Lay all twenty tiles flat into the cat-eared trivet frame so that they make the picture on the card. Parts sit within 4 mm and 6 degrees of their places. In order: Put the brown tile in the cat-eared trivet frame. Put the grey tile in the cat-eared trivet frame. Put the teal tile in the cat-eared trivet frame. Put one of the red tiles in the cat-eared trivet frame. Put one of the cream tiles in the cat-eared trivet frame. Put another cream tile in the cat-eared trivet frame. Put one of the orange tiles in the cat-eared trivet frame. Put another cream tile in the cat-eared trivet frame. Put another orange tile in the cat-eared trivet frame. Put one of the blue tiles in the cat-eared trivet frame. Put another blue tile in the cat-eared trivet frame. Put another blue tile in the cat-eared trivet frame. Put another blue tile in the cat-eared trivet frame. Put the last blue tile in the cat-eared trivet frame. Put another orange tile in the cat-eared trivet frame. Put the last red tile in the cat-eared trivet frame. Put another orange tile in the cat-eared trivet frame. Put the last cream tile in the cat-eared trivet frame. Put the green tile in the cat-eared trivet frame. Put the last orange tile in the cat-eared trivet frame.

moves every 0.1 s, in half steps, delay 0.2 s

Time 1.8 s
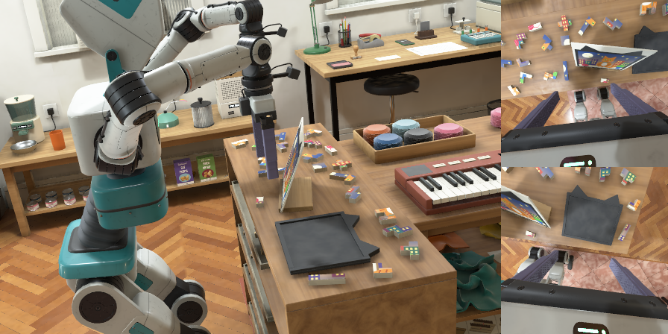C522 R495632566500600500516500401128e438571519 L494624657500600500516500401128e446569714

hold
B500500498
B500500492
B500500483
B499500474
R499500499 B499500465
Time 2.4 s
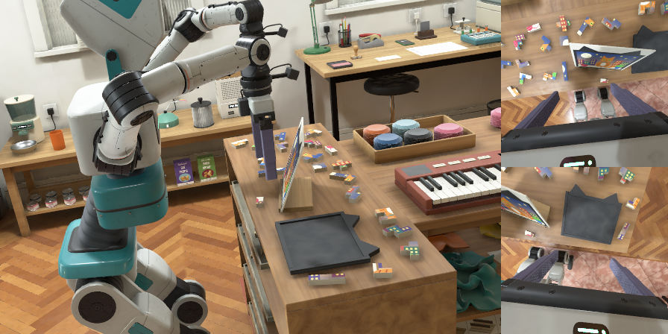C522 R494632564500600500514500401128e437571518 L494624656500600500515500401128e447569714

L500500497 B499500458
B499500451
B499500444
R499500499 B499500438
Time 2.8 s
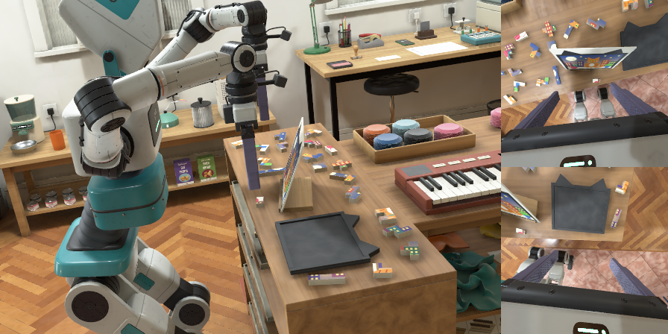C522 R486632552500600500503500400128e424571513 L496624643500600500504500400128e455569707

B499500433
B499500429
B498500425
B498500421
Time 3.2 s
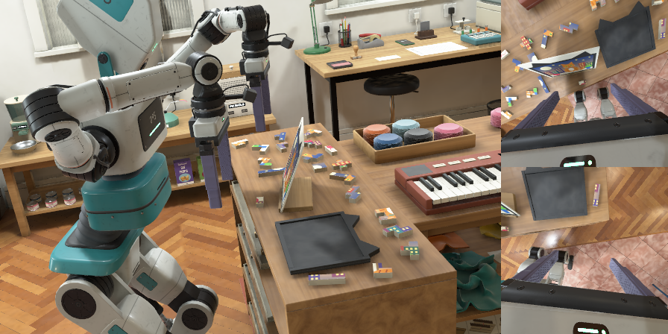C522 R468632534500600500484500401128e401571508 L495624621500600500484500401128e467569693

R499500499 B498500419
L499500499 B499500419
B499501419
B499501419
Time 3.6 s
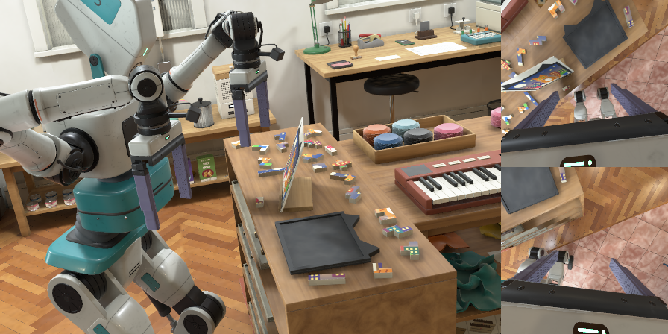C522 R441632518500600500461500408128e371571508 L489624596500600500461500408128e478569672

B498500421
B498500424
B499500427
B499500431
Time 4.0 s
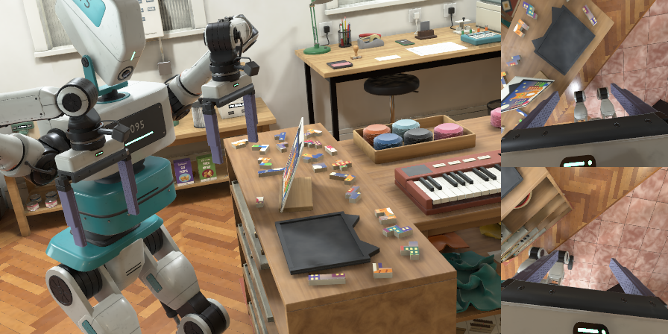C522 R412632508500600500439500420128e341571516 L477624572500600500440500420128e485569648

B499500436
B499500443
R501500501 L501500501 B499500449
B499500456
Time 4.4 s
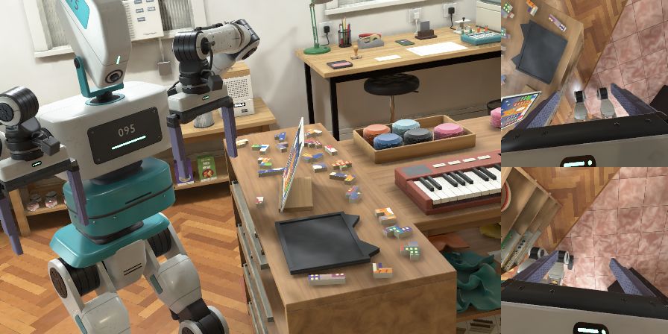C522 R385632505500600500424500434128e317571528 L462624554500600500425500434128e486569627

B499500464
B499500472
B500500480
R503498500 L501500501 B500500489
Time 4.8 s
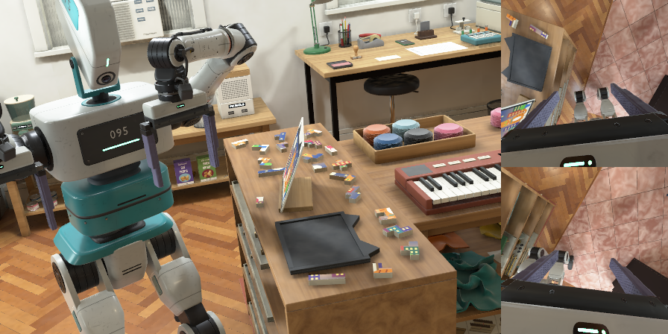C522 R369632506500600500417500444128e303571538 L451624546500600500417500444128e484569613

L503500500 B502500496
R503500500 B511500499
B525500499
B539500498
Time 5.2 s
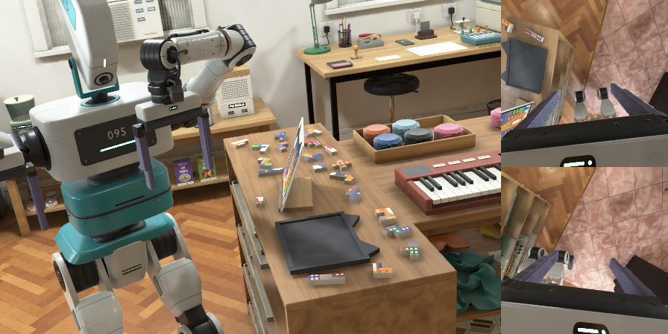C522 R366632507500600500415500447128e300571542 L449624544500600500415500447128e483569609

B550500498
B557500497
B559500497
L500500500 B556500497
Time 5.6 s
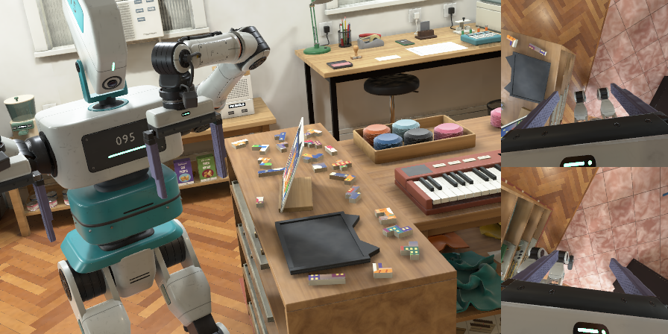C522 R375632491500600500415500447128e307571529 L459624528500600500415500447128e491569596

B549500498
B539500498
B527499498
B512499499
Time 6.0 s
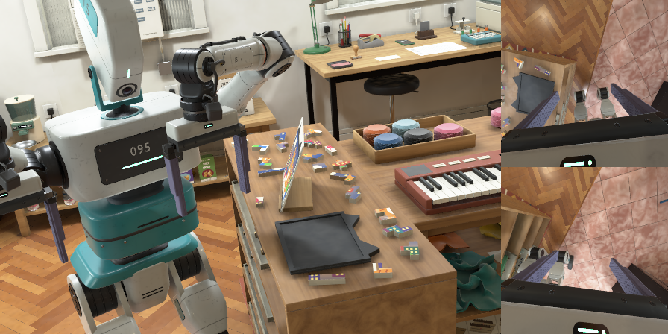C522 R387632471500600500415500448128e320571509 L470624507500600500415500448128e504569574

B502500503
B498501510
B499500519
B500500528
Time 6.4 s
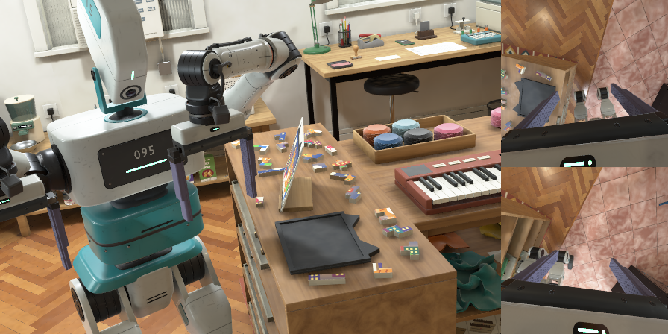C522 R389632467500600500415500448128e323571502 L473624503500600500415500447128e508569568

B501500536
L501500501 B501500544
R503500500 B500500551
L501500501 B500500557
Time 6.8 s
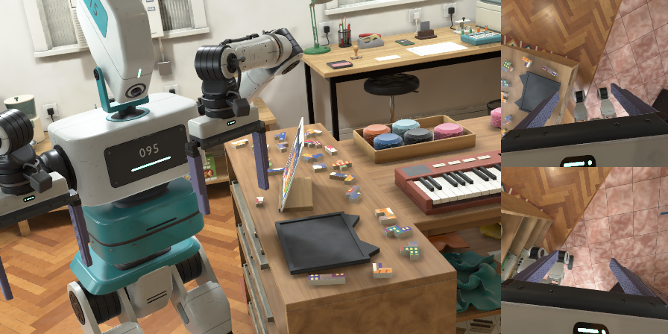C522 R401632466500600500420500440128e331571496 L481624510500600500420500440128e509569576

B500500563
B500500568
B500500572
B500500576
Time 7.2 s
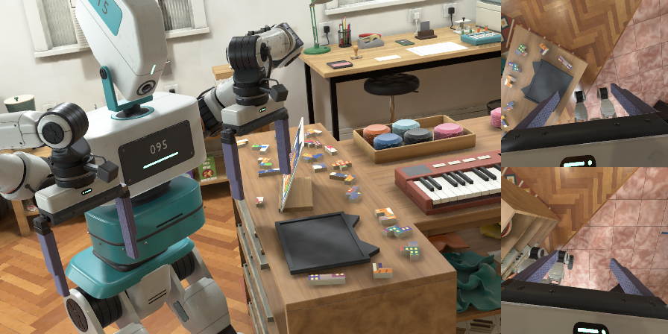C522 R424632467500600500432500427128e349571484 L495624524500600500432500426128e511569594

B500500579
R501500501 B500500581
L501500501 B500500581
B500500581
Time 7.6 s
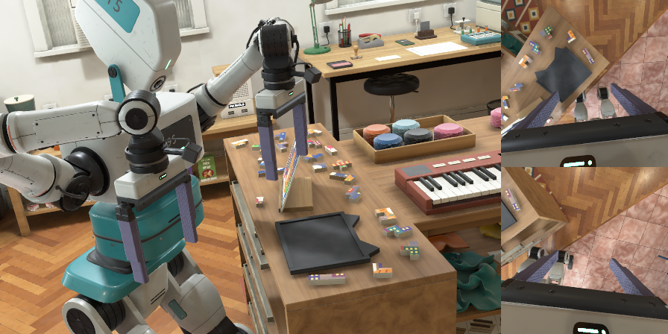C522 R453632474500600500451500413128e375571474 L508624547500600500451500413128e508569618

B500500580
B500500578
B500500576
B500500572
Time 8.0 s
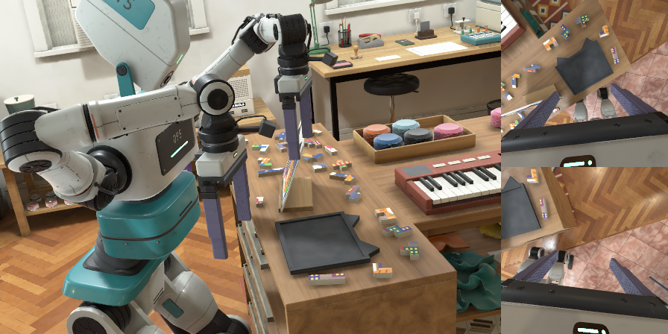C522 R481632489500600500474500403128e405571469 L517624573500600500474500403128e499569642

B500500567
L499500499 B500500561
B500500556
B500500549
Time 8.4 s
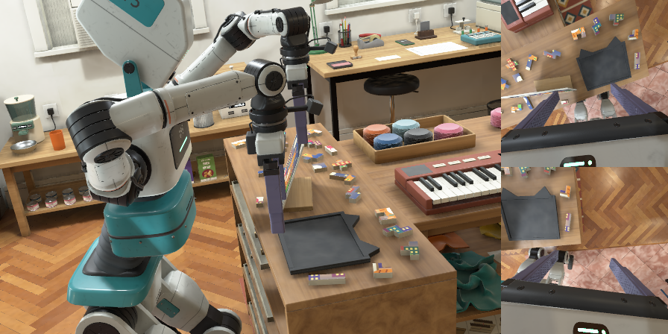C522 R502632507500600500495500400128e433571471 L519624596500600500496500400128e486569660

R499500499 B500500542
L501500499 B500500534
R500500497 B500500526
B500500517
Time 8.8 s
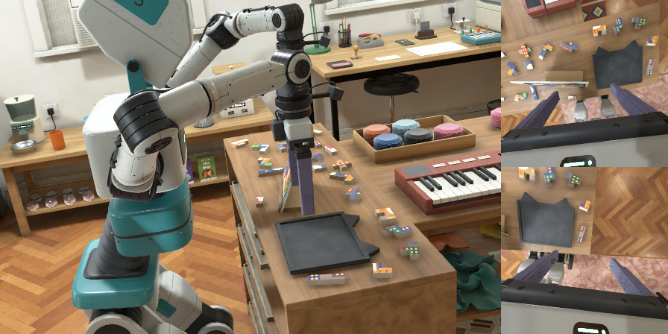C522 R513632521500600500510500400128e451571477 L517624612500600500510500400128e475569671

R499500499 L500500497 B500500508
R499500499
hold
hold
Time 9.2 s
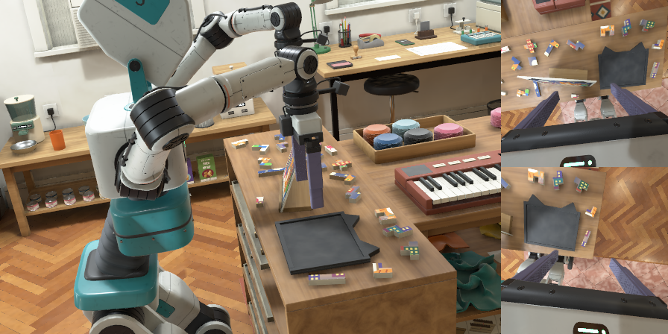C522 R516632525500600500514500401128e457571479 L516624616500600500514500401128e470569674

hold
hold
R500500497500502500500
R499500493500504500500
R499500487501508499500
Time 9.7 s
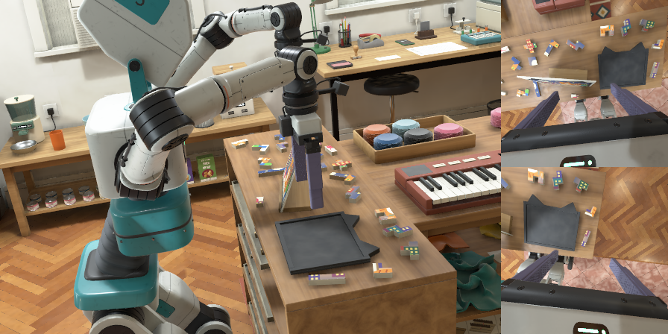C522 R516632525500600500514500401128e457571479 L516624616500600500514500401128e470569674

R498500480501514499500
R496500473501518499500e479502490
R495500469500522497500e475502488
R494502464503526497500e474508484
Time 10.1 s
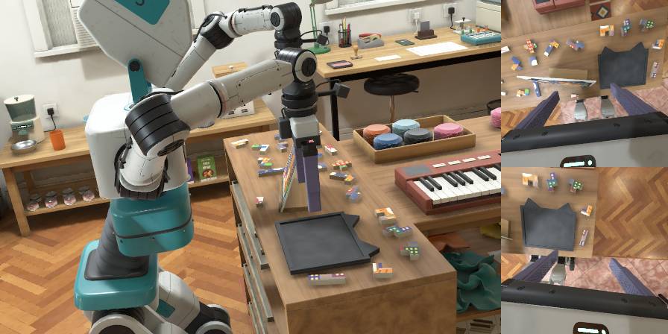C522 R516632521501600501506501400128e455572477 L516624616500600500514500401128e470569674

R493504460504530499500e471512481
R493506457504532499500e469516479
R490510457504536499500e468520478
R487514457507538499500e465526475
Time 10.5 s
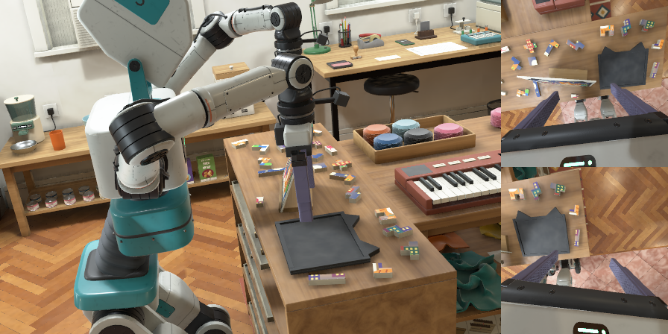C522 R514633513503600503485504401128e449574473 L516624616500600500514500401128e470569674

R485516459508540500500e467530474
R485522464510540502500e468534475
R485528470511540503500e472538477
R485532476513540505500e475544477
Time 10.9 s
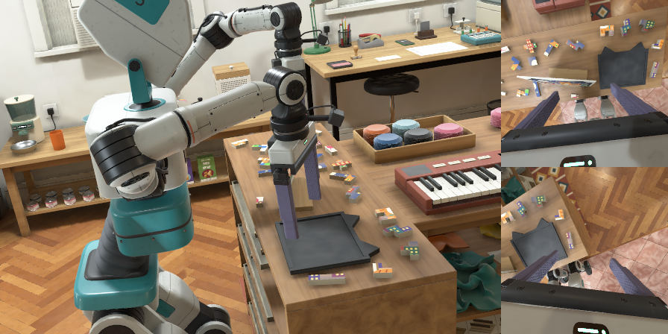C522 R511636504505600508457510410128e442580468 L516624616500600500514500401128e470569674

R486536483514540506500e479548478
R486540491515540507500e484550480
R489542503514538509500e491554481
R493544513514534512500e502556484
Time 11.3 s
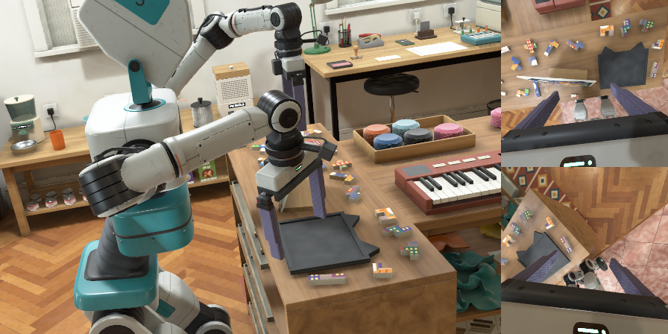C522 R508643500506598518431517429128e436590462 L516624616500600500514500401128e470569674

R495544521514532512500e507558487
R498542530514530512500e513558490
R502540540512526513500e524556494
R503538547511522514500e530548496
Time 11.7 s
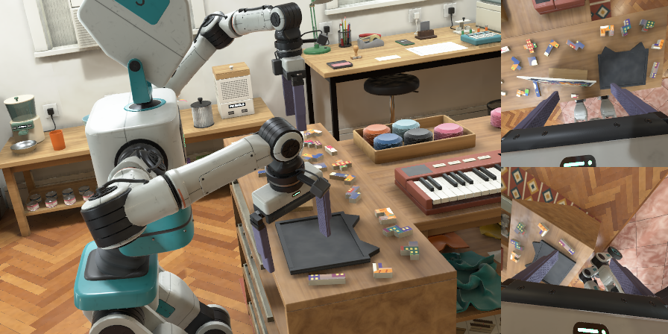C522 R507653503504596527414517452128e435602459 L516624616500600500514500401128e470569674

R504534551508520514500e537540501
R506528555505520514500
R504522557501518513500
R504520557500514511500e545522510 Le500498500
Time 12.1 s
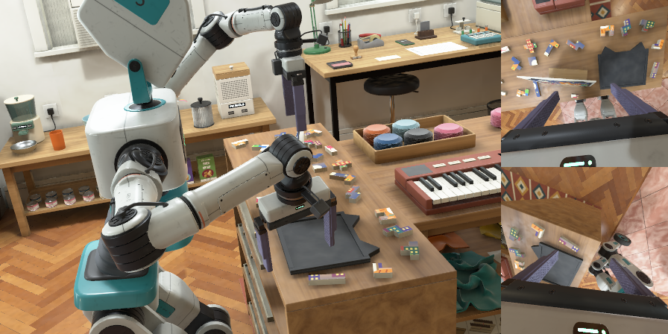C522 R508661513499594534406511469128e441613458 L516624616500600500514500401128e470569674

R504516554497512511500e545508512 Le499498501
R507512554494514508500e552502514
R506510550491512508500e549498517 Le499500501
R503508541490512507500e545492515
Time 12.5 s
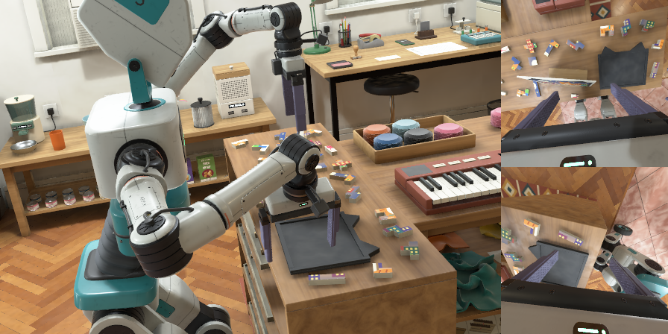C522 R509665525495594533402502479128e451618460 L516624616500600500514500401128e470569674

R502504534487512504500e541484517 Le500496500
R502504528486512502500e536480518 Le499498499
R504502521484512501500e534478518
R504500516486510500500e528472518
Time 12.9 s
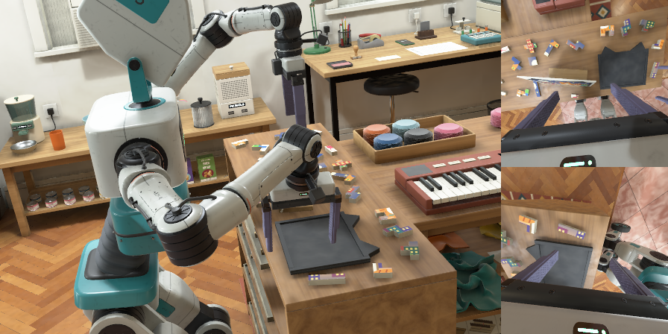C522 R510666534493597525401496489128e462616464 L516624616500600500514500401128e470568674

R504498510484510498500e525474515
R504498507484512498500e522474515 Le504504502
R504500504486510497500e517474512
R506498500487510495500e514474514
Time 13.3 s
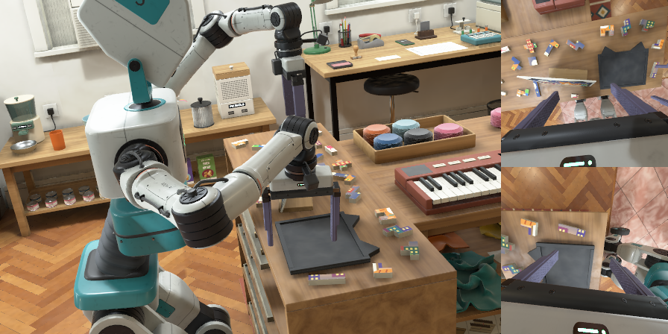C522 R510666537495599514400495498128e468611468 L516624616500600500514500401128e470569674

R504496499489508497500
R503496497492508497500e507482507
R503496497492506497500
R503498497493504498500e506486506
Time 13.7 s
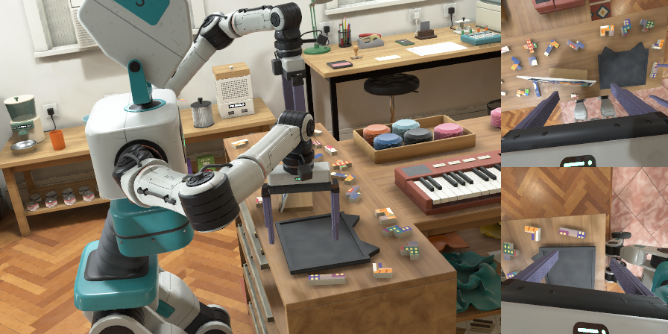C522 R511666537498600505400498506128e472606471 L516624616500600500514500401128e470570674

R503500497496504498500
R501498499
R499498499499500499500
R500500500
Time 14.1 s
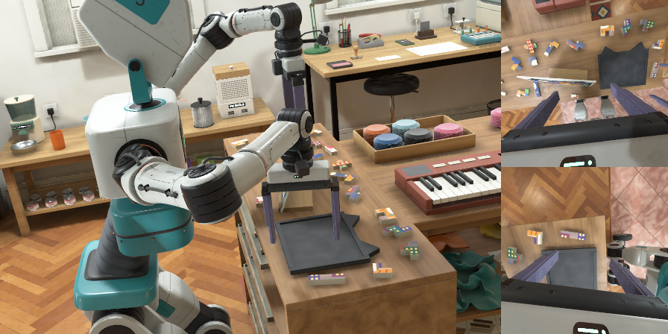C522 R512665536500600500400500509128e473603472 L516624616500600500514500401128e470569674

hold
hold
R503502494500500500461 L495500518500500500460
R507506490 L489500538500500500460
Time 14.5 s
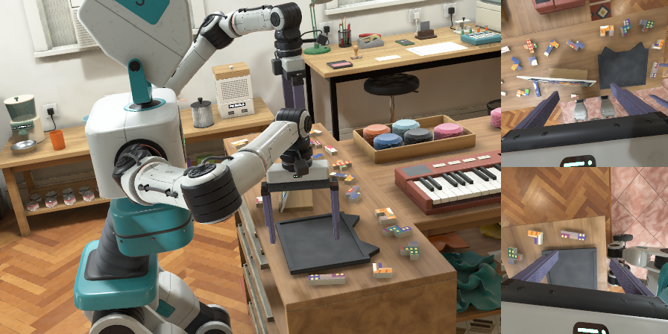C522 R512665536500600500400500509128e473603472 L516624616500600500514500401128e470569674

R512510486 L484500562500500500460
R515512481 L480502580500502500460e469504569
R519516476 L476516597500516500460e460516585
R523518472 L476532608500532497461e457532597
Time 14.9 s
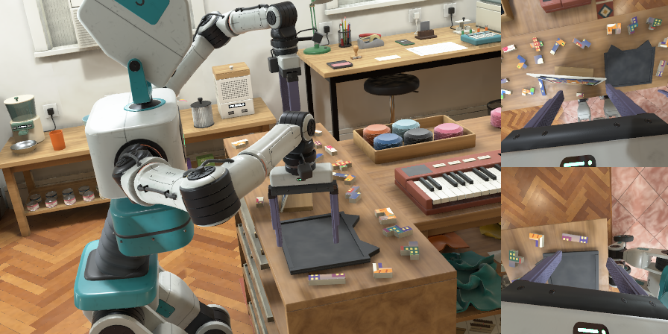C522 R514667534500600500400500509100e473603472 L514624626500600500514500401094e468570681

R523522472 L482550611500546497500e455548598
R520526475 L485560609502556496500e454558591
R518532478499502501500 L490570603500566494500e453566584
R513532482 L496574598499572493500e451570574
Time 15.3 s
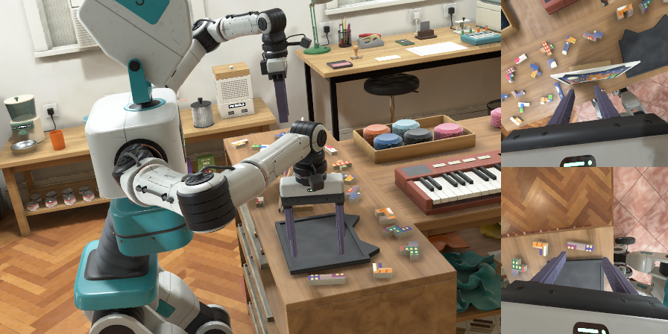C522 R518671528500600500400500509089e471606470 L509633649503600499487499401049e458576702

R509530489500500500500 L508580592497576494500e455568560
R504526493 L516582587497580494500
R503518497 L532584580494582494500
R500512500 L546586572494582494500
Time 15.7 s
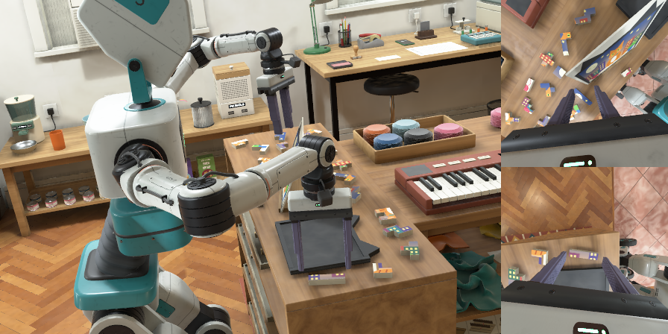C522 R521679525499600500400499510089e471608470 L510652673506600493431499428049e446595721

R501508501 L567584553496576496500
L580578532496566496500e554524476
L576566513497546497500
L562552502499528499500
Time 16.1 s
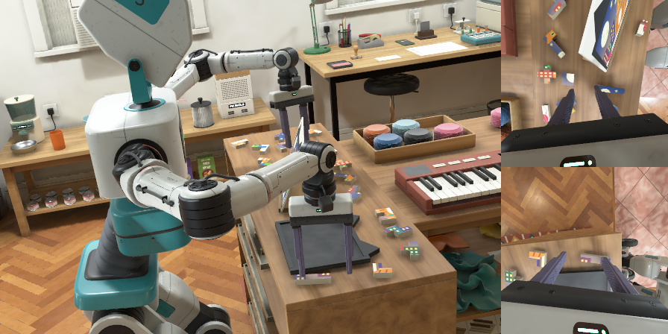C522 R521681525499600500400499510089e471609470 L521668684503599486404499471049e448603722

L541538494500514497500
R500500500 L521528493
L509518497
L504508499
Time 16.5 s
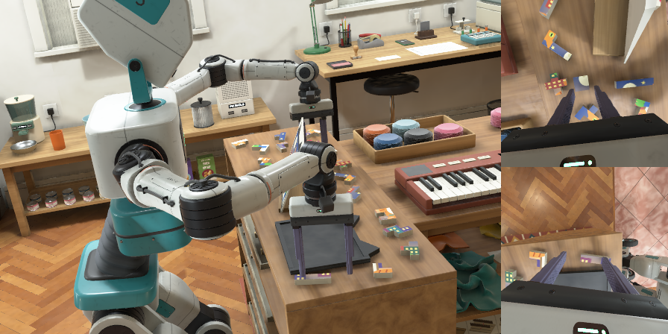C522 R521681525499600500400499510089e471609470 L532679685501599484401499489049e459608716

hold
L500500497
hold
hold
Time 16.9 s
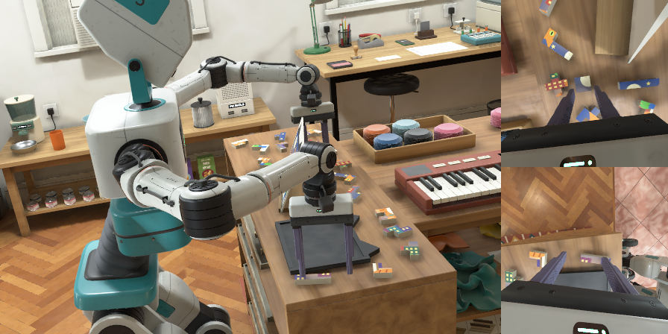C522 R521681525499600500400499510089e471609470 L533681685501599484401500489049e460609715

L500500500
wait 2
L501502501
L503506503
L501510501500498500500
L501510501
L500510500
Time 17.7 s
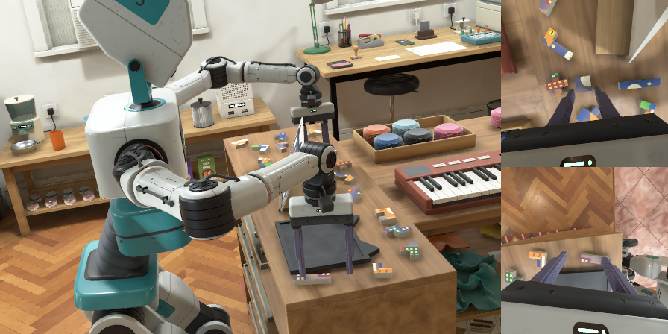C522 R521681525499600500400499510089e471609470 L533681685502599484401500489049e460609715

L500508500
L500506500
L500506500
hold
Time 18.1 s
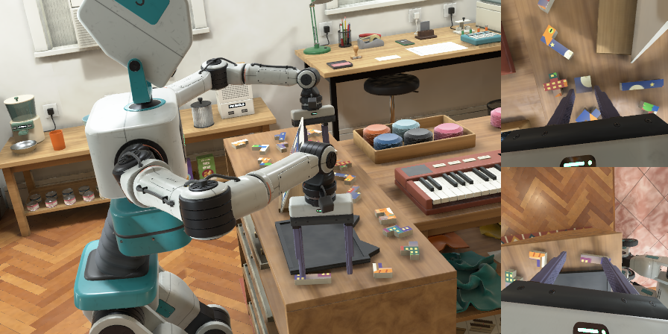C522 R521681525499600500400499510089e471609470 L533683685502599484401500488049e460610715

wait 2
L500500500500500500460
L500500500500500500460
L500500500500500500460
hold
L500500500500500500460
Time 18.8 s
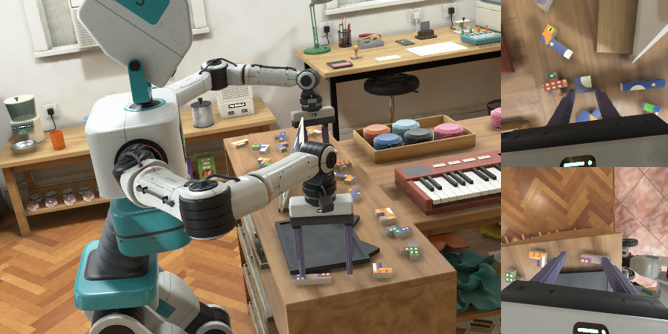C522 R521681525499600500400499510089e471609470 L533684685502599484401500488049e460610715

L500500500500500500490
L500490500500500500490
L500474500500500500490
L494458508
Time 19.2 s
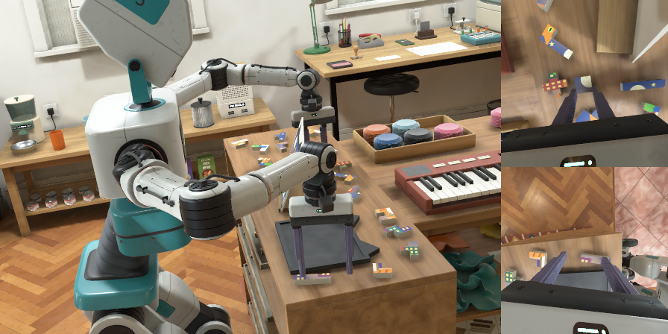C522 R521681525499600500400499510089e471609470 L533684685502599484401500488038e460610715

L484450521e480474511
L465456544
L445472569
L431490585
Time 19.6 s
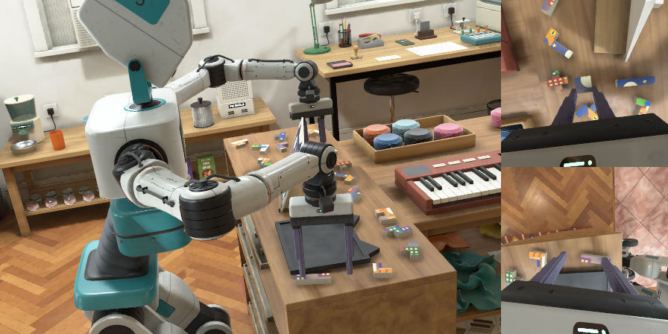C522 R521681525499600500400499510089e471609470 L532676687502599485401500488038e457607716

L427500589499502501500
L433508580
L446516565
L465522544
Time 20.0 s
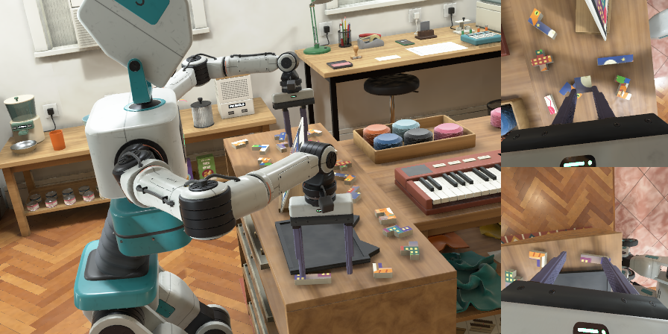C522 R521681525499600500400499510089e471609470 L518673704502599484401500488038e442608725

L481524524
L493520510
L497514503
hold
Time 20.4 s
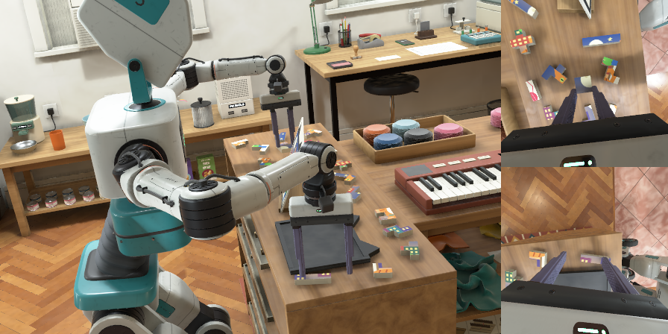C522 R521681525499600500400499510089e471609470 L509677714502599484401500489038e433611729

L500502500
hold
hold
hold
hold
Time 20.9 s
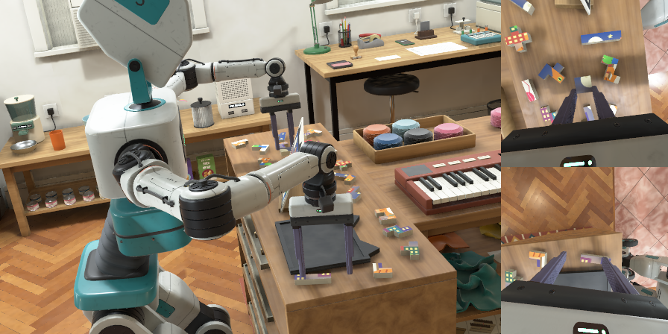C522 R521681525499600500400499510089e471609470 L509679715501599484401500489038e433612729

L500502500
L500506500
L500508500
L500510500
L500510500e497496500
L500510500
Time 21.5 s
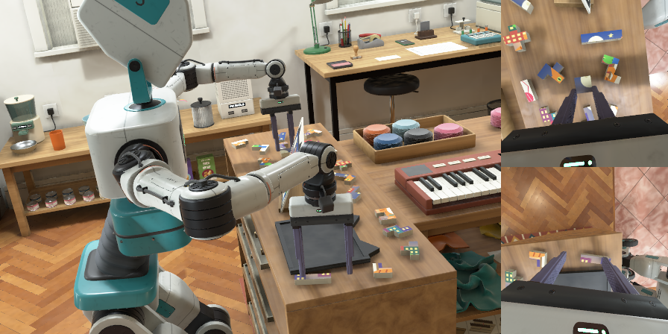C522 R521681525499600500400499510089e471609470 L509680715501599484401500489038e433612729

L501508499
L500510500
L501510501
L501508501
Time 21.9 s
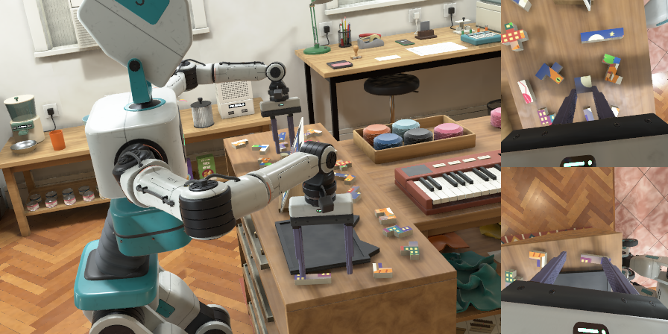C522 R521681525499600500400499510089e471609470 L509683715501599484401499489038e433612729

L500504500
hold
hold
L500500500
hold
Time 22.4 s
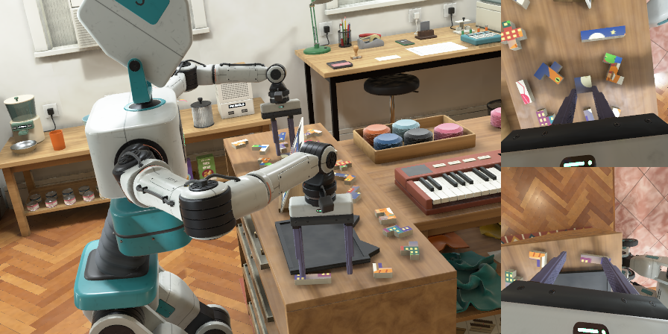C522 R521681525499600500400499510089e471609470 L509684715501599484401500489038e433612729

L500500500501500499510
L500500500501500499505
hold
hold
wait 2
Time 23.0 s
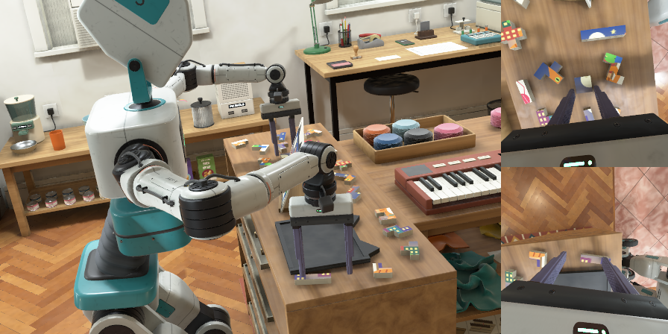C522 R521681525499600500400499510089e471609470 L509684715502599485401500489043e433612729

R500492500 L500490500
R500480500 L500474500
R491468503 L500460503500492500500
R474464505 L500454508501476501500
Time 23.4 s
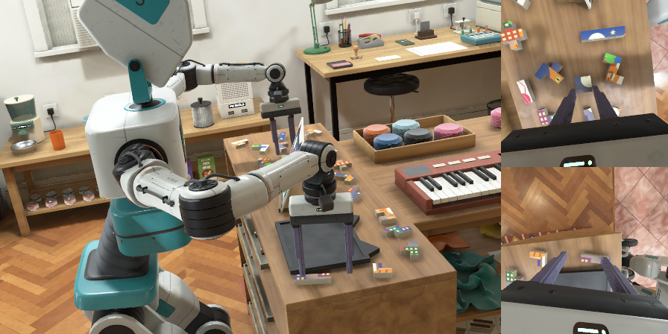C522 R521679525499600500400499510089e471609470 L509682715502599485401500489043e433612729

R466480508 L497462517504452502500
R469512508e486500491 L495476527506430503500
R477534505e492504494 L494488531507416504500e479494504
R489532503500498500500 L492494532507412504500e486492502
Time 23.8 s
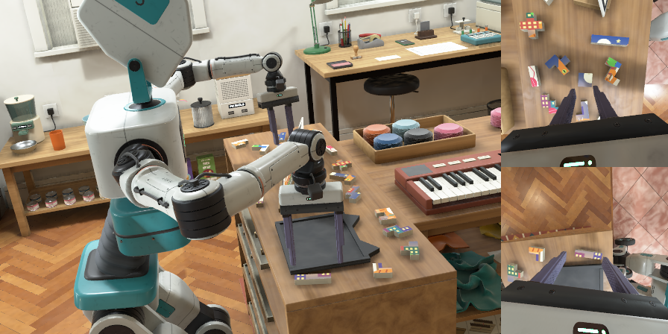C522 R516674526500600500400500510089e469608468 L509674718505599487407500463043e431610729

R497522500 L492498532506412506526
R500512500 L492502532504412507500
L492506532503412509500
R500502500 L491510531503412509500
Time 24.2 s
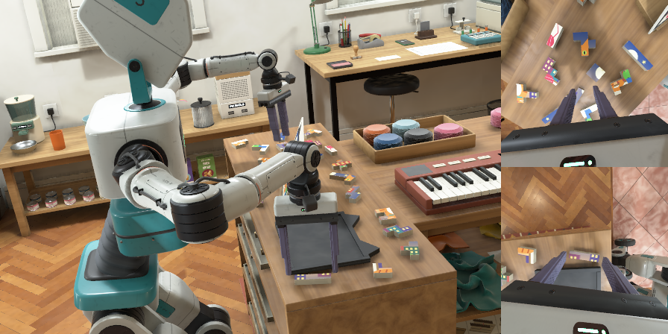C522 R514680526500600500400500509089e468609468 L507673725507600496449500414043e428609730

L491516528501420507500
L492520521500434506500
L494522514500454506500e504498499
L497524508500474503500e504496499
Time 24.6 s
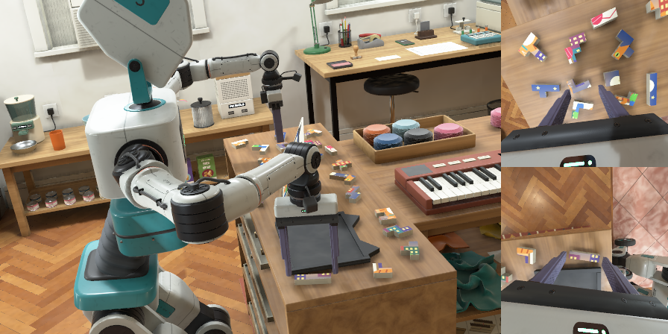C522 R514681527500600500400500509089e468609468 L505676731502600500509500400069e429610730

L498522504500488500500
L500514503500496500500
L500506500
hold
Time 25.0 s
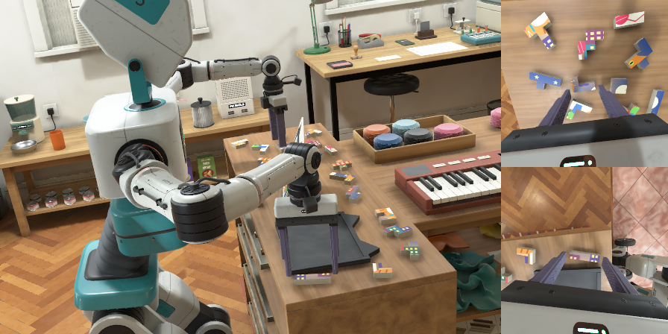C522 R514681527500600500400500509089e468609468 L505680733500600500527500404069e430610730

hold
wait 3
R500502500
R500506500
R500508500
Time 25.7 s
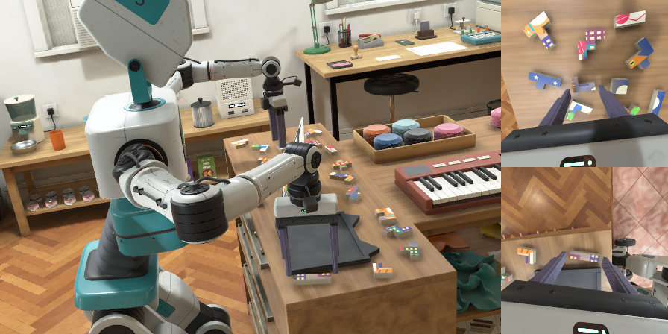C522 R514681527500600500400500509089e468609468 L505681733500600500527500404069e430610729

R500510500
R500510500
R500510500
R500508500
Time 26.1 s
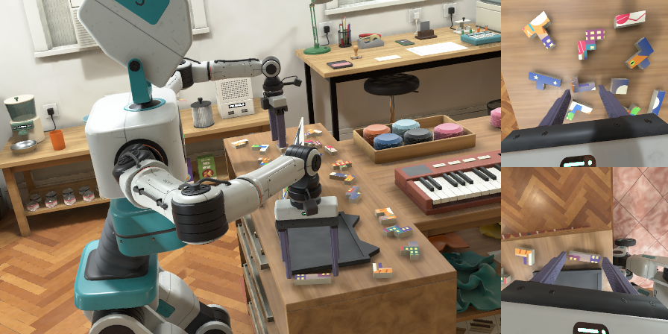C522 R514683526500600500400500509089e468609468 L505681733500600500527500404069e430610729

R500506500
R500504500
hold
hold
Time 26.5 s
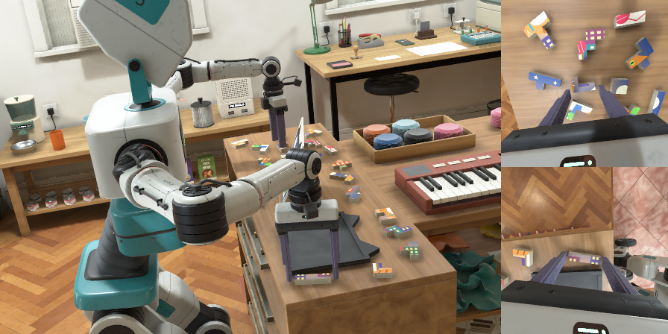C522 R514684526500600500400500509089e468610468 L505681733500600500527500404069e430610730

hold
R500500500500502500460
R500500500500502500460
R500500500500500500460
hold
R500500500500500500460
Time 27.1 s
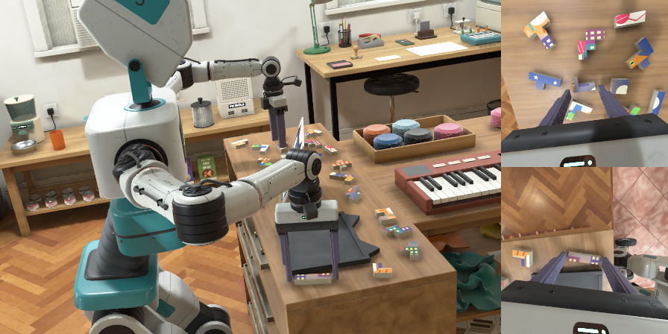C522 R514684526500600500400500510089e468610468 L505681733500600500527500404069e430610729

R500500500500500500490
R500490500500500500490
R500472500500500500490
R501458510500490500500
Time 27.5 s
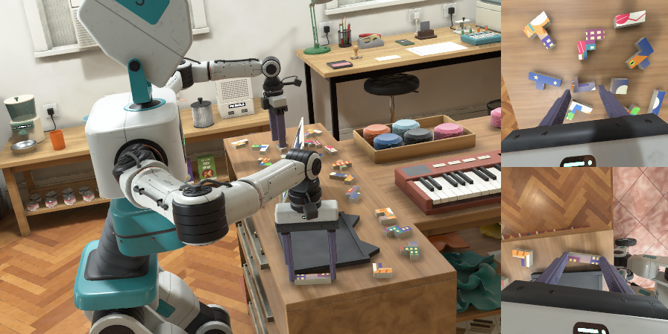C522 R514684526500600500400500510078e468610468 L505681733500600500527500404069e430610729

R504450527500476500500
R509456553500454500500
R512474580500430500500e561468550
R513490598500414500500e572470564
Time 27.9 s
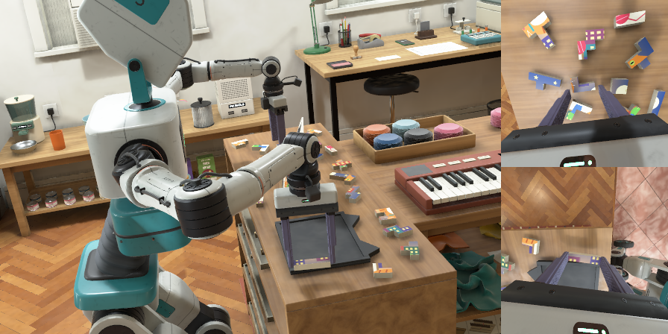C522 R515675530500600500400500497078e469608469 L505681733500600500527500404069e430610729

R514496602500410500500e570478568
R513500601500412500500e566486572
R513502601501412499500e560490578
R514500602501410499500
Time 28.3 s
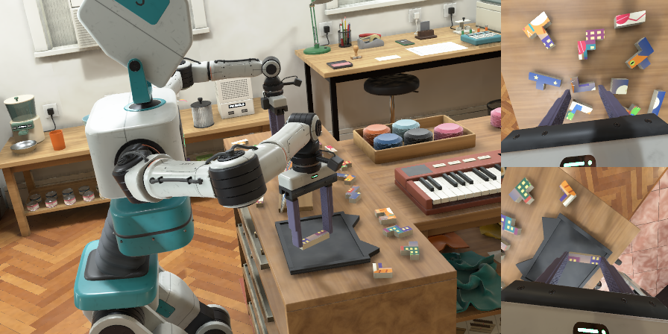C522 R518673551500600499422499438078e484602482 L505681733500600500527500404069e430610729

R514500599501410501500
R513504589503420500500
R511508575501434499500
R507510554501452499500
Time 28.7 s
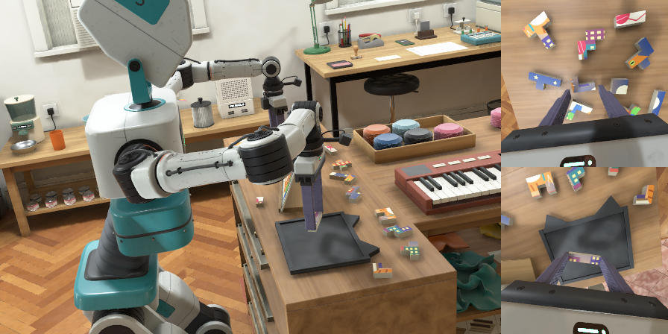C522 R521673573499600499478499402078e497601500 L505681733500600500527500404069e430610729

R503516533501470499500
R504516516501484499500
R501510504
R501504501
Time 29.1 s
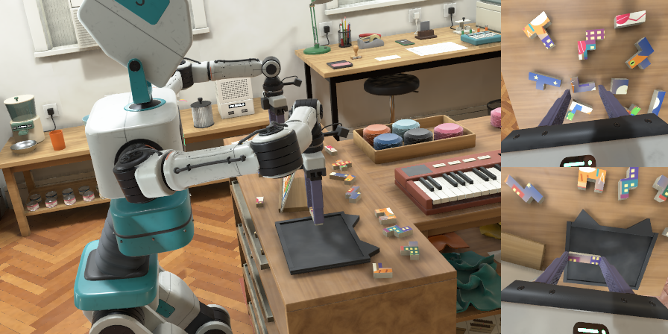C522 R522676584500600500510500400078e502603511 L505681733500600500527500404069e430610729

R500502500
hold
hold
hold
hold
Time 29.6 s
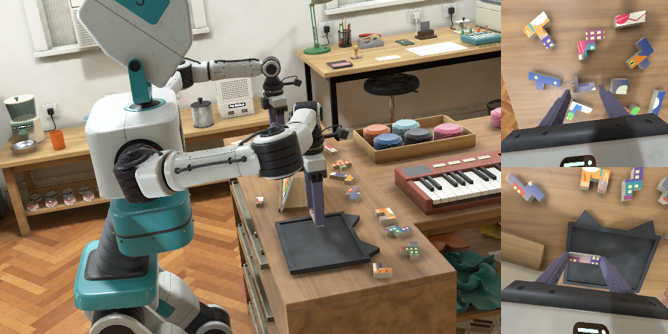C522 R522677584500600500511500401078e502604512 L505681733500600500527500404069e430610729

R500502500 L501502501
R500506500 L500506503
R500510500500502500500 L500510503
R500510500 L501512501
R500510500 L500510500
R500510500 L500510500
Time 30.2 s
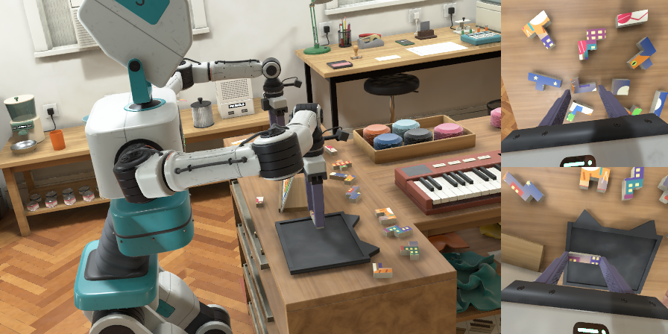C522 R522678584500600500510500400078e502604512 L505682733500600500527500404069e430611729

R500510500 L500508500
R500510500 L500506500
R500508500
R500508503
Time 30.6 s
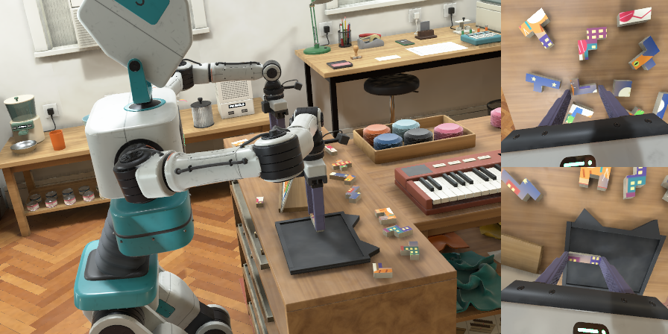C522 R522681584500600500510500400078e503605512 L505684733500600500527500404069e430611729

hold
hold
R500500500
hold
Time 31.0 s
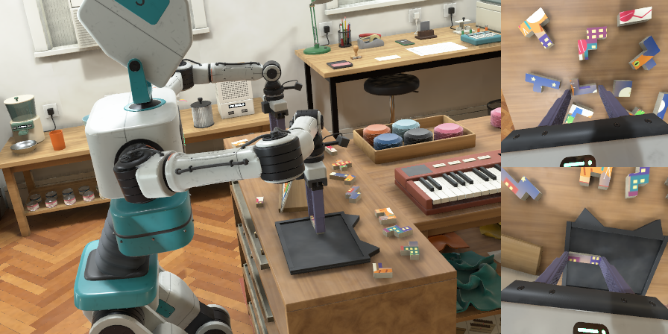C522 R522682584500600500510500400078e503606512 L505684733500600500527500404069e430611730

hold
R500500500500500500510 L500500500500500500460
R500500500500500500506 L500500500500500500460
Re500494503 L500500500500500500460
hold
L500502500500500500460
L500500500500500500490
R500490500 L500490500500500500490
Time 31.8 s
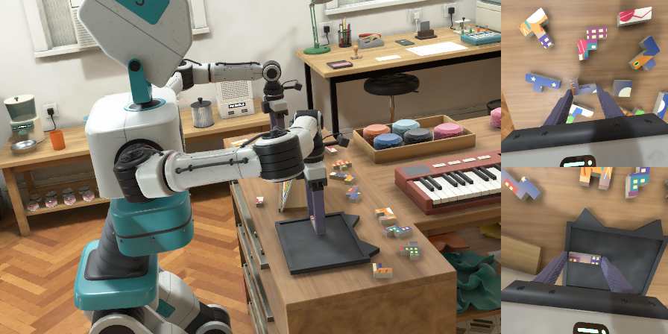C522 R522682584500600500510500400084e503605512 L505684733500600500527500404059e430611730

R500474500 L500474500500500500490
R510462490500508500500 L510458490
R532462475500522500500 L526450475
R556470455500538500500 L548458455501506501500
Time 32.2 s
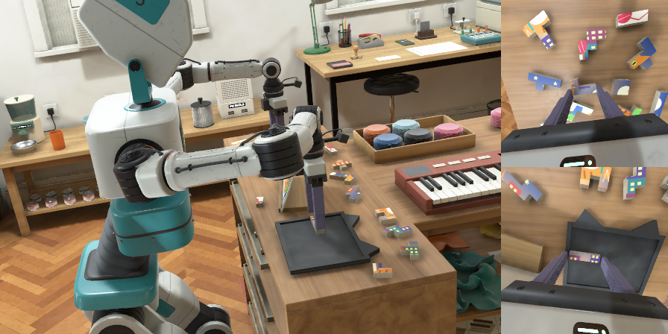C522 R522678584500600500509500400084e503604512 L505681733500600500527500404058e430611730

R577484438500552500500 L570474431501516501500
R588494430500560500465 L583488413500524500500e584476464
R592500429500564500500 L582496406500532500500
R591500427500564500500 L577498404500538497500
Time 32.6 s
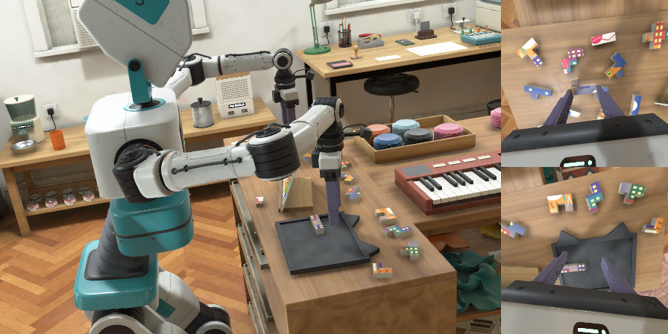C522 R536673573500600500477500403084e501602508 L517673721499600500519500402058e440607726

R591500427500562500500 L573500400499542499500
R591500427499562499500 L570500397499546499500
R592500429499562499500 L568500394500552500500e571496435
R584500437499558499500 L561500393501558499500e567492431
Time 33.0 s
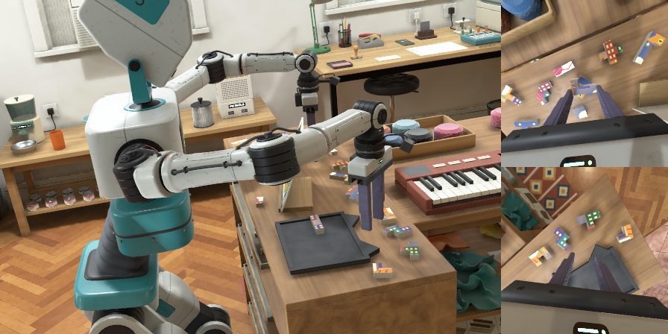C522 R556673557499600501435500424049e500604506 L534673699499600500490500401058e458605716

R568502447497548497500 L555500390500562497500
R551500460497534497500 L550500387499566499500
R536500474500522497500 L544498384499570499500
R524500485500514497500 L537500382500574500500
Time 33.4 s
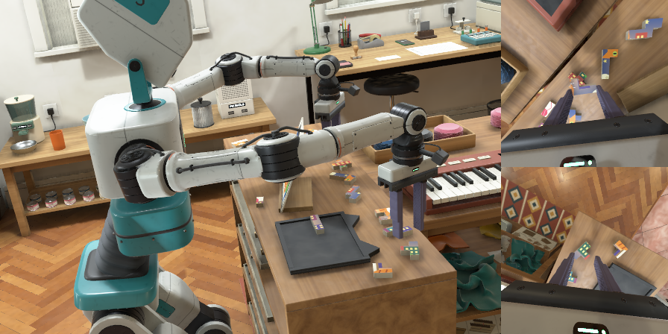C522 R572673544499600500410499456049e503606513 L546673675500600500447500415058e473604700

R513500493499508499500 L530500380500578500500e542504411
R506500497 L523500379499584499500e533500413
L516498377500588497500e526502414
L507500377500590497500e522502413
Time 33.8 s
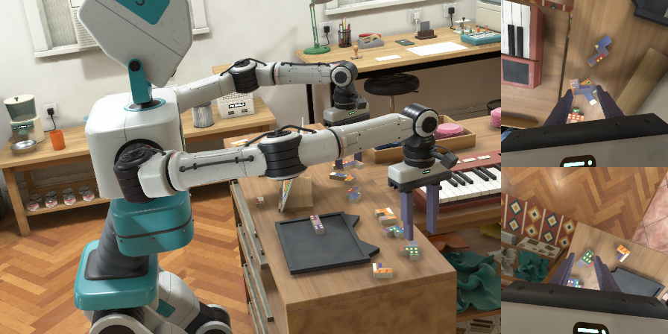C522 R576673541499600500406500465049e505607519 L554673649499600500409499458058e484606681

L499500377499590499500
L490498380499590499500
L479500382500592500500
L469500383500592500500
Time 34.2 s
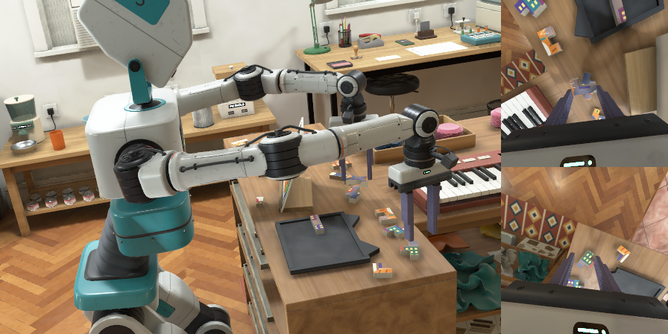C522 R576673541500600500406500465049e505608519 L554673622500600500403500525058e489607662

L458500386499590499500
L446500391499586499500e497492456
L433500395499582501500e494492462
L431502411499570501500e496494470
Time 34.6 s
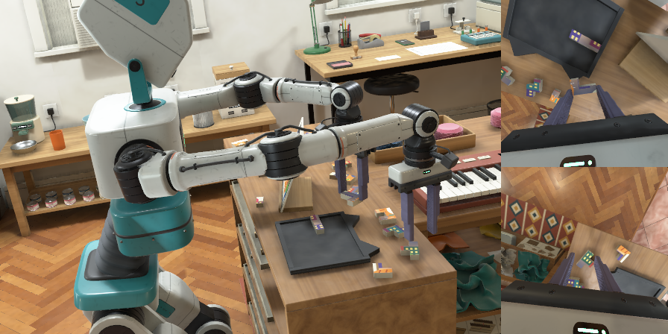C522 R576673541500600500406500465049e505608519 L546673597500600500441500581058e489608647

L438506432499552501500
L453510456499532501500
L469516477499516501500
L485516490500508500500
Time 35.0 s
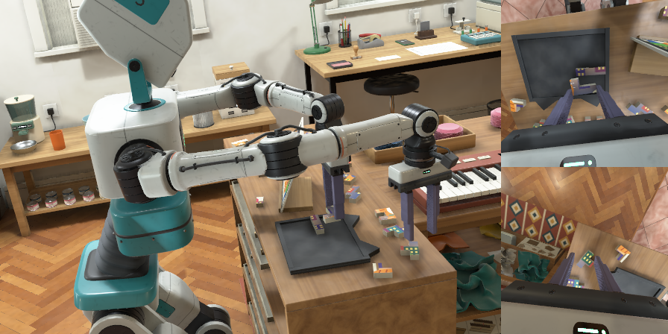C522 R576673541500600500406500465049e505608519 L533674579500600500484500599058e488607640

L494510497
L500506500
hold
hold
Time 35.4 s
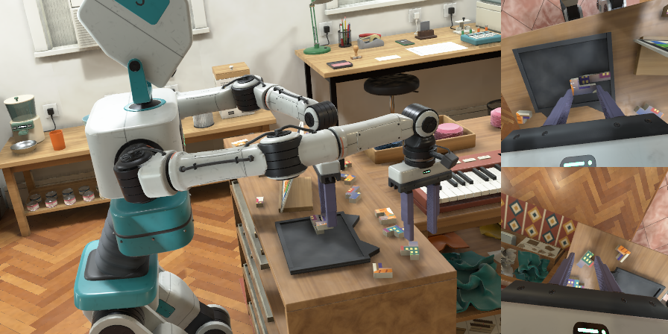C522 R576673541500600500406500465049e505608519 L529676577500600500490500600058e488608640

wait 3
L500502500
L503506500500498500500
L503510500
L500510500
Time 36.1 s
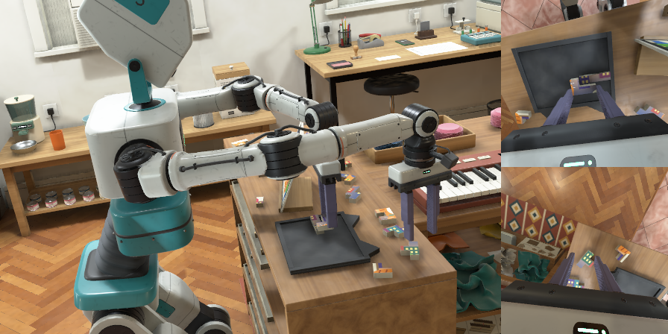C522 R576673541500600500406500465049e505608519 L530677577500600500490500599058e488608640

L499510501
L499510501
L499510501
L499510501
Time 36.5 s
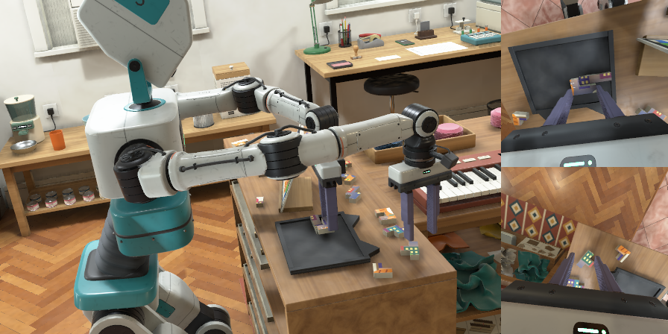C522 R576673541500600500406500465049e505608519 L530679577500600500489500599058e488610640

L499508501
L500508500
L500506500
hold
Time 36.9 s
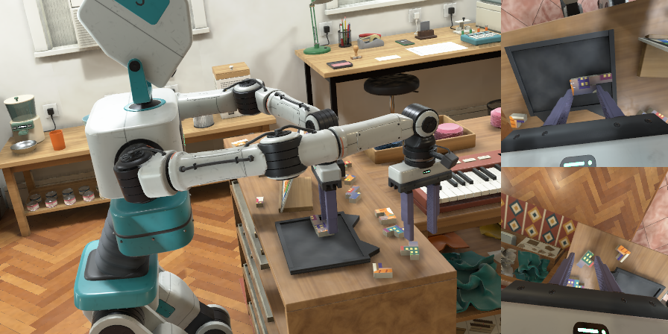C522 R576673541500600500406500465049e505608519 L530681578500600500489500599058e489611640

hold
L500500500500500500510
L500500500500500500505
hold
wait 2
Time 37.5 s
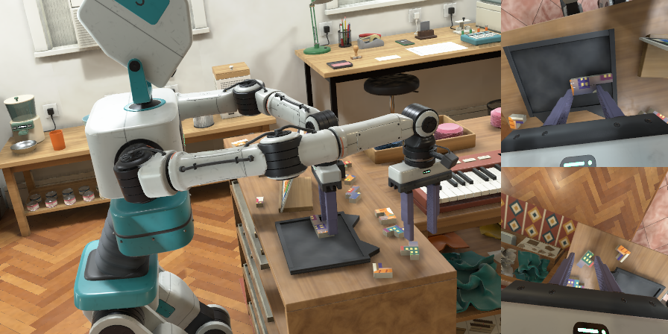C522 R576673541500600500406500465049e505608519 L530682578500600500489500599058e489611640

hold
L500496500
L500482500
R501498501 L504464502
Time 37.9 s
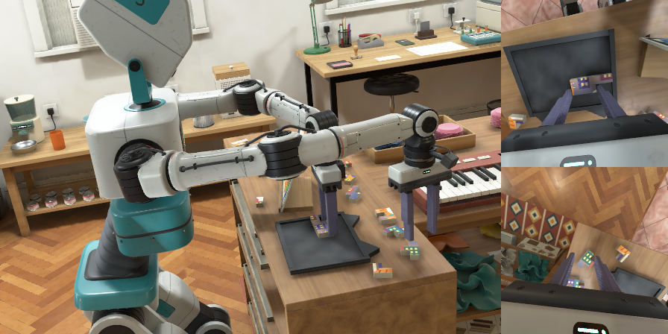C522 R576673541500600500406500465049e505608519 L530682578500600500489500599063e489611640

R500498506 L524458516
R497500514 L544462535
R497500523 L558478569e502490526
R496500531 L558492596500500500486e506494550
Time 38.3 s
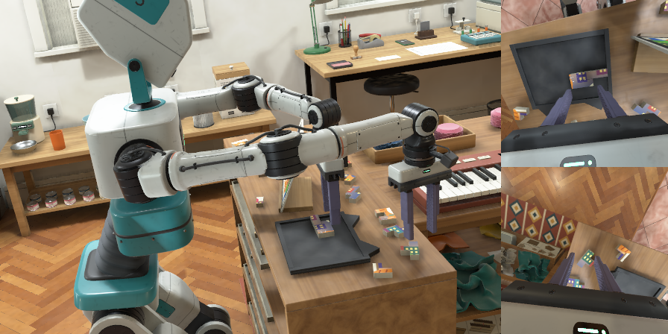C522 R576673542500600500406500465049e505608519 L533675580500600500489500599063e488608640

R495500538 L548500614e505498575
R493500542 L534500620e501500591
R495500544 L521500624e495498599
R495500544 L511500625e489494596
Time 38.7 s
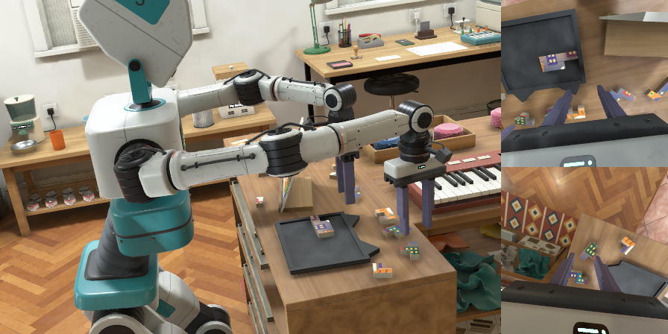C522 R575673550500600500406500465049e505607523 L545673605500600500489500599051e489607655

R492506544 L503500625
R492510544 L498500623
R495516541 L494500624
R496522537 L493500626500498500500e467496584
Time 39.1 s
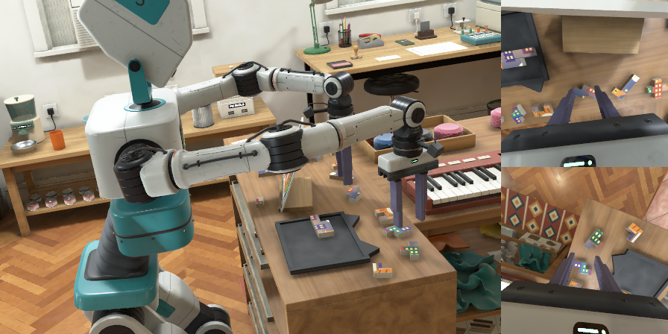C522 R574674559500600500406500465049e506607526 L547673629500600500489500599049e487606672

R497524525 L488500624500490500500
R498524513 L486500624501480501500
R498518504 L483500624501460501500
R499514501 L480500624501438501500e456500561
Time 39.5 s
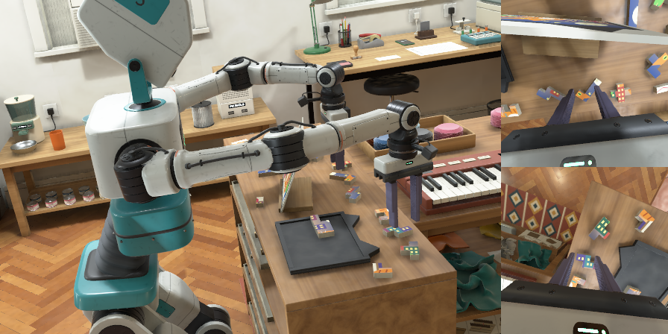C522 R573678565500600500406500465049e507609531 L545673656501600500484501599049e480607691

R500508500 L477500624500424500500e455496557
L477500621500416500500e456498550
L476500622500412500500e455500546
L476500622501412501500e458500537
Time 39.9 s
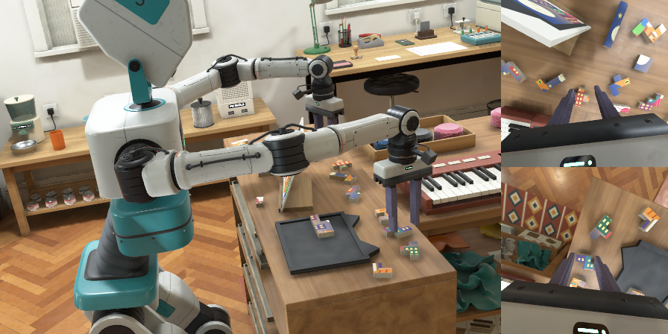C522 R573681566500600500406500465049e507611531 L540673683501600500440501580049e470607705

L473500622501416501500
L472500621501420501500
L472504621500426500500
L473510617500436500500
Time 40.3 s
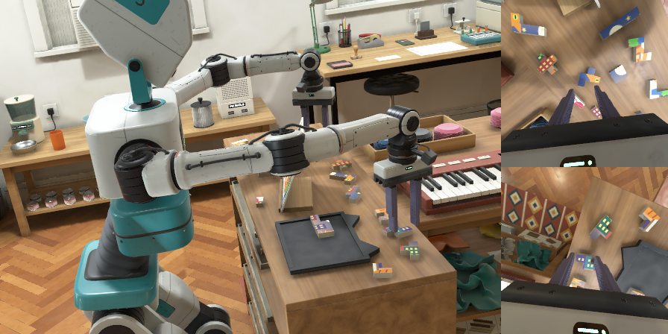C522 R573681566500600500406500465049e507611531 L535673710500600500404500527049e461607714

L475518598503454500500e486504511
L481526573503470500500
L489526544501484499500
R500500500 L495526521500494500500
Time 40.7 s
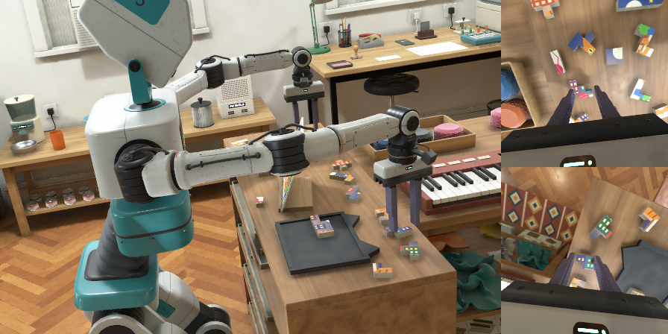C522 R573681566500600500406500465049e507611531 L529676733500600500401500484049e456609718

L498518507
L501510501
hold
hold
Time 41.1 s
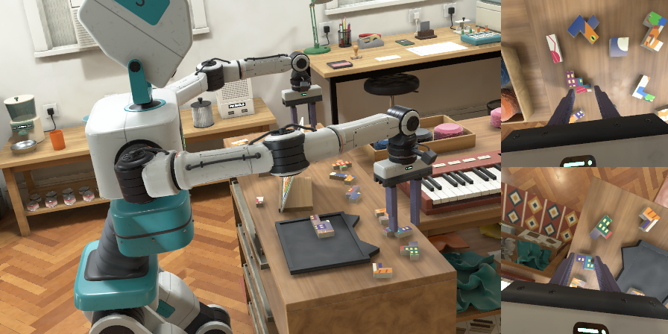C522 R573681566500600500406500465049e507611531 L528680738500600499402500479049e455612719

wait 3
R500502500
R501506501500502500500
R501510501
R501510501
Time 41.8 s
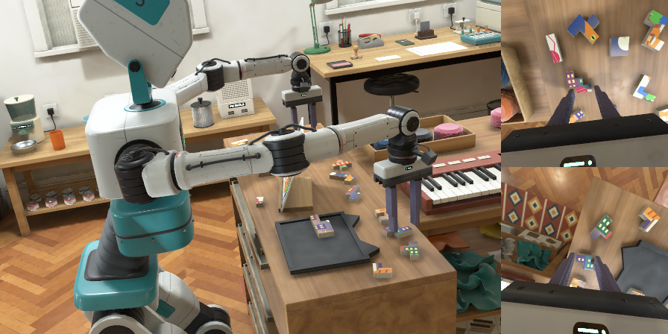C522 R573681566500600500406500465049e507611531 L528681738500600500402500479049e455612718

R500510500
R500510500
R500508500
R500506500
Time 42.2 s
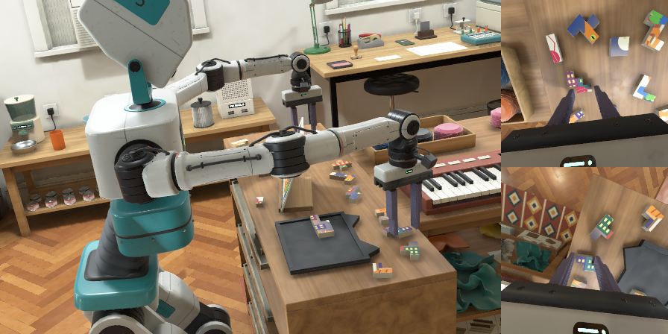C522 R573683566500600500406500466049e507612531 L528681738500600500402500479049e455612718

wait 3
R500500500500500500460
R500500500500500500460
R500500500500500500460
hold
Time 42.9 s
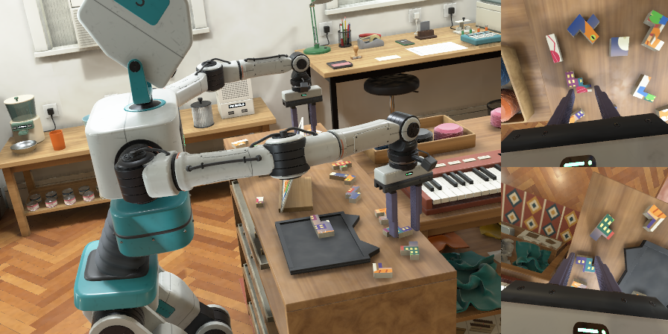C522 R573684566500600500406500466049e507613531 L528681738500600500402500479049e455612718

R500500500500500500490
R500500500500500500490
R500490500500500500490
R500472500
R489456503500510500500e496466487
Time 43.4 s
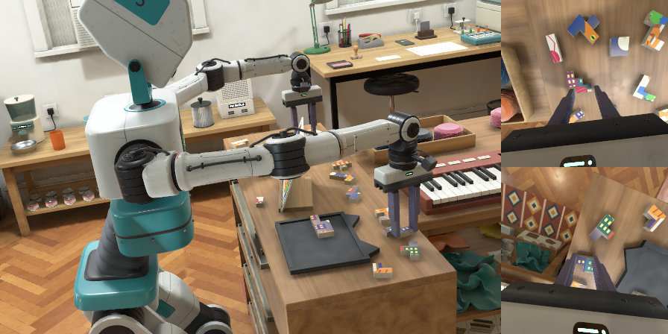C522 R573684566500600500406500466038e507613531 L528681738500600500402500479049e455612718

R470448506500526500500
R446456510500546500500
R420476515500566500500
R402490519501580501500
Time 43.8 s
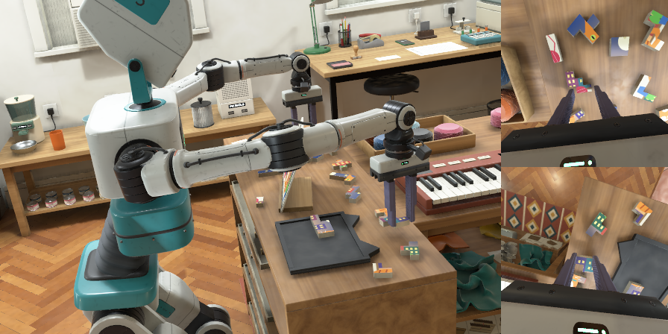C522 R570676567500600500403500475038e506607528 L528681738500600500402500479049e455612718

R393496519501588501500 L500500500
R392498520503592503500
R389500523501592504500
R389502523500592503500
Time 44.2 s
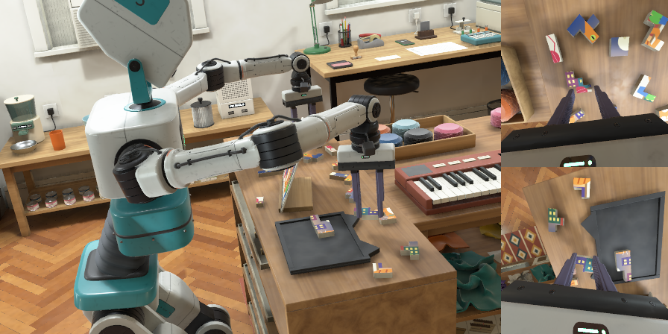C522 R551673570501600500405502531038e502600513 L528681738500600500402500479049e455612718

R391502521500592503500e485470484
R396502519501586501500e486470488
R413506516501572501500e490478496
R437512513500556503500e496486501
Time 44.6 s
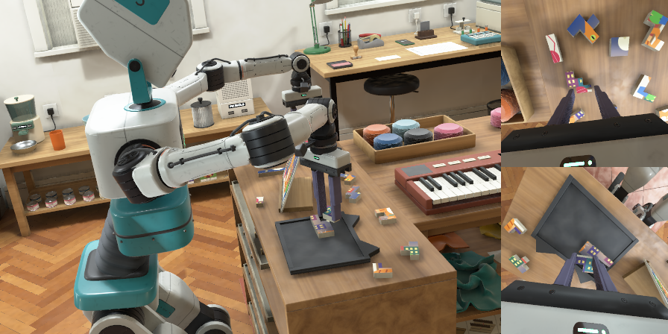C522 R527673575501600500446501584038e498594507 L528681738500600500402500479049e455612718

R462516509500536503500
R477516505501518501500
R491512503
R499506501500502500500
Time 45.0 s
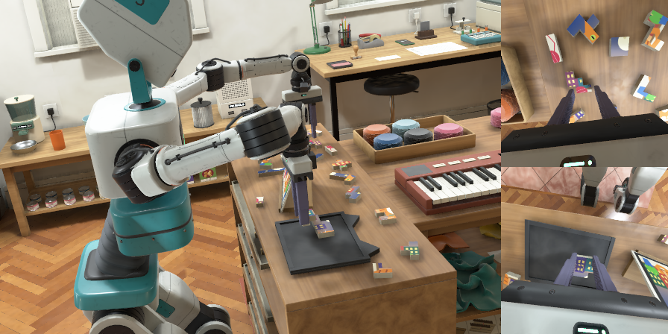C522 R512675578500600500486500599038e497591506 L528681738500600500402500479049e455612718

hold
hold
hold
hold
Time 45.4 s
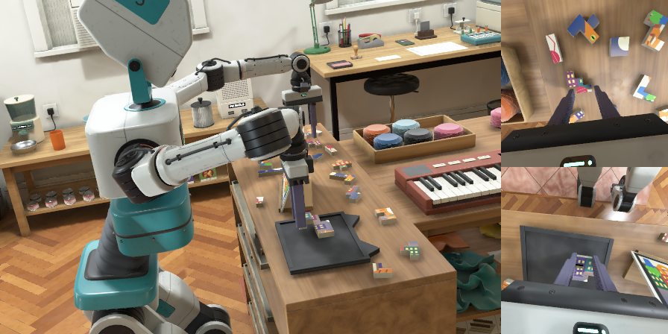C522 R511677578500600500490500599038e497591507 L528681738500600500402500479049e455612718

hold
R501502499 L500502500
R501506499 L501506501
R501510499 L500508503
R500510500 L501510501
R500510500 L500510500
R501510501 L500510500
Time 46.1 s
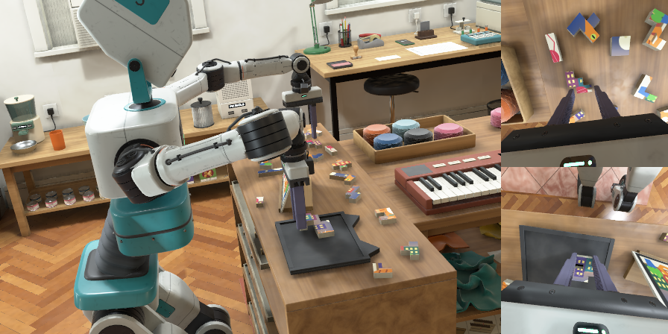C522 R511678578500600500490500599038e497592507 L528682738500600500402500479049e456612718

R501510501 L499508501
R500510500 L500506500
R501508499 L500504500
R501508499
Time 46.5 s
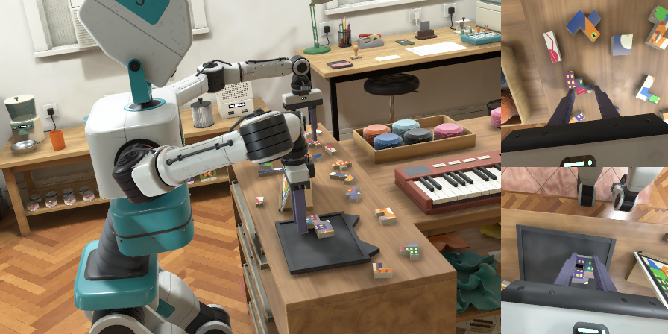C522 R512680578500600500489500599038e498593507 L528684738500600500402500479049e456613718

R500506500
hold
hold
R500500500500500500510 L500500500500502500460
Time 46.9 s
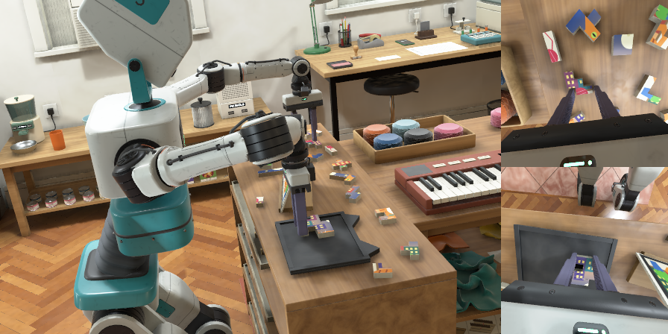C522 R512682578500600500490500599038e498594507 L528684738500600500402500479049e456613718

R500500500500500500505 L500500500500502500460
L500500500500500500460
L500500500500500500490
R500498500 L500500500500500500490
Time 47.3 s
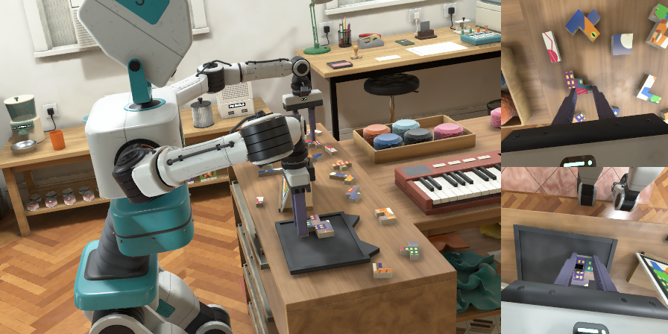C522 R512682578500600500490500599045e498594507 L528684738500600500402500480039e456613718

R500486500 L500486500500500500490
R501470499500498500500 L500466500
R514462489500484500500 L499440499
R533464477500464500500 L499420496500498500500
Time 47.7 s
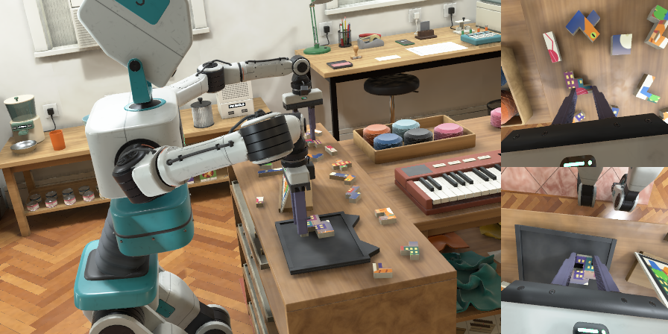C522 R512680578500600500489500599043e498594507 L528682738500600500402500480039e456613718

R553474463500444500500 L499398490501496501500
R566486454500428500500 L498384480501494501500e502450487
R573494447500418500500 L494380467500490500500e497444489
R576498447500416500486 L491384453500486500500
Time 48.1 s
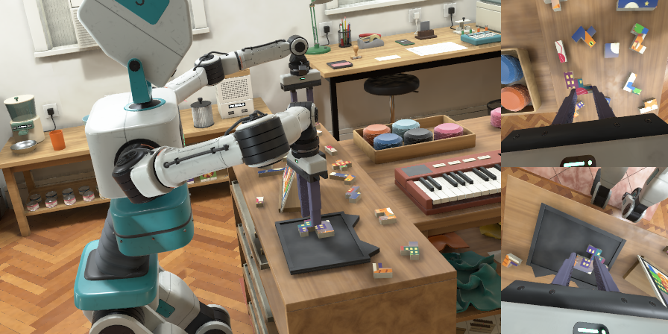C522 R520673572500600500458500591043e496593503 L528663737500600500402500478039e456607718

R575500448499416499500 L486396436499480501500
R575502448499418499500e500512494 L484408419499478501500
R565500455499428499500 L483424403499476501500
R550500463499442499500 L480442389499474501500e490466493
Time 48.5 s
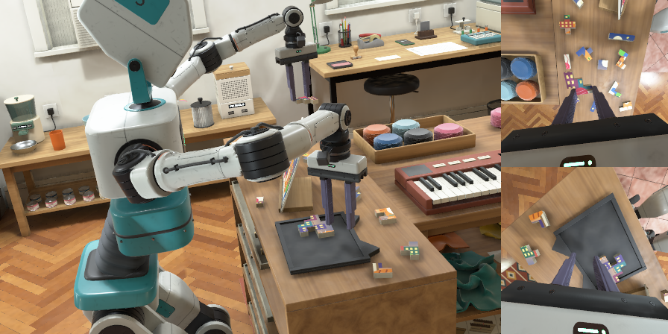C522 R537673560499600500413499549043e495598498 L526639725501600500406501466039e454596716

R536500474499458499500 L479466382499472501500e487464493
R526498484500472497500 L476484376499472501500e495472491
R516500490500482497500 L476494374499472501500e505482487
R509500495500492500500 L478500372497472500500e512484483
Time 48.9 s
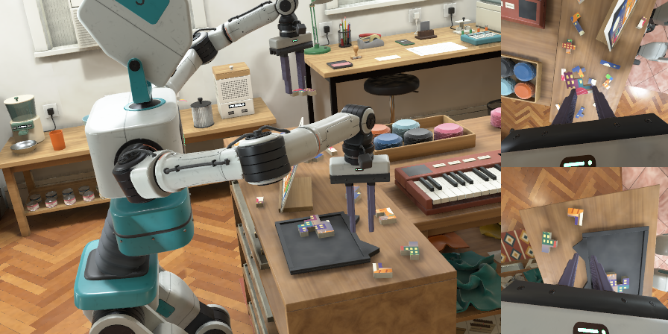C522 R547673553499600500401499512029e496600498 L521628701501600501415501448039e452588714

L478502372496474501500e518482478
L478502372496474501500e522480471
R500502500 L478502372497474500500e528476462
L479500371497474500500e532474456
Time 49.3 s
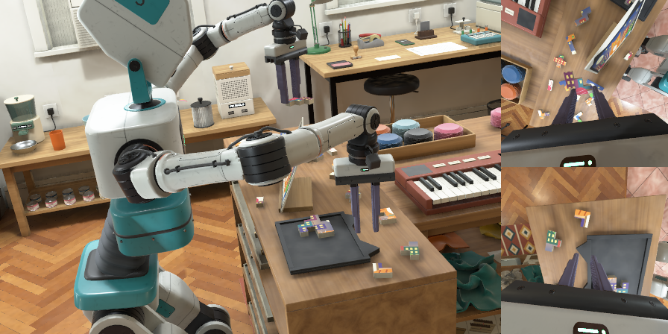C522 R548673552500600500400500507029e496600498 L516627674500600501427501432039e454584711

L481500372497474500500e535470447
R500500500500498500500 L481502372499474501500e535470439
L481502372499472501500e534470432
L482502371497472500500e532472426
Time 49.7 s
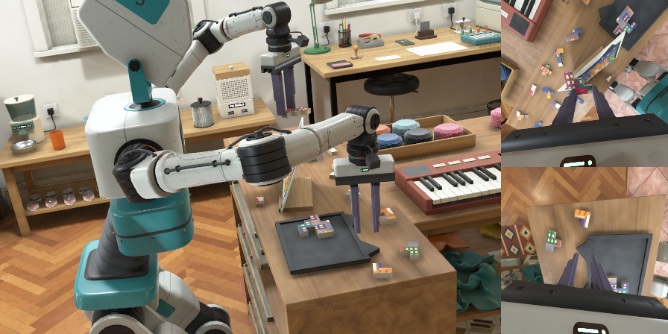C522 R548673552500600500400500506029e496600499 L510627643500600501444501417039e462576697

L482500371497472500500e529472417
L483500372497470500500e525474410
L486502372497466500500e525482404
L490506374499464499500e525492402
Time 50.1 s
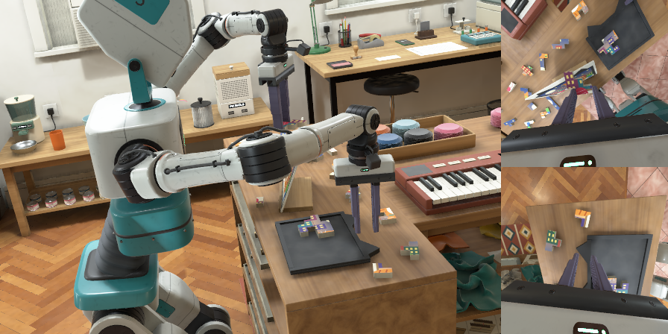C522 R548673552500600500400500506029e496601499 L507628619500600501461501408039e467571684

L494532384499462499500e523502409
L498564400499460499500e522512421
L502592426497464500500e523524443
L505612453497472500500e525534465
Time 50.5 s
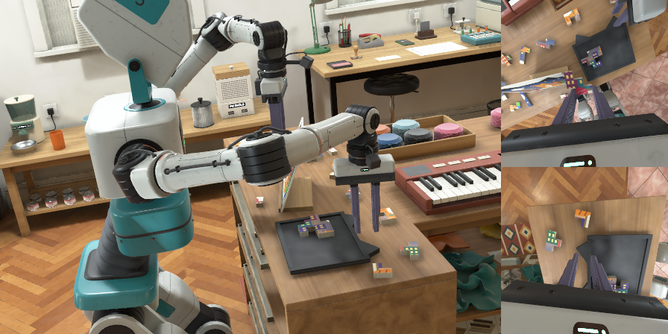C522 R548673552500600500400500506029e496600499 L504632593500600501488501401039e473569662

L506624475499480499500e527542482
L507626487499486499500e527544488
L506610494499492499500e523540492
L501588499e517534495
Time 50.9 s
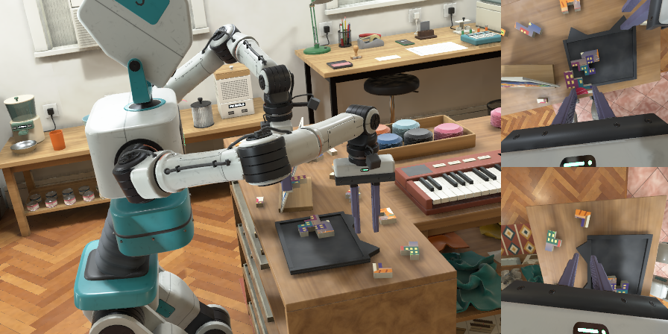C522 R548673552500600500400500506029e496601499 L505657583500600501508501400039e478576652

L501560501e513526496
L500540500e509518497
L500524500500498500500e504508499
L500512500
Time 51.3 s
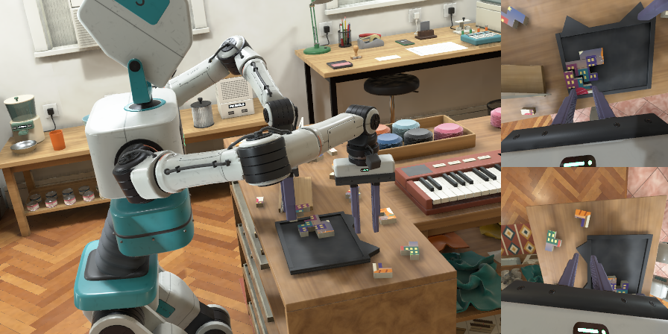C522 R548673552500600500400500506029e496601498 L506674583500600500510500401039e482583650

L501504501500500500500
hold
hold
hold
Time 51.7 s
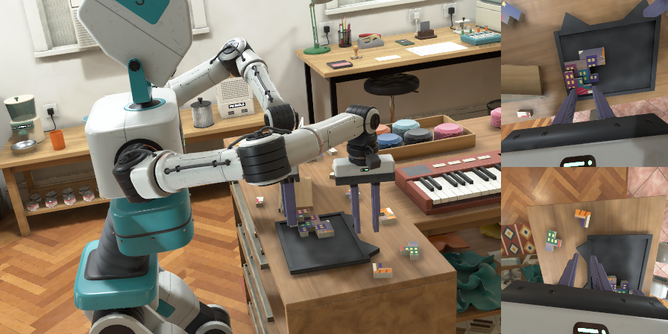C522 R548673552500600500400500506029e496600498 L506677583500600500511500401039e483585650

hold
L500500500
L500504500
L497508500
L497512500
L500512500
L503510497
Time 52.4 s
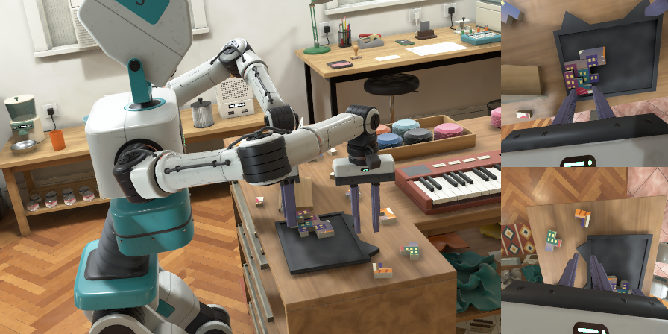C522 R548673552500600500400500506029e496600498 L506678583500600500511500401039e483585650

L502508496
L500510497
L500510500
L501508501
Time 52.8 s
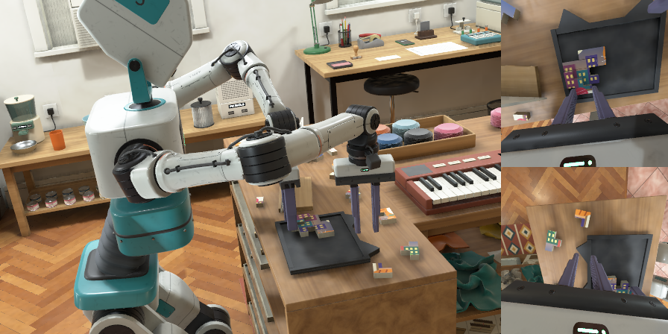C522 R548673552500600500400500506029e496600498 L506680582500600500511500401039e484587649

L500506503
hold
L501500501
hold
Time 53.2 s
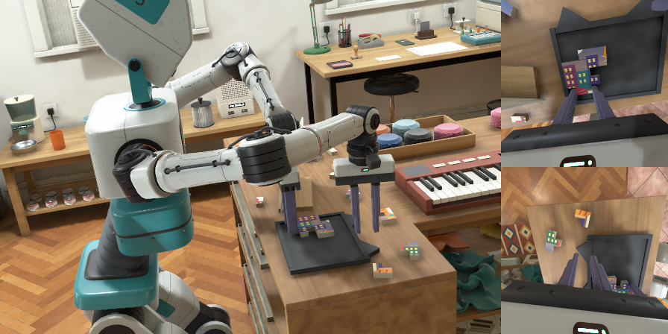C522 R548673552500600500400500506029e496600498 L506682582500600500511500401039e484588649

hold
L500500500500500500510
L500500500500500500505
hold
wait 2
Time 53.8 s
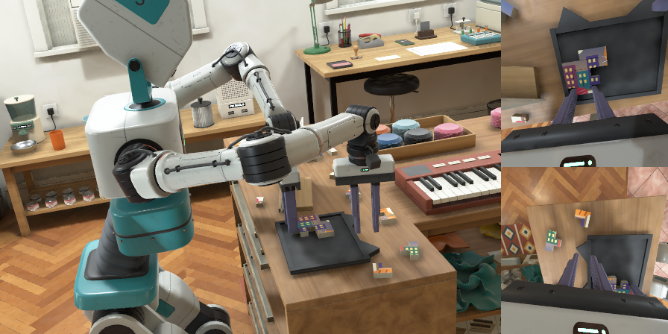C522 R548673552500600500400500506029e496600498 L506682583500600500511500401039e484588649

hold
L500492500
L500476500
L499454501
L498432504e483464511
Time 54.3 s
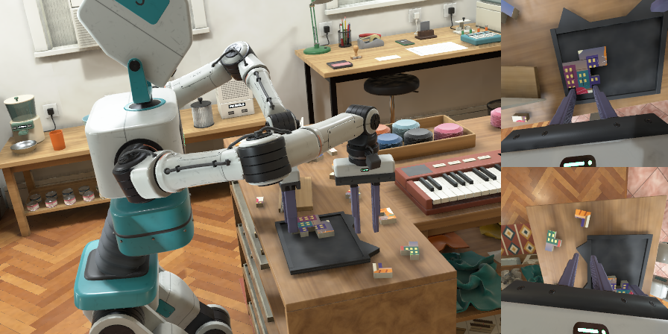C522 R548673552500600500400500506029e496600498 L506680583500600500511500401044e484587649

L500412514e478456518
L501394527500504500500e475454532
R497500506 L500388541500508500486e473456545
R488500514 L501390557500510500500e470460553
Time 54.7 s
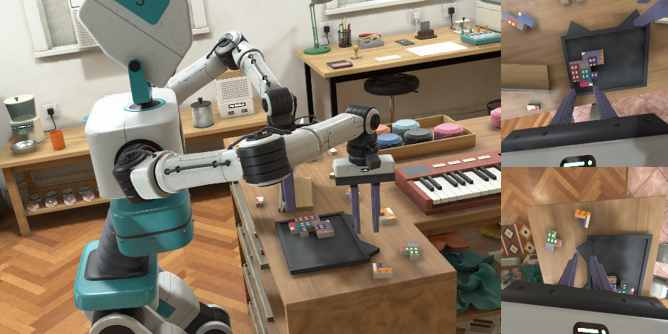C522 R548673552500600500400500506029e496601498 L506664585500600500510500401044e481580652

R477500525 L504398571501514501500e470466559
R462500536 L506406582501520501500e473476564
R445500541 L515420591501528501500e476488567
R430500545 L524442604501540501500e481504570
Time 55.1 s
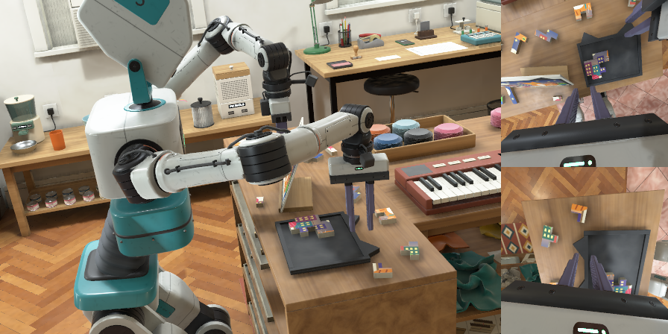C522 R545673556500600500400500506029e496600499 L507641598501600500501500400030e474571664

R421498545 L535464610501552501500e487518570
R415500545 L551484612501564501500e496530562
R415500545 L561498610503572500500e502536551
R417500546 L567502608501572499500e503534538
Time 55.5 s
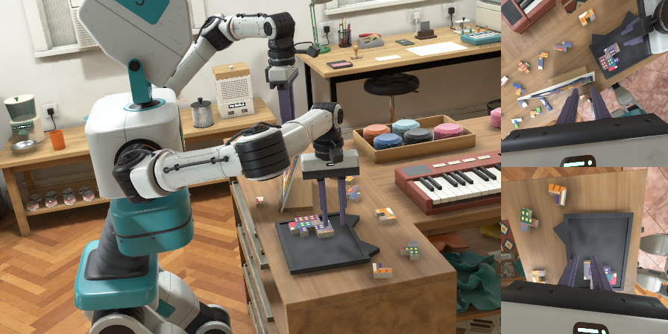C522 R529673566500600500400500506029e496598499 L513629621500600499468499405030e470572680

R417500549 L567502608501566499500
R419500555 L564502611501556499500
R424500559 L559508612501548499500
R428500563 L554520615501540499500e501524521
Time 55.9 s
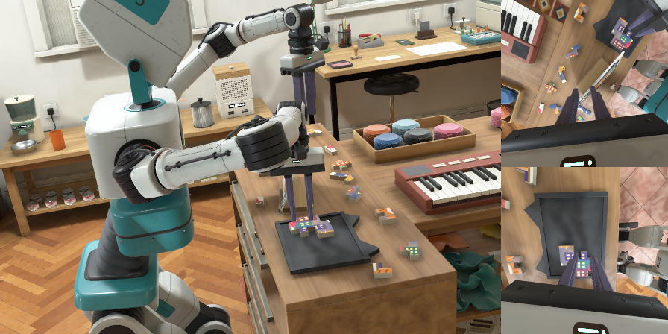C522 R511673576501600500400501506029e496595502 L527629644500600499425499434030e470579690

R435500568 L547532613501532499500e501524521
R442500575 L542544611503526497500e502530523
R449500579 L538558607503522497500e502534523
R457500585 L534566603501518499500e502536520
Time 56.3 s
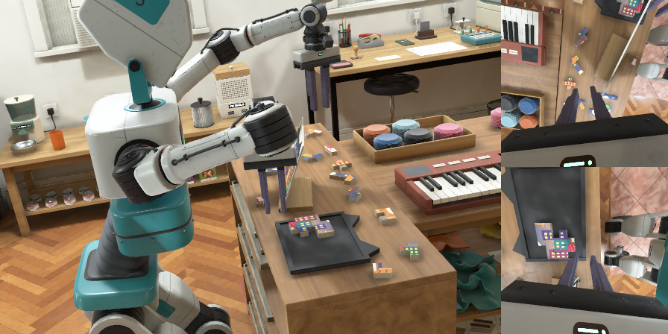C522 R496673591500600500400500506029e500592515 L538634669499600499410499457030e470586695

R467500590 L529574600501514499500e504540518
R475502593 L526584594501510499500e504544516
R484504593 L523592585503508497500e507546513
R492510593 L519600573e508552512
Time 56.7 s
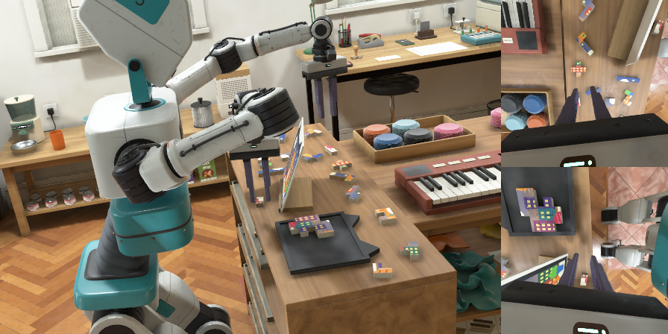C522 R487673610500600499400500506029e502590535 L544649691499600499405499469030e471594699

R496518586 L514602556501502499500e507550507
R503522569 L509592536e507540504
R504524548 L505572517
R505524526 L504550507
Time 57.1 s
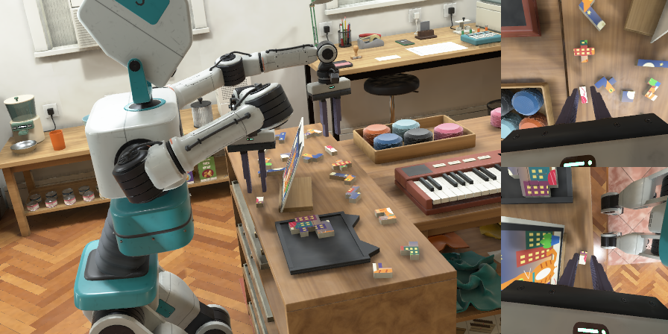C522 R485676629499600499400499506029e500593555 L548670706499600499404499472030e473605701

R503520511 L501532504
R501514501501500499500 L501516501
L500506500
R500502500
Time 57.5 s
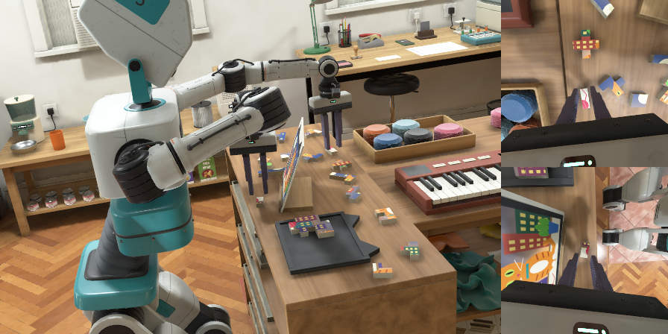C522 R486680634500600500400500506029e499597562 L548680708500600500404500472030e473610702

hold
L500500500
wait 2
R501502499
R503506500500502500500
R503508503
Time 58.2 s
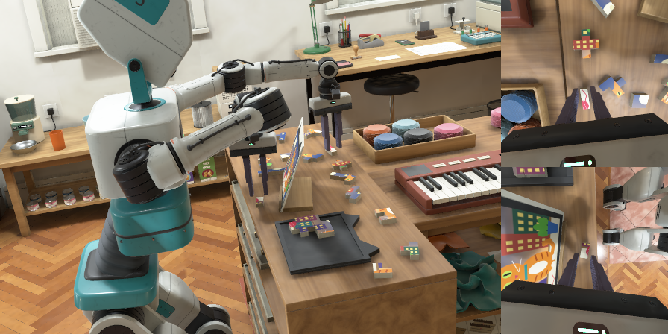C522 R486681634500600500400500506029e499597562 L548681708500600500404500472030e473611702

R500508503500502500500
R500510500
R500510500
R500508500
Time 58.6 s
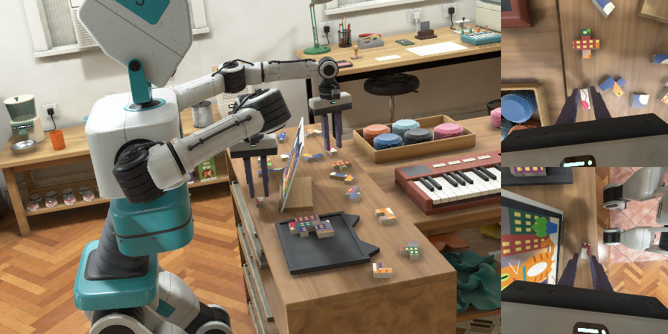C522 R486682634500600500400500507029e499598562 L548681708500600500404500472030e473611702

R500506500
R500504500
hold
hold
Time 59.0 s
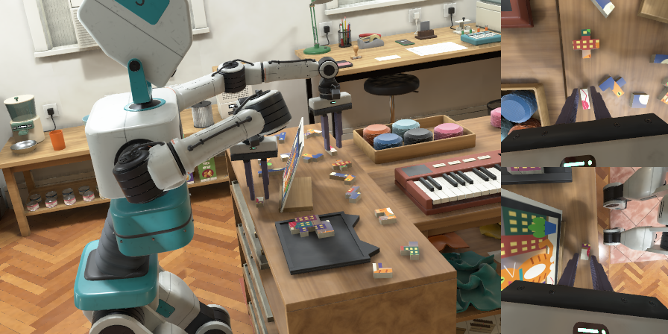C522 R486684634500600500400500507029e500599563 L548681708500600500404500472030e473611702

R500502500500500500471
hold
R500500500
hold
hold
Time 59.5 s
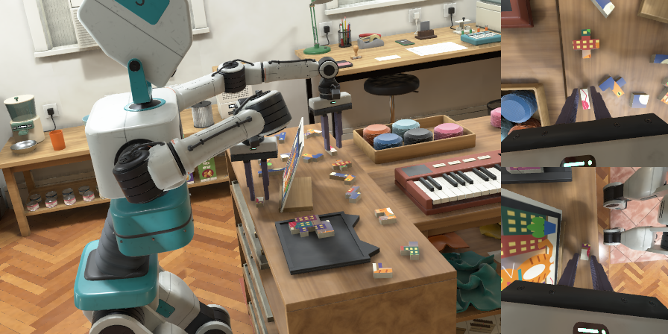C522 R486685634500600500400500507029e500599563 L548681708500600500404500472030e473611702

hold
hold
R500486500
R501468499
R500454489500486500500
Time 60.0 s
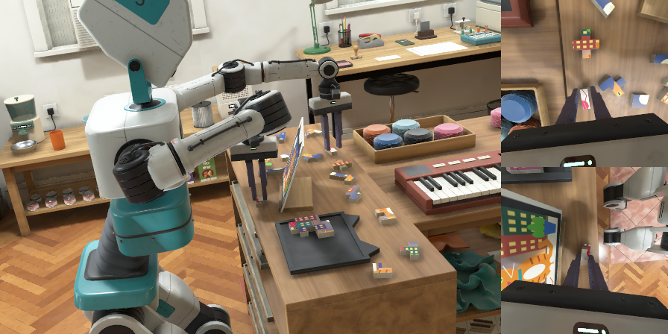C522 R486684634500600500400500507018e500599563 L548681708500600500404500472030e473611702

R498450477500470500500
R498462455500446500500
R500478434499424501500
R503492417499414501500
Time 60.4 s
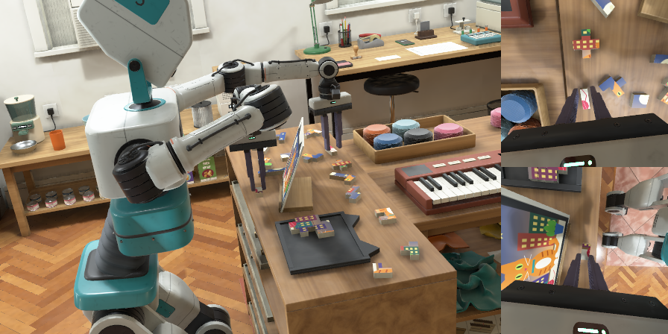C522 R486675631500600500400500491018e500595559 L548681708500600500404500472030e473611702

R505498410499412501500
R512500408497412500500e511506410
R519502410497412500500
R529502414497412500500
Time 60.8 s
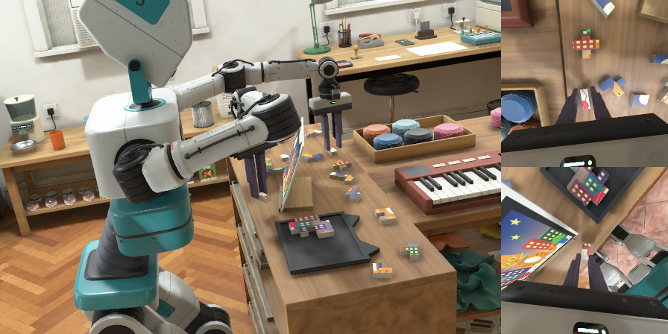C522 R487673613500600501426501433018e504596542 L548681707500600500404500472030e473611702

R537502420499414501500
R540506437499424501500
R538510456499438499500
R529512475499458499500
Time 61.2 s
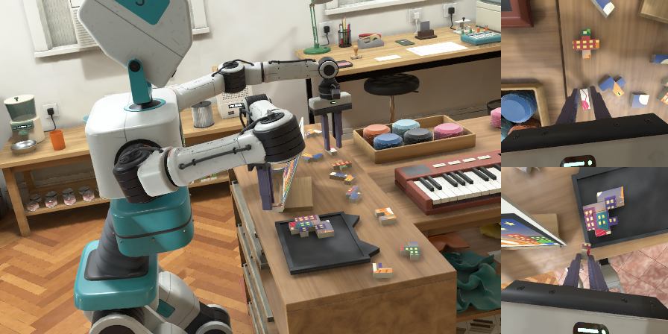C522 R494673595499600501482501402018e504600522 L548681707500600500404500472030e473611702

R519514488499474499500
R511512495499488499500
R504508499
R500504500
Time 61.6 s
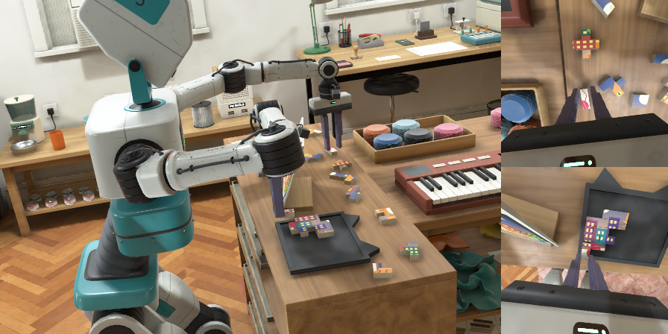C522 R499676590500600500510500401018e503603515 L548681708500600500404500472030e473611702

R499502501
hold
hold
hold
R499502499 L500502500
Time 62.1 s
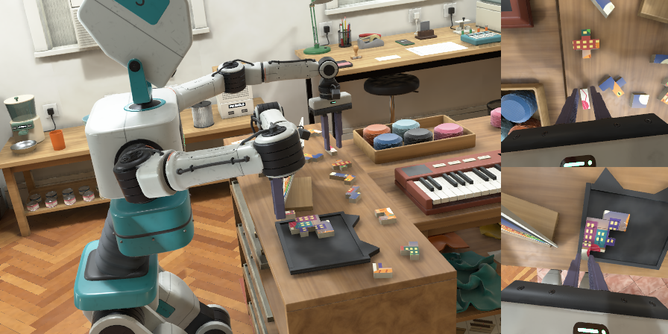C522 R500677590500600500510500401018e503604515 L548681708500600500404500472030e473611702

R497506500 L501506501
R496508501 L503508503
R499510501 L503510503
R500510500 L501510501
R503510497 L500510500
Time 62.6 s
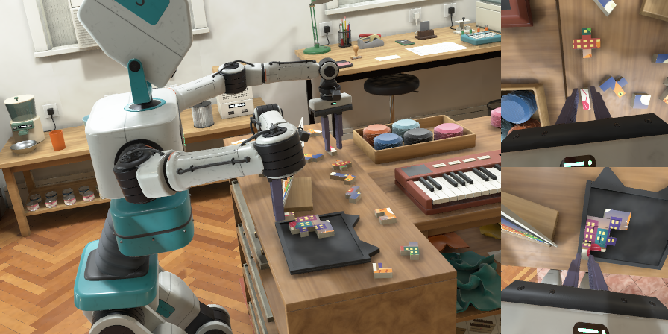C522 R499678590500600500510500401018e503605515 L549682708500600500404500472030e474611701

R503510497 L500510500
R503510497e499496499 L500508500
R501510499e500498500
R499508501
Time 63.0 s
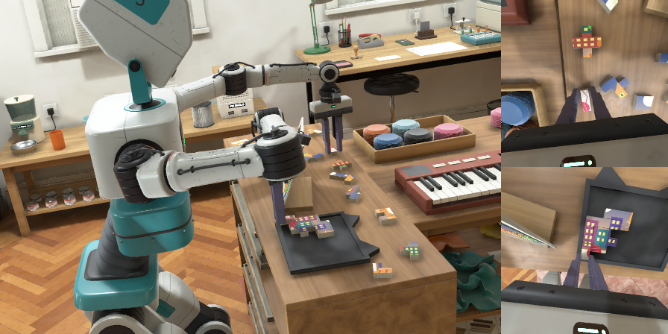C522 R499680589500600500510500401018e504606515 L549684708500600500404500472030e474612701

R499506501
R499504501
hold
hold
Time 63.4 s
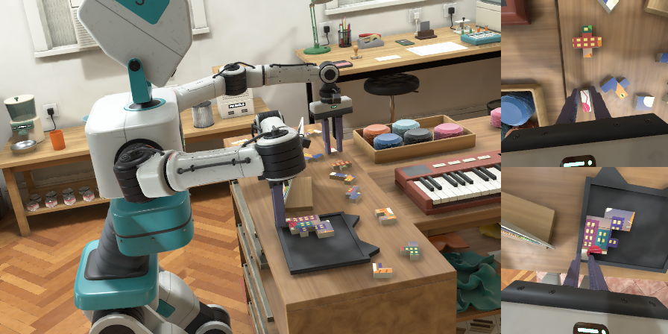C522 R499682589500600500510500401018e504606515 L549684708500600500404500472030e474612701

R499500499500500500510 L500500500500500500471
R499500499500500500506
hold
hold
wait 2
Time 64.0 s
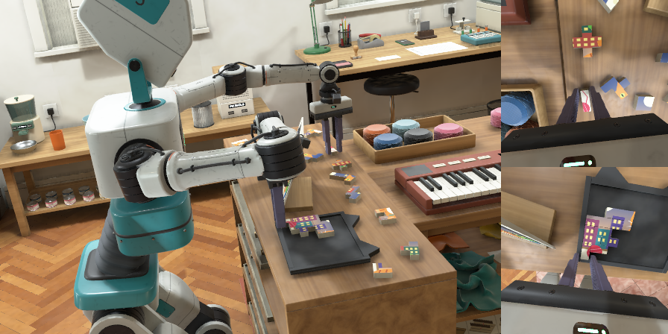C522 R499682589500600500510500401028e504606515 L549684708500600500404500472019e474612701

R501498501
R501484501 L500486500
R501468499 L500468497
R515460481500514500500 L500454483
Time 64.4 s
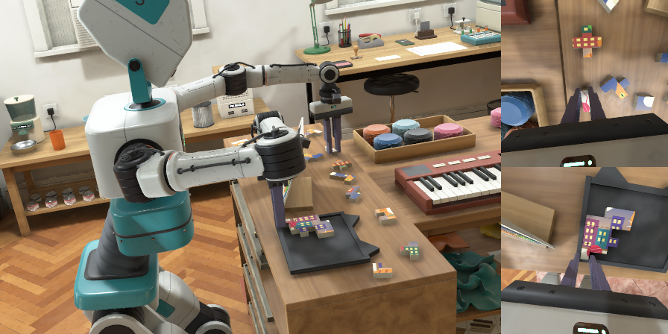C522 R499682589500600500510500401024e504606515 L549684708500600500404500472018e474612701

R534462457500534500500 L501452460
R555474433500554500500 L503464425
R570488414500568500525 L504478394e509478483
R577498404500576500500 L504490380e515482475
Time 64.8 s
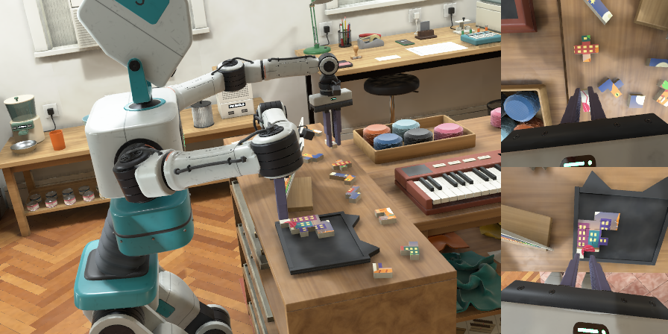C522 R503674585500600500498500400024e502603510 L549676704500600500404500472018e473608701

R579500403500578500500 L503496378e518488469
R577500404500576500500 L502498380
R577500404499576499500e470498457 L503498378
R577500404497576500500 L502502377
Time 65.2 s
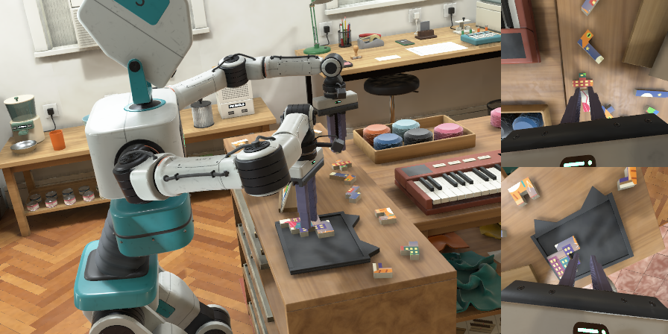C522 R519673565500600501446500416039e494604494 L550673679500600501404500472018e476605696

R577498404499576499500 L500502378
R577504404499576499500 L499500380e527496438
R576508406499574499500 L499498380e526494431
R564516420499564499500 L496498380e523498428
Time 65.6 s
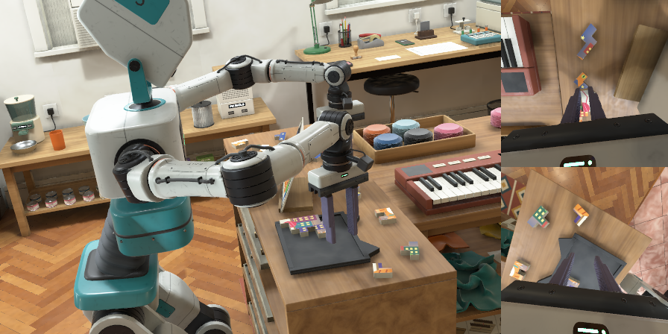C522 R536673544500600500409500460049e488605486 L550673653500600500404500472018e482604686

R550524439499548499500 L493500380e520500423
R532528464499530499500 L489500381e516500421
R516528485499514499500 L486500381e511498418
R504522496 L478500381500502500500
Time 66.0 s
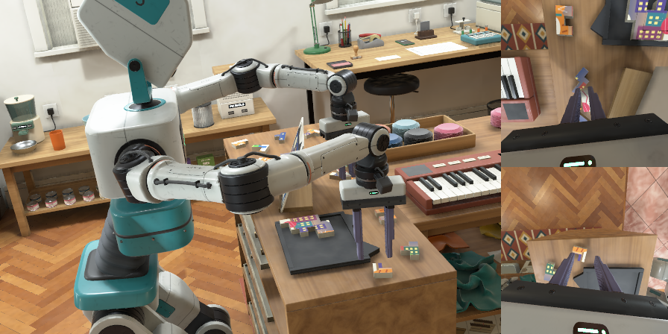C522 R549676526499600500400499507049e487607484 L549673626500600500404500472018e487604669

R501512499 L472500383500504500500
L459500387499508499500
L448500393499510499500
L430498406500512500500e492490463
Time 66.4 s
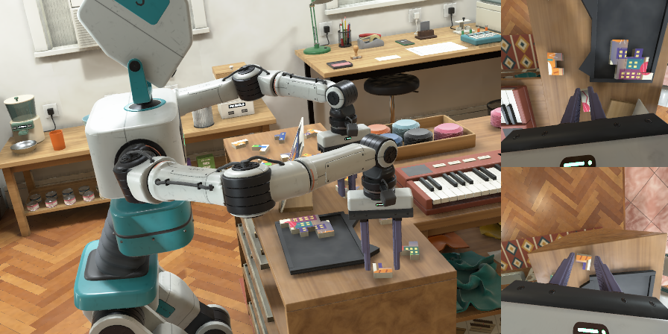C522 R551681524500600500401500513049e488608485 L544673600499600500404500473018e489604651

L413500420500514500500e493482481
L398500442500512500500e496478504
L389500462499510501500e498478516
L400502479499508501500
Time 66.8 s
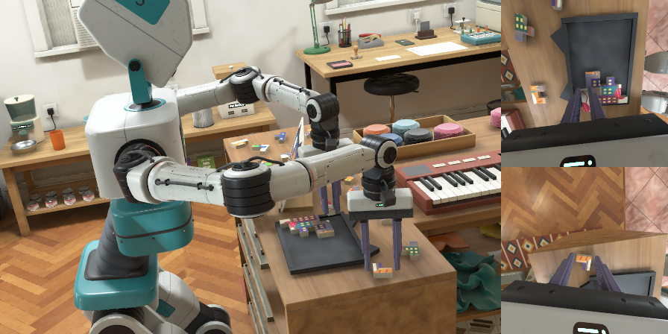C522 R551681524500600500401500513049e488608484 L529673579501600501402501482018e488602642

L418508489500506503500
R500502500 L445512497
L469516499500502503500
L486516500
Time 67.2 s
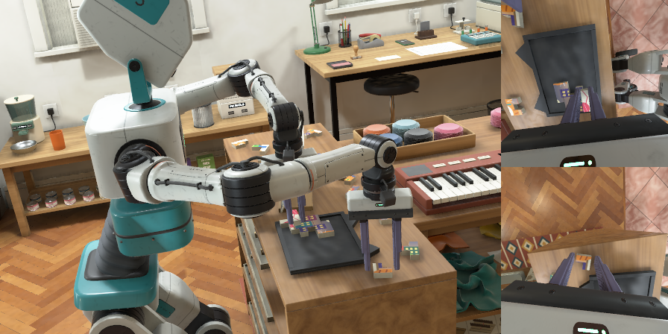C522 R551681524500600500401500513049e488608484 L507674573501600500401501488018e487599645

L497510500
L500504500
hold
hold
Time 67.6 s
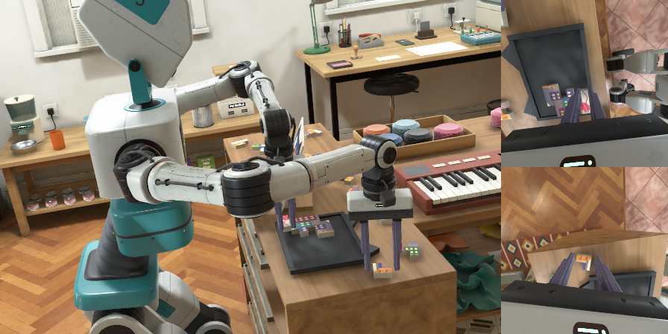C522 R551681524500600500401500513049e488609484 L503677573500600500401500489018e488600646

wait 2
R501500501 L500502500
R503504503500498500500 L500506500
R503508503 L500508500
R501510501 L500510500
R500510500 L500510500
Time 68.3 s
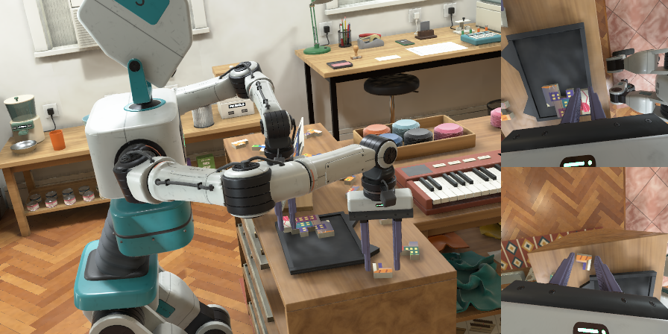C522 R552681524500600500401500512049e488609485 L503677573500600500401500489018e488600646

R500510500 L501510501
R501508499 L503510503
R501506499 L503510503
R500504500 L500510500
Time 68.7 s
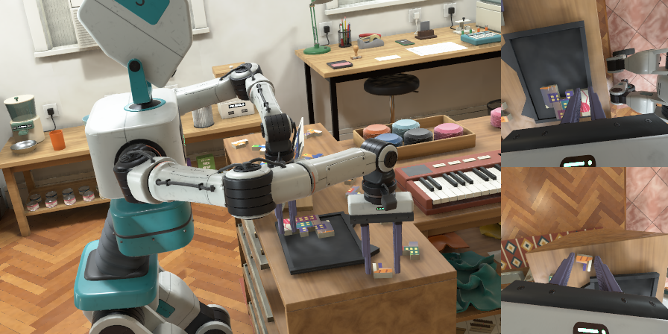C522 R552683525500600500401500512049e489610485 L503679573500600500401500489018e488601646

L497508500
L497506500
hold
hold
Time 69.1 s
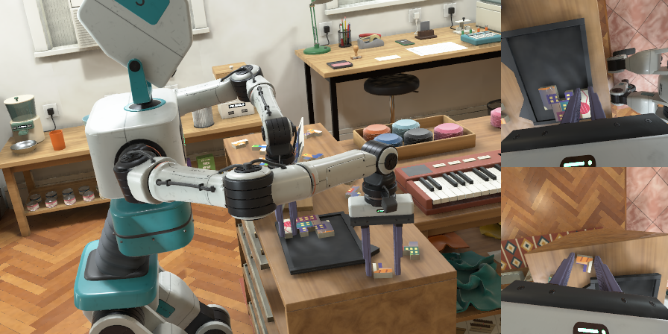C522 R552684525500600500401500512049e489610485 L503682573500600500401500489018e488603646

hold
R500500500500500500460 L500500500500500500510
R500500500500500500460 L500500500500500500506
R500500500500500500460
hold
R500500500500500500460
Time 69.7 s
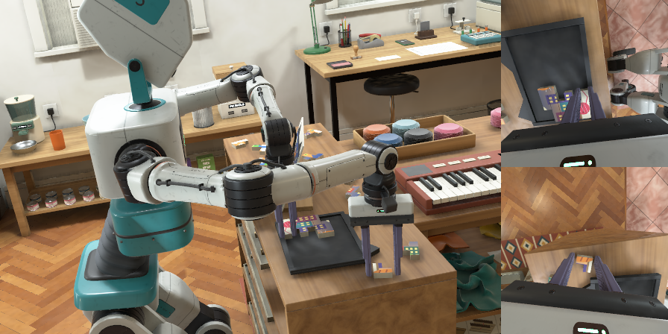C522 R552684525500600500401500512049e489610485 L503682573500600500401500489024e488603646

hold
R500496500 L500494500
R500486500 L500478500e496480501
R500474500 L493464510
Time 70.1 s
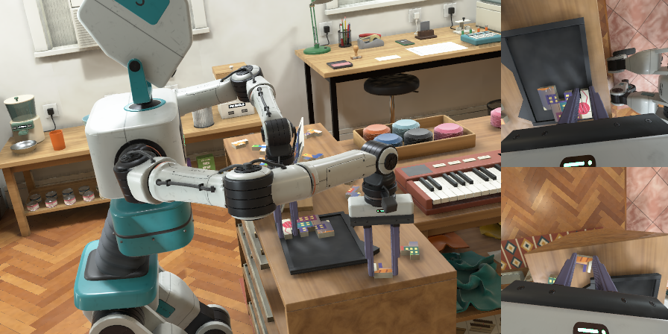C522 R552684525500600500401500512038e489610485 L503682573500600500401500489024e488603646

R499460501 L477460528
R493454510500498500500 L461466551
R474462528500496500500 L447480578
R459476544500494500500 L442492596503500500525
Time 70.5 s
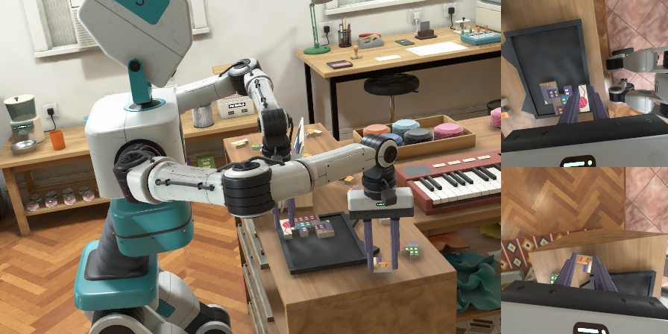C522 R552679524500600500401500512038e488608485 L501676576500600500401500489024e487598649

R452486551500492500500 L445498605e481482596
R451492553501492501500 L452500609503500503500e473488600
R451498553501492501500 L460500615e465496605
R452500554501492501500 L470502617503500503500e456500605
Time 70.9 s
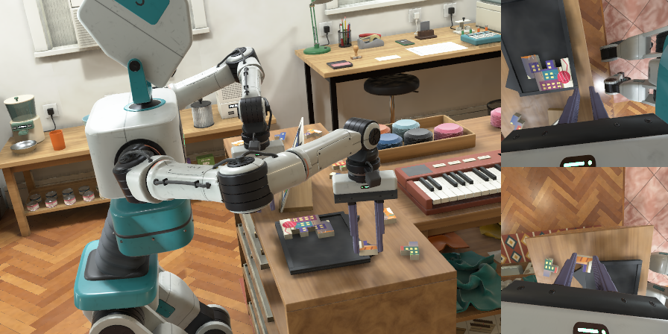C522 R544673533501600499400501508038e487606484 L490673595501600501401501489024e485593669

R452500554501492501500 L479502617504500502500
R452500554500492503500 L487500620
R451500553499492501500 L496500620504500502500
R449500554500492500500e511488517 L504502620506500503500
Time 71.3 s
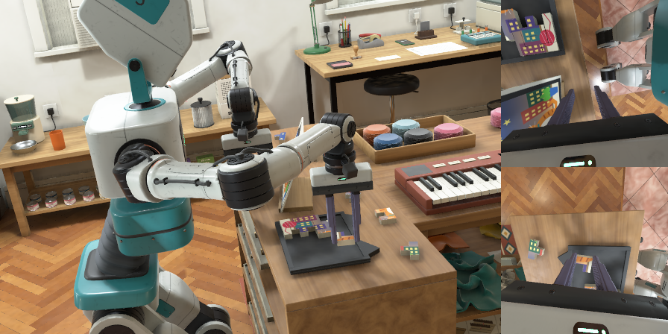C522 R534673544501600500400501502038e488605485 L483673620501600502401501489049e475593693

R452500554501492501500e511486517 L511502619
R451502553501492501500 L518500621
R451504553501492501500 L525500619504500502500e418518556
R453506550500492500500 L532502615
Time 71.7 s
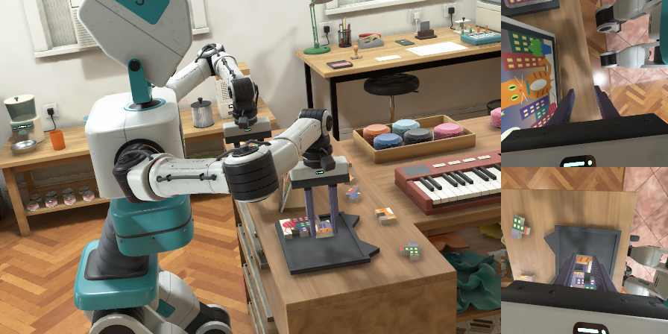C522 R522673558500600500400500495038e491602490 L484673649500600503401500489049e453600718

R464508540500494500500 L540500614
R474510530501496501500 L545502614506500500500
R485514517 L551502612
R494514506 L555502607
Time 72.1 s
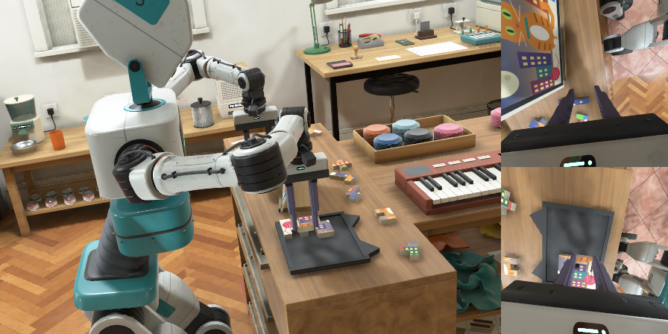C522 R513674567501600499400501490038e494602495 L490673671499600504401500489049e441603725

R499508501 L560504603e496500501
R500504500 L558510596504500499500e510498496
L550520576
L537530550504500499500
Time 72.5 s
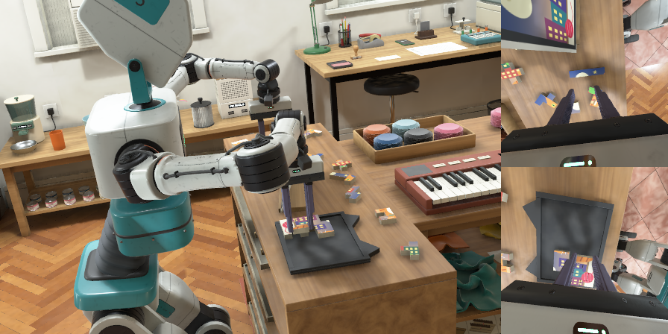C522 R511676569500600500401500489038e495603496 L502673694499600506401499489049e437606727

L522532529
L511526512
L503516503
L501508501
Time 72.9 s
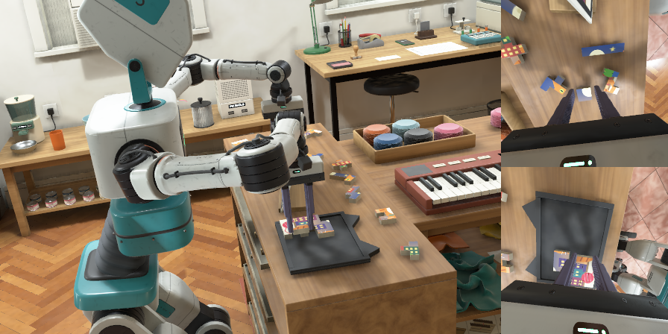C522 R511677569500600500401500489038e495603496 L510678706499600507401500489049e440607726

hold
hold
hold
hold
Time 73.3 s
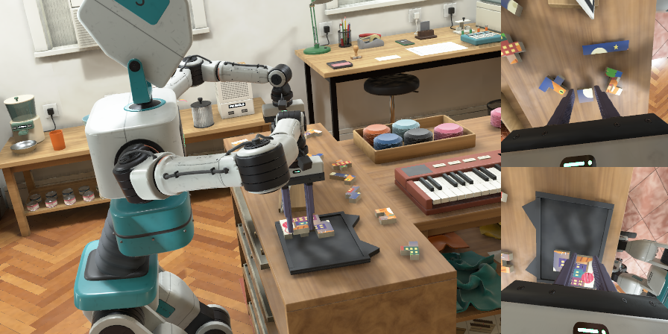C522 R511677569500600500401500489038e495603496 L510681706500600508401500489049e440608726

hold
R500502500 L500502500
R500506500 L500506500
R500508500 L500508500
R500510500 L500510500
R500510500 L500510500
R501510501 L500508500
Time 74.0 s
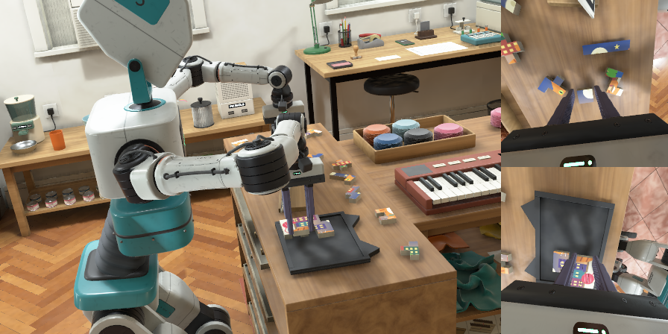C522 R511678569500600500401500489038e495603496 L510682706500600508401500489049e440608726

R500510503 L500508500
R500510503 L500506500
R500510500 L500504500
R500508500
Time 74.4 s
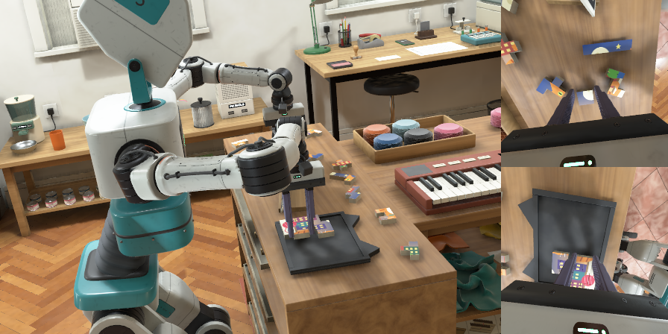C522 R511680569500600500401500489038e496604496 L510684706500600508401500489049e440609726

R500506500
hold
hold
hold
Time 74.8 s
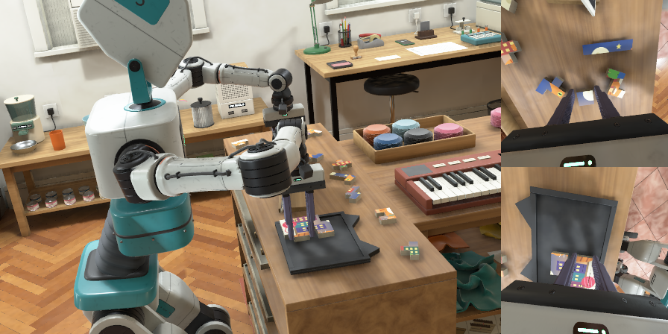C522 R511682569500600500401500489038e496605496 L510684706500600508401500489049e440609726

R500500500500500500510 L500500500500500500460
R500500500500500500505 L500500500500500500460
L500500500500500500460
hold
L500500500500500500460
hold
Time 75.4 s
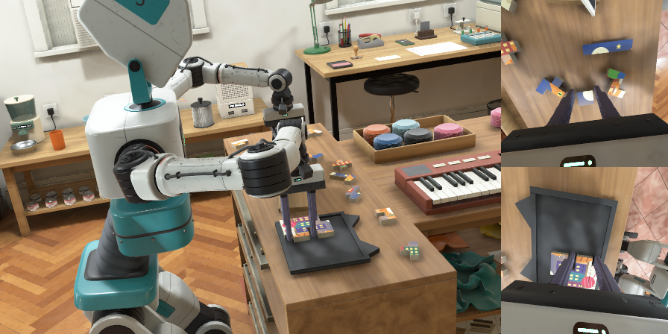C522 R511682569500600500401500489048e496605496 L510684706500600508401500489041e440609726

R500494500 L500494500
R500476500 L500476500
R502460490 L506460497500496500500
R506452469 L524450491500490500500
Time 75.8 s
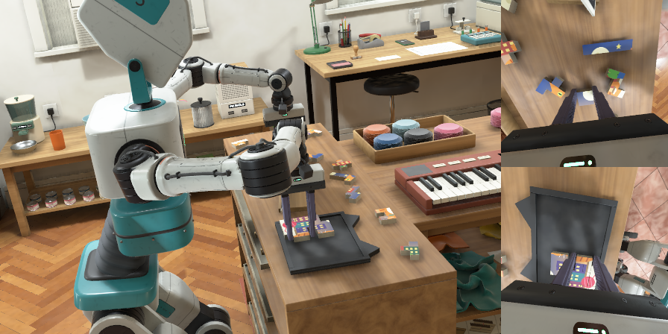C522 R511682569500600500401500489043e496605496 L510684706499600508401500489038e440609726

R516452441e464478454 L551454481500482500500
R522456413e451488437 L581470467501468501500
R525460396 L602488453501456501500
R528466390 L606496440501446499500e604488421
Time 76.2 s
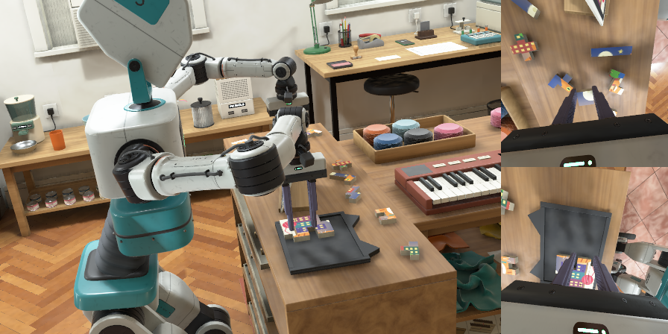C522 R513672563500600500401500489043e491601491 L516674704499600507402500481038e446606723

R527468389 L598500429500440497500e594494413
R527466389 L580500413500436497500e580498413
R528466388 L558500398501436499500
R528466388 L537500388501440499500
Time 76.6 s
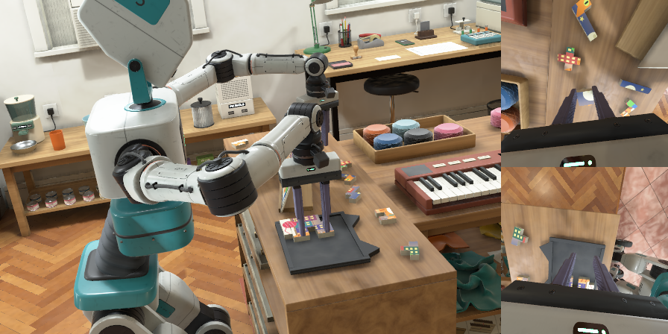C522 R519664539500600501401500489043e478603476 L537673692495600506416499445038e468603706

R525470396 L516502380501446499500
R521474414 L502500377501452499500e524490447
R517480434 L492500378499458499500
R512486455 L487498379499462499500
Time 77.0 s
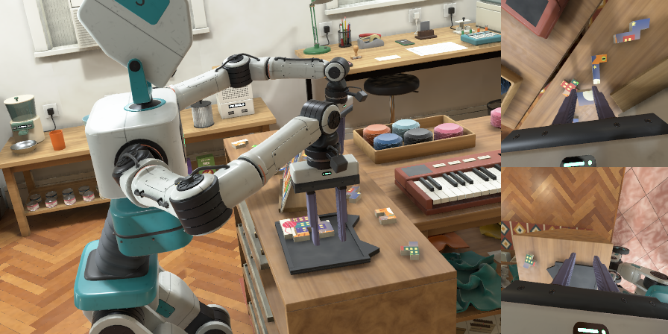C522 R524657515499600501401500489043e468606468 L546673667493600505449500414038e480604690

R508492473 L483500381499466501500
R505496485 L482500379499468501500e518494441
R503498492 L479500379500472500500e514492440
L478500381499474499500e516494435
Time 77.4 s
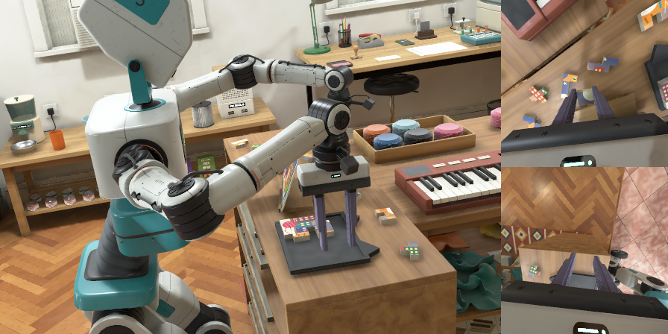C522 R527653505500600501401500489043e465606467 L543673641492600503476501403038e485602678

L478502381499474499500
R500500500 L478502381499476501500
L479504388499480501500
L483506406499484499500
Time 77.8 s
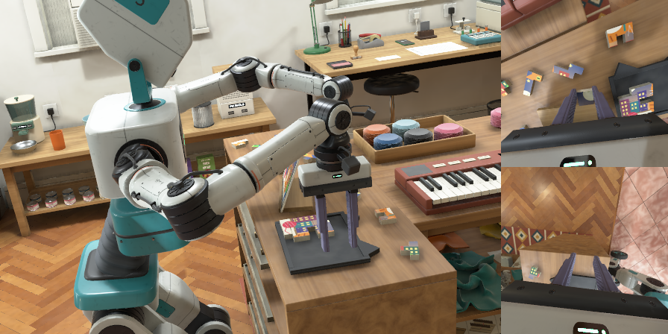C522 R527653503500600500401500489043e465606467 L539673615492600501496501400038e488601664

L488510432499488499500e498502452
L491514459499492499500
L495514477
L499510490
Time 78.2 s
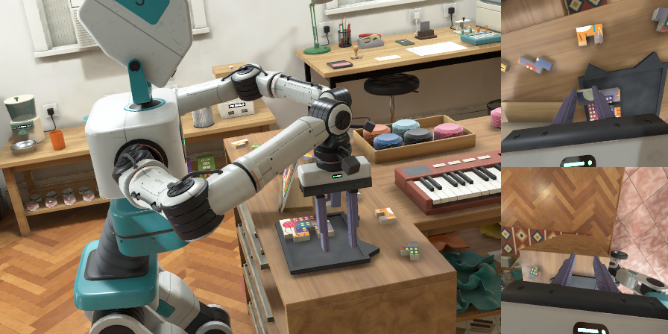C522 R527653503500600500401500489043e465606467 L535674594492600500509500400038e489603649

L500506497
hold
hold
hold
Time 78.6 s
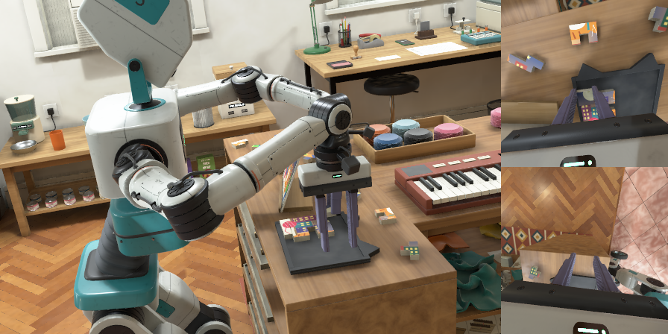C522 R527653503500600500401500489043e465606467 L534677591492600499511500401038e489604647

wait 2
L500500500
L500504500
L499508501
L499510501
L500510500
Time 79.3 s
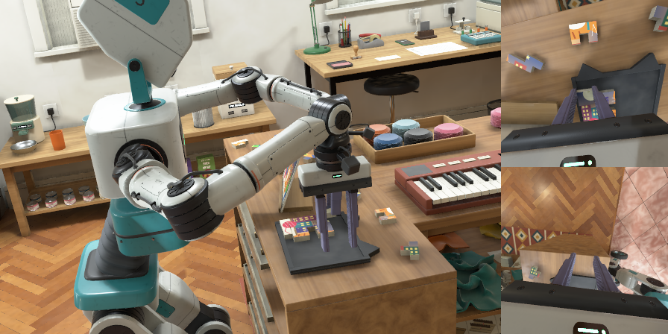C522 R527653503500600500401500489043e465606467 L534677591492600499511500401038e489604647

L500510497
L499510496
L499510499500498500500
L499510501
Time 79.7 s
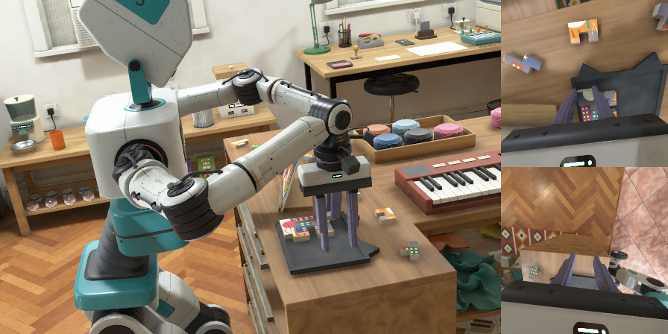C522 R527653503500600500401500489043e465606467 L534680591492600499511500401038e489605647

L500510503
hold
L500502500
hold
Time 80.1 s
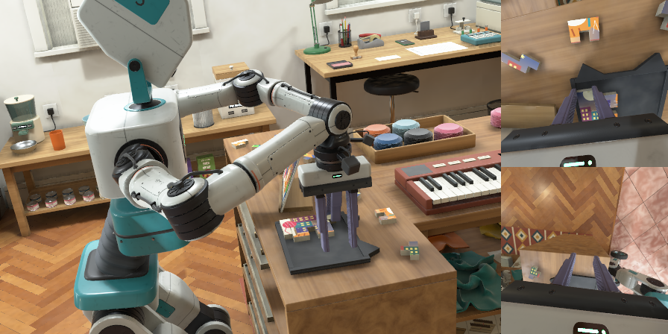C522 R527653503500600500401500489043e465606467 L534682591492600499512500401038e489606647

hold
L500500500500500500510
L500500500500500500505
hold
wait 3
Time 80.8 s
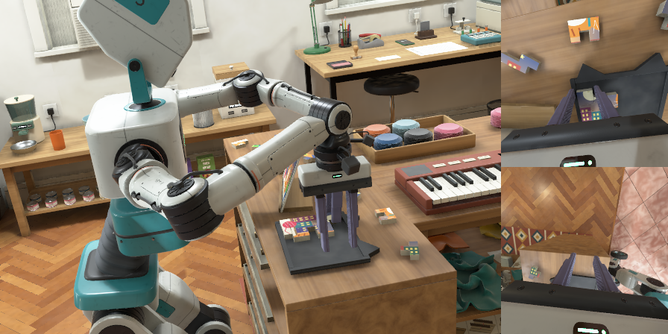C522 R527653503500600500401500489043e465606467 L534682591492600499512500401048e489607647

L500498500
L500492500
L500484500
L500476500
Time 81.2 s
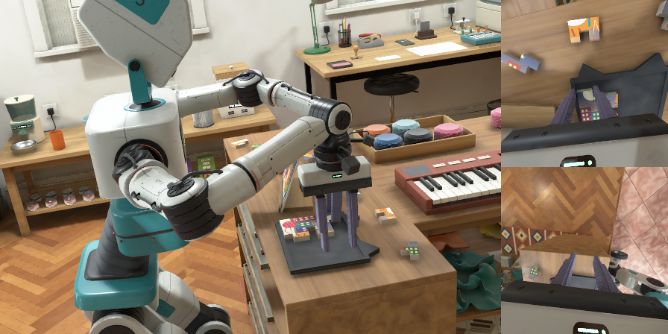C522 R527653503500600500401500489043e465606467 L534682591492600499512500401043e489607647

L500472500
L500472500
L500476500
L500484500
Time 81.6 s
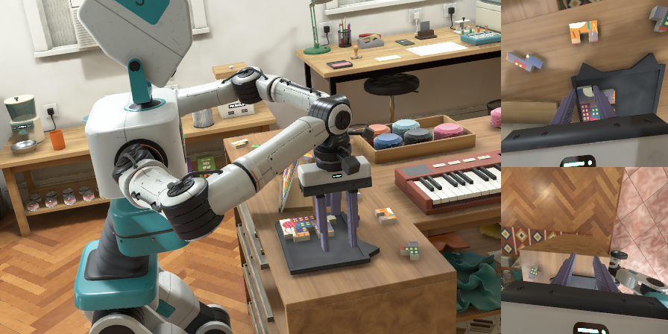C522 R527653503500600500401500489043e465606467 L534676591493600499512500401043e489604647

L500490500
L500494500
hold
hold
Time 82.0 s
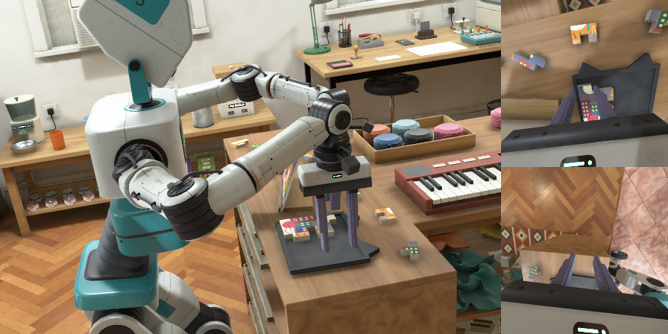C522 R527653503500600500401500489043e465606467 L534673591492600499512500401043e488603647

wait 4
B500500497
B500500486
B500500470
R499500496 L499498496 B500500454
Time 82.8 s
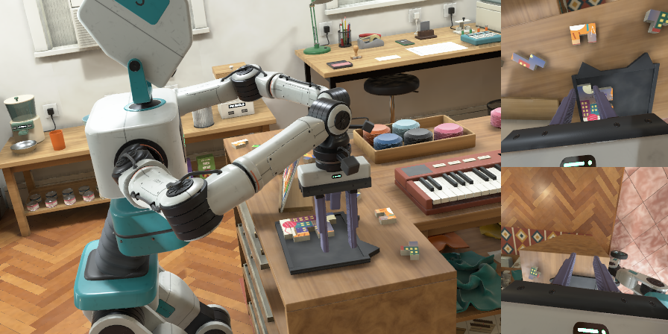C522 R527653503500600500400500490043e465606466 L534673590492600499511500401043e489603647

L499498496501502501500 B500500442
R499500499 B500500436
L500500500500500500500 B500500435
B500500440
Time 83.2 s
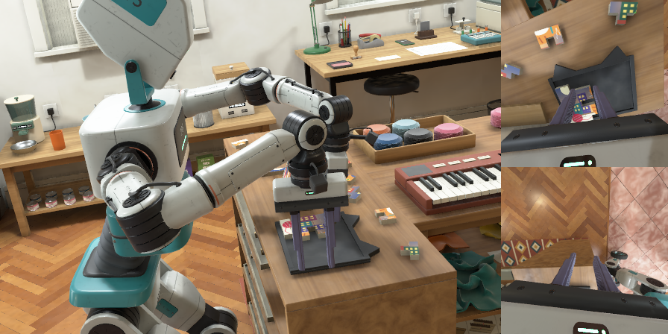C522 R512653486500600500400500505043e448606460 L532673571492600501495500400043e495603636

L500500500 B500500451
B500500466
R501500501 B500500483
L501500501
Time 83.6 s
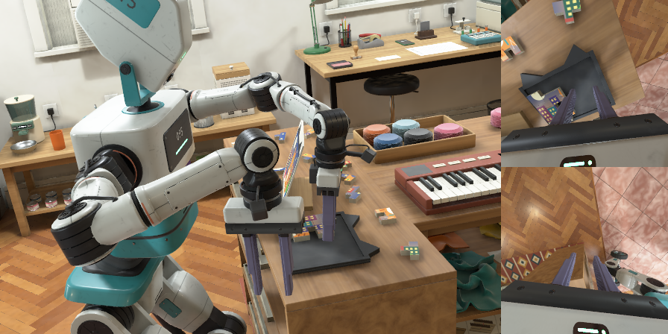C522 R492653470500600501402500522043e423606455 L526673551492600502479500402043e501603619

R503500503 L503500503
hold
hold
hold
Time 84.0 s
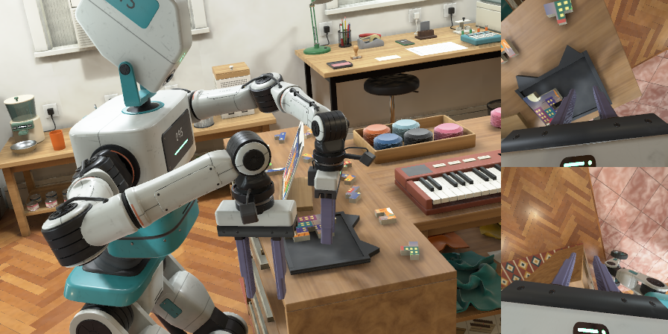C522 R491653469500600500403500523043e420606455 L526673549492600502477500403043e502603617

L504500518500500500526
L507500540
L510500562
L511500581
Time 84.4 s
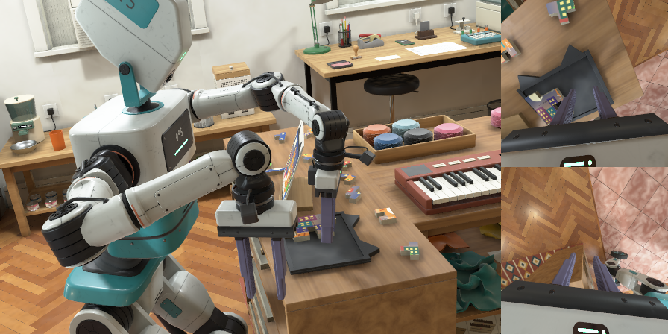C522 R491653469500600500403500523043e420606455 L526673552492600502477500403043e503603618

L514498602e520484602
L514500616e513484612
L512500623e506490613
L514500625e497498613
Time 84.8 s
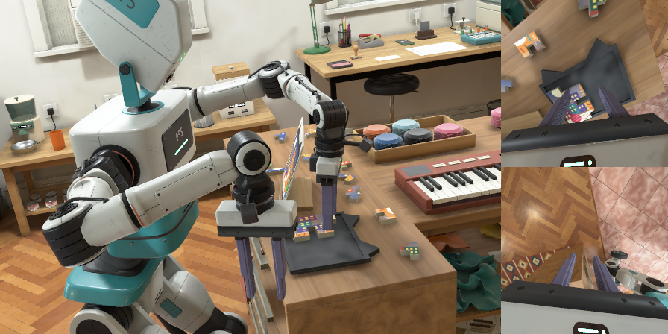C522 R491653469500600500403500523043e420606455 L529672571493600502477500403069e507600637

L514500625e489498607
L511500625e480500604
L510500623e473502600
L511500625e466504595
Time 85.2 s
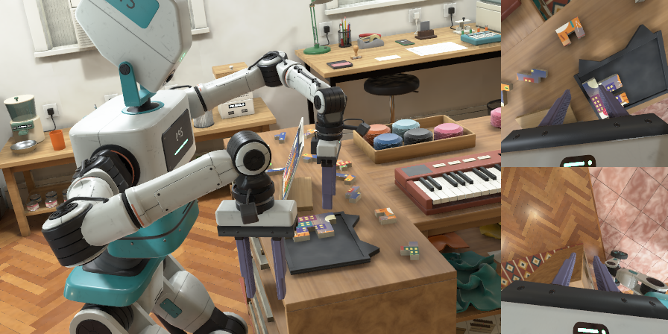C522 R491653469500600500403500523043e420606455 L532672602493600501477500403069e506599669

L511500625501492499500e458506595
L510500623501484499500e454508588
L507500623501480499500
L508500625500478497500
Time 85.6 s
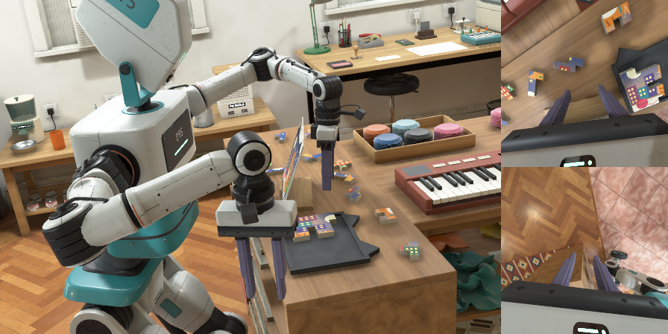C522 R491653469500600500403500523043e420606455 L535673625494600501481499402069e499600685

L510500623502474496500
L508500622502474496500
L507500623502472496500e438512556
L505500625502472496500
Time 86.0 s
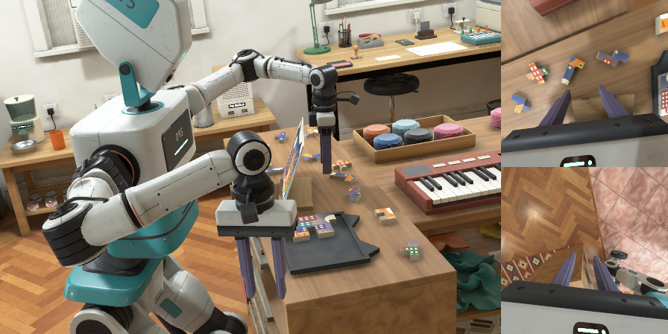C522 R491653469500600500403500523043e420606455 L536673652496600500499500400069e487603703

L505500625503472494500
L505500625503472494500
L505500625503472497500
L505500625503472497500
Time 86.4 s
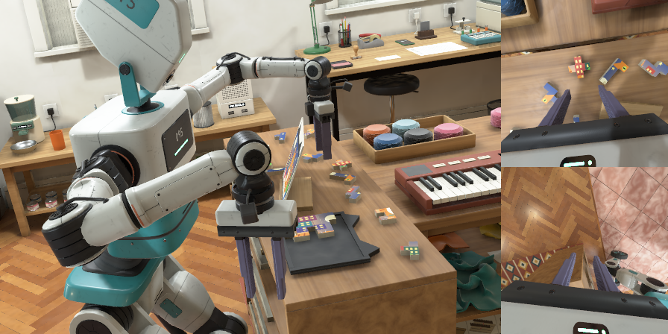C522 R491653469500600500403500523043e420606455 L538673680500600499520499402069e473608715

L504500623503474494500
L503500625503476494500
L501500626504476496500
L503500625504478496500
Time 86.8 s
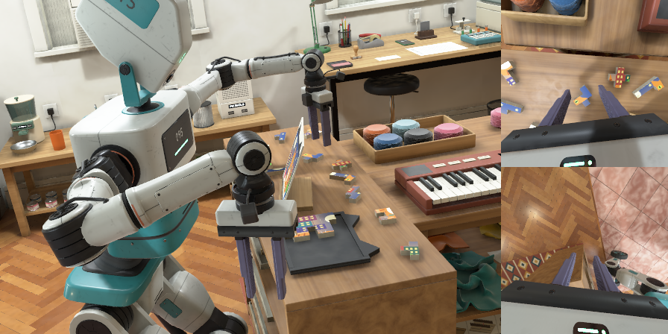C522 R491653469500600500403500523043e420606455 L539673707503600500539499408069e464612720

L503502625503480497500
L501502623503480497500e513488493
L501504623506482497500
L501508620504486496500
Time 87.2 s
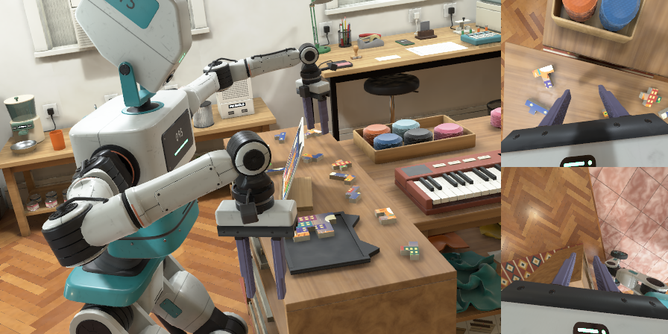C522 R491653469500600500403500523043e420606455 L539673735505600502554499416069e462613721

L500518602504490499500
L502524578504492499500
L503526547
L504526521
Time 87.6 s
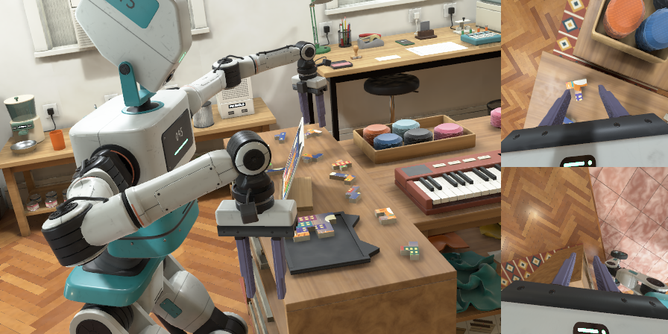C522 R491653469500600500403500523043e420606455 L538676758505600504562499422069e469611718

L505518509
L503510503
hold
hold
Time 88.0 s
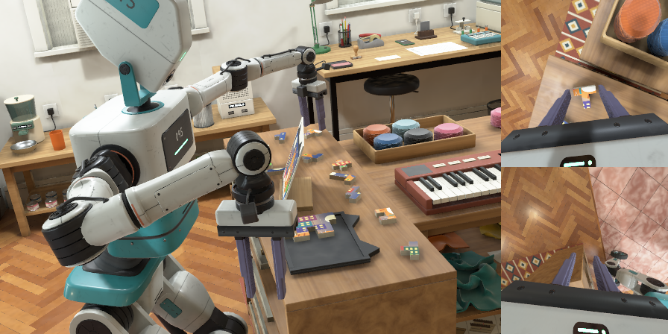C522 R491653469500600500403500523043e420606455 L538680763506600505563500423069e474613715

hold
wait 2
L501502501
L503506503500498500500
L504510502
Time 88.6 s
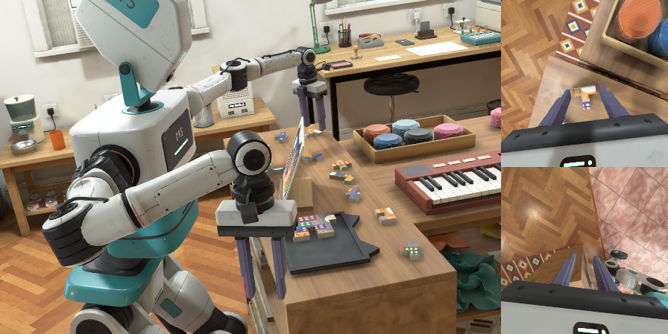C522 R491653469500600500403500523043e420606455 L538681763506600505563500422069e474613715

L501510501
L499510501
L500510500
L500508500
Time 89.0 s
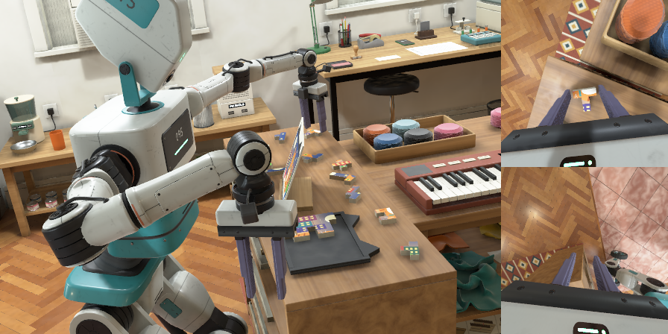C522 R491653469500600500403500523043e420606455 L539683764506600505564500423069e476614714

L501504499
L500502500
L500502500
hold
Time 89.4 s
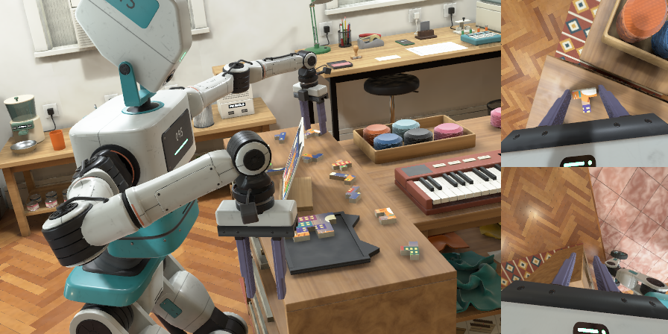C522 R491653469500600500403500523043e420606455 L539684764506600505564500423069e476614714

hold
hold
L500500500500500500460
L500500500500500500460
L500500500500500500460
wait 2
L500500500499500499490
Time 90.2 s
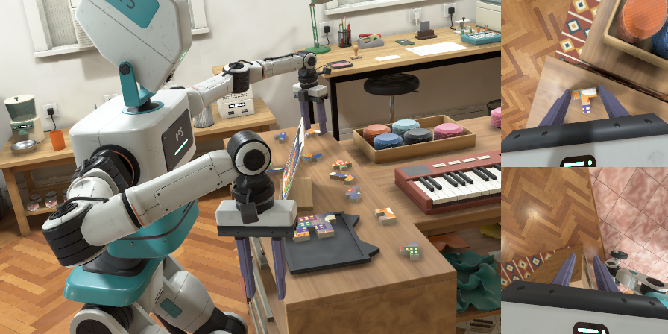C522 R491653469500600500403500523043e420606455 L539684764506600505564500423060e476615714

L500490500500500500490
L500472500500500500490
L500450497
L499428499
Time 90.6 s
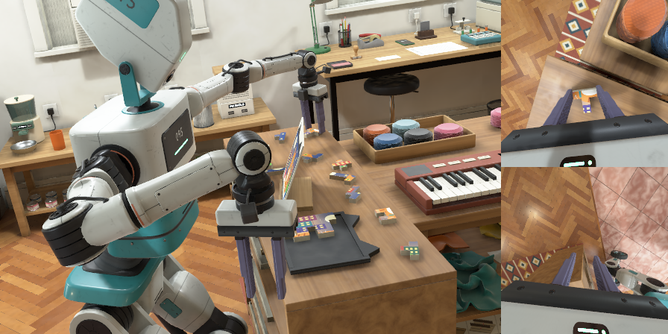C522 R491653469500600500403500523043e420606455 L539683764506600505564500423058e476614714

L499408493
L500392483
L501384472
L501384458e495446491
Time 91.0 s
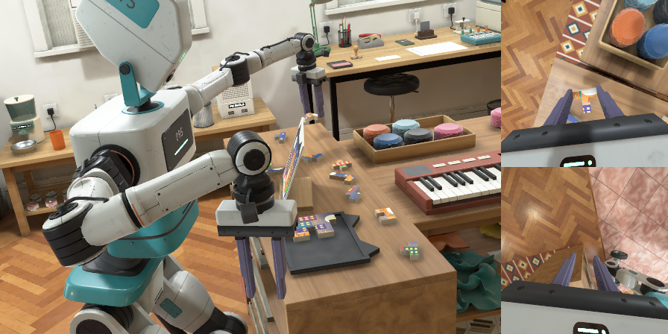C522 R491653469500600500403500523043e420606455 L539666762507600505564499423058e476609713

L501392443
L499400429
L496416415
L494434401
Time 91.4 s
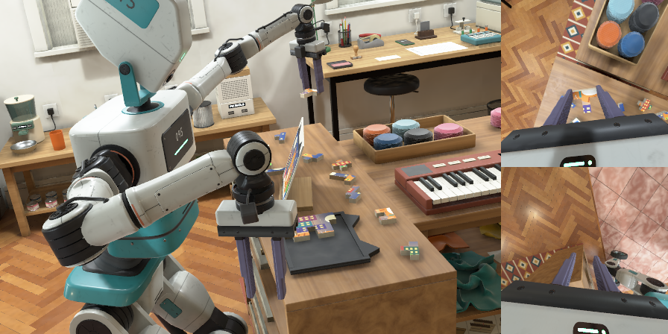C522 R491653469500600500403500523043e420606455 L539641752507600505564500423058e474598712

L493456388
L490478380e481504512
L489492375e483500508
L486500375e490496504
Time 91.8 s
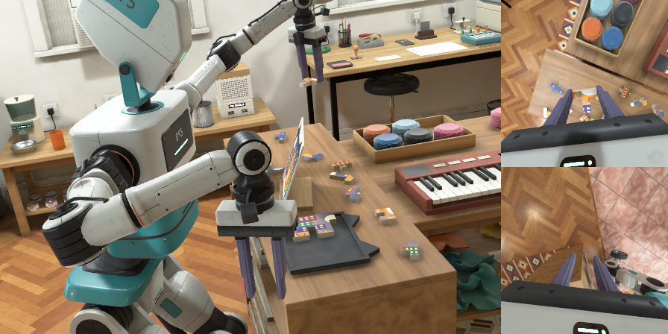C522 R491653469500600500403500523043e420606455 L538628730507600506564500423058e469596715

L486502375e497496500
L485502374e506490494
L486502372
L485502374
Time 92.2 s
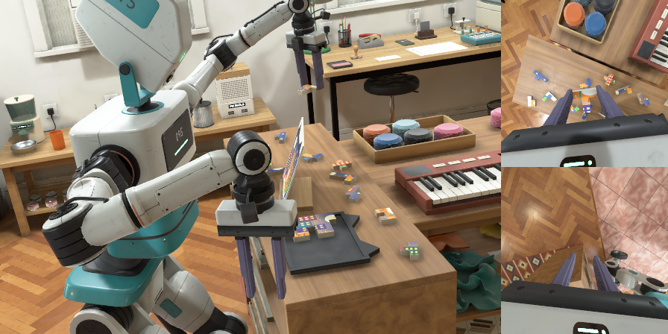C522 R491653469500600500403500523043e420606455 L535627704507600506564501423058e466596716

L483502372497510503500
L483502372497524503500
L483502372497540500500e526468470
L483502372497550500500
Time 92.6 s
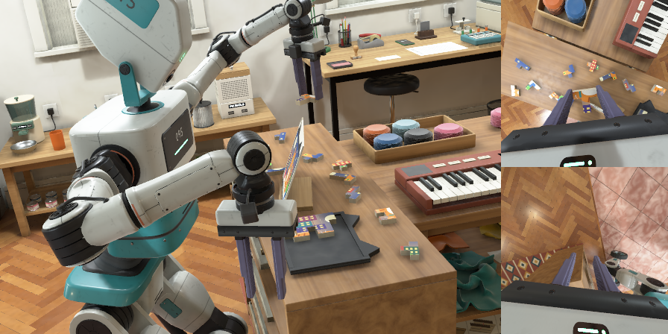C522 R491653469500600500403500523043e420606455 L531627677507600506560501420058e470592712

L481502372497558503500
L482504371497566503500
L485504371496572501500e540472446
L485502371496576501500
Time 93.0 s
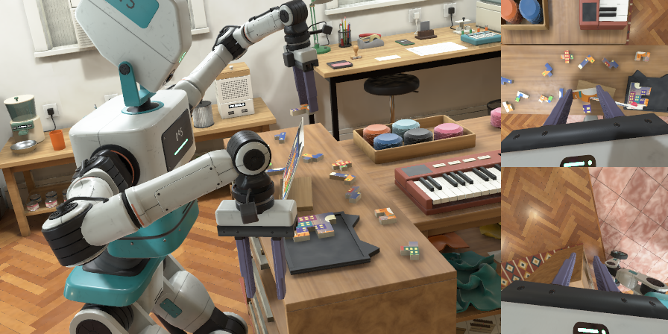C522 R491653469500600500403500523043e420606455 L527627650508600503525501403058e477585705

L482500371499578501500
L483502372499580501500
L485502371499582501500e544486419
L486502372497582500500e540488412
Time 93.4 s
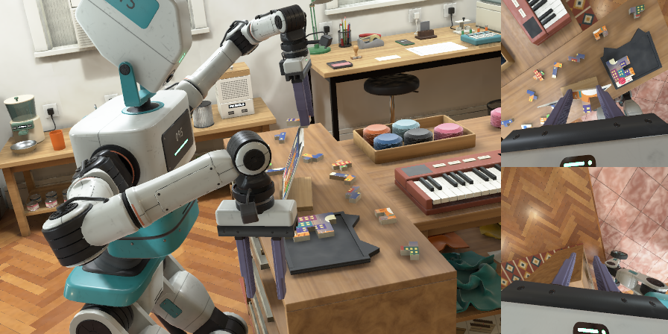C522 R491653469500600500403500523043e420606455 L524627622508600499469501405058e486580691

L488508374497578500500e539498410
L489522378499574501500e538508406
L493542385499568501500e535518412
L494564395497558500500e532530420
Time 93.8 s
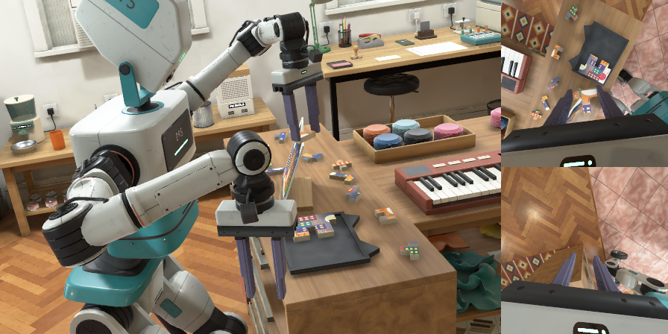C522 R491653469500600500403500523043e420606455 L521629595505600495420500440058e495577672

L497582409497546500500e527540433
L499598426499534499500e525548445
L501608443499524499500e524552458
L501616458497516500500e521554469
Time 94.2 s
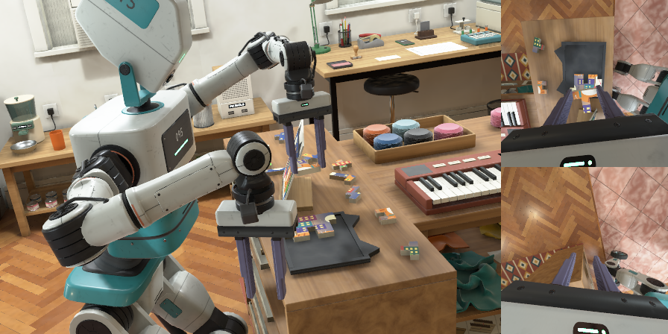C522 R491653469500600500403500523043e420606455 L519643573501600493403500477058e502583653

L499610473497510500500e517552481
L500592486e513544490
L500568494500502500500e509532495
L501548499
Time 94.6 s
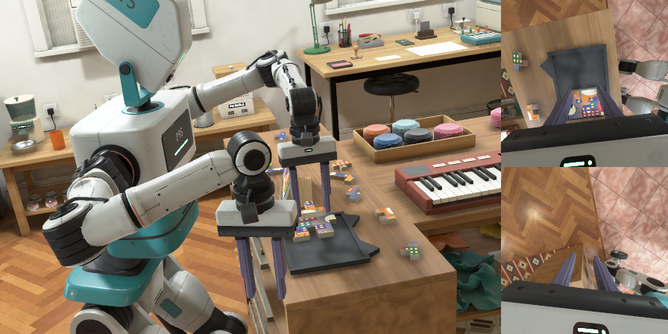C522 R491653469500600500403500523043e420606455 L519667565500600492401500488058e507594645

L501528499
L500516500
hold
hold
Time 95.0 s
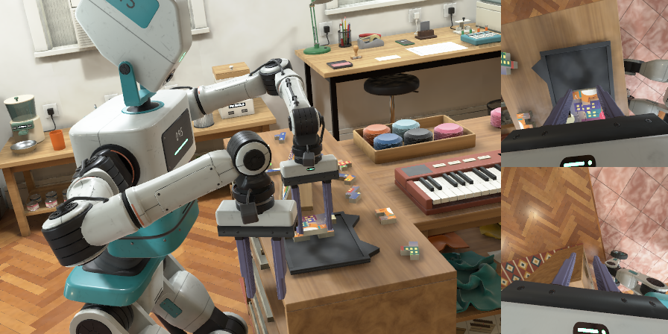C522 R491653469500600500403500523043e420606455 L520676565500600492401500489058e508600644

L500500500
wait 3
L500502500
L500506500
L500510500499500499500
L500510500
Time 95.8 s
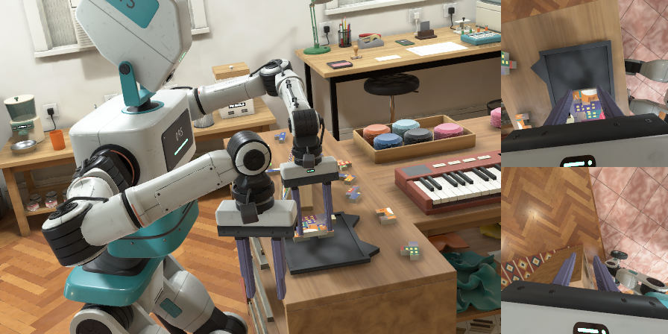C522 R491653469500600500403500523043e420606455 L519677565500600492401500489058e508601643

L500510503
L500510503
L500508503
L500508500
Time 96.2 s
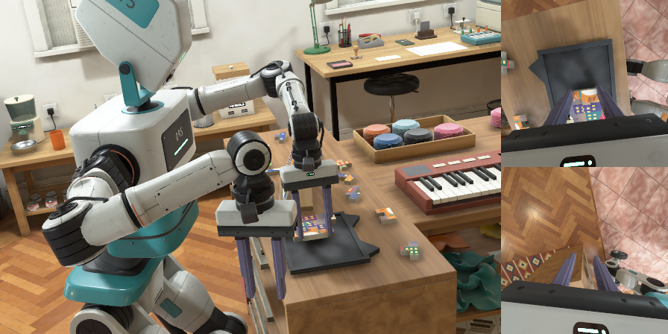C522 R491653469500600500403500523043e420606455 L519680565501600492401500489058e509602644

L500510500
L500508500
L500506500
hold
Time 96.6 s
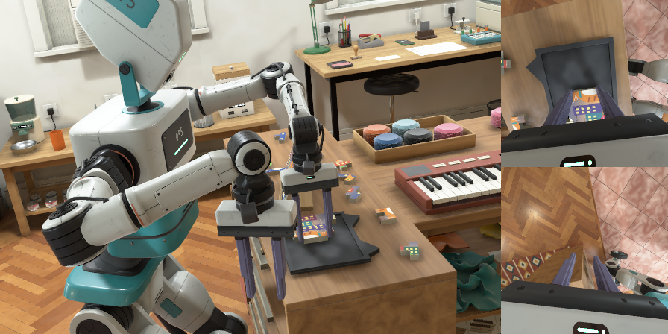C522 R491653469500600500403500523043e420606455 L519682565501600492401500489058e509603644

hold
L500500500500500500510
L500500500500500500505
hold
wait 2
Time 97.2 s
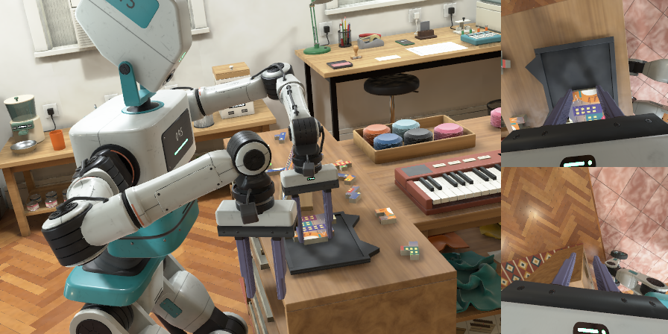C522 R491653469500600500403500523043e420606455 L519682565501600492401500489058e509603644

hold
L500498500
L500482500
L503466503
L521460516500508500500
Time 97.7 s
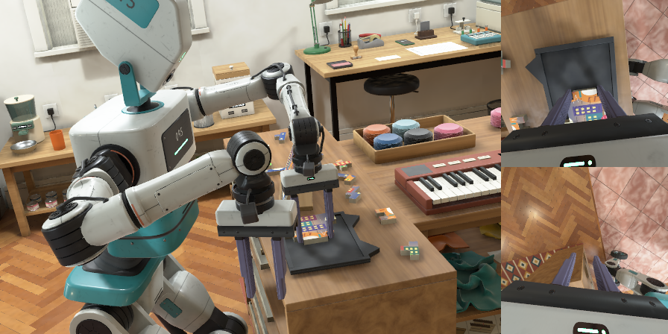C522 R491653469500600500403500523043e420606455 L519682565501600492401500489063e509603644

L543462534500518500500
L562474557500526500500e499494542
L573490574500534500466e499504554
L574498590501538501500e499512557
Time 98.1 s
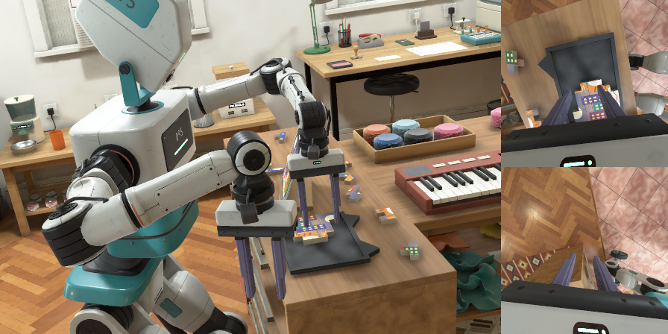C522 R491653469500600500403500523043e420606455 L526673570500600492400500498063e509601648

L567500596501536501500e496516562
L554500603500534500500e493510565
L543500609501530499500e485504572
L533500613501528499500
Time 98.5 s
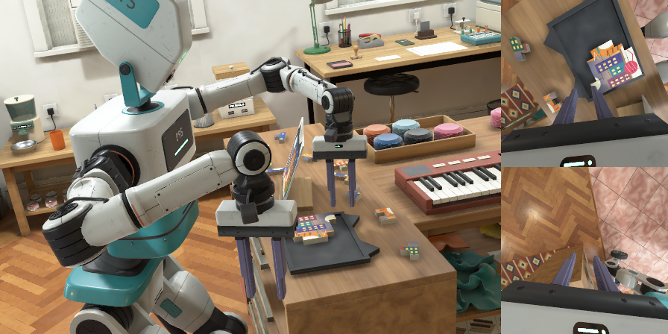C522 R491653469500600500403500523043e420606455 L541673590497600492403499524029e508603660

L525500614500526500500
L520502614500522500500
L516502615501520499500e467506573
L511508616501518499500e467502564
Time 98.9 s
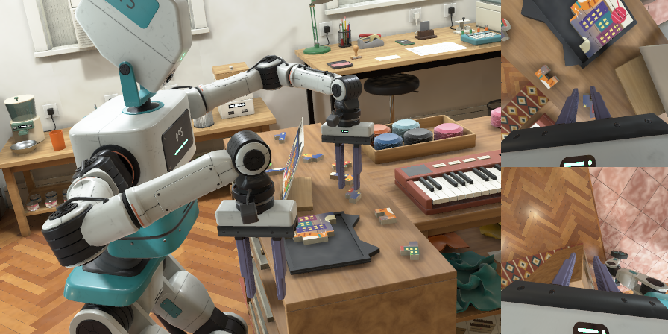C522 R491653469500600500403500523043e420606455 L548673615496600492410500544029e504605676

L508514613501516501500
L505520595501514501500
L504522571501510499500
L502524542
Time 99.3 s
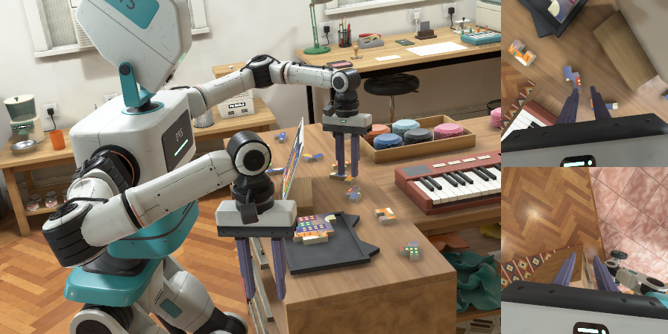C522 R491653469500600500403500523043e420606455 L550676641495600493417500556029e496608694

L501524521500502500500
L501518507
L501510501
hold
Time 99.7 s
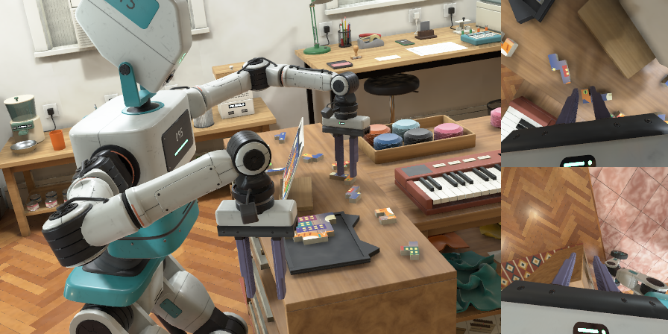C522 R491653469500600500403500523043e420606455 L551680648495600493419500559029e494610697

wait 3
L500500500
hold
hold
L500502500
L501506501
L503510503
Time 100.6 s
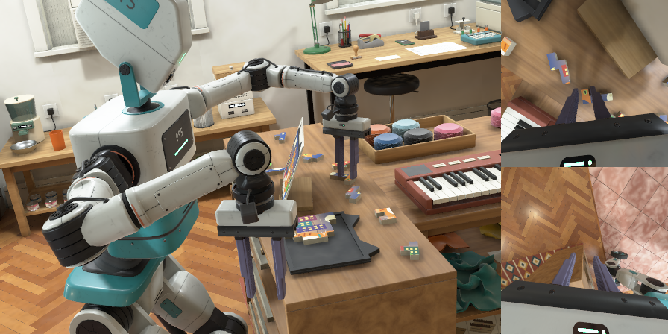C522 R491653469500600500403500523043e420606455 L551681648495600493419500558029e494610697

L501510501
L500508500
L500506500
L500506500
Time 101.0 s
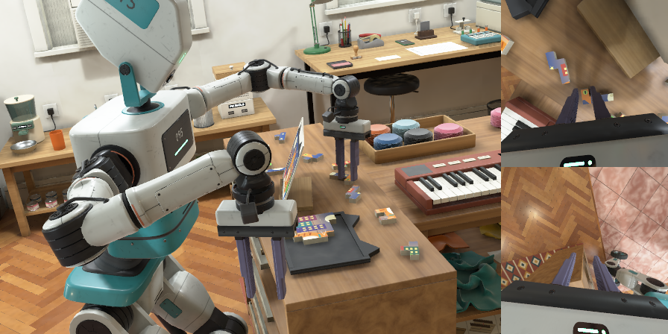C522 R491653469500600500403500523043e420606455 L551683648495600493419500558029e494611697

L500506500
hold
hold
hold
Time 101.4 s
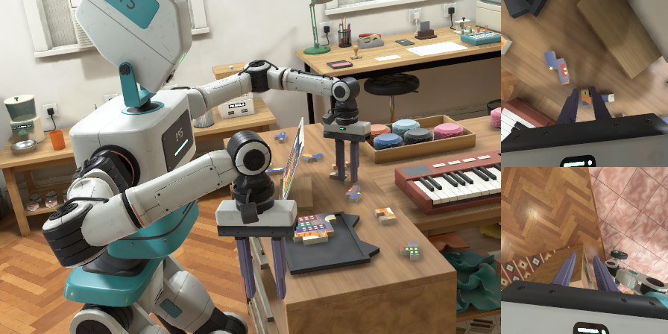C522 R491653469500600500403500523043e420606455 L551684648495600493419500558029e494611697

L500500500500500500471
hold
hold
hold
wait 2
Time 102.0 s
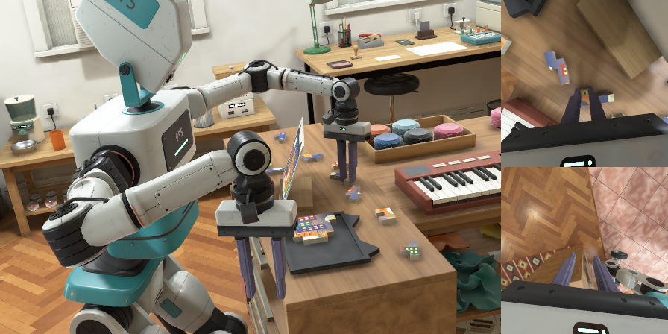C522 R491653469500600500403500523043e420606455 L551684648495600493419500558018e494611697

L500490500
L500472500
L497458489e503480494
L495450466500506500500e510470482
L489458433501516501500e522478465
L486476401503524500500e534488446
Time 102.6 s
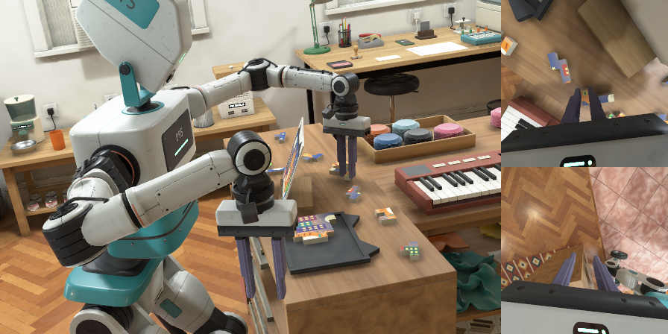C522 R491653469500600500403500523043e420606455 L551677646495600493419501559018e494607695

L485492382500534500500e540490432
L483496375500542500500e542494419
L482498376500546500500e536496416
L478502378499548499500e532496412
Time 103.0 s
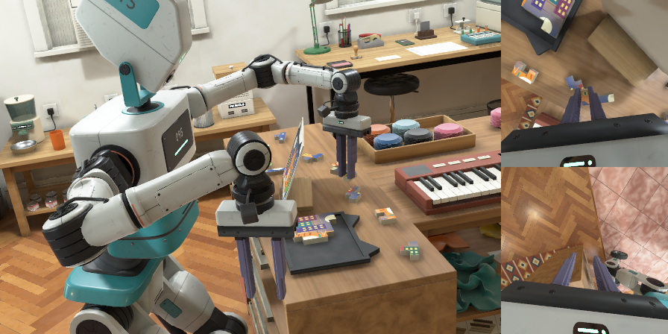C522 R491653469500600500403500523043e420606455 L548673627494600495431499572018e500606685

L473500379497548500500
L466500380499546501500
L460500383499540499500
L455500386499534499500e507496408
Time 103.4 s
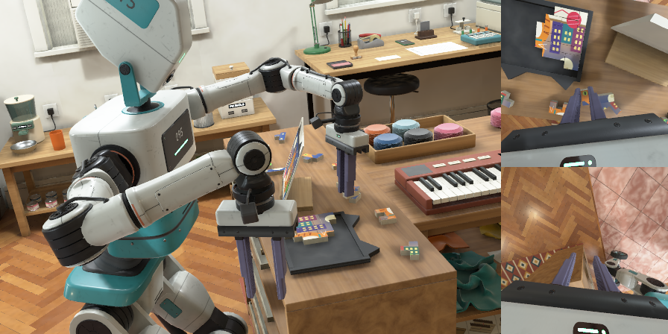C522 R491653469500600500403500523043e420606455 L543673601492600497461499592018e508605666

L454502397499526499500e501498419
L458506418499514499500e499502435
L467510443499506501500e497504456
L481514466
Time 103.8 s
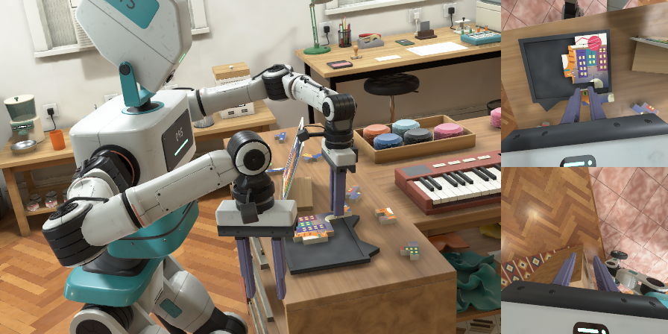C522 R491653469500600500403500523043e420606455 L534673576492600500486499599018e509605645

L489514483
L494510494
L499504499
hold
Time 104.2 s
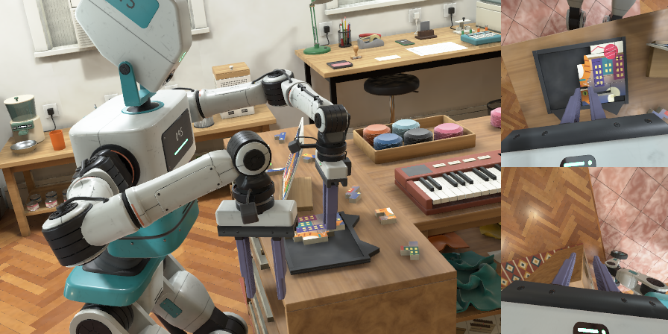C522 R491653469500600500403500523043e420606455 L529676567491600499489500599018e509606638

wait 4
L500502500
L500506500
L500510500
L500510500500502497500
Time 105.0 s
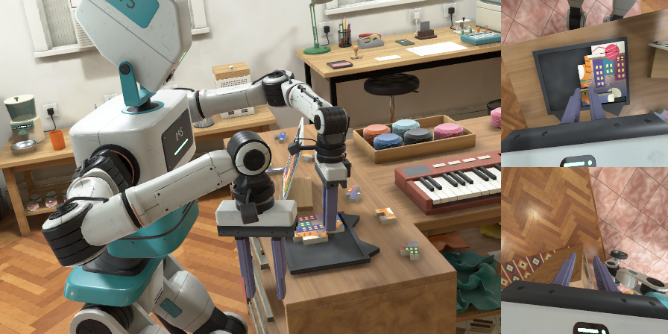C522 R491653469500600500403500523043e420606455 L528676567492600499489500599018e509607638

L500510500
L497510503500500500500
L497510503
L499508501
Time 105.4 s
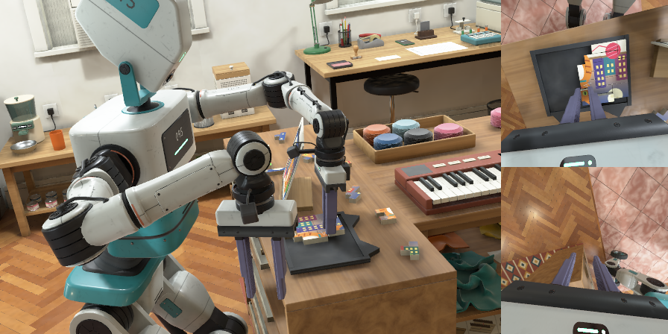C522 R491653469500600500403500523043e420606455 L528679567493600499490500599018e509608639

L500506500
hold
hold
hold
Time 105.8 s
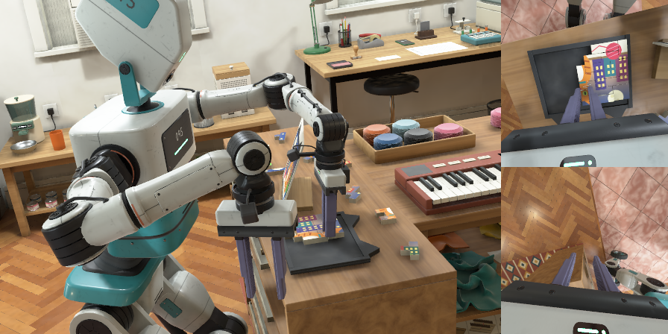C522 R491653469500600500403500523043e420606455 L528681567492600499489500599018e509609639

L500500500500500500510
L500500500500500500505
hold
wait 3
L501490501
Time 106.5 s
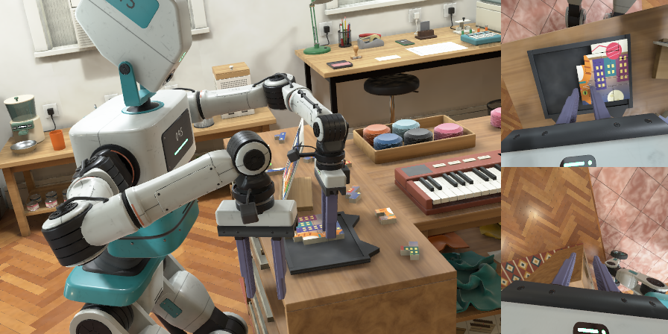C522 R491653469500600500403500523043e420606455 L528681567492600499489500599025e509609639

L500472503
L511464520
L524468549
L536478579e501486565
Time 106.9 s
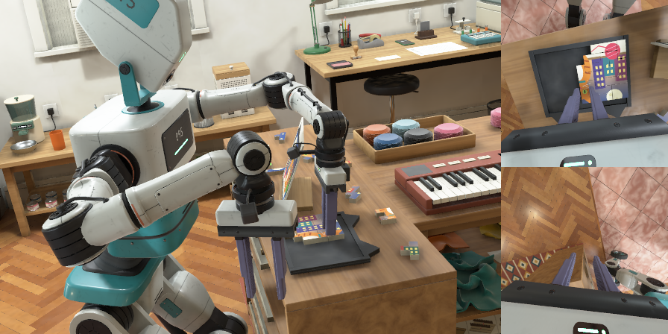C522 R491653469500600500403500523043e420606455 L528678568492600499489500599023e509608639

L543488603e499490581
L544496616500500500540e495496590
L542500620500500500540e491502589
L538500621501500501540e482502589
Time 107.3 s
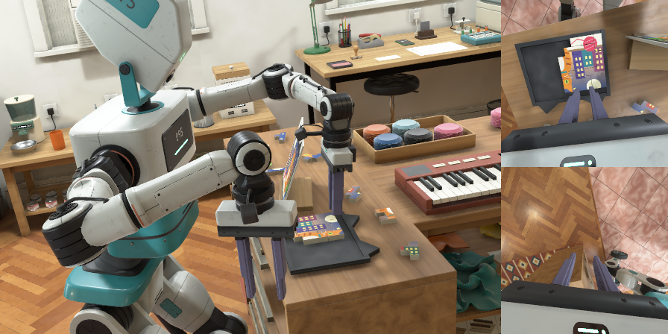C522 R491653469500600500403500523043e420606455 L535673583492600499489500599023e509605652

L531500622501500501540e478502584
L525500625501500501540e472504584
L520500625501500499540e468506583
L515500623501496499525e463508580
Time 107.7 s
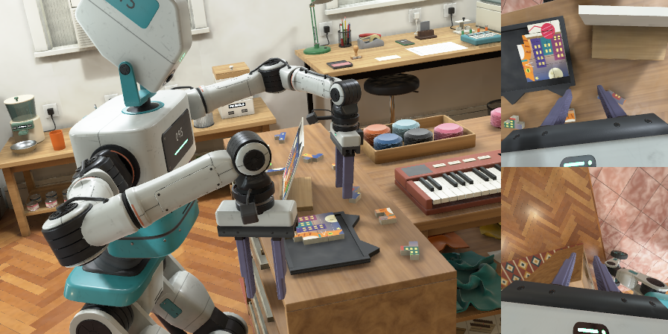C522 R491653469500600500403500523043e420606455 L544673610492600499489501599063e506606672

L508500625501490501500e460508574
L501500626500476503500e453502572
L491500624500458503500
L479500623500442503500
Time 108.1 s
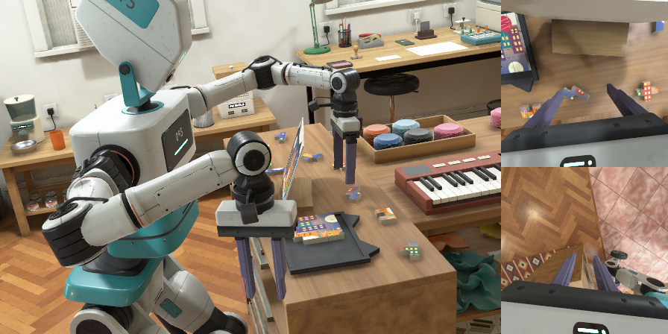C522 R491653469500600500403500523043e420606455 L547673637492600498486500599110e498607690

L467498619500430503500
L451500608498420504500
L434500596498412504500
L415500579497410506500
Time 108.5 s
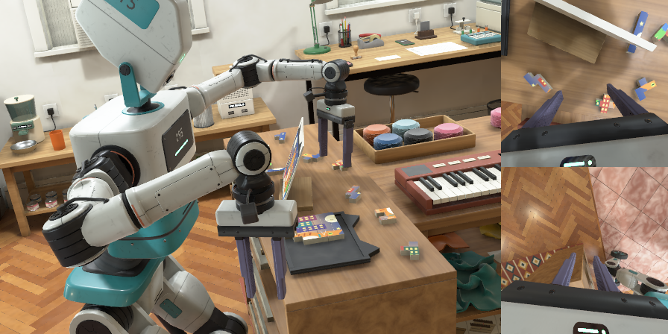C522 R491653469500600500403500523043e420606455 L543673664492600494447501585110e484609707

L397500557496412504500
L386502531497422503500
L380504507497436503500
L391512490497452503500
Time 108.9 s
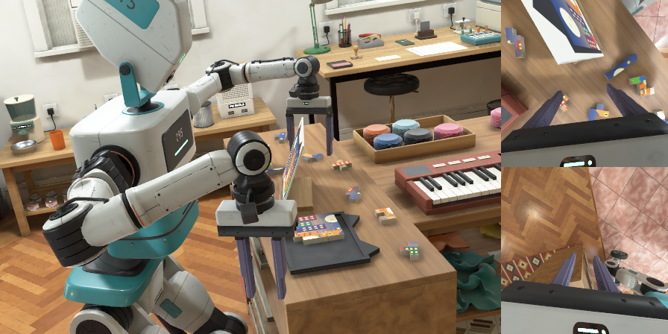C522 R491653469500600500403500523043e420606455 L525673682496599487406501533110e460615722

L413522484498470504500e422530505
L441528484500484503500e450524500
L469530488499494501500e472508499
L486524494
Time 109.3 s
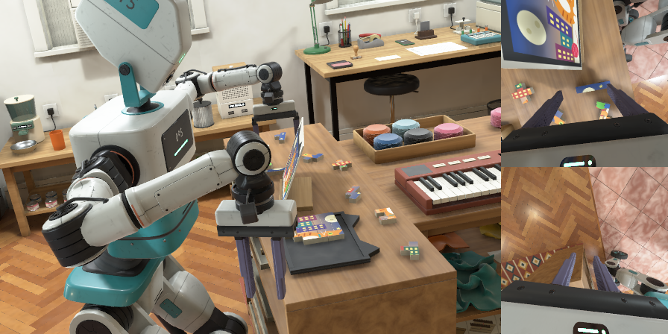C522 R491653469500600500403500523043e420606455 L502675682502599485400501495110e436622727

L496514498
L500506500
hold
hold
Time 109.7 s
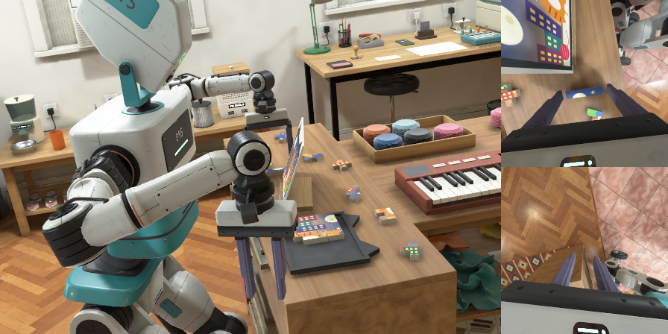C522 R491653469500600500403500523043e420606455 L498680680502599484400500492110e431623727

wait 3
L501504501
L501508501
L501510501
L501510501500498500500
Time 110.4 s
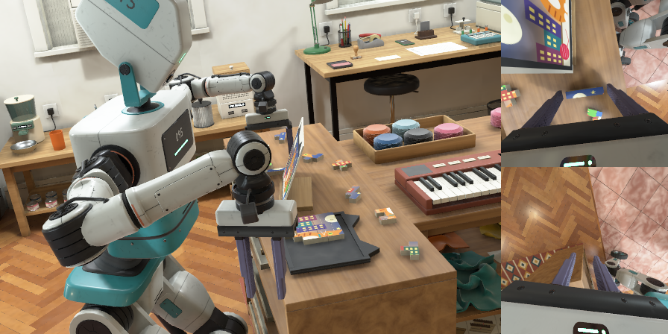C522 R491653469500600500403500523043e420606455 L498681680501599484400500493110e431623727

L500508500
L500508500
L500508500
L500506500
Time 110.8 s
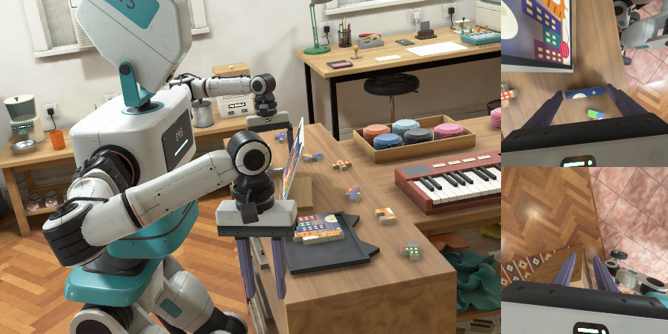C522 R491653469500600500403500523043e420606455 L498683680502599484400500492110e431623727

hold
hold
L500500500
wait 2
L500500500500500500460
L500500500500500500460
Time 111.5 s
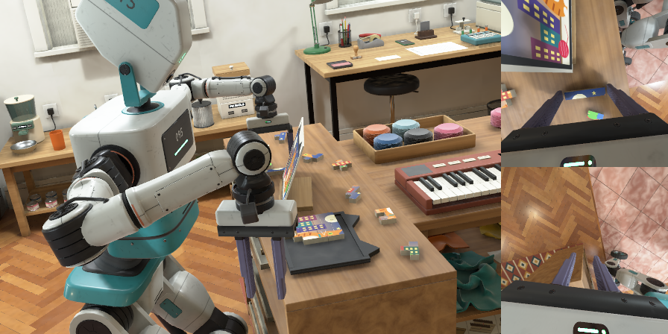C522 R491653469500600500403500523043e420606455 L498684680501599484400500492110e431623727

L500500500500500500460
L500500500500500500460
L500500500500500500490
L500500500500500500490
L500490500500500500490
L500472500
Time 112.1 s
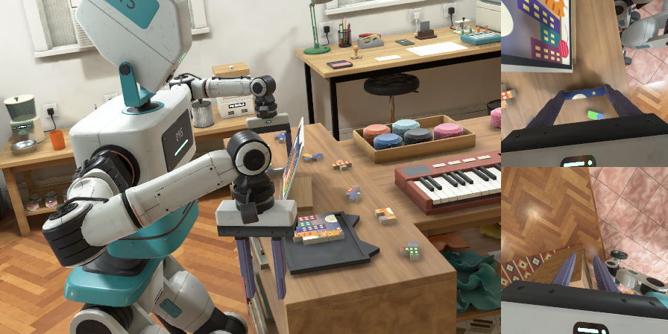C522 R491653469500600500403500523043e420606455 L498684680501599484400500492098e431623727

L513458505
L532454514
L562460521
L593474531
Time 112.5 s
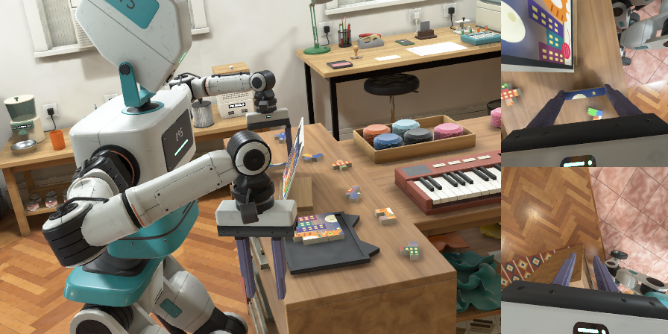C522 R491653469500600500403500523043e420606455 L499679681502599484400500492098e432622727

L612488531
L621496523
L622500503501496499500
L619500480503492497500e604472459
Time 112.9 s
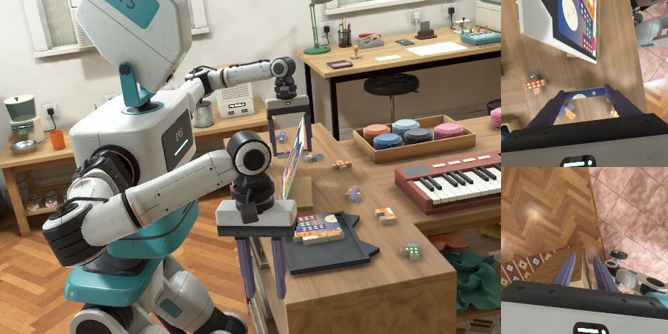C522 R491653469500600500403500523043e420606455 L517673686500599483400499492098e448618725

L610502453503480497500e595472454
L595500426502466496500e582476453
L575500404502458496500
L558500393501454499500
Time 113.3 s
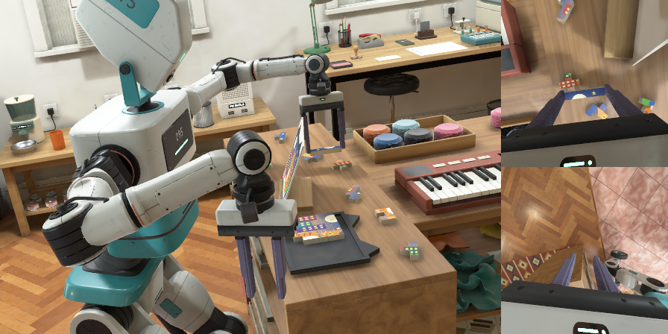C522 R491653469500600500403500523043e420606455 L543673682501599484401499485098e471612717

L544500384500452500500
L533500381499450499500
L526500379499450499500e552484442
L520500379499450499500e551480435
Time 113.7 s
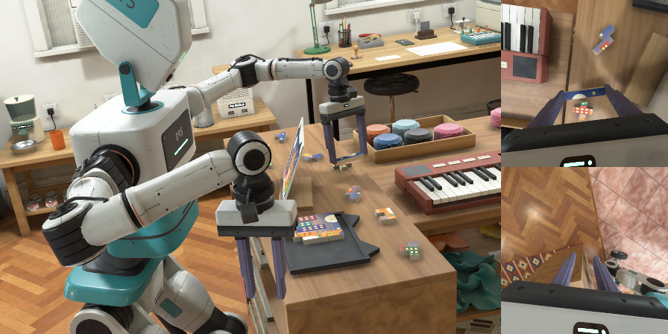C522 R491653469500600500403500523043e420606455 L556673660507599487412499453098e486609705

L514500379499450499500e550482428
L510500380500448500500e546482421
L504498380500446500500
L500498378499446499500
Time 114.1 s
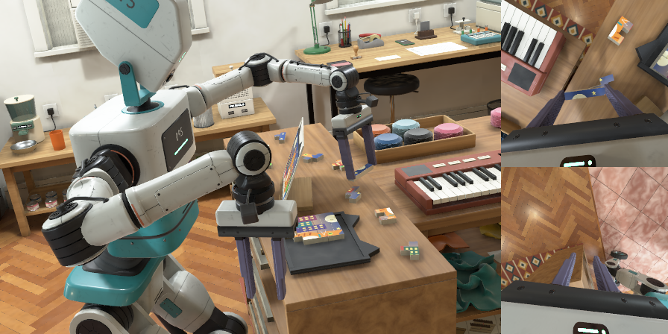C522 R491653469500600500403500523043e420606455 L561673633512599490436500423098e497605691

L493500380499444499500
L485500382499442499500e525486399
L465500390499442499500e515484408
L439498404499448499500e507484427
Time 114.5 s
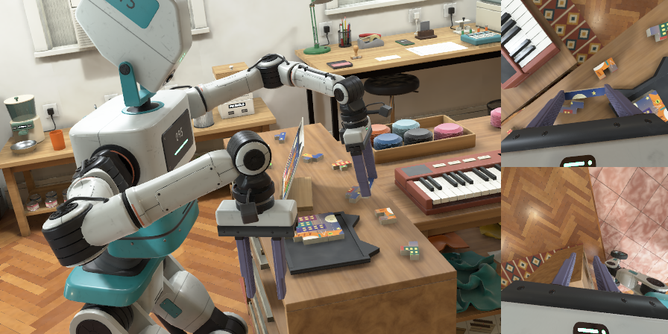C522 R491653469500600500403500523043e420606455 L560673607515599496472500404098e506602670

L424502429500462500500e501488455
L425506459499482501500e498488486
L440512483
L462516495
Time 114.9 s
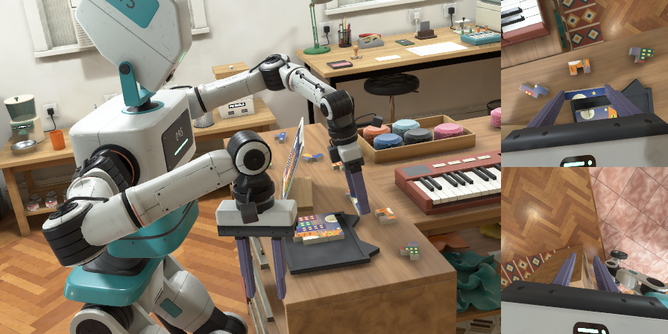C522 R491653469500600500403500523043e420606455 L546673585516599502511501401098e508598653

L480516500
L493512501
hold
L500502500
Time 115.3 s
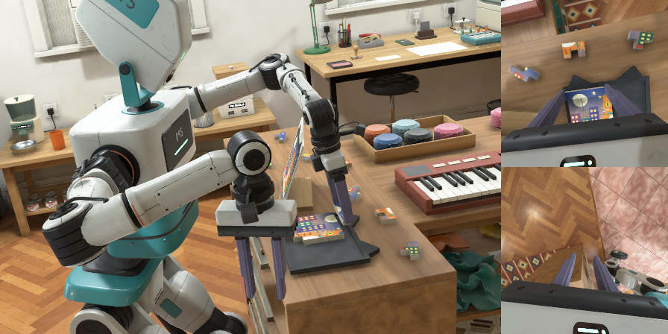C522 R491653469500600500403500523043e420606455 L539676583516599502511500401098e508599654

hold
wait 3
L500502500
L500506500
L500508500
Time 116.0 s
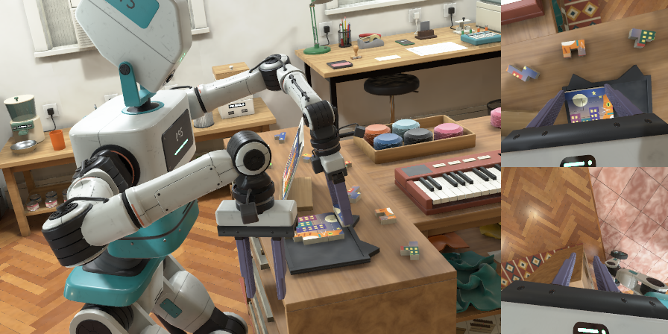C522 R491653469500600500403500523043e420606455 L539677583515599502511500401098e508599654

L500510497
L499510499
L497510500
L497508500
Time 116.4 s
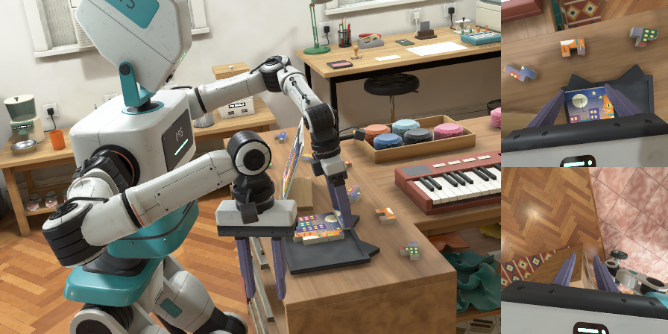C522 R491653469500600500403500523043e420606455 L539679583515599502511500401098e508600653

L500510500
L500510500
L500508503
L500504503
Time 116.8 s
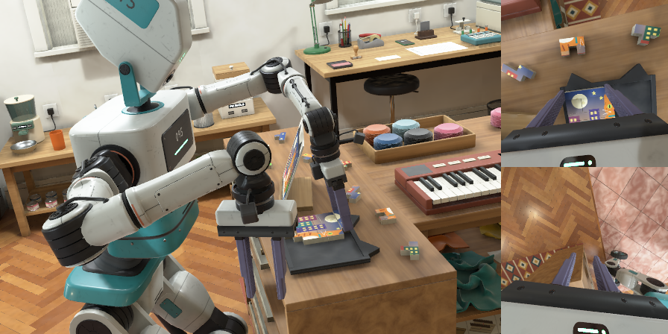C522 R491653469500600500403500523043e420606455 L539681583515599502511500401098e509601654

hold
hold
L500500500500500500510
L500500500500500500505
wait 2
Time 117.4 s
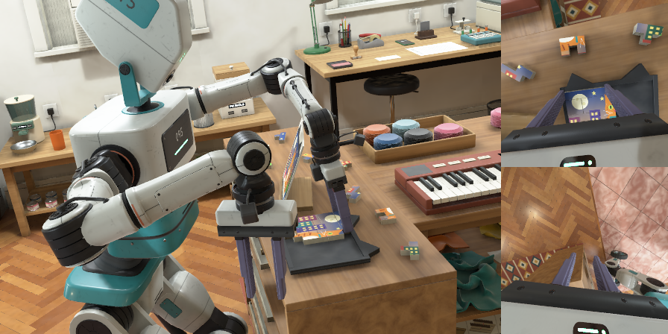C522 R491653469500600500403500523043e420606455 L539682584515599502511500401098e509602654

hold
hold
L500498500
L500482500
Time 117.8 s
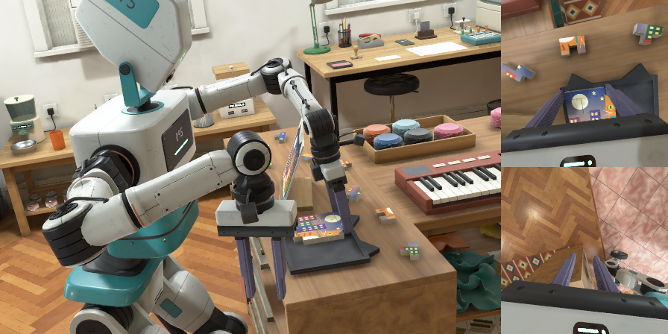C522 R491653469500600500403500523043e420606455 L539682584515599502511500401103e509602654

L500460500
L500436503500502500500
L500418511500504500500e488458514
L498400524500510500500e482450528
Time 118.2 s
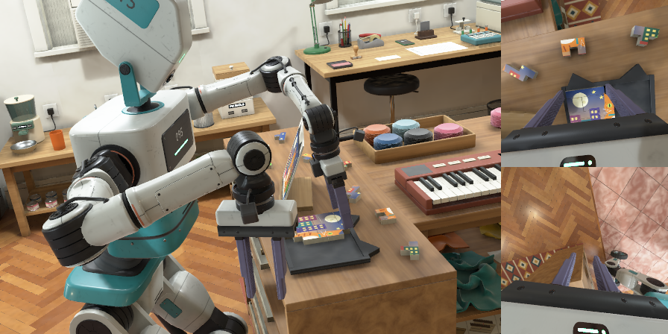C522 R491653469500600500403500523043e420606455 L539676584515599502511500401103e508598655

L496390540500518500466e479452542
L494390558500526503500e476460556
L491398572501532504500e471468566
L489410585501542504500
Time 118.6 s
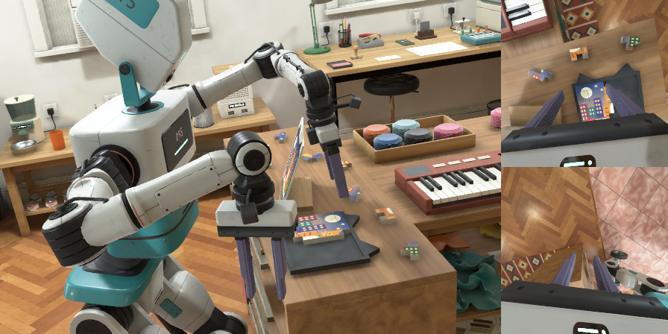C522 R491653469500600500403500523043e420606455 L538657589516599500503500400103e505590660

L485420594501550504500
L480436604503560506500
L477454613504570504500
L474476618504580504500e457524588
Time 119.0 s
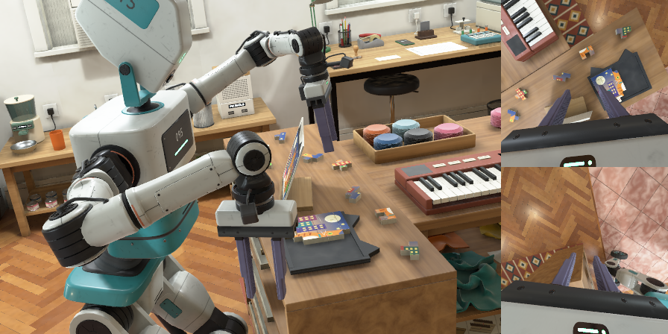C522 R491653469500600500403500523043e420606455 L536636607513599495473499404069e498586677

L470494622506588506500e454530582
L471502624507592504500e456536572
L474504624508594503500e450526564
L477506627508592503500e446518557
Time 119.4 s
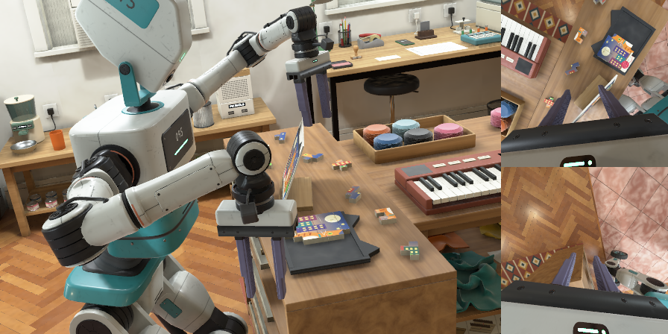C522 R491653469500600500403500523043e420606455 L530629632506599492424500435069e489591696

L483510627508588503500
L491528624508580500500
L498546620507570499500e452540543
L503564613506560500500e451540538
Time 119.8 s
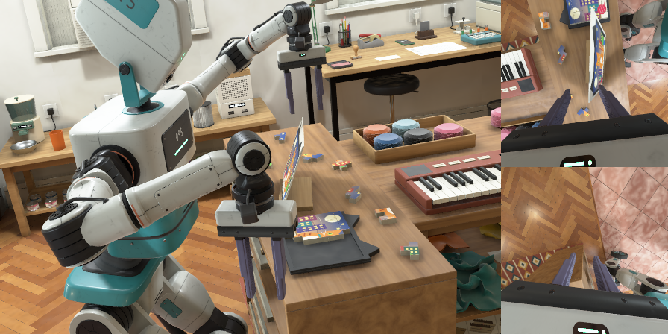C522 R491653469500600500403500523043e420606455 L526630659500600494400500499069e477597709

L507576603506552500500e450540534
L508590592504542499500
L509596582503536497500
L508606570503528497500
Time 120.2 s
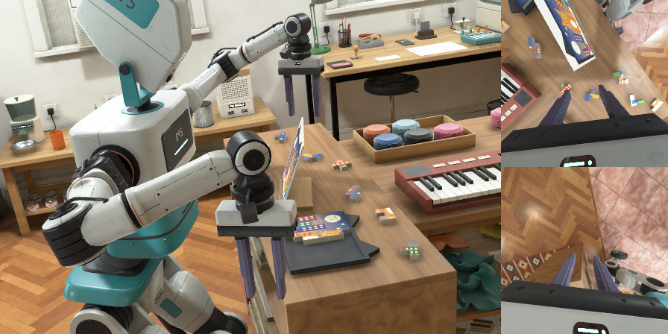C522 R491653469500600500403500523043e420606455 L526643684499600498410500544069e467606718

L507610554503522497500
L505598534503514497500
L504580518501508499500
L501556507
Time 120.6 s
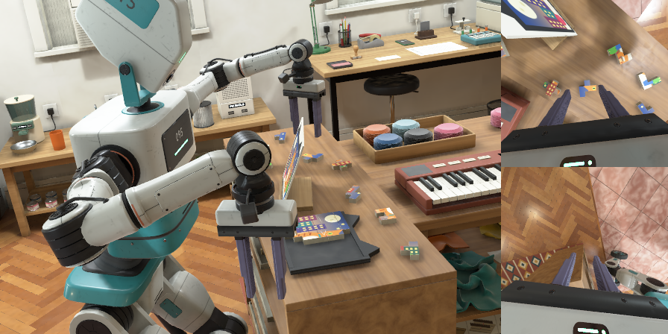C522 R491653469500600500403500523043e420606455 L528666699499600499422500563069e458614722

L500536503
L500520500
L501512501
hold
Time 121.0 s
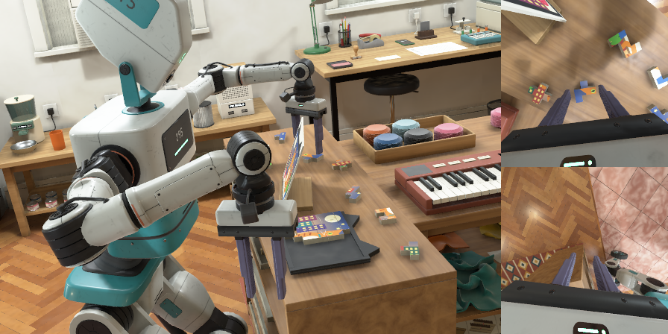C522 R491653469500600500403500523043e420606455 L528679702500600500425500566069e456616723

L500500500
hold
hold
hold
L501502501
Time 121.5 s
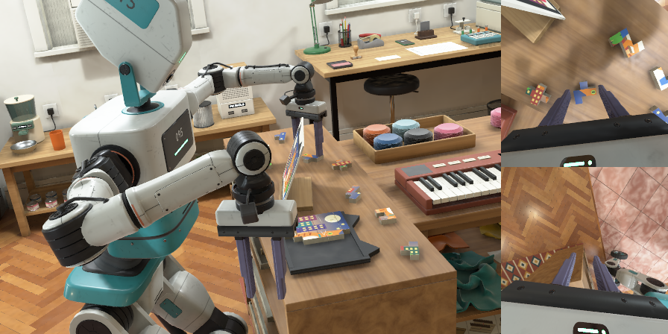C522 R491653469500600500403500523043e420606455 L528681702500600500425500566069e456616723

L501506501
L501510501
L501510501
L500510500
L499510499
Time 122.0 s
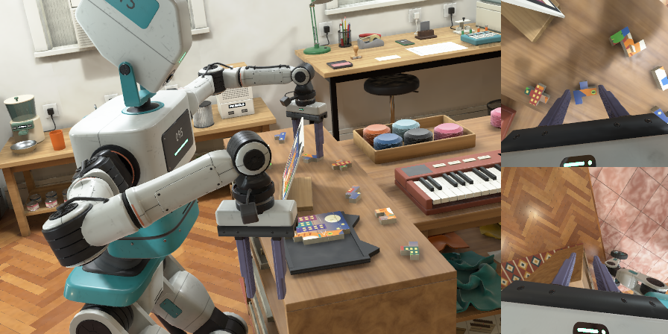C522 R491653469500600500403500523043e420606455 L528682702500600500425500566069e456616723

L500508500
L499506501
L500504500
hold
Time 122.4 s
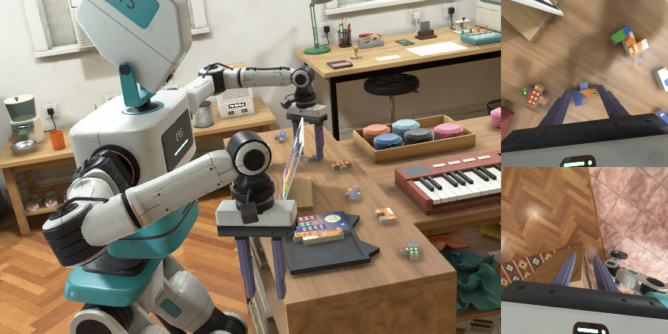C522 R491653469500600500403500523043e420606455 L528684702500600500425500566069e456616723

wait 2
L500500500500500500460
L500500500500500500460
L500500500500500500460
hold
L500500500500500500490
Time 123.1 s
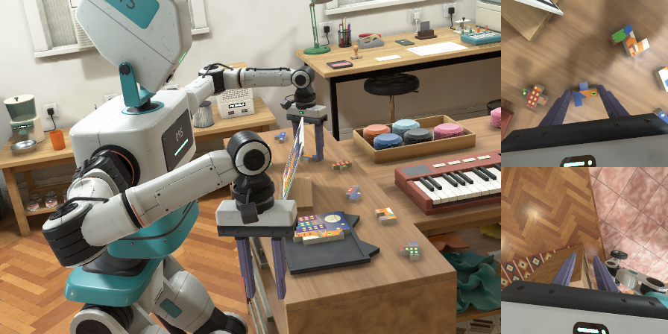C522 R491653469500600500403500523043e420606455 L528684702500600500425500566069e456616723

L500500500500500500490
L500490500500500500490
L500472500
L509456492
L520450478
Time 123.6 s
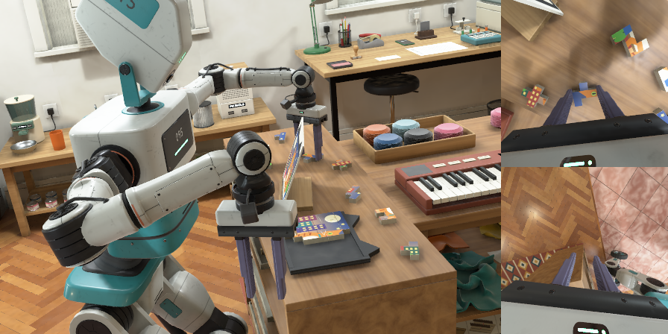C522 R491653469500600500403500523043e420606455 L528683702500600500425500566059e456616723

L542458454
L564474428
L573490408e586472454
L569496398
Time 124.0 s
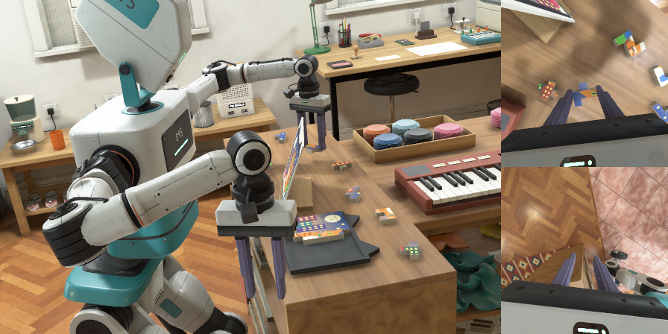C522 R491653469500600500403500523043e420606455 L533674697500600500425500566059e462614721

L559496394
L548500388
L535502383
L521500380500498497500e554486441
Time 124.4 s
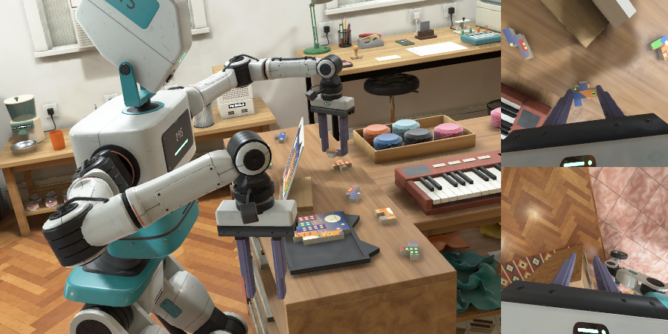C522 R491653469500600500403500523043e420606455 L548673675499600500425499566059e481609709

L510500380499488499500
L500498378499474499500
L490500380500464500500
L485500379500456500500e538488433
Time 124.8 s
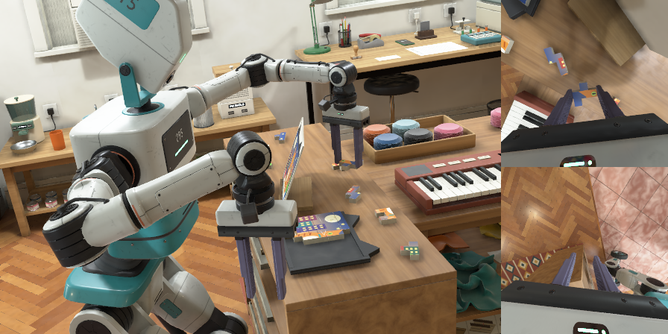C522 R491653469500600500403500523043e420607455 L553673649500600500422500563059e494607696

L479498379499452499500e534486432
L476498379499452499500e532490426
L473500382499456501500e527490421
L473500382499458501500
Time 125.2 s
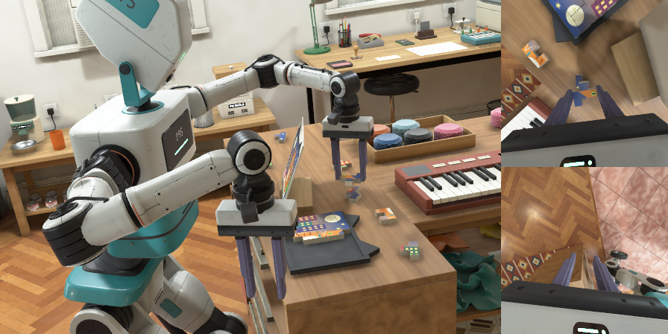C522 R491653469500600500403500523043e420606455 L550673623500600501406500535059e503605681

L472498380499462499500
L469500380499468499500
L470500382499474499500e510498403
L473502382499480501500e501498400
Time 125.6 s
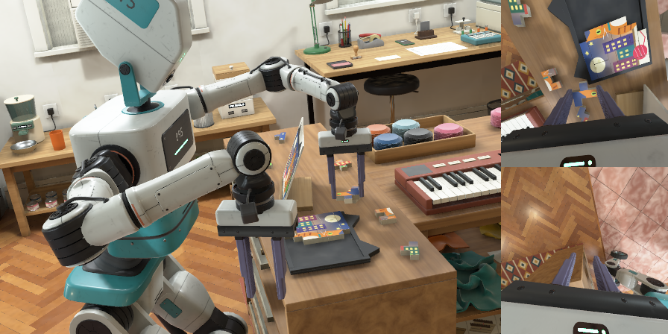C522 R491653469500600500403500523043e420606455 L544673596500600501400500504059e508603662

L476504393500488500500e495502402
L480510412499496499500e492506422
L485512437
L492514463
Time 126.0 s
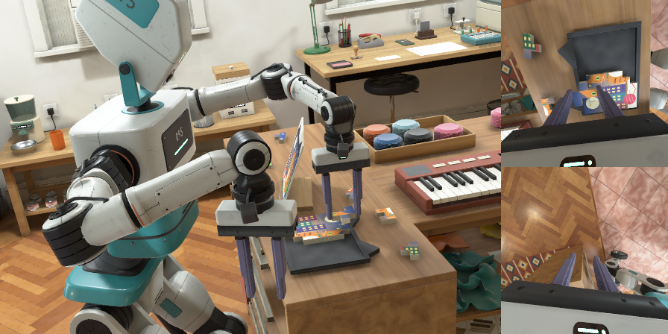C522 R491653469500600500403500523043e420606455 L538673571499600501401499489059e509603640

L496512482
L499510493
L499506499
hold
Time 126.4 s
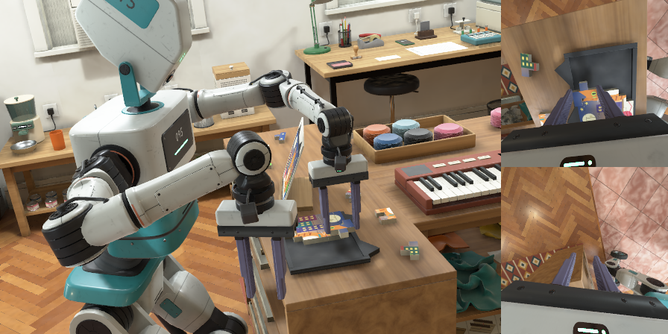C522 R491653469500600500403500523043e420606455 L535676562500600500401500489059e507605631

L501500501
hold
hold
hold
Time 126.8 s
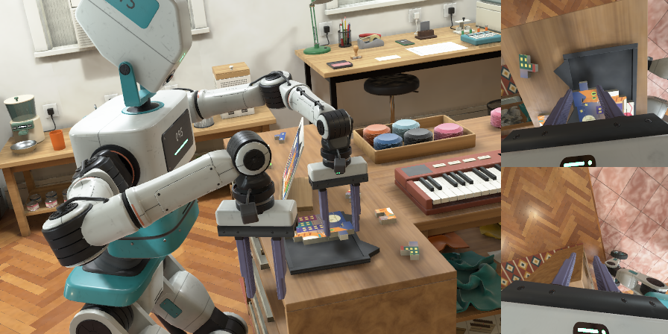C522 R491653469500600500403500523043e420606455 L535677561500600500401500489059e507606631

L500502500
L500506500
L500510500
L500510500
L500510500
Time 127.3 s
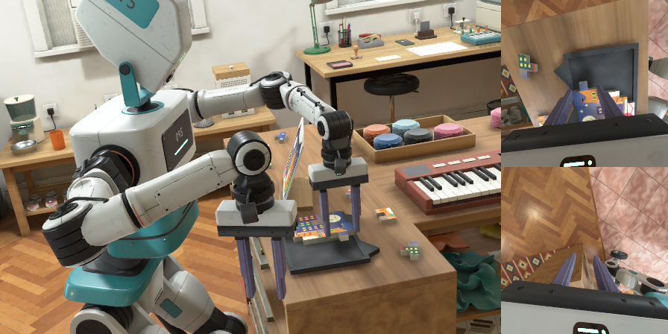C522 R491653469500600500403500523043e420606455 L535678561500600500401500489059e507606631

L497510503
L497510503
L499508501
L500508500
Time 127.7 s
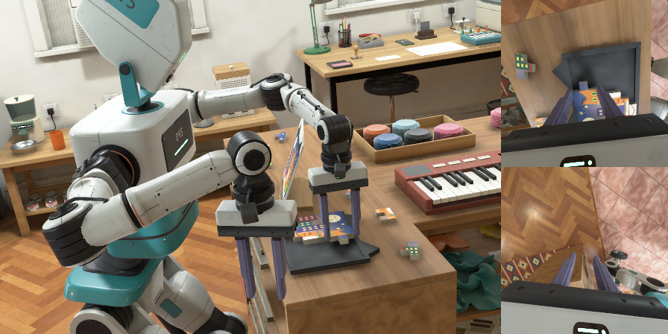C522 R491653469500600500403500523043e420606455 L535680562500600500401500489059e508607632

L500508500
L501506499
hold
L500500500
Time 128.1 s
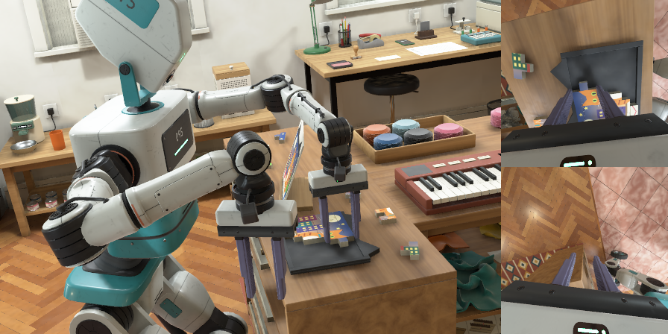C522 R491653469500600500403500523043e420606455 L535682562500600500401500489059e508608632

hold
hold
L500500500500500500510
L500500500500500500505
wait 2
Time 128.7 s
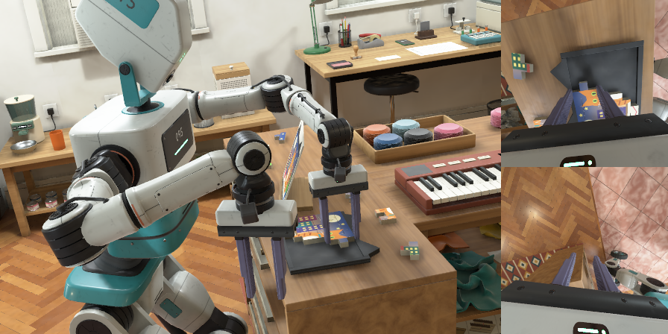C522 R491653469500600500403500523043e420606455 L535682562500600500401500489059e508608632

hold
hold
L500490500
L500472500
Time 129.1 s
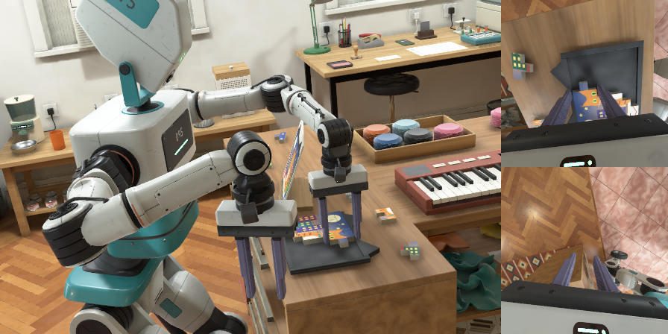C522 R491653469500600500403500523043e420606455 L535682562500600500401500489064e508608632

L505460517
L514462547e505476543
L522472578500502500500e507476571
L527484604e506486594
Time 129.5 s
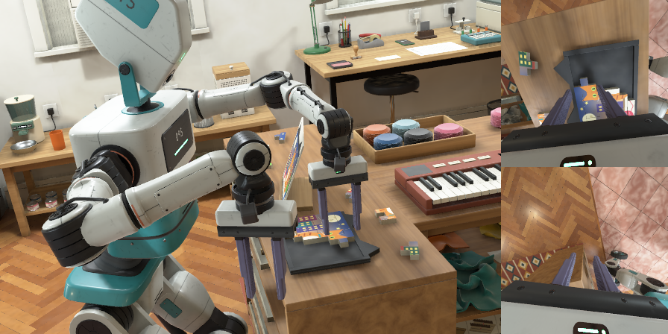C522 R491653469500600500403500523043e420606455 L536676564500600500401500489064e508606633

L530492618501502501486e500494605
L529498624501504501500e495498602
L529500624e488500597
L527500624501502501500
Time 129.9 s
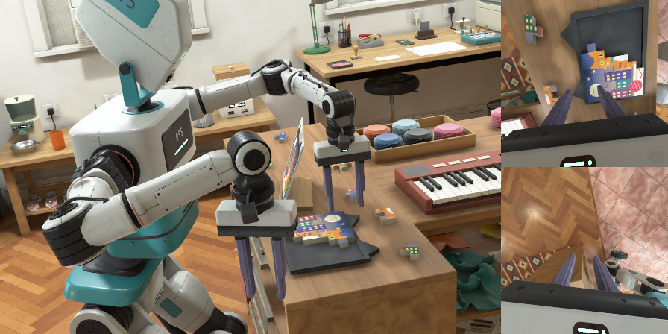C522 R491653469500600500403500523043e420606455 L542673587500600500400500491064e509603652

L525500625501504501500
L522500625
L521500624500504500500e465504583
L518500624500506500500e464500573
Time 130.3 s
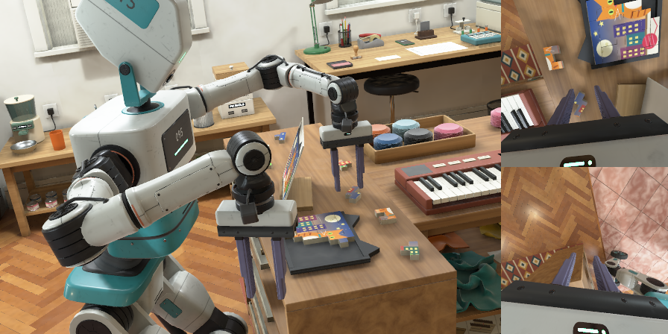C522 R491653469500600500403500523043e420606455 L548673615500600500400500493050e505604674

L514500625503506500500
L507500626503506500500
L503500625500506500500
L498500626500506500500
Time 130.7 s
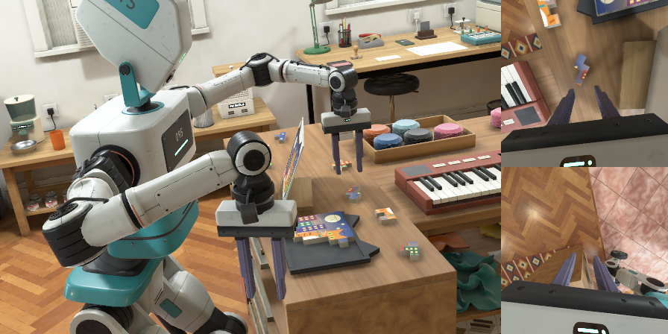C522 R491653469500600500403500523043e420606455 L551673642500600500400500497050e497605691

L491500627503506500500e446504557
L484500626503506500500
L479500623500506500500
L470500622500506500500
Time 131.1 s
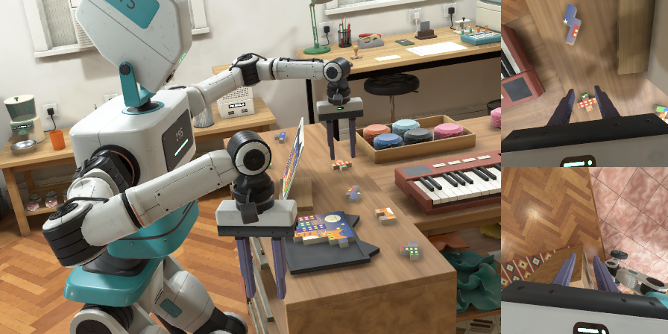C522 R491653469500600500403500523043e420606455 L550673670500600500400500502050e486608705

L463500621501506501500
L457500618503506500500
L453500616503506500500
L448500613501504501500
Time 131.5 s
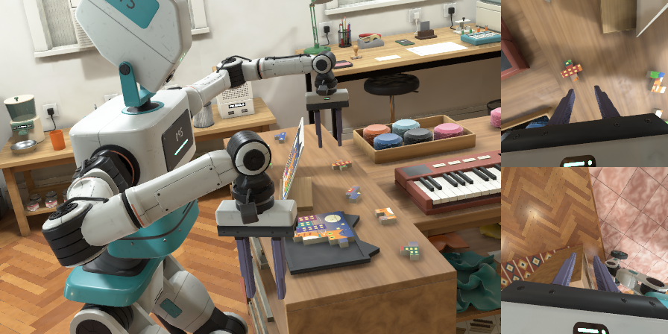C522 R491653469500600500403500523043e420606455 L543673697500600500400500507050e473611715

L443500612500504500500
L439500610500504500500
L435500609501504501500
L432500606
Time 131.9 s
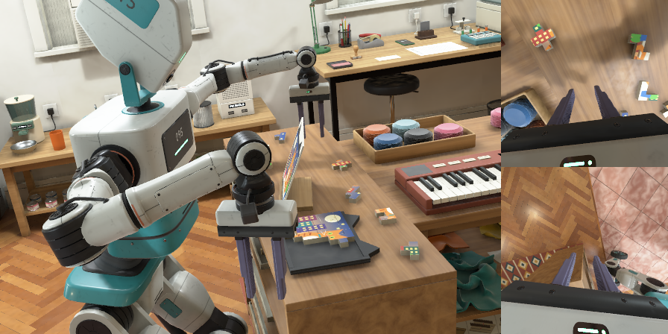C522 R491653469500600500403500523043e420606455 L532673722500600500401500511050e459615722

L430502603501502499500
L428506601501502499500e450518506
L433512592501502501500e465520503
L447522572
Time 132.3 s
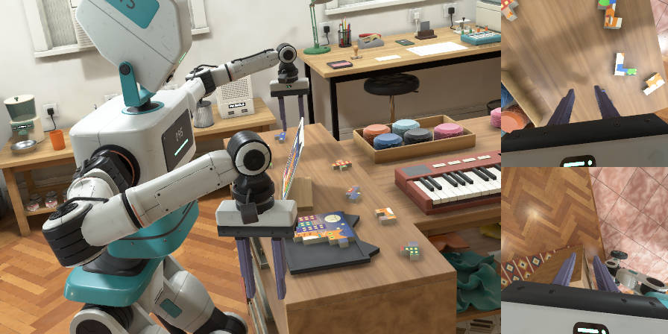C522 R491653469500600500403500523043e420606455 L517673745501600500401501513050e446618726

L466528549
L481530526
L491524511
L498514504
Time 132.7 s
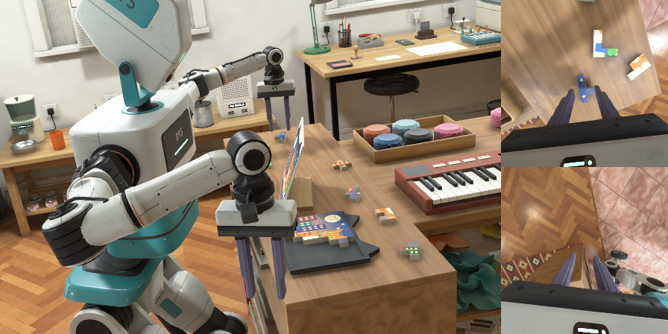C522 R491653469500600500403500523043e420606455 L506678759500600500401500514050e440621726

hold
L501502499
hold
hold
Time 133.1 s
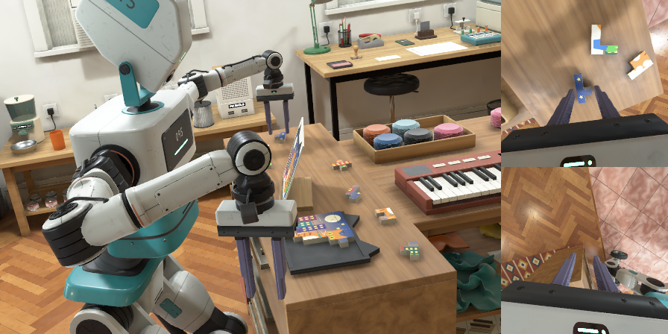C522 R491653469500600500403500523043e420606455 L506681760500600500401500514050e439622727

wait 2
L501502501
L503506503
L501508501
L500508500
L500510500500498500500
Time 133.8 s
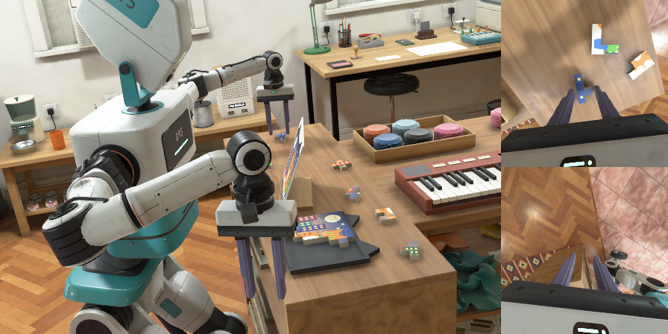C522 R491653469500600500403500523043e420606455 L506681760500600500401500514050e439622726

L500510500
L500508500
L499506501
L500504500
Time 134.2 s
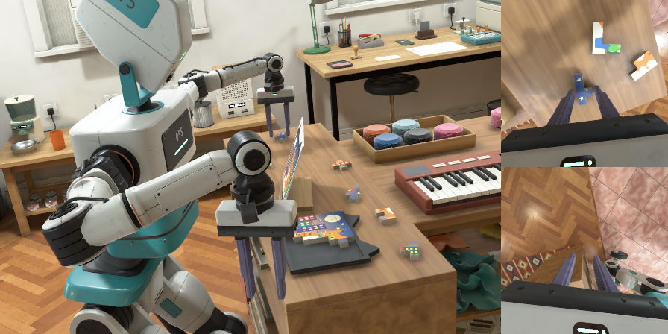C522 R491653469500600500403500523043e420606455 L506683760500600500401500513050e439622727

L500502500
hold
hold
L500500500500500500460
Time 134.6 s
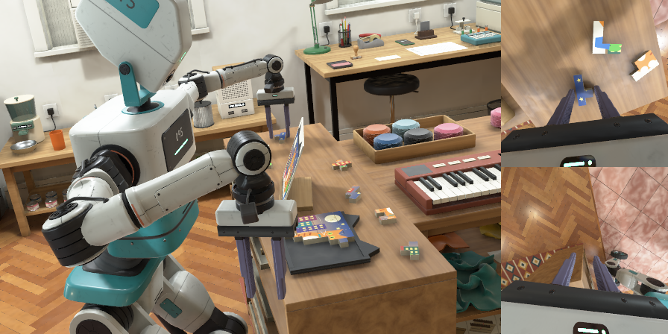C522 R491653469500600500403500523043e420606455 L506684760500600500401500513050e439622727

L500500500500500500460
L500500500500500500460
hold
L500500500500500500490
L500500500500500500490
L500490500500500500490
L500472500
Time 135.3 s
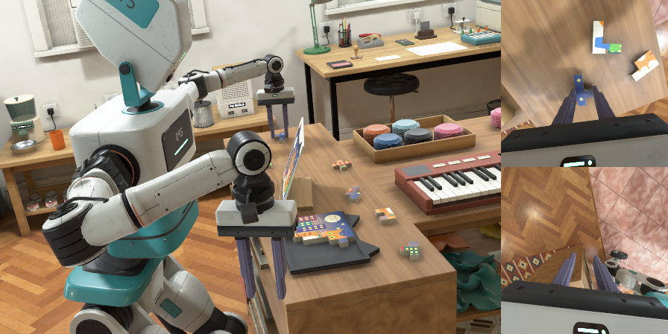C522 R491653469500600500403500523043e420606455 L506684760500600500401500513039e439622727

L507458490
L520452472
L540458446
L556474419
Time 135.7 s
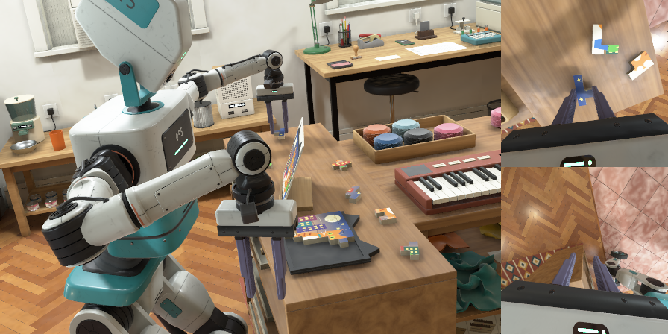C522 R491653469500600500403500523043e420606455 L507679759500600500401500513039e440621726

L566488401
L568496394
L568498394
L563500395
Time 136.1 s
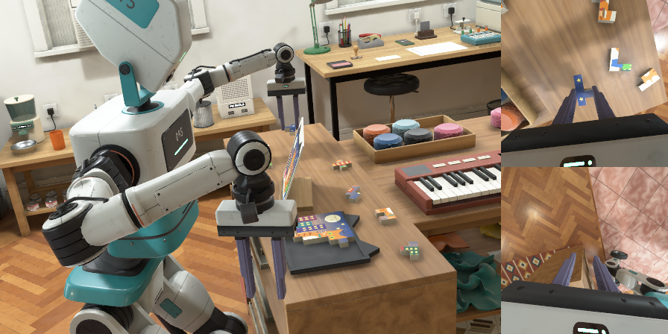C522 R491653469500600500403500523043e420606455 L518673743500600501401499513039e446619726

L562500394499498499500
L559500391
L558498390499498499500e563480473
L554498388499496499500e564474469
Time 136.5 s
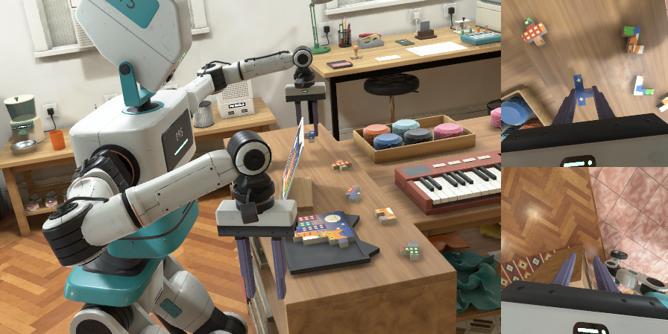C522 R491653469500600500403500523043e420606455 L532673720500600501401499512039e458615723

L550498387499496499500
L545500385500496500500
L540500382500496500500
L533498381499494499500
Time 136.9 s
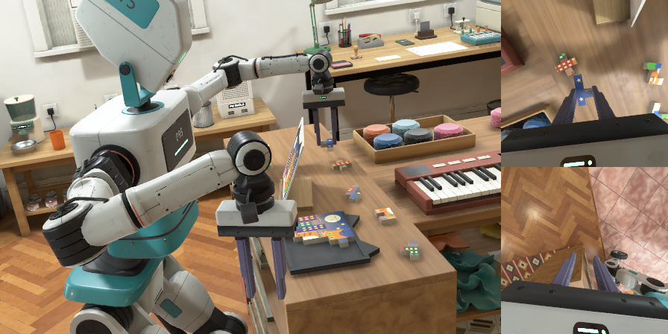C522 R491653469500600500403500523043e420606455 L544673695500600501400500510039e472610716

L526500379499494499500
L519500377499494499500e552484448
L510500377497494500500e549482445
L503498378499494501500
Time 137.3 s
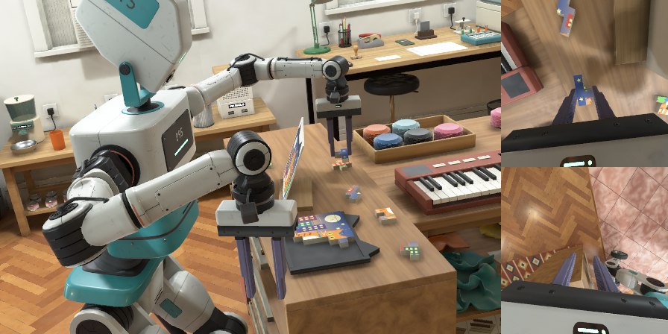C522 R491653469500600500403500523043e420606455 L551673669500600501400500506039e486608705

L496500377500492500500
L490500377499492499500
L485498377499494499500e537492434
L480500378499494501500e534490429
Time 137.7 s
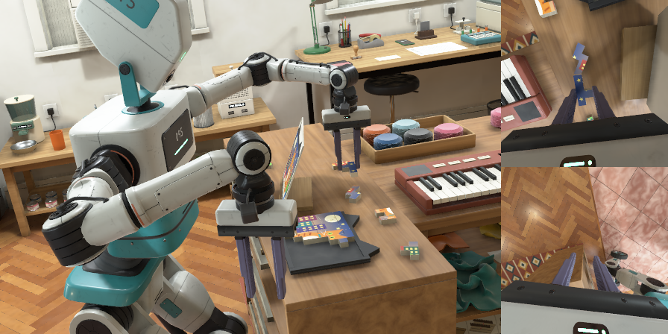C522 R491653469500600500403500523043e420606455 L551673638500600501400500499039e499605688

L480500378500494500500e532492423
L480500378499494499500e529492417
L479498379499496499500e525492410
L479500379499496501500e518496408
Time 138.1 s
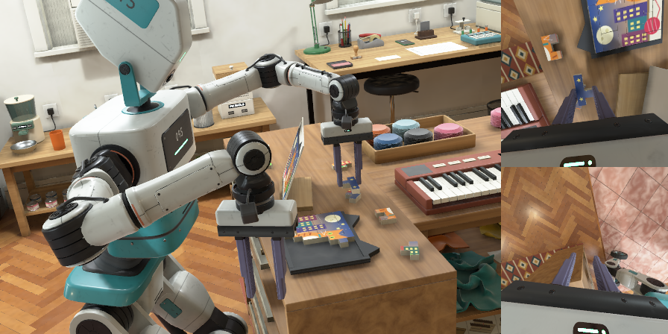C522 R491653469500600500403500523043e420606455 L548673615500600501400500495039e504603676

L480500378499496501500
L480500378499496499500
L482500376
L485500377499498499500e489506384
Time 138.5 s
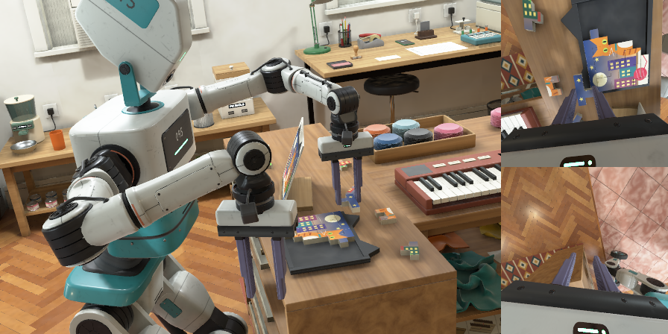C522 R491653469500600500403500523043e420606455 L543673588499600501400499492039e509603654

L490504388499496499500e480506389
L492506408e477510406
L495512436e480514433
L500516462e485512461
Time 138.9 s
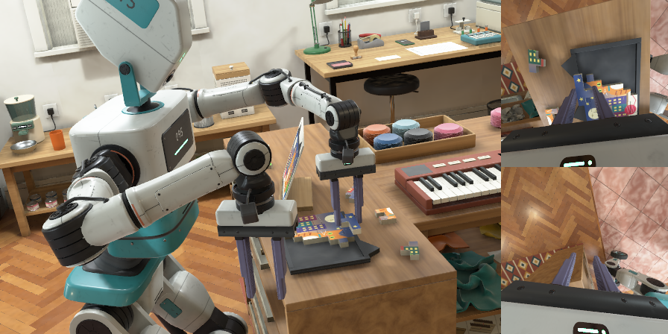C522 R491653469500600500403500523043e420606455 L539673562499600501401499489039e507604629

L502514482
L502508493
L501506499
hold
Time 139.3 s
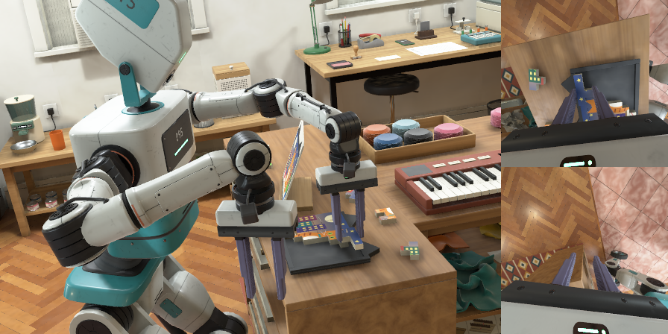C522 R491653469500600500403500523043e420606455 L539676552500600500401500489039e503607618

hold
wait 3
L501502501
L501506501
L500508500
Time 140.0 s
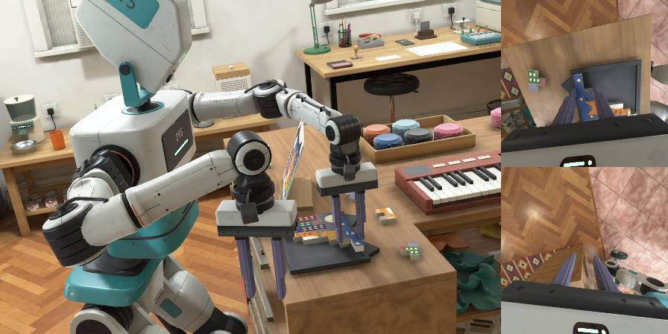C522 R491653469500600500403500523043e420606455 L539677552500600500401500489039e503608618

L499510501
L499510501
L497510503
L497510503
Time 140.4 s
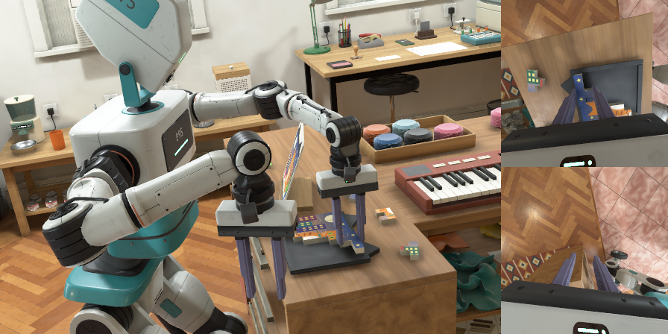C522 R491653469500600500403500523043e420606455 L539679552500600500401500489039e503608618

L499510501
L500508500
L501508499
hold
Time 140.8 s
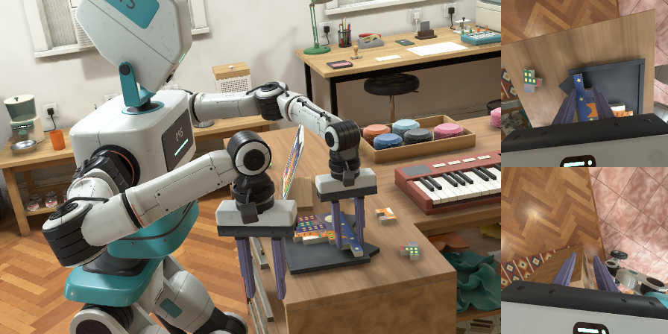C522 R491653469500600500403500523043e420606455 L538681552500600500401500489039e504609619

L501502499
hold
hold
L500500500500500500510
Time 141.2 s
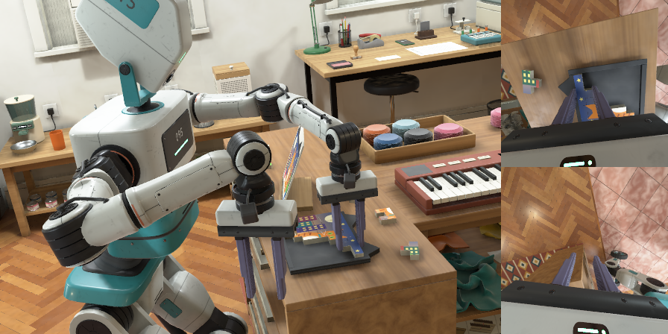C522 R491653469500600500403500523043e420606455 L539682552500600500401500489039e504610618

L500500500500500500505
hold
hold
L500498500
L500484500
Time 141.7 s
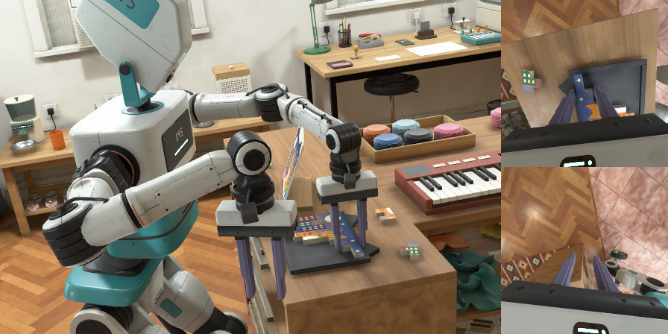C522 R491653469500600500403500523043e420606455 L539682552500600500401500489044e504610618

L501468504
L504460524500506500500
L509462550500514500500
L515474580500520500500e522474581
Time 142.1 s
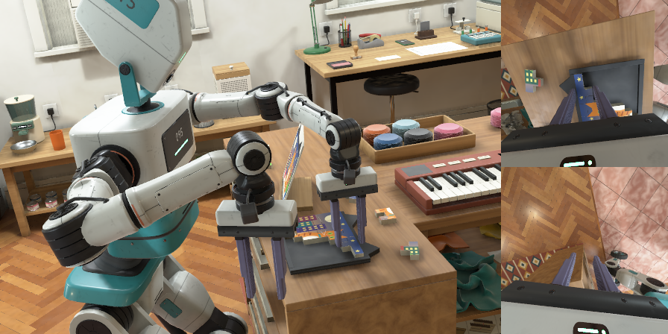C522 R491653469500600500403500523043e420606455 L539679552500600500401500489044e504609619

L519486601500526500500
L518496609501528501500
L520500611501530501506
L520500611501530501500e500498599
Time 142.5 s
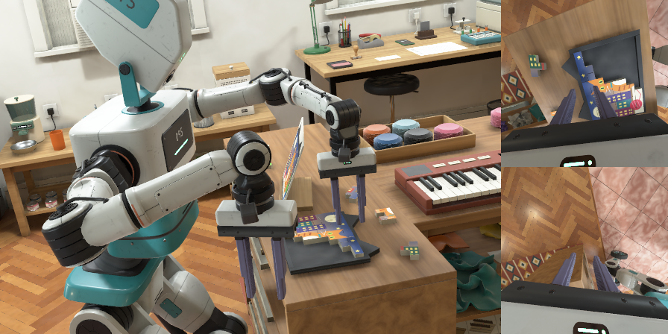C522 R491653469500600500403500523043e420606455 L542673568501600500400501504044e508604636

L518500609500528503500e495496590
L518500609501528501500e488498589
L520502611501530501500
L520504611501530501500
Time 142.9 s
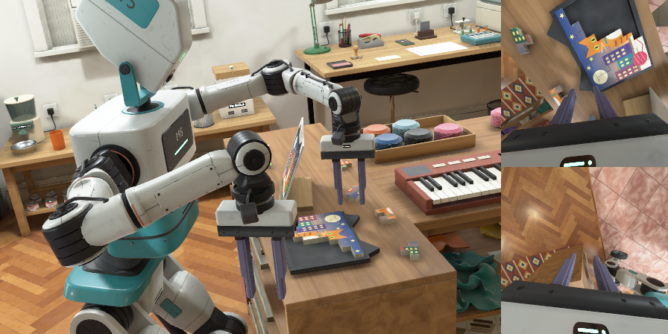C522 R491653469500600500403500523043e420606455 L546673592500600500403500526045e509603658

L517510605501528501500
L513518587500522500500
L511526564500516500500e486508538
L508528537501510499500
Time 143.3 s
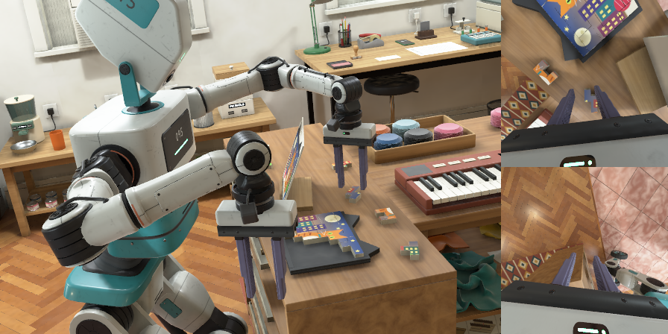C522 R491653469500600500403500523043e420606455 L550674616500600500411500546050e505606676

L504526516
L501518504
L501510501
L500504500
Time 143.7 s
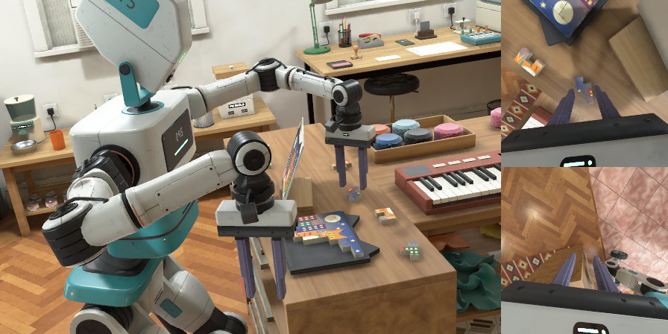C522 R491653469500600500403500523043e420606455 L552679626500600500416501554050e502608682

hold
hold
hold
hold
L500502500
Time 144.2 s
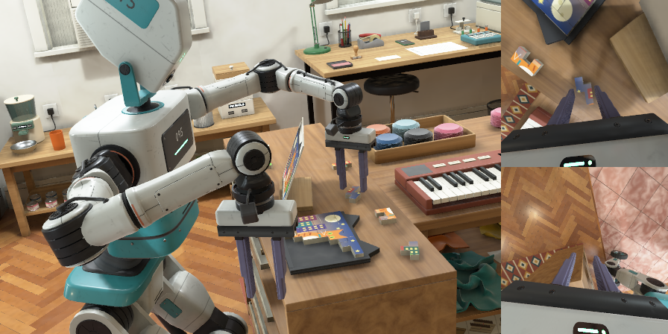C522 R491653469500600500403500523043e420606455 L552681626500600500415500553050e502608682

L501506501
L501508501
L501510501
L501510501
L501508501
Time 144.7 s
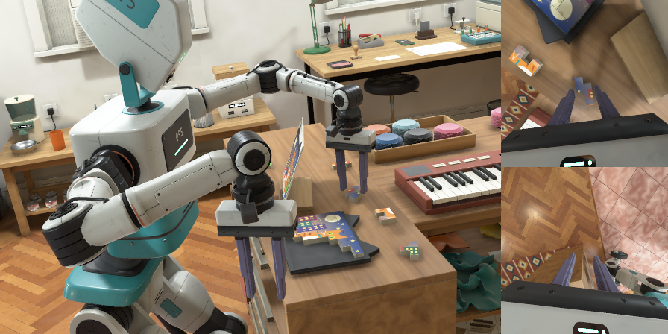C522 R491653469500600500403500523043e420606455 L552682626500600500415500553050e502609682

L500506500
L500504500
L500504500
L500502500
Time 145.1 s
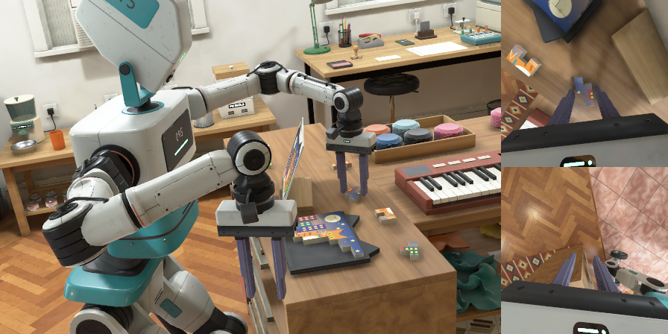C522 R491653469500600500403500523043e420606455 L552684626500600500415500553050e503610682

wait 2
L500500500500500500460
L500500500500500500460
L500500500500500500460
hold
L500500500500500500460
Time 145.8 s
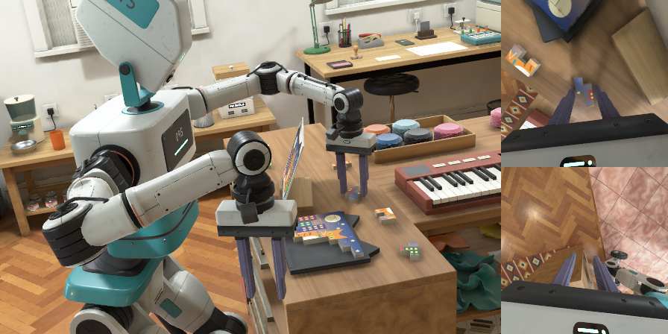C522 R491653469500600500403500523043e420606455 L552684626500600500415500553050e503610682

L500500500500500500490
L500490500500500500490
L500474500500500500490
L497458489500498500500
L492450472501494501500
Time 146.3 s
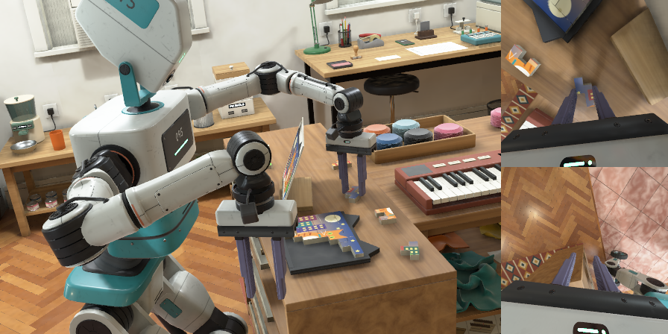C522 R491653469500600500403500523043e420606455 L552683626500600500415500553039e503610682

L486456442501486501500
L478474410500478500500e520480442
L474490392500472500500e522482427
L472498386500472500500e520490420
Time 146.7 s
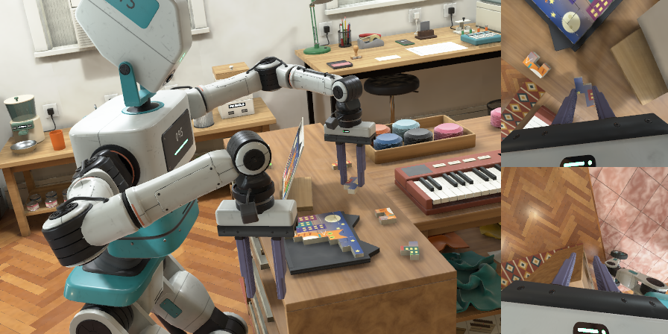C522 R491653469500600500403500523043e420606455 L551674620500600500413500549039e504606678

L475500386499472499500e516496418
L473500385497472500500e512496411
L472500386499470501500
L473500388500470500500
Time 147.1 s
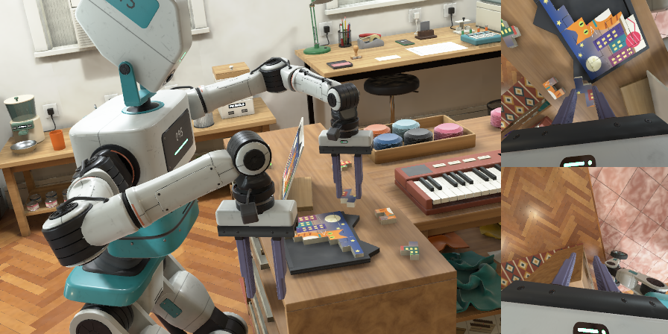C522 R491653469500600500403500523043e420606455 L545673595500600501404500529039e508603661

L472500386499472499500
L472500386499472499500e484498399
L476502396499474499500
L481506416499480499500
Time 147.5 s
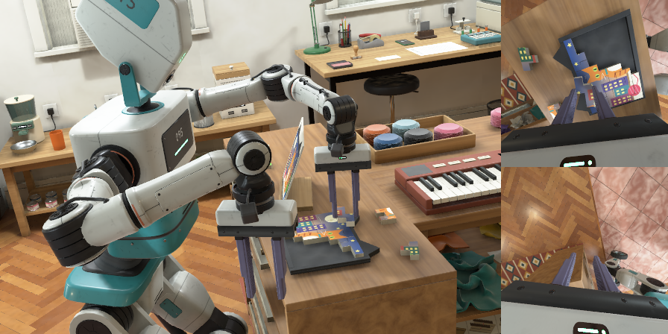C522 R491653469500600500403500523043e420606455 L539673570499600501400499507039e508604639

L486512442499486499500
L494514464499490499500
L498514483
L500510494
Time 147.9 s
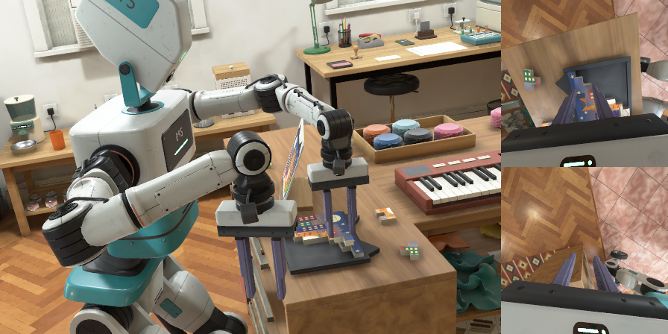C522 R491653469500600500403500523043e420606455 L534674552500600501400500491039e504605620

hold
L500502500
hold
hold
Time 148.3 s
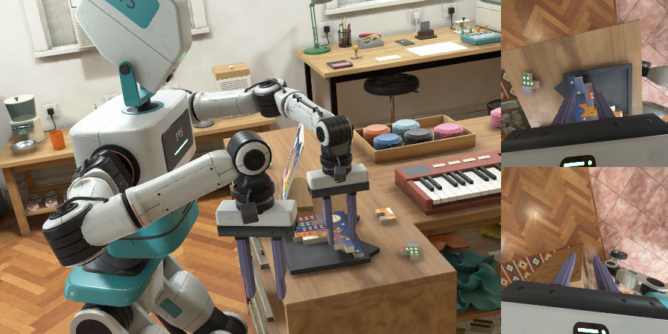C522 R491653469500600500403500523043e420606455 L534676549500600500401500489039e503607618

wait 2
L500502500
L500506500
L500508500
L500510500
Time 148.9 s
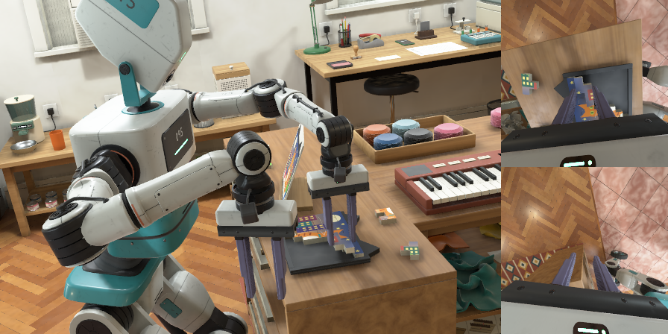C522 R491653469500600500403500523043e420606455 L534677549500600500401500489039e503607618

L499510501
L501510504
L504510504
L501510501
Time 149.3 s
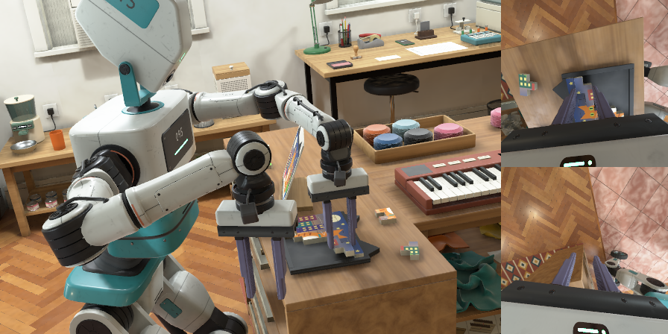C522 R491653469500600500403500523043e420606455 L533679550500600500401500489039e503608618

L500506500
hold
hold
L500500500500500500510
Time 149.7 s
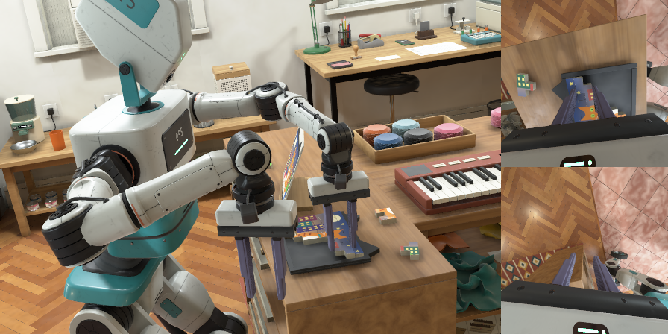C522 R491653469500600500403500523043e420606455 L534681550500600500401500489039e504609619

L500500500500500500505
hold
hold
hold
hold
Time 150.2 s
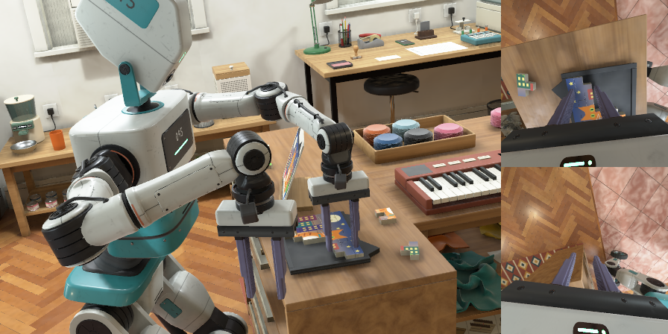C522 R491653469500600500403500523043e420606455 L534681550500600500401500489044e504609619

L500498500
L500484500
L503470503500504500500
L515466522500522500500
L527470543500542500500e512482533
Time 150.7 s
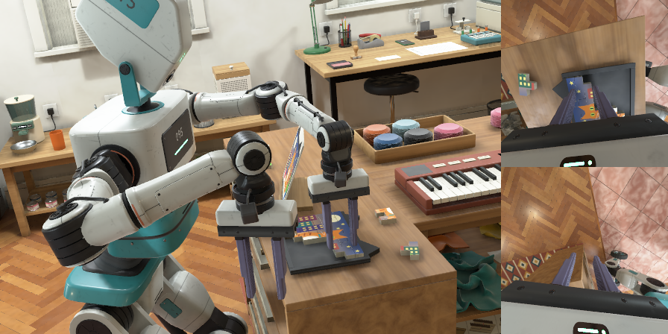C522 R491653469500600500403500523043e420606455 L534679550500600500401500490044e504609619

L538480560500560500500e514482550
L545488570500574500486
L548496576500578500500
L548500576501580501500
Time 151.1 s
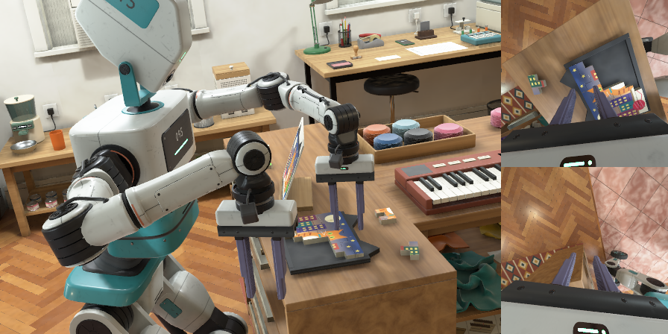C522 R491653469500600500403500523043e420606455 L540673560500600500403500525044e506605626

L548502576501580501500
L548502576500580500500e509504547
L549504578500580500500e505500545
L549508575500578500500
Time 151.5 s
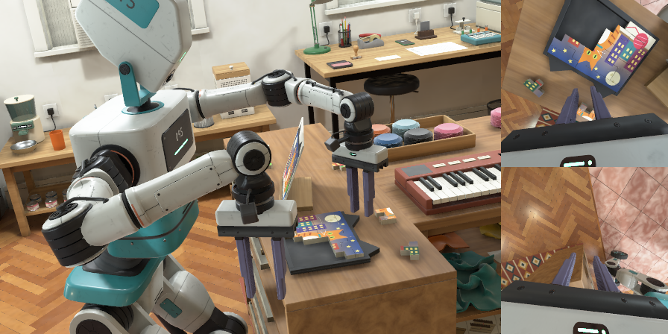C522 R491653469500600500403500523043e420606455 L551673577500600500435500576030e509607638

L542518562501566499500
L530528546501550499500
L516530526500530500500
L508524512499512499500
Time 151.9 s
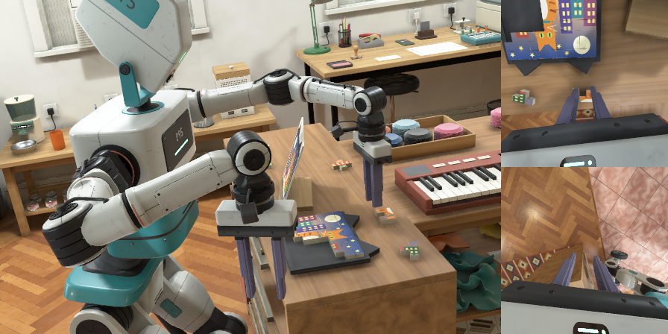C522 R491653469500600500403500523043e420606455 L561676592500600500482500598030e510608646

L501516504
L500508500
L500504500500500500500
hold
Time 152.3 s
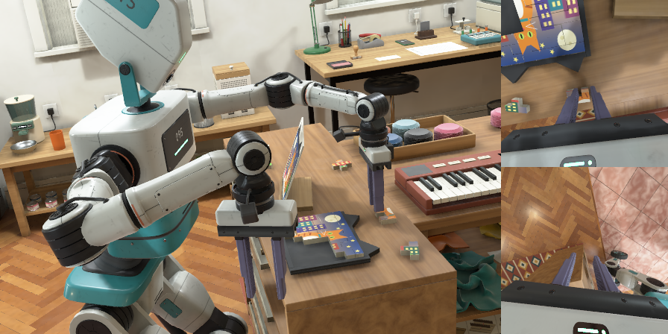C522 R491653469500600500403500523043e420606455 L562680594500600500491500600030e510611649

L500500500
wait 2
L500502500
L501506501
L503510503
L503510503
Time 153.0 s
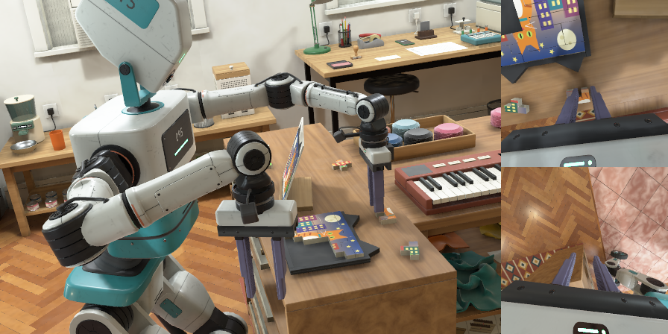C522 R491653469500600500403500523043e420606455 L562681594500600500491500600030e510612649

L501510501
L500510500
L500508500
L500506500
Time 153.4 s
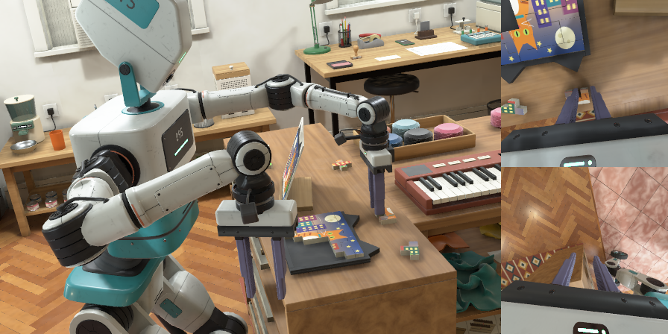C522 R491653469500600500403500523043e420606455 L563683595500600500491500600030e510613649

hold
hold
hold
L500500500500500500470
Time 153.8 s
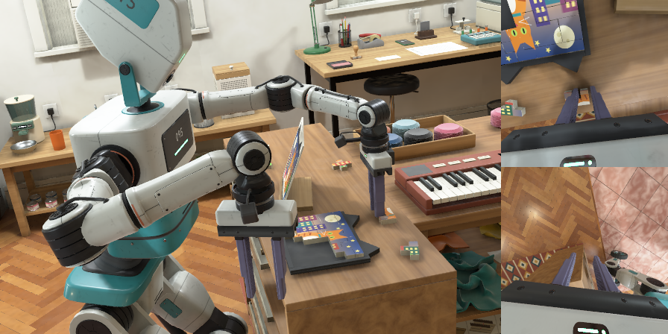C522 R491653469500600500403500523043e420606455 L563684595500600500491500600030e510614649

hold
hold
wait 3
L500492500
L500476500
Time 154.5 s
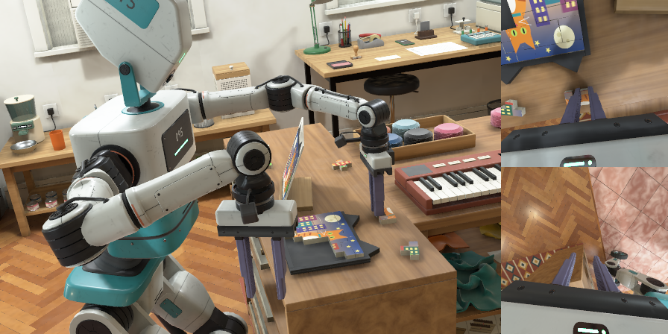C522 R491653469500600500403500523043e420606455 L563684595500600500491500600018e510614649

L493458493500494500500
L482448484500482500500e497464497
L460454466500462500500e497464497
L433472445501438501500
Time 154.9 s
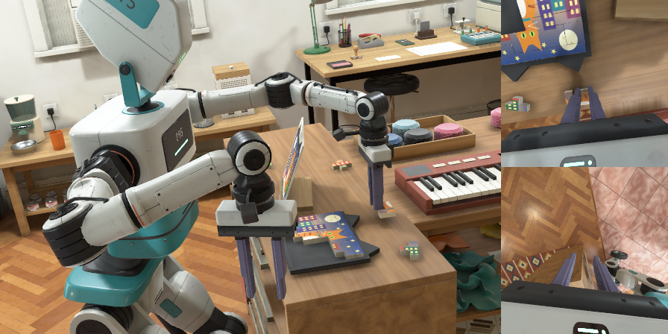C522 R491653469500600500403500523043e420606455 L562678594500600500488501599018e510611649

L418490431501424501500
L416496426500418500500
L417498427499416501500e496486470
L414500427499416501500e495484460
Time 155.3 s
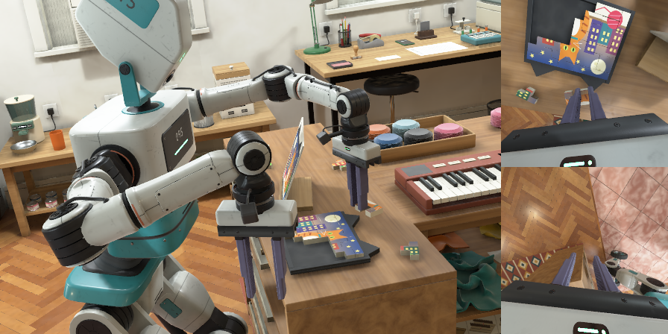C522 R491653469500600500403500523043e420606455 L547673581501600501443500582018e509606647

L414500427500416500500e493486455
L415500429500416500500e491490450
L424504434499424501500e490490452
L438508446499438501500e490492457
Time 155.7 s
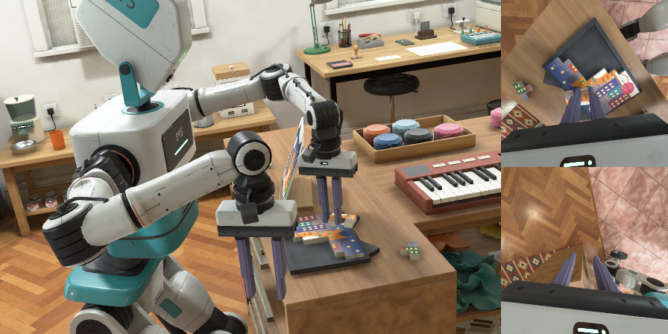C522 R491653469500600500403500523043e420606455 L528673565501600501406501533018e508603639

L456512462499456501500
L474514478499474501500
L488514490499488501500
L497510497500496500500
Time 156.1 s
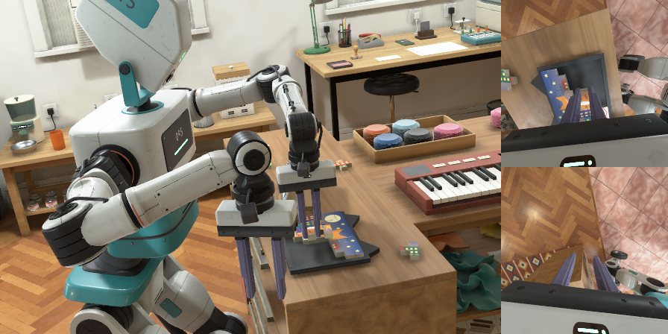C522 R491653469500600500403500523043e420606455 L516675555500600500400500493018e506601630

L500506500
hold
hold
hold
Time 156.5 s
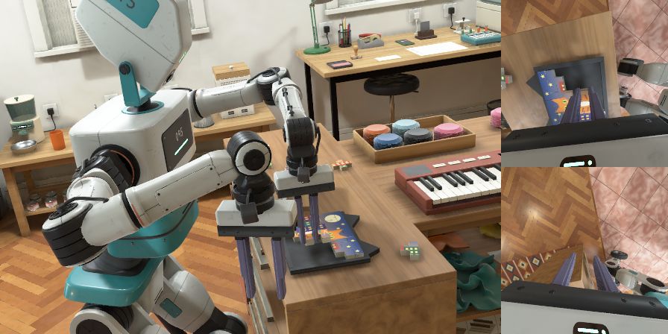C522 R491653469500600500403500523043e420606455 L515677554500600500401500489018e506602629

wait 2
L500502500
L500506500
L500510500
L500510500
L501510501
L500510503
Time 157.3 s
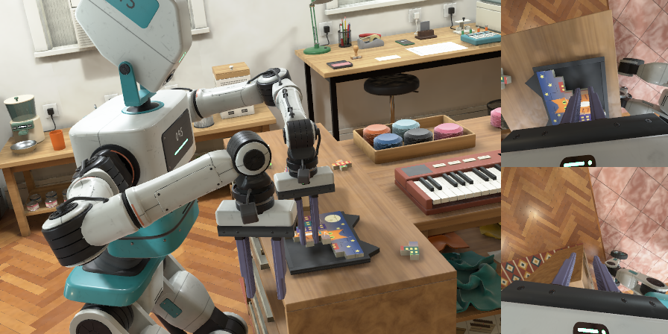C522 R491653469500600500403500523043e420606455 L515678554500600500401500489018e506603629

L500510503
L501508501
L503508500
L501508499
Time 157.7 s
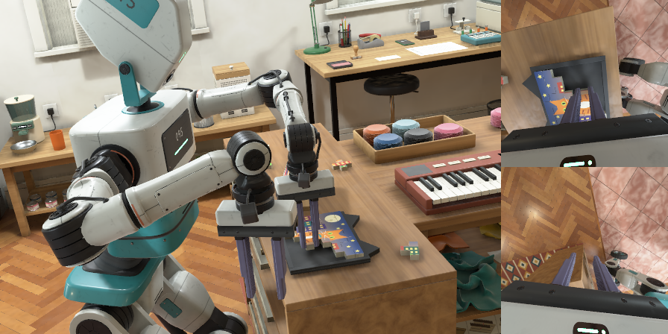C522 R491653469500600500403500523043e420606455 L515680555500600500401500489018e507604629

L500506500
hold
hold
hold
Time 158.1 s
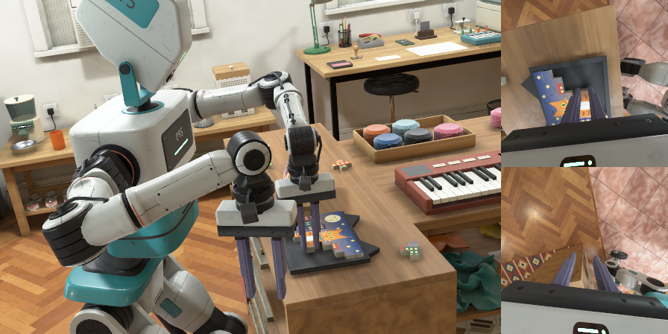C522 R491653469500600500403500523043e420606455 L515682555500600500401500489018e507605629

L500500500500500500510
L500500500500500500505
hold
hold
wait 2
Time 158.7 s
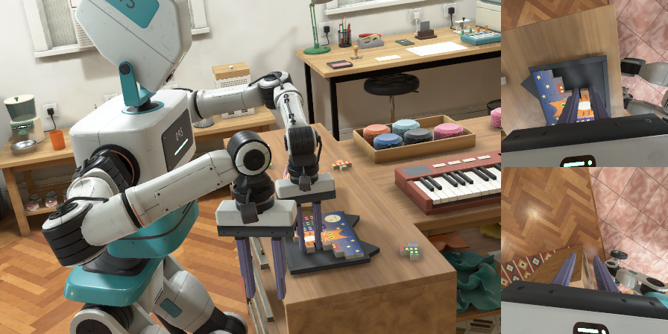C522 R491653469500600500403500523043e420606455 L516682555500600500401500489027e507605629

L500490500
L500472500
L508462514
L524464540e505478540
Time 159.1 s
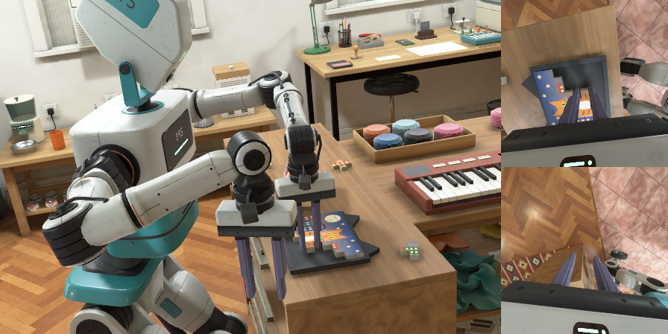C522 R491653469500600500403500523043e420606455 L515681555500600500401500489023e507605629

L544472569500498500500e508480564
L559482591e509490582
L567492602501498501506e506498588
L570498605501498501500e502502584
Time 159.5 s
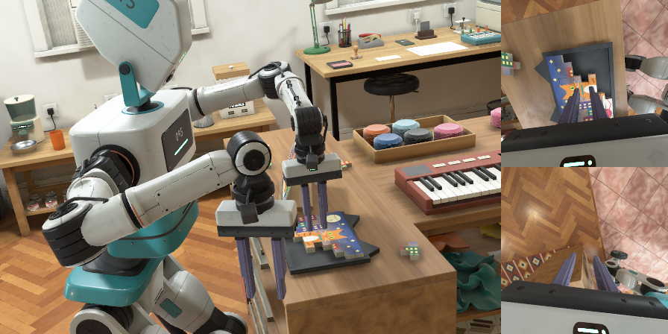C522 R491653469500600500403500523043e420606455 L522673566500600500401500488023e508601637

L571500604500498500500e498504579
L571500604501496499500e494506572
L562500609503494500500e490506570
L548500614501494501500e484506579
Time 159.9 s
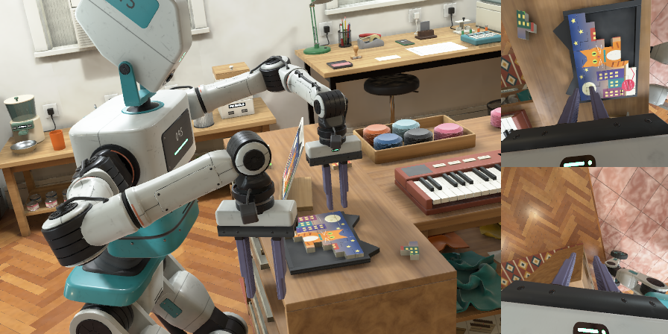C522 R491653469500600500403500523043e420606455 L538673588500600499401500487029e508601656

L534500620500494500500e478504584
L520500622e471504588
L511500625501498499500e465504585
L508500625
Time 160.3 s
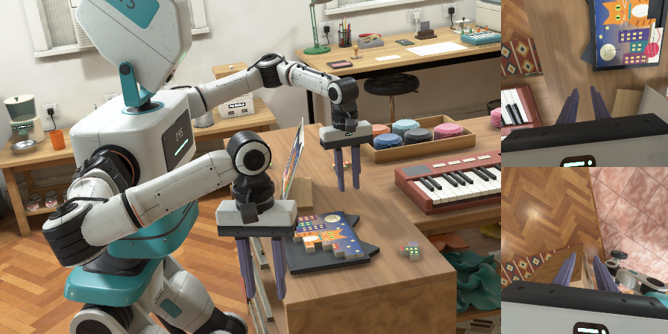C522 R491653469500600500403500523043e420606455 L547673614500600499402500482029e505602673

L508500625
L508500625
L508506625e456510561
L507512623e455506554
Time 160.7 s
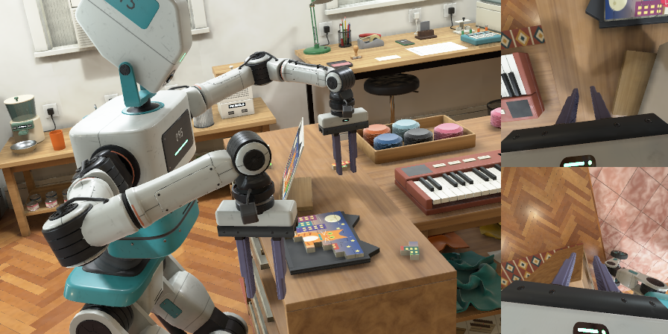C522 R491653469500600500403500523043e420606455 L550673641500600500402500482029e496604692

L507516612
L506520591
L505522564
L503524535
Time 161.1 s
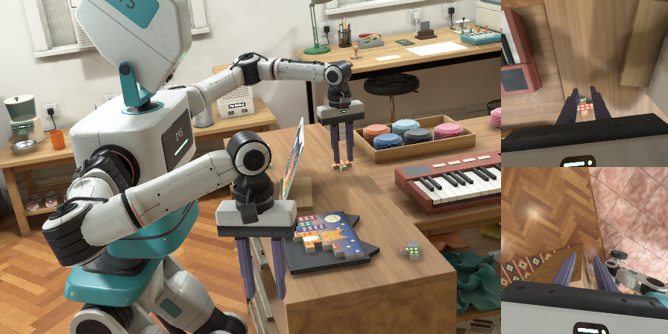C522 R491653469500600500403500523043e420606455 L551676667500600500402500482029e487607704

L501522516
L501514504
L501506501
hold
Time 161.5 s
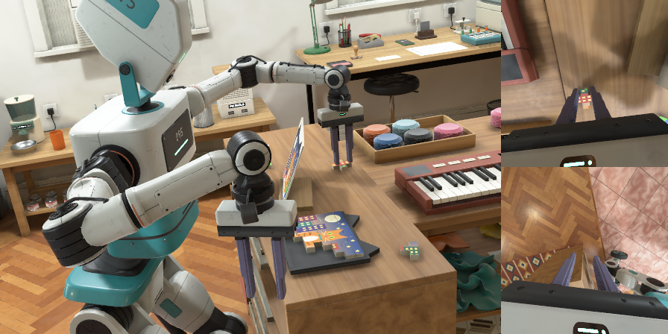C522 R491653469500600500403500523043e420606455 L552680674500600500402500482029e484609707

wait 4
L500502500
L501506501
L503510503
L501510501
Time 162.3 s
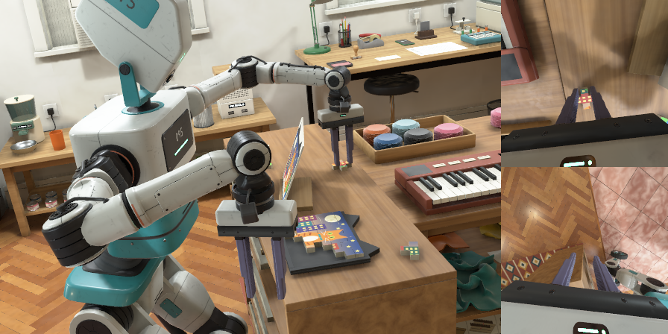C522 R491653469500600500403500523043e420606455 L552681674500600500402500482029e484610707

L500510500
L500510500
L500508500
L500506500
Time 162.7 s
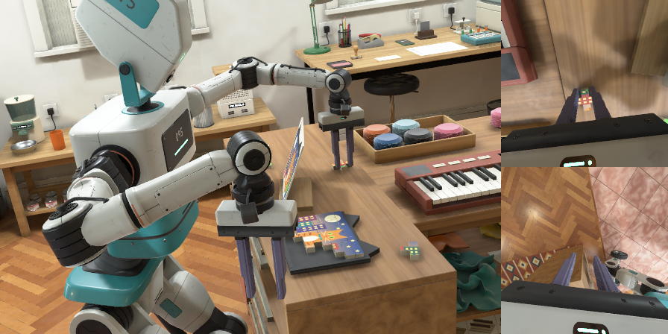C522 R491653469500600500403500523043e420606455 L552683674500600500402500482029e485610707

hold
L500502500
hold
hold
hold
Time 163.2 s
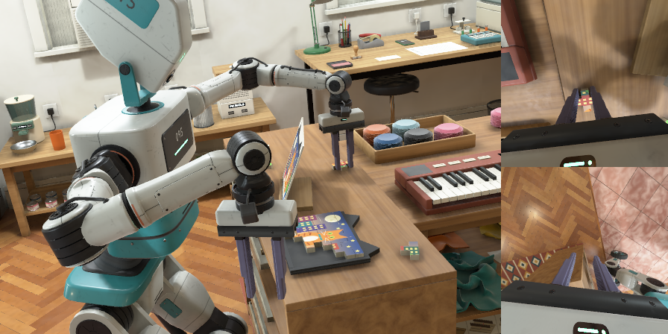C522 R491653469500600500403500523043e420606455 L552684674500600500402500482029e485611707

L500500500500498500471
hold
hold
hold
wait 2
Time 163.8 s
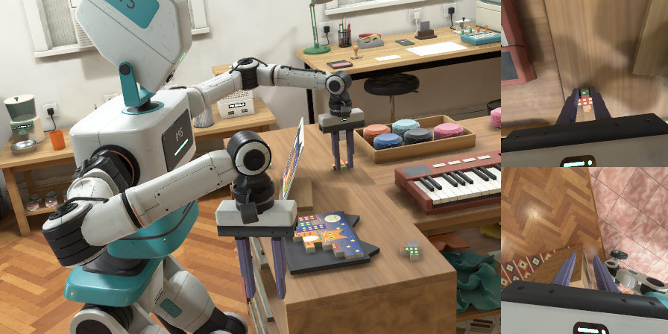C522 R491653469500600500403500523043e420606455 L552684674500600500402500481029e485611707

L500490500
L500472500
L499458487
L498450469
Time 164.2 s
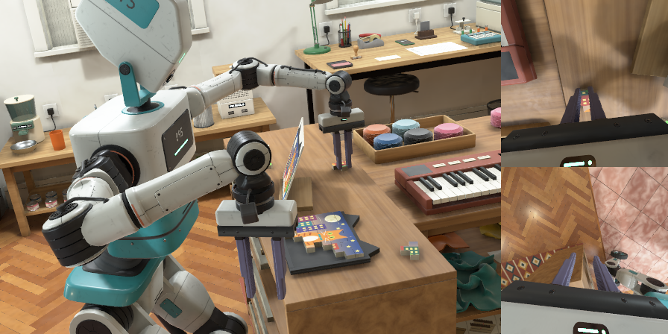C522 R491653469500600500403500523043e420606455 L552684674500600500402500481018e485611707

L497458439501502501500e522478476
L495472405e532478464
L494488384500502500500e541484453
L493496380e541486447
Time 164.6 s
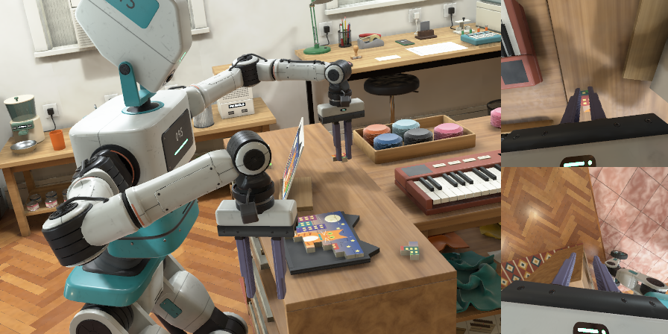C522 R491653469500600500403500523043e420606455 L552674667500600500402500482018e487607704

L493498380497502500500
L492500381
L490500380500502500500
L489500378500502500500e539490422
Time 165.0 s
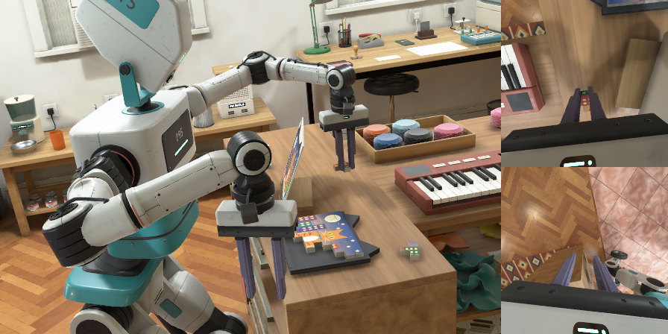C522 R491653469500600500403500523043e420606455 L550673641500600500401500483018e496604693

L485500379500504500500e533486419
L482498382
L477500383499502499500
L472500383497502500500
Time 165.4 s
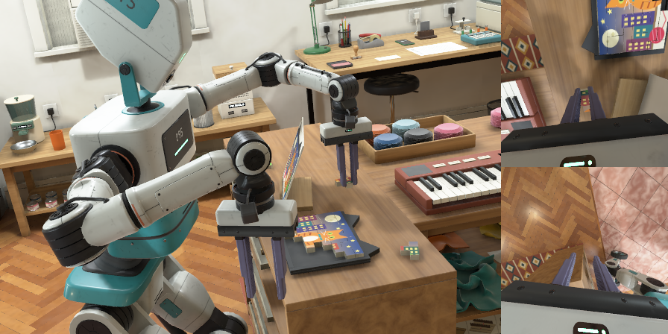C522 R491653469500600500403500523043e420606455 L548673615500600501401500485018e504602675

L466500386497504500500e513494413
L462500387
L458498389499502499500
L455500389500502500500
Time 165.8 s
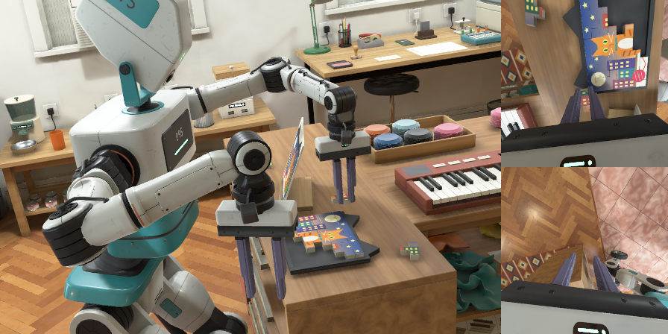C522 R491653469500600500403500523043e420606455 L541673589499600500401499487018e508602657

L452500388e488498406
L449502391499502499500e483496403
L453504401
L461506418
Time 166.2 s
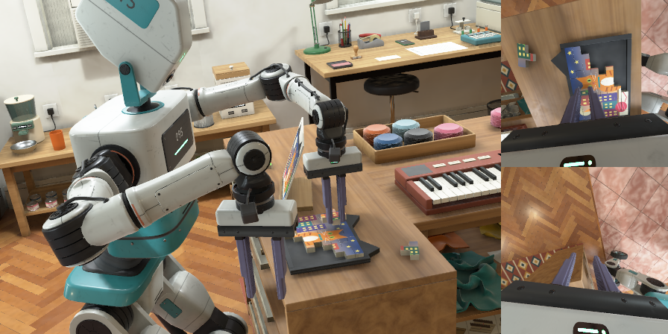C522 R491653469500600500403500523043e420606455 L531673565499600501401499488018e508602636

L473512443
L484516466
L492514483500502500500
L497508494
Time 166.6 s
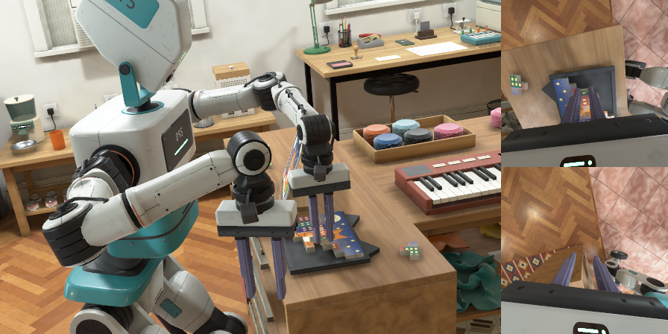C522 R491653469500600500403500523043e420606455 L523674547500600500401500489018e503604619

L500506500
hold
hold
hold
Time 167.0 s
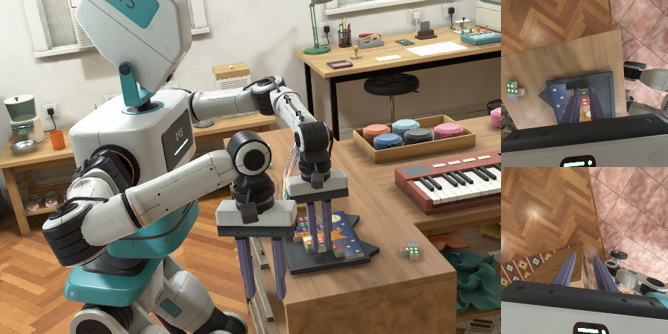C522 R491653469500600500403500523043e420606455 L522677545500600500401500490018e502605617

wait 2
L500502500
L500506500
L499510501
L499510501
L500510500
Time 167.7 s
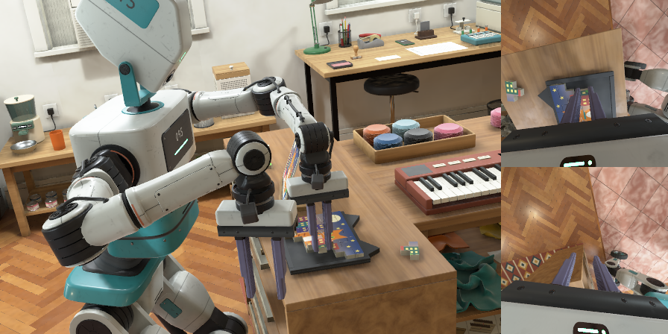C522 R491653469500600500403500523043e420606455 L522678545500600500401500489018e502606617

L499510501
L499510501
L501508501
L500508500
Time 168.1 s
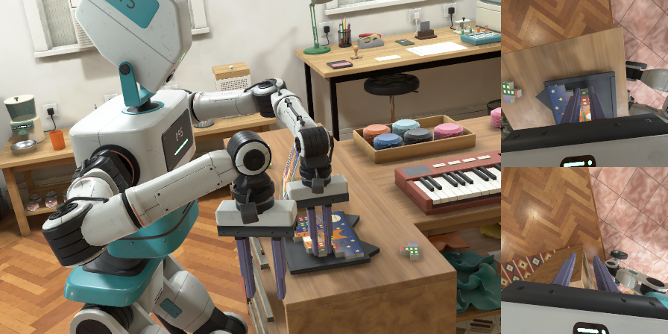C522 R491653469500600500403500523043e420606455 L521680545500600500401500489018e503607617

L500508500
L500506500
hold
hold
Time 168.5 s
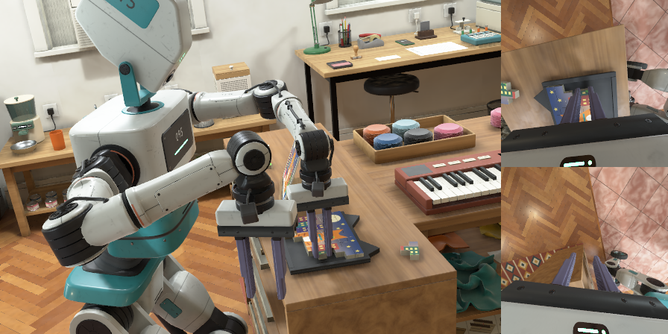C522 R491653469500600500403500523043e420606455 L521682545500600500401500489018e503608618

hold
L500500500500498500510
L500500500500498500505
hold
hold
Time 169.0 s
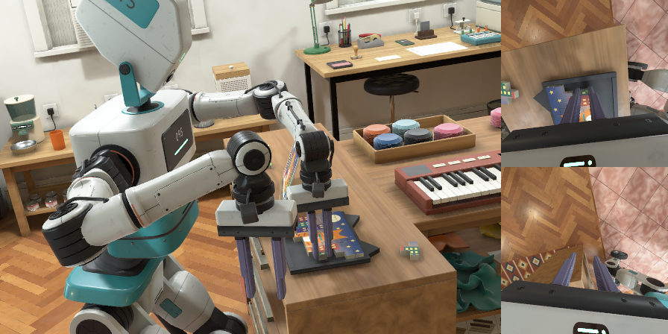C522 R491653469500600500403500523043e420606455 L522682545500600500401500489018e503608618

hold
hold
L500490500
L500472500
L505462514e502474517
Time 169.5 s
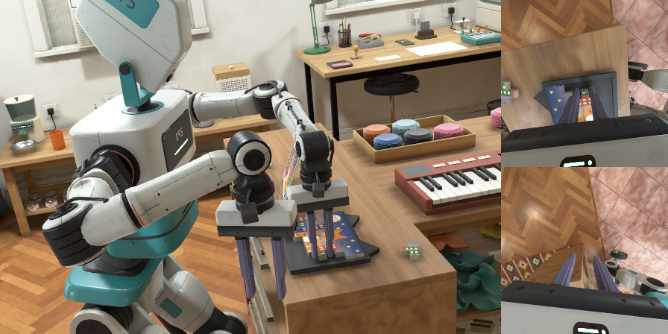C522 R491653469500600500403500523043e420606455 L522682545500600500401500489023e503608618

L520462542e510470540
L536472570e518476566
L546482595
L550492607499500501540
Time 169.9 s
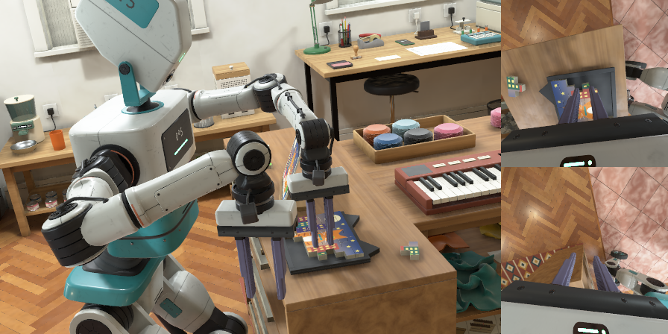C522 R491653469500600500403500523043e420606455 L523675549500600500401500489023e504603622

L550496610500500500540
L547500613501500501540e506496594
L545500614501500501540e501496591
L545500614501500501529e495500588
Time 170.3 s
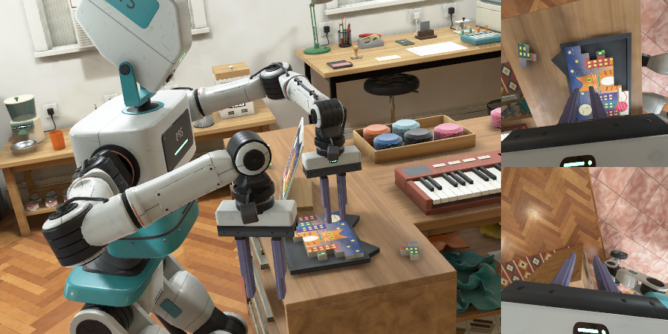C522 R491653469500600500403500523043e420606455 L534673571501600499401500489023e509602643

L541502616e491504583
L538500616e485506583
L534500617e480506583
L531500617e474504580
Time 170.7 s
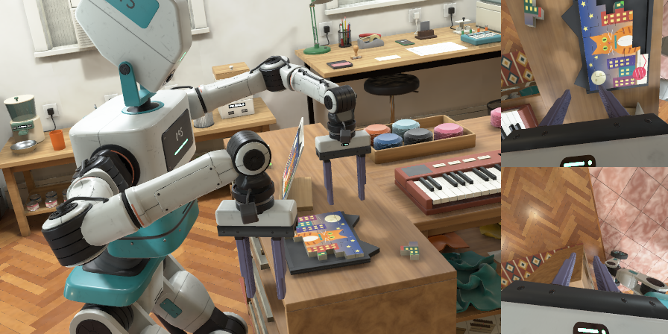C522 R491653469500600500403500523043e420606455 L544673597500600500401500489069e508602663

L528500620e473504573
L522500619e469506571
L518500621501496499500e466506568
L511500622501488499500e462506567
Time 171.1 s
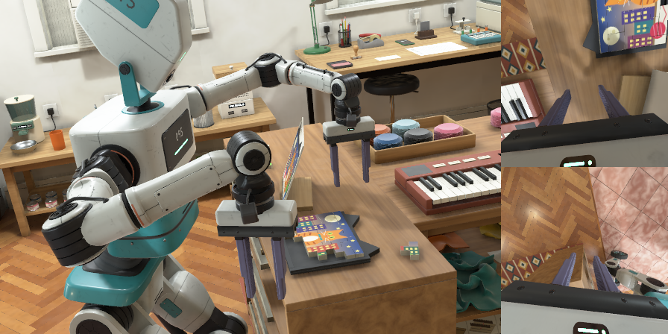C522 R491653469500600500403500523043e420606455 L551673622500600499401500489069e503603680

L503500622500478500500e457508565
L496498620500470500500e455510563
L486500621503464500500e448506561
L472500618503458500500
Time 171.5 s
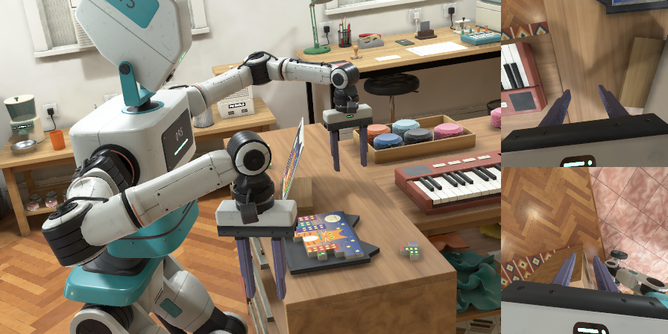C522 R491653469500600500403500523043e420606455 L553673649500600499402500480069e494605695

L458500612500452500500
L444500606500448500500
L428500596501448501500
L414500584501448501500
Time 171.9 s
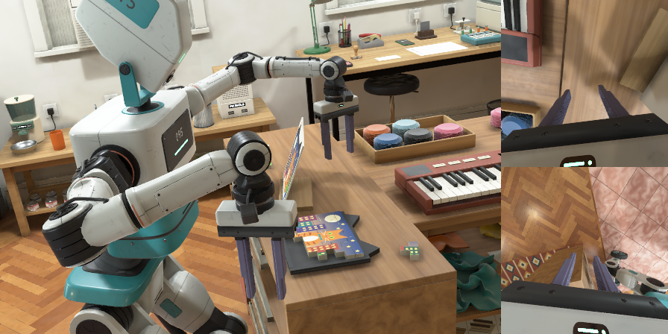C522 R491653469500600500403500523043e420606455 L548673675500600499413500451069e481607710

L402500571501450501500
L394500557501456501500
L387500541500462503500
L382502530500468503500
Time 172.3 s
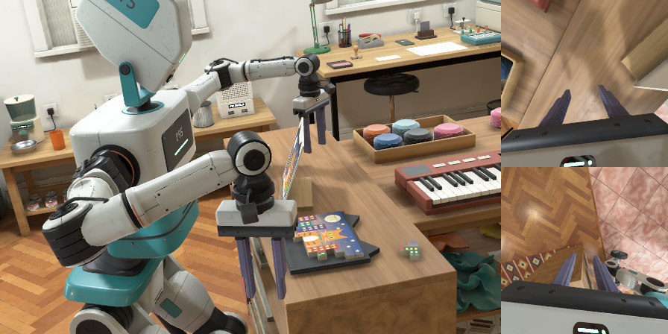C522 R491653469500600500403500523043e420606455 L529673694501600500439500421069e460614722

L379504521500474503500e389554509
L392512511500480503500e398546500
L414524502499490501500e414518494
L441528501500496503500e436494494
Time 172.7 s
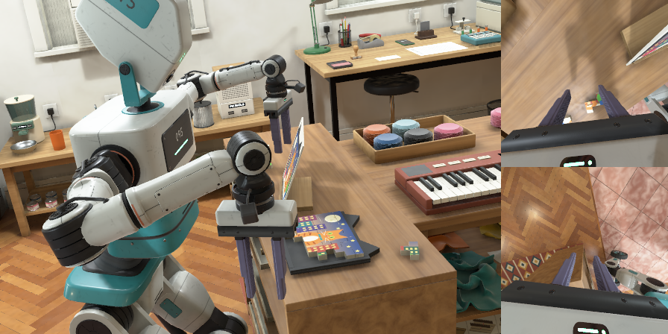C522 R491653469500600500403500523043e420606455 L504673701501600500461501408069e435624727

L469528499e466488496
L489524500
L497514500
L500506500
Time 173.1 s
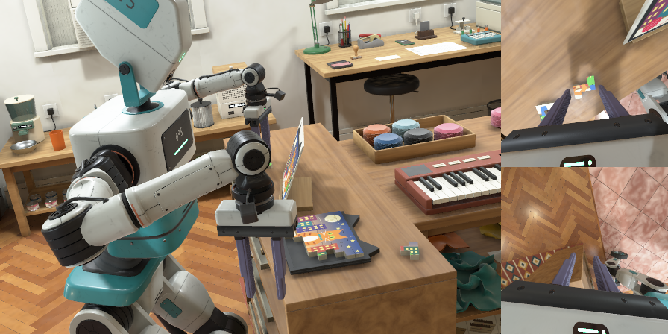C522 R491653469500600500403500523043e420606455 L490679702501600500466500406069e420626725

hold
hold
hold
hold
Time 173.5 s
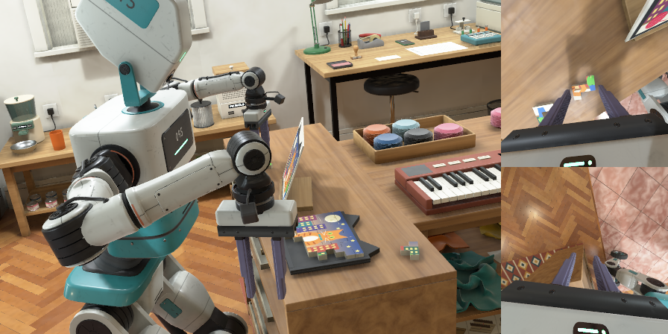C522 R491653469500600500403500523043e420606455 L490681702500600500466500406069e420625725

hold
L500502500
L501506501500498500500
L501508501
L501510501
L500510500
L499510501
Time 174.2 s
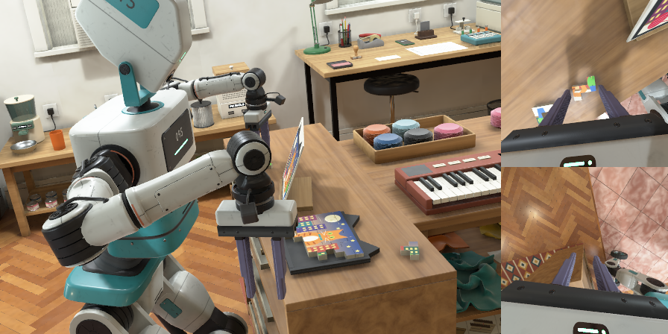C522 R491653469500600500403500523043e420606455 L490682702500600500467500406069e420625725

L500508500
L500506500
L500504500
hold
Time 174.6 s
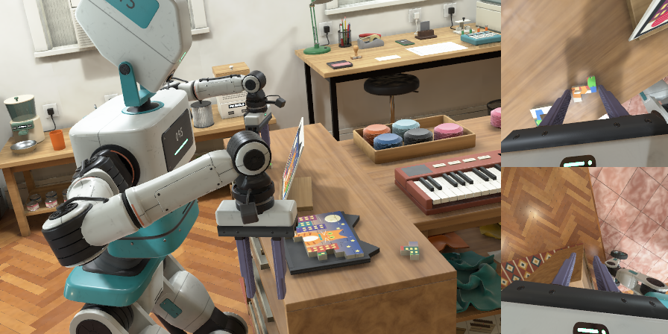C522 R491653469500600500403500523043e420606455 L490684702500600500467500406069e419625725

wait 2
L500500500500500500460
L500500500500500500460
L500500500500500500460
hold
L500500500500500500460
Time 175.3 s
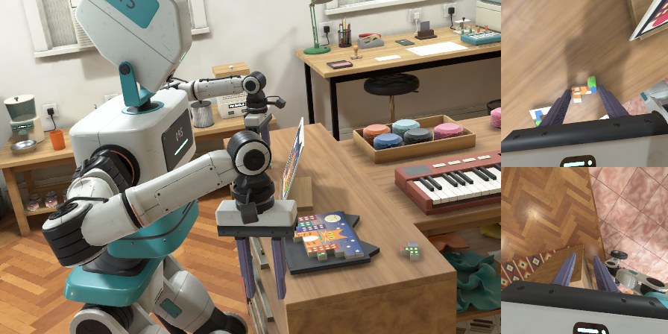C522 R491653469500600500403500523043e420606455 L490684702500600500467500406069e419625725

L500500500500500500490
L500490500500500500490
L500472500500500500490
L513456502
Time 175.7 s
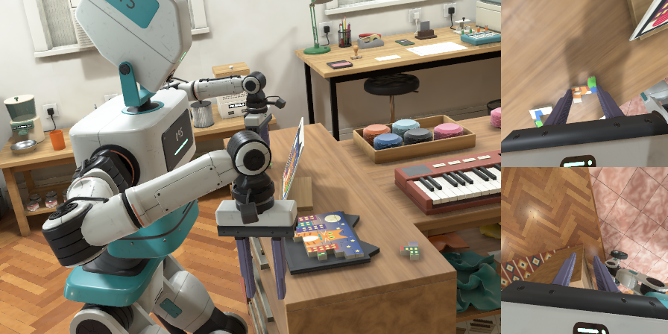C522 R491653469500600500403500523043e420606455 L490684702500600500467500406059e419625725

L532448502500498500500
L565458502500496500500
L599476497500494500500
L618490487500492500500
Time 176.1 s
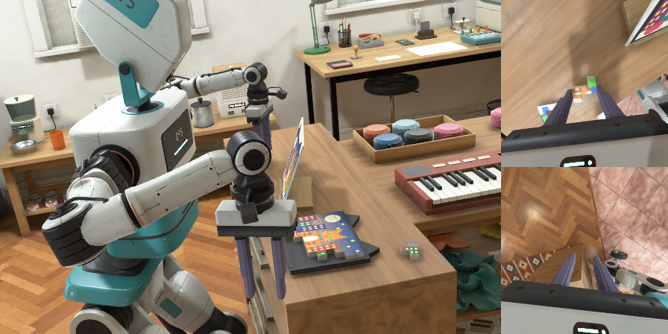C522 R491653469500600500403500523043e420606455 L493676703500600500467500406059e424624726

L622496475501492499500
L620500461501492499500
L615500446501490499500
L606500432500490497500e604472456
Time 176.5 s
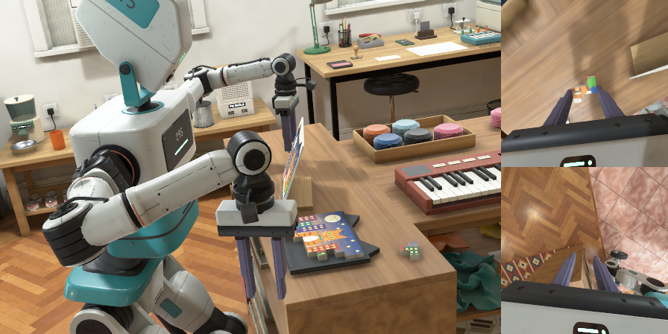C522 R491653469500600500403500523043e420606455 L517673700499600499472499404059e448617725

L595500420502490496500
L584498409502490496500
L570502397500490497500
L558502390499492499500
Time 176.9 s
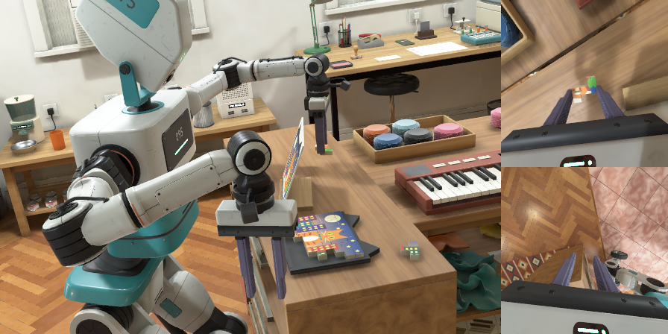C522 R491653469500600500403500523043e420606455 L540672685499600500479500402059e472612716

L547500384499492499500
L534500379500490497500e560486432
L521500377500490497500
L510498377500492500500
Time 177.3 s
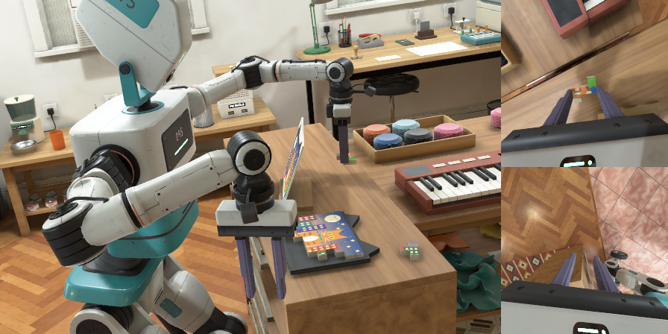C522 R491653469500600500403500523043e420606455 L553673662499600500486500401059e490610701

L500500376500494500500
L492500375499494499500
L482500376499492499500e530492430
L472498378497492500500e527488427
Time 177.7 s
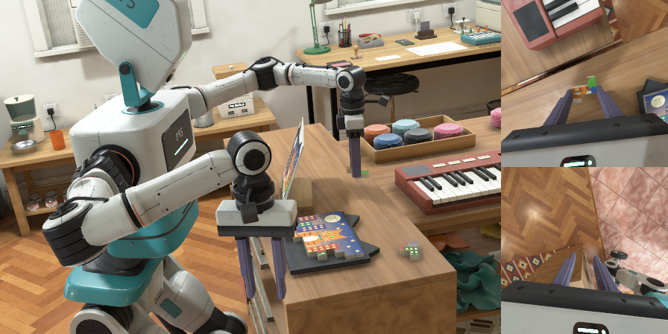C522 R491653469500600500403500523043e420606455 L556673634499600501493501400059e501608685

L465498379499494501500e522490427
L458500383500494500500
L452500386499492499500
L443500388497494500500
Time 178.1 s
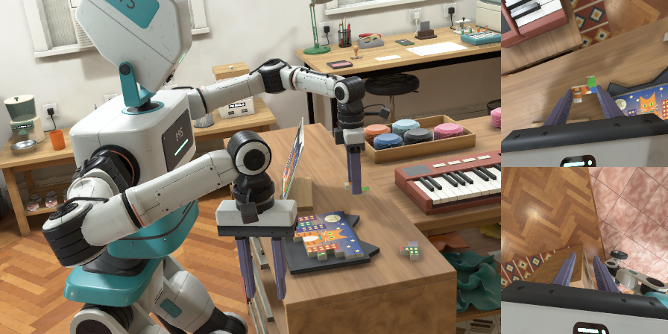C522 R491653469500600500403500523043e420606455 L550673607500600500498500400059e507606669

L439500392499494501500e506494425
L433500395500494500500e500488425
L428498398499494499500
L423500402499494499500
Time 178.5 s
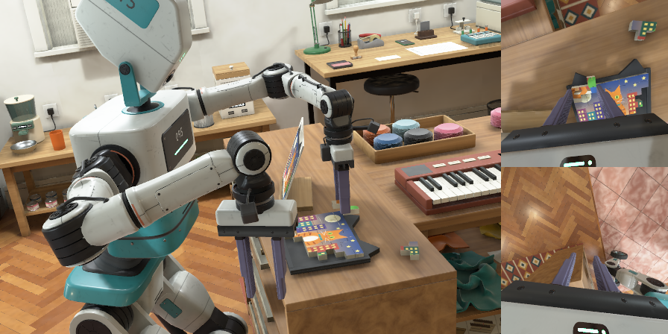C522 R491653469500600500403500523043e420606455 L538673583500600500504500400059e509605652

L419502406499494501500
L423504416499496501500
L435506435499496501500
L453510456e490500460
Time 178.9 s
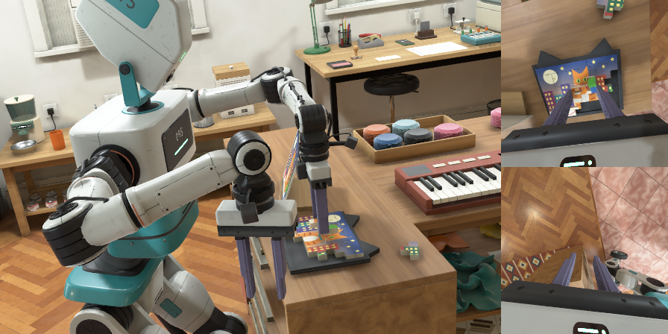C522 R491653469500600500403500523043e420606455 L521673561500600500508500400059e508604635

L471516472e492498474
L486514486e497506489
L496510496e500506497
L497506500
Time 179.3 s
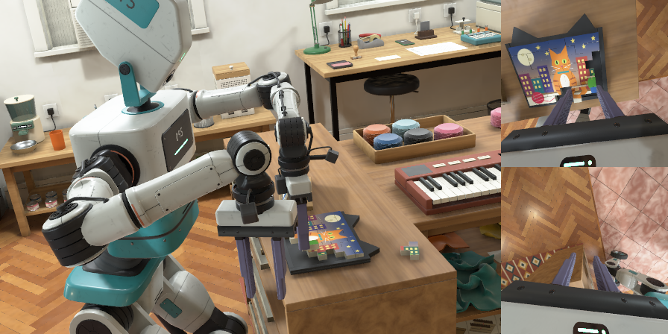C522 R491653469500600500403500523043e420606455 L510675550500600500510500401059e506605625

L500502500
hold
hold
hold
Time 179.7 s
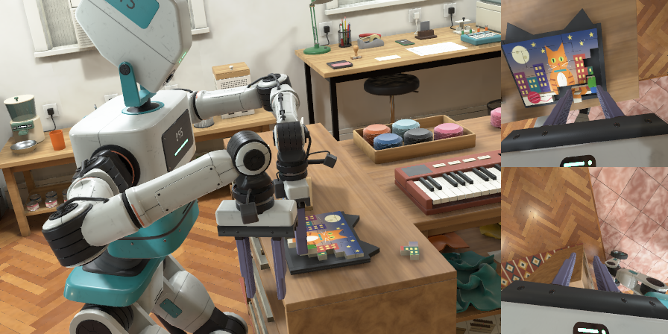C522 R491653469500600500403500523043e420606455 L509677550500600500510500401059e506606625

hold
L500502500
L500506500
L500510500500498500500
L500510500
L500510500
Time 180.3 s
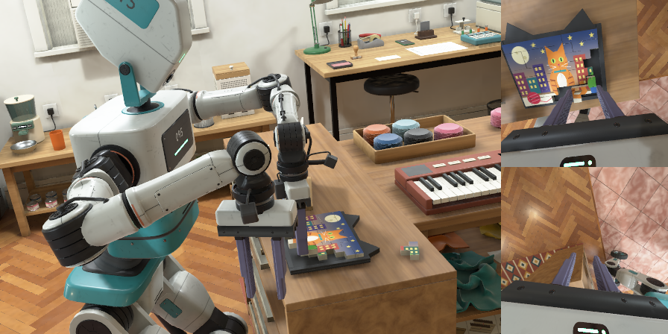C522 R491653469500600500403500523043e420606455 L510678550500600500510500401059e506606625

L503510500
L503510500
L501508501
L500508500
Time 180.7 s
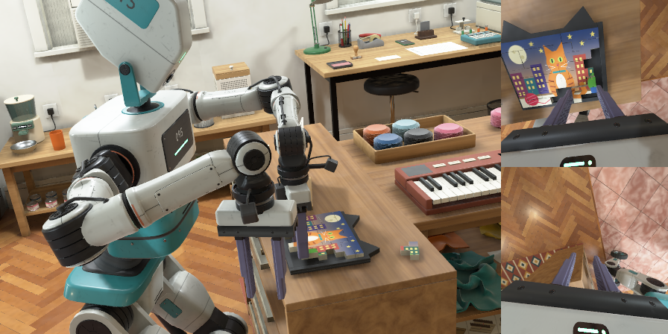C522 R491653469500600500403500523043e420606455 L510680550500600500511500401059e506607625

L499508499
L499506499
hold
hold
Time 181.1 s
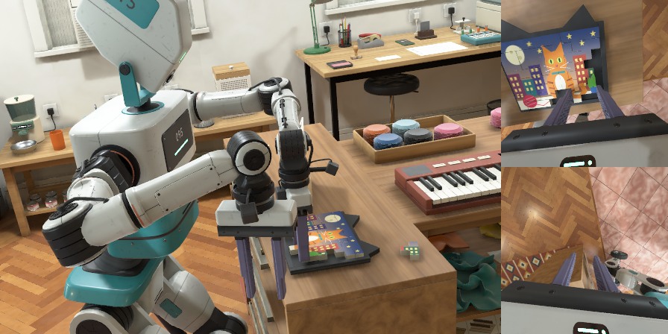C522 R491653469500600500403500523043e420606455 L510682550499600500511500401059e506608625

L500500500500500500510
L500500500500500500505
hold
hold
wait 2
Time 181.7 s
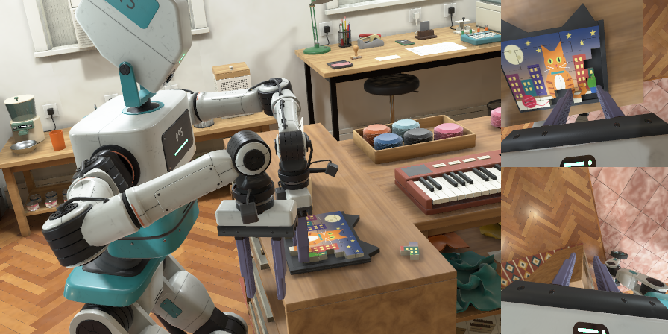C522 R491653469500600500403500523043e420606455 L510682550500600500511500401064e506608625

L500496500
L500482500
L504466504
L519460523
L536464546500498500500
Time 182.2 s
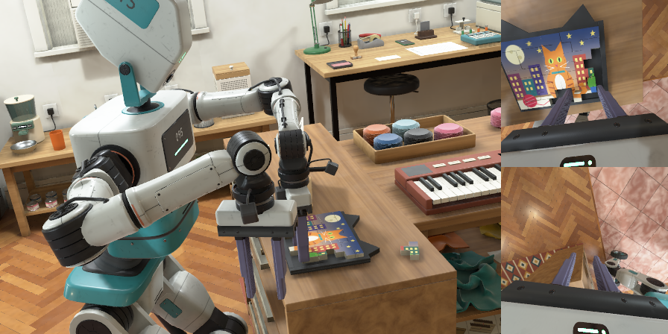C522 R491653469500600500403500523043e420606455 L510681550500600500511500401064e506608625

L555476572500494500500
L566488589500490500506e514490578
L571498598500488500500e511494581
L570500599500486500500e507500579
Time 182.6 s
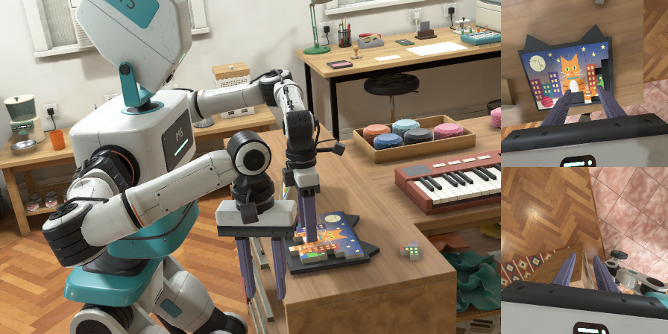C522 R491653469500600500403500523043e420606455 L517673559500600500513500401064e508605634

L567500602503484500500e499500581
L564500602503482500500
L561500602500480500500
L557500606500480500500
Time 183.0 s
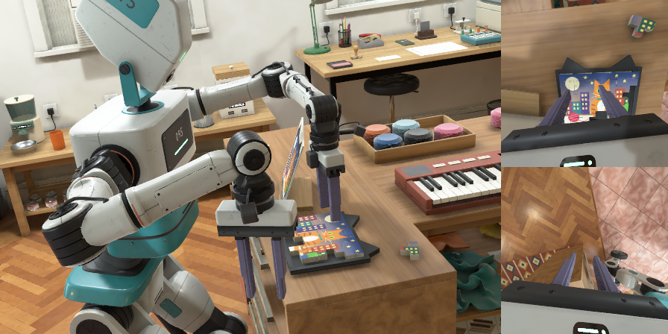C522 R491653469500600500403500523043e420606455 L532673581500600500523500403070e509604653

L552500610501478499500
L548500612503478500500e480500569
L542500611501476501500e477500566
L537500614500474500500e474502566
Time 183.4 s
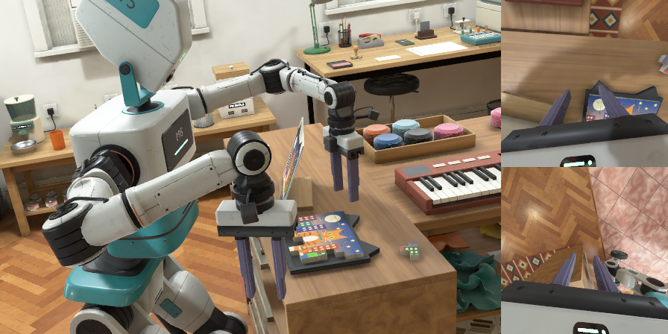C522 R491653469500600500403500523043e420606455 L546673607500600499540499408070e506606673

L528502617501474499500e470504567
L521498618501474499500e467504564
L511498619501474501500e463504563
L503500622501474501500e457502563
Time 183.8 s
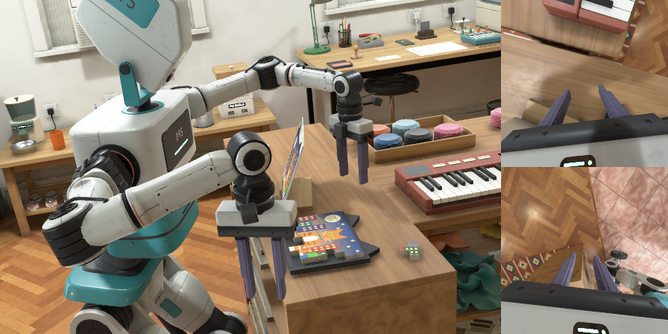C522 R491653469500600500403500523043e420606455 L554673633500600499557499418070e499606688

L491500621501472499500
L483500618501472499500
L472500615501476501500
L462500614501476501500
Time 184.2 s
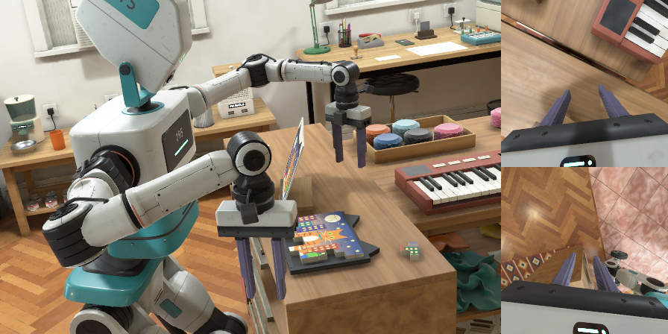C522 R491653469500600500403500523043e420607455 L554673656500600499571499430070e492607699

L453500611500478500500
L445500608500478500500
L439500605501480501500
L432500600501482501500
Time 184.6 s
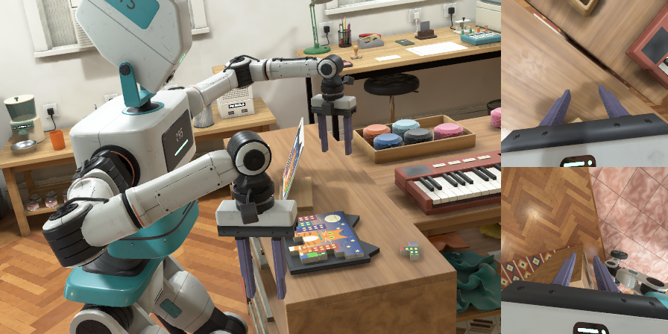C522 R491653469500600500403500523043e420606455 L546673681500600499583499444070e478610712

L427500594501484501500
L421500591501484501500
L417500587501486501500
L413500586501488501500
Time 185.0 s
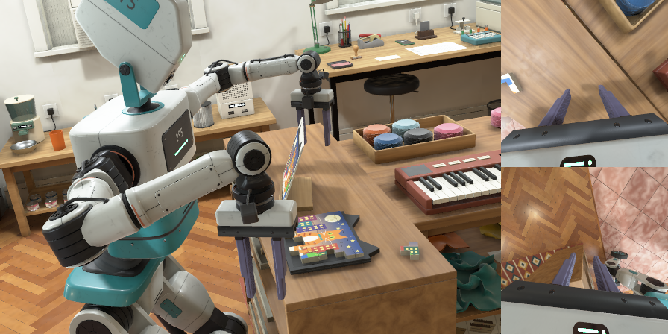C522 R491653469500600500403500523043e420606455 L532673703501600500590499456070e459615722

L410500580500488500500e411528511
L408502577500490500500e414532505
L406508573500492503500e415534498
L406512570500492503500e421514495
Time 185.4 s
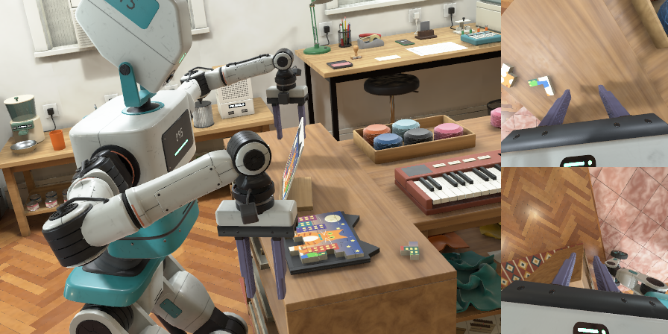C522 R491653469500600500403500523043e420606455 L513673722501600500594499465070e439621727

L422520557501494501500e424492492
L439524544501496501500e439486491
L465524525
L481524512501498501500
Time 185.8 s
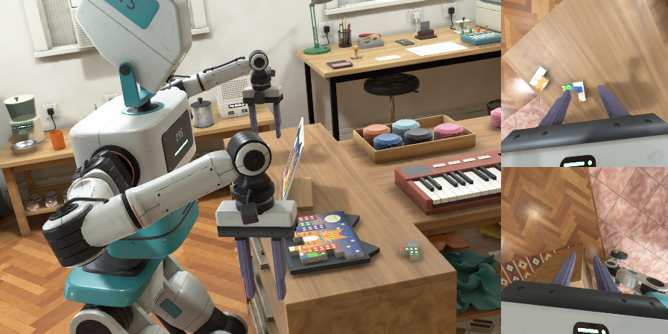C522 R491653469500600500403500523043e420606455 L493675737500600500596499470070e421624726

L493518504
L499510501
hold
hold
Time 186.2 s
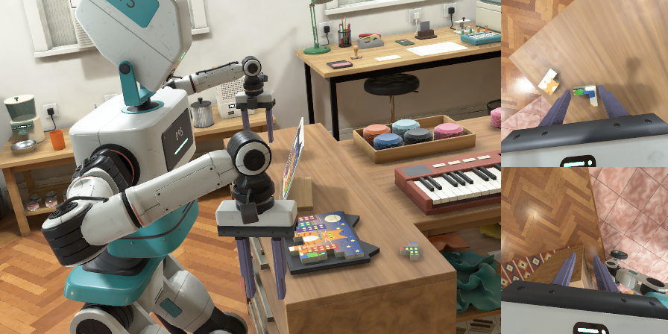C522 R491653469500600500403500523043e420606455 L488680740500600500596500472070e415623725

L500500500
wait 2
L500502500
L501506501
L500510503
L501510501
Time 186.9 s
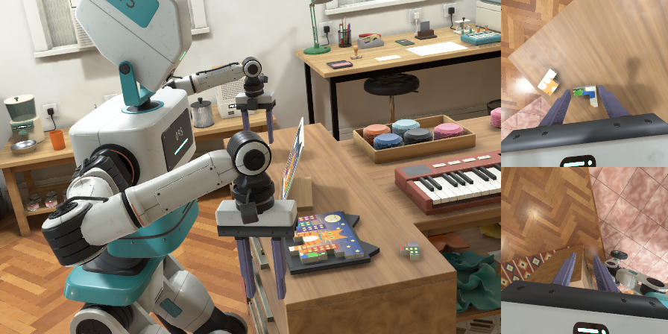C522 R491653469500600500403500523043e420606455 L488681740500600500596500472070e416623725

L501510501
L500510500
L500508500
L500506500
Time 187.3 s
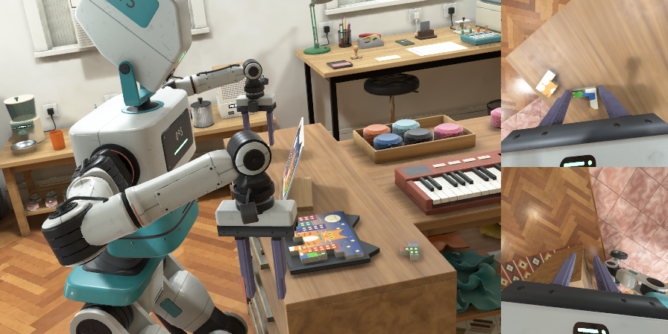C522 R491653469500600500403500523043e420606455 L489683741500600500596500472070e416623725

hold
hold
hold
L500500500500500500460
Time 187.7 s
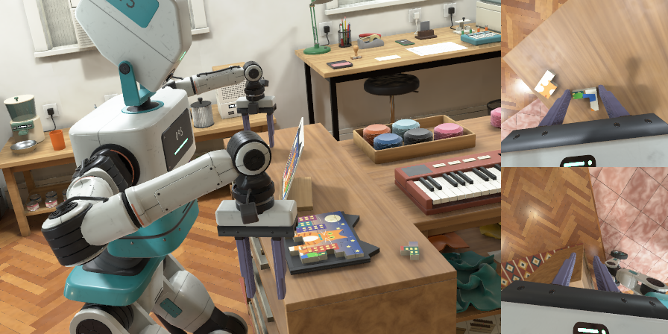C522 R491653469500600500403500523043e420606455 L489684741500600500596500472070e415623725

L500500500500500500460
L500500500500500500460
hold
L500500500499500499460
L500500500500500500490
L500490500500500500490
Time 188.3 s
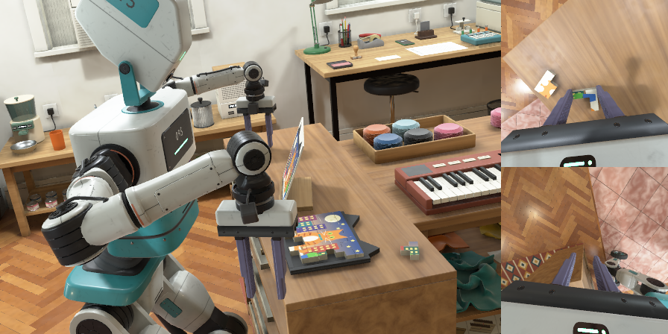C522 R491653469500600500403500523043e420606455 L489684741500600500596500472059e415623725

L500472500500500500490
L510458493
L530452482
L557458465
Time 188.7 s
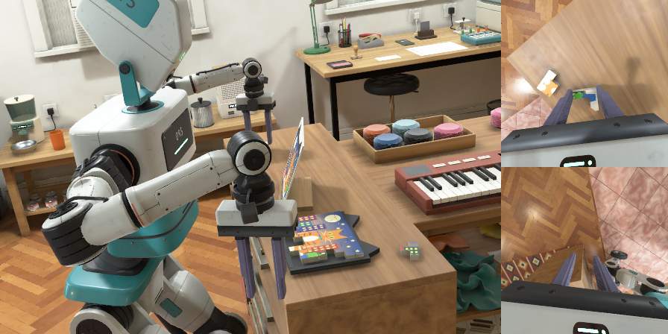C522 R491653469500600500403500523043e420606455 L489680741500600500596500472059e415623725

L583474445e579492510
L599488433500504500500e595492507
L602496428500508500500
L598500423500516500500
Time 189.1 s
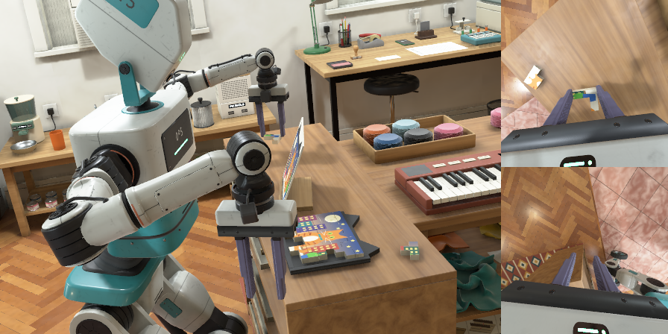C522 R491653469500600500403500523043e420606455 L503673731500600500596500471059e427621727

L593500417499528499500
L590500412500536497500
L586500407500542497500
L580500404499550499500
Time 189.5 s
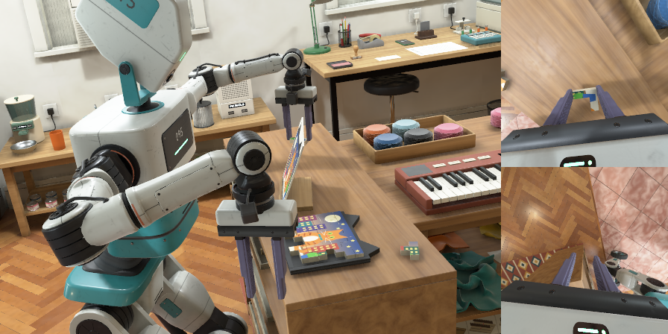C522 R491653469500600500403500523043e420606455 L524673714499600500590501457059e449617725

L573498400499556499500
L565498394499560499500
L557500388499566499500e576486452
L547500384500572500500
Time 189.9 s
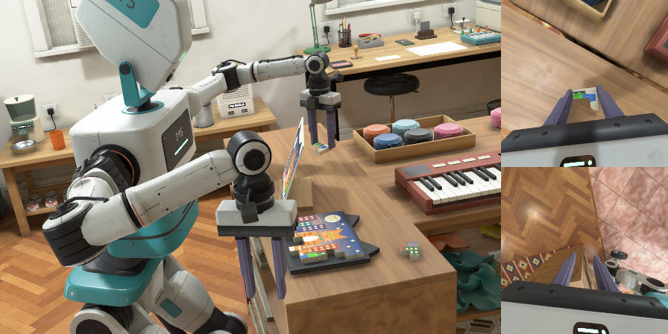C522 R491653469500600500403500523043e420606455 L541673692500600500567500425059e469614718

L537498382501574499500
L526500379499576499500
L519500377499578499500
L509498376499578499500e551492440
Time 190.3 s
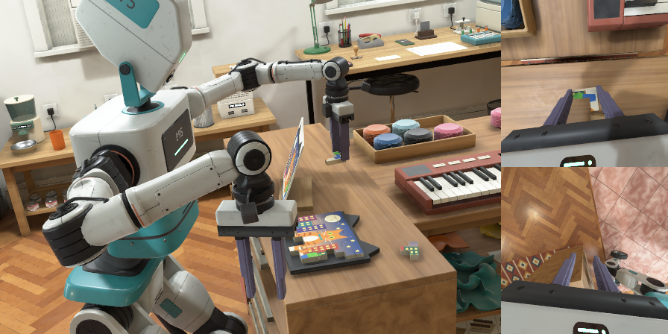C522 R491653469500600500403500523043e420606455 L550673667500600501518501402059e485612706

L500500376500576500500e545492440
L490498377499574501500e543496437
L485500377499572501500e540494432
L478500378499568499500
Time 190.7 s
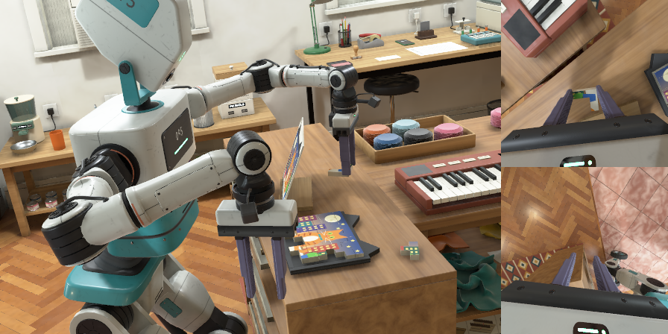C522 R491653469500600500403500523043e420606455 L551673639500600501460501408059e497611693

L472498378499564499500
L466498380499558501500
L462500382499554501500e525494421
L458500383500550500500
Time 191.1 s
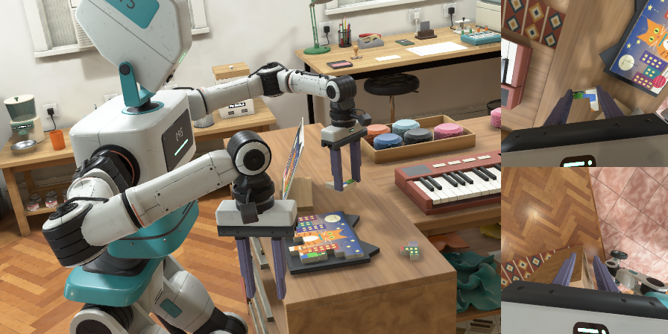C522 R491653469500600500403500523043e420606455 L546673612500600500420500440059e505610677

L455500383499546499500
L452500383497540500500
L450500387499534501500
L448500387500526500500e498494402
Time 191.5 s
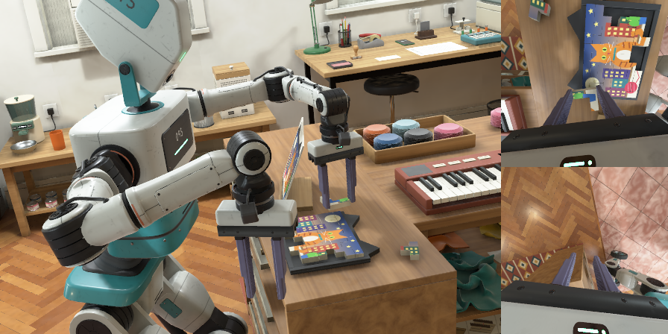C522 R491653469500600500403500523043e420606455 L536673587500600500404500473059e509610659

L445500387499514499500e491492404
L443498388e484492402
L442500390
L447504401
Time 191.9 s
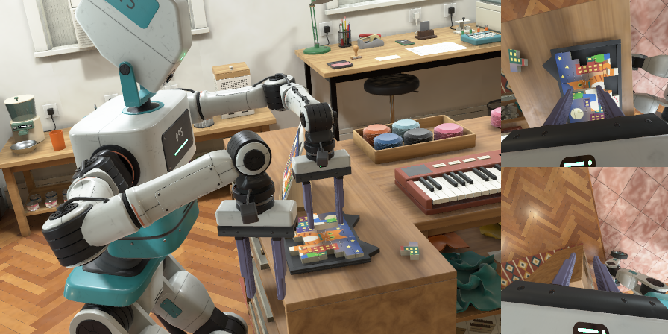C522 R491653469500600500403500523043e420606455 L525673562500600501401500489059e509609637

L455508418
L469510441
L481514466
L492516483
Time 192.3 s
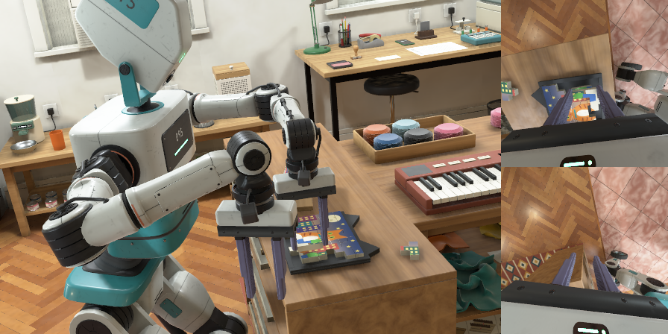C522 R491653469500600500403500523043e420606455 L513674541500600500401500488059e502610615

L497510494500502500500
L500506500
hold
hold
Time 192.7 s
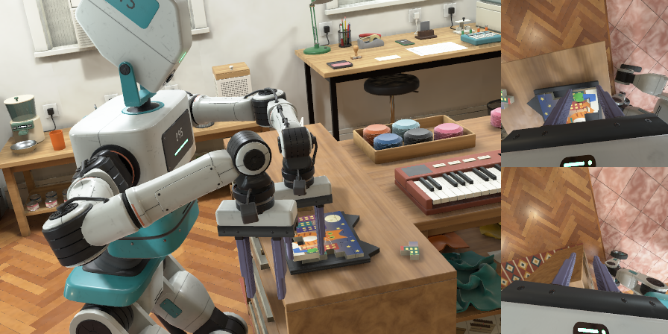C522 R491653469500600500403500523043e420606455 L512677538500600500401500489059e501612613

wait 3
L500502500
L500506500
L500508500
L500510500
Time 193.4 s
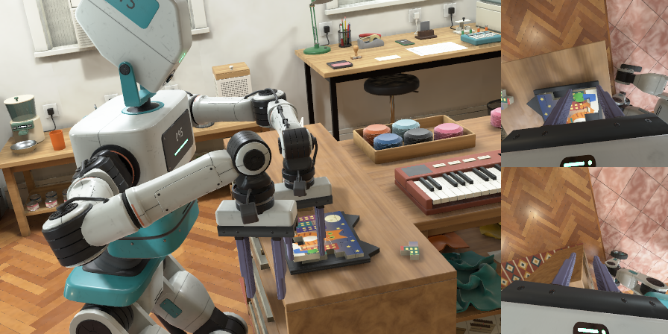C522 R491653469500600500403500523043e420606455 L512677539500600500401500489059e501612613

L501510501
L501510504
L501508504
L501510501
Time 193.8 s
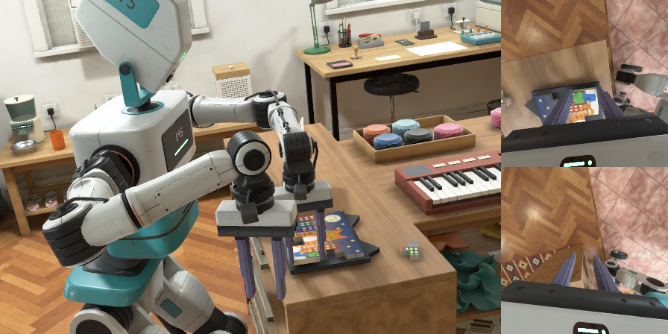C522 R491653469500600500403500523043e420606455 L512679539500600500401500489059e501613613

L500510500
L499508499
L499506499
hold
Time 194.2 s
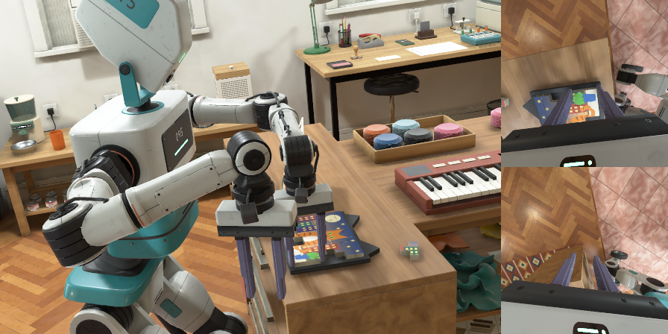C522 R491653469500600500403500523043e420606455 L512682539500600500401500489059e501614613

hold
L499500499500500500510
L499500499500500500505
hold
L500500500
hold
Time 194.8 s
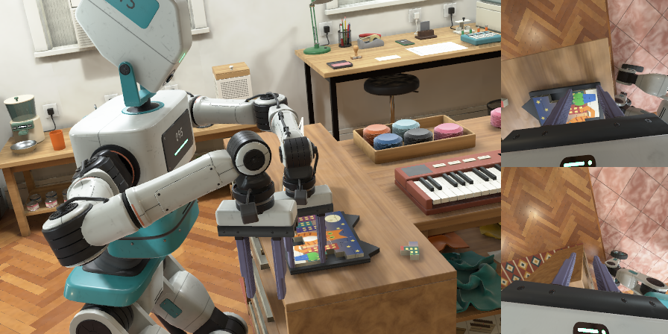C522 R491653469500600500403500523043e420606455 L512682539500600501401500489062e501615613

hold
R501500501500500500486 L500498500
R508502509500504500500 L500484500
R518504519501510499500 L501466504e501476507
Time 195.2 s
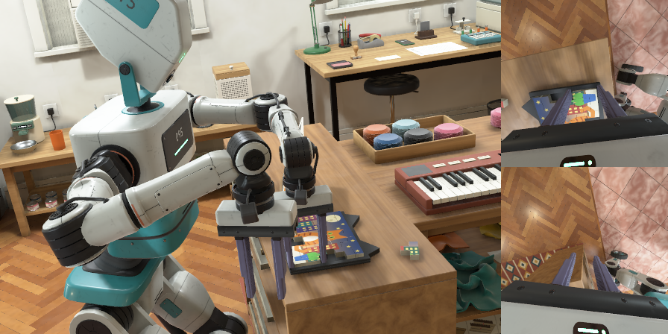C522 R491653469500600500403500523043e420606455 L512682539500600500401500489064e501615613

R529508530501516499500 L512460524e509470524
R539510541503522500500 L527464552
R550512552503528500500 L543476580
R557514559503532497500 L556488599499500501506
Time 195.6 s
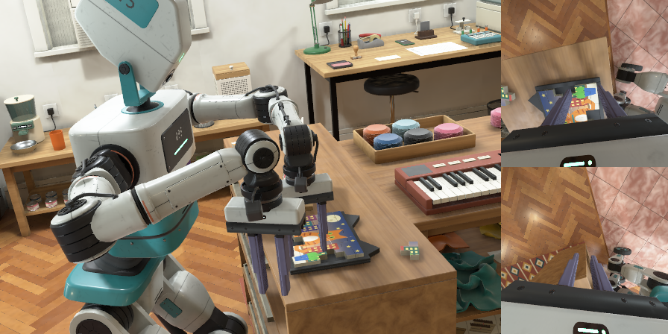C522 R495654474500600501405500532029e423605456 L514675543500600500401500489064e502611615

R559516562503534497500 L561496608
R561516564503534497500 L561500608501498501500e518498591
R562516562504534496500 L560500606e509494588
R561516561504534496500 L560500606501496499500
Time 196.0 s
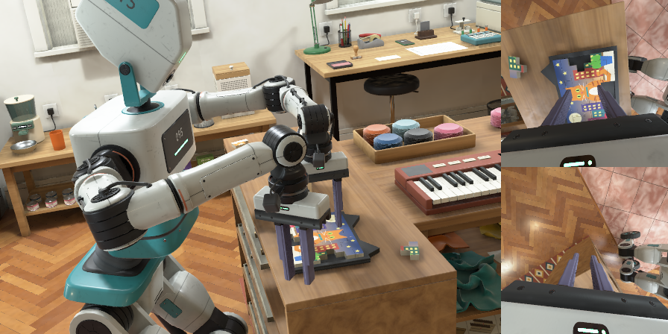C522 R508657487501600503416499554029e435604459 L526673564500600499401500489064e509610635

R559516562503534497500 L557500609500494500500
R561514564502534496500e554488537 L555500610501496501500
R562514562503536494500 L551500612501496501500
R561514561503536494500 L547500613501494499500
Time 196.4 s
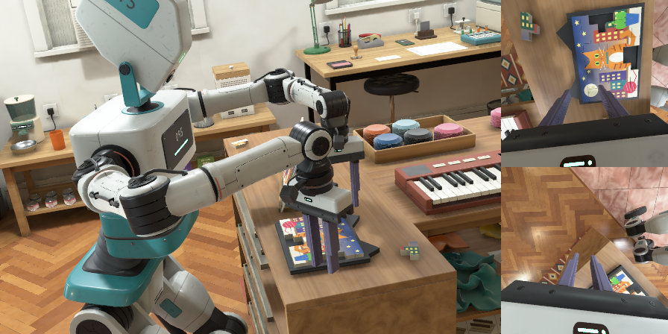C522 R521661500504600504433499574029e449602466 L539673588500600499401500486070e510610655

R561516561502534496500 L541500616501494499500e480498577
R561516561502534496500 L535500618501494501500e474498577
R561516561502534496500 L528500620500494500500e473500573
R561516561500534494500 L522500619501494499500e467504573
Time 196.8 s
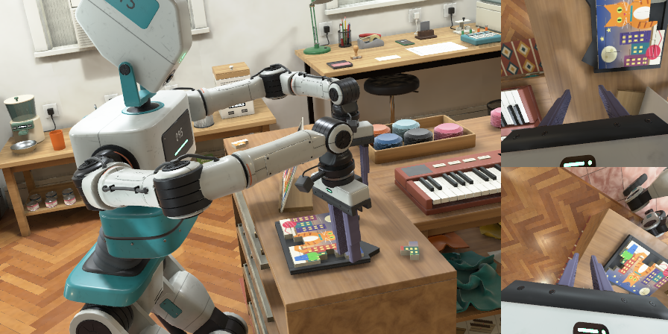C522 R535664514507600504455500589029e461601476 L549673613500600500402500482070e507611672

R561516561500534494500 L515500621501494499500e463504571
R561514561502534493500 L508500622501492501500e460502565
R561516561500534494500 L501500623501492501500e457504563
R562516560500534494500 L494500622501494501500e452506562
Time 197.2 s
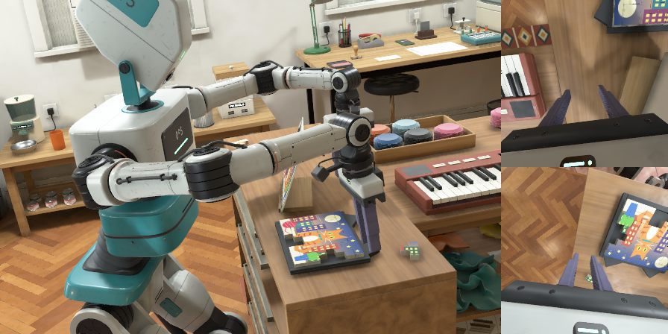C522 R548668527511599502480500598029e473601489 L553673639500600500403500477070e499612689

R561520558500532494500 L483500621500494500500e445502564
R555530555500532494500 L473500620501492499500
R544534544500526497500 L465500617503492500500
R532534531500516497500 L456500613501492501500
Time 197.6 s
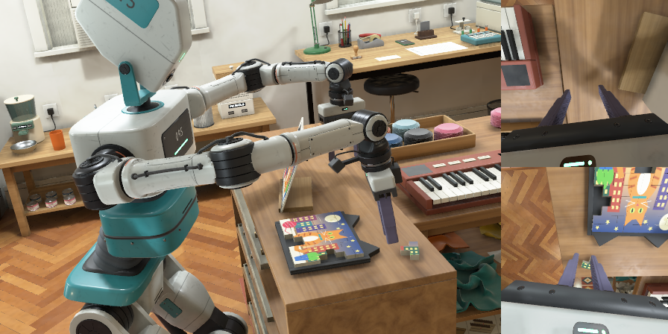C522 R561672540514599499505500600029e482605508 L551673666500600499404500472070e488612703

R518530516499508496500 L444500606500492500500
R508524506 L434500602500494500500
R503514500500502500500 L424498597501494501500
R503508500 L419500591501494501500
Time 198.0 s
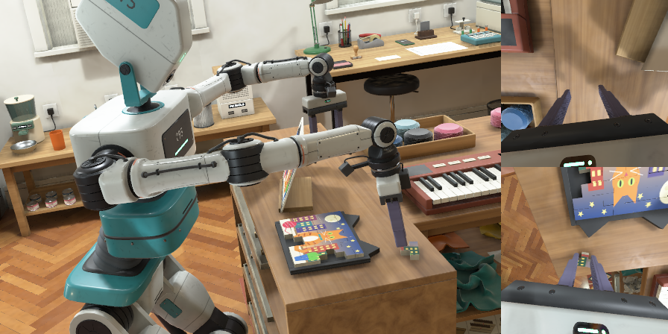C522 R567679546516599497517500599029e486610522 L540673690501600500406501467070e473614716

L413500586501494501500
R500500500 L407500580500494503500
L403500575499494501500
Re500500497 L402500574500494500500e398518509
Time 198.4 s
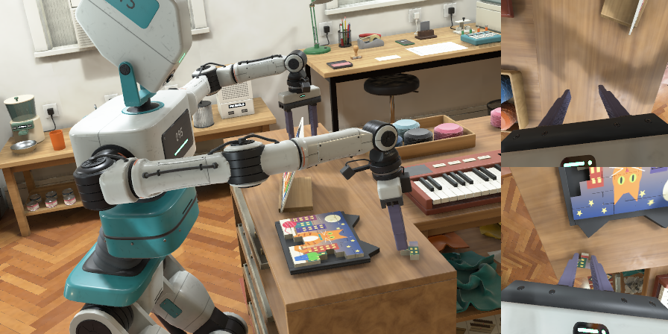C522 R567681546515599497517500598029e486612524 L522673710501600500407501463070e452617725

R500500500 L402500574e404524500
L403502573500496503500
L403502575500496503500e410500489
L403500578501496501500e417492485
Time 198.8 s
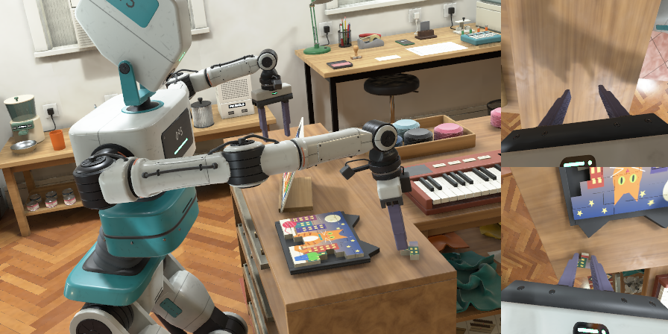C522 R567681546515599497517500598029e486612523 L501673726501600500409501459070e429620727

L409502581e428496483
L416510583500498500500
L430518572
L446524557501498501500
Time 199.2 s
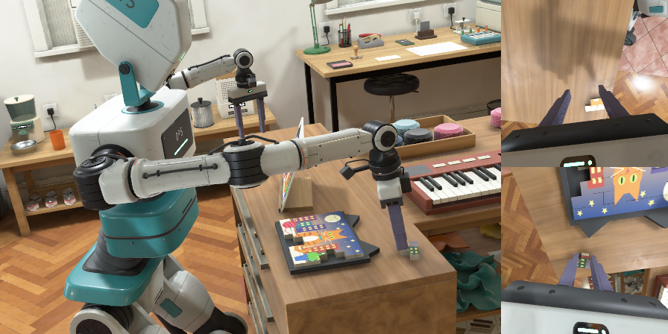C522 R567681546515599497517500598029e486612523 L480673744501600500410500457070e411620724

L468528536
L485526519
L494518508
L500510503
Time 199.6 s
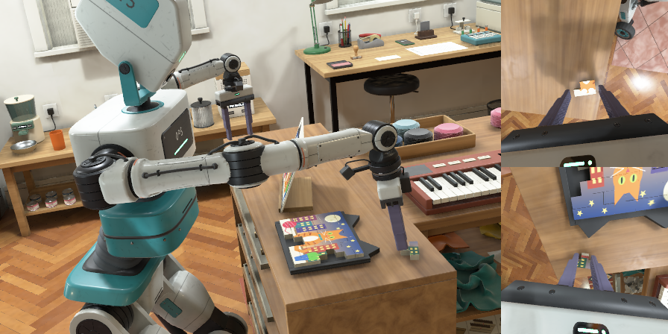C522 R567681546515599497517500598029e486612523 L470679755500600500410500456070e404620721

L500504500
hold
hold
hold
hold
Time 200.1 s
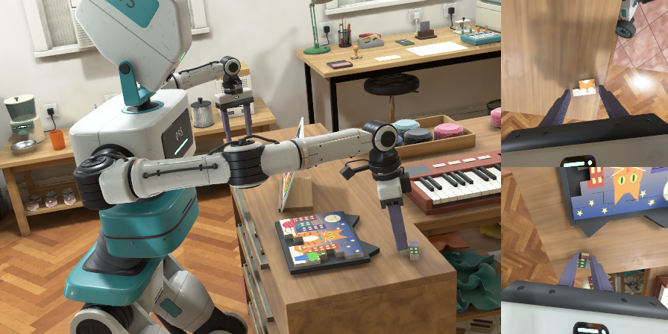C522 R567681546515599497517500598029e486612523 L470681755500600500410500456070e403621721

R501502501
R501506501
R501508501499502499500
R501510499
R501510499
hold
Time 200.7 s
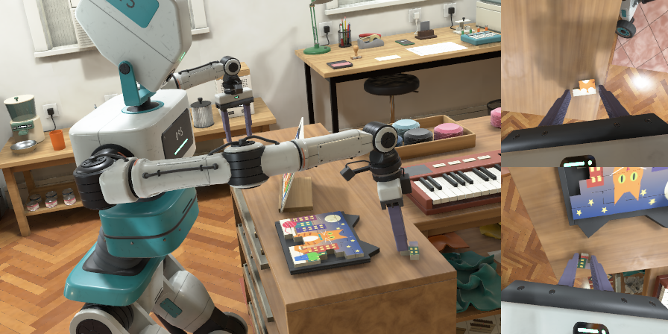C522 R567682546516599497518500598029e486612524 L470681755500600500410500456070e403621721

R500504500
R500504500
R500504500
hold
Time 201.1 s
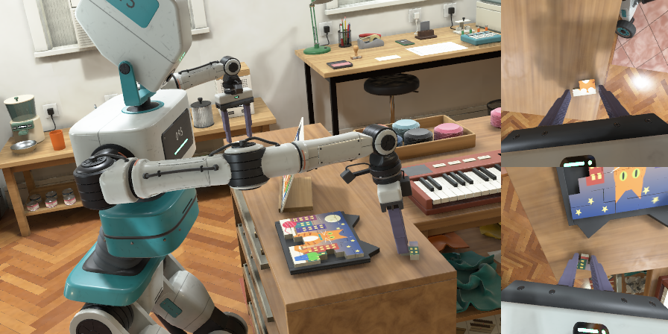C522 R568683546516599497518500598029e486613524 L470681755500600500410500456070e403621721

hold
R500500500500500500471
hold
hold
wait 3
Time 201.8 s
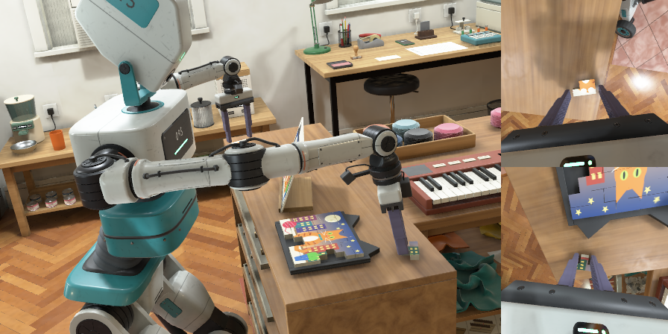C522 R568684546516599497518500598023e486613524 L470681755500600500410500456070e403621721

R500498500
R500486500
R497470500
R486456500500512500500
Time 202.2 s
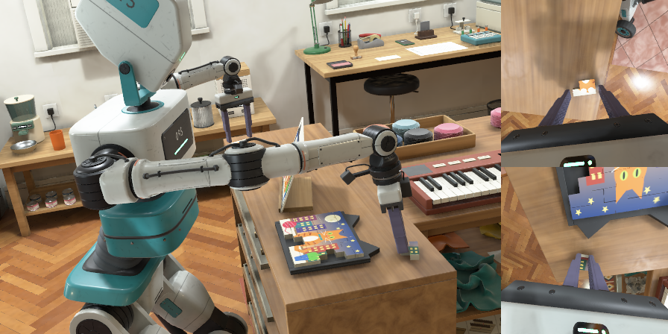C522 R568683546516599497518500598018e486613524 L470681755500600500410500456070e403621721

R470452501500528500500
R445462500501550501500
R422480502501570501500
R411492502501578501500e479460449
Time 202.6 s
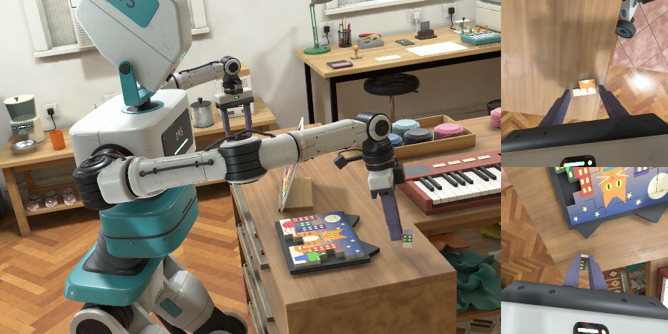C522 R563674546516599494533500595018e485608519 L470681755500600500410500456070e403621721

R408498502501580501500e481466460
R407500503501582501500
R409502503500580503500
R421506504500570503500
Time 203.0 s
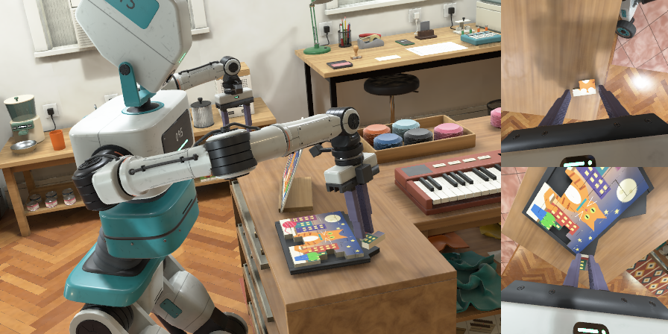C522 R544673547511599487579499561018e481600507 L470681755500600500410500456070e403621721

R438508504500556503500
R458512502500538503500
R477514502501522501500
R490514501
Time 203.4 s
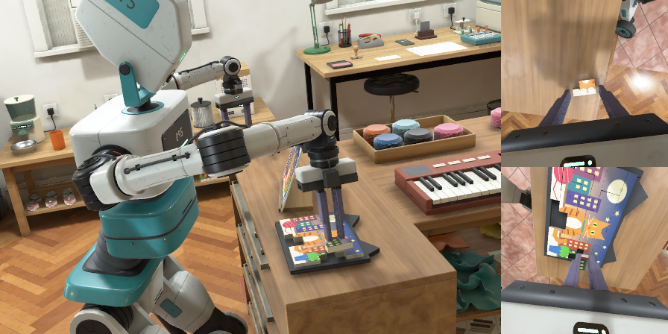C522 R528674548503599484598500517018e478596503 L470681755500600500410500456070e403621721

R497508500
R500504500
hold
hold
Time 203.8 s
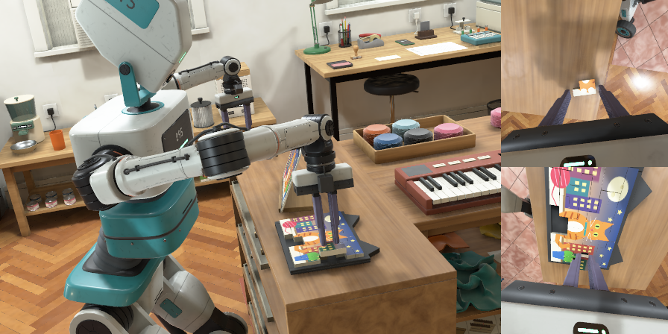C522 R526676548502599484599500511018e478597502 L470681755500600500410500456070e403621721

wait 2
R500502500 L500502500
R499506499500502500500 L500506503
R499508499 L501510504
R500510500 L501510501
R500510500 L500508500
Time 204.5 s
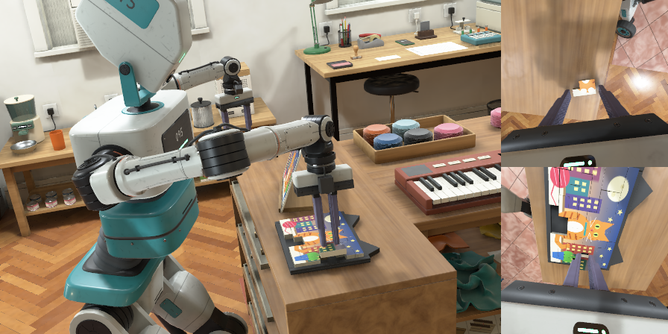C522 R526677548502599484599500511018e478597501 L470681755500600500410500456070e403621721

R500510503 L500506500
R500508503 L500506500
R500508503 L500506500
R500506500 L500504500
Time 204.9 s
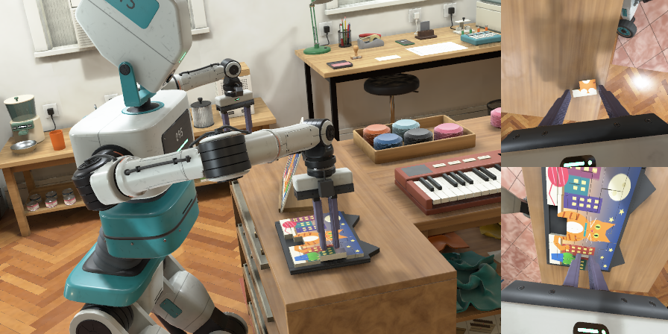C522 R526679548502599484599500510018e478598502 L470683756500600500410500456070e403621721

R500504500
hold
hold
R500500500500500500510 L500500500500500500460
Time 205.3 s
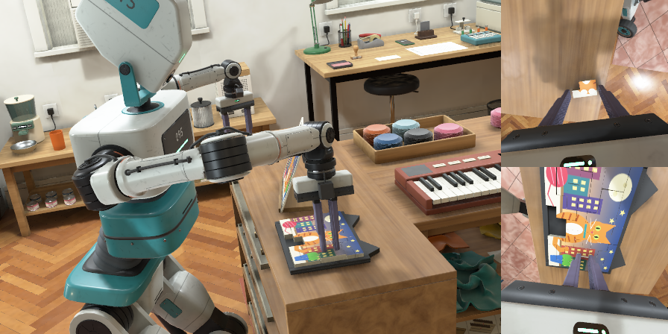C522 R526680548502599484599500510018e478599502 L470684756500600500410500456070e403621721

R500500500500500500506 L500500500500500500460
L500500500500500500460
hold
L500500500500500500490
L500500500500500500490
L500500500500500500490
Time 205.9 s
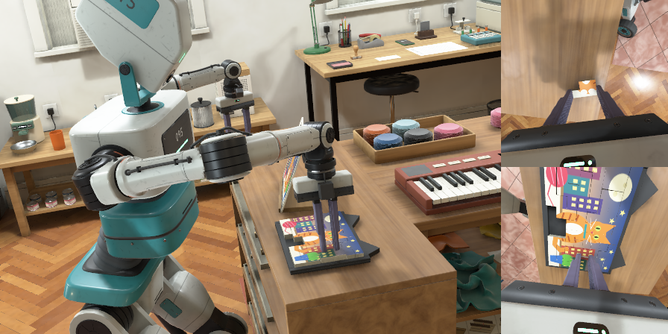C522 R526680548502599484599500510018e478599502 L470684756500600500410500456059e403621721

hold
R500498500 L500498500
R500484500 L500484500
R499468496 L503466497
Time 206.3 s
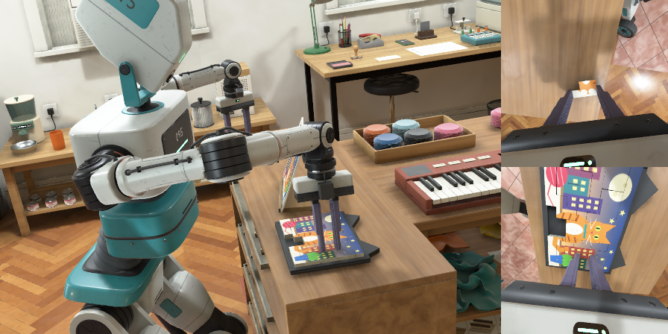C522 R526680548502599484599500510024e478599502 L470684756500600500410500456059e403621721

R493458479501500501500 L516456485
R487454454504500502500 L538454470500496500500
R481452430507500502500 L563466451499492501500e542496515
R475454413508500500500 L585480433499490501500e563500520
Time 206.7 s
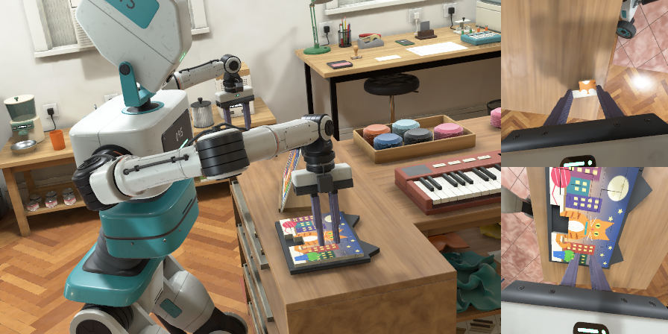C522 R526675546502599484599500511024e477596500 L471678754500600500410500456059e404620721

R473458405510500502500 L597492425500488500500e570498519
R473460402508500503500 L599496425500488500500e576496516
R473460402508500503500 L599498428499486499500e585492513
R471462406508500503500 L599500428499486499500e588494508
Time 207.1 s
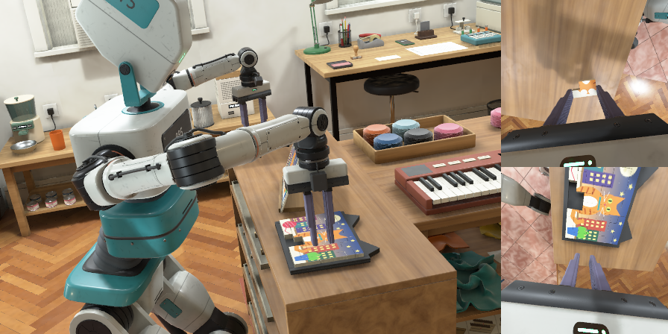C522 R521665528501600491599500511024e465593483 L488673741499600500414500450059e416619725

R475466419507500502500 L597500425500484500500
R480472433506500500500 L597500422500484500500
R487480452 L594500419500482497500
R492488469501500501500 L590500417500482497500
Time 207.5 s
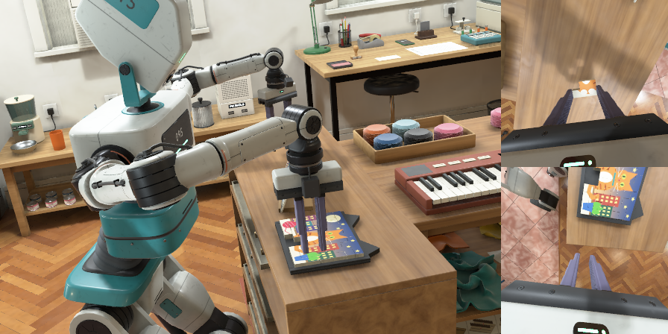C522 R515656509501600498599500511024e451594470 L510673725499600500420499440059e436618727

R495494483 L584500412499482499500
R497498491 L579500406500482500500
L572500401501482499500e586494463
L565500397500482497500e582490458
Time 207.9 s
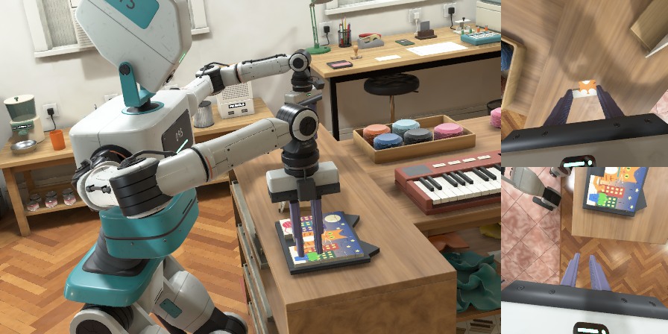C522 R512653501500600500599500511024e446595467 L529673706499600500429499430059e457616723

R500500500 L558498393499482499500e576494455
L551500388499482499500e573492449
L544500384499482499500e568492447
Re499494501 L537498382499482499500e568496441
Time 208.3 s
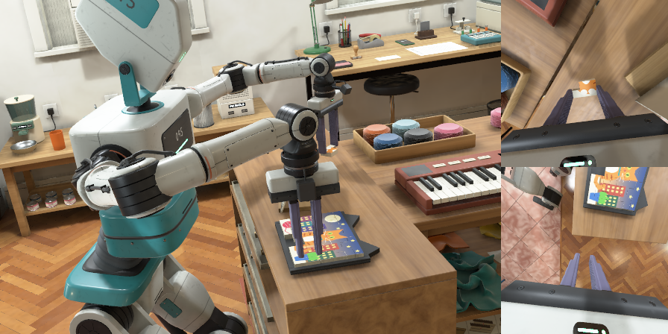C522 R512653500500600499599500511024e446594467 L544673684500600500439500421059e476615714

L528498382500482500500
L521500380500484500500
L514502379499484499500
L509500379499482499500
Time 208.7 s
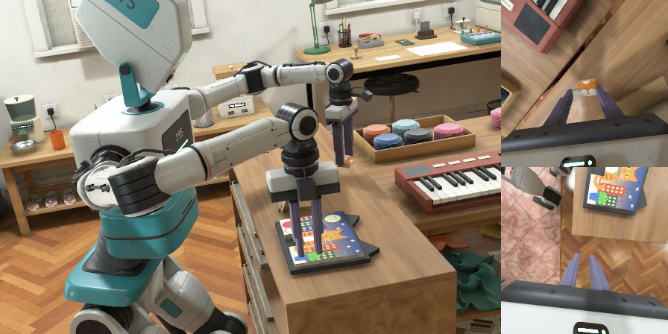C522 R512653500500600499599500511024e446594467 L552673658499600500451500413059e491614700

L499498377499482499500e543490426
L490498377499484499500
L482498379499482499500
L473500382500482500500
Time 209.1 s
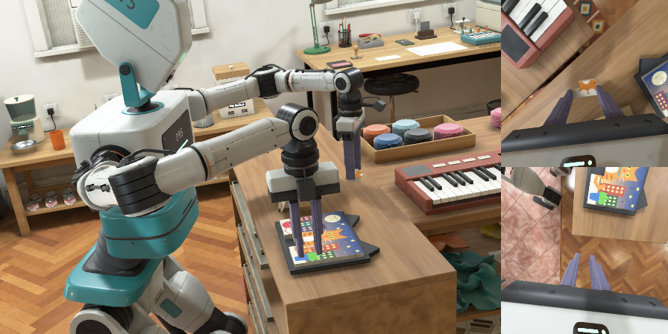C522 R512653500500600499599500511024e446594467 L554673631500600500463500407059e502613684

L462500384500482500500
L452500386497480500500
L440500394497480500500e511494439
L430500401499480501500
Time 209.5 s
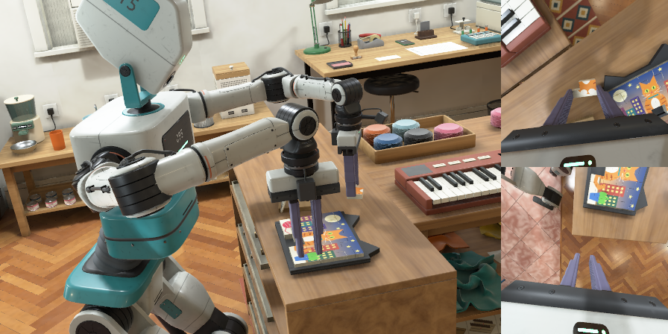C522 R512653500500600499599500511024e446594467 L546673602500600501477501403059e509613664

L420498407500480500500
L410500414500480500500
L403500427499480501500
L400500435499480501500e500496453
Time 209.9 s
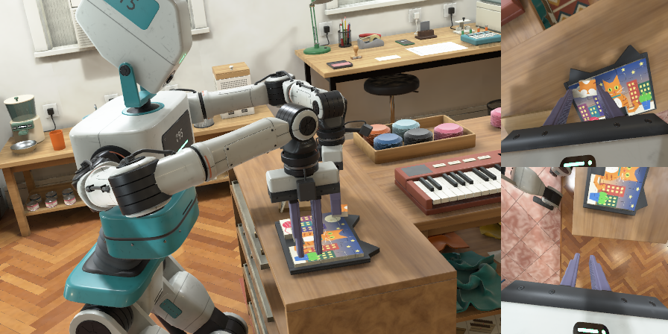C522 R512653500500600499599500511024e446594467 L533673583500600500491500400059e510612654

L411504447499482501500e498496460
L427508461499484501500e498498469
L451512478499490501500
L473514487500494500500
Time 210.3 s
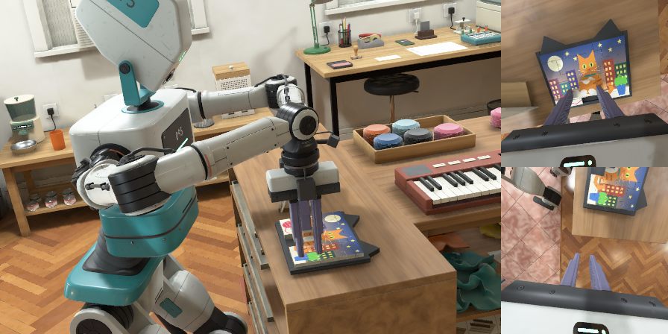C522 R512653500500600499599500511024e446593467 L512673568501600500505500400059e510612643

R500500500 L489514494
L497508497
L500504500
hold
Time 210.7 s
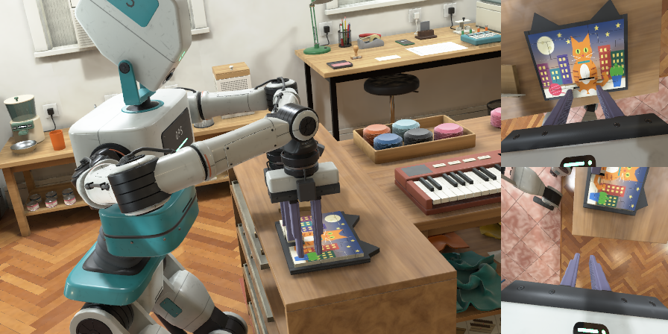C522 R512653500500600499599500511024e446593467 L505676565500600500511500401059e510613639

hold
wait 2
L500502500
L500506500
L499508501
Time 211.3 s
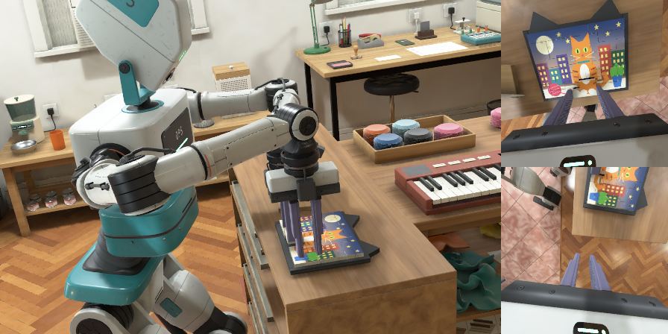C522 R512653500500600499599500511024e446593467 L505677565500600500511500401059e510613639

L499508501
L500510500
L503510500
L504510502
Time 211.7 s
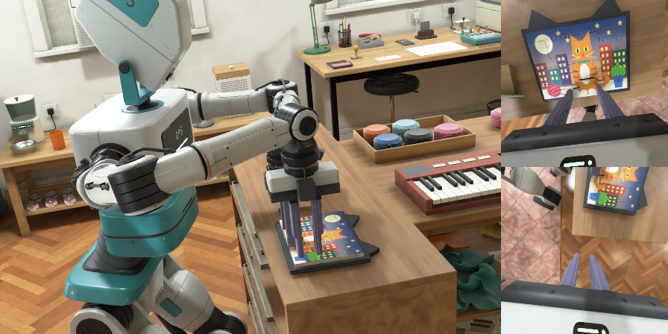C522 R512653500500600499599500511024e446593467 L504678565500600500511500401059e510614640

L503510500
L500508500
hold
L500500500
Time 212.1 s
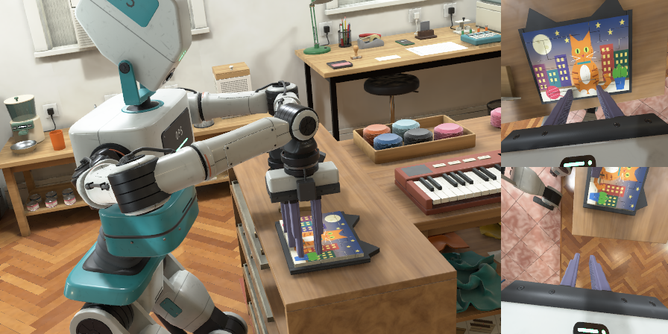C522 R512653500500600499599500511024e446593467 L505681565500600500511500401059e510615640

hold
hold
L500500500500500500510
L500500500500500500505
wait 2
L500492500
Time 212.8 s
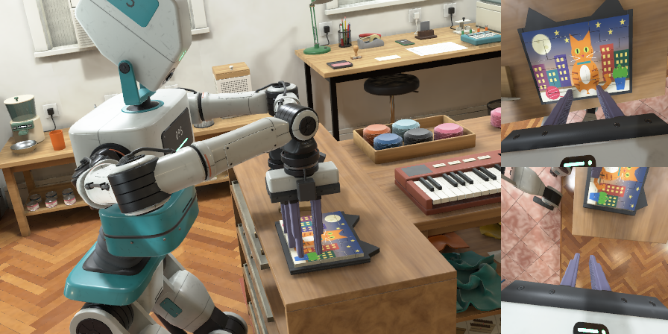C522 R512653500500600499599500511024e446593467 L505681565500600500511500401059e510615640

L500476500
L495460513500496500500
L489452538500488500500
L481452565500478500500
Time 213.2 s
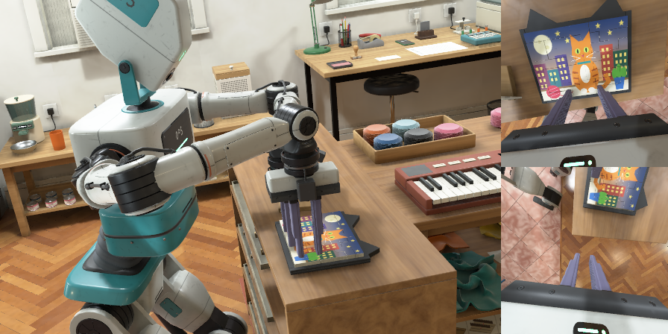C522 R512653500500600499599500511024e446593467 L505679565500600500511500401064e510614640

L475454587500470500500
L471456600501466501500e492472596
L469458607501466501500
L468458608501466501500
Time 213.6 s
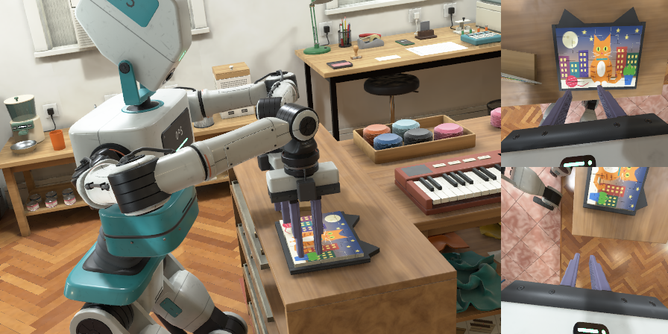C522 R512653500500600500599500511024e446593467 L500667580501600499529499404064e509608658

L468458608501464501500
L471464600503466503500
L477470583503472503500
L481476562501480501500
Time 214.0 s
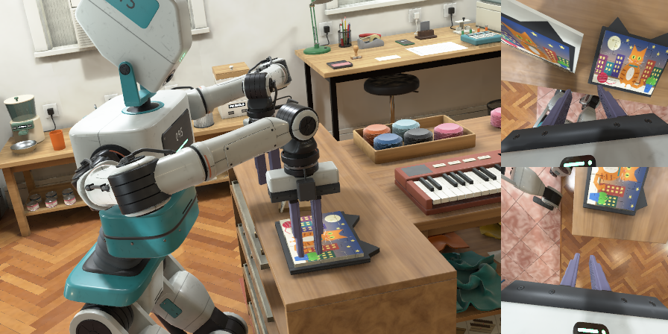C522 R512653500500600500599500511024e446594467 L495659601501600499550498414064e505605675

L488484542501486501500
L492490527501492501500
L495496515501496501500
L498498507501498501500
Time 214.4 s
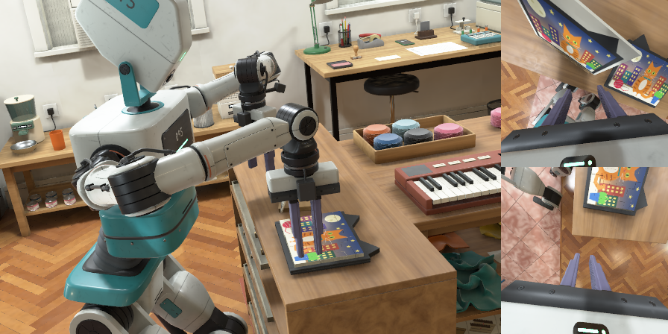C522 R512653500500600499599500511024e446594467 L491654615501600499564499423064e498603688

hold
hold
hold
hold
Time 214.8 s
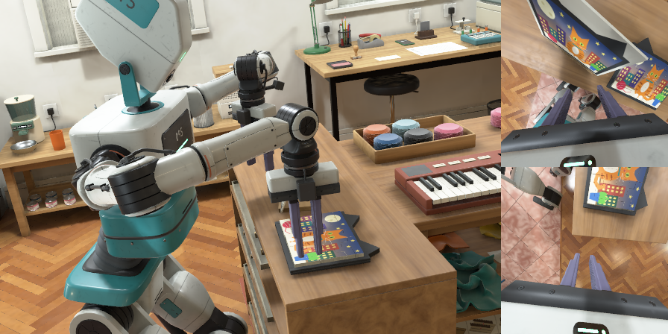C522 R512653500500600499599500511024e446594467 L490653617500600500565500424064e497603690

hold
hold
hold
hold
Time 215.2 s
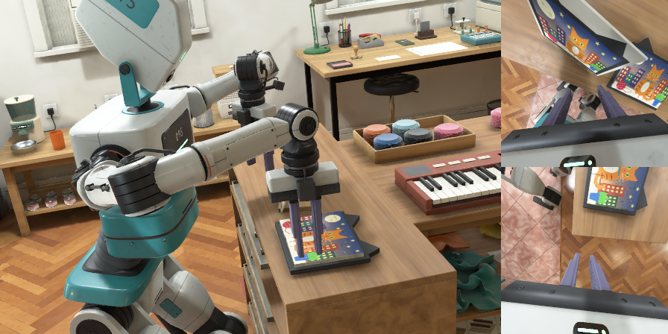C522 R512653500500600499599500511024e446594467 L490653617500600500565500424064e497603690

hold
hold
hold
hold
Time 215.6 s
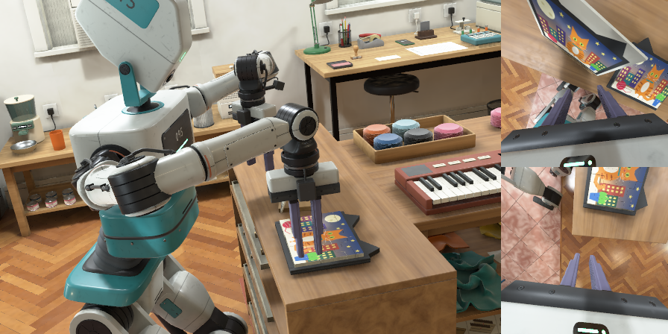C522 R512653500500600499599500511024e446594467 L490653617500600500565500424064e497603690

done
